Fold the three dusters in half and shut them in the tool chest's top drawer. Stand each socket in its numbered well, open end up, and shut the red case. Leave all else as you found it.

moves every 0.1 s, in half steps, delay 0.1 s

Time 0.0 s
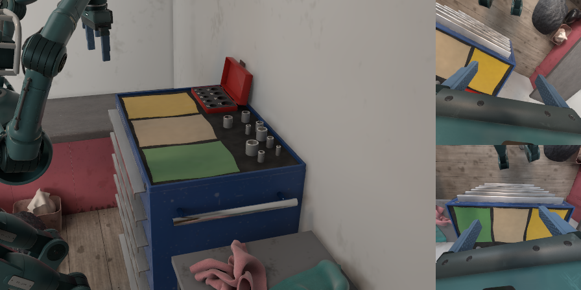C527 R418608596499600501447499585110e401589532 L398610661500600499446501584110e332590662

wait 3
R500502500e501492494 Le495490504
Re504486490 L500502500e491484506
Re504484490 Le489480507
Re505482489 Le490480508
Re506478487 Le489476510
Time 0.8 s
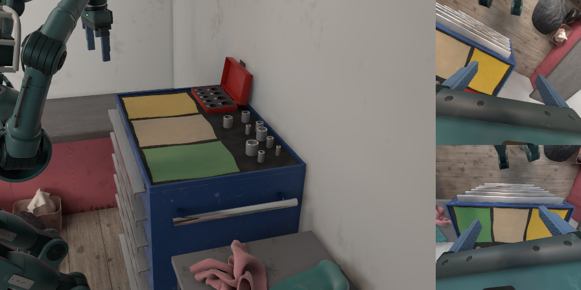C527 R418608596499600501447499585110e402586531 L398610661500600499446501584110e330587663

Re506476487 Le488472512
Re506474487 Le488470512
Re507470485 Le488468512
Re507468485 Le488464512
Re508466486 Le488462512
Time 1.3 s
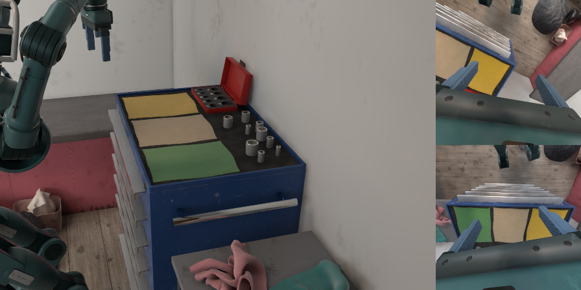C527 R418608596499600501447499585110e403580527 L398610661500600499446501584110e327580666

Re508466486 Le490462513
Re508466486 Le492462514
Re509466489 L502502501e493464512
Re509466489 Le494464510
Re508466491 Le495464511
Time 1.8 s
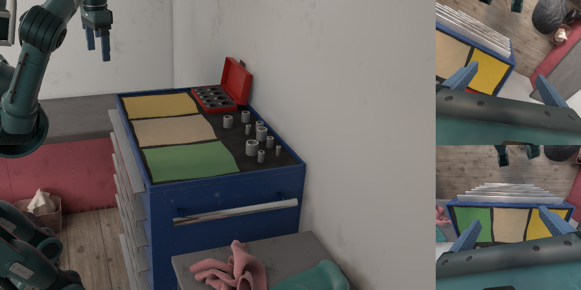C527 R418608596499600501447499585110e405570524 L398610661500600499446501584110e324569669

R501500498e508466491 Le495464511
Re510466492 Le496464510
Re509466494 Le498464511
Re508464495 L500498500e498464511
Re509464496 Le499464509
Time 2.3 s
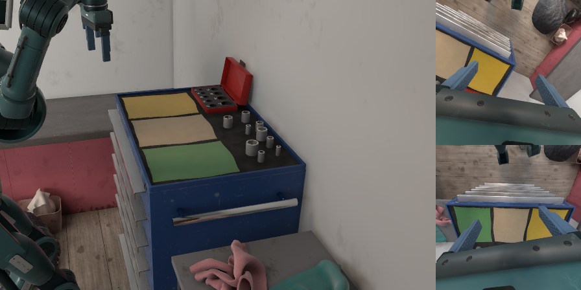C527 R418608596499600501447499585110e408561522 L398610661500600499446501584110e323559672

Re509464496 Le500464507
Re508464498 Le502464508
R500498500e507464500 Le502464508
Re507466500 Le503466507
Re507474500 Le502474504
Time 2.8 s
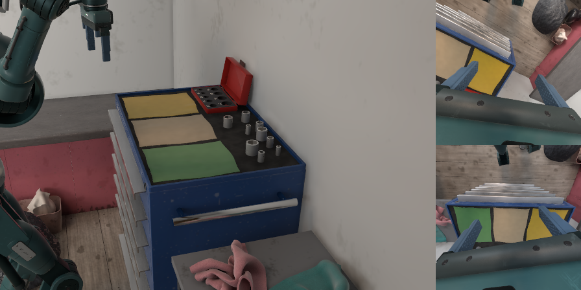C527 R418608596499600500447499585110e410551521 L398610661500600499446501584110e324549674

Re504480500 Le502480504
Re504484500 Le502484504
L502498501
Re502490501 Le501492503
L500498500
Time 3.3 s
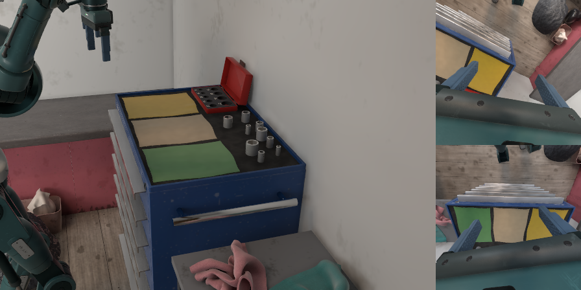C527 R418608596499600501447499585110e411546521 L398610661500600499445501584110e325544675

hold
hold
hold
R503500502500502500500 L500504500499500497500
R506502506500506500497e514506504 L498512499498500496500e493510519
R510508511500514500500e523512509 L496526502494498494500e490520536
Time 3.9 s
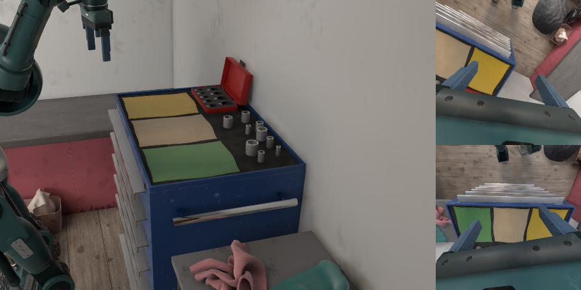C527 R419608596499600501447499585110e412545522 L398610661501600499445501584110e324544675

R514512516500518500495e527514514 L497540505492496490495e484530549
R517516522500524500500e528514519 L495554504489494487500e480542560
R520520524500530500496e528514524 L493564503487492483492e476554570
R523522528500534500500e525514527 L495570504486492480500e472564572
R524524529501534498496e525516527 L495572504485492479500e470572568
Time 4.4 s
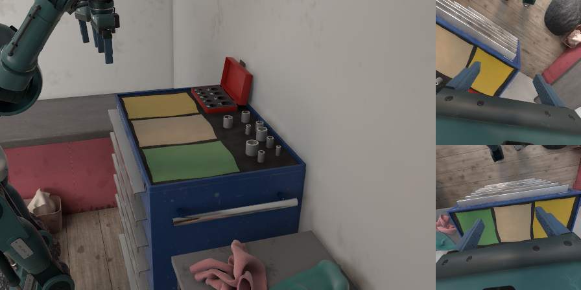C527 R423612601499600500465499594098e419548526 L397622661511599491443514581102e320553690

R524524529501534498500e525518527 L493572503484492481500e469578563
R524524529500534500495e524516529 L492572505485492482495e467582557
R526524530500536500500e517512529 L492572505486492480500e465586549
R524524529502536501496e515512530 L493572503485492479497e462588543
R524524526500534500500e511508528 L493568503484492481500e460588534
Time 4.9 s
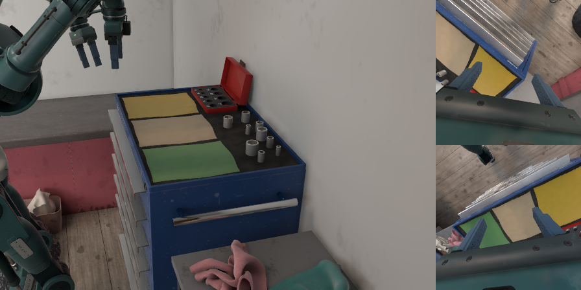C527 R429618608500600500494500600089e425552535 L395640663528594480441533573097e312575706

R525522527500534500496 L495564504485492482497e461578525
R525522527501534498500 L495562504486492480500e459574517
R525524525501534498495e509510527 L495560504485492479497e456568511
R522522525500534500500e512516526 L496552502483490478500e456562503
R523522524500532500496e513518524 L499544502481490477500e456558499
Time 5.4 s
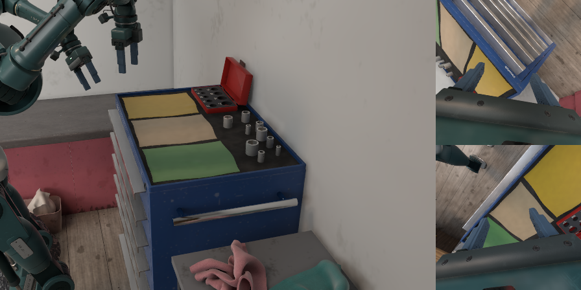C527 R436625616500600500531500595076e427555543 L394660664549582470445556561088e301596712

R523520524500532500500e511514523 L502538501481490474500
R521520522500532500497e513516522 L502536501481490474495
R522522521500530500500e510516522 L502534501479488473500
R522522521501530498496e511518521 L501532503479488473497e474540493
R519518519501528498500 L501528503482490475500e478538494
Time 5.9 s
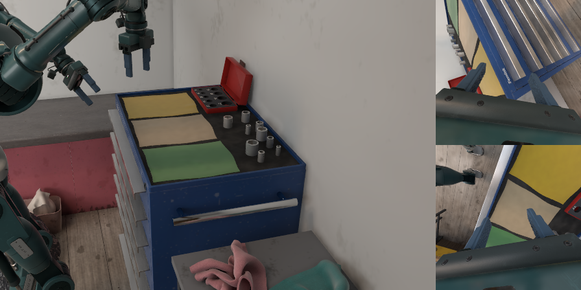C527 R443631622500600500558500582069e431559550 L394671664570561463455578543083e291608712

R517516518500526500500 L501524503483490478500e481540493
R520516517500526500496e510518518 L502522501483492478500
R522520518500528500500e514524516 L501526503481490477500
R521522520502532501496e512522519 L501528503481488474495
R521520520500532500500e508520521 L500528504479488473500
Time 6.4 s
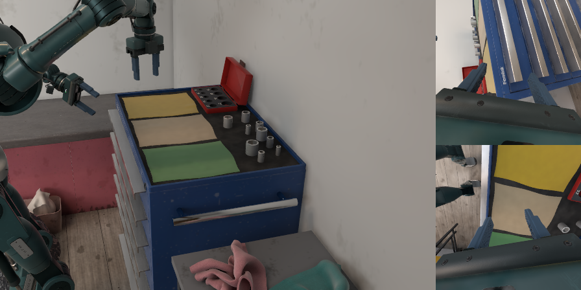C527 R448636627500600500577500563061e433564556 L394678665585537462472593525080e287620709

R521520520500530500496e508520521 L500526504481490474500
R521520520501530498500e505518522 L498526503480490476500
R520518517501526498500 L499524502483490478496
R515514514500522500500 L499518502485492482500
R512510512500516500497 L499512502489494487500
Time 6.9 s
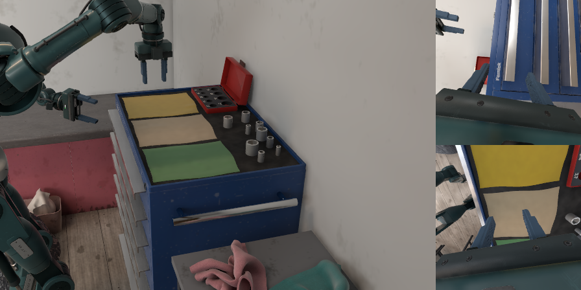C527 R454642632500600500592500539053e435569561 L394685666594509467493600506071e291631708

R507508507500510500500e506512506 L499508502494496491500e514512499
R503504502500506500500 L499504502496498495500
hold
hold
L500500500
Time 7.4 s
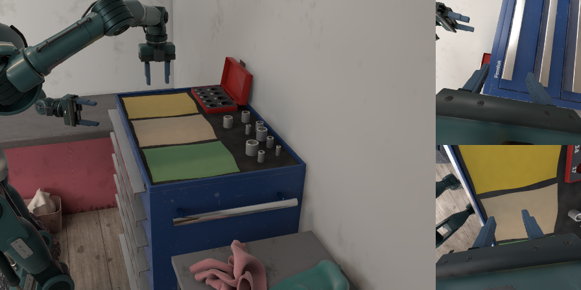C527 R456644634500600500595500530050e436572563 L394687666595499470501600500071e294634708

hold
L503500499
L508500498
L516500496500500500495
L525500494
L533500492500500500494
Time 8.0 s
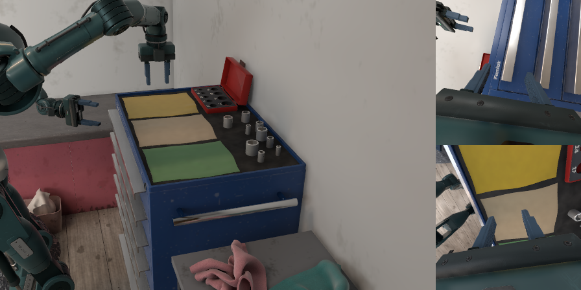C527 R456644634500600500595500530050e436571563 L396687665595499470500600500066e296635708

L541500490
L545502488500500500494
L548502487
L543500487500500500497
L537502490
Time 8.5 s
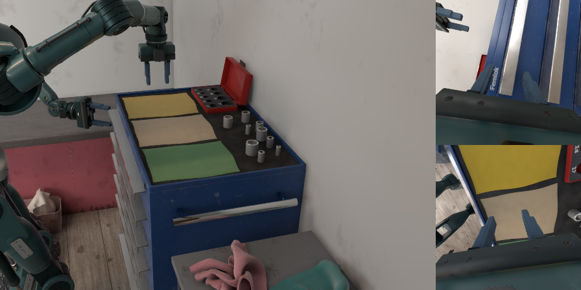C527 R456644634500600500595500530050e436571563 L408688662595499469501600500051e303640707

L527500493
L516500496
L508500498
hold
hold
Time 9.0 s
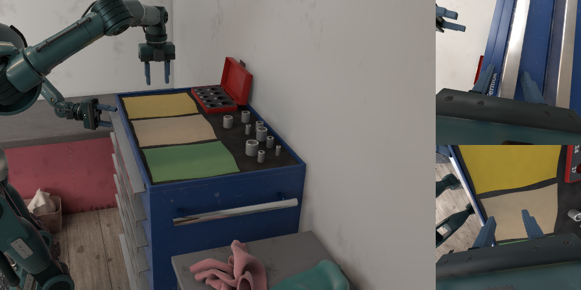C527 R456644634500600500595500530050e436571563 L413688661595499469501600500051e308643706

L500500500500500500460
L500500500500500500460
L500500500500500500460
L500500500500500500463
hold
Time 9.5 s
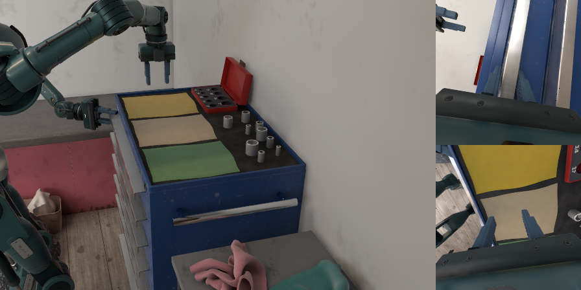C527 R456644634500600500595500530050e436571563 L413688661595500469500600500025e308643706

hold
R500500500
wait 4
L500496500
hold
hold
hold
L498496499
L497496498
L492496498
L489496495
L484496495
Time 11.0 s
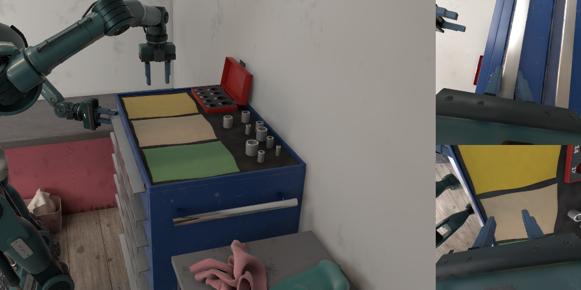C527 R456644634500600500595500530050e436571563 L413688661595500469500600500024e308643706

L481496493
L476496493
L463496487
L451496484
L445496483
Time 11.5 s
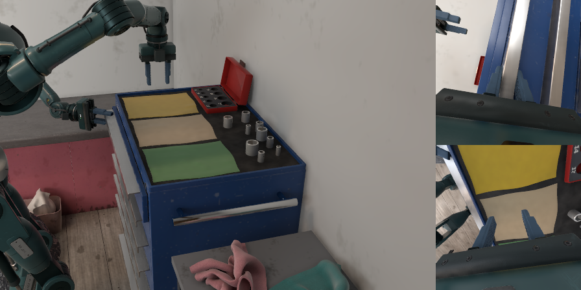C527 R456644634500600500595500530050e436571563 L408688659595499470500600499024e305642706

L447496484e470486503
L451496484
L453496485
L450496486
L450498486
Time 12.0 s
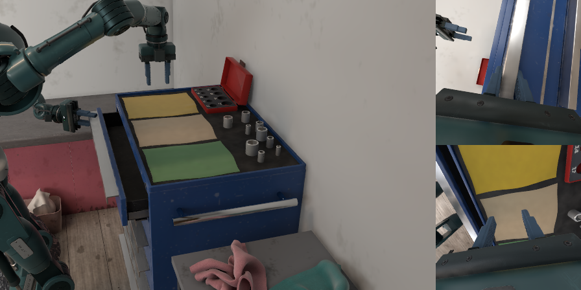C527 R456644634500600500595500530050e436572563 L394688655595500470500600499024e297640706

L450498486
L450498486
L448498485
L450498486
L450498486
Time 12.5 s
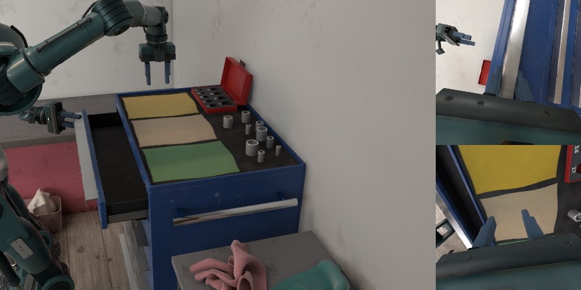C527 R456644634500600500595500530050e436572563 L381688651595499470500600499024e290637705

L450498486
L450498486
L450498486
L452498487
L455498489
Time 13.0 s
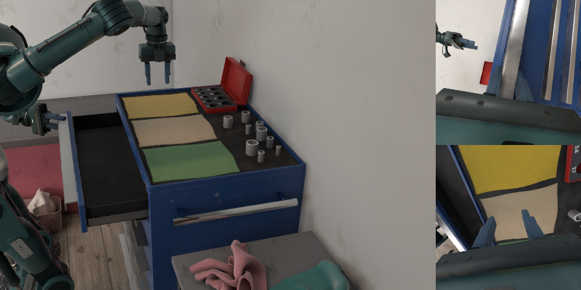C527 R456644634500600500595500530050e436572563 L369688647595499470500600499024e283635704

L463498491
L471498494
L479498496
L487498499
hold
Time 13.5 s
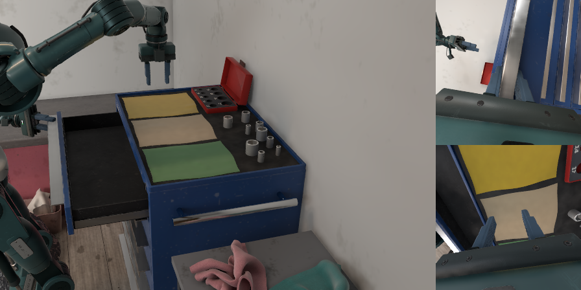C527 R456644634500600500595500530050e436572563 L362688644595500470500600500024e280633703

hold
hold
L496498502500500500526
hold
L495502501502500501500
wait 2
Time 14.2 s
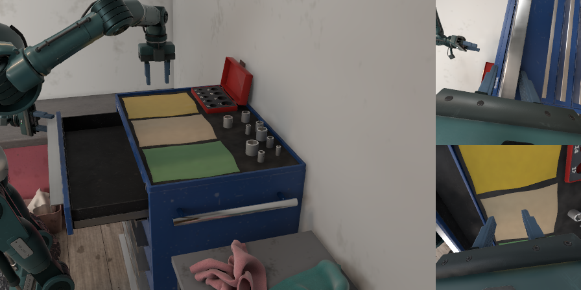C527 R456643634500600500595500530050e436571563 L361687644595499470501600500044e280633703

hold
hold
Le493502496
Le482502491
L500500500e477502488
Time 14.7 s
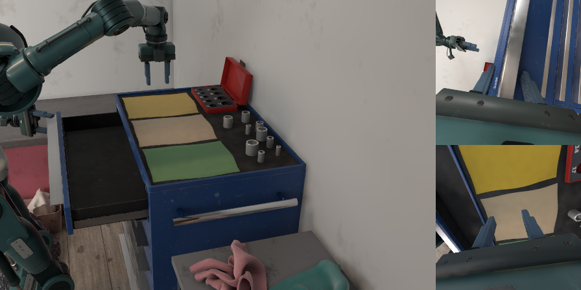C527 R456644634500600500595500530050e436572563 L361688644595500470500600500050e279633703

Le477502488
Le480504487
Le480504487
Le480502487
Le481504486
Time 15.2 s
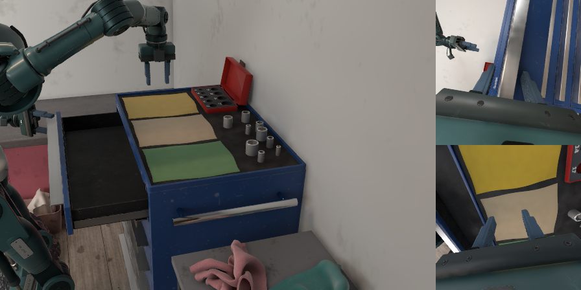C527 R456644634500600500595500530050e436572563 L361688644595500470500600500050e273634700

Le481504486
Le481504486
Le479504485
Le478506482
Le478504482
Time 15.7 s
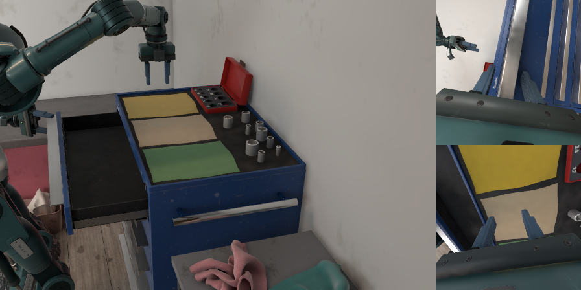C527 R456644634500600500595500530050e436572563 L361688644595500470500600500050e268635696

Le478506479
Le477508476
Le477508476
L499500502e480506479
L496500502e487498490
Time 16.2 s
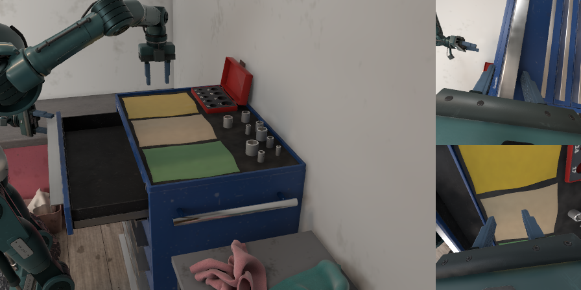C527 R456644634500600500595500530050e436572563 L361688644595499470500600500050e262637690

L488500504
L479500508
L469500509
L460500511
L458488514
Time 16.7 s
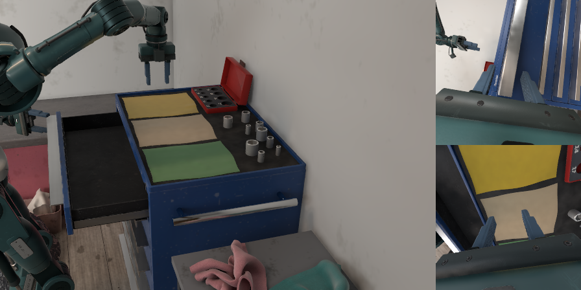C527 R456644634500600500595500530050e436572563 L355688646595500470500600500050e260633690

L467460515499500497500
L483430516499500495500
L501412514499500495500
R502502501502500501500 L519410514498500496500
R502506504504500500500 L546420517
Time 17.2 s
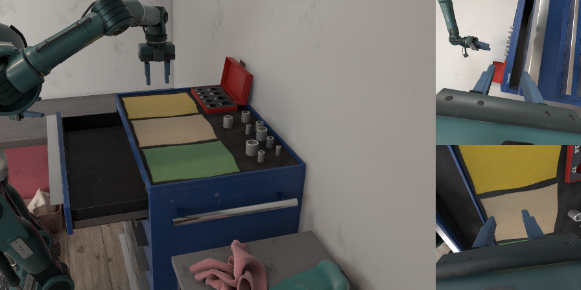C527 R456644634500600500595500530050e436572563 L350672651595497470503600499050e267616701

R503512507506500501500 L567436520500500500500
R504516509508500502500 L581460521502498504500
R505518510510500504500 L591478523504498509500
R505518510510500504500 L594488522504498509500
R505518510510500504500 L596490523502496508500
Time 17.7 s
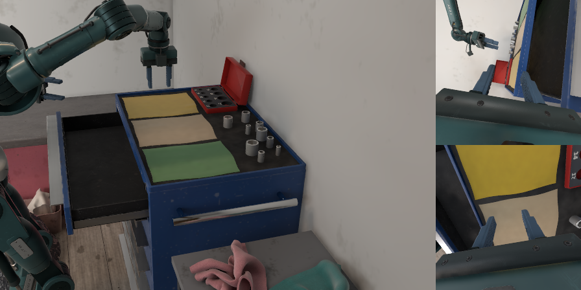C527 R457647636498600507595500530050e438574562 L371660656595502470499600501050e275606705

R505518510510500504500 L597492526502496508500
R505516510510500504500 L597492526504496509500
R505516510510500504500 L595492528504496509500
R505516510511500502500 L595492528503498511500e558628470
R504516509511500502500 L591496528502498513500e577610474
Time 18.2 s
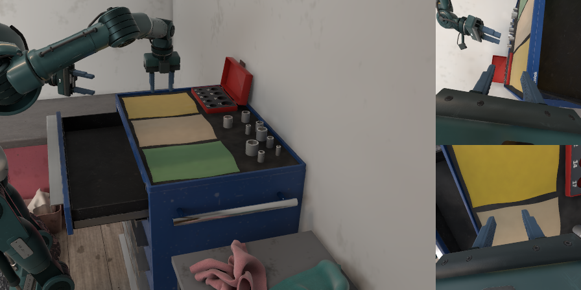C527 R458652639495599516595500530050e440578561 L397657662596509472491600503050e270640695

R502514508 L579500525501496517500e581586479
R502510508503500502500 L559504522498494527500
R500508507 L544508520496490533500
R500508504 L538508518495490535500
R500508504 L536506517495490535500
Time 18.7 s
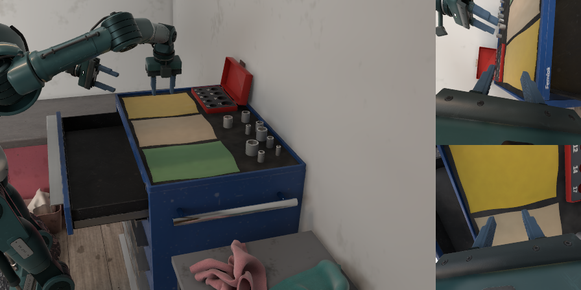C527 R459655641494598520595500530050e442581560 L414657668592530476469595501050e290661690

R501508505 L535506519495490535500
R501508505 L533508518495492535500
R501506505 L533508518495492535500
R501506505 L533506518495492535500
R500506504 L532504517495492535500
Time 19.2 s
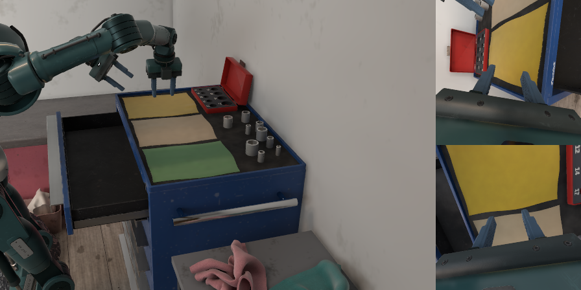C527 R459657642494598520595500530050e442583562 L424659673579558481440580493050e312660694

R500506504 L532506517495492535500
R500506504 L532506517495492535500
R500506504 L532504517495492535500
R499508506 L529504518495492535500
R500508507 L529504518496492533500
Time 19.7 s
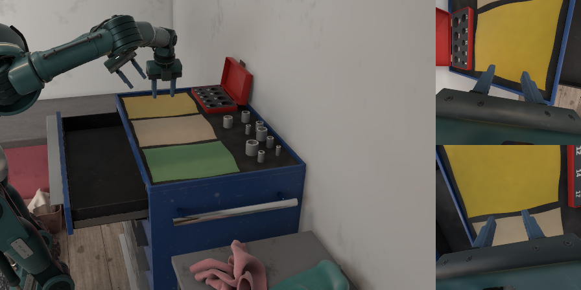C527 R459659643494598520595500530050e442584563 L433661678558580483418556485050e333652696

R500506507 L529504518496492533500
R500504504 L530502516495492535500
R500506504 L530502516495492535500
R500506504 L530502516496492533500
R500506504 L528502515496492533500
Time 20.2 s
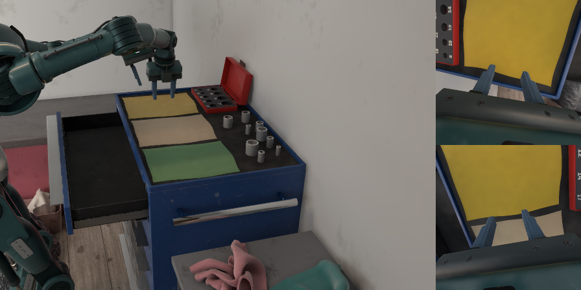C527 R459661645494598520595500530050e441585565 L441662682530594482406526477050e353640693

R500506504 L527500514497492531500
R500506504 L520500513497494524500
R500504504 L515502509498494518500
L510502506500496512500
L507500504500498507500
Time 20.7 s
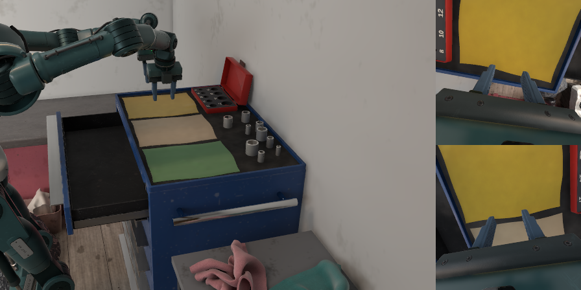C527 R459662646494598520595500530050e441586566 L447662685509598480404503471050e369625684

hold
hold
hold
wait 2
L500502500
hold
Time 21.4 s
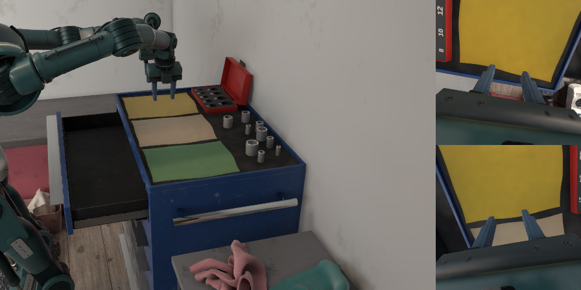C527 R459662646494598520595500530050e441586567 L447662686506598480405500470050e372623681

hold
hold
R500504500 L500504500
R500510500 L500510500
R500520500 L498520499
R500530500 L498528499
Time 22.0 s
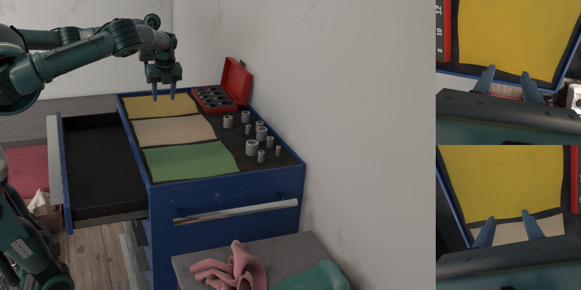C527 R459663646494598520595500530050e441587567 L447663686506598480405500470050e372623681

R500536500 L497538501
R501540498 L497542498
R501538498 L497538498
R501532498e499510509 L498532499
R500522500e498504508 L500522500
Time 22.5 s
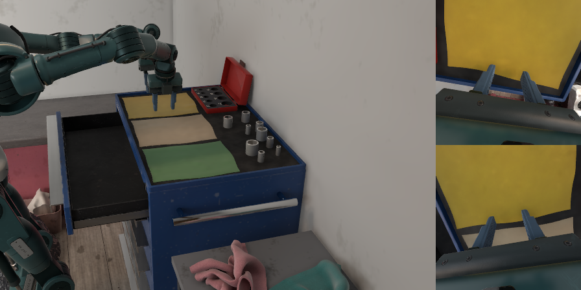C527 R459672646494598520595500530050e442592568 L447672685506598480405500470050e370628682

R500512500e501506503 L498514499
R500506500
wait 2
L500500500
R500502500 L500502500
R500504500 L500504500
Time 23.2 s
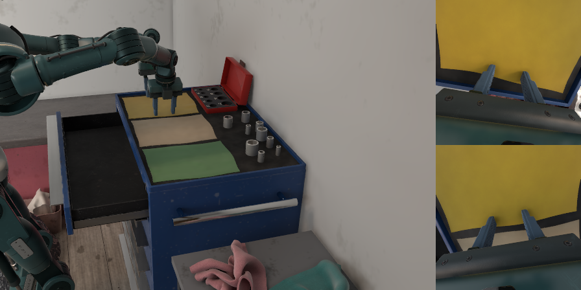C527 R459676646494598520595500530050e442593569 L446676685506598480405500470050e370630682

R500506500 L500506500
R500506500 L501506498
R500508500 L500508500
L502508501
hold
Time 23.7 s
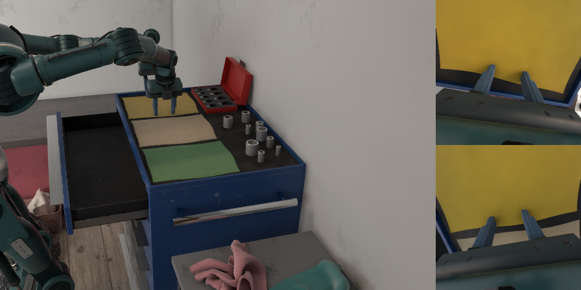C527 R459676646494598520595499530050e442593569 L446677685506598480405500470050e370630681

hold
R500508500499500502496 L500508500500500500496
hold
hold
L502508501
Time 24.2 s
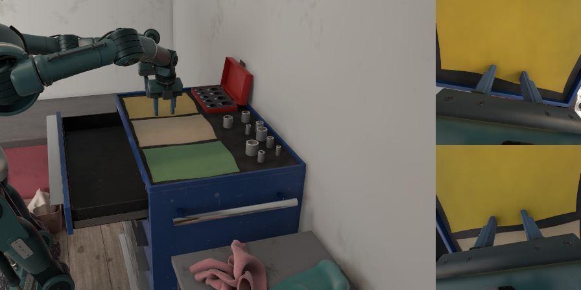C527 R459676646494598520595500530046e442593569 L446677685506598480405500470046e370630681

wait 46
R500508500500500500496 L502508501500500500496
hold
R500508500499500502496
R500508500499500502497
hold
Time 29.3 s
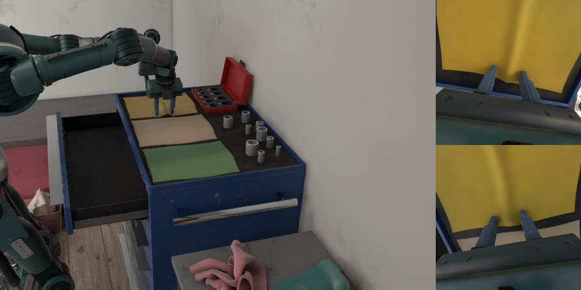C527 R459676646494598520595500530042e442593569 L446677685506598480405500470043e370630681

hold
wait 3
R500508500498500499503
hold
hold
R500508500499500502497
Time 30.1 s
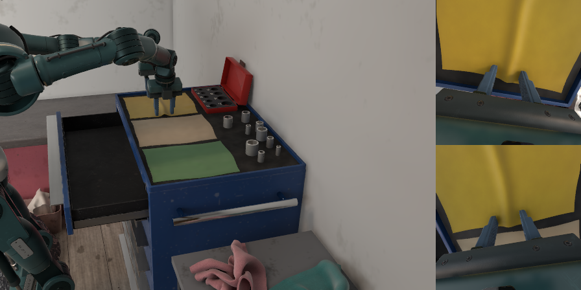C527 R459676646495598520595499530042e442593569 L446677685506598480405500470042e370630681

hold
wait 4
R500508500500500500503
hold
hold
R501508498499500502497
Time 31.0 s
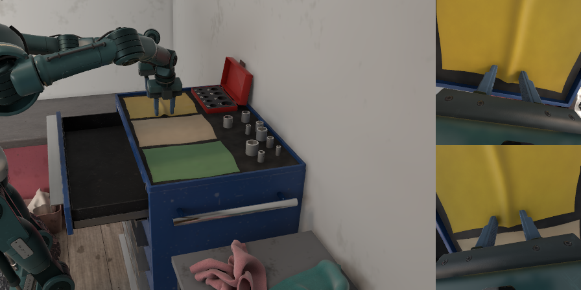C527 R459676646494598520595499530043e442593569 L446677685506598480405500470042e370630681

hold
hold
hold
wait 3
R500508500500500500503
hold
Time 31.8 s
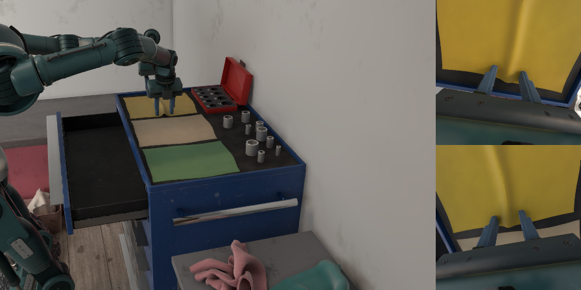C527 R459676646494598520595500530040e442593569 L446677685506598480405500470042e370630681

hold
R500508500499500502497
hold
hold
hold
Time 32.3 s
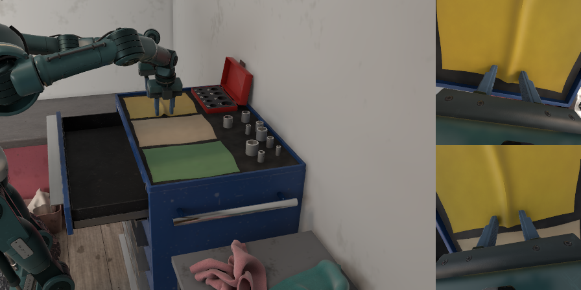C527 R459676646494598520595500530040e442593569 L446677685506598480405500470042e370630681

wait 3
R501508498500500500503
hold
hold
R500508500497498501497
hold
R500508500500500500500
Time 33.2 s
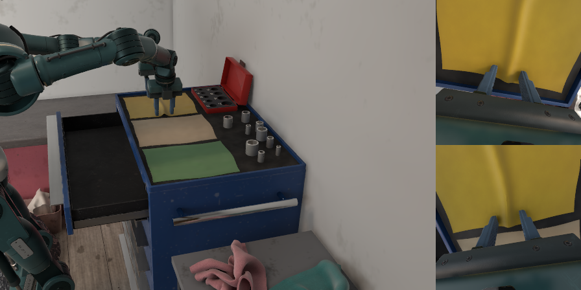C527 R459676646494598520595500530040e442593569 L446677685506598480405500470042e370630681

hold
hold
hold
R500508500499500502503
hold
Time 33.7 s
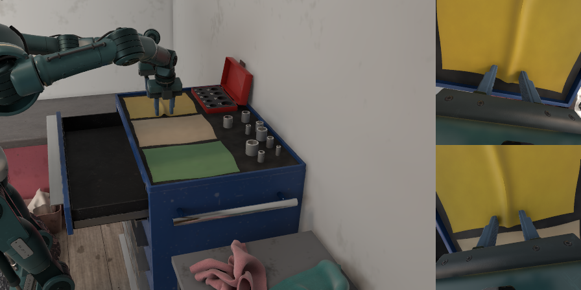C527 R459676646494598520595499530041e442593569 L446677685506598480405500470042e370630681

R500508500500500500497
R500508500500500500495 L502508501498500499495
hold
hold
R501508498
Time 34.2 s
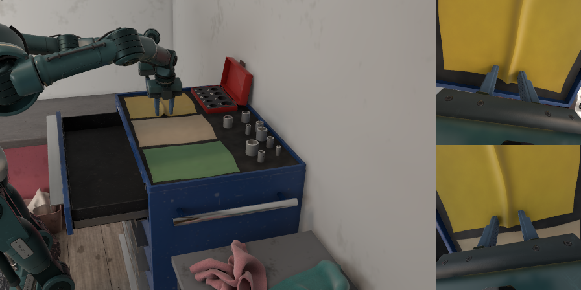C527 R459676646494598520595499530038e442593569 L446677685506598480405500470038e370630681

R501508498499500502496 L500508500500500500496
hold
hold
L502508501
R500508500498500499496 L502508501500500500496
hold
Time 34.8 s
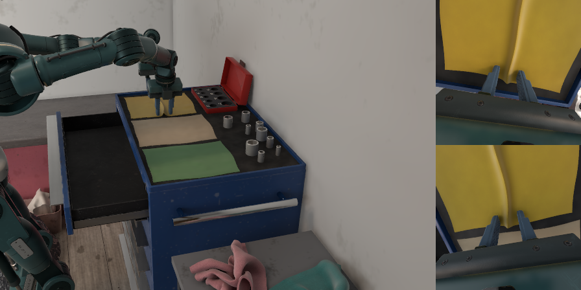C527 R459676646494598520595500530034e442593569 L446677685506598480405500470034e370630681

hold
hold
R500508500499500502496 L500508500500500500496
hold
hold
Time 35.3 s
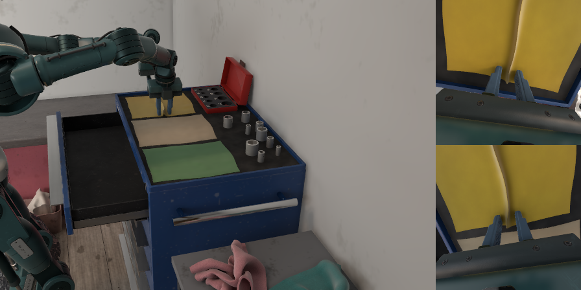C527 R459676646494598520595500530026e442593569 L446677685506598480404500470026e370630681

hold
hold
hold
hold
hold
hold
hold
hold
hold
hold
hold
hold
hold
hold
hold
hold
hold
hold
hold
hold
hold
hold
hold
hold
hold
hold
hold
hold
hold
hold
hold
hold
hold
hold
hold
hold
hold
hold
hold
hold
hold
hold
hold
hold
hold
hold
hold
R500508500500500500496 L502508501500500500496
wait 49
R501508498499498502495 L501508503500500500496
hold
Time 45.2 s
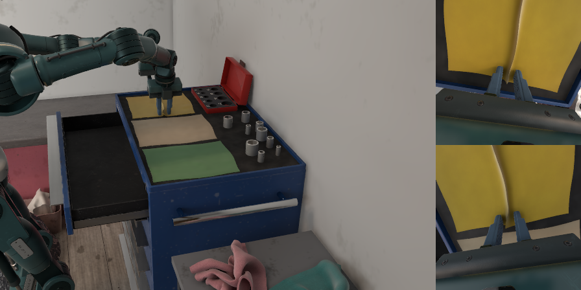C527 R459676646494598520595499530022e442593569 L446677685506598480404500470022e370630681

R501508498500500500500
L500508500
hold
hold
R500508500499500502496 L502508501500500500496
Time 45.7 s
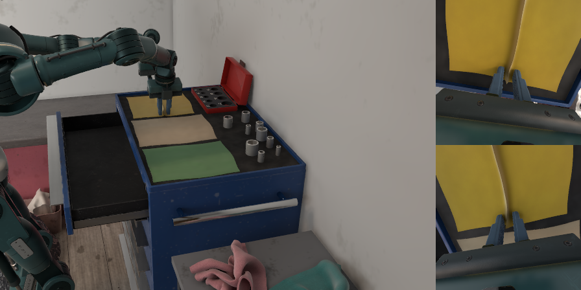C527 R459676646494598521595499530018e442593569 L446677685507598480404500471018e370630681

hold
hold
hold
R501508498498500499496 L500508500500498500496
hold
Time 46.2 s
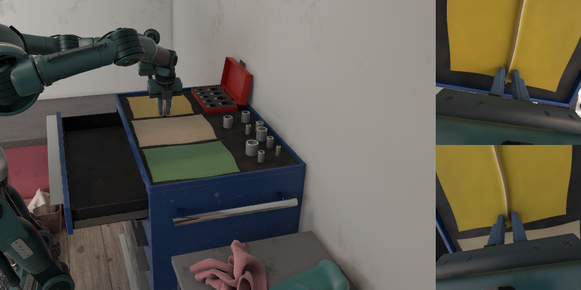C527 R459676646494598520595500530014e442594569 L446677685507598480404501471015e370630681

L502508501500500500497
hold
L502508501500500500503
R500508500499500502495 L502508501500500500495
R500508500499500502495 L500508500499500502495
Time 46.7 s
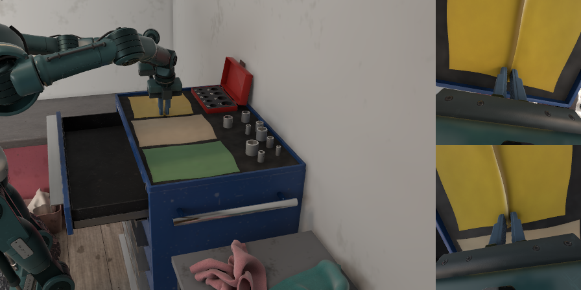C527 R459676646494598520595499530011e442593569 L446677685507598481405501470010e370630682

hold
R501508498
hold
R501508498500500500490
hold
hold
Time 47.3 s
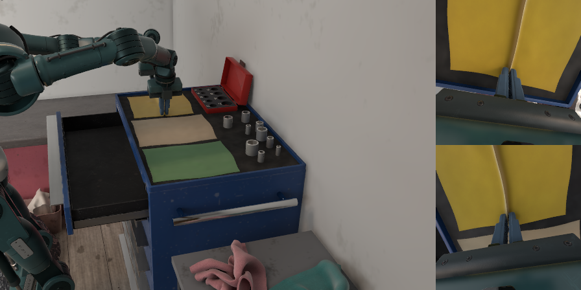C527 R459676646494598520595500530005e442593569 L447677685507598480405500470003e370630681

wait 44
R501506498 L499504502
R501500498 L499498502
R501490498 L500488500
R501478498 L500474500e501496498
R501464498 L500462500
R500456500 L500458500
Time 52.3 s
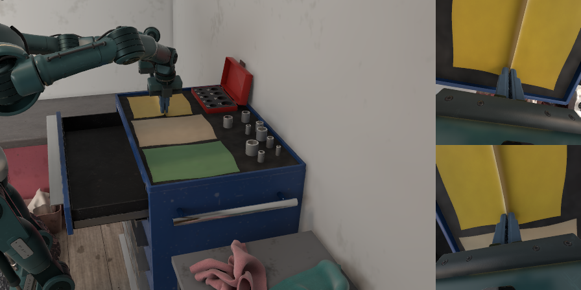C527 R459674646494598520595500530002e442592568 L446674685506598480405500470003e370629681

R500452500 L500454500
R500452500 L500452500
R500452500 L498452499
R500452500 L498452499
R500452500 L499452502
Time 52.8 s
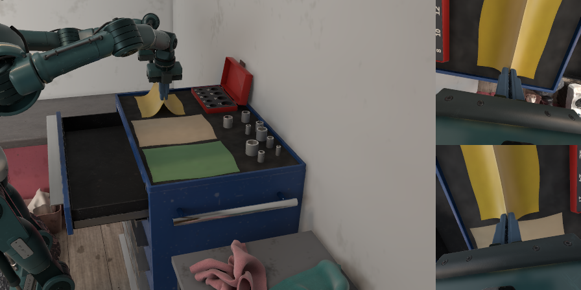C527 R459661646494598520595500530002e441586566 L446661685506598480405500470003e371624682

R498452499e491472499 L500452500
R497452498 L498452499
R495454497 L492452498
R482458491 L483456494
R467464485 L469464486e473504528
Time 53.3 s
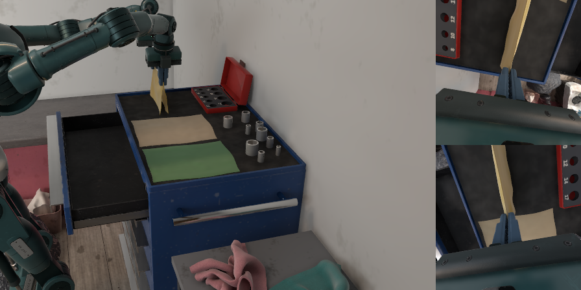C527 R458648646494598520595500530002e439579564 L446648685506598480405500470003e372617683

R455476477 L454478479e460512543
R446488474 L442492476500500500500e450516551
R441498471 L438500474e444516550
R441502471497500501500 L438502474e446506547
R441502471 L438502474e445496544
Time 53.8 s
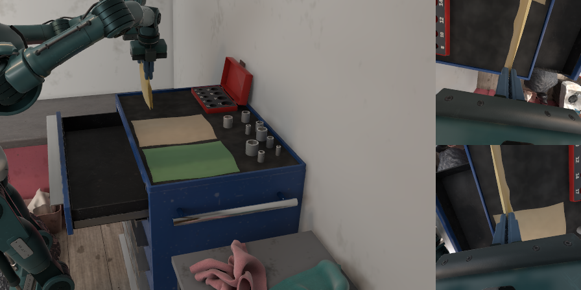C527 R446642640494598521595500530002e437571557 L433642679507598481405501470003e361619694

R441500471 L438502474e444488541
R441500471 L438502474e448484536
R441502471 L438502474e447482533
R442506472 L438506474e446478530
R446514474 L442514476e452484525
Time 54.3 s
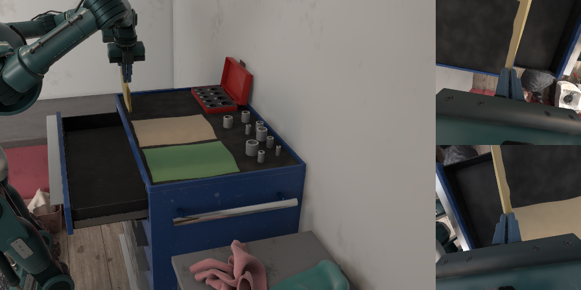C527 R429642633494598520595500530002e434564550 L417642672507598480405501470003e347616704

R460528480 L460528485e465502516
R480540487 L479542492
R494548494 L492548498
R499550497 L499550502
R500550500 L501552503
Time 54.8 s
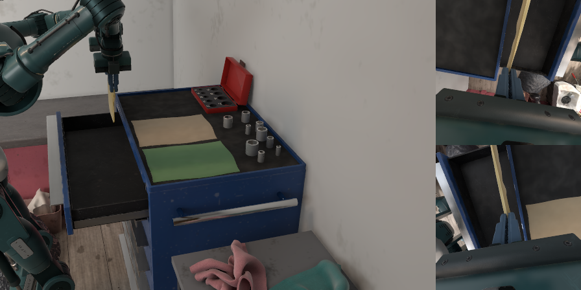C527 R420650628494598520595500530002e434563551 L407650667506598480405500470003e338617708

R500550500 L501552503
R503550499 L501548503
R503548499 L501546503
R503540499 L501540503
R500532500e514524508 L501534503
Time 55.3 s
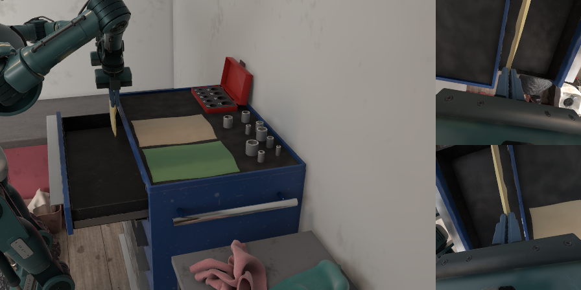C527 R420662628493598520595500530002e436568556 L407662667506598480405500470003e336623708

R500522500 L501522503
R503514499 L501514503
R503508499 L501508503
hold
hold
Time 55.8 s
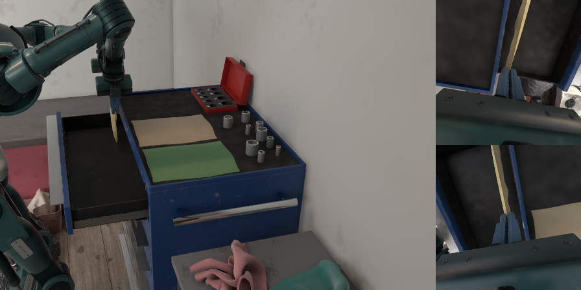C527 R420668628494598520595500530002e438572557 L407669667506598480405500470003e336626708

hold
hold
hold
hold
hold
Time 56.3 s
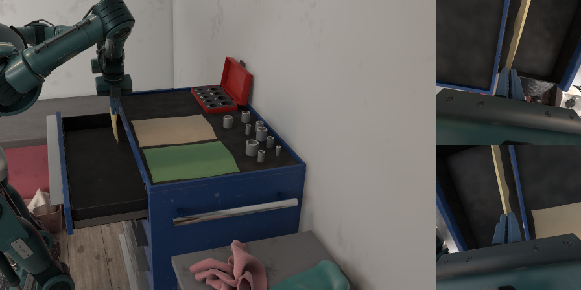C527 R420668628494598520595500530002e438572557 L407669667506598480405500470003e336626708

hold
hold
hold
hold
hold
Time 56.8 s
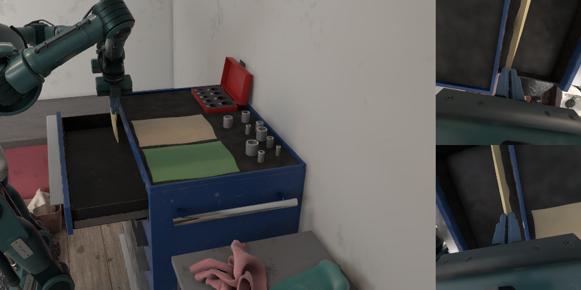C527 R420668628494598520595500530002e438572557 L407669667506598480405500470003e336626708

hold
hold
R503504499500500500500 L501502503
R501506498502500501500 L502506501503500499500
R502512497504500500500 L500514500506500501500
R503518495506500501500e515522488 L501520498508500502500
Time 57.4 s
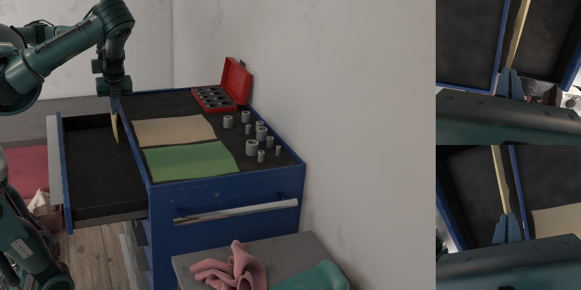C527 R420669628493598521595500530002e438572557 L407669667506598480405500470003e336626708

R501524494506500501500e523536481 L499524497508500502500
R497528493506500501500e523540481 L496526495508500502500
R493528493503500502500e519536488 L490528496
R488526493e516534493 L486526496
R483524494500500500500e514532497 L482524496
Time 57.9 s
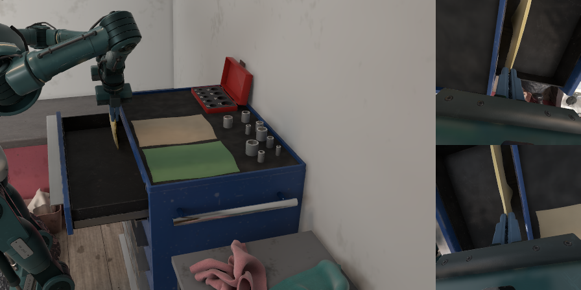C527 R419674627492596526595500530002e443580553 L407675666504599486404500470003e337628707

R481524493e508524502 L480524495
R484522492 L482524496
R483524494 L480524497
R481524493 L480524497
R481524493e505520508 L480524495
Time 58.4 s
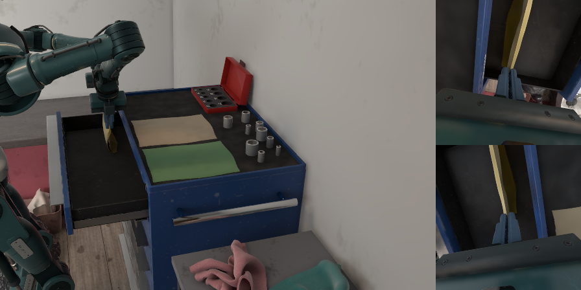C527 R414681625492596527595500530002e444585555 L401681664505599486405500470003e333630707

R484524492e510532499 L482522496
R484524492e508532502 L482524496
R483524494 L482524496
R483524494 L480524497
R483524494 L480524497
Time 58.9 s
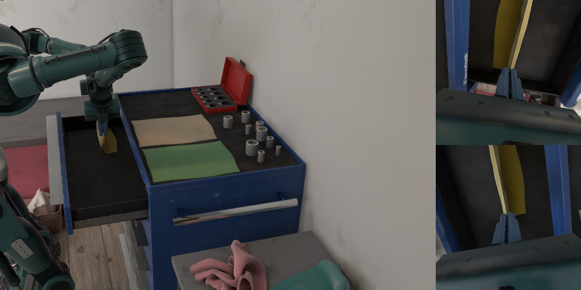C527 R409687624492596526595500530002e446592556 L396688662504599486405500470003e329633708

R483524494 L482526496
R484526492 L483526497
R484526492 L482524496
R483526494 L482524496
R483526494 L482526496
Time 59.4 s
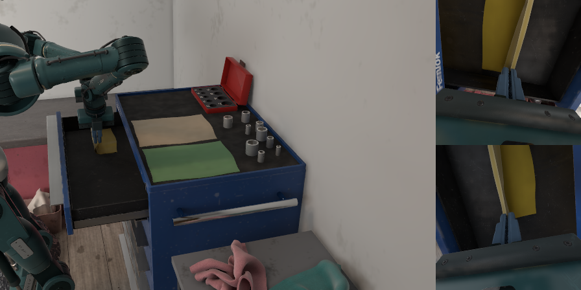C527 R404693622491596526595500530002e446597559 L391694661504599486404500470003e325635708

R484526492 L483524497
R485524493 L483524497
R485522493500500500500 L483522497
R487520494 L487518499
R490514496 L491512499
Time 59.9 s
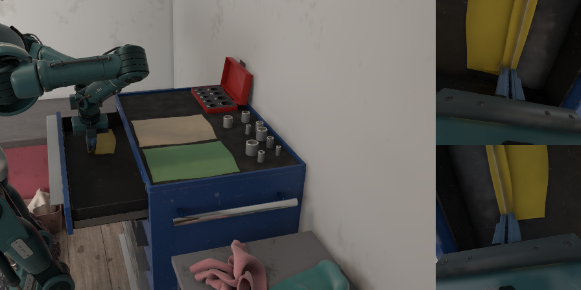C527 R399700621491596527595500530002e446603562 L386700660504599486405500470003e321638708

R497510498 L494508499
L497504501
hold
hold
R501500498e498496503 L499500502
R498498499e497496505 L497496501
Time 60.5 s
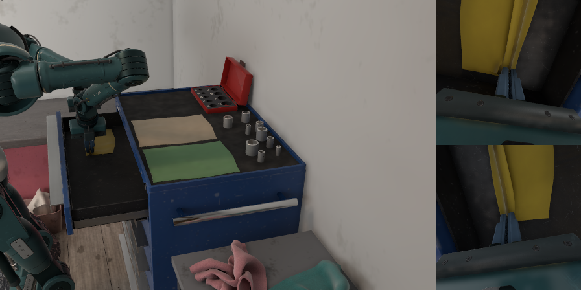C527 R398701620491596527595500530002e446605563 L385702659504599486405500470003e320638708

R495494497e498494503 L496492500e499492502
R493488496 L493488500
R489490495 L489488498
R487494494 L485492498
R484494495 L483494497
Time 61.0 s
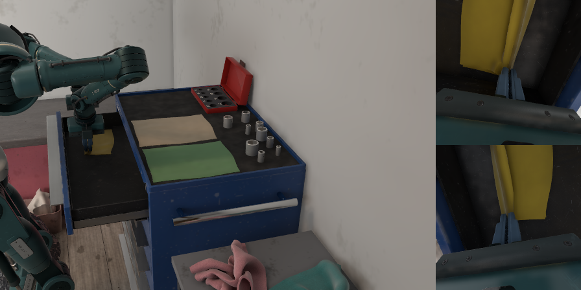C527 R396700620491596527595500530002e446604563 L384700659504599486404500470003e319637708

R483496494 L482498496
R484500492 L483500497
R485500493 L483500497
R489500495 L488498497
R492500498 L493500500
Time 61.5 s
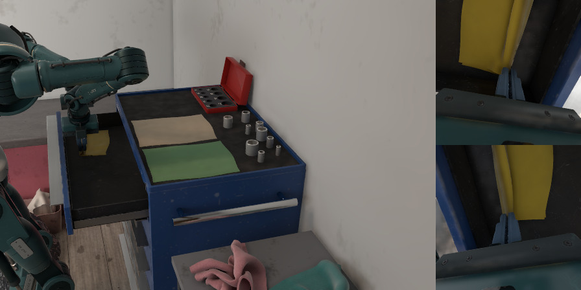C527 R392698618491596527595500530002e446605564 L379699657505599486404500470003e316636709

hold
L499500502
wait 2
R503496499 L501496503
R504490500 L502488504
R506480501 L505478503
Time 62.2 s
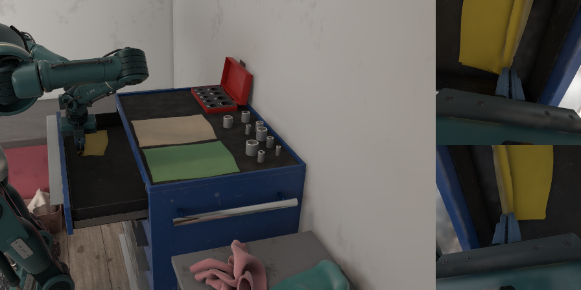C527 R391698618491596526595500530002e445605564 L378699657504599486405500470003e315636709

R509470501e500466493 L509470505
R512462503e498456492 L512462507
R516458505 L514456508
R517456506 L516454508
R520456505 L520456510
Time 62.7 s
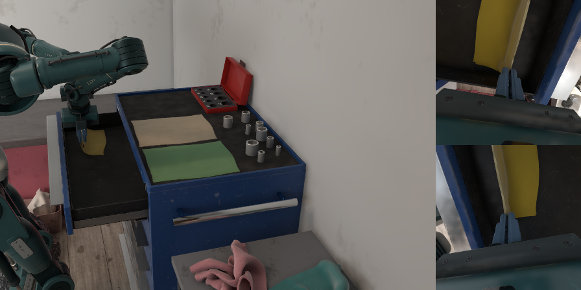C527 R393689619492596527595500530002e445596562 L380690658504599486405500470003e317633710

R526458507 L526458511
R530462509 L530462512
R533464511 L532464513
R536466510e495470478 L534466514
R538470511e496476479 L537468513
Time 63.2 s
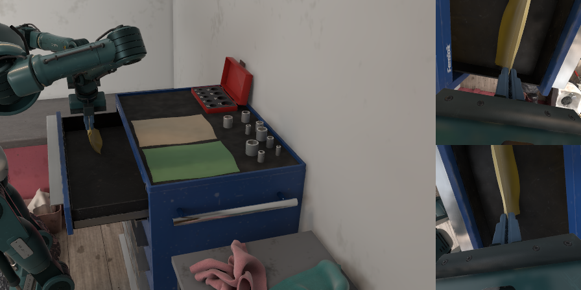C527 R400679621491596527595500530002e445588556 L387679660504599486405500470003e323629710

R539474512 L538472514
R544478513 L542478516
R546484514 L544484515
R547494515 L546492517
R547500515 L546498517
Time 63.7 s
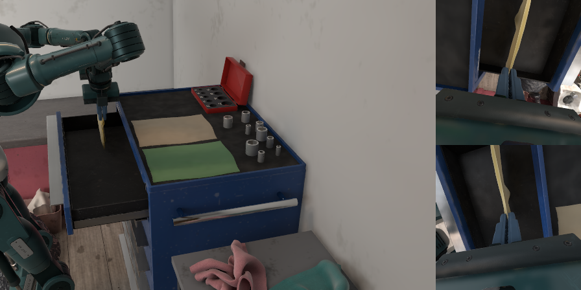C527 R411672625491596527595500530002e445585550 L398673664504599486404500470003e331627709

R544500513 L543500514
R536500510 L535502512
R526502507 L523502509
R517502506 L515500507
hold
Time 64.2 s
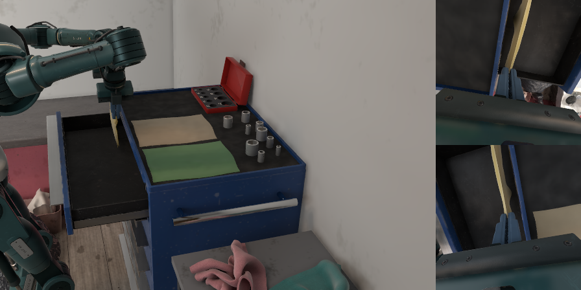C527 R421672628491596527595500530002e446588549 L408673667504599486404500470003e338627706

hold
hold
hold
hold
hold
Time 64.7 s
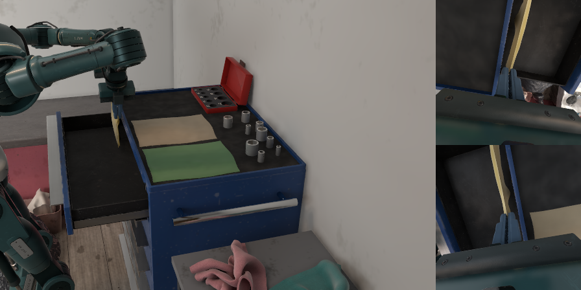C527 R422672628491596527595500530002e446588549 L409673667504599486404500470003e339627706

hold
hold
R501500498
hold
hold
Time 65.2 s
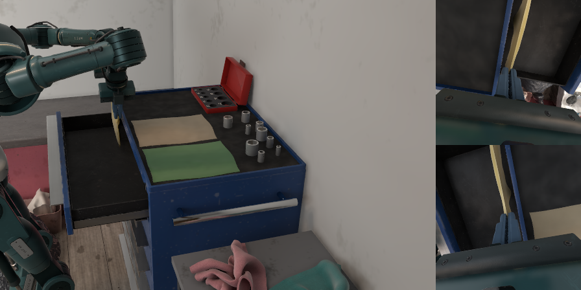C527 R422672628492596527595500530002e446588549 L409673667504599486404500470003e339627706

hold
hold
hold
R498500499 L497502501
R495504497 L494506499
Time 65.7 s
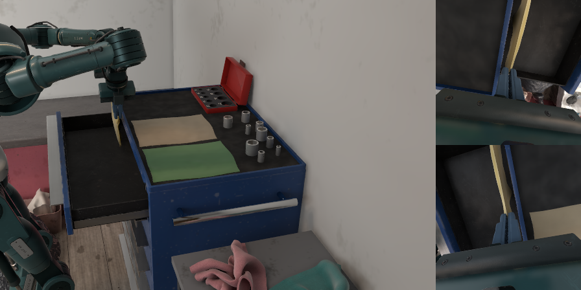C527 R422672628491596527595500530002e446588548 L409673667504599486404500470003e339627706

R487508494 L488510497
R481512493 L483512497
R479514492 L478514494
R477516491e497496512 L475516494
R475518492 L474518493
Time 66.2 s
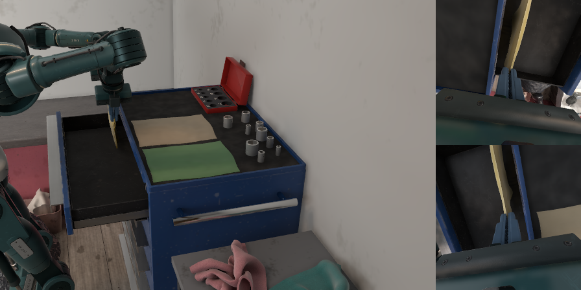C527 R419674627492596527595500530002e446588550 L406675666504599486404500470003e336628707

R473518491 L474518493
R473518491 L474518493
R476518490 L475516492
R476518490 L474518493
R475518492 L475518494
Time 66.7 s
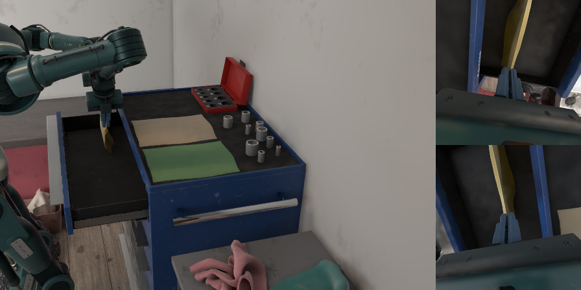C527 R411680625492596527595500530002e446589553 L398680664504599486404500470003e331630708

R475518492 L475520494
R476520490 L475520494
R476520490 L475520494
R475520492 L475520494
R477520491 L475520494
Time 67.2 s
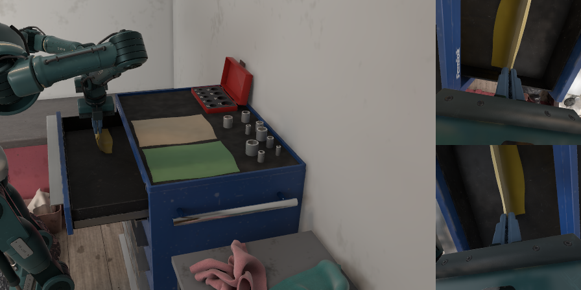C527 R404685623491596527595500530002e446592556 L392685662504599486404500470003e325632709

R477522491 L476520493
R476522490e500510516 L476522493
R476520490 L477522495
R476520493 L477520495
R476522493 L475520494
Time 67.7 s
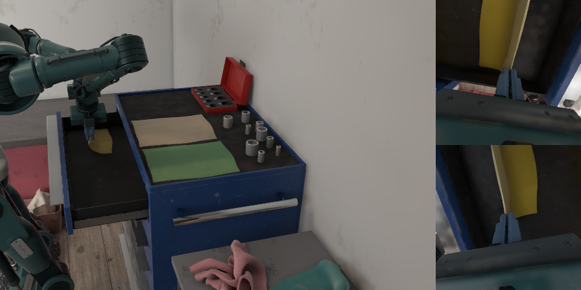C527 R398690621492596527595500530002e446596561 L385691660504599486404500470003e320634709

R477522491 L475520494
R477520491 L478522494
R477518491 L480520495
R481516493 L482516496
R487512494 L486510496
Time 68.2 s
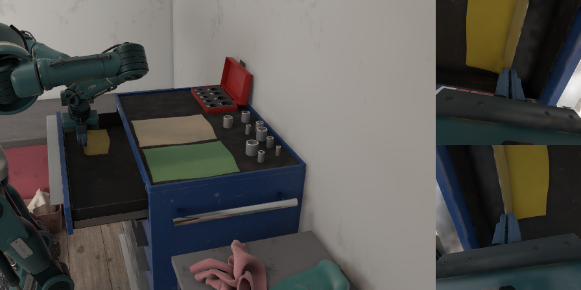C527 R392696619491596527595500530002e445602564 L379696658504599486405500470003e316635709

R493508496 L493506500
L497504501
hold
hold
R501500498500500500516 L499500502502500501515
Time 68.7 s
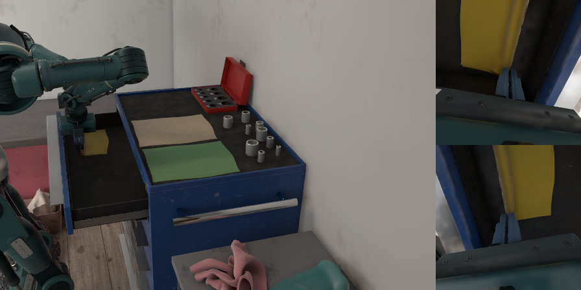C527 R390697618491596527595500530002e445605565 L377698657504599486405500470003e314636709

hold
hold
hold
hold
R497498501 L500498500
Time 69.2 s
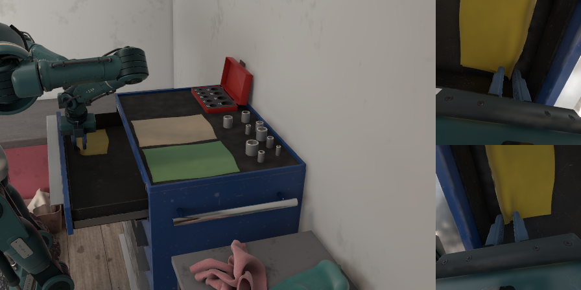C527 R390697618491596526595500530018e445605565 L377698657504599487405500470018e314636709

R497496501 L498496499
R497492498 L497492498
R495486497 L495486497
R492478498 L492478498
R494468499e497468501 L494468499
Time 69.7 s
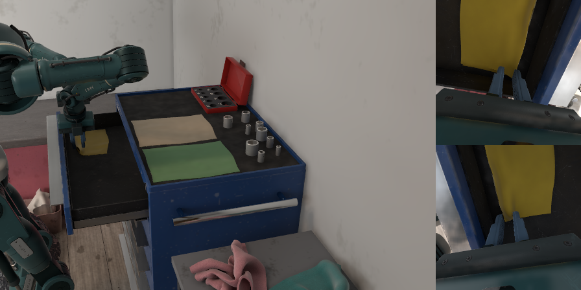C527 R389695618491596527595500530018e445604565 L376695657504599487404500470018e314635709

R500458500 L500458500
R503452499498500499505 L504450500500500500505e508474510
R509448501 L508446502
R514444504500500500510 L512444503500500500513
R521438508 L520440505
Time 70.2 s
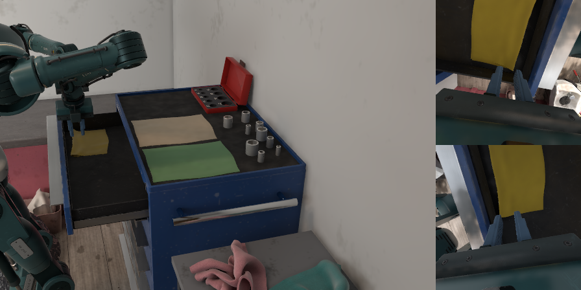C527 R389684618492596526595500530023e444593563 L377684657504599487405500470023e315630711

R527436509500500500509e493446465 L529436511500500500510
R531436510 L531434510
R531436510500498500507 L531436510500500500507
R530442509 L528442508
R524454507 L524452507
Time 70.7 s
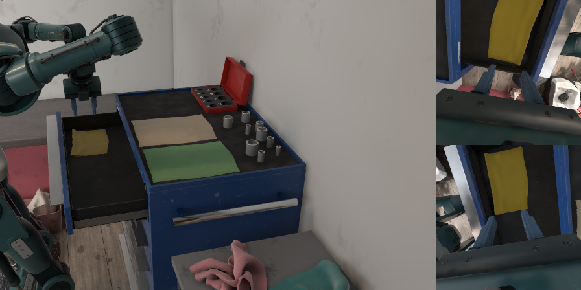C527 R397666620492596527595500530048e443581552 L384667660504599487405500470048e322624712

R516468505 L517468506
R510480504 L511482505
R505492503 L504492500
R502498501500500500503 L500498500500500500503
L500500500
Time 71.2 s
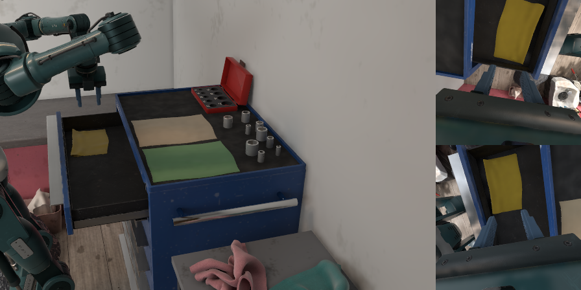C527 R401658622492596527595500531048e443579548 L388659661504599487404500470048e326620711

hold
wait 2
B500498498
B498494493
B496487486
B494480479
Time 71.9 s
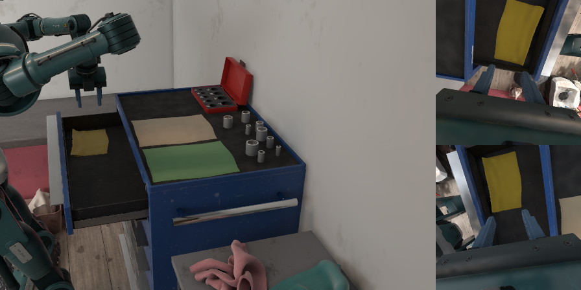C527 R402658619492596526596500529051e443579546 L390659659504599487404500472051e328620710

B492475473
B490471468
B489468465
B489467463
B489467464
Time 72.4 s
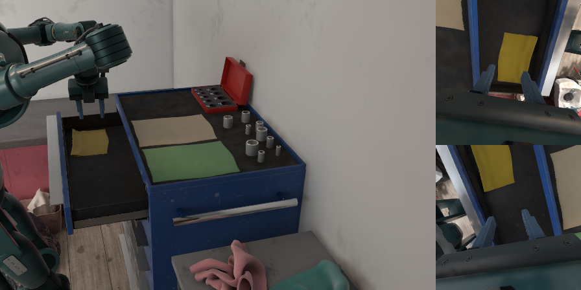C527 R409658595495596527598500518051e442579520 L401659635503599486401500483051e345620695

B489469465
B490472469
B492476473
B494482479
B496488486
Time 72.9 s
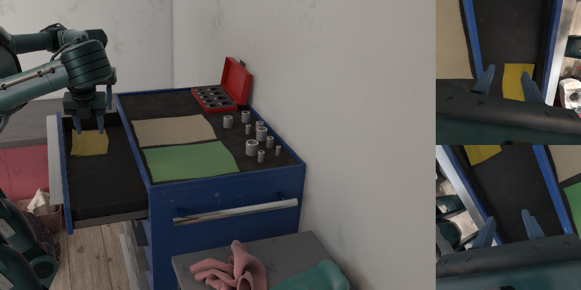C527 R414658569498596528600500506051e437579489 L411659610501599486400500495051e363620676

hold
hold
hold
hold
hold
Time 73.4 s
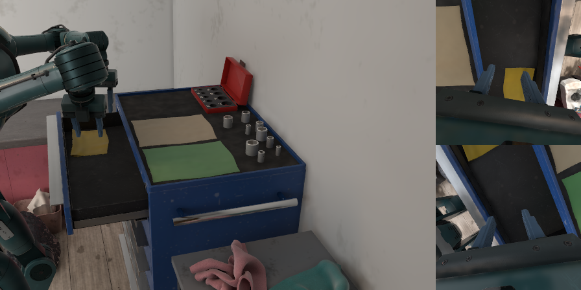C527 R414658566499596528600500505051e435579484 L412659608501599486400500496051e366620672

R507500497 L507500497
R516500496500498500500 L514502497500498500500
R531502491 L527502491500496500500
R543504487498496499500 L540502485498496499500
R560504483498494499500 L552502480498494499500
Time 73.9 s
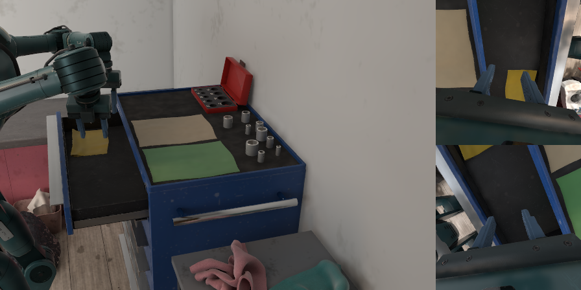C527 R418658565499596528600500505051e436580481 L415659606501599486400500495051e368621671

R573504481497492501500 L563502478498492499500
R582504477497492501500 L571504476497492501500
R584504478498492499500 L572504474497492501500
R585504477498492499500e500516481 L572504474498492499500
R585504477498492499500e500514488 L574504475498492496500
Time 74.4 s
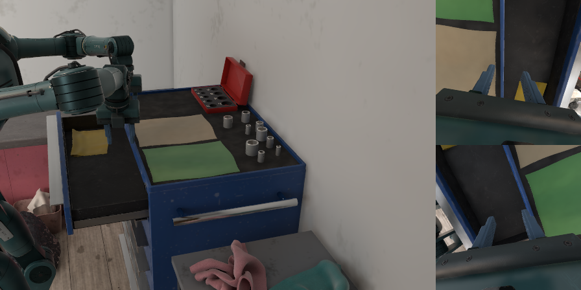C527 R440660559497597525599500513051e436586473 L434660599502599484401500487051e381621662

R585504477498492499500 L574504475497492498500
R583504476498492499500 L573504472498492499500
R584504478498492499500 L573502472498492499500
R584504478497492498500 L572504474498492499500
R584504478497492498500 L574504475497492498500
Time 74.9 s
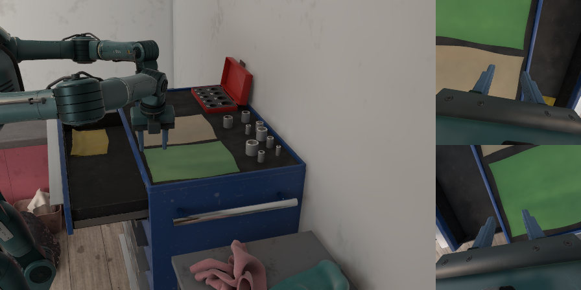C527 R463661552495597523598500521051e437591471 L454661592503598482402500480051e393621649

R583504476498492499500 L574504475497492498500
R580506476498494499500 L571502476498492499500
R578504480498494499500 L567504475499492497500
R566504484498494499500 L557502479499492497500
R551504486498494499500 L545502483498494499500
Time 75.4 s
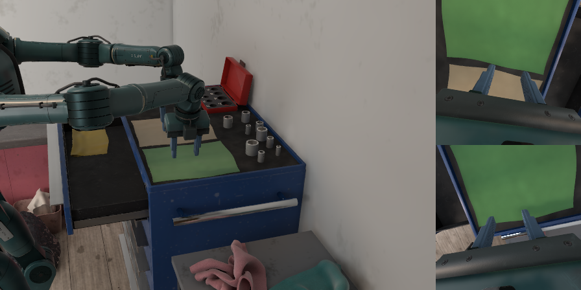C527 R485662545493598521596501527051e439597477 L473662585505598481404500473051e403617631

R534502490 L530502490
R522502495 L518500494499498497500
L508500498
L504500500
R500498500
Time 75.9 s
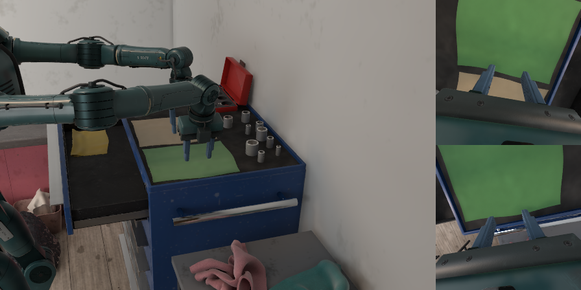C527 R491663544493598520596500530051e441599482 L479663583506598480405500470051e406615621

hold
hold
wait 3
R501500503
hold
hold
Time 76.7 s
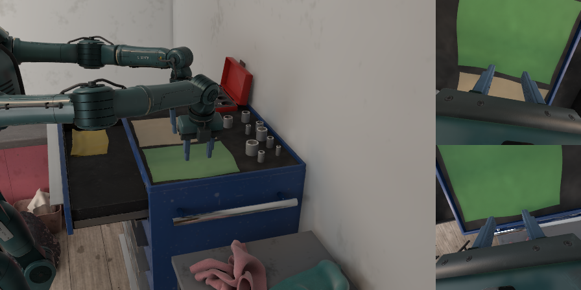C527 R491663544494598520596500529051e441599482 L480663583507598480405500470051e406615621

hold
R500506500 L500506500
R500514500e501498503 L499514502
R500528500 L498526503
R499536502 L498536503
R500544500 L498542503
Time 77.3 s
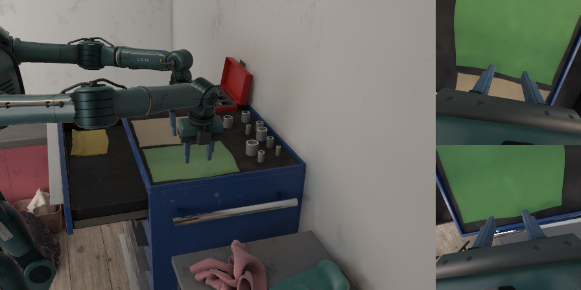C527 R491666544494598520596500529051e441599482 L479666583507598480405500470051e406617621

R500542500 L497542505
R499534502 L498536503
R499526502 L499526502
R500518500 L500516500
R500510500 L500512500
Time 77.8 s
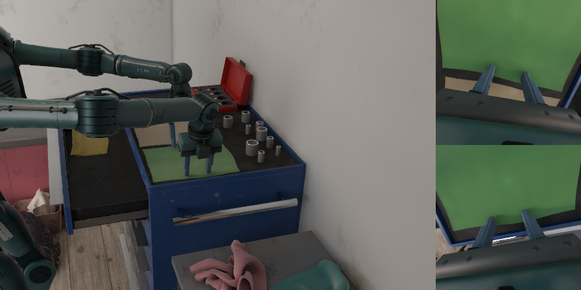C527 R491675544494598520596500530051e441604483 L479675584507598480405500470051e405622622

R500506500500500500497
R500508500 L500508500
hold
hold
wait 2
R501508498500500500497 L500508500500500500496
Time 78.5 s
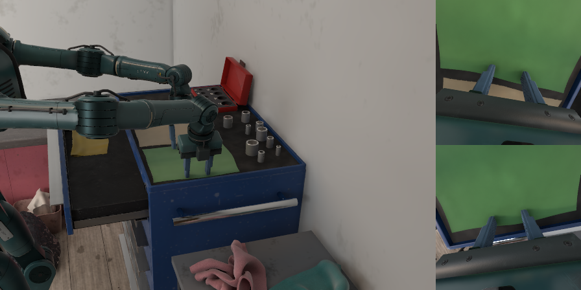C527 R491677544494598520596500529048e442605483 L479676584507598480405500470050e405622622

hold
L502508501500500500497
R500508500 L502508501502500501490
R500508500499500502497 L502508501502500501497
L502508501500500500506
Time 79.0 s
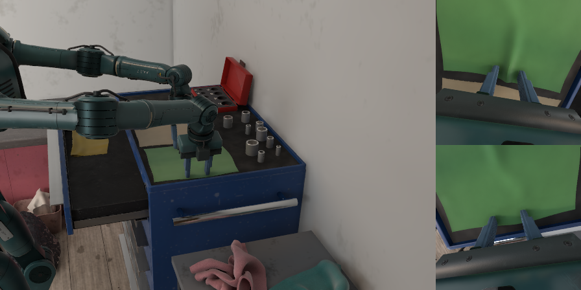C527 R491676544494598520596500529043e441605483 L478677584506598480404500470037e405622621

R500508500500498500497
R500508500500498500490
hold
R501508498498500499509
hold
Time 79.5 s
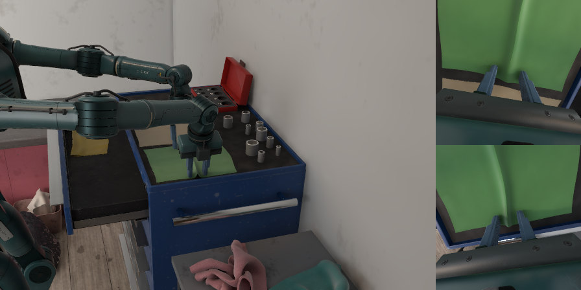C527 R491677544494598520595500530033e442605483 L478677584506598480404500470042e405622621

L502508501
hold
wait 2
L502508501501500498497
L502508501501500498490
R498508499499500502500 L502508501500500500504
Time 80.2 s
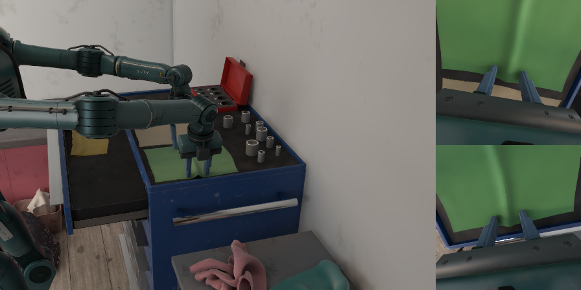C527 R491676544494598520595499530041e442605483 L479677584506598480404500470043e405622621

L501508503500500500509
R500508500500500500496 L501508503500500500505
hold
L502508501
hold
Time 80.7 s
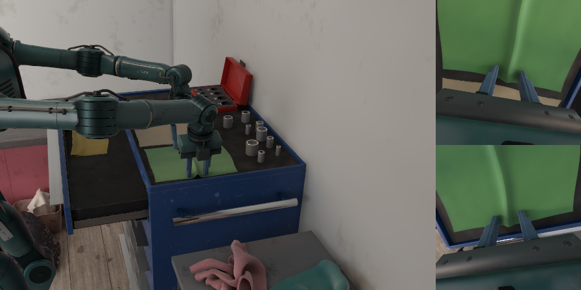C527 R491676544494598520595499530038e441605483 L478676584506598480404500471038e405622622

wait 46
R501508498499500502496 L502508501500498500496
hold
R500508500500500500500
L502508501502500501497
L502508501502500501490
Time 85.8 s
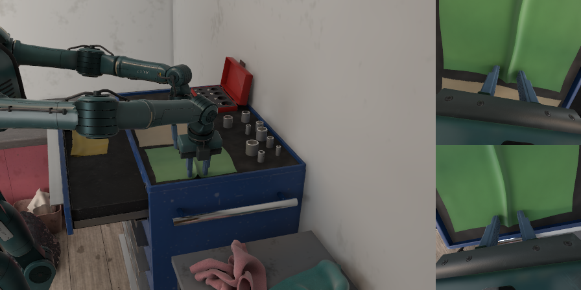C527 R491677544494598520595500530034e442605483 L478677584506598480405500470032e405622622

hold
L502508501501500498509
R500508500499500502496 L502508501500500500505
L501508503500500500500
R500508500500500500500
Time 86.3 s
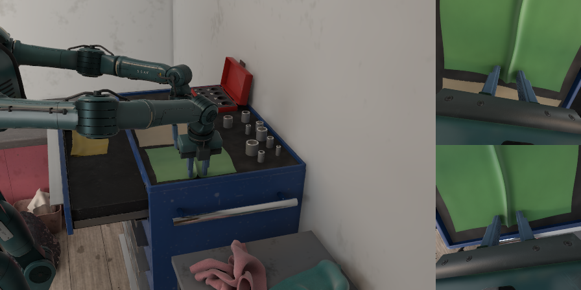C527 R491677544494598520595500530030e442605484 L478677584506598480405500470030e405622621

hold
hold
R500508500499500502496 L502508501500500500496
hold
R500510500500500500500
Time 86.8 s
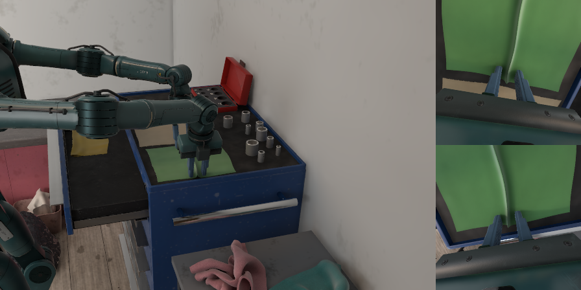C527 R491677544494598520595500530026e442605484 L478676584506598480404500470026e405622622

hold
R500508500500500500496 L502508501500500500496
hold
R501510498
hold
R501510498499500502496 L503508502500500500496
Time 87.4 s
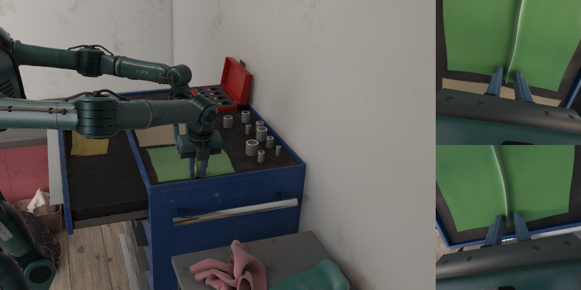C527 R491677544494598520595499530022e441605483 L478676584506598480404500471022e405622622

hold
R500510500500500500497
R500510500500500500491
hold
R501510498499500502508
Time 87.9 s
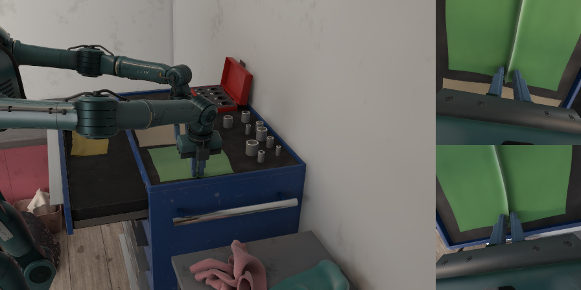C527 R491677544494598520595499530010e441605483 L479677584506598480404500471018e405622621

hold
hold
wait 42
R498510499499500502496 L502510501500498500496
hold
R500510500 L501510503500500500497
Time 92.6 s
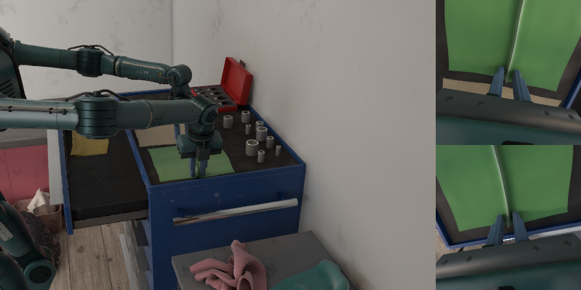C527 R491677544494598520595500530018e442605483 L479677584506598480404500470018e405622622

hold
hold
R500510500500500500496 L502510501502500501497
hold
hold
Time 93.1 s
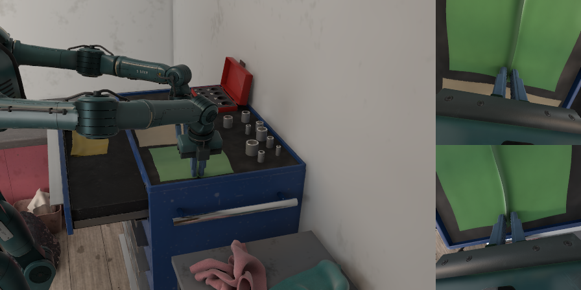C527 R491677544494598520595499530011e442605483 L478677584507598480404500470009e405622622

hold
R500510500499500502497 L502510501500500500497
R500510500499500502497
R498510499499500502497 L501510503499500502503
hold
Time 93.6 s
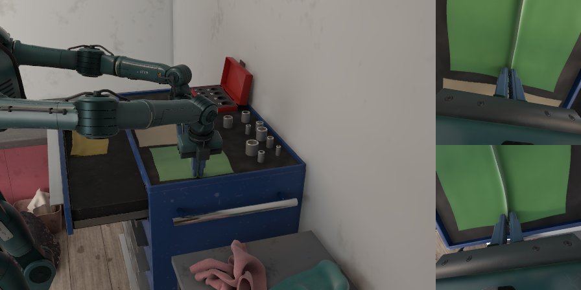C527 R491676544494598520596500530007e442605484 L479677584507598480404501471004e405622622

L502510501500498500495
hold
L499510502
L499510502501500503500
hold
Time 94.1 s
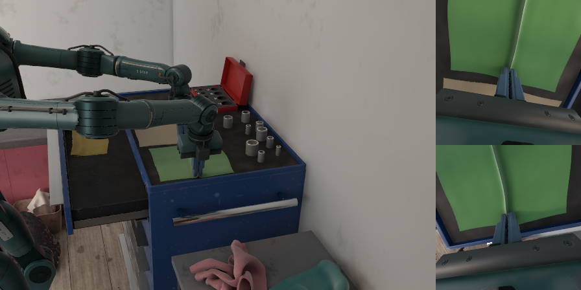C527 R491677544494598520596500530003e442605483 L479677584507598480405501470003e405622622

hold
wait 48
R501506498 L499506502
R501500498 L499500502
R500490500 L499490502
R498476499 L500476500
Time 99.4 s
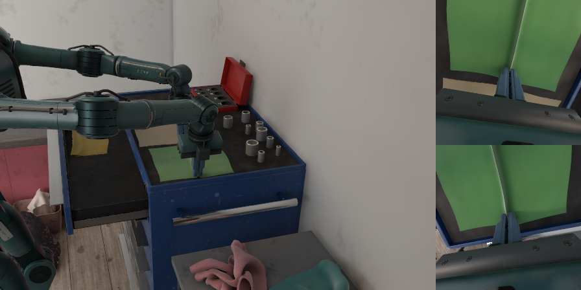C527 R491676544494598520596500530003e442605483 L479676584506598480405500470003e405622622

R498462499 L500462500
R501456498 L500456500
R501454498 L500452500
R500452500 L500452500
R500450500 L499452502
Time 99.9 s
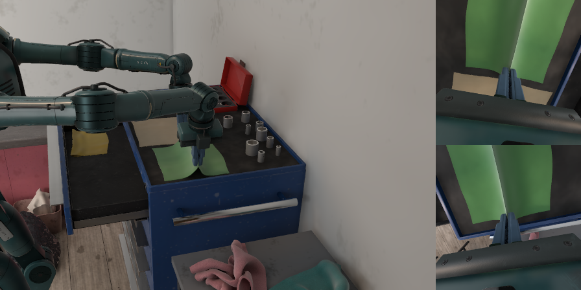C527 R491667544494598520596500530003e441600482 L479667584506598480405500470003e405617622

R500452500 L499452502
R500452500 L500452500
R498452499 L500452500
R498452499e495474501 L498452499
R497454498e493472500 L496452500
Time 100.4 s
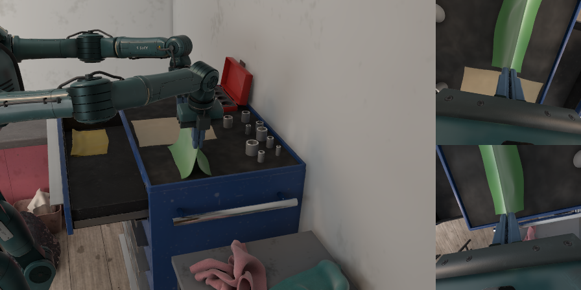C527 R491653544494598520596500529003e440594482 L479653584506598480405500470003e406610622

R485454498 L485454498
R473460495498498499500 L472458497
R456472492497498498500 L455472493498500499500
R442486491496500500500 L441486492497500498500
R436496489 L434498493496500500500
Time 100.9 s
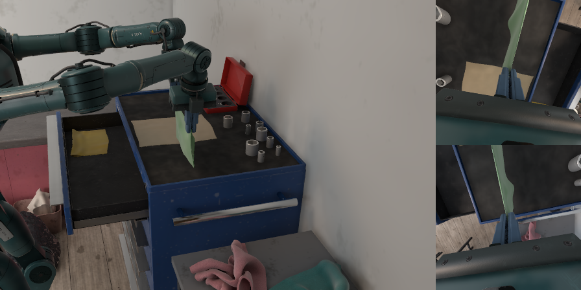C527 R485642543494598519595500530003e437587478 L473642583507598480405500470003e404606628

R436500489497500501500 L432502492
R435500488496500500500 L434502490497500501500
R435500488 L435502491496500500500
R435502488496500500500e482486468 L432502492e478524536
R436502489 L432502492497500501500
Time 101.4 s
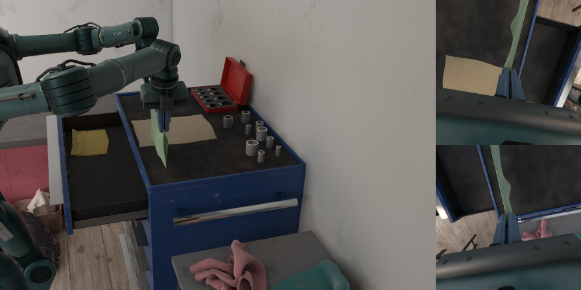C527 R469641541495598517595500530003e433585467 L456641581508597477405501470003e398611642

R436504489496500500500 L434506493497500501500
R439510489 L439510493497500501500
R454524491 L452524494
R471538494497500501500 L472538497499500502500
R489548495 L488548500
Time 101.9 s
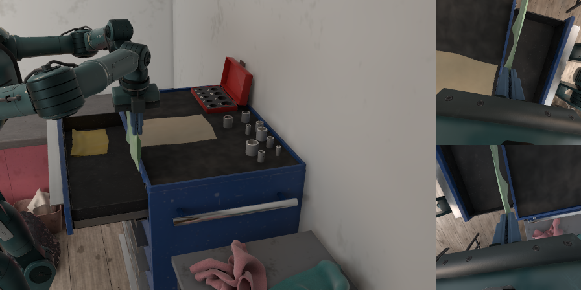C527 R451643539496599514595499530003e429583460 L438643578509596474405501470003e393616650

R500550500 L499550502
R503552499e507514504 L502552501
R503552499e507512504 L502552501
R503550499 L502550501
R503550499 L502552501
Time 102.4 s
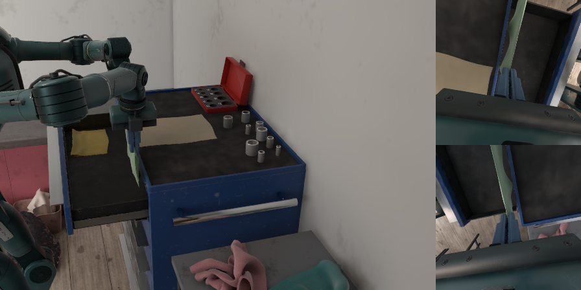C527 R450656538496599513595500530003e431587461 L437656578508596474405500470003e390623651

R503550499 L503550502
R503548499 L503548502
R503542499 L501542503
R503534499 L501532503
R503522499 L502524501
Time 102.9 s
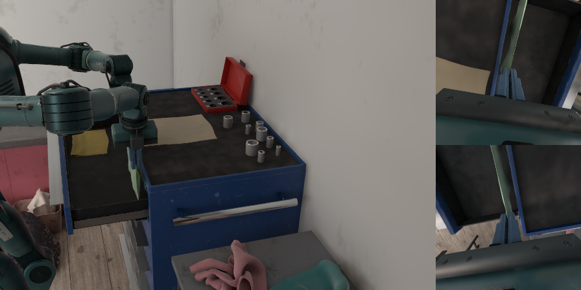C527 R450669538495599513595500530003e433593462 L437669578508596474405500470003e388629652

R503514499 L502516501
R501508498
hold
hold
hold
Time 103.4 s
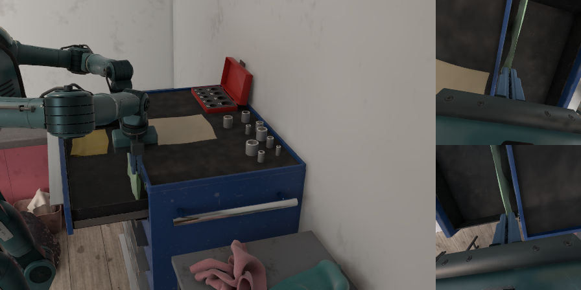C527 R450672538496599513595500530003e434594462 L437672578508596474405500470003e388631652

R503502499
hold
hold
hold
hold
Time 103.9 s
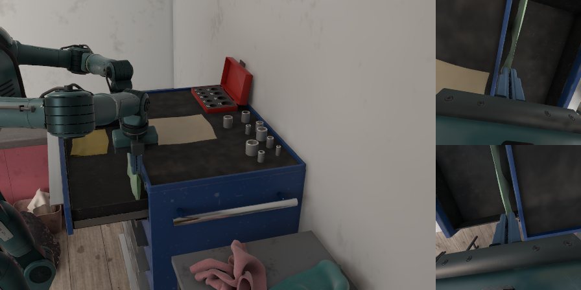C527 R450672539496599513595500530003e434594463 L437672578508596474405500470003e388631652

hold
R498502499 L497504501
R495506497 L496506500
R489510495 L490510496
R484512492 L484512495
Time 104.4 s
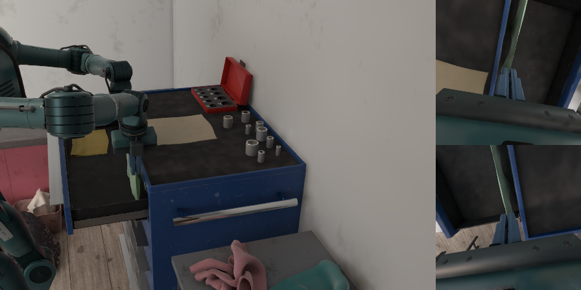C527 R449673538496599513595500530003e434594462 L436673578508596474405500470003e387631652

R479516492 L478516494
R477518491e496500491 L475518494
R476518490e496502491 L475518494500502500500
R476516490e496502491 L476518493
R475518492e498506492 L474518493500500500500
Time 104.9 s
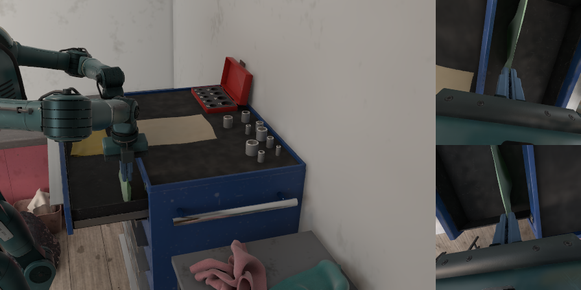C527 R443677536496599513595500530003e433595460 L430677576508596474404500470003e385634653

R475518492500500500500e497504493 L474518493
R476518490 L475518494
R477518491 L476520493
R477520491 L476520493
R476520490 L475520494
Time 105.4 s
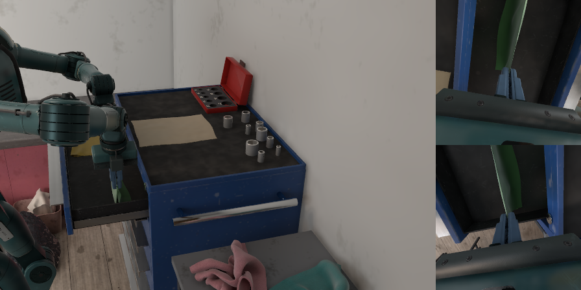C527 R436682534496599514595500530003e432597459 L423682574508596474405500470003e383637654

R475520492 L477520495
R476520493 L477520495
R477520491 L478520494
R477522491 L476520493
R479522492e500520493 L476522493
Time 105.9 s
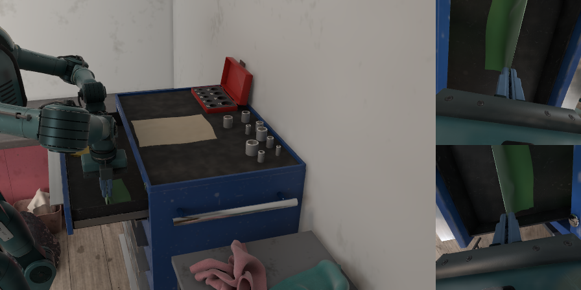C527 R430687532496599514595500530003e432599457 L417688572508596473405500470003e381641654

R479520492e498528492 L477522495
R479520492e498524492 L478522494
R477522491 L476522493
R477522491 L476520493
R479520492 L477520495
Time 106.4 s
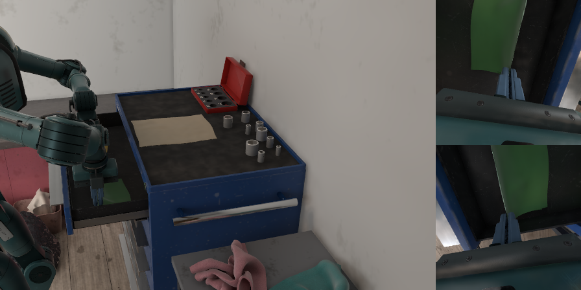C527 R423693530496599514595500530003e432605456 L411694570508596474405500470003e378644654

R481518493 L480518495
R483516494 L483516497
R489512495 L488512497
R495506497 L494508499
R497504498 L496504500
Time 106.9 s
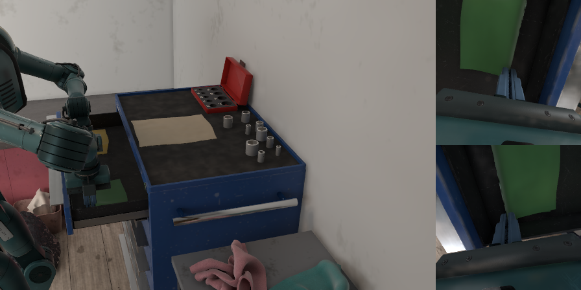C527 R419697529496599513595500530003e432608456 L406697569508596474405500470003e376647654

hold
hold
hold
R501500498500502500515 L502500501500500500516
hold
R500500500500500500500
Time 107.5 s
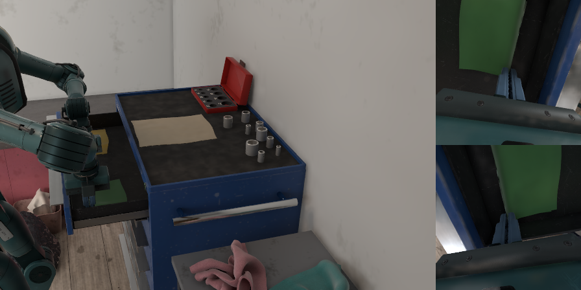C527 R419698528496599513595500530006e432609455 L406698569508596474405500470007e376647654

hold
hold
R500498500 L498498499
R498494499 L498496499
R496492500 L496492500
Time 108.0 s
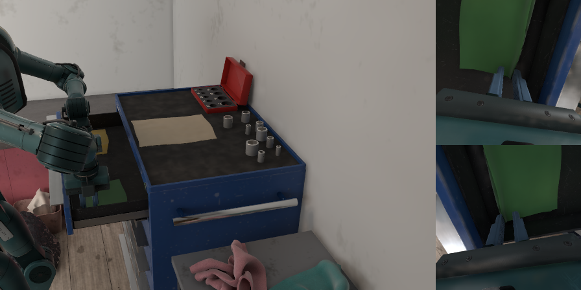C527 R419697528496599513595500530018e432608455 L406698569508596474405500470019e376647654

R496488500 L494486499
R497480498 L496480500
R498470499 L498470499
R502458501 L503458499
R507450504500500500504 L508450502500500500503
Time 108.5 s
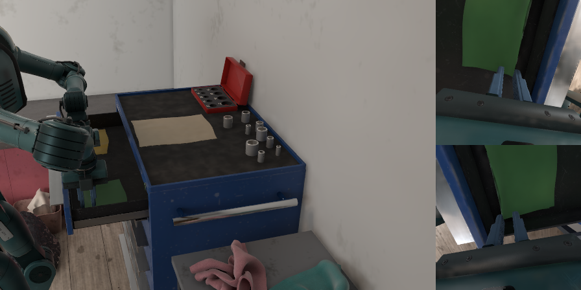C527 R418693528496599514596500530018e431606454 L405693568508596474405500470019e377645654

R514448508e496466502 L514448511
R520446517500500500505 L520446517500500500507
R530444528 L530442528
R536442536500500500506 L535442538500500500506
R538444542 L539444543
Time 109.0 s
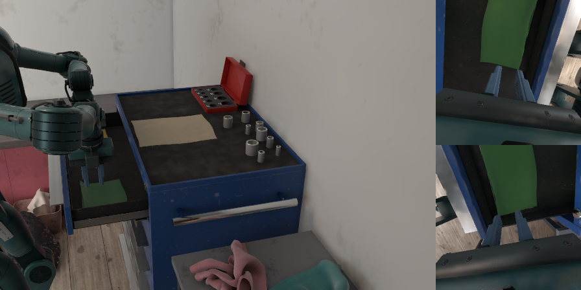C527 R422678532496599514596500529027e430598454 L410678572508596474405500470027e380638656

R539446543500500500505 L541446544500500500505
R543450545 L543448545
R544456550500500500503 L545456549502500501503
R549466558e519480554 L550466556
R553478563502500501500e519486561 L553476563502500501500
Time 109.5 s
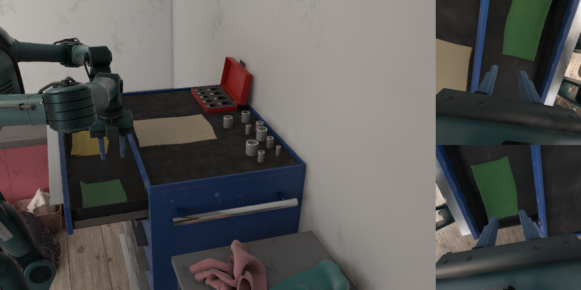C527 R435663546496599514596500529041e434591464 L423663586508596474404500470041e379629662

R554488568 L555488567
R556498569504500500504 L557498568504500500504
R555502571 L558502570
R556504569503500499500 L558504570504500500500
R555504571503500499500 L556504569
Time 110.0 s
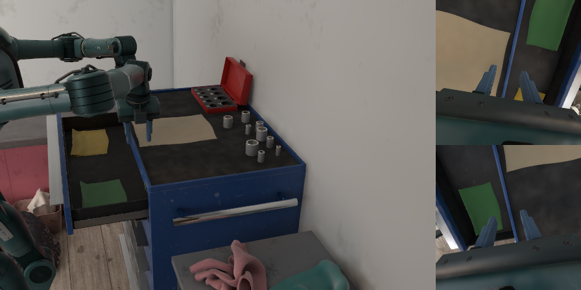C527 R449661563495599516596500530045e439591482 L437661603507597476404500470045e377625664

R557504572504500500500 L556504569503500502503
R558506570 L556502569
R556506569504500500504 L557504568503500499500
R555504567 L555504567503500499500
R550504561503500499500 L550502561504498500500
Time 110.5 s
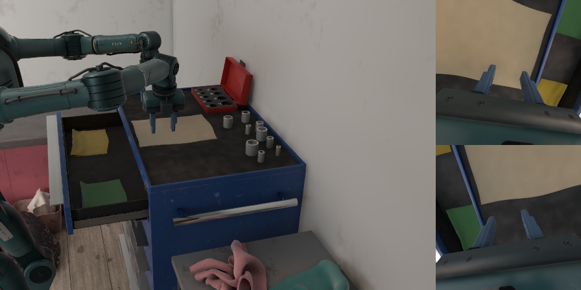C527 R466662584494598518595501530049e441597503 L454662624506597478404499471048e380622662

R541504551503500499500 L540502550
R533502539 L531502538503500499503
R520502524 L520500524
R511502513 L512500512
L506500506
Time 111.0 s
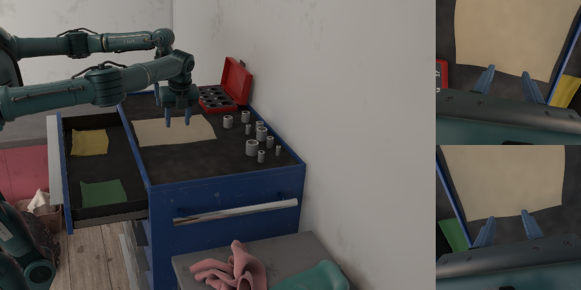C527 R475662595494598519595500530049e438603521 L462663635506598480405499470051e386619658

R503500499
hold
hold
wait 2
R500506500 L500506500
R502514501 L500514500
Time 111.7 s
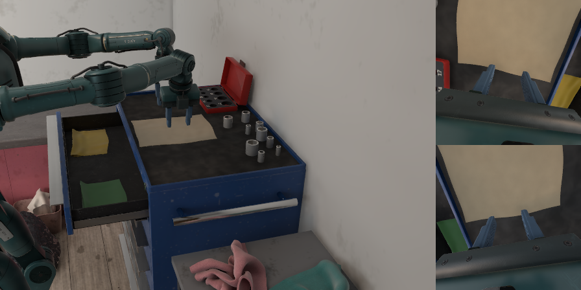C527 R475663595494598520595500530049e437603522 L463663635506598480405500470051e386619657

R501526503 L498526499
R501536503 L498538499
R502542501 L500544500
R500544500 L499542502
R500536500 L498536499
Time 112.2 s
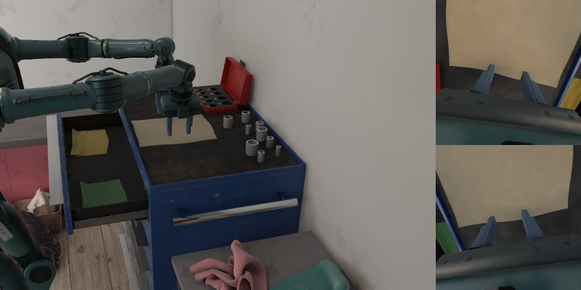C527 R475671595494598519595500530049e437607523 L463672635506598480405500470051e385623657

R499526502 L500526500
R501516503 L500516500
R500510500 L500510500
R501506498 L500506500
L500506500500500500497
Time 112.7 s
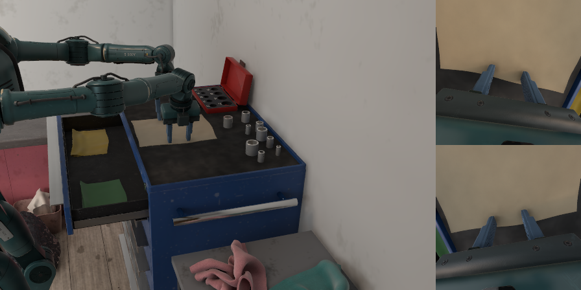C527 R475676595494598520595500530049e437611523 L463676635506598480405500470051e385625657

L500508500
hold
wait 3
R502506501500500500497 L500508500500500500497
L500508500500500500508
hold
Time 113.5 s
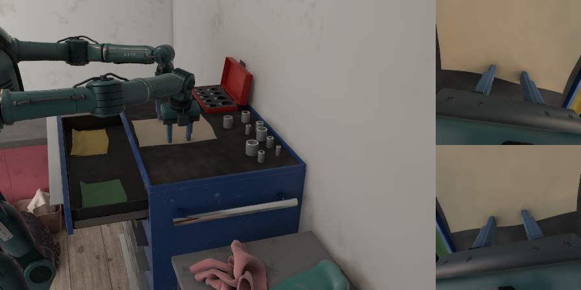C527 R475676595494598520595500530049e437611523 L462677635506598480405500470045e385625657

hold
hold
hold
hold
hold
R500506500499500502496 L502508501500500500496
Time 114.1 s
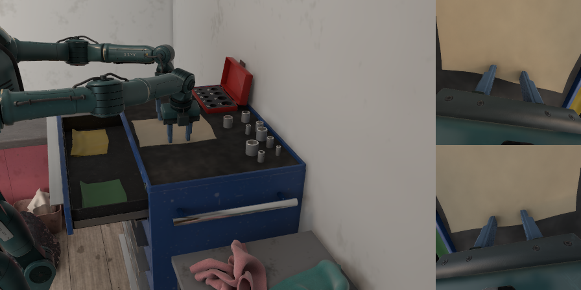C527 R475676595494598520595500530046e437611523 L462677635506598480405500470046e385625657

hold
hold
hold
R500506500500500500496 L502508501500500500496
hold
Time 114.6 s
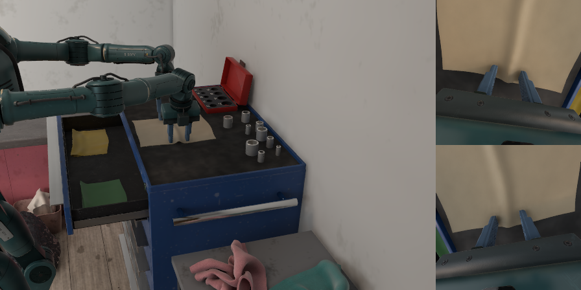C527 R475676595494598520595500530039e437611524 L462677635506598480405500470039e385625657

hold
hold
L500508500
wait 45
R503508499500500500496 L500508500500500500496
hold
L502508501
R500508500499500502497
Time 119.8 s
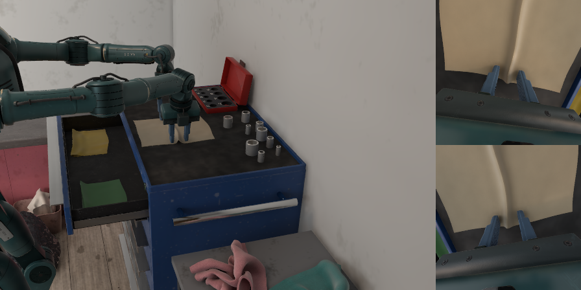C527 R475676595494598520595499530034e437611523 L462677635506598480405500470034e385625657

hold
hold
R500508500500500500497 L502508501501500498496
hold
hold
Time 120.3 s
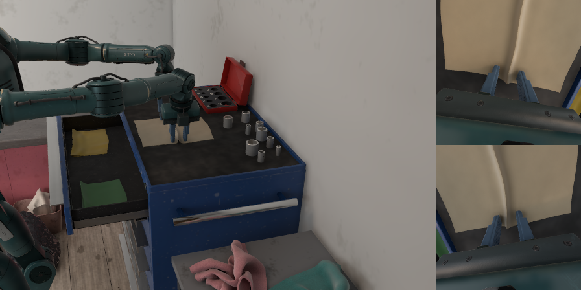C527 R475676595494598520595500530029e437611523 L462677635507598480405500470031e385625657

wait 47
R501508498499500502497 L502508501502500501495
hold
L502508501500500500500
R502508501
R502508501500500500496 L500508500500500500496
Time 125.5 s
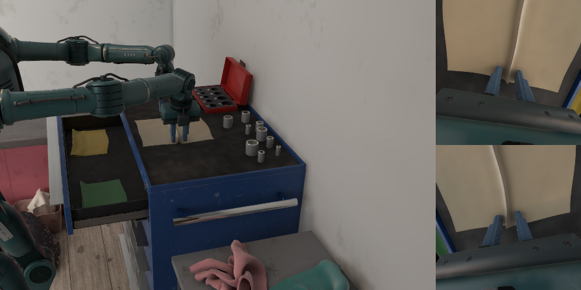C527 R475676595494598520595500530026e437611523 L462677635506598480405500470026e385625657

hold
hold
hold
R500508500499500502496 L502508501500500500496
hold
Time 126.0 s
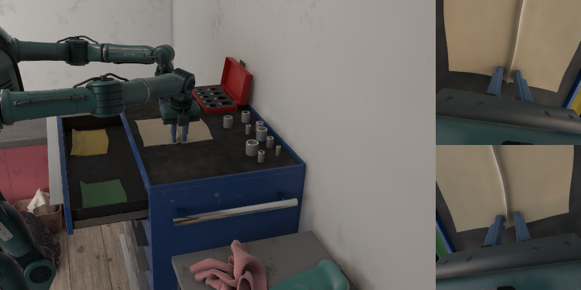C527 R475676595494598520595500530022e437611523 L462677635506598480405500470022e385625657

R500508500500500500497
hold
hold
hold
R500508500499500502497 L502508501500500500496
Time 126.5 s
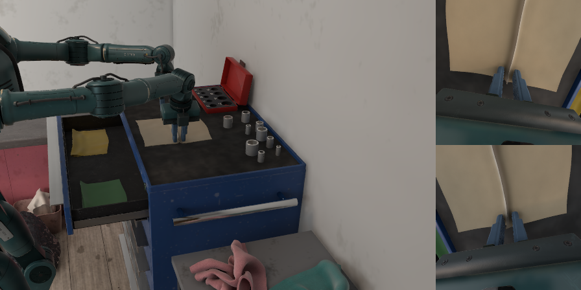C527 R475676595494598520595499530016e437611523 L462677635506598480405500470018e385625657

R500508500499500502496
hold
hold
R500508500500500500497 L500508500500500500496
hold
L502508501500500500497
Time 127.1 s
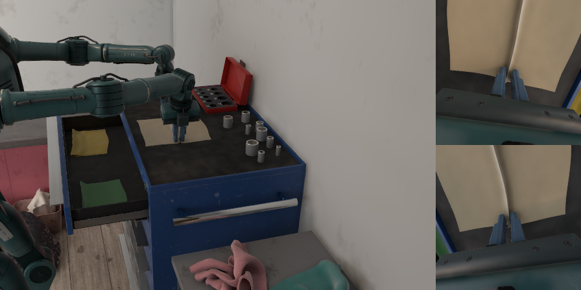C527 R475676595494598520595500530010e437611523 L462677635506598480405500470011e385625657

hold
R503508499499500502497 L502508501499500502497
hold
L500510500500500500505
hold
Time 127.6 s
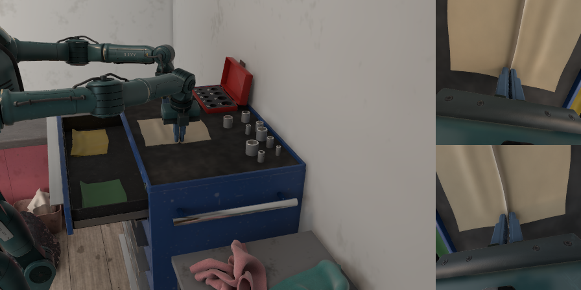C527 R475676595494598520595500530006e437611523 L463677635506598480405500470003e385625657

L500510500500500500495
hold
hold
hold
hold
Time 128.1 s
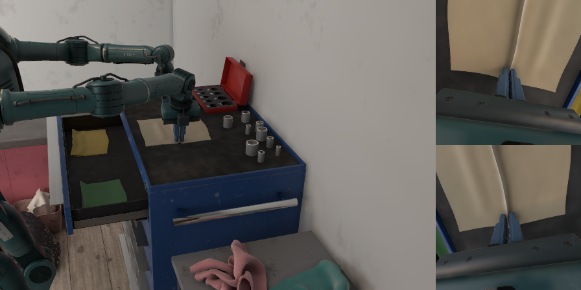C527 R475676595494598520595500530006e437611523 L463677635507598480405501470003e385626657

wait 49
R500504500 L500506500
R500500500 L500500500
R500488500 L500488500
R501476498 L500476500
R500464500500500500495 L500462500
R498456499 L500456500
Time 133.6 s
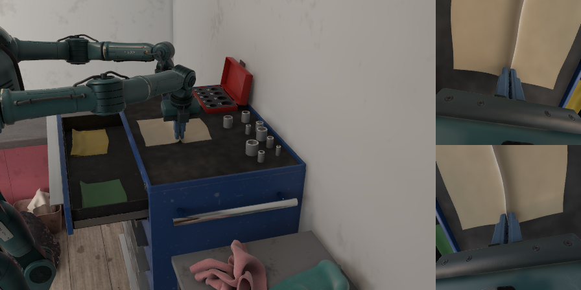C527 R475673595494598520595500530004e437609523 L463673635507598480405500470003e385624657

R500452500 L500454500
R500452500 L500454500
R500452500 L500452500
R498452499 L500450500
R500452500 L500450500
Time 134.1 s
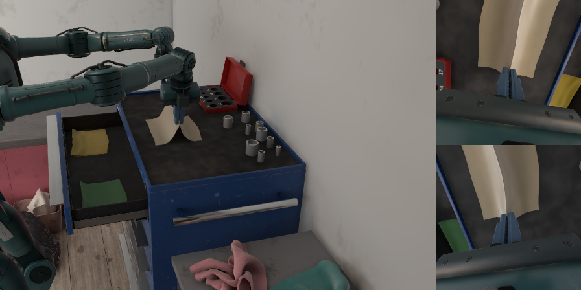C527 R475660595494598520596500530002e437603522 L463660635507598480405500470003e386619658

R498452499 L500452500
R498452499e495468501 L500452500
R497452498 L497454498
R486456496 L486456496
R472462492 L474460493
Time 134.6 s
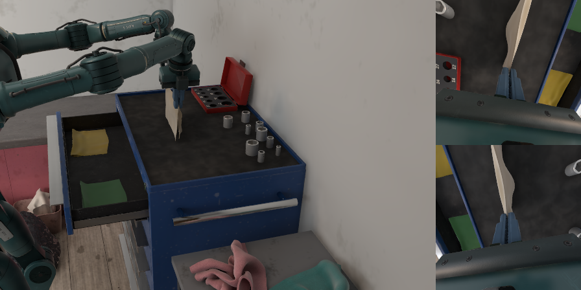C527 R475646595494598520596500530002e436595522 L462647634507598480405500470003e387612657

R457472486 L458470488
R446484481 L445486483
R440492480 L439496481
R437498480 L437500480
R437500480 L434502481
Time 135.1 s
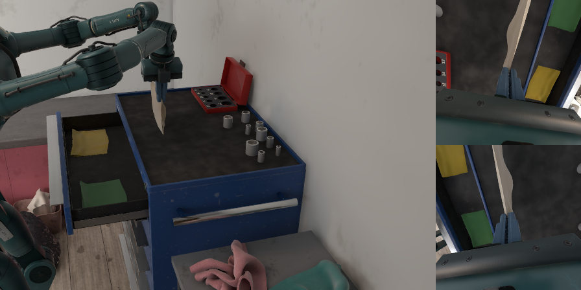C527 R461641591494598520596500529002e438588511 L449641630507598480405501470003e379612664

R437500480 L434502481
R440500480 L437502480
R440502480 L437502480
R440504480498500499500 L437506480
R442508481 L440510482
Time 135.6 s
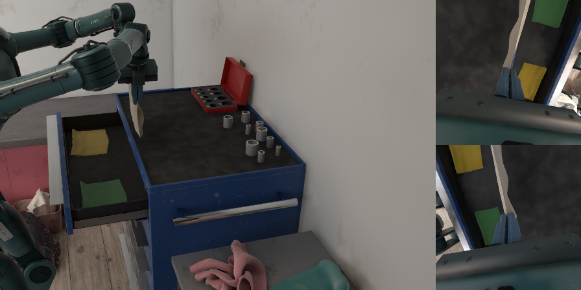C527 R444641586494598520596500529002e438585501 L431641625507598480405501470003e368614671

R457524486e498494487 L454524486
R475538492 L472538492
R490546496 L489548498
R498550499 L499550502
R500550500 L502550501
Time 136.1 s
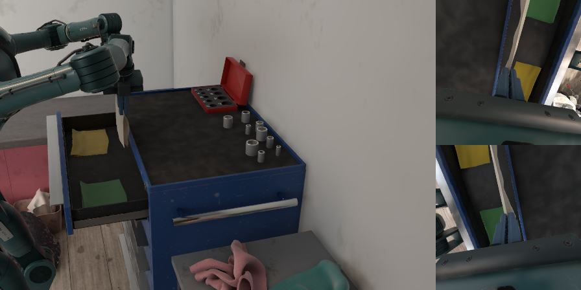C527 R436648583494598520596500529002e438585498 L423649622506598480405500470003e361618675

R502548501 L502548501
R503548499 L502548501
R503548499 L500548500
R500548500 L502548501
R502544501 L502544501
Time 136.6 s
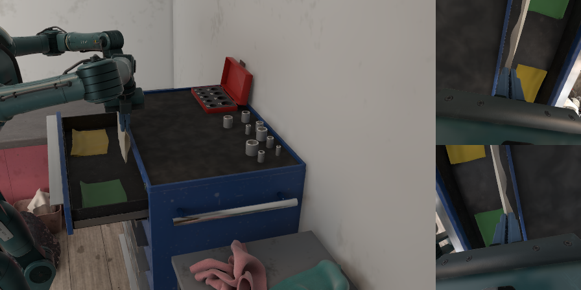C527 R436663583494598520595500530002e440591499 L423664622506598480405500470003e359623675

R502538501 L500538500
R502530501 L501530503
R500520500 L502520501
R500512500 L500512500
hold
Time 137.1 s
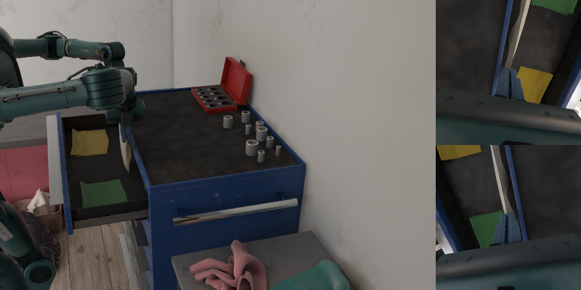C527 R436671583494598520596500530002e441596501 L423672623506598480405500470003e357627675

hold
hold
hold
hold
hold
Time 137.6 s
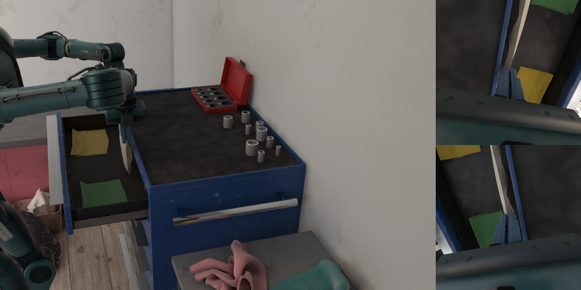C527 R436672583494598520596500530002e441596501 L423672623506598480405500470003e357627675

hold
hold
hold
hold
R497502498 L497502501
R495504497 L494504499
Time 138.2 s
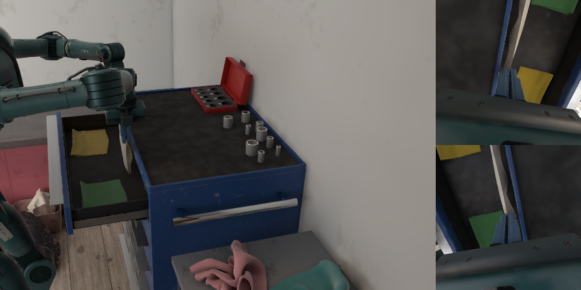C527 R436672583494598520596500530002e441596501 L423672623506598480405500470003e357627675

R489508495 L489508495
R483512494e499494502 L484512495
R478514494 L480516495
R476516493 L475518494
R475518492 L474518493
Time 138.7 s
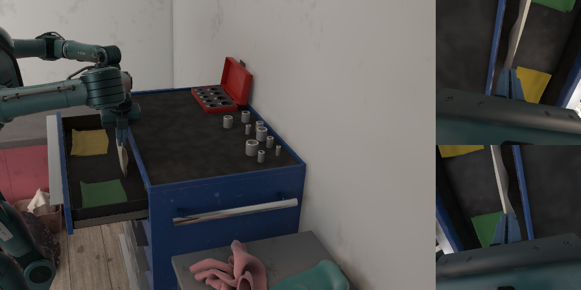C527 R432674582494598520596500530002e441596501 L420675622506598480405500470003e355628675

R475518492 L475516492
R476516490 L476516493
R475516492 L476518493
R475518492 L476518493
R475518492 L475518494
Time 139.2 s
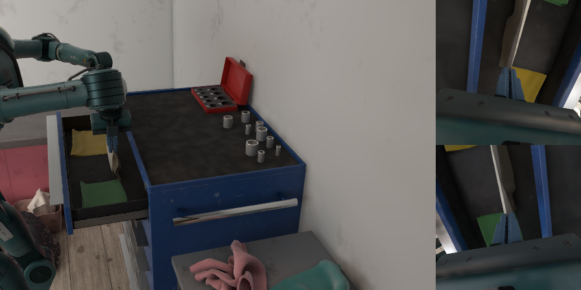C527 R426679580494598520596500530002e441597501 L413680619506598480405500470003e350629676

R476518493 L475518494
R476518493 L476518493
R477518491 L476520493
R477518491 L476520493
R477520491 L476520493
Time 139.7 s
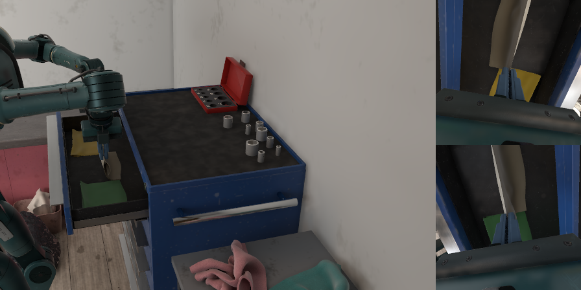C527 R419684578494598520595500530002e441599502 L407684618506598480405500470003e346630677

R476522493 L478520494
R478520494 L478520494
R479520492 L478520494
R477520491 L476520493
R476520493 L476520493
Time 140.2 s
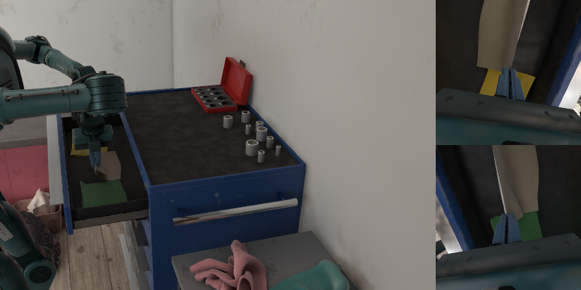C527 R413690576494598520595500530002e442601504 L400690615506598480405500470003e342631678

R476520493 L477520495
R479520492 L477520495
R481518493e500506507 L480518495
R483516494e500504507 L483516494
R489510495 L488510497e496496502
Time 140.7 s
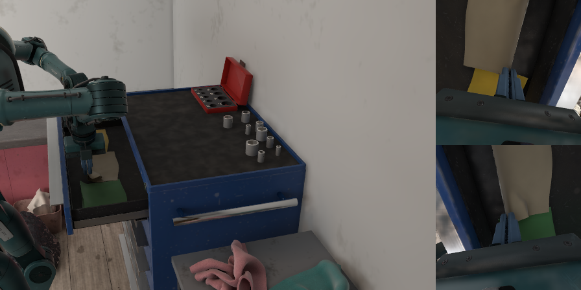C527 R407695574494598520595500530002e441605506 L394696613506598480405500470003e338632678

R493506496 L494506499
hold
L497502501
R500500500
hold
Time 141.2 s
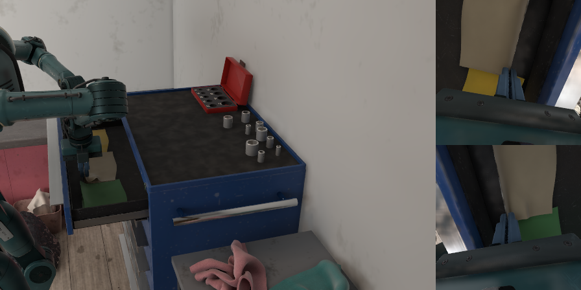C527 R405697574494598520595500530002e441606507 L392697613506598480405500470003e338632678

L502500501
hold
hold
hold
R500500500500500500516 L500500500500500500516
hold
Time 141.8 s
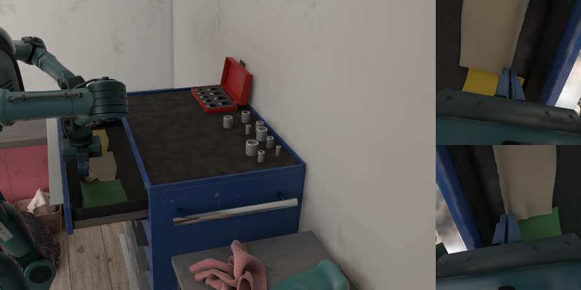C527 R405697574494598520595500530002e441606507 L392697613506598480405500470003e338632678

hold
hold
hold
L498498499
R498498499
R497494498 L497494501
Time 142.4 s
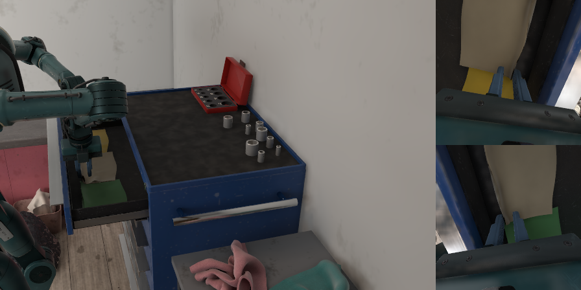C527 R405697574494598520595500530018e441606507 L392697613506598480405500470019e338632678

R497490498 L496490500
R497484498 L496484500
R497476498 L497476498
R498464499 L498464499
R503454502500500500503 L504454500500500500503
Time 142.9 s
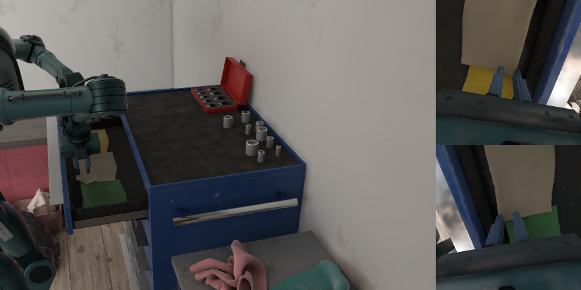C527 R404694573494598520595500530018e441603506 L391694613506598480405500470019e337630678

R508448498 L508450498
R513448489500500500509e497460475 L509450494502496501500
R524452468 L510458487503486502500
R534456441500500500506 L511466481503476502500
R540460426 L512474477503470502500
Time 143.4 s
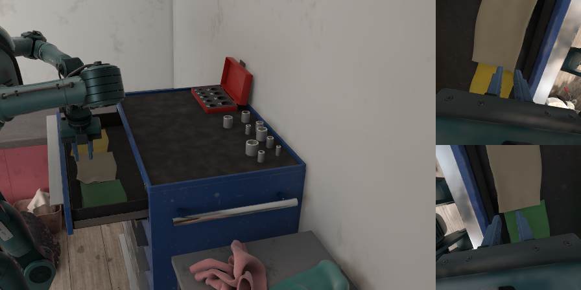C527 R407680570494598520596500530029e441594498 L393681612507598482406500465022e340627679

R540464426500500500504 L511476474505470503503
R534468436 L509480477506474501500
R527474448 L507486481504478500500
R519482465e483490455 L506490487502484501500
R514490478e488490474 L504494493502490501500
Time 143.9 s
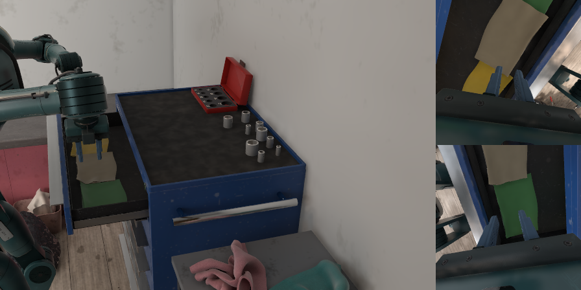C527 R417670552494598521596500529039e437590473 L395675605509599488418500443025e352630676

R507496488 L502496497
hold
R500500500
hold
hold
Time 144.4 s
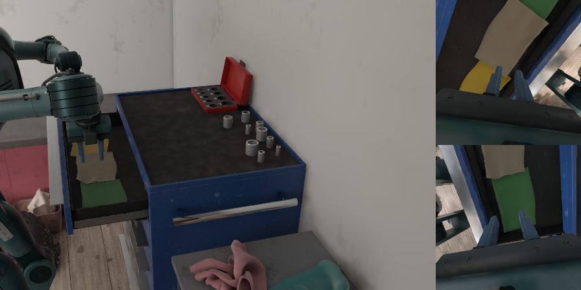C527 R418669549494598520596500529039e435588469 L396674604509599489421500439025e354630675

R502500497 L499502497499498502500
R502498492500500500503 L497502493499494502500
R505496484497500501500 L493502489501490503500
R508494475 L489502484502484504500
R512492465498500499500 L487504476501478505500
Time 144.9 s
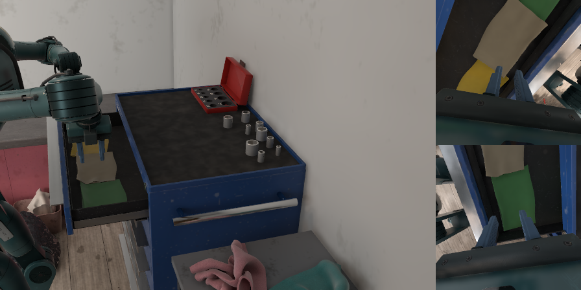C527 R419668547494598519596500529042e434588467 L395674603508599489423499436025e356631674

R514490457497500498504 L482504468501472505500
R516488451494500499500 L479504466503468507500e541510478
R517486449 L477504465502466508503e542514474
R520486449497500498500 L478504463502466508500
R518488448495500497504 L478506463502466508500e542512469
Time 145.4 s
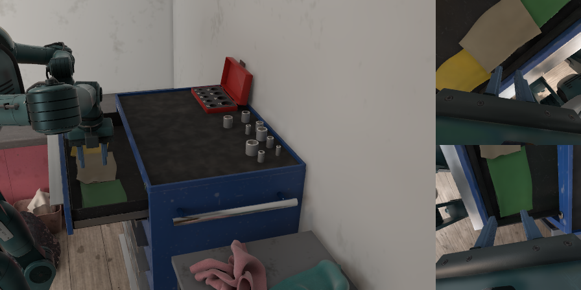C527 R423665535495598516596500530046e428589454 L390675595504600493443497418026e365635669

R518488448494500499500 L478506463502466508500e543500472
R518486448496500500500 L478504463502466508500e544494473
R518486448496500500500 L478506463502464508500e544492471
R518488448494500499505 L478506463502464508500e542490469
R520488449 L478504463500466507500e538496465
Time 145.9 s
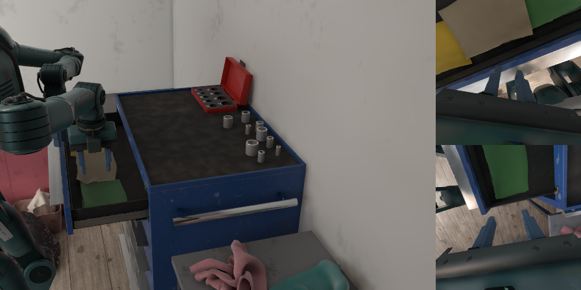C527 R427662522496599513596500529050e418592441 L385676586498600496469496405028e377636660

R518486448495500497500 L476504462500466507500e536502464
R518486448494500499500 L476506462502466508500e533508462
R518486448494500499504 L478504463502466508503e531504460
R519488450 L478506463502466508500e528506461
R517488454496500500500 L478506463502466508500
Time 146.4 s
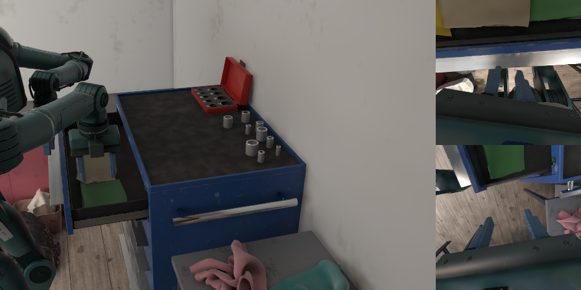C527 R433658506497600508595500530059e408597432 L378678574492600497505497400028e387636650

R515488456494500499500 L482512468500470507500
R515488456494500499500 L487522476501476505500
R513492463494500499500 L492530483501486503500
R511494471493500496500 L498536492
R508494479495500497500 L501536498
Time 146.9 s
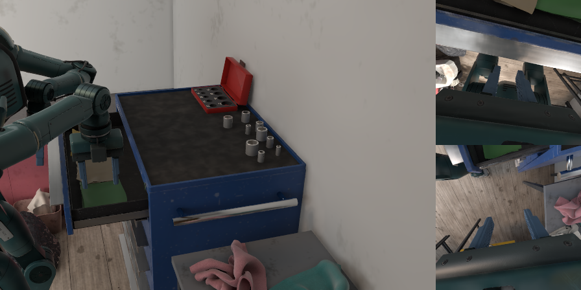C527 R437655494498600504595500530059e401601427 L373683567487599496529500404031e390641642

R504496486496500500500 L503530499
R504498490496500500500 L501520498500500500500
R501498494 L500512500
L500506500
R500500500
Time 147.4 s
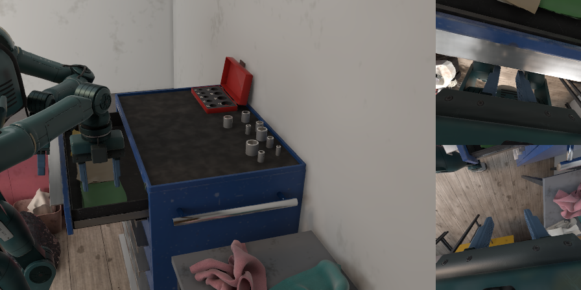C527 R438654491500600500595500530059e400602426 L374690566487599496530500404031e388645643

hold
hold
L502500501
L504500500
L508498502
L511498505
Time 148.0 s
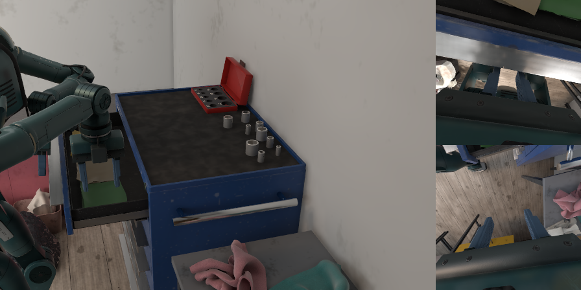C527 R438654491500600500595500530059e400602426 L374690566487599496530500404031e387645643

L514500504
L517500506
L528500508
L539500512502500497500
L547500515
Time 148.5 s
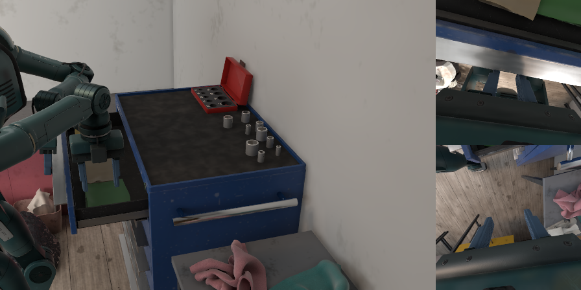C527 R438654490500600500595500530059e400602426 L378690568486599496530500405031e387643645

L549500516500500496500
L552500515501500494500
L552500515
L552498515500500496500
L550498514501500494500
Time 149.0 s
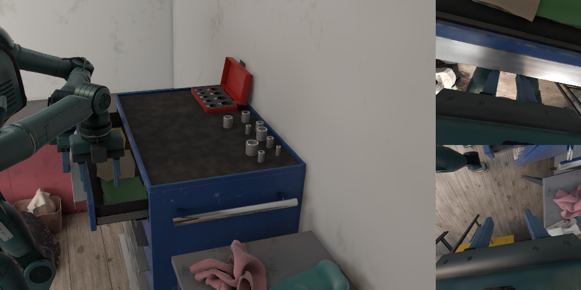C527 R438654491500600500595500530059e400602426 L391690572490599497530500405031e387640648

L552498515
L552498515503500495500
L552498515
L549498516500500496500
L551498517501500494500
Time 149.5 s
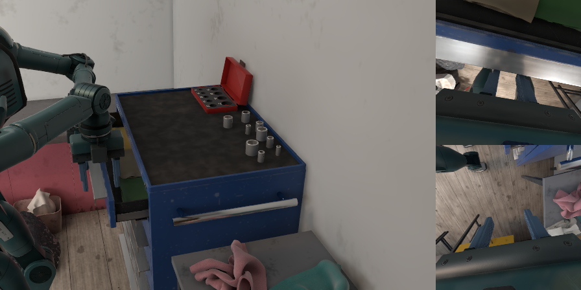C527 R438654491500600500595500530059e400602426 L404690576493600498530500405031e387637649

L552498515
L552498515501500494500
L550498514501500494500
L547498515
L547498515502502497500
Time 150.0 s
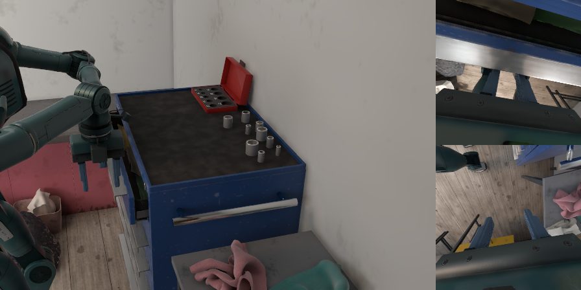C527 R438654491500600500595500530059e400602426 L417690580498600499530500405031e388634649

L539498512
L530498509500500496500
L520500505
L516500505
L512500503
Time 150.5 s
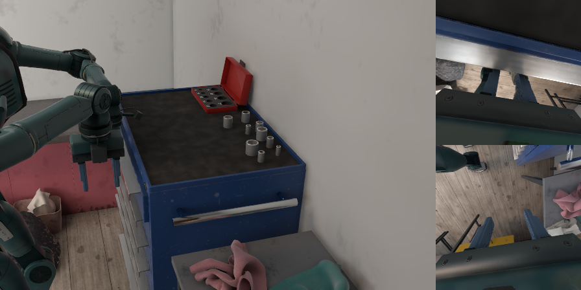C527 R438654491500600500595500530059e400602426 L426690583500600500530500405031e389633649

L510500504
L510500504
L508500502
L506500501
L504500500
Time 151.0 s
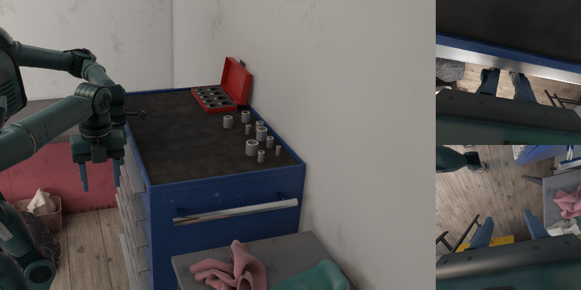C527 R438654491500600500595500530059e400602426 L428690583500600500530500405031e390633648

hold
hold
L500496500
L498490499
L496480500501498498500
L494470499502496497500
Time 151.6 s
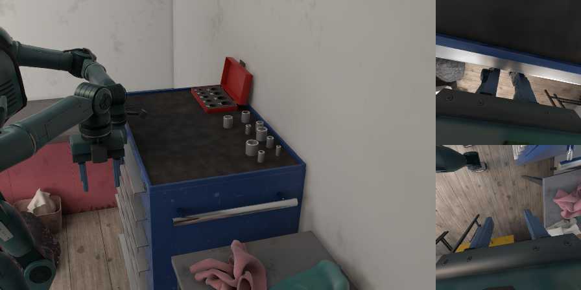C527 R438654491500600500595500530059e400602426 L428689583500600500530500405031e390632648

L491460499503494495500e503478507
L492452502501492494503e502474508
L498446508505488489500e503470507
L504444516510484483504e504464509
L511444528513482480500e501464510
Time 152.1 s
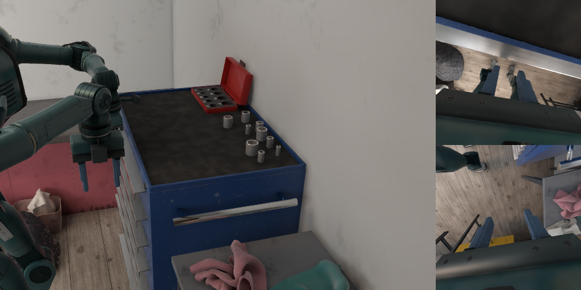C527 R438654491500600500595500530059e400602426 L427677584507600503537500407034e391626650

L516442535514480478504
L518442537515478476500e500458507
L518442537515476476504e501438510
Re498500499 L517442534515478476500e500432507
L515444533514480478500e497434505
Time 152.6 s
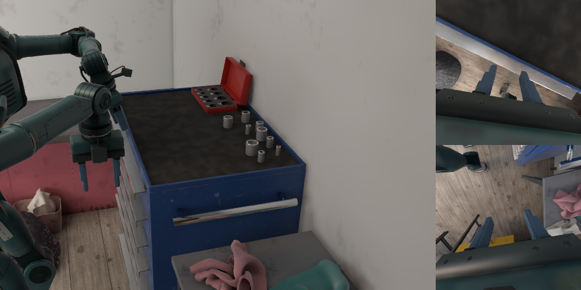C527 R438654491500600500595500530059e400603426 L430663592524596517553502415044e391614653

L513452529511482481500e497430498
L509464524508486486503e495442497
L507474516506490490500e496466500
L505484510
L502494504503498499500
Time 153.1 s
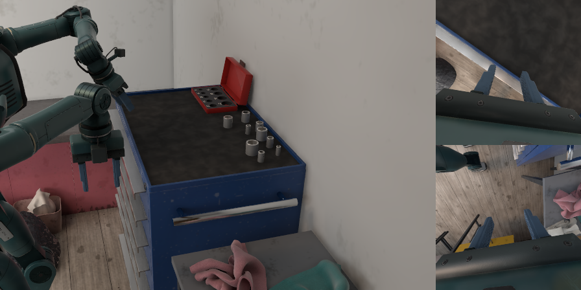C527 R438654491500600500595500530059e400602426 L434650600537587532567500426048e389598653

hold
L500500500
hold
hold
hold
B502500496
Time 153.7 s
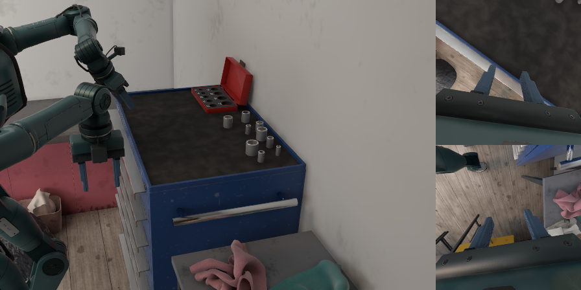C527 R438654491500600500595500530059e400602426 L434649601536587534567500426048e390598653

B507498485
B514494470
L504502498500500500500 B522490455
B528488443
B531486435
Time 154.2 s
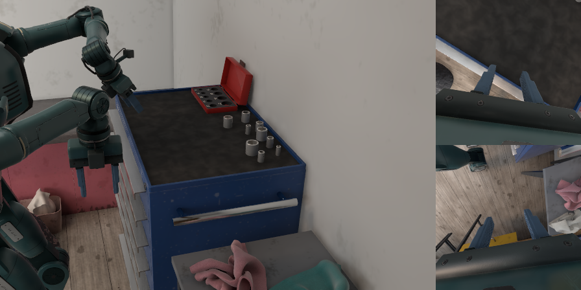C527 R439654482500600500598500522059e396602420 L445649592539587530561500421048e404598648

B532485431
B532485432
B530486436
B525488444
B520491456
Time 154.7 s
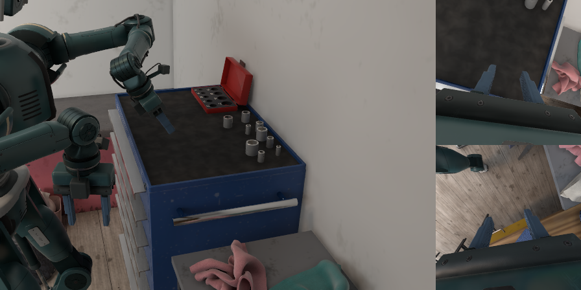C527 R438654454500600500600500497059e381602406 L472649559546587520539500408048e446598623

L496498502 B514495471
B506498487
hold
hold
hold
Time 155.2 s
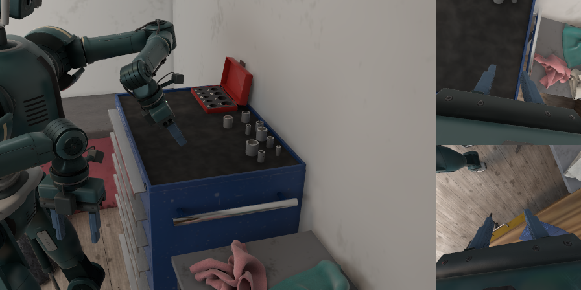C527 R436654444500600500599500487059e374602401 L479649546547587515530500405048e460598612

hold
hold
hold
L507500504
L515502509
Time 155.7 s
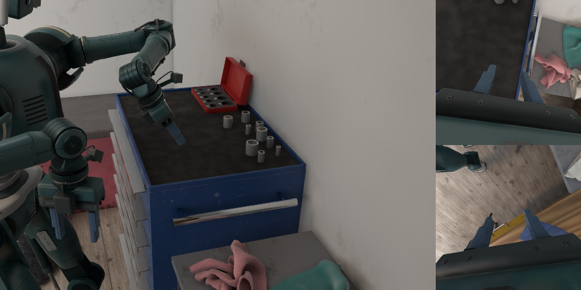C527 R436654444500600500599500487059e374602401 L479649546547587515530500405048e460598612

L528504519
L540504527
L556506534
L567508543
L574508548
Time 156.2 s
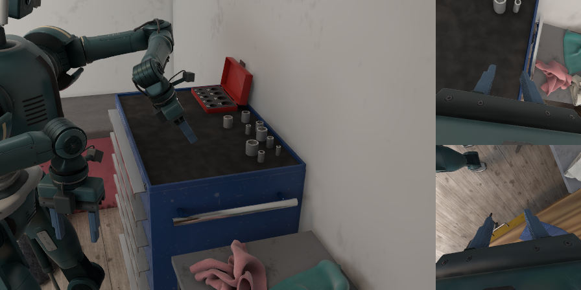C527 R436654444500600500599500487059e374602401 L488650552547587515530500405048e458599618

L577508550
L577508550
L576508549
L577506550500498500500
L577506550500498500503
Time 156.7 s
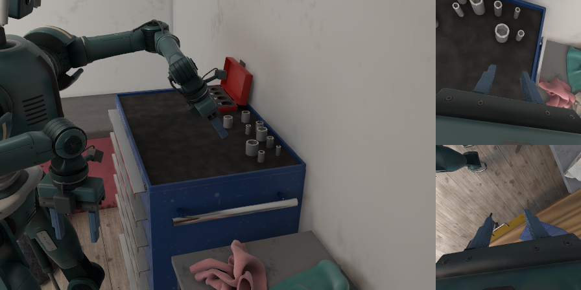C527 R436654444500600500599500487059e374602401 L507652564547587515530500405048e455602626

L575508546e498500503
L572508544
L561504538
L546504528
L531504519
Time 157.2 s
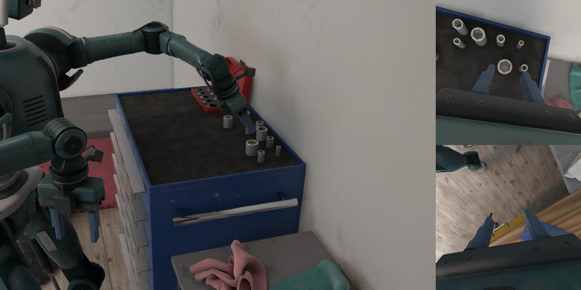C527 R436654444500600500599500487059e374602401 L527655577547587516531500405051e455603627

L519502511
L509500505
hold
hold
hold
L500504500
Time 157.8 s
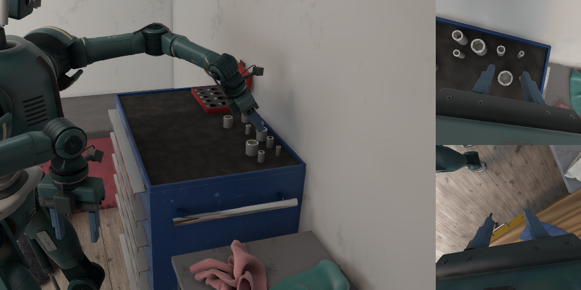C527 R436654444500600500599500487059e374602401 L534655581547587515531500405051e455604626

L498512499500500500497
L497524498
L496532495
L496538495
L495540497
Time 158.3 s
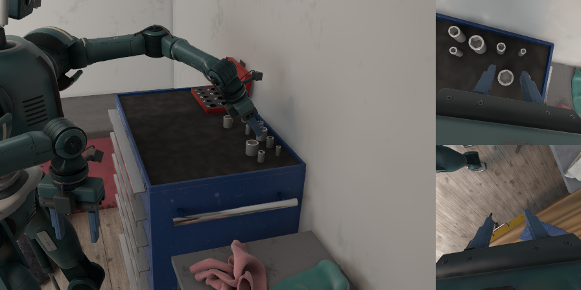C527 R436654444500600500599500487059e374602401 L533660580547587515531500405048e455606626

L497538498
L498534499
L500526500
L500522500
L500516500
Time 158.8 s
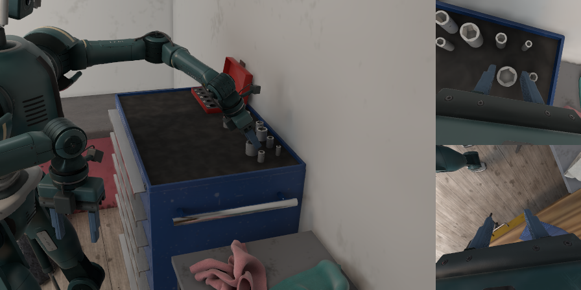C527 R436654444500600500599500487059e374602401 L532669580547587516531500405048e456610626

L500510500
hold
L500502500
hold
hold
L500500500500500500495
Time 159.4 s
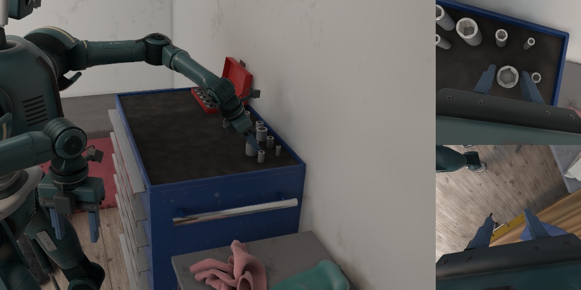C527 R436654444500600500599500487059e374602401 L532672580547587515531500405048e456612626

hold
L500500500500500500495
hold
L500500500500500500495
hold
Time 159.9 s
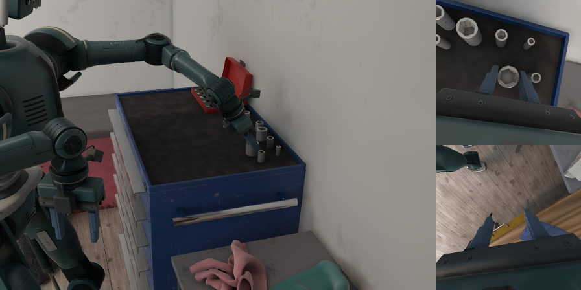C527 R436654444500600500599500487059e374602401 L532672580547587516531500405038e456612626

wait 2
L500496500
L500490500
L500480500
L500470500
L500460500
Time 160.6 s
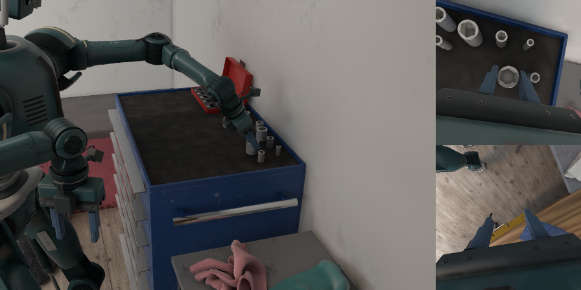C527 R436654444500600500599500487059e374602401 L532670580547587516531500405038e456611626

L498454503
L493458519
L486466538
L478482564
L472496581e459490564
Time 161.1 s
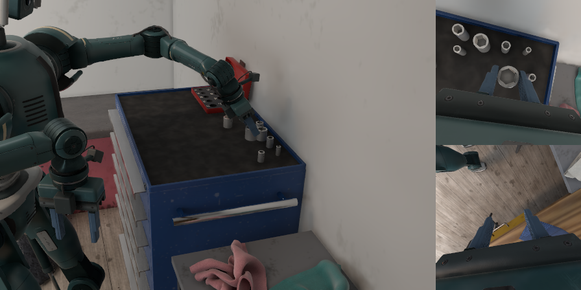C527 R436654444500600500599500487059e374602401 L531660582547587516531500405038e453607630

L469502589
L469502589
L469502589
L469502589
L467502588
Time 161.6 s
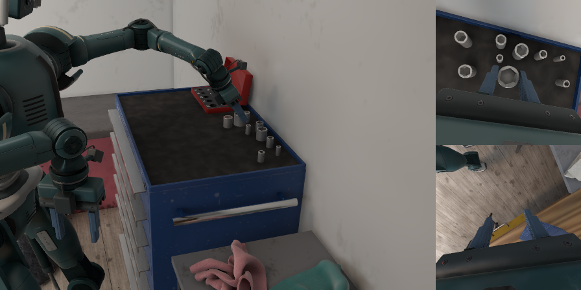C527 R436654444500600500599500487059e374602401 L523660607547587515531500405038e440606648

L468502586
L469502589
L469502589
L470502587
L472500581
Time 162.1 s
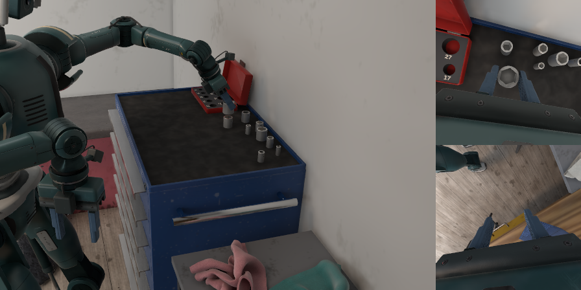C527 R436654444500600500599500487059e374602401 L514660632547587515531500405038e423608660

L476500570
L480502556
L486500538
L491498523
hold
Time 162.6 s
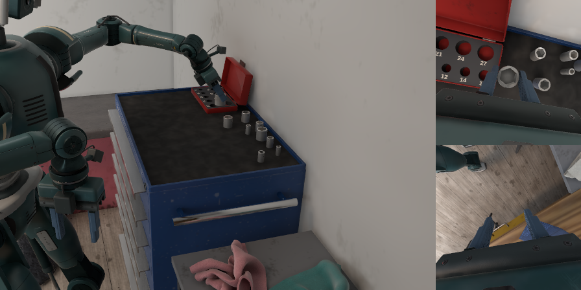C527 R436654444500600500599500487059e374602401 L508661649547587515531500405038e411609666

L499500502
hold
hold
L501500505
L506500513
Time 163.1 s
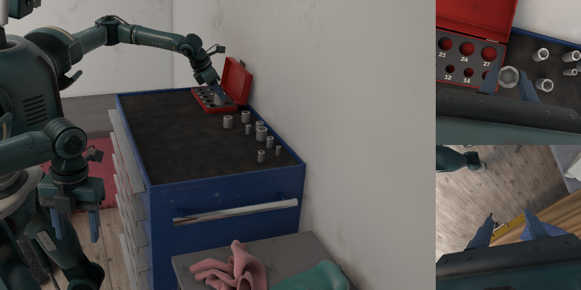C527 R436654444500600500599500487059e374602401 L508661650547587515531500405038e410609666

L512502526
L516504535
L518504544
L520504545
L519508542
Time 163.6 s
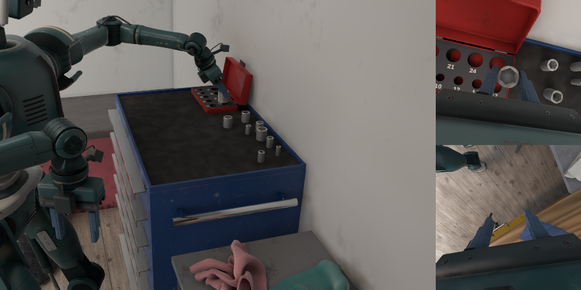C527 R436654444500600500599500487059e374602401 L512662660547587515531500405038e412609665

L516510535
L508512521
L503514507
L500512500
L500508500
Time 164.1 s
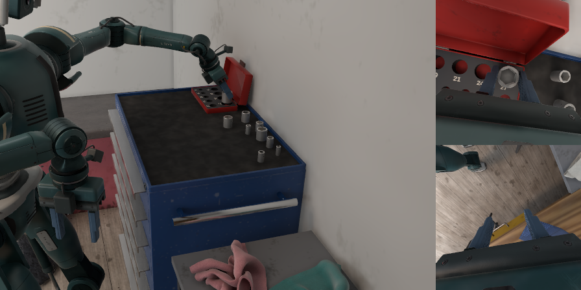C527 R436654444500600500599500487059e374602401 L515666666548587515531500405038e414610665

hold
hold
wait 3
L498496499
hold
hold
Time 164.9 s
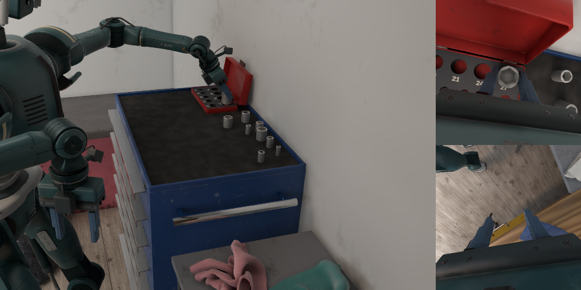C527 R436654444500600500599500487059e374602401 L514666666548587515531500405038e414610665

hold
L500500500
L500502500
L500504500
L500506500
L500506500
L500506500e502494501
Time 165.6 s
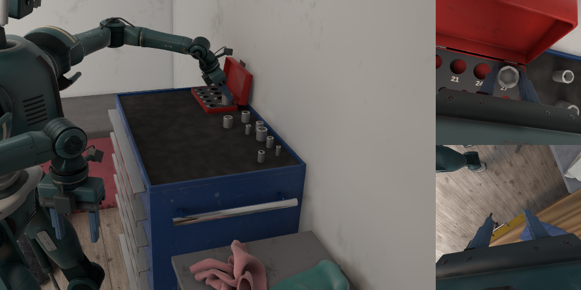C527 R436654444500600500599500487059e374602401 L514667666548587515531500405038e414610664

L500504500
hold
L498502499
hold
hold
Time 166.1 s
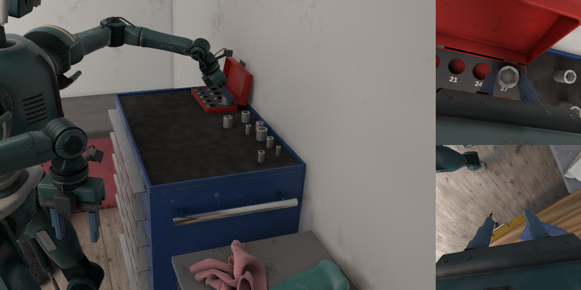C527 R436654444500600500599500487059e374601401 L515669666548587515531500405038e414610664

hold
L500500500
L500504500
L500508500
L500510500
L500508500
L498506499
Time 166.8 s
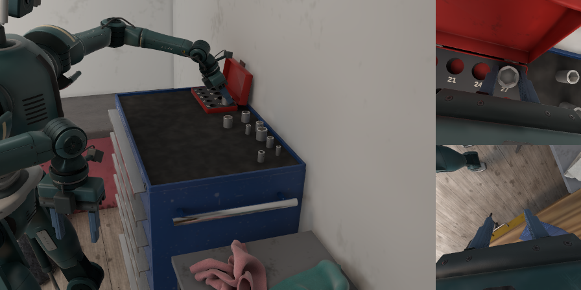C527 R436654444500600500599500487059e374601401 L515670666548587515531500405038e414610664

hold
hold
L500506500499500502510
L500506500499500502504
L500502500
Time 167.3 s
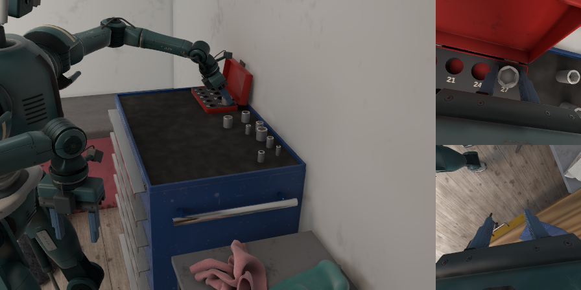C527 R436654444500600500599500487059e374601401 L514671666548587515531500405043e415610664

L498494499
L500488500
L499480502
L500470500
L500462500
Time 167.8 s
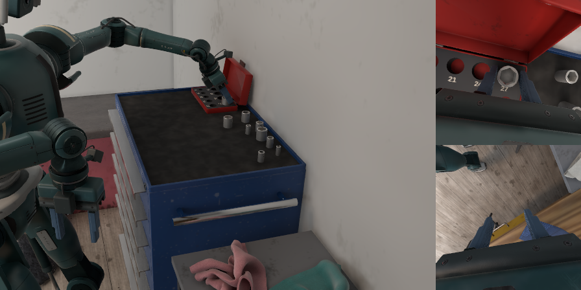C527 R436654444500600500599500487059e374601401 L514670666547587515531500405042e414610664

L507462485
L517468461
L529478438
L535490420
Re499500502 L538498411e552490473
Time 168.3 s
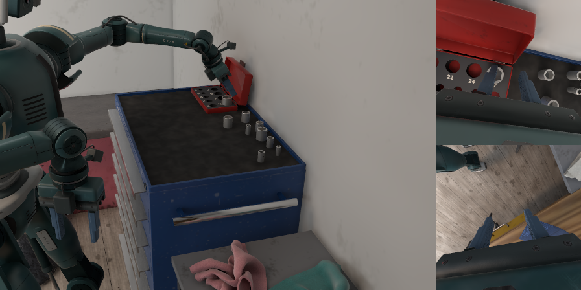C527 R436654444500600500599500487059e374601401 L518660658547587515531499405042e418608663

L538502411
L540498412501500498500
L538500411
L539502409
L541500410
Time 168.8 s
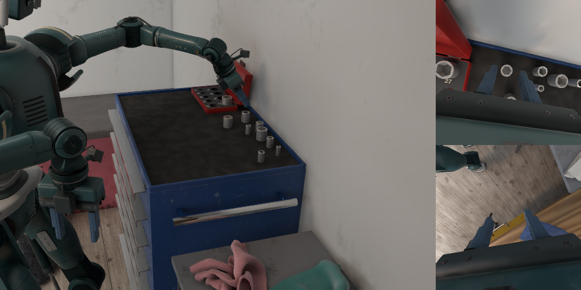C527 R436654444500600500599500487059e374601401 L528660634548587516531500405042e433607654

L539500409
L538500411
L536502419
L529506433
L517508457
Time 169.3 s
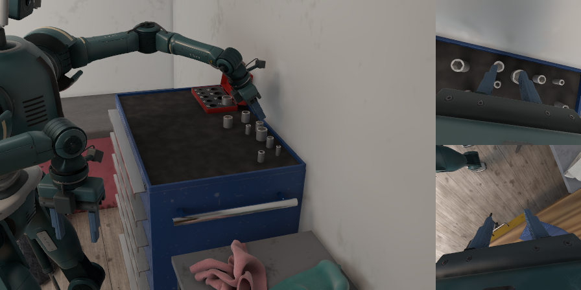C527 R436654444500600500599500487059e374601401 L539660610547587516531500405042e448607639

L509508482
L502508497
hold
hold
hold
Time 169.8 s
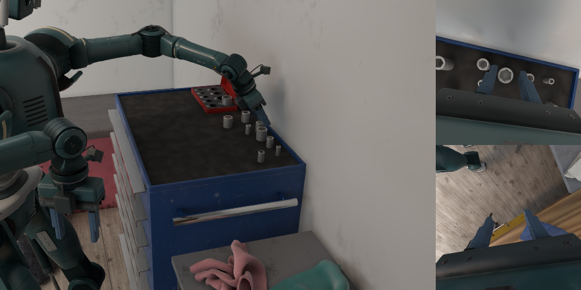C527 R436654444500600500599500487059e374601401 L541662604548587516531500405042e451608634

L499502502
L499508502
L499514502
L499520502
L500524500
L502526501
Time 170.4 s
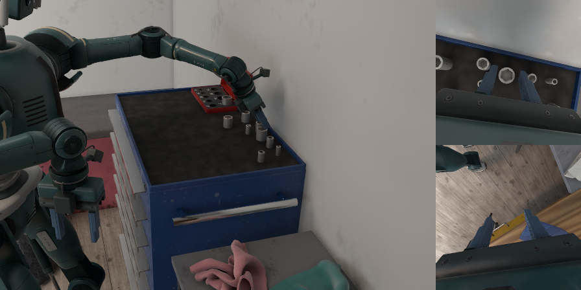C527 R436654444500600500599500487059e374601401 L541664604548587516531500405042e451609634

L500524500
L500522500e501500498
L500516500
L500508500
hold
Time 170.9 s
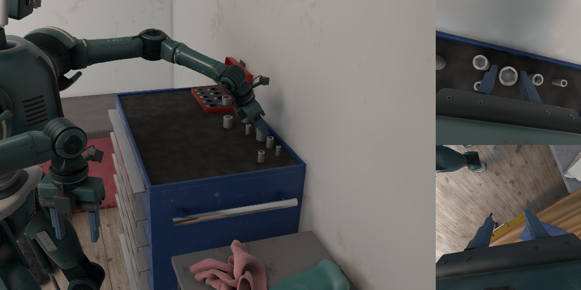C527 R436654444500600500599500487059e374601401 L541671604548587516531500405042e451610634

hold
hold
L500500500500500500495
hold
hold
L500500500500500500495
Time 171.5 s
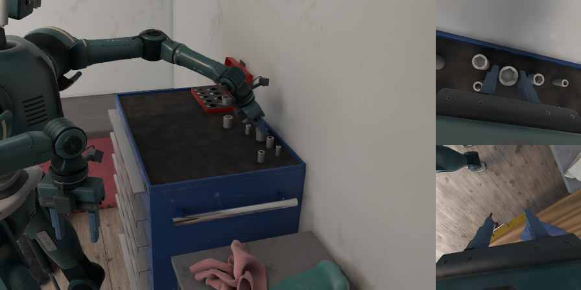C527 R436654444500600500599500487059e374601401 L541672604548587516531500405037e451611634

hold
L500500500500500500495
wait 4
L500496500
L500490500
L500478500
L500470500
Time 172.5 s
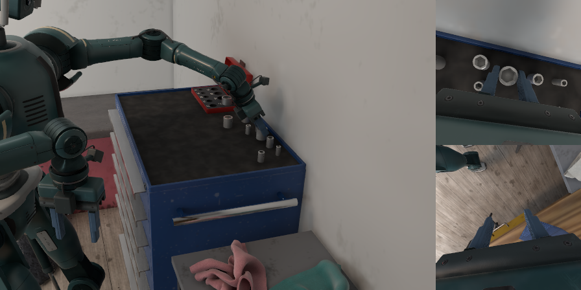C527 R436654444500600500599500487059e374601401 L541671604547587516531500405034e451610634

L500460500
L498452503
L491450518
L482460541
L473476568
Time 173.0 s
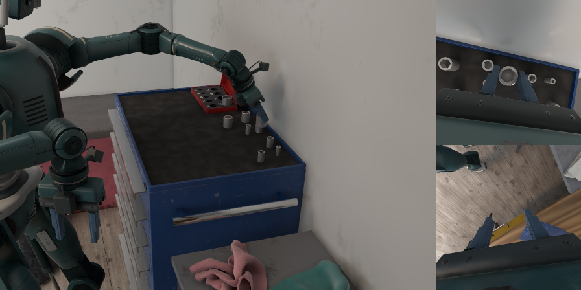C527 R436654444500600500599500487059e374601401 L540659607548586516531500405034e450606636

L464492586
L461500594
L460500593
L460500593
L460500593
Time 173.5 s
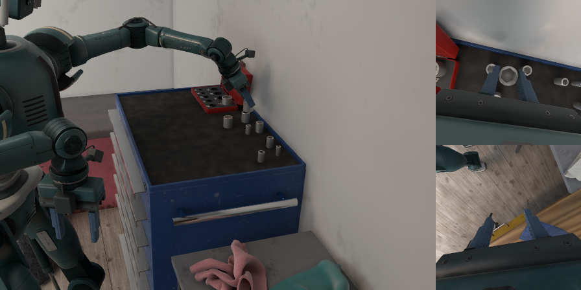C527 R436654444500600500599500487059e374601401 L530657631548586515531500405034e436606651

L460500595
L460500595
L460500593
L460502593
L460500593
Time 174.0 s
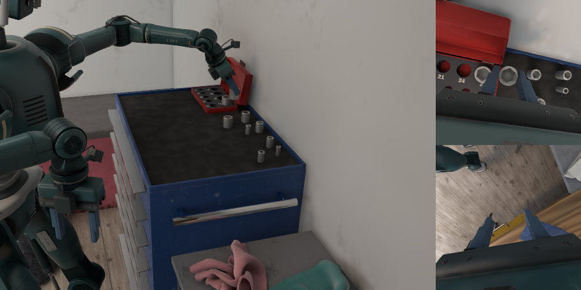C527 R436654444500600500599500487059e374601401 L519657656548586515531500405034e420608662

L461500591
L467508581
L473516563
L484522537
L494526513
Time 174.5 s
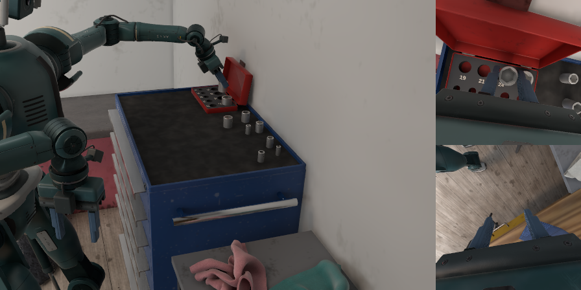C527 R436654444500600500599500487059e374601401 L510660678548586515531500405034e409609666

L500526500
L501524498
L500516500
L498510499
hold
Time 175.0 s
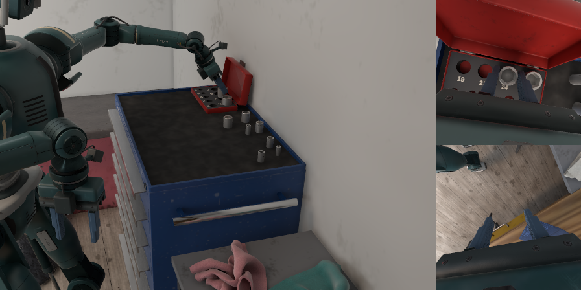C527 R436654444500600500599500487059e374601401 L510666678548586516531500405034e409610666

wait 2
L501498498
L503500499
L503502499
L501504498
L498506499
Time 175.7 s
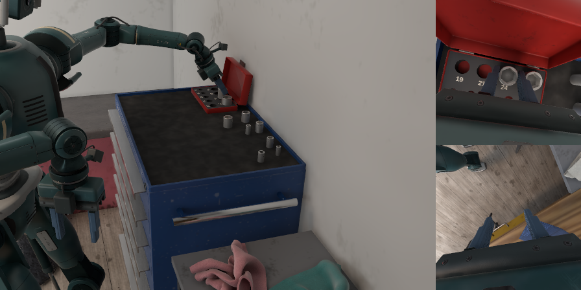C527 R436654444500600500599500487059e374601401 L510667678548586516531500405034e409610666

L498506499
L500504500
hold
hold
hold
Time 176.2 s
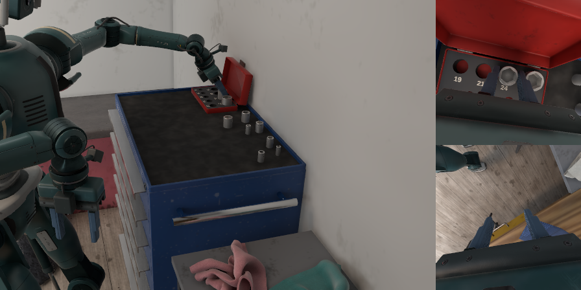C527 R436654444500600500599500487059e374601401 L510668678548586516531500405034e409611666

L500502500
L500506500
L500508500e503496499
Re503508499 L498510499e503496499
L498510499e502498501
L500506500e503502499
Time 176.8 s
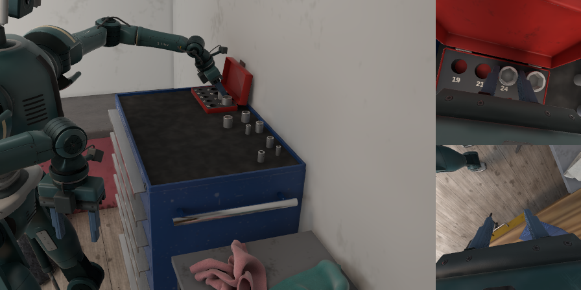C527 R436654444500600500599500487059e375601401 L510670678548586516531500405034e410610666

L500504500e502500501
hold
hold
L500504500499500502510
L500504500499500502504
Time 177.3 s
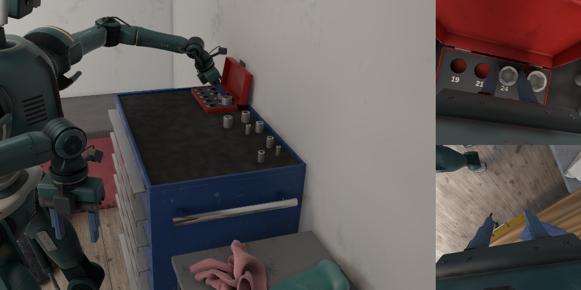C527 R436654444500600500599500487059e374602401 L510670678548586516531500405034e410610666

hold
hold
hold
L500498500
L500494500
L500484500
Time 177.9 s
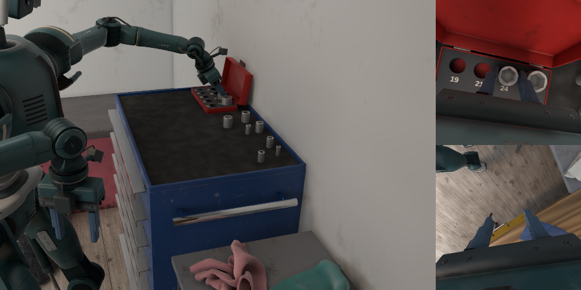C527 R436654444500600500599500487059e375602401 L510671678547587515531500405038e410610666

L500478500
L500468500
L499462497
L501464479
L506470456
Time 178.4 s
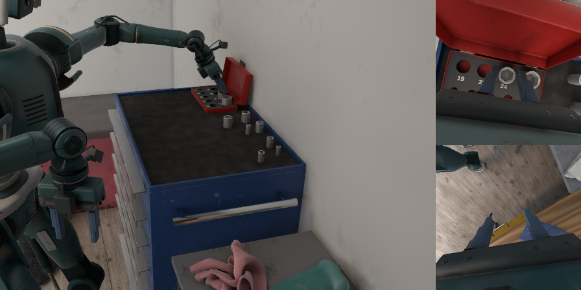C527 R436654444500600500599500487059e375602401 L510664678547587515531500405038e409609666

L507482431
L508494414
L508500406
L508502406
L506504405500500500500
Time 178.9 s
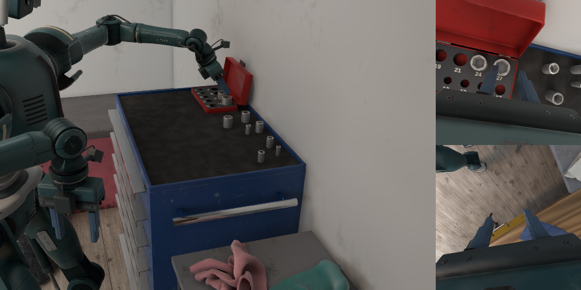C527 R436654444500600500599500487059e375602401 L512660659547587515531500405038e412609665

Re500502500 L508502406e535492484
L508502406e539490482
L509500409e543496479
L506506424500500500500e539498479
L506508445
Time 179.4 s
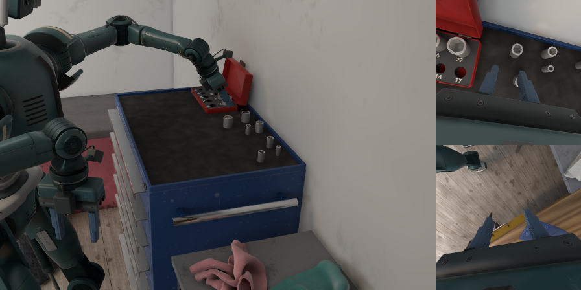C527 R436654444500600500599500487059e375603401 L513660635547587516531500405038e422608661

L502510471
L501508491
L500506500
hold
hold
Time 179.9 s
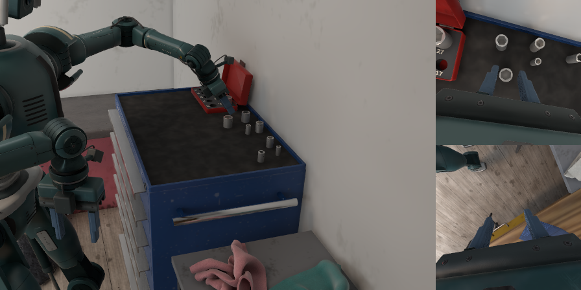C527 R436654444500600500599500487059e375602401 L514662625547587516532500405038e426608658

hold
L499504502
L501508503
L501514503
L502518501
L500524500
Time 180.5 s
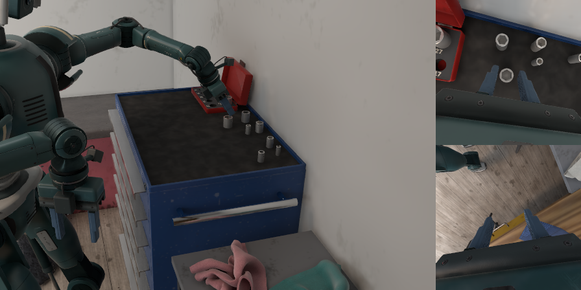C527 R436654444500600500599500487059e375602401 L514664626547587516531500405038e426608659

L500526500
L500524500
L500522500
L500516500
L500510500
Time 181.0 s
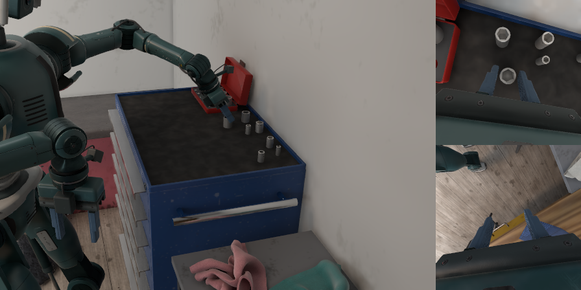C527 R436654444500600500599500487059e375602401 L514671626547587516532500405038e427610658

hold
hold
hold
L500500500500500500495
hold
L500500500500500500495
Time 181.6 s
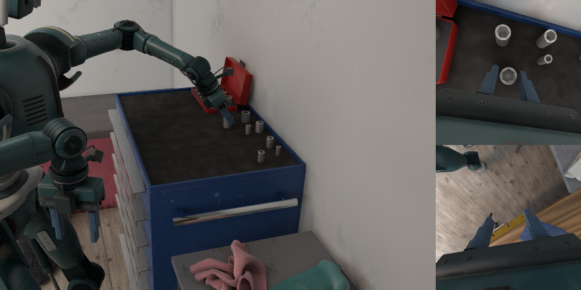C527 R436654444500600500599500487059e375602401 L514672626547587516531500405034e427610658

hold
L500500500500500500495
hold
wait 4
L500496500
L500490500
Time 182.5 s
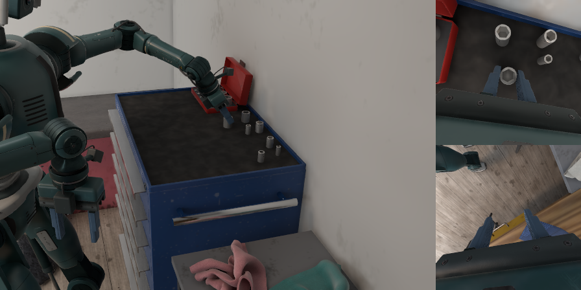C527 R436654444500600500599500487059e375602401 L514672626547587516531500405030e427610658

L500480500
L500472500
L500462500
L499456502
L498452515
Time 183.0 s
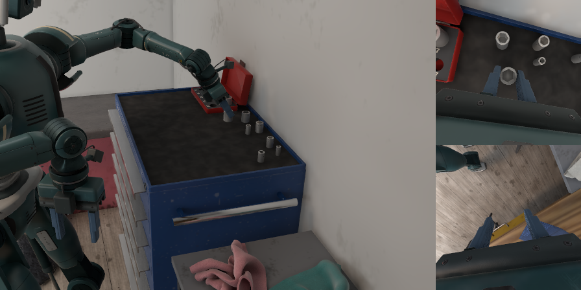C527 R436654444500600500599500487059e375602401 L514665626547587516531500405030e426609658

L495458535
L492472563
L489490587
L487500598
L486502599
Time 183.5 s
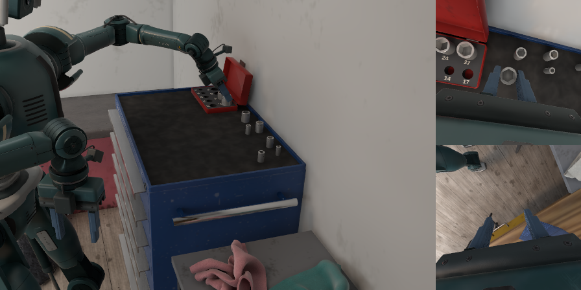C527 R436654444500600500599500487059e375602401 L513657642547587515531500405030e419608662

L487500598
L487500598
L487500598
L487500598
L487500598
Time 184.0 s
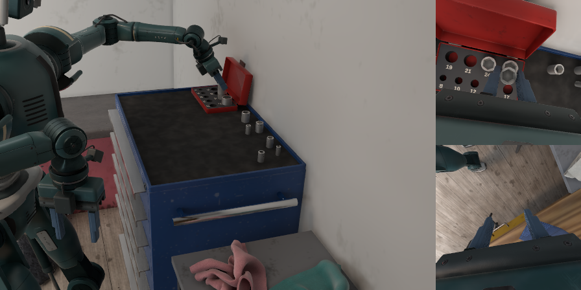C527 R436654444500600500599500487059e375602401 L509658666548587515531500405030e409609666

L488500593
L489508575
L491518558
L496524530
L499526509
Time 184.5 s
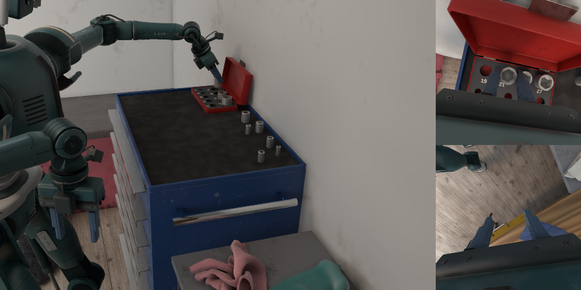C527 R436654444500600500599500487059e375602401 L506660689548586516531500405030e406609667

L500526500
L500522500
L500516500
L500508500
hold
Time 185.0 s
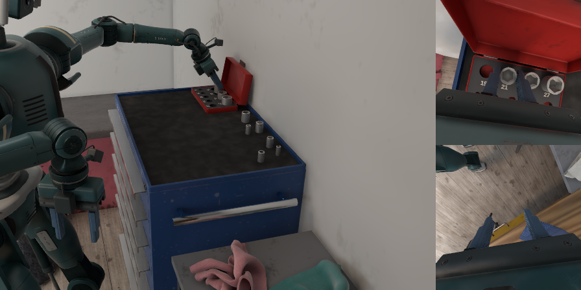C527 R436654444500600500599500487059e375602401 L506666690548586516532500405030e407610667

hold
L500500500
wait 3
L499500497
L500502496
L499504497
L500506500
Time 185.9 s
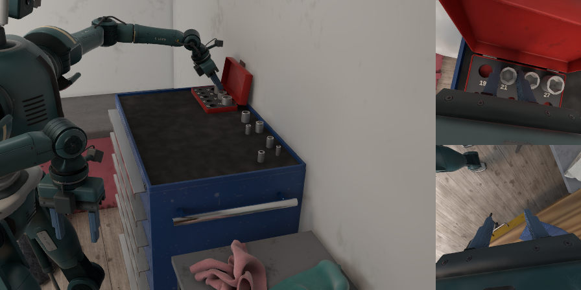C527 R436654444500600500599500487059e375602401 L506667689548586516532500405030e407610667

L500506500
L500506500
hold
hold
hold
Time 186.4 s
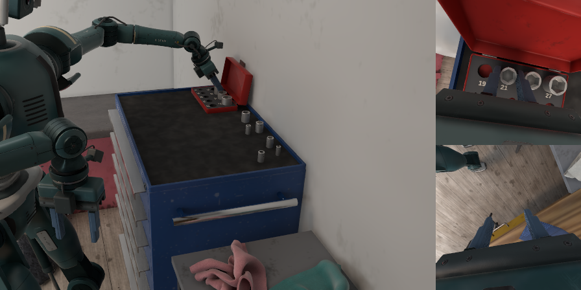C527 R436654444500600500599500487059e375602401 L506668689548586516532500405030e407610667

L500500500
L500502500
L500506500
L500508500
L501508498
L501508498
L500506500
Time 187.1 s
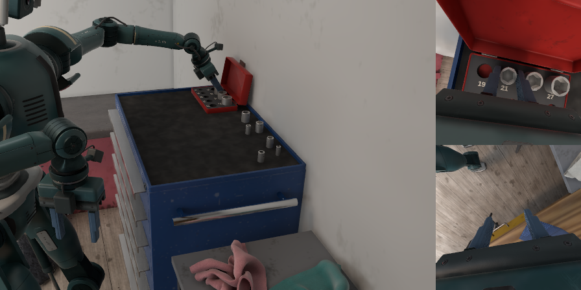C527 R436654444500600500599500487059e375602401 L507670689548586516532500405030e407611667

L498504499
hold
hold
L500504500499500502510
L500504500499500502504
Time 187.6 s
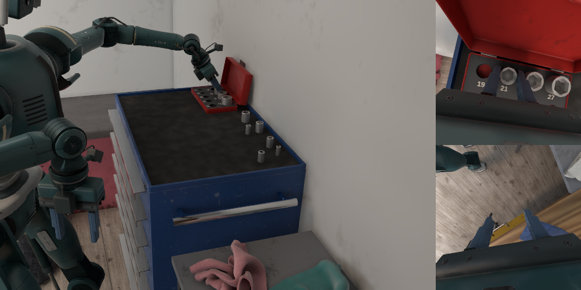C527 R436654444500600500599500487059e375602401 L507671689548586516532500405030e407611667

L500504500
hold
L500498500
L500494500
L500488500
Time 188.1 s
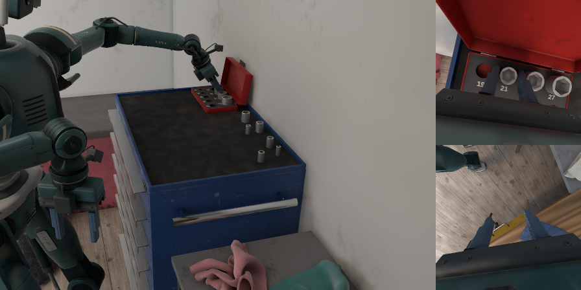C527 R436654444500600500599500487059e375602401 L507671689548587516532500405034e408611667

L500480500
L500470500
L500462500
L504462486
L517468461
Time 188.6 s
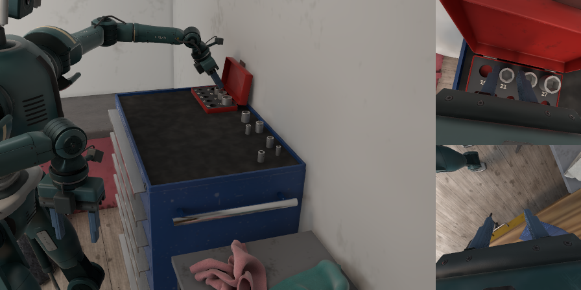C527 R436654444500600500599500487059e375602401 L507665689548587516532500405034e407610667

L530478436
L537492420
L539500414
L540502412
L541502410500500500503
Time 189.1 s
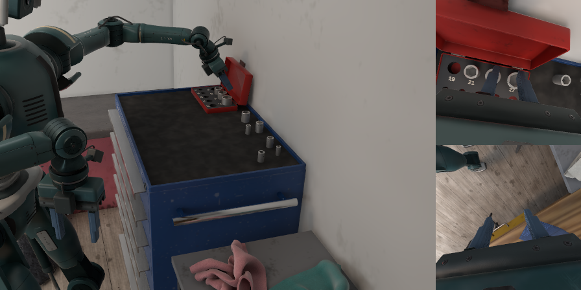C527 R436654444500600500599500487059e375602401 L515660669548587516532500405034e413610665

L541502410
L541500410e551496475
L540500412e555492471
L536502419
L529506433
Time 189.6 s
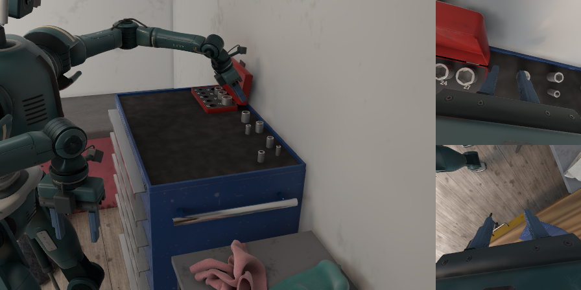C527 R436654444500600500599500487059e375602401 L526660645547587516532500405037e427609658

L519508458
L509510482
L502508497
hold
hold
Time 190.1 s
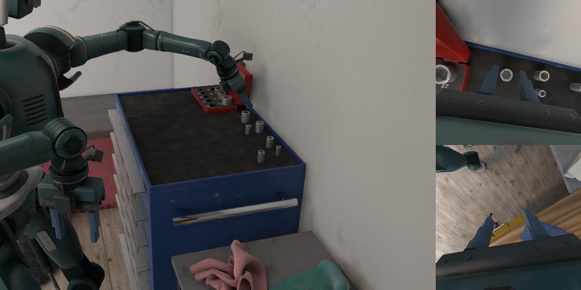C527 R436654444500600500599500487059e375602401 L530662637547587516532500405037e433610654

hold
L500504500
L500508500
L500514500
L502520501
L502524501
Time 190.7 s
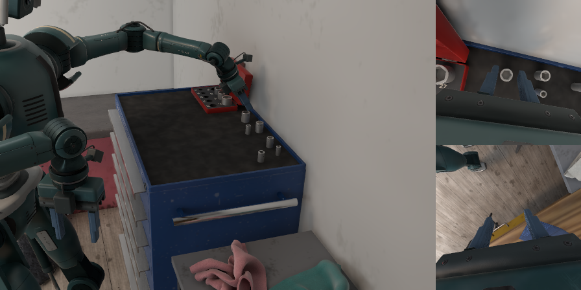C527 R436654444500600500599500487059e375602401 L530664637547587516532500405037e433611654

L501526498
L500524500
L500522500
L500516500
L500510500
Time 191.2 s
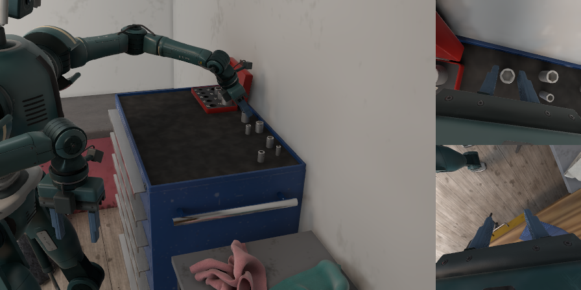C527 R436654444500600500599500487059e375602401 L530671637547587516532500405037e434613653

hold
hold
L500500500
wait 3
L500500500500500500495
hold
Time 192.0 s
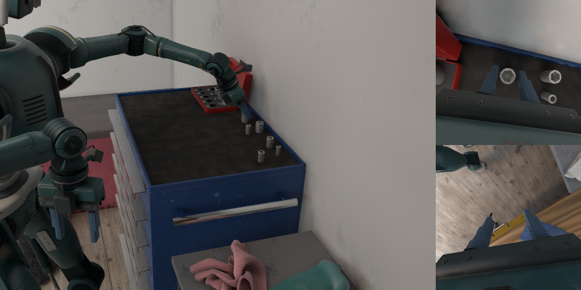C527 R436654444500600500599500487059e375602401 L530672637547587516532500405035e434613653

L500500500500500500495
hold
L500500500500500500495
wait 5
L500496500
L500490500
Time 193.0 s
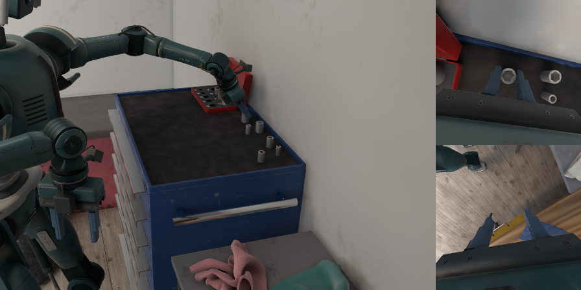C527 R436654444500600500599500487059e375602401 L530672637547587516532500405027e434613653

L500480500
L500470500
L500460500
L498452503
L491452518
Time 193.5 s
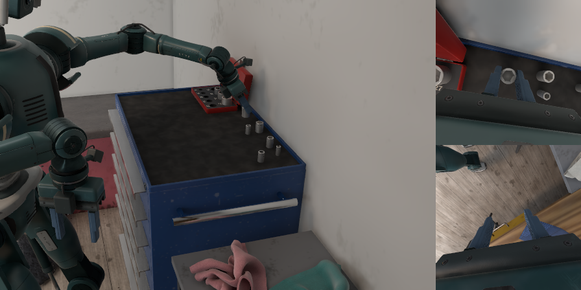C527 R436654444500600500599500487059e375602401 L530666637547587516532500405027e433612654

L482460541
L471476567
L462492585
L460500593
L460502593
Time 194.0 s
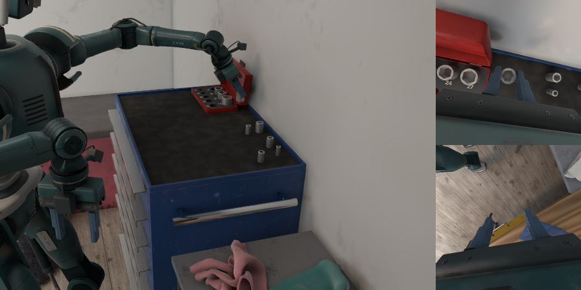C527 R436654444500600500599500487059e375602401 L524657651548587515531500405027e425609659

L460502593
L460500593
L460500593
L460500593
L459500594
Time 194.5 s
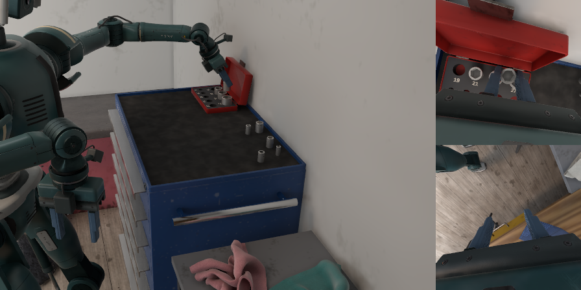C527 R436654444500600500599500487059e375602401 L513658676548587515531500405027e412610665

L461502591
L466508578
L475516560
L485524533
L494528510
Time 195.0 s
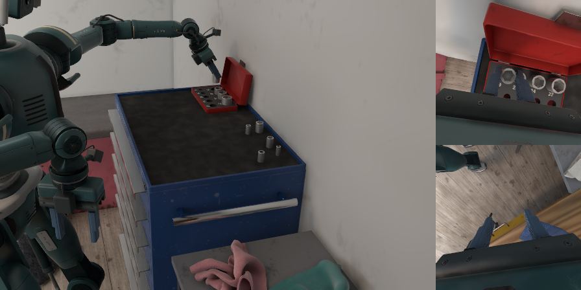C527 R436654444500600500599500487059e375602401 L504659698548586515532499405027e406610667

L499528502
L501524498
L501516498
L500508500
L500504500
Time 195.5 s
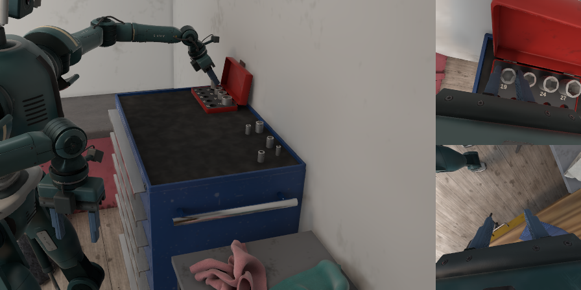C527 R436654444500600500599500487059e375602401 L503666700548586516532500405027e406611667

hold
hold
hold
L499500502
hold
L499504502
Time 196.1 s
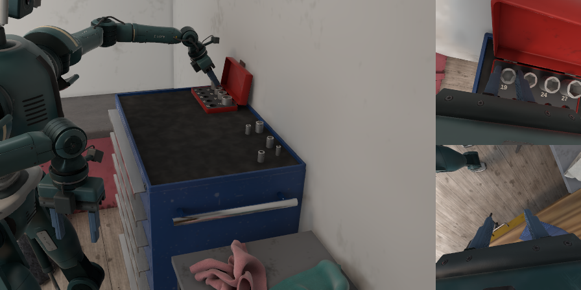C527 R436654444500600500599500487059e375602401 L503667700548586516532500405027e406611667

L500506500
L500506500
hold
hold
L500500500
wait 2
L500500500
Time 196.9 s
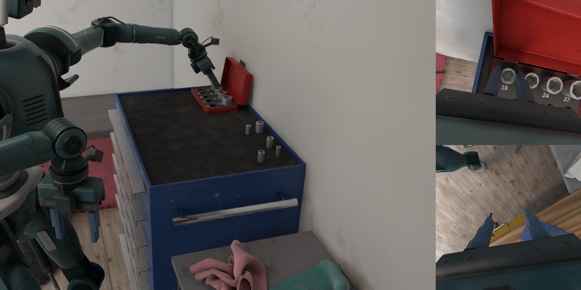C527 R436654444500600500599500487059e375602401 L503668700548586516532500405027e406611667

L500502500
L500506500
L500510500
L500510500
L500510500
L500508500
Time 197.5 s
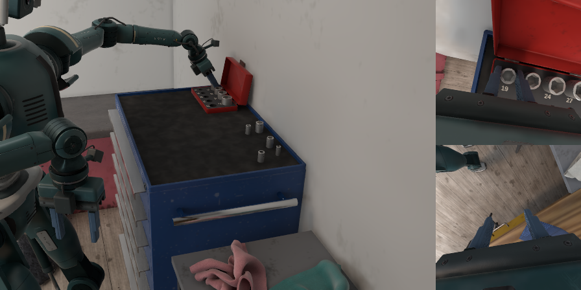C527 R436654444500600500599500487059e375602401 L503670700548586516532500405027e407611667

hold
L500506500
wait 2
L500506500499500502510
L500506500499500502505
hold
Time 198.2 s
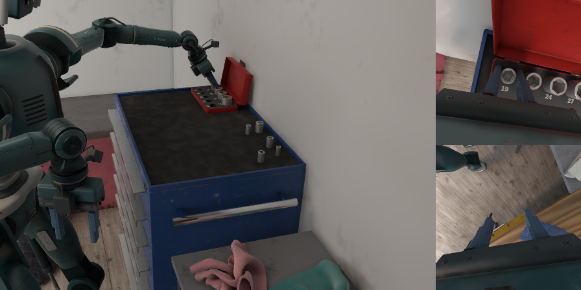C527 R436654444500600500599500487059e375602401 L503671700548587516532500405032e407611667

hold
L500498500
L500494500
L500486500
L500480500
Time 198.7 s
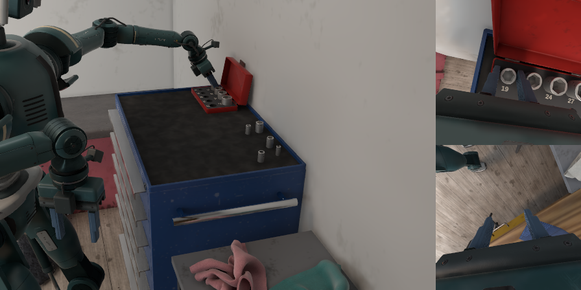C527 R436654444500600500599500487059e375602401 L503671700547587516532500405032e407611667

L500472500
L500462500
L507460485
L518468459
L531478434
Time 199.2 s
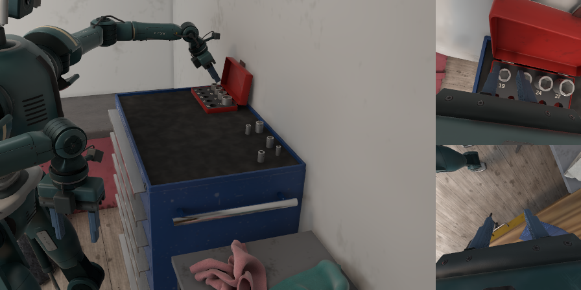C527 R436654444500600500599500487059e375602401 L504662698547587516532500405032e406610667

L538492418
Re499500502 L540500412e527494491
L541502410
L542498408
L540502407
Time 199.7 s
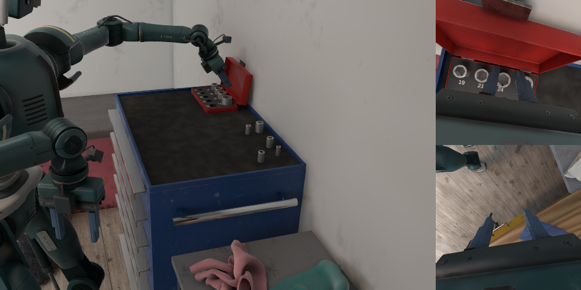C527 R436654444500600500599500487059e375602401 L514660675547587516532500405032e412609665

L541500410
L543500411
L541500410
L541500410
L541500410501500498500e553496467
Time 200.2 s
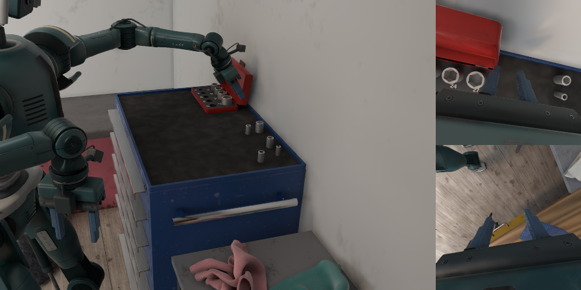C527 R436654444500600500599500487059e375602401 L526660650547587515532500405032e425610659

L541500410e555494461
L541498410e555496456
L541500410
L537504420
L530506432
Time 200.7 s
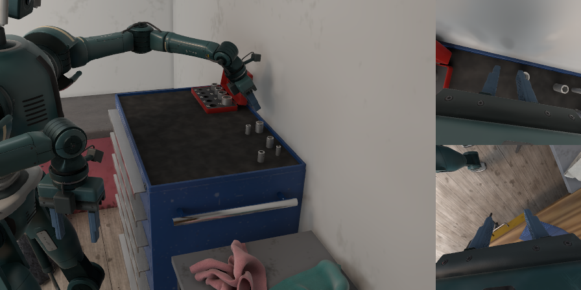C527 R436654444500600500599500487059e375603401 L537660625547587516532500405032e440609648

L521508454
L510510480
L502508497
hold
hold
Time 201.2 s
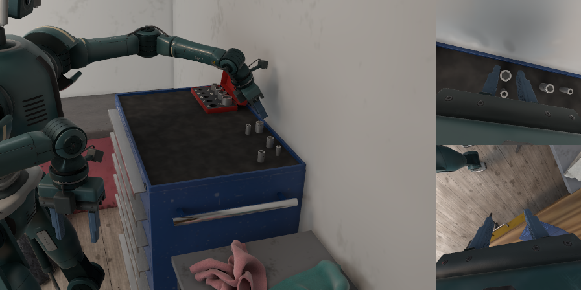C527 R436654444500600500599500487059e375602401 L541662617547587516532500405032e446610641

hold
hold
hold
L499502502
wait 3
L500502500
L502508501
L502514501
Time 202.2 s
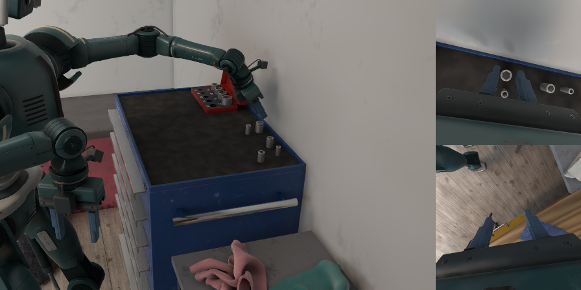C527 R436654444500600500599500487059e375603401 L540663618548587516532500405032e446610641

L500520500
L500524500
L500526500
L500524500
L498522499
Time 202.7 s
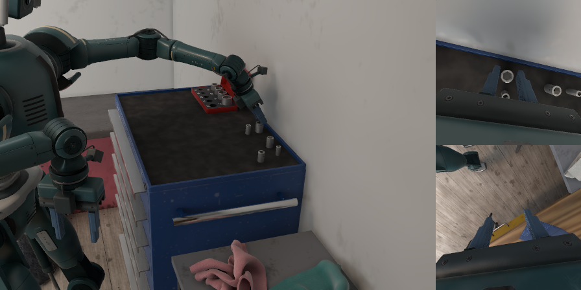C527 R436654444500600500599500487059e375603401 L541668618548587516532500405032e446613640

L500516500
L500510500
hold
hold
hold
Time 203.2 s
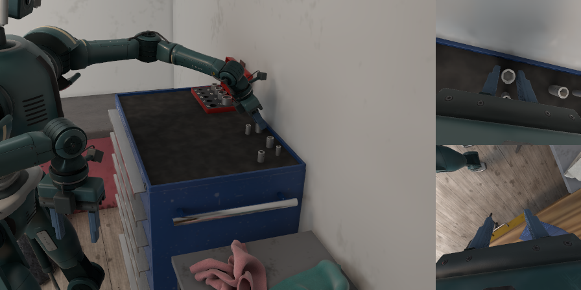C527 R436654444500600500599500487059e375603401 L540672618548587516532500405032e446614640

L500500500500500500495
hold
L500500500500500500495
hold
L500500500500500500495
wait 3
L500496500
L500490500
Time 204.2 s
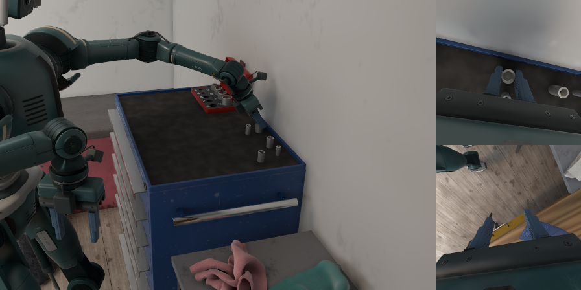C527 R436654444500600500599500487059e375603401 L540672618548587516532500405024e446614640

L500480500
L500472500
L500460500
L497452501
L486452515
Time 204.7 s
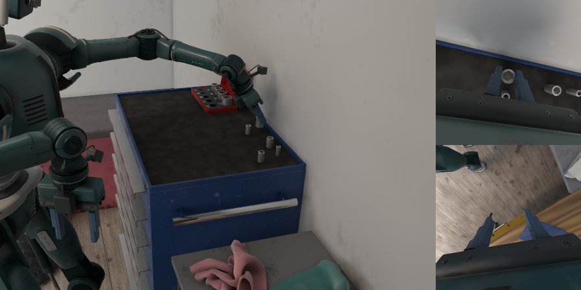C527 R436654444500600500599500487059e375603401 L540666618548587516532500405024e446612641

L471458532
L453476551
L440492567
L434500574
L431502575
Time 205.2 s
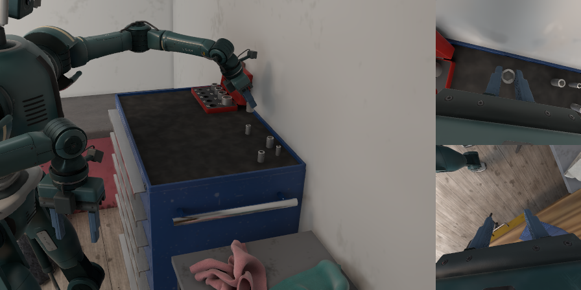C527 R436654444500600500599500487059e375603401 L531657628548586516532500405024e436609651

L432502573
L432500573
L432500573
L433502571
L443510563
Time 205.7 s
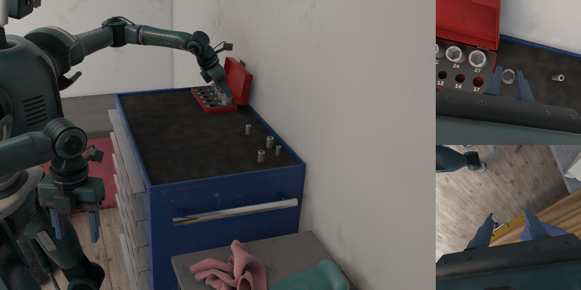C527 R436654444500600500599500487059e375603401 L512657649548586516532500405024e414609664

L454516552
L475524529
L490528508
L500528500
L500524500
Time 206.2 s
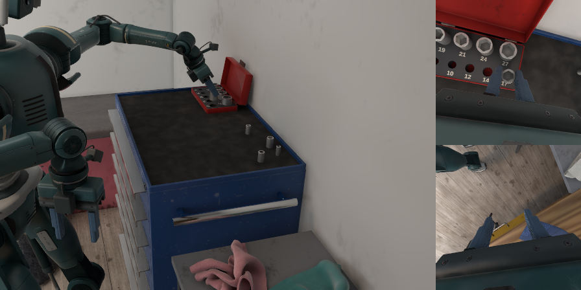C527 R436654444500600500599500487059e375603401 L502662660548586516532500405024e403610668

L500516500
L500508500
hold
hold
hold
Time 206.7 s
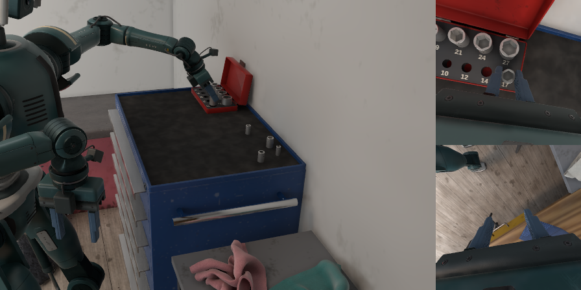C527 R436654444500600500599500487059e375603401 L502666660548586516532500405024e403610668

L501502498
hold
L500504500
L500506500
L498508499
L498508499
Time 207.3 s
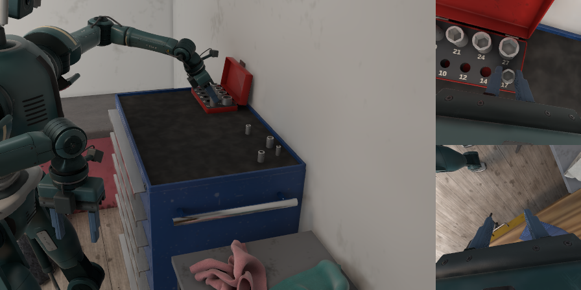C527 R436654444500600500599500487059e375603401 L502668660548586516532500405024e403610668

L500506500
hold
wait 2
L500502500
L500506500
L500508500
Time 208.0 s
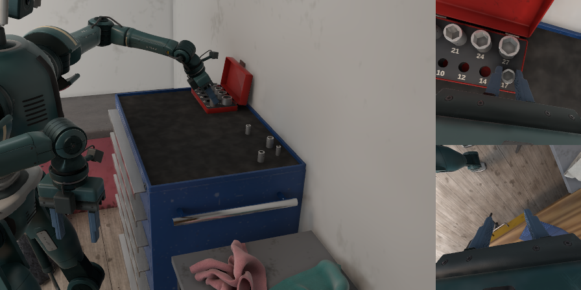C527 R436654444500600500599500487059e375603401 L502669660548586516532500405024e403610668

L500510500
L500510500
L500506500
L500506500
hold
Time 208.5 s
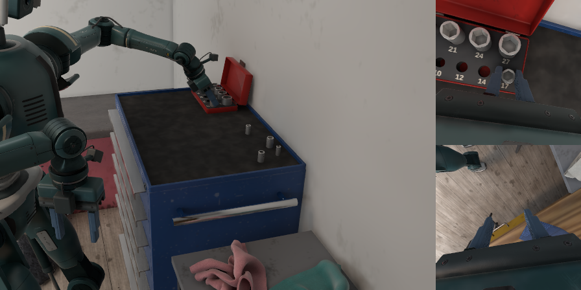C527 R436654444500600500599500487059e375602401 L502671660548586516532500405024e404610668

hold
L500506500499500502510
L500506500499500502505
hold
hold
L500498500
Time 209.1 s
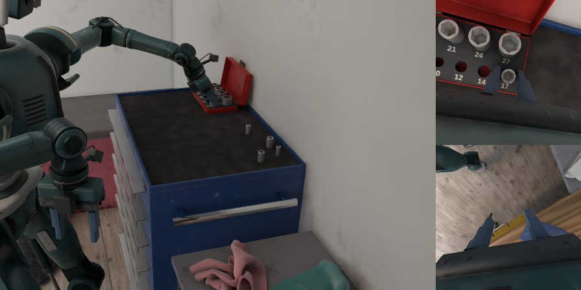C527 R436654444500600500599500487059e375603401 L502672660547587516532500405029e404611668

L500494500
L500486500
L499480502
L499470502
L500460500
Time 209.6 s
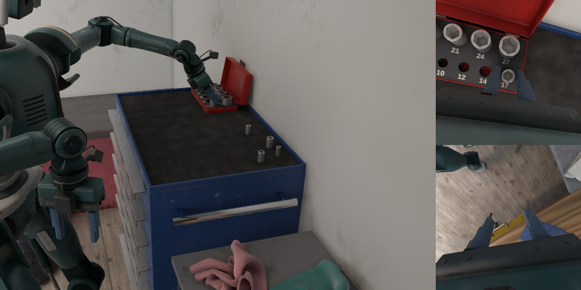C527 R436654444500600500599500487059e375603401 L502669660547587516532500405029e403610668

L509460485
L526470457
L544480436e556496485
Re499494502 L552492422e568494476
L556500417e574498470
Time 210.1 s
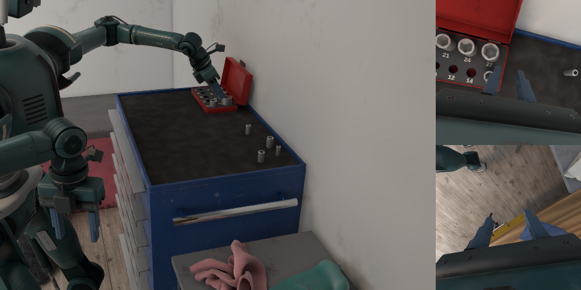C527 R436654444500600500599500487059e375602401 L509660649547587515532499405029e410610666

L556500417e575500466
L555500414e574500459
L554500416e572500455
L556500417e571500449
L557500415e569498444
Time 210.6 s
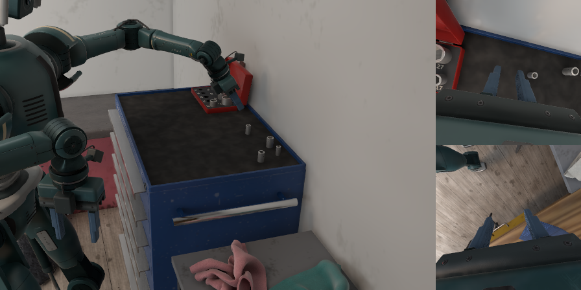C527 R436654444500600500599500487059e375602401 L522660629547587516532500405029e430609656

L555500414e566498437
L554500416
L554500416
L554502416
L550502423
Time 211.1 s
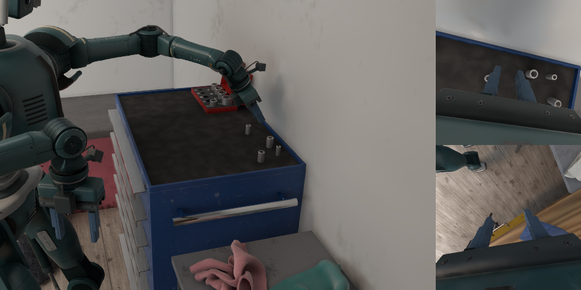C527 R436654444500600500599500487059e375602401 L539660603547587516532500405029e449609638

L542504434
L529506457
L513508482
L502508497
hold
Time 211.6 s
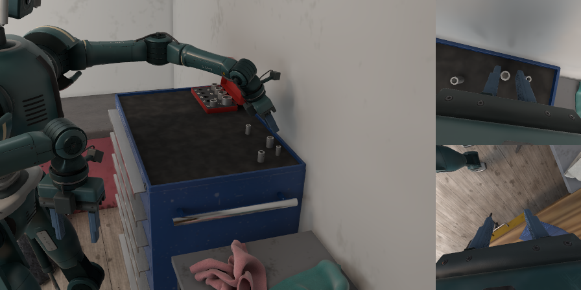C527 R436654444500600500599500487059e375602401 L547662591547587516532500405029e457610622

hold
L502500501
hold
hold
L498504499
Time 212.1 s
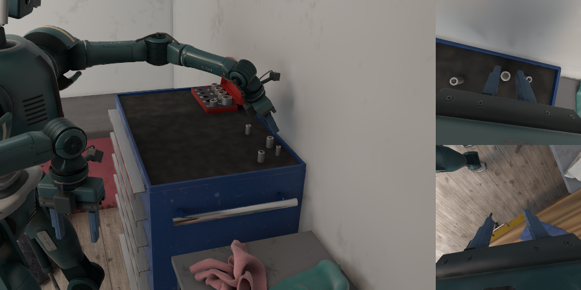C527 R436654444500600500599500487059e374602401 L547663591547587516532500405029e457611622

L498508499
L499514502
L498520503
L499524502
L500524500
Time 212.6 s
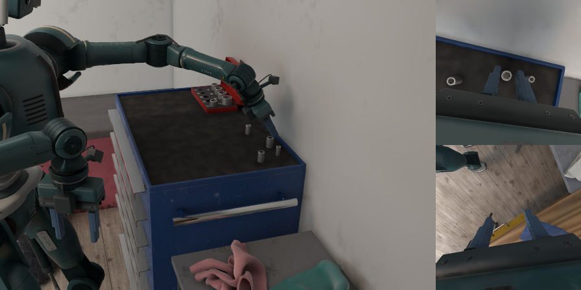C527 R436654444500600500599500487059e374602401 L546666591547587516532500405029e457612622

L500524500
L500522500
L500516500
L500510500
hold
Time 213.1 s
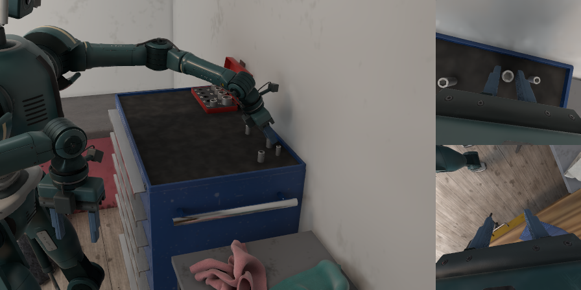C527 R436654444500600500599500487059e374602401 L547671591547587516532500405029e457615622

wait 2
L500500500500500500495
hold
L500500500500500500495
L500500500500500500495
hold
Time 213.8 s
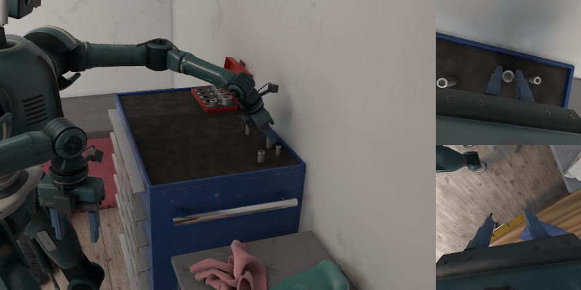C527 R436654444500600500599500487059e374602401 L547672591547587516532500405024e457615622

L500500500500500500495
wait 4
L500496500
L500490500
L500480500
L500470500
L500460500
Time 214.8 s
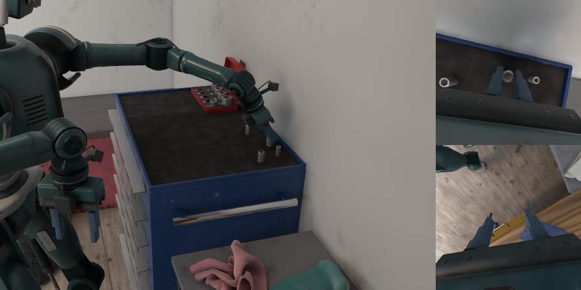C527 R436654444500600500599500487059e374602401 L547670591547587516532500405021e457614622

L498452503
L489454519
L477460538
L462478561
L451492580
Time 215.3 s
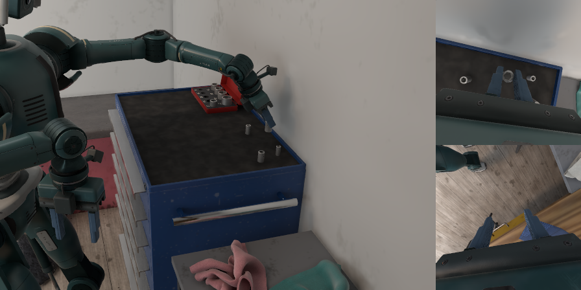C527 R436654444500600500599500487059e374602401 L544659595547587516532500405021e455609627

L446500589500500500500e442492579
L446502589
L448500585
L448500585
L447502587
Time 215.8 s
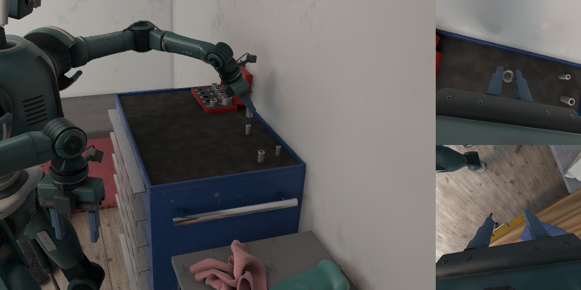C527 R436654444500600500599500487059e374602401 L531658616548586516532500405021e439608648

L447502587
L447500587
L447500587
L448502585
L448502585
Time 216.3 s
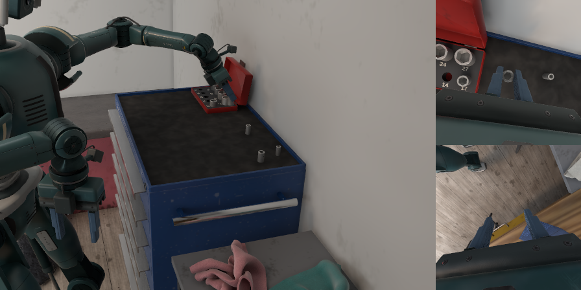C527 R436654444500600500599500487059e374602401 L515658642548587515532500405021e419609662

L447500587
L448500585
L453508577
L463514564
L479522539
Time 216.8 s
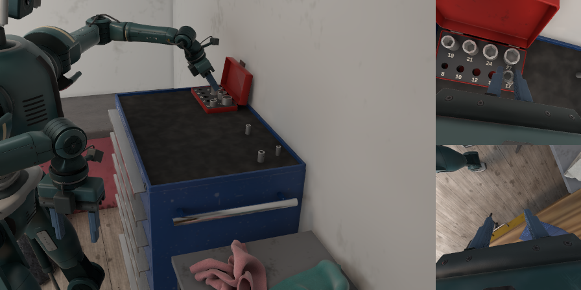C527 R436654444500600500599500487059e374602401 L501658665548586515532500405021e401609668

L492528514
L499528502
L501524498
L501518498
L500510500
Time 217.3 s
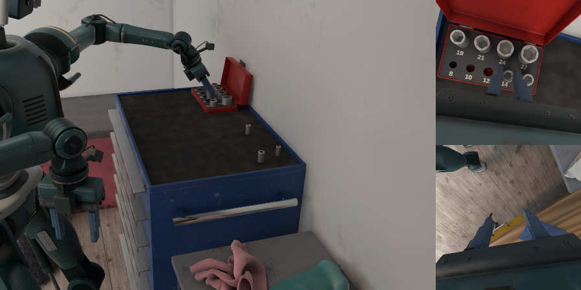C527 R436654444500600500599500487059e374602401 L499665670548587516532500405021e398609669

L500504500
hold
hold
L500500500
L500502500
L498504499
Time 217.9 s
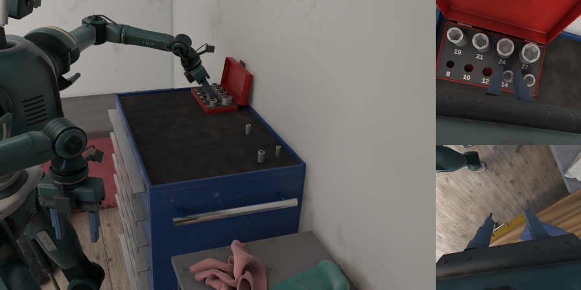C527 R436654444500600500599500487059e374602401 L499667670548586516532500405021e398609669

L500506500
L500506500
L500506500
L500504500
L500502500
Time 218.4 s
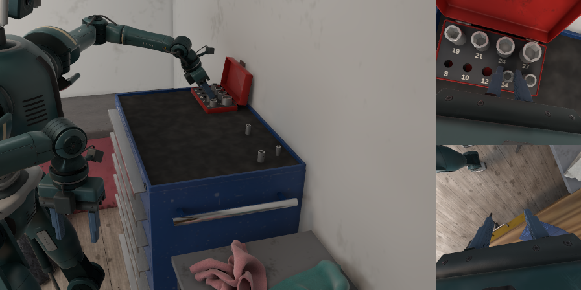C527 R436654444500600500599500487059e374602401 L499668670548586516532500405021e398610669

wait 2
L500502500
L500504500
L500506500
L500508500
L500510500
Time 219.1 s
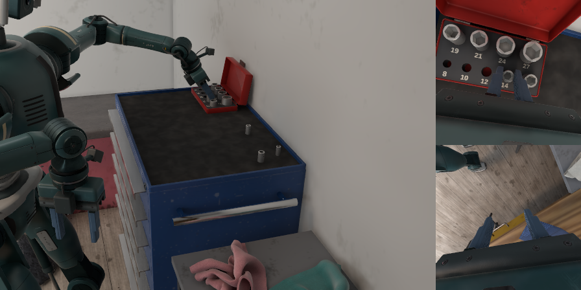C527 R436654444500600500599500487059e374602401 L499669670548587516532500405021e399610669

L500510500
L500508500
hold
hold
L500508500499500502510
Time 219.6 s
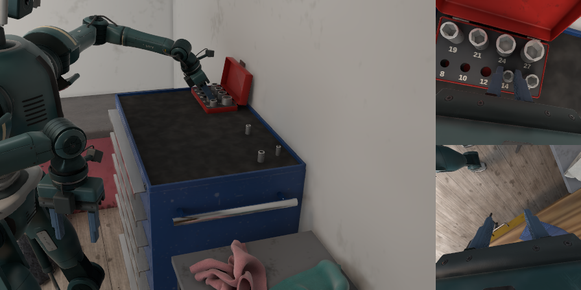C527 R436654444500600500599500487059e374602401 L499671670548586516532500405021e399610669

L500508500499500502505
hold
hold
L500500500
L500496500
L500492500
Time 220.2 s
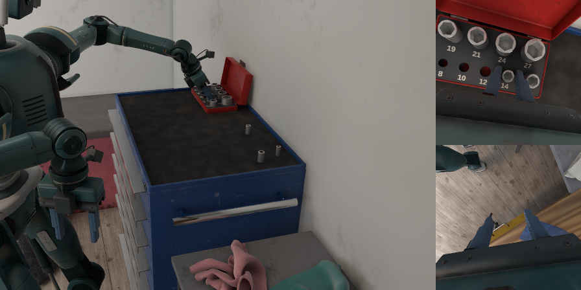C527 R436654444500600500599500487059e374602401 L499671670547587515532499405026e399610669

L499484502
L499476502
L500466500
L501460494
L509464473
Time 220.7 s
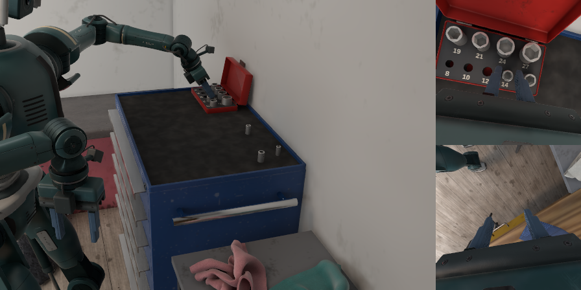C527 R436654444500600500599500487059e374602401 L498667670547587515532500405026e398609669

L520472449
L529484429
L536494414
L536500410e558498486
Re500504500 L535502409e559494480
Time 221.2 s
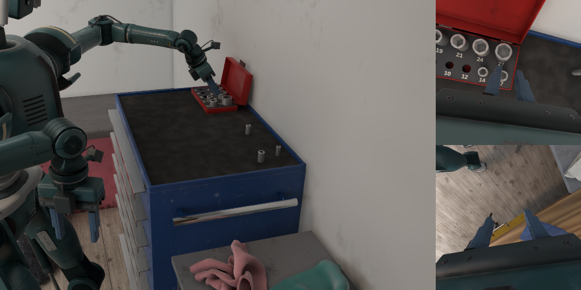C527 R436654444500600500599500487059e374602401 L504660655547587515532499405026e406610667

L535502409
L535500409
L535500409
L536500410
L536500410501500498500
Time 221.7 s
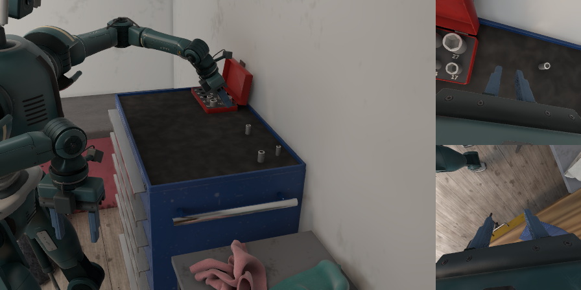C527 R436654444500600500599500487059e375602401 L514660630547587516532500405026e423609660

L536500410
L535500409e564496450
L535500409e562494444
L536498407e559496438
L535500409e555498433
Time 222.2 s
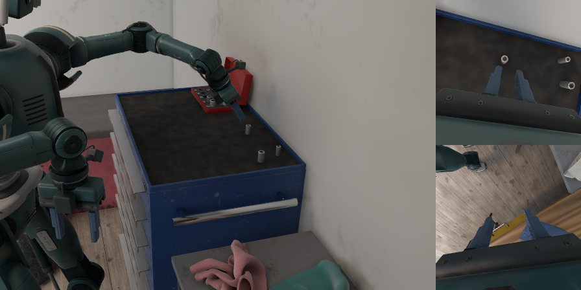C527 R436654444500600500599500487059e375602401 L523660608548587516532500405026e441609646

L536500410
L535500409
L535500409
L533500412
L529504426
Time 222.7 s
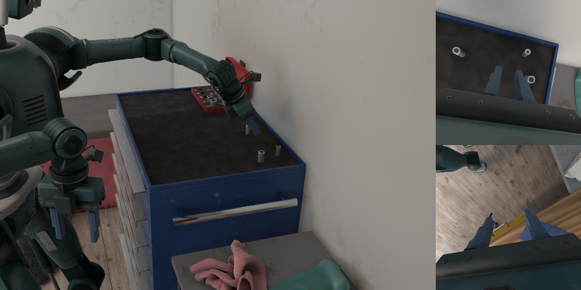C527 R436654444500600500599500487059e375602401 L533660580547587516532500405026e456609626

L523506444
L513508468
L504508490
hold
L501502503
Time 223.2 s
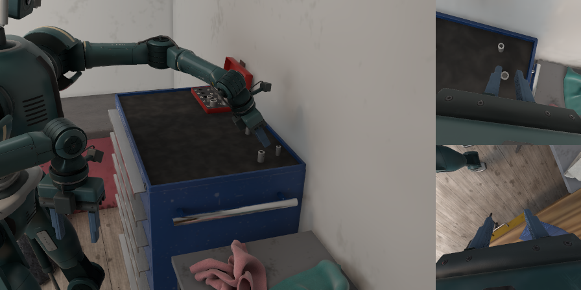C527 R436654444500600500599500487059e375603401 L538662567547587516532500405026e460610613

hold
hold
L500504500
L497508501
L497514501
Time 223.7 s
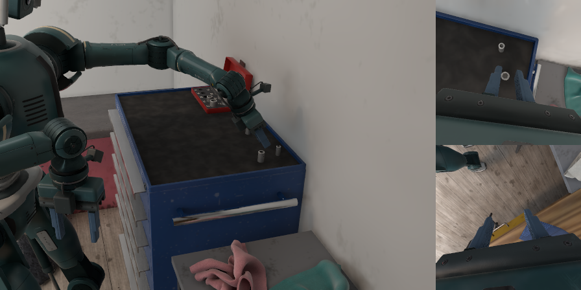C527 R436654444500600500599500487059e375603401 L538663568548587516532500405026e460611613

L499520502
L499524502
L499526502
L500524500
L500522500
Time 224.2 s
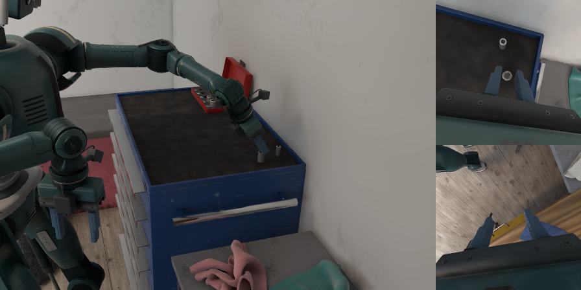C527 R436654444500600500599500487059e375603401 L538668568548586516532500405026e460613614

L500516500
L500510500
hold
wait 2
L500500500500500500495
hold
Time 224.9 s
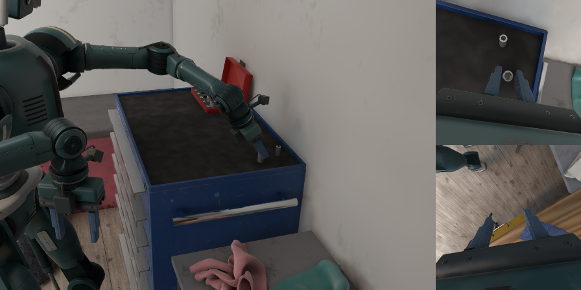C527 R436654444500600500599500487059e375603401 L538672568548586516532500405026e460615613

L500500500500500500495
L500500500500500500495
hold
L500500500500500500495
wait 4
L500496500
L500490500
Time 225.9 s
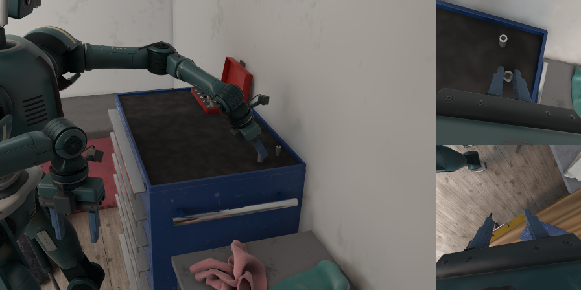C527 R436654444500600500599500487059e375603401 L538672568548586516532500405018e460615613

L500480500
L500472500
L500462500
L499456502
L493454515
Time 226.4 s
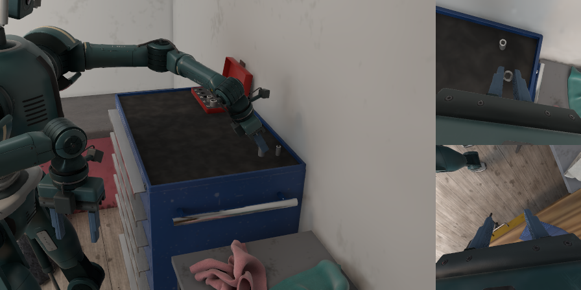C527 R436654444500600500599500487059e375603401 L538666568548586516532500405018e460612614

L487458532
L477474561
L469492582e466490578
L464500593e459492583
L464500593
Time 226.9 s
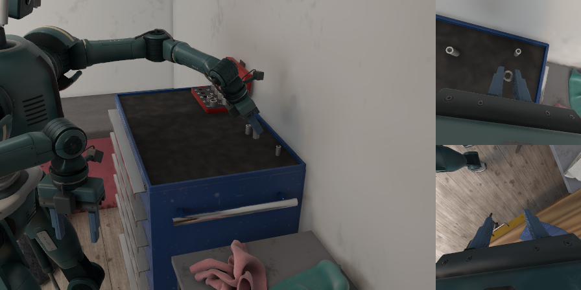C527 R436654444500600500599500487059e375602401 L533657580548586516532500405018e455608626

L465502591
L465500591
L464502593
L464500593
L465500591
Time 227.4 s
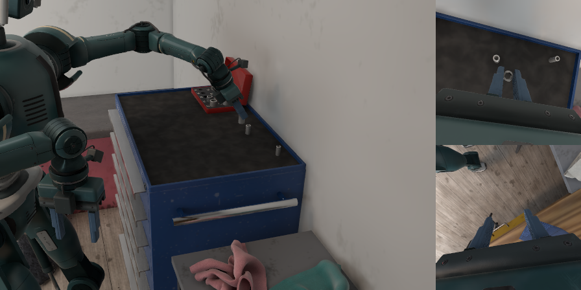C527 R436654444500600500599500487059e375602401 L523658606548586516532500405018e441608647

L465500591
L465500591
L464502593
L464502593
L463500592
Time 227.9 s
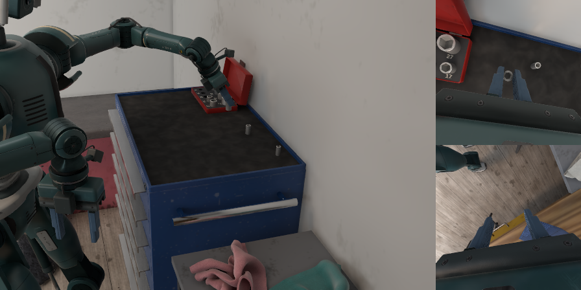C527 R436654444500600500599500487059e375602401 L514658631548586516532500405018e423609660

L464500590
L465500591
L465500591
L464500593499500502500
L464500593
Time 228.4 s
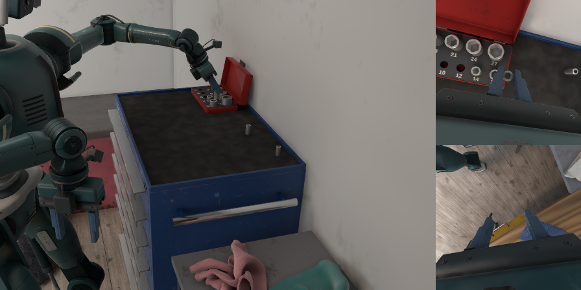C527 R436654444500600500599500487059e375602401 L505658654548586516532500405018e405609667

L466502590
L471508578
L477516561
L486524534
L495528511
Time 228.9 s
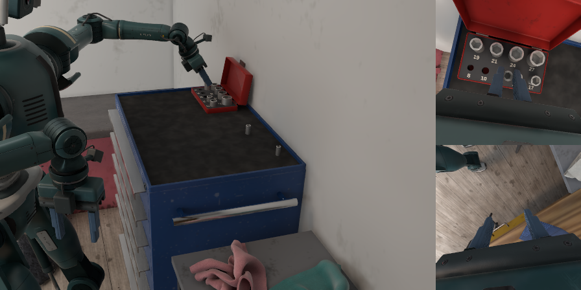C527 R436654444500600500599500487059e375602401 L496659677548587515532499405018e394609669

L499526502502500501500
L500522500
L500516500
L500510500
hold
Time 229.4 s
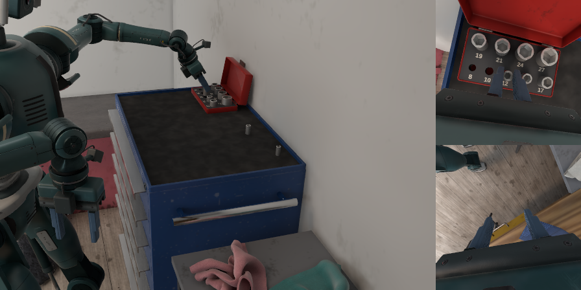C527 R436654444500600500599500487059e375602401 L495666680547587516532500405018e394609669

hold
L501500498
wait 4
L502500501
L502502501
L502506501
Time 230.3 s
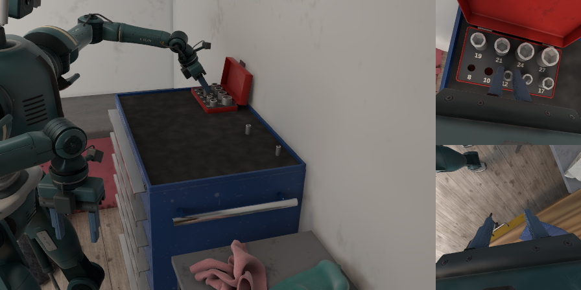C527 R436654444500600500599500487059e375602401 L495666680547587516532500405018e395609669

L500508500
L500506500
L500504500
L500504500
hold
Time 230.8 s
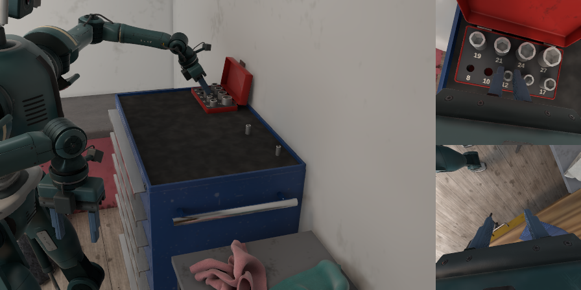C527 R436654444500600500599500487059e375602401 L495668680547587516532500405018e395609669

hold
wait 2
L500504500
L500508500
L500510500
L500508500
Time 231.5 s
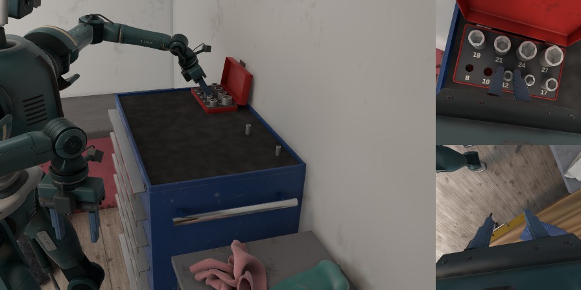C527 R436654444500600500599500487059e375602401 L495669680547587516532500405018e395609669

L500508500
L500506500
L500506500
hold
hold
L500506500500500500510
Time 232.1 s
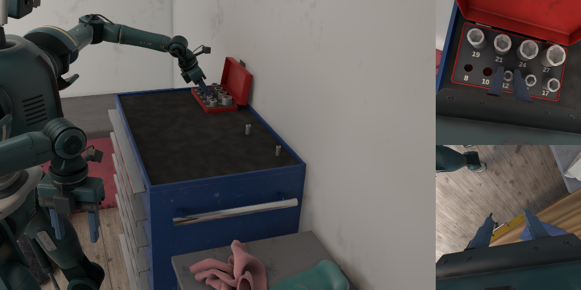C527 R436654444500600500599500487059e375602401 L495670680548586516532500405018e395609669

L500506500500500500505
hold
hold
hold
L500494500
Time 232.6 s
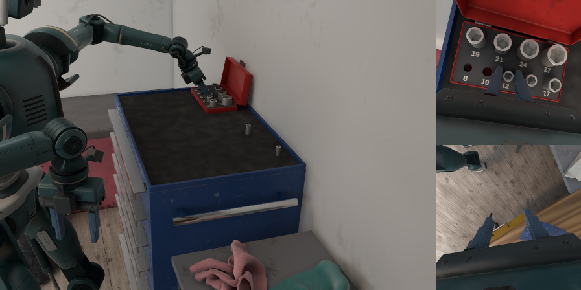C527 R436654444500600500599500487059e375602401 L495671680548586516532500405023e395609669

L500488500
L500480500
L500472500
L500464500
L505462489
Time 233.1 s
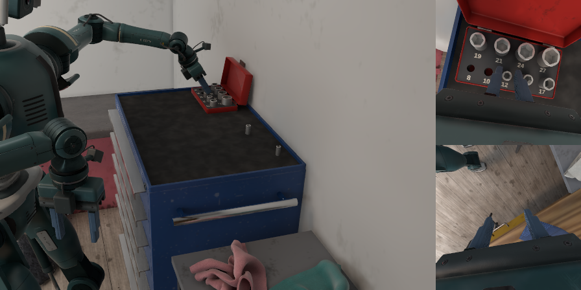C527 R436654444500600500599500487059e375602401 L495667680548586516532500405023e395609669

L515466467
L530476443
L540490426
L546498418
L547502416
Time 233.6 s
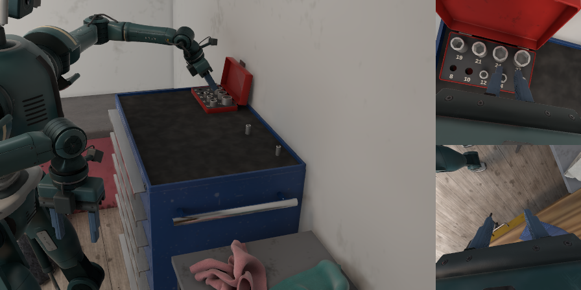C527 R436654444500600500599500487059e375602401 L502660667548587516532500405023e400609669

L546502413
L546500413
L545500415
L544500417e567500471
L545500415e565496467
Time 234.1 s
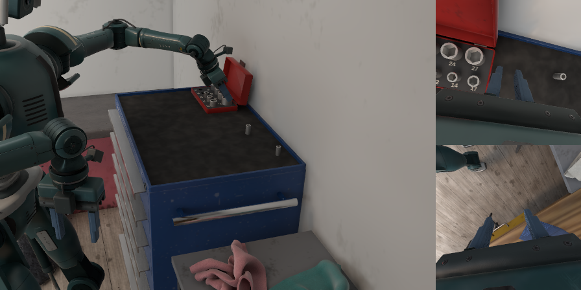C527 R436654444500600500599500487059e375602401 L515660643547587516532500405023e417611663

L547500416
L545502415500500500503
L545500415
L540502423
L532506440
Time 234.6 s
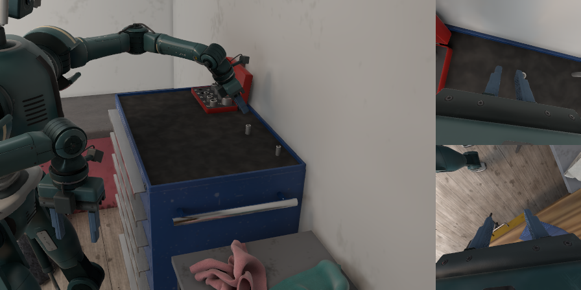C527 R436654444500600500599500487059e375602401 L527660620547587516532500405026e435612652

L521508461
L510508483
L502508497
hold
hold
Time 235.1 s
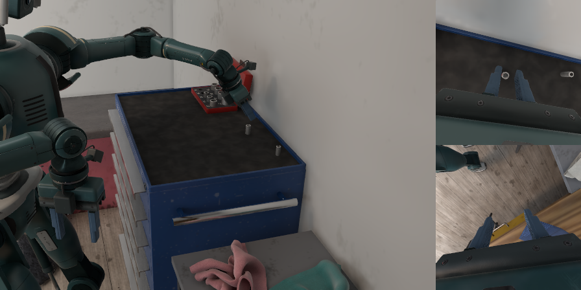C527 R436654444500600500599500487059e375602401 L531662613547587516532500405026e442613645

hold
L499502502
L499508502
L499514502
L499520502
L499524502
L500526500
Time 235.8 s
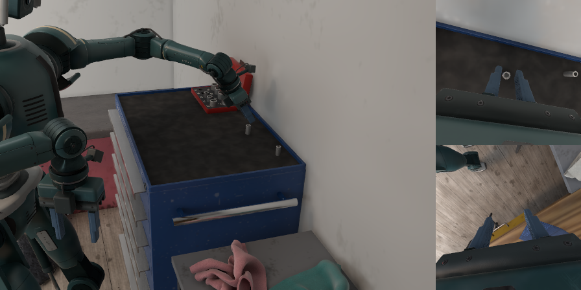C527 R436654444500600500599500487059e375602401 L531665613547587516532500405026e442614646

L500524500
L500522500
L500516500
L501510498
hold
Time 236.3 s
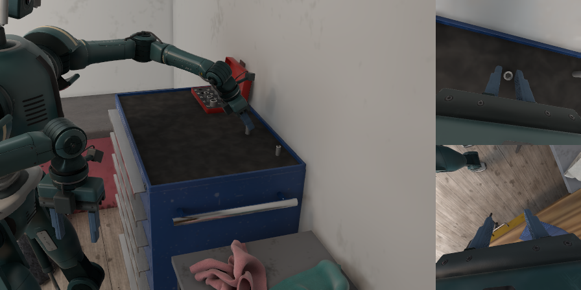C527 R436654444500600500599500487059e375602401 L531671613547587516532500405026e442616645

hold
hold
L500500500500500500495
hold
hold
L500500500500500500495
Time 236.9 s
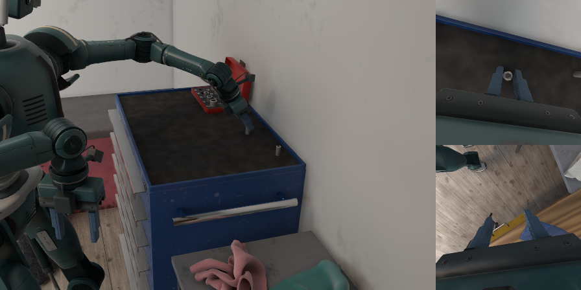C527 R436654444500600500599500487059e375602401 L531672613547587516532500405021e442616645

hold
L500500500500500500495
hold
L500500500500500500495
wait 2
L500496500
L500490500
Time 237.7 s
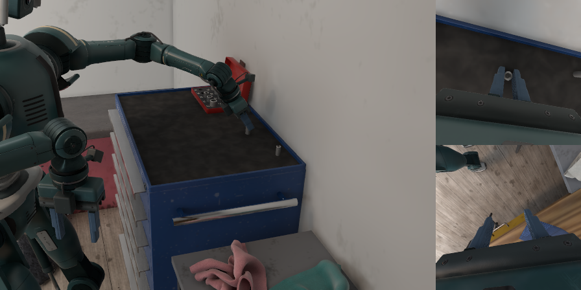C527 R436654444500600500599500487059e375602401 L531672613547587516532500405016e442616645

L500482500
L499474502
L499464502
L499456502
L493452512
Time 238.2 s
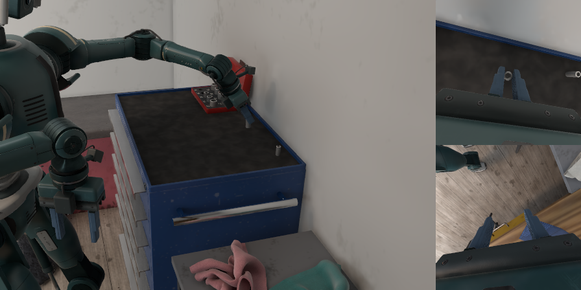C527 R436654444500600500599500487059e375602401 L531665613547587516532500405016e442614646

L485456528
L472474553
L463492576e445490548
L457500586e434492551
L454500587e431496547
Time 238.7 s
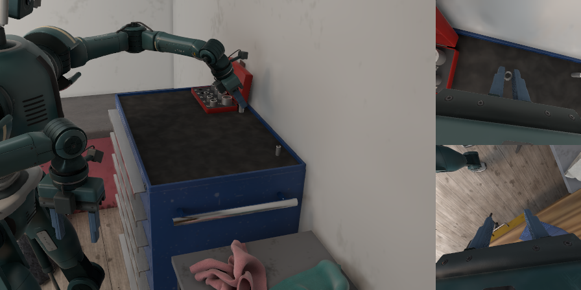C527 R436654444500600500599500487059e375603401 L524657627548587516532500405016e434611653

L456500588e433496541
L456502588
L457502586
L457500586
L456500588
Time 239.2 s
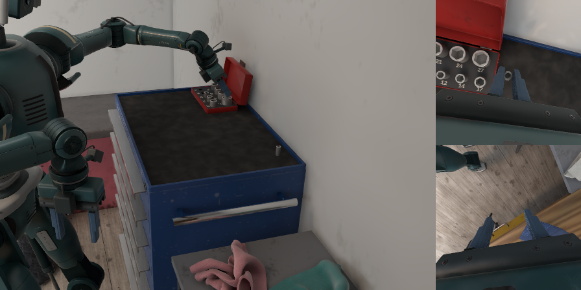C527 R436654444500600500599500487059e375602401 L512657651548587516532500405016e416610664

L454500587
L455500585
L457500586
L456500588
L457502586
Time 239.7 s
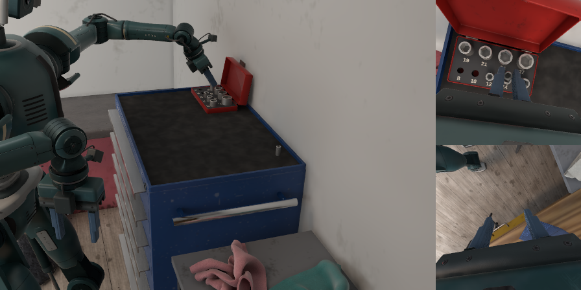C527 R436654444500600500599500487059e375602401 L500657675548586516532500405016e399609669

L463510571
L472518553
L486524531
L495526511
L500526500
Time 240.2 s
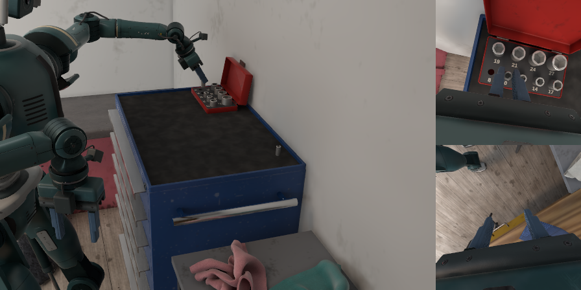C527 R436654444500600500599500487059e375602401 L492661689548586516532500405016e392608670

L498522499
L500516500
L500510500
hold
hold
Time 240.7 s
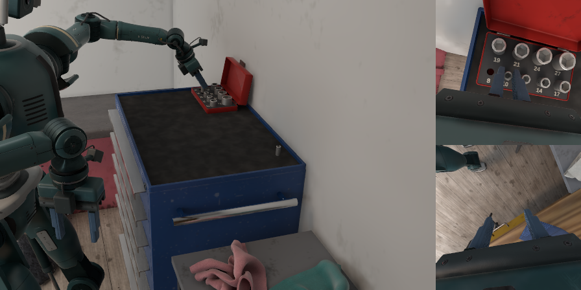C527 R436654444500600500599500487059e375602401 L492666689548586516532500405016e392608670

hold
L501500498
hold
L501504498
L500506500
L500506500
L500506500
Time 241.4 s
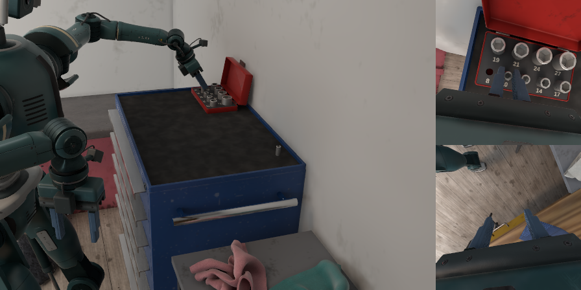C527 R436654444500600500599500487059e375602401 L492667689548586516532500405016e392608670

L500506500
hold
hold
L500500500
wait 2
L500502500
L500504500
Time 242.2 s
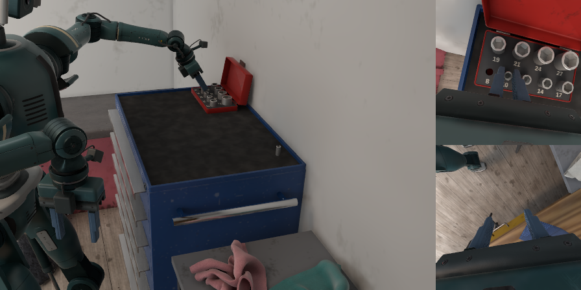C527 R436654444500600500599500487059e375602401 L492668689548586516532500405016e393608670

L500506500
L500508500
L500510500
L500510500
L500508500
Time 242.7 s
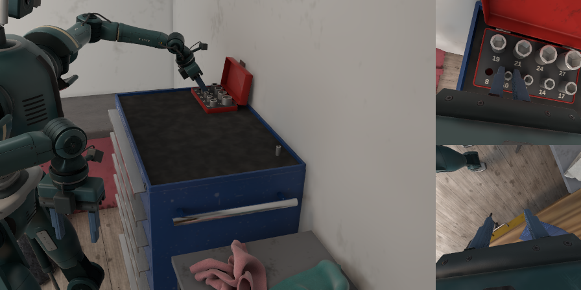C527 R436654444500600500599500487059e375602401 L492670689548586516532500405016e393608670

L500506500
L500506500499502502500
hold
hold
L500506500500500500510
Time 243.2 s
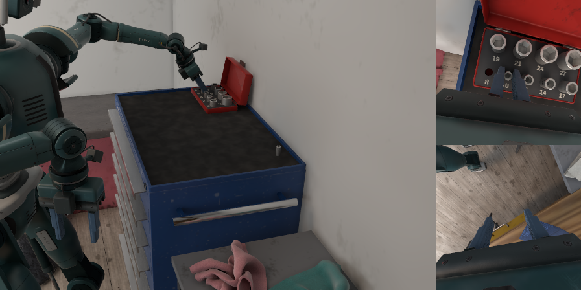C527 R436654444500600500599500487059e375602401 L492670689548586516531500405016e393608670

L500506500500500500505
hold
hold
hold
L498496499
L500492500
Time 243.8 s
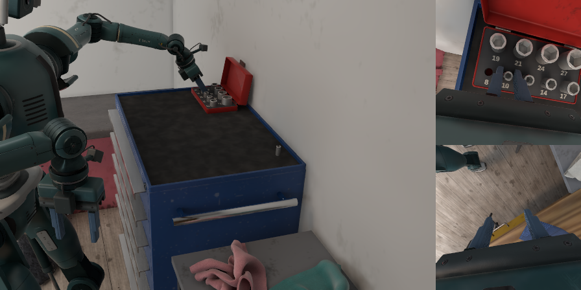C527 R436654444500600500599500487059e375602401 L492671689548586516531500405021e393608670

L500482500
L500474500
L500464500
L503458495
L515464472
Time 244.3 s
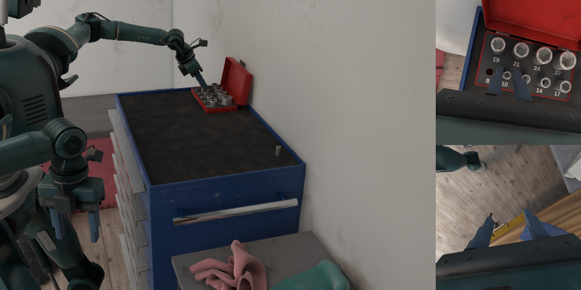C527 R436654444500600500599500487059e375602401 L492666689548586515531500405021e392608670

L529476445
L541486425
L548496414
L550500411
L547500412
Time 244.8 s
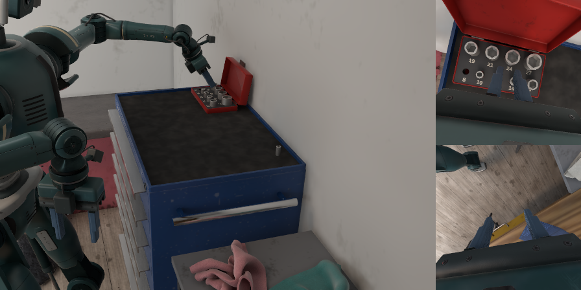C527 R436654444500600500599500487059e375602401 L501660674548587515531500405021e399609669

L547500412
Re499500502 L547500412e564502480
L548500410e567498475
L550498411
L547502412
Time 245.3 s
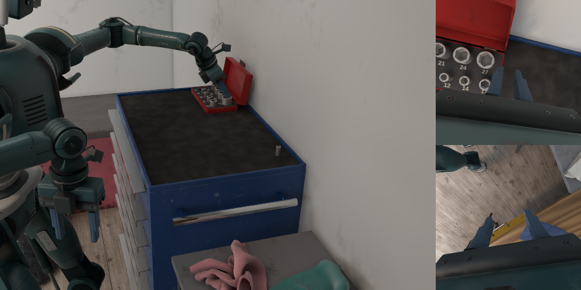C527 R436654444500600500599500487059e375602401 L512660652548587515531500405021e416610664

L547500412
L547500412
L547500412
L547500412
L547500412
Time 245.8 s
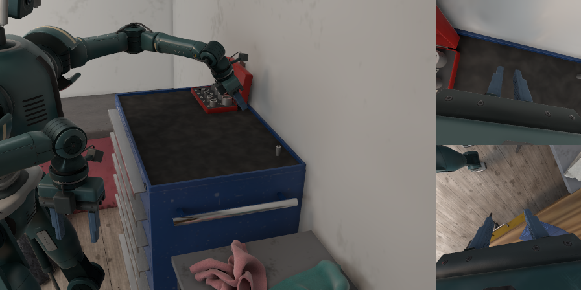C527 R436654444500600500599500487059e375602401 L527660625547587515531500405021e435612652

L548500410e560494436
L550498411
L549498413
L547500412
L547500412
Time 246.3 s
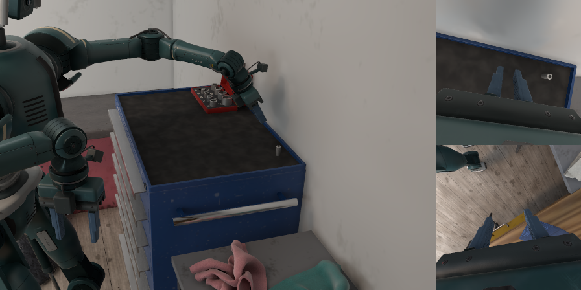C527 R436654444500600500599500487059e375602401 L540660600547587515531500405021e451611633

L546500413
L539502425
L531506442
L517508468
L506510490
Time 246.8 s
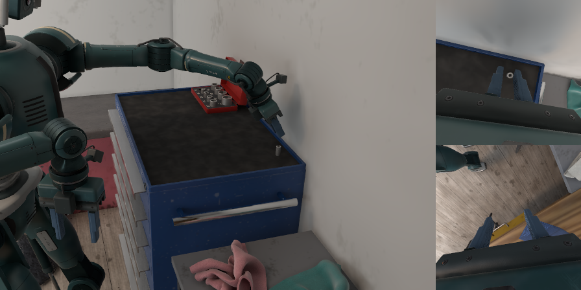C527 R436654444500600500599500487059e375602401 L551661579547587515531500405021e461612610

hold
hold
hold
hold
L500504500
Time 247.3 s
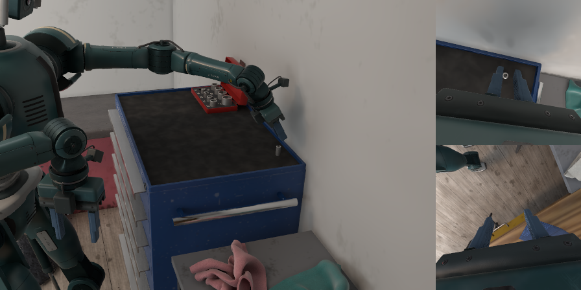C527 R436654444500600500599500487059e375602401 L552662578547587515531500405021e462613608

L500508500
L497514501
L497520501
L499524502
L500526500
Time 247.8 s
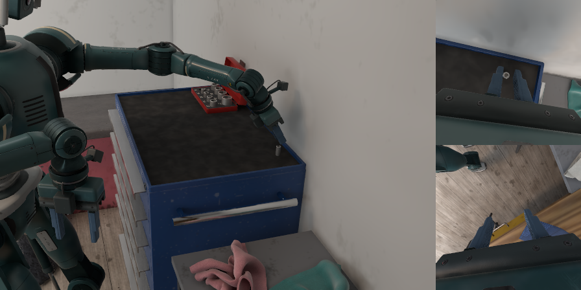C527 R436654444500600500599500487059e375602401 L551665578547587515531500405021e461614609

L500524500
L500522500
L500516500
L500510500
hold
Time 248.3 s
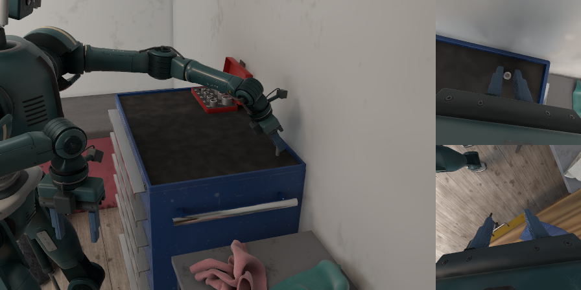C527 R436654444500600500599500487059e375602401 L551671578547587515531500405021e461617608

L500502500
hold
hold
L500500500500498500495
hold
L500500500500500500495
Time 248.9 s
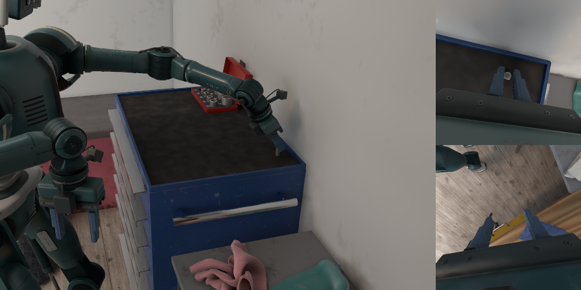C527 R436654444500600500599500487059e375602401 L551672578547587516532500405016e461617608

hold
L499500502500500500496
hold
L500500500500500500496
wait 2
L500500500500500500505
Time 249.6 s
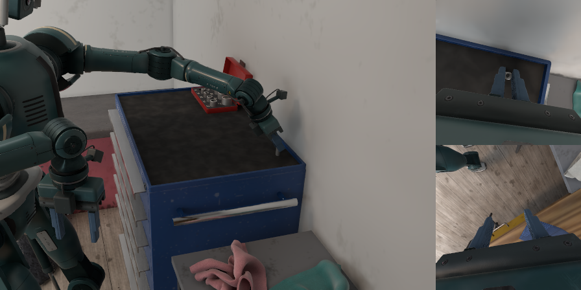C527 R436654444500600500599500487059e375602401 L551672578547587516532500405013e461617608

L500498500
L500494500
L500490500
L500482500
L500472500
L500462500
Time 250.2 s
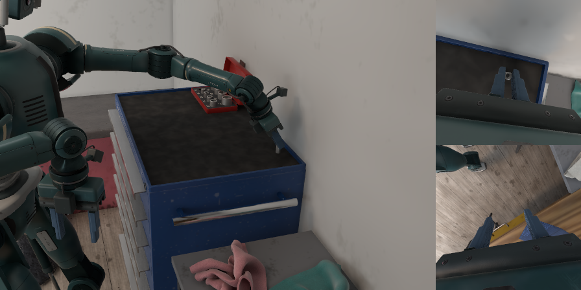C527 R436654444500600500599500487059e375602401 L551669578547587516532500405013e461616608

L498454503
L491452515
L481458535
L470476561
L460494581
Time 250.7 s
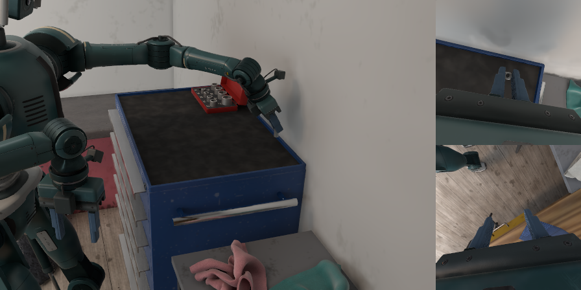C527 R436654444500600500599500487059e375602401 L549658582548587516531500405013e460611614

L455502589
L452502590
L453502588
L453502588
L455500589
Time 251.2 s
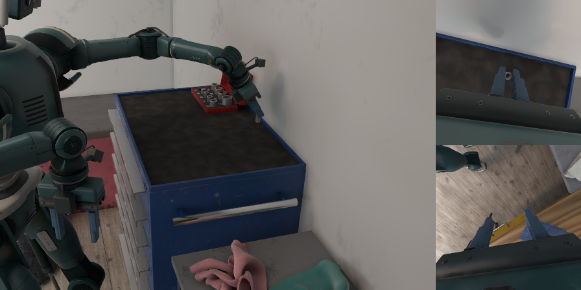C527 R436654444500600500599500487059e374602401 L536657607548587516531500405013e448611638

L455500589
L455500589
L453502588e434492554
L453502588
L455500589
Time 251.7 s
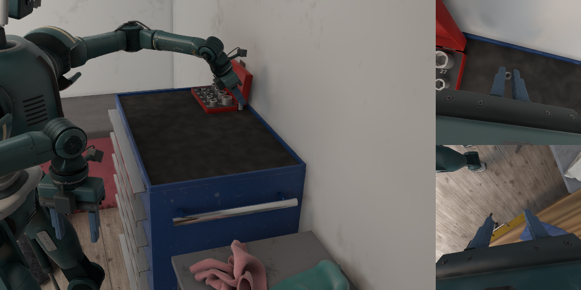C527 R436654444500600500599500487059e375602401 L523657632548587516531500405013e431611655

L455502589
L453500588
L453500588
L453500588
L455502589
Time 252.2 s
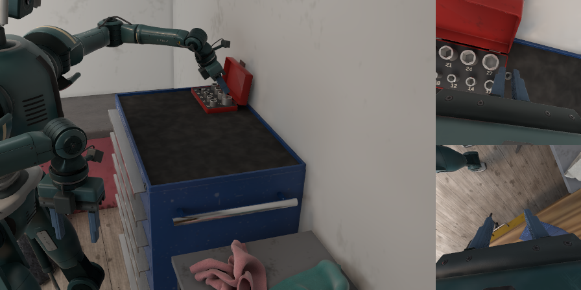C527 R436654444500600500599500487059e374602401 L511657657548587515531500405013e413610665

L455502589
L455500589
L454500587
L453500588
L454502587
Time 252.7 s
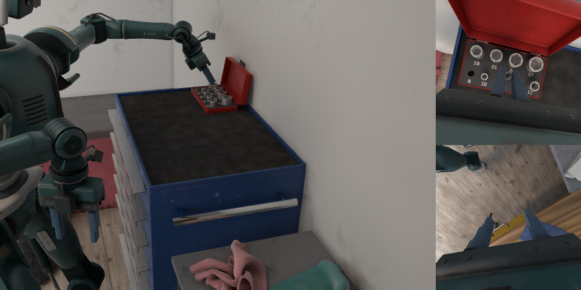C527 R436654444500600500599500487059e374602401 L499657679548586515531500405013e398609669

L459508578
L467514566
L480522540
L492528514
L499526502
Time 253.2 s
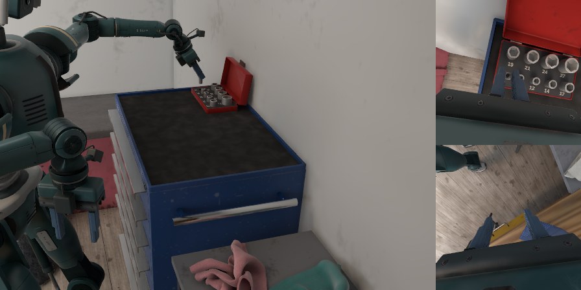C527 R436654444500600500599500487059e374602401 L489661698548586516532500405013e391608670

L500524500
L501516498
L501510498
hold
hold
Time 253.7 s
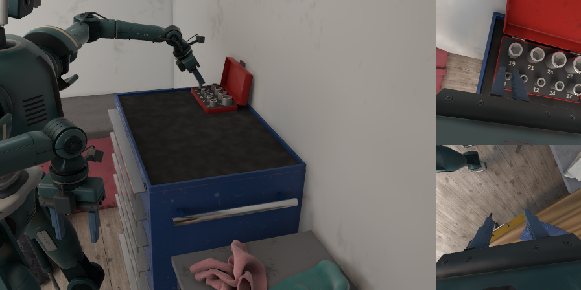C527 R436654444500600500599500487059e375602401 L489666698548586516532500405013e391608670

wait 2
L499502502
L499504502
L500506500
L500506500
L500506500
L500506500
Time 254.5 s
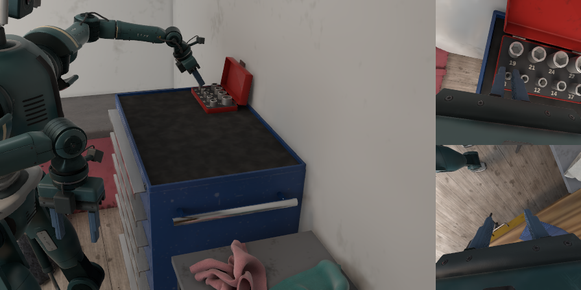C527 R436654444500600500599500487059e375602401 L489667698548586516532500405013e391608670

hold
hold
L500500500
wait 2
L500502500
L500504500
L500506500
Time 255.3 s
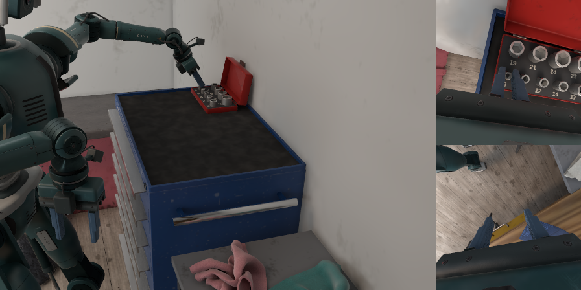C527 R436654444500600500599500487059e375602401 L489668698548586516532500405013e391608670

L500508500
L500510500
L500510500
L500506500
L500504500
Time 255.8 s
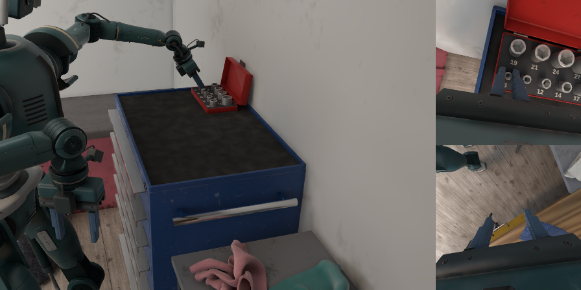C527 R436654444500600500599500487059e375602401 L489670698548586516532500405013e392608670

L500506500
hold
hold
L500506500499502502510
L500506500499502502505
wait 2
L500496500
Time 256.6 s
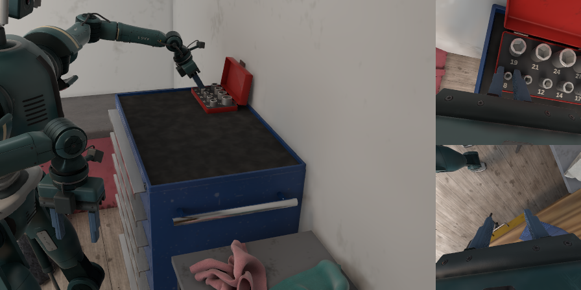C527 R436654444500600500599500487059e375602401 L489671698548587515531499405018e392608670

L500494500
L500488500
L500480500
L500470500
L500462500
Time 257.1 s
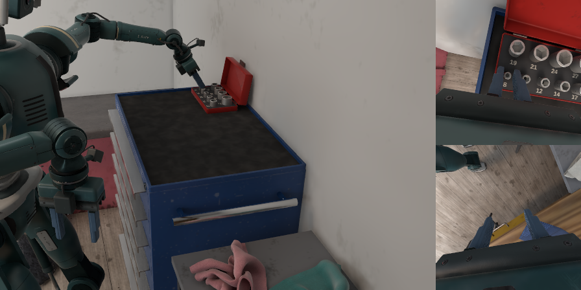C527 R436654444500600500599500487059e375602401 L489668698548587515531499405018e392608670

L504458505501500498500
L513456510503498495500
L524460515505500484500
Re501500498 L536466522508500475500e497508501
L542468531510500469500
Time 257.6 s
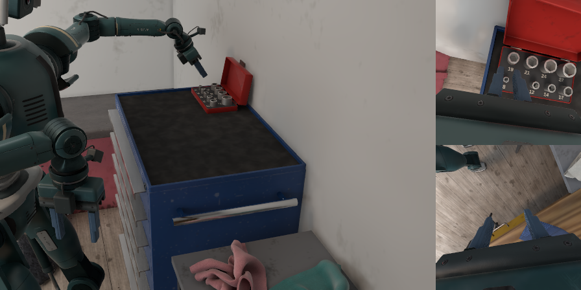C527 R436654444500600500599500487059e375602401 L492657700553583517531500405018e391607670

L548468532511500467500
L542474531512500470500
L538476526509500473500
L530480520506500478500
L519486514505500484500
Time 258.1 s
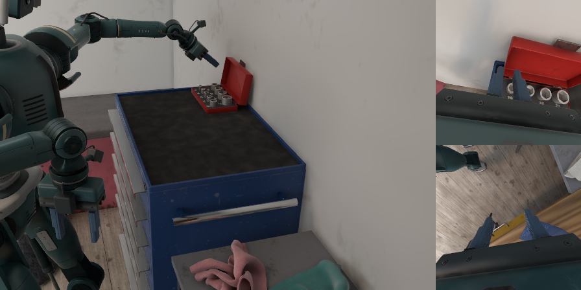C527 R436654444500600500599500487059e375602401 L503650707572565524531500405018e393609670

L510492506
hold
L502500501501500498500
hold
hold
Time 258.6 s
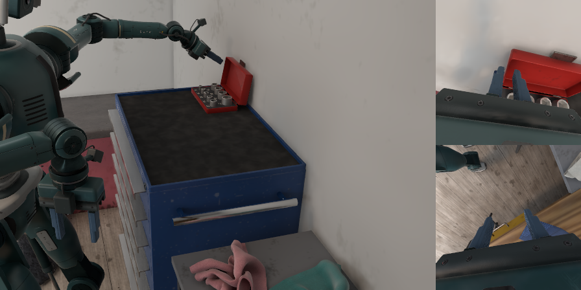C527 R436654444500600500599500487059e375602401 L507647710578557526531500405018e394609669

L502502501
L506504501
L512510503
L517514506500500500497
L521516508
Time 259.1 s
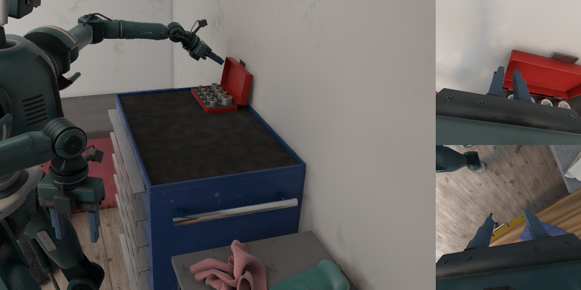C527 R436654444500600500599500487059e375602401 L508648710578557526531500405018e395609669

L521516508
L520514505
L517514506
L514510504
L510506504
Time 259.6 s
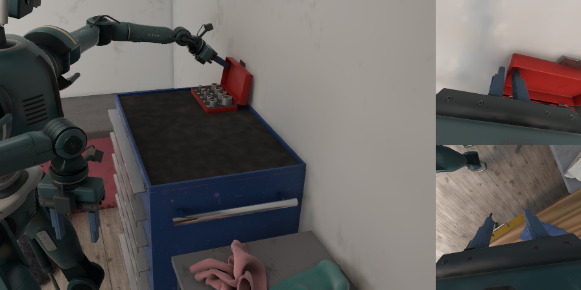C527 R436654444500600500599500487059e375602401 L513653712578557526531500405015e403610668

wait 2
L500500500
hold
L500500500500500500497
hold
L500500500500500500497
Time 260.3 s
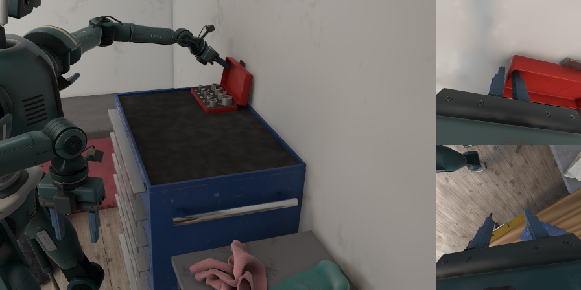C527 R436654444500600500599500487059e375602401 L515653713578557526531500405012e404610668

hold
L500500500500500500497
hold
hold
hold
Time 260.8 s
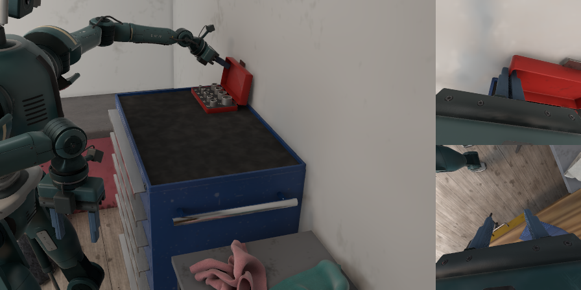C527 R436654444500600500599500487059e375602401 L515653712578557526531500405003e404610668

L498500499
L497500498501500498500
L492498498502500497500
L489496495503500495500
L486496496502500492500
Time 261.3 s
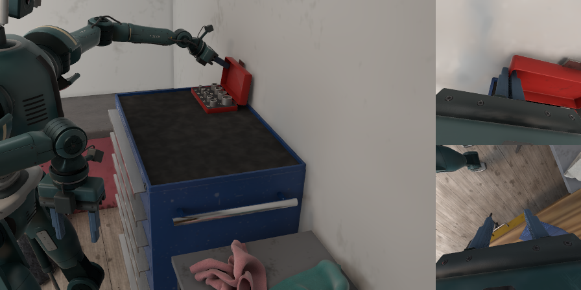C527 R436654444500600500599500487059e375602401 L514653712579555526531500405003e403610668

L486496496502500492500
L484496495504500493500
L483496494504500490500
L483498494504500490500
L484498495504500493500
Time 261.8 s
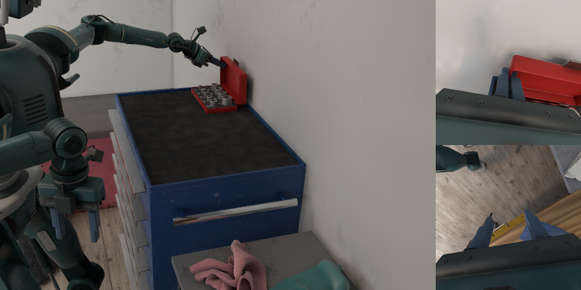C527 R436654444500600500599500487059e375602401 L510652711584546527531499405003e396609669

L486498496503500495500
L489498495503500495500
L490498496502500497500
L495498497501500498500
L497498498
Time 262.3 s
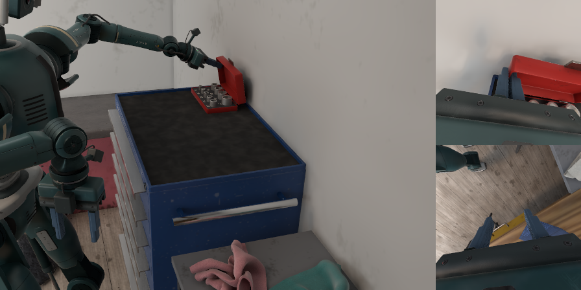C527 R436654444500600500599500487059e375602401 L507652710587541528531499405003e392609670

hold
hold
L498498499500500500500
L497498498501500498500
L494498499502500497500
L490498496503500495500
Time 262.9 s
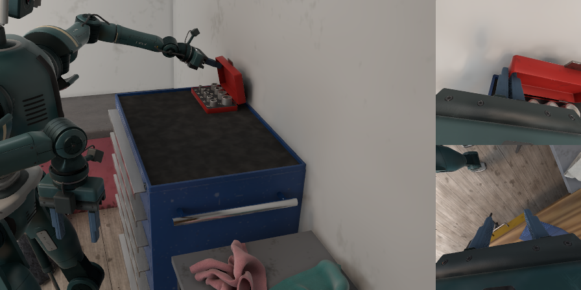C527 R436654444500600500599500487059e375602401 L507652710587540528531499405003e391609670

L488498497503498495500
L484500495502498492500
L482500496504498490500
L482500496505500491500
L483502497505500491500
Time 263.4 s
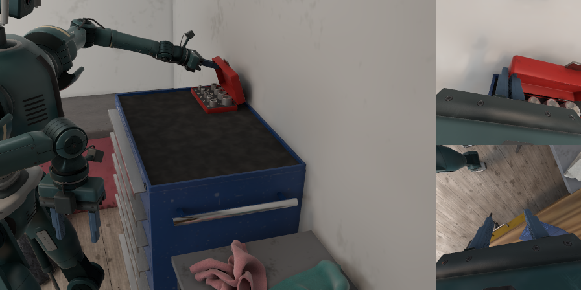C527 R436654444500600500599500487059e375602401 L504653709589533530532499405003e386614670

L484504495504500490500
L483504494504500490500
L484506495504500490500
L487506494502500492500
L487508494503500495500
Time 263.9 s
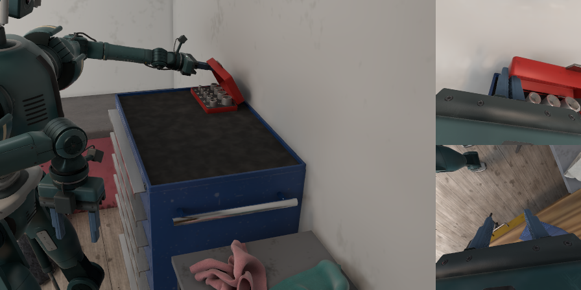C527 R436654444500600500599500487059e375602401 L500654708592525531532500405003e379626668

L489508495503502495500
L491506495503500495500
L495506497502500497500
hold
hold
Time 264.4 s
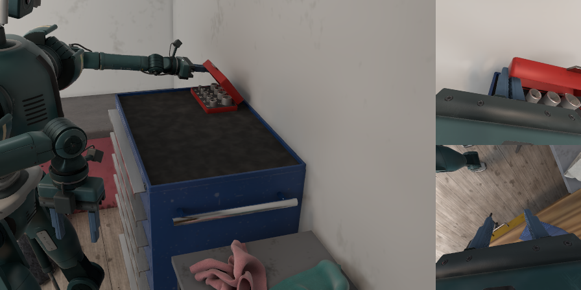C527 R436654444500600500599500487059e375602401 L497655707594517531532500405003e376635665

hold
L501502498500500500511
hold
hold
hold
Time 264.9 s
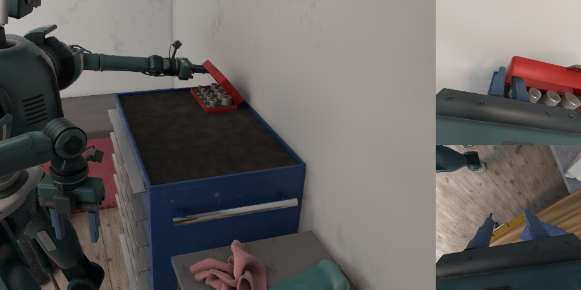C527 R436654444500600500599500487059e375602401 L498656707594517531532500405014e376635665

L497500501
L496500500
L494498499
L489498498
L485500498
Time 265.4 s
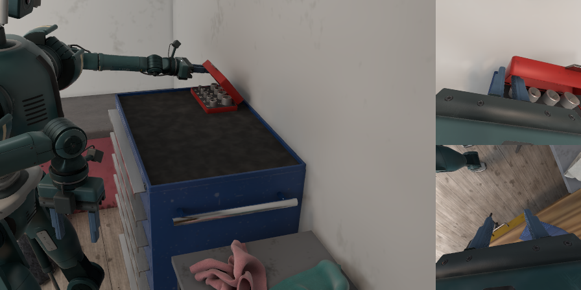C527 R436654444500600500599500487059e375602401 L497655707594517531532500405014e375635665

L485500498
L485502498499500502500
L483504497500500504500e485498498
L484506495499500506500
L484510495499500506500
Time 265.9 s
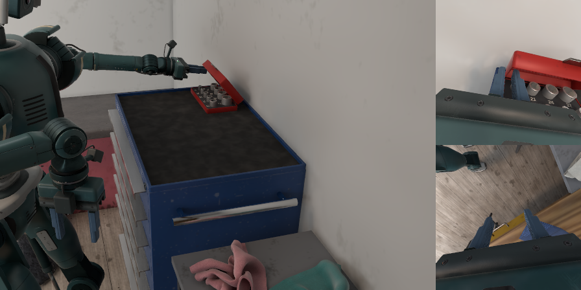C527 R436654444500600500599500487059e375602401 L492656706593519531532500405014e371635664

L486512496498500508500
L486512496498500508500
L489508495497500505500
L492508498498500503500
L497504498
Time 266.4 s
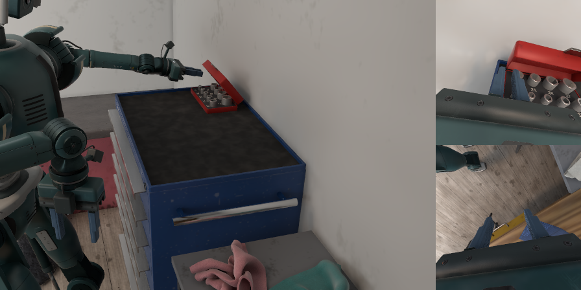C527 R436654444500600500599500487059e375602401 L488659705592525531532500405014e368632664

hold
hold
hold
L496496500500500504500
L490490496498500508500
L483480490494500513500
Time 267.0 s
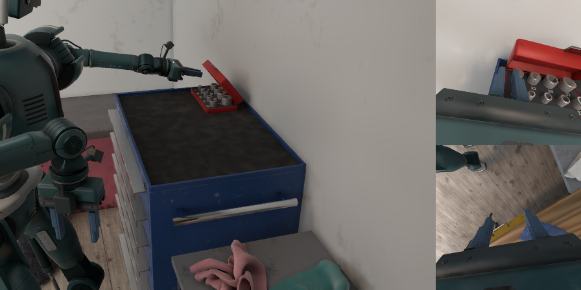C527 R436654444500600500599500487059e375602401 L488659704592526531532500405014e367630665

L479472485492500521500
L481466481492500528500e497406512
Re502502501 L487460478490500531500e505422508
L498460480489500533500
L510460483489500533500
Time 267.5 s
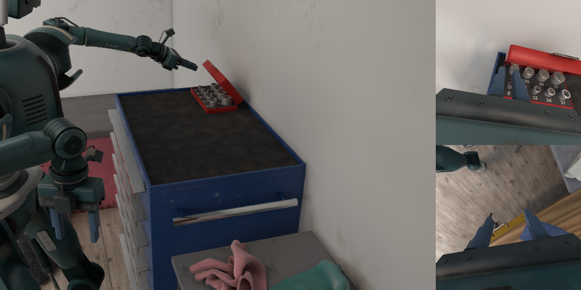C527 R436654444500600500599500487059e375602401 L483650700583547528532500405014e365611667

L517460484489500533500
L518458485489500533500
L519462488489500533500
L524468491489500533500
L536478494489500533500
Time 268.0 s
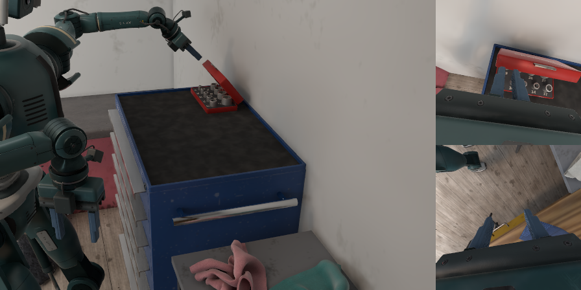C527 R436654444500600500599500487059e375602401 L487640696567571522531500405014e378606670

L546488498489498533500
L554498500490498531500
L555506503492500528500
L546516502494500522500
L531520503495498516500
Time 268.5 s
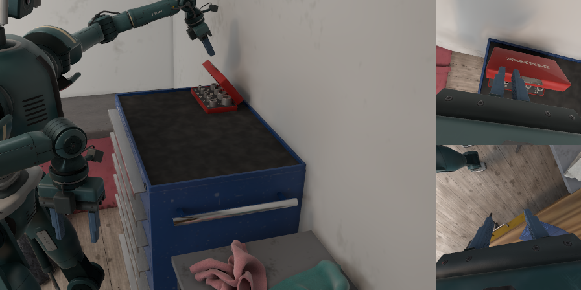C527 R436654444500600500599500487059e375602401 L498637695542590513531499405014e409608666

L513524501498498511500
L502524501
L496522500
L496518500
L497512501
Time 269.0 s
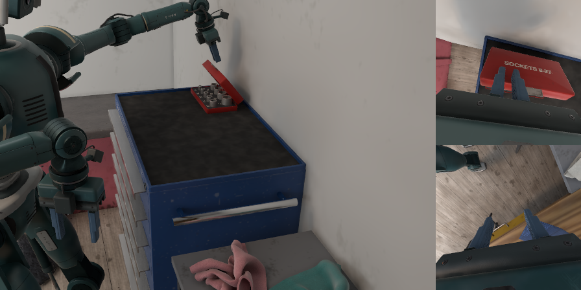C527 R436654444500600500599500487059e375602401 L504643695532594511532500405014e418609663

L500508500
L500504500
hold
hold
L498500499
L497502498
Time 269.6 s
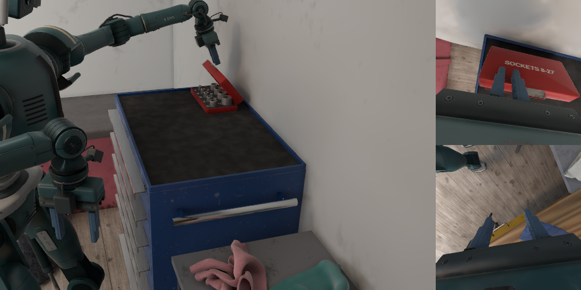C527 R436654444500600500599500487059e375602401 L503645695532594511532500405014e417609663

L494504499
L490506496
L489506495
L486508496
L484510495
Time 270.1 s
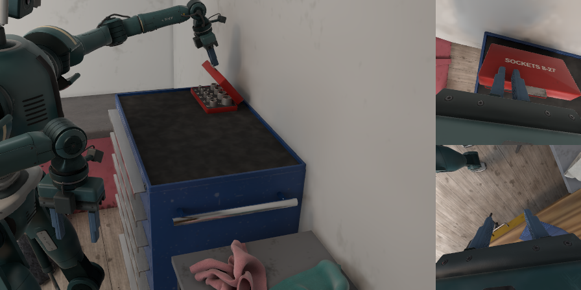C527 R436654444500600500599500487059e375602401 L501646694532594511532500405014e414609665

L484510495
L484510495
L484512495
L484514495
L484514495
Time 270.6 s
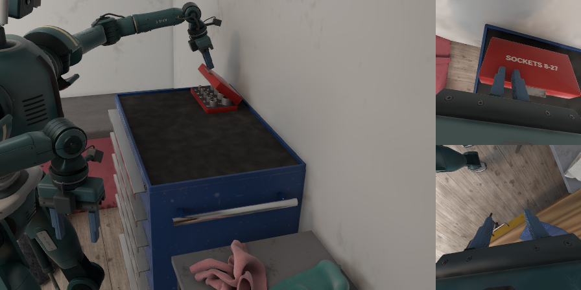C527 R436654444500600500599500487059e375602401 L497649693532594511532500405014e408609667

L484514495
L484514495
L487516494
L486518496
L487518494
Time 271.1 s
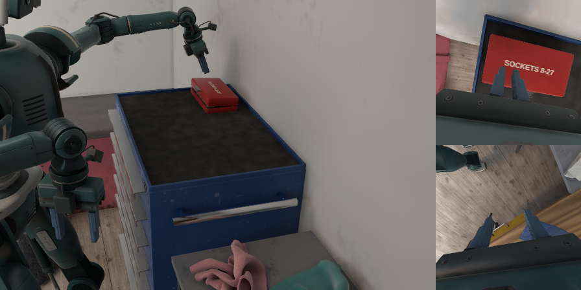C527 R436654444500600500599500487059e375602401 L493653691532594511532500405014e402609668

L487518494
L489518495
L490518496
L491516499
L492516498
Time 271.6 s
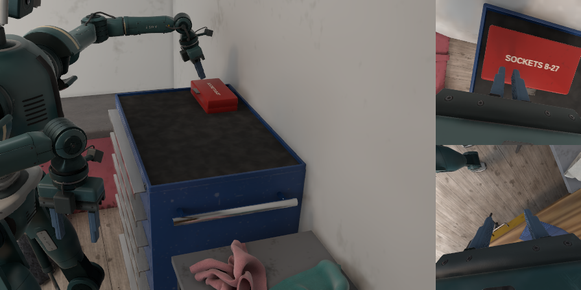C527 R436654444500600500599500487059e375602401 L490658690532594511532500405014e398608669

L495514497
L497512498
L496510500
L496508500
L498506499
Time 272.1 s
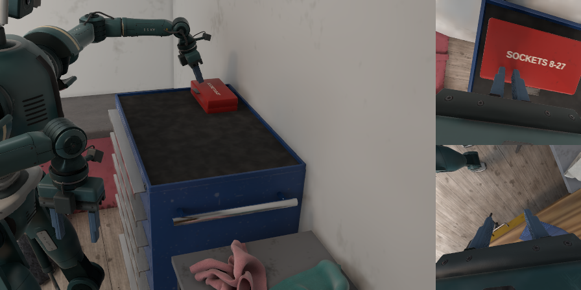C527 R436654444500600500599500487059e375602401 L488661690532594511532500405014e397608669

L500504500
L500502500
hold
hold
L500502500
L500504500
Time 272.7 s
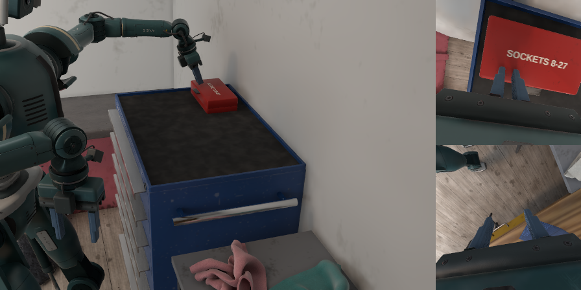C527 R436654444500600500599500487059e375602401 L488662690532594511532500405014e396608669

L498506499
L498508499
L497508501
L500508500
L500510500500502500500
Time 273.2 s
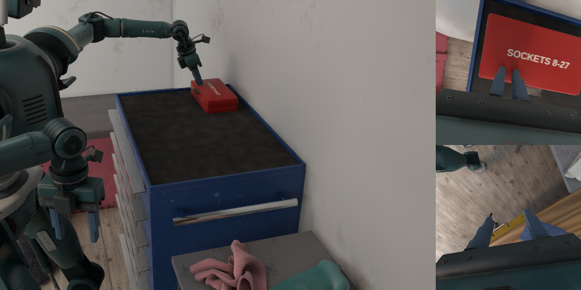C527 R436654444500600500599500487059e375602401 L487664689533594511532500405014e396608669

L498512499
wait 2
L497508501
L496502500501500503504
L492490498
L489476495500500500509
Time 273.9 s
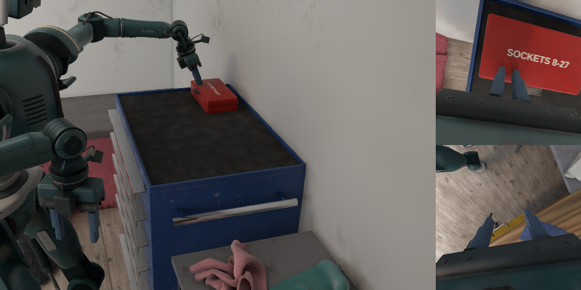C527 R436654444500600500599500487059e375602401 L487664689533594511531500405015e395608669

L486468492502500492500
L482472487505500484508
L480478483508500475500e433484502
L476484481510500469508e419488498
L473486479512500465500e418484492
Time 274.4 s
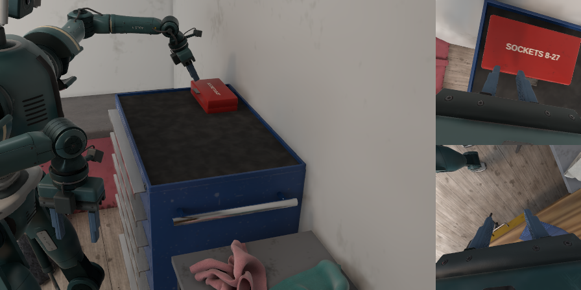C527 R436654444500600500599500487059e375602401 L483657687543589515532500405032e385604670

L472488476512500465508e423484488
L471492475509500466500
L471496475509502466508
L468502476512502465500
L467506473512500465507
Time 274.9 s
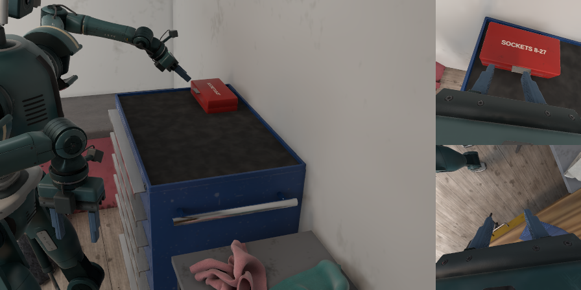C527 R436654444500600500599500487059e375602401 L475654680569569523532500405056e364601666

L467510473511500467500
L468512476510500469505e429596463
L471510478508500472500e438606455
L478508482507500476500e454596453
L485508486507502485500e469566462
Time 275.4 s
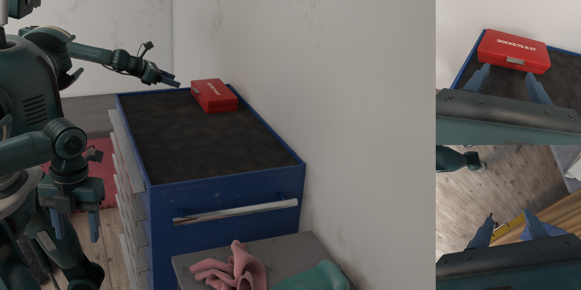C527 R436654444500600500599500487059e375602401 L467657674585544528532500405069e345621657

L491506492502502492500e483542473
Le492522486
hold
hold
hold
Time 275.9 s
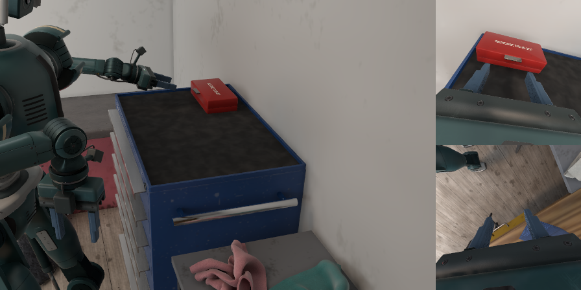C527 R436654444500600500599500487059e375602401 L464658671589534529531499405069e340632651

hold
hold
hold
hold
hold
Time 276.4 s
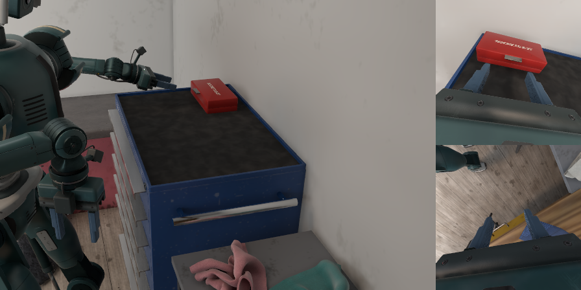C527 R436654444500600500599500487059e375602401 L464658672589535529531499405069e340631651

hold
hold
hold
hold
hold
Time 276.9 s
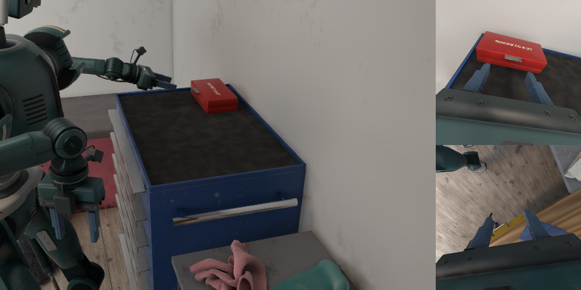C527 R436654444500600500599500487059e375602401 L464658672589535529531499405069e340631651

done
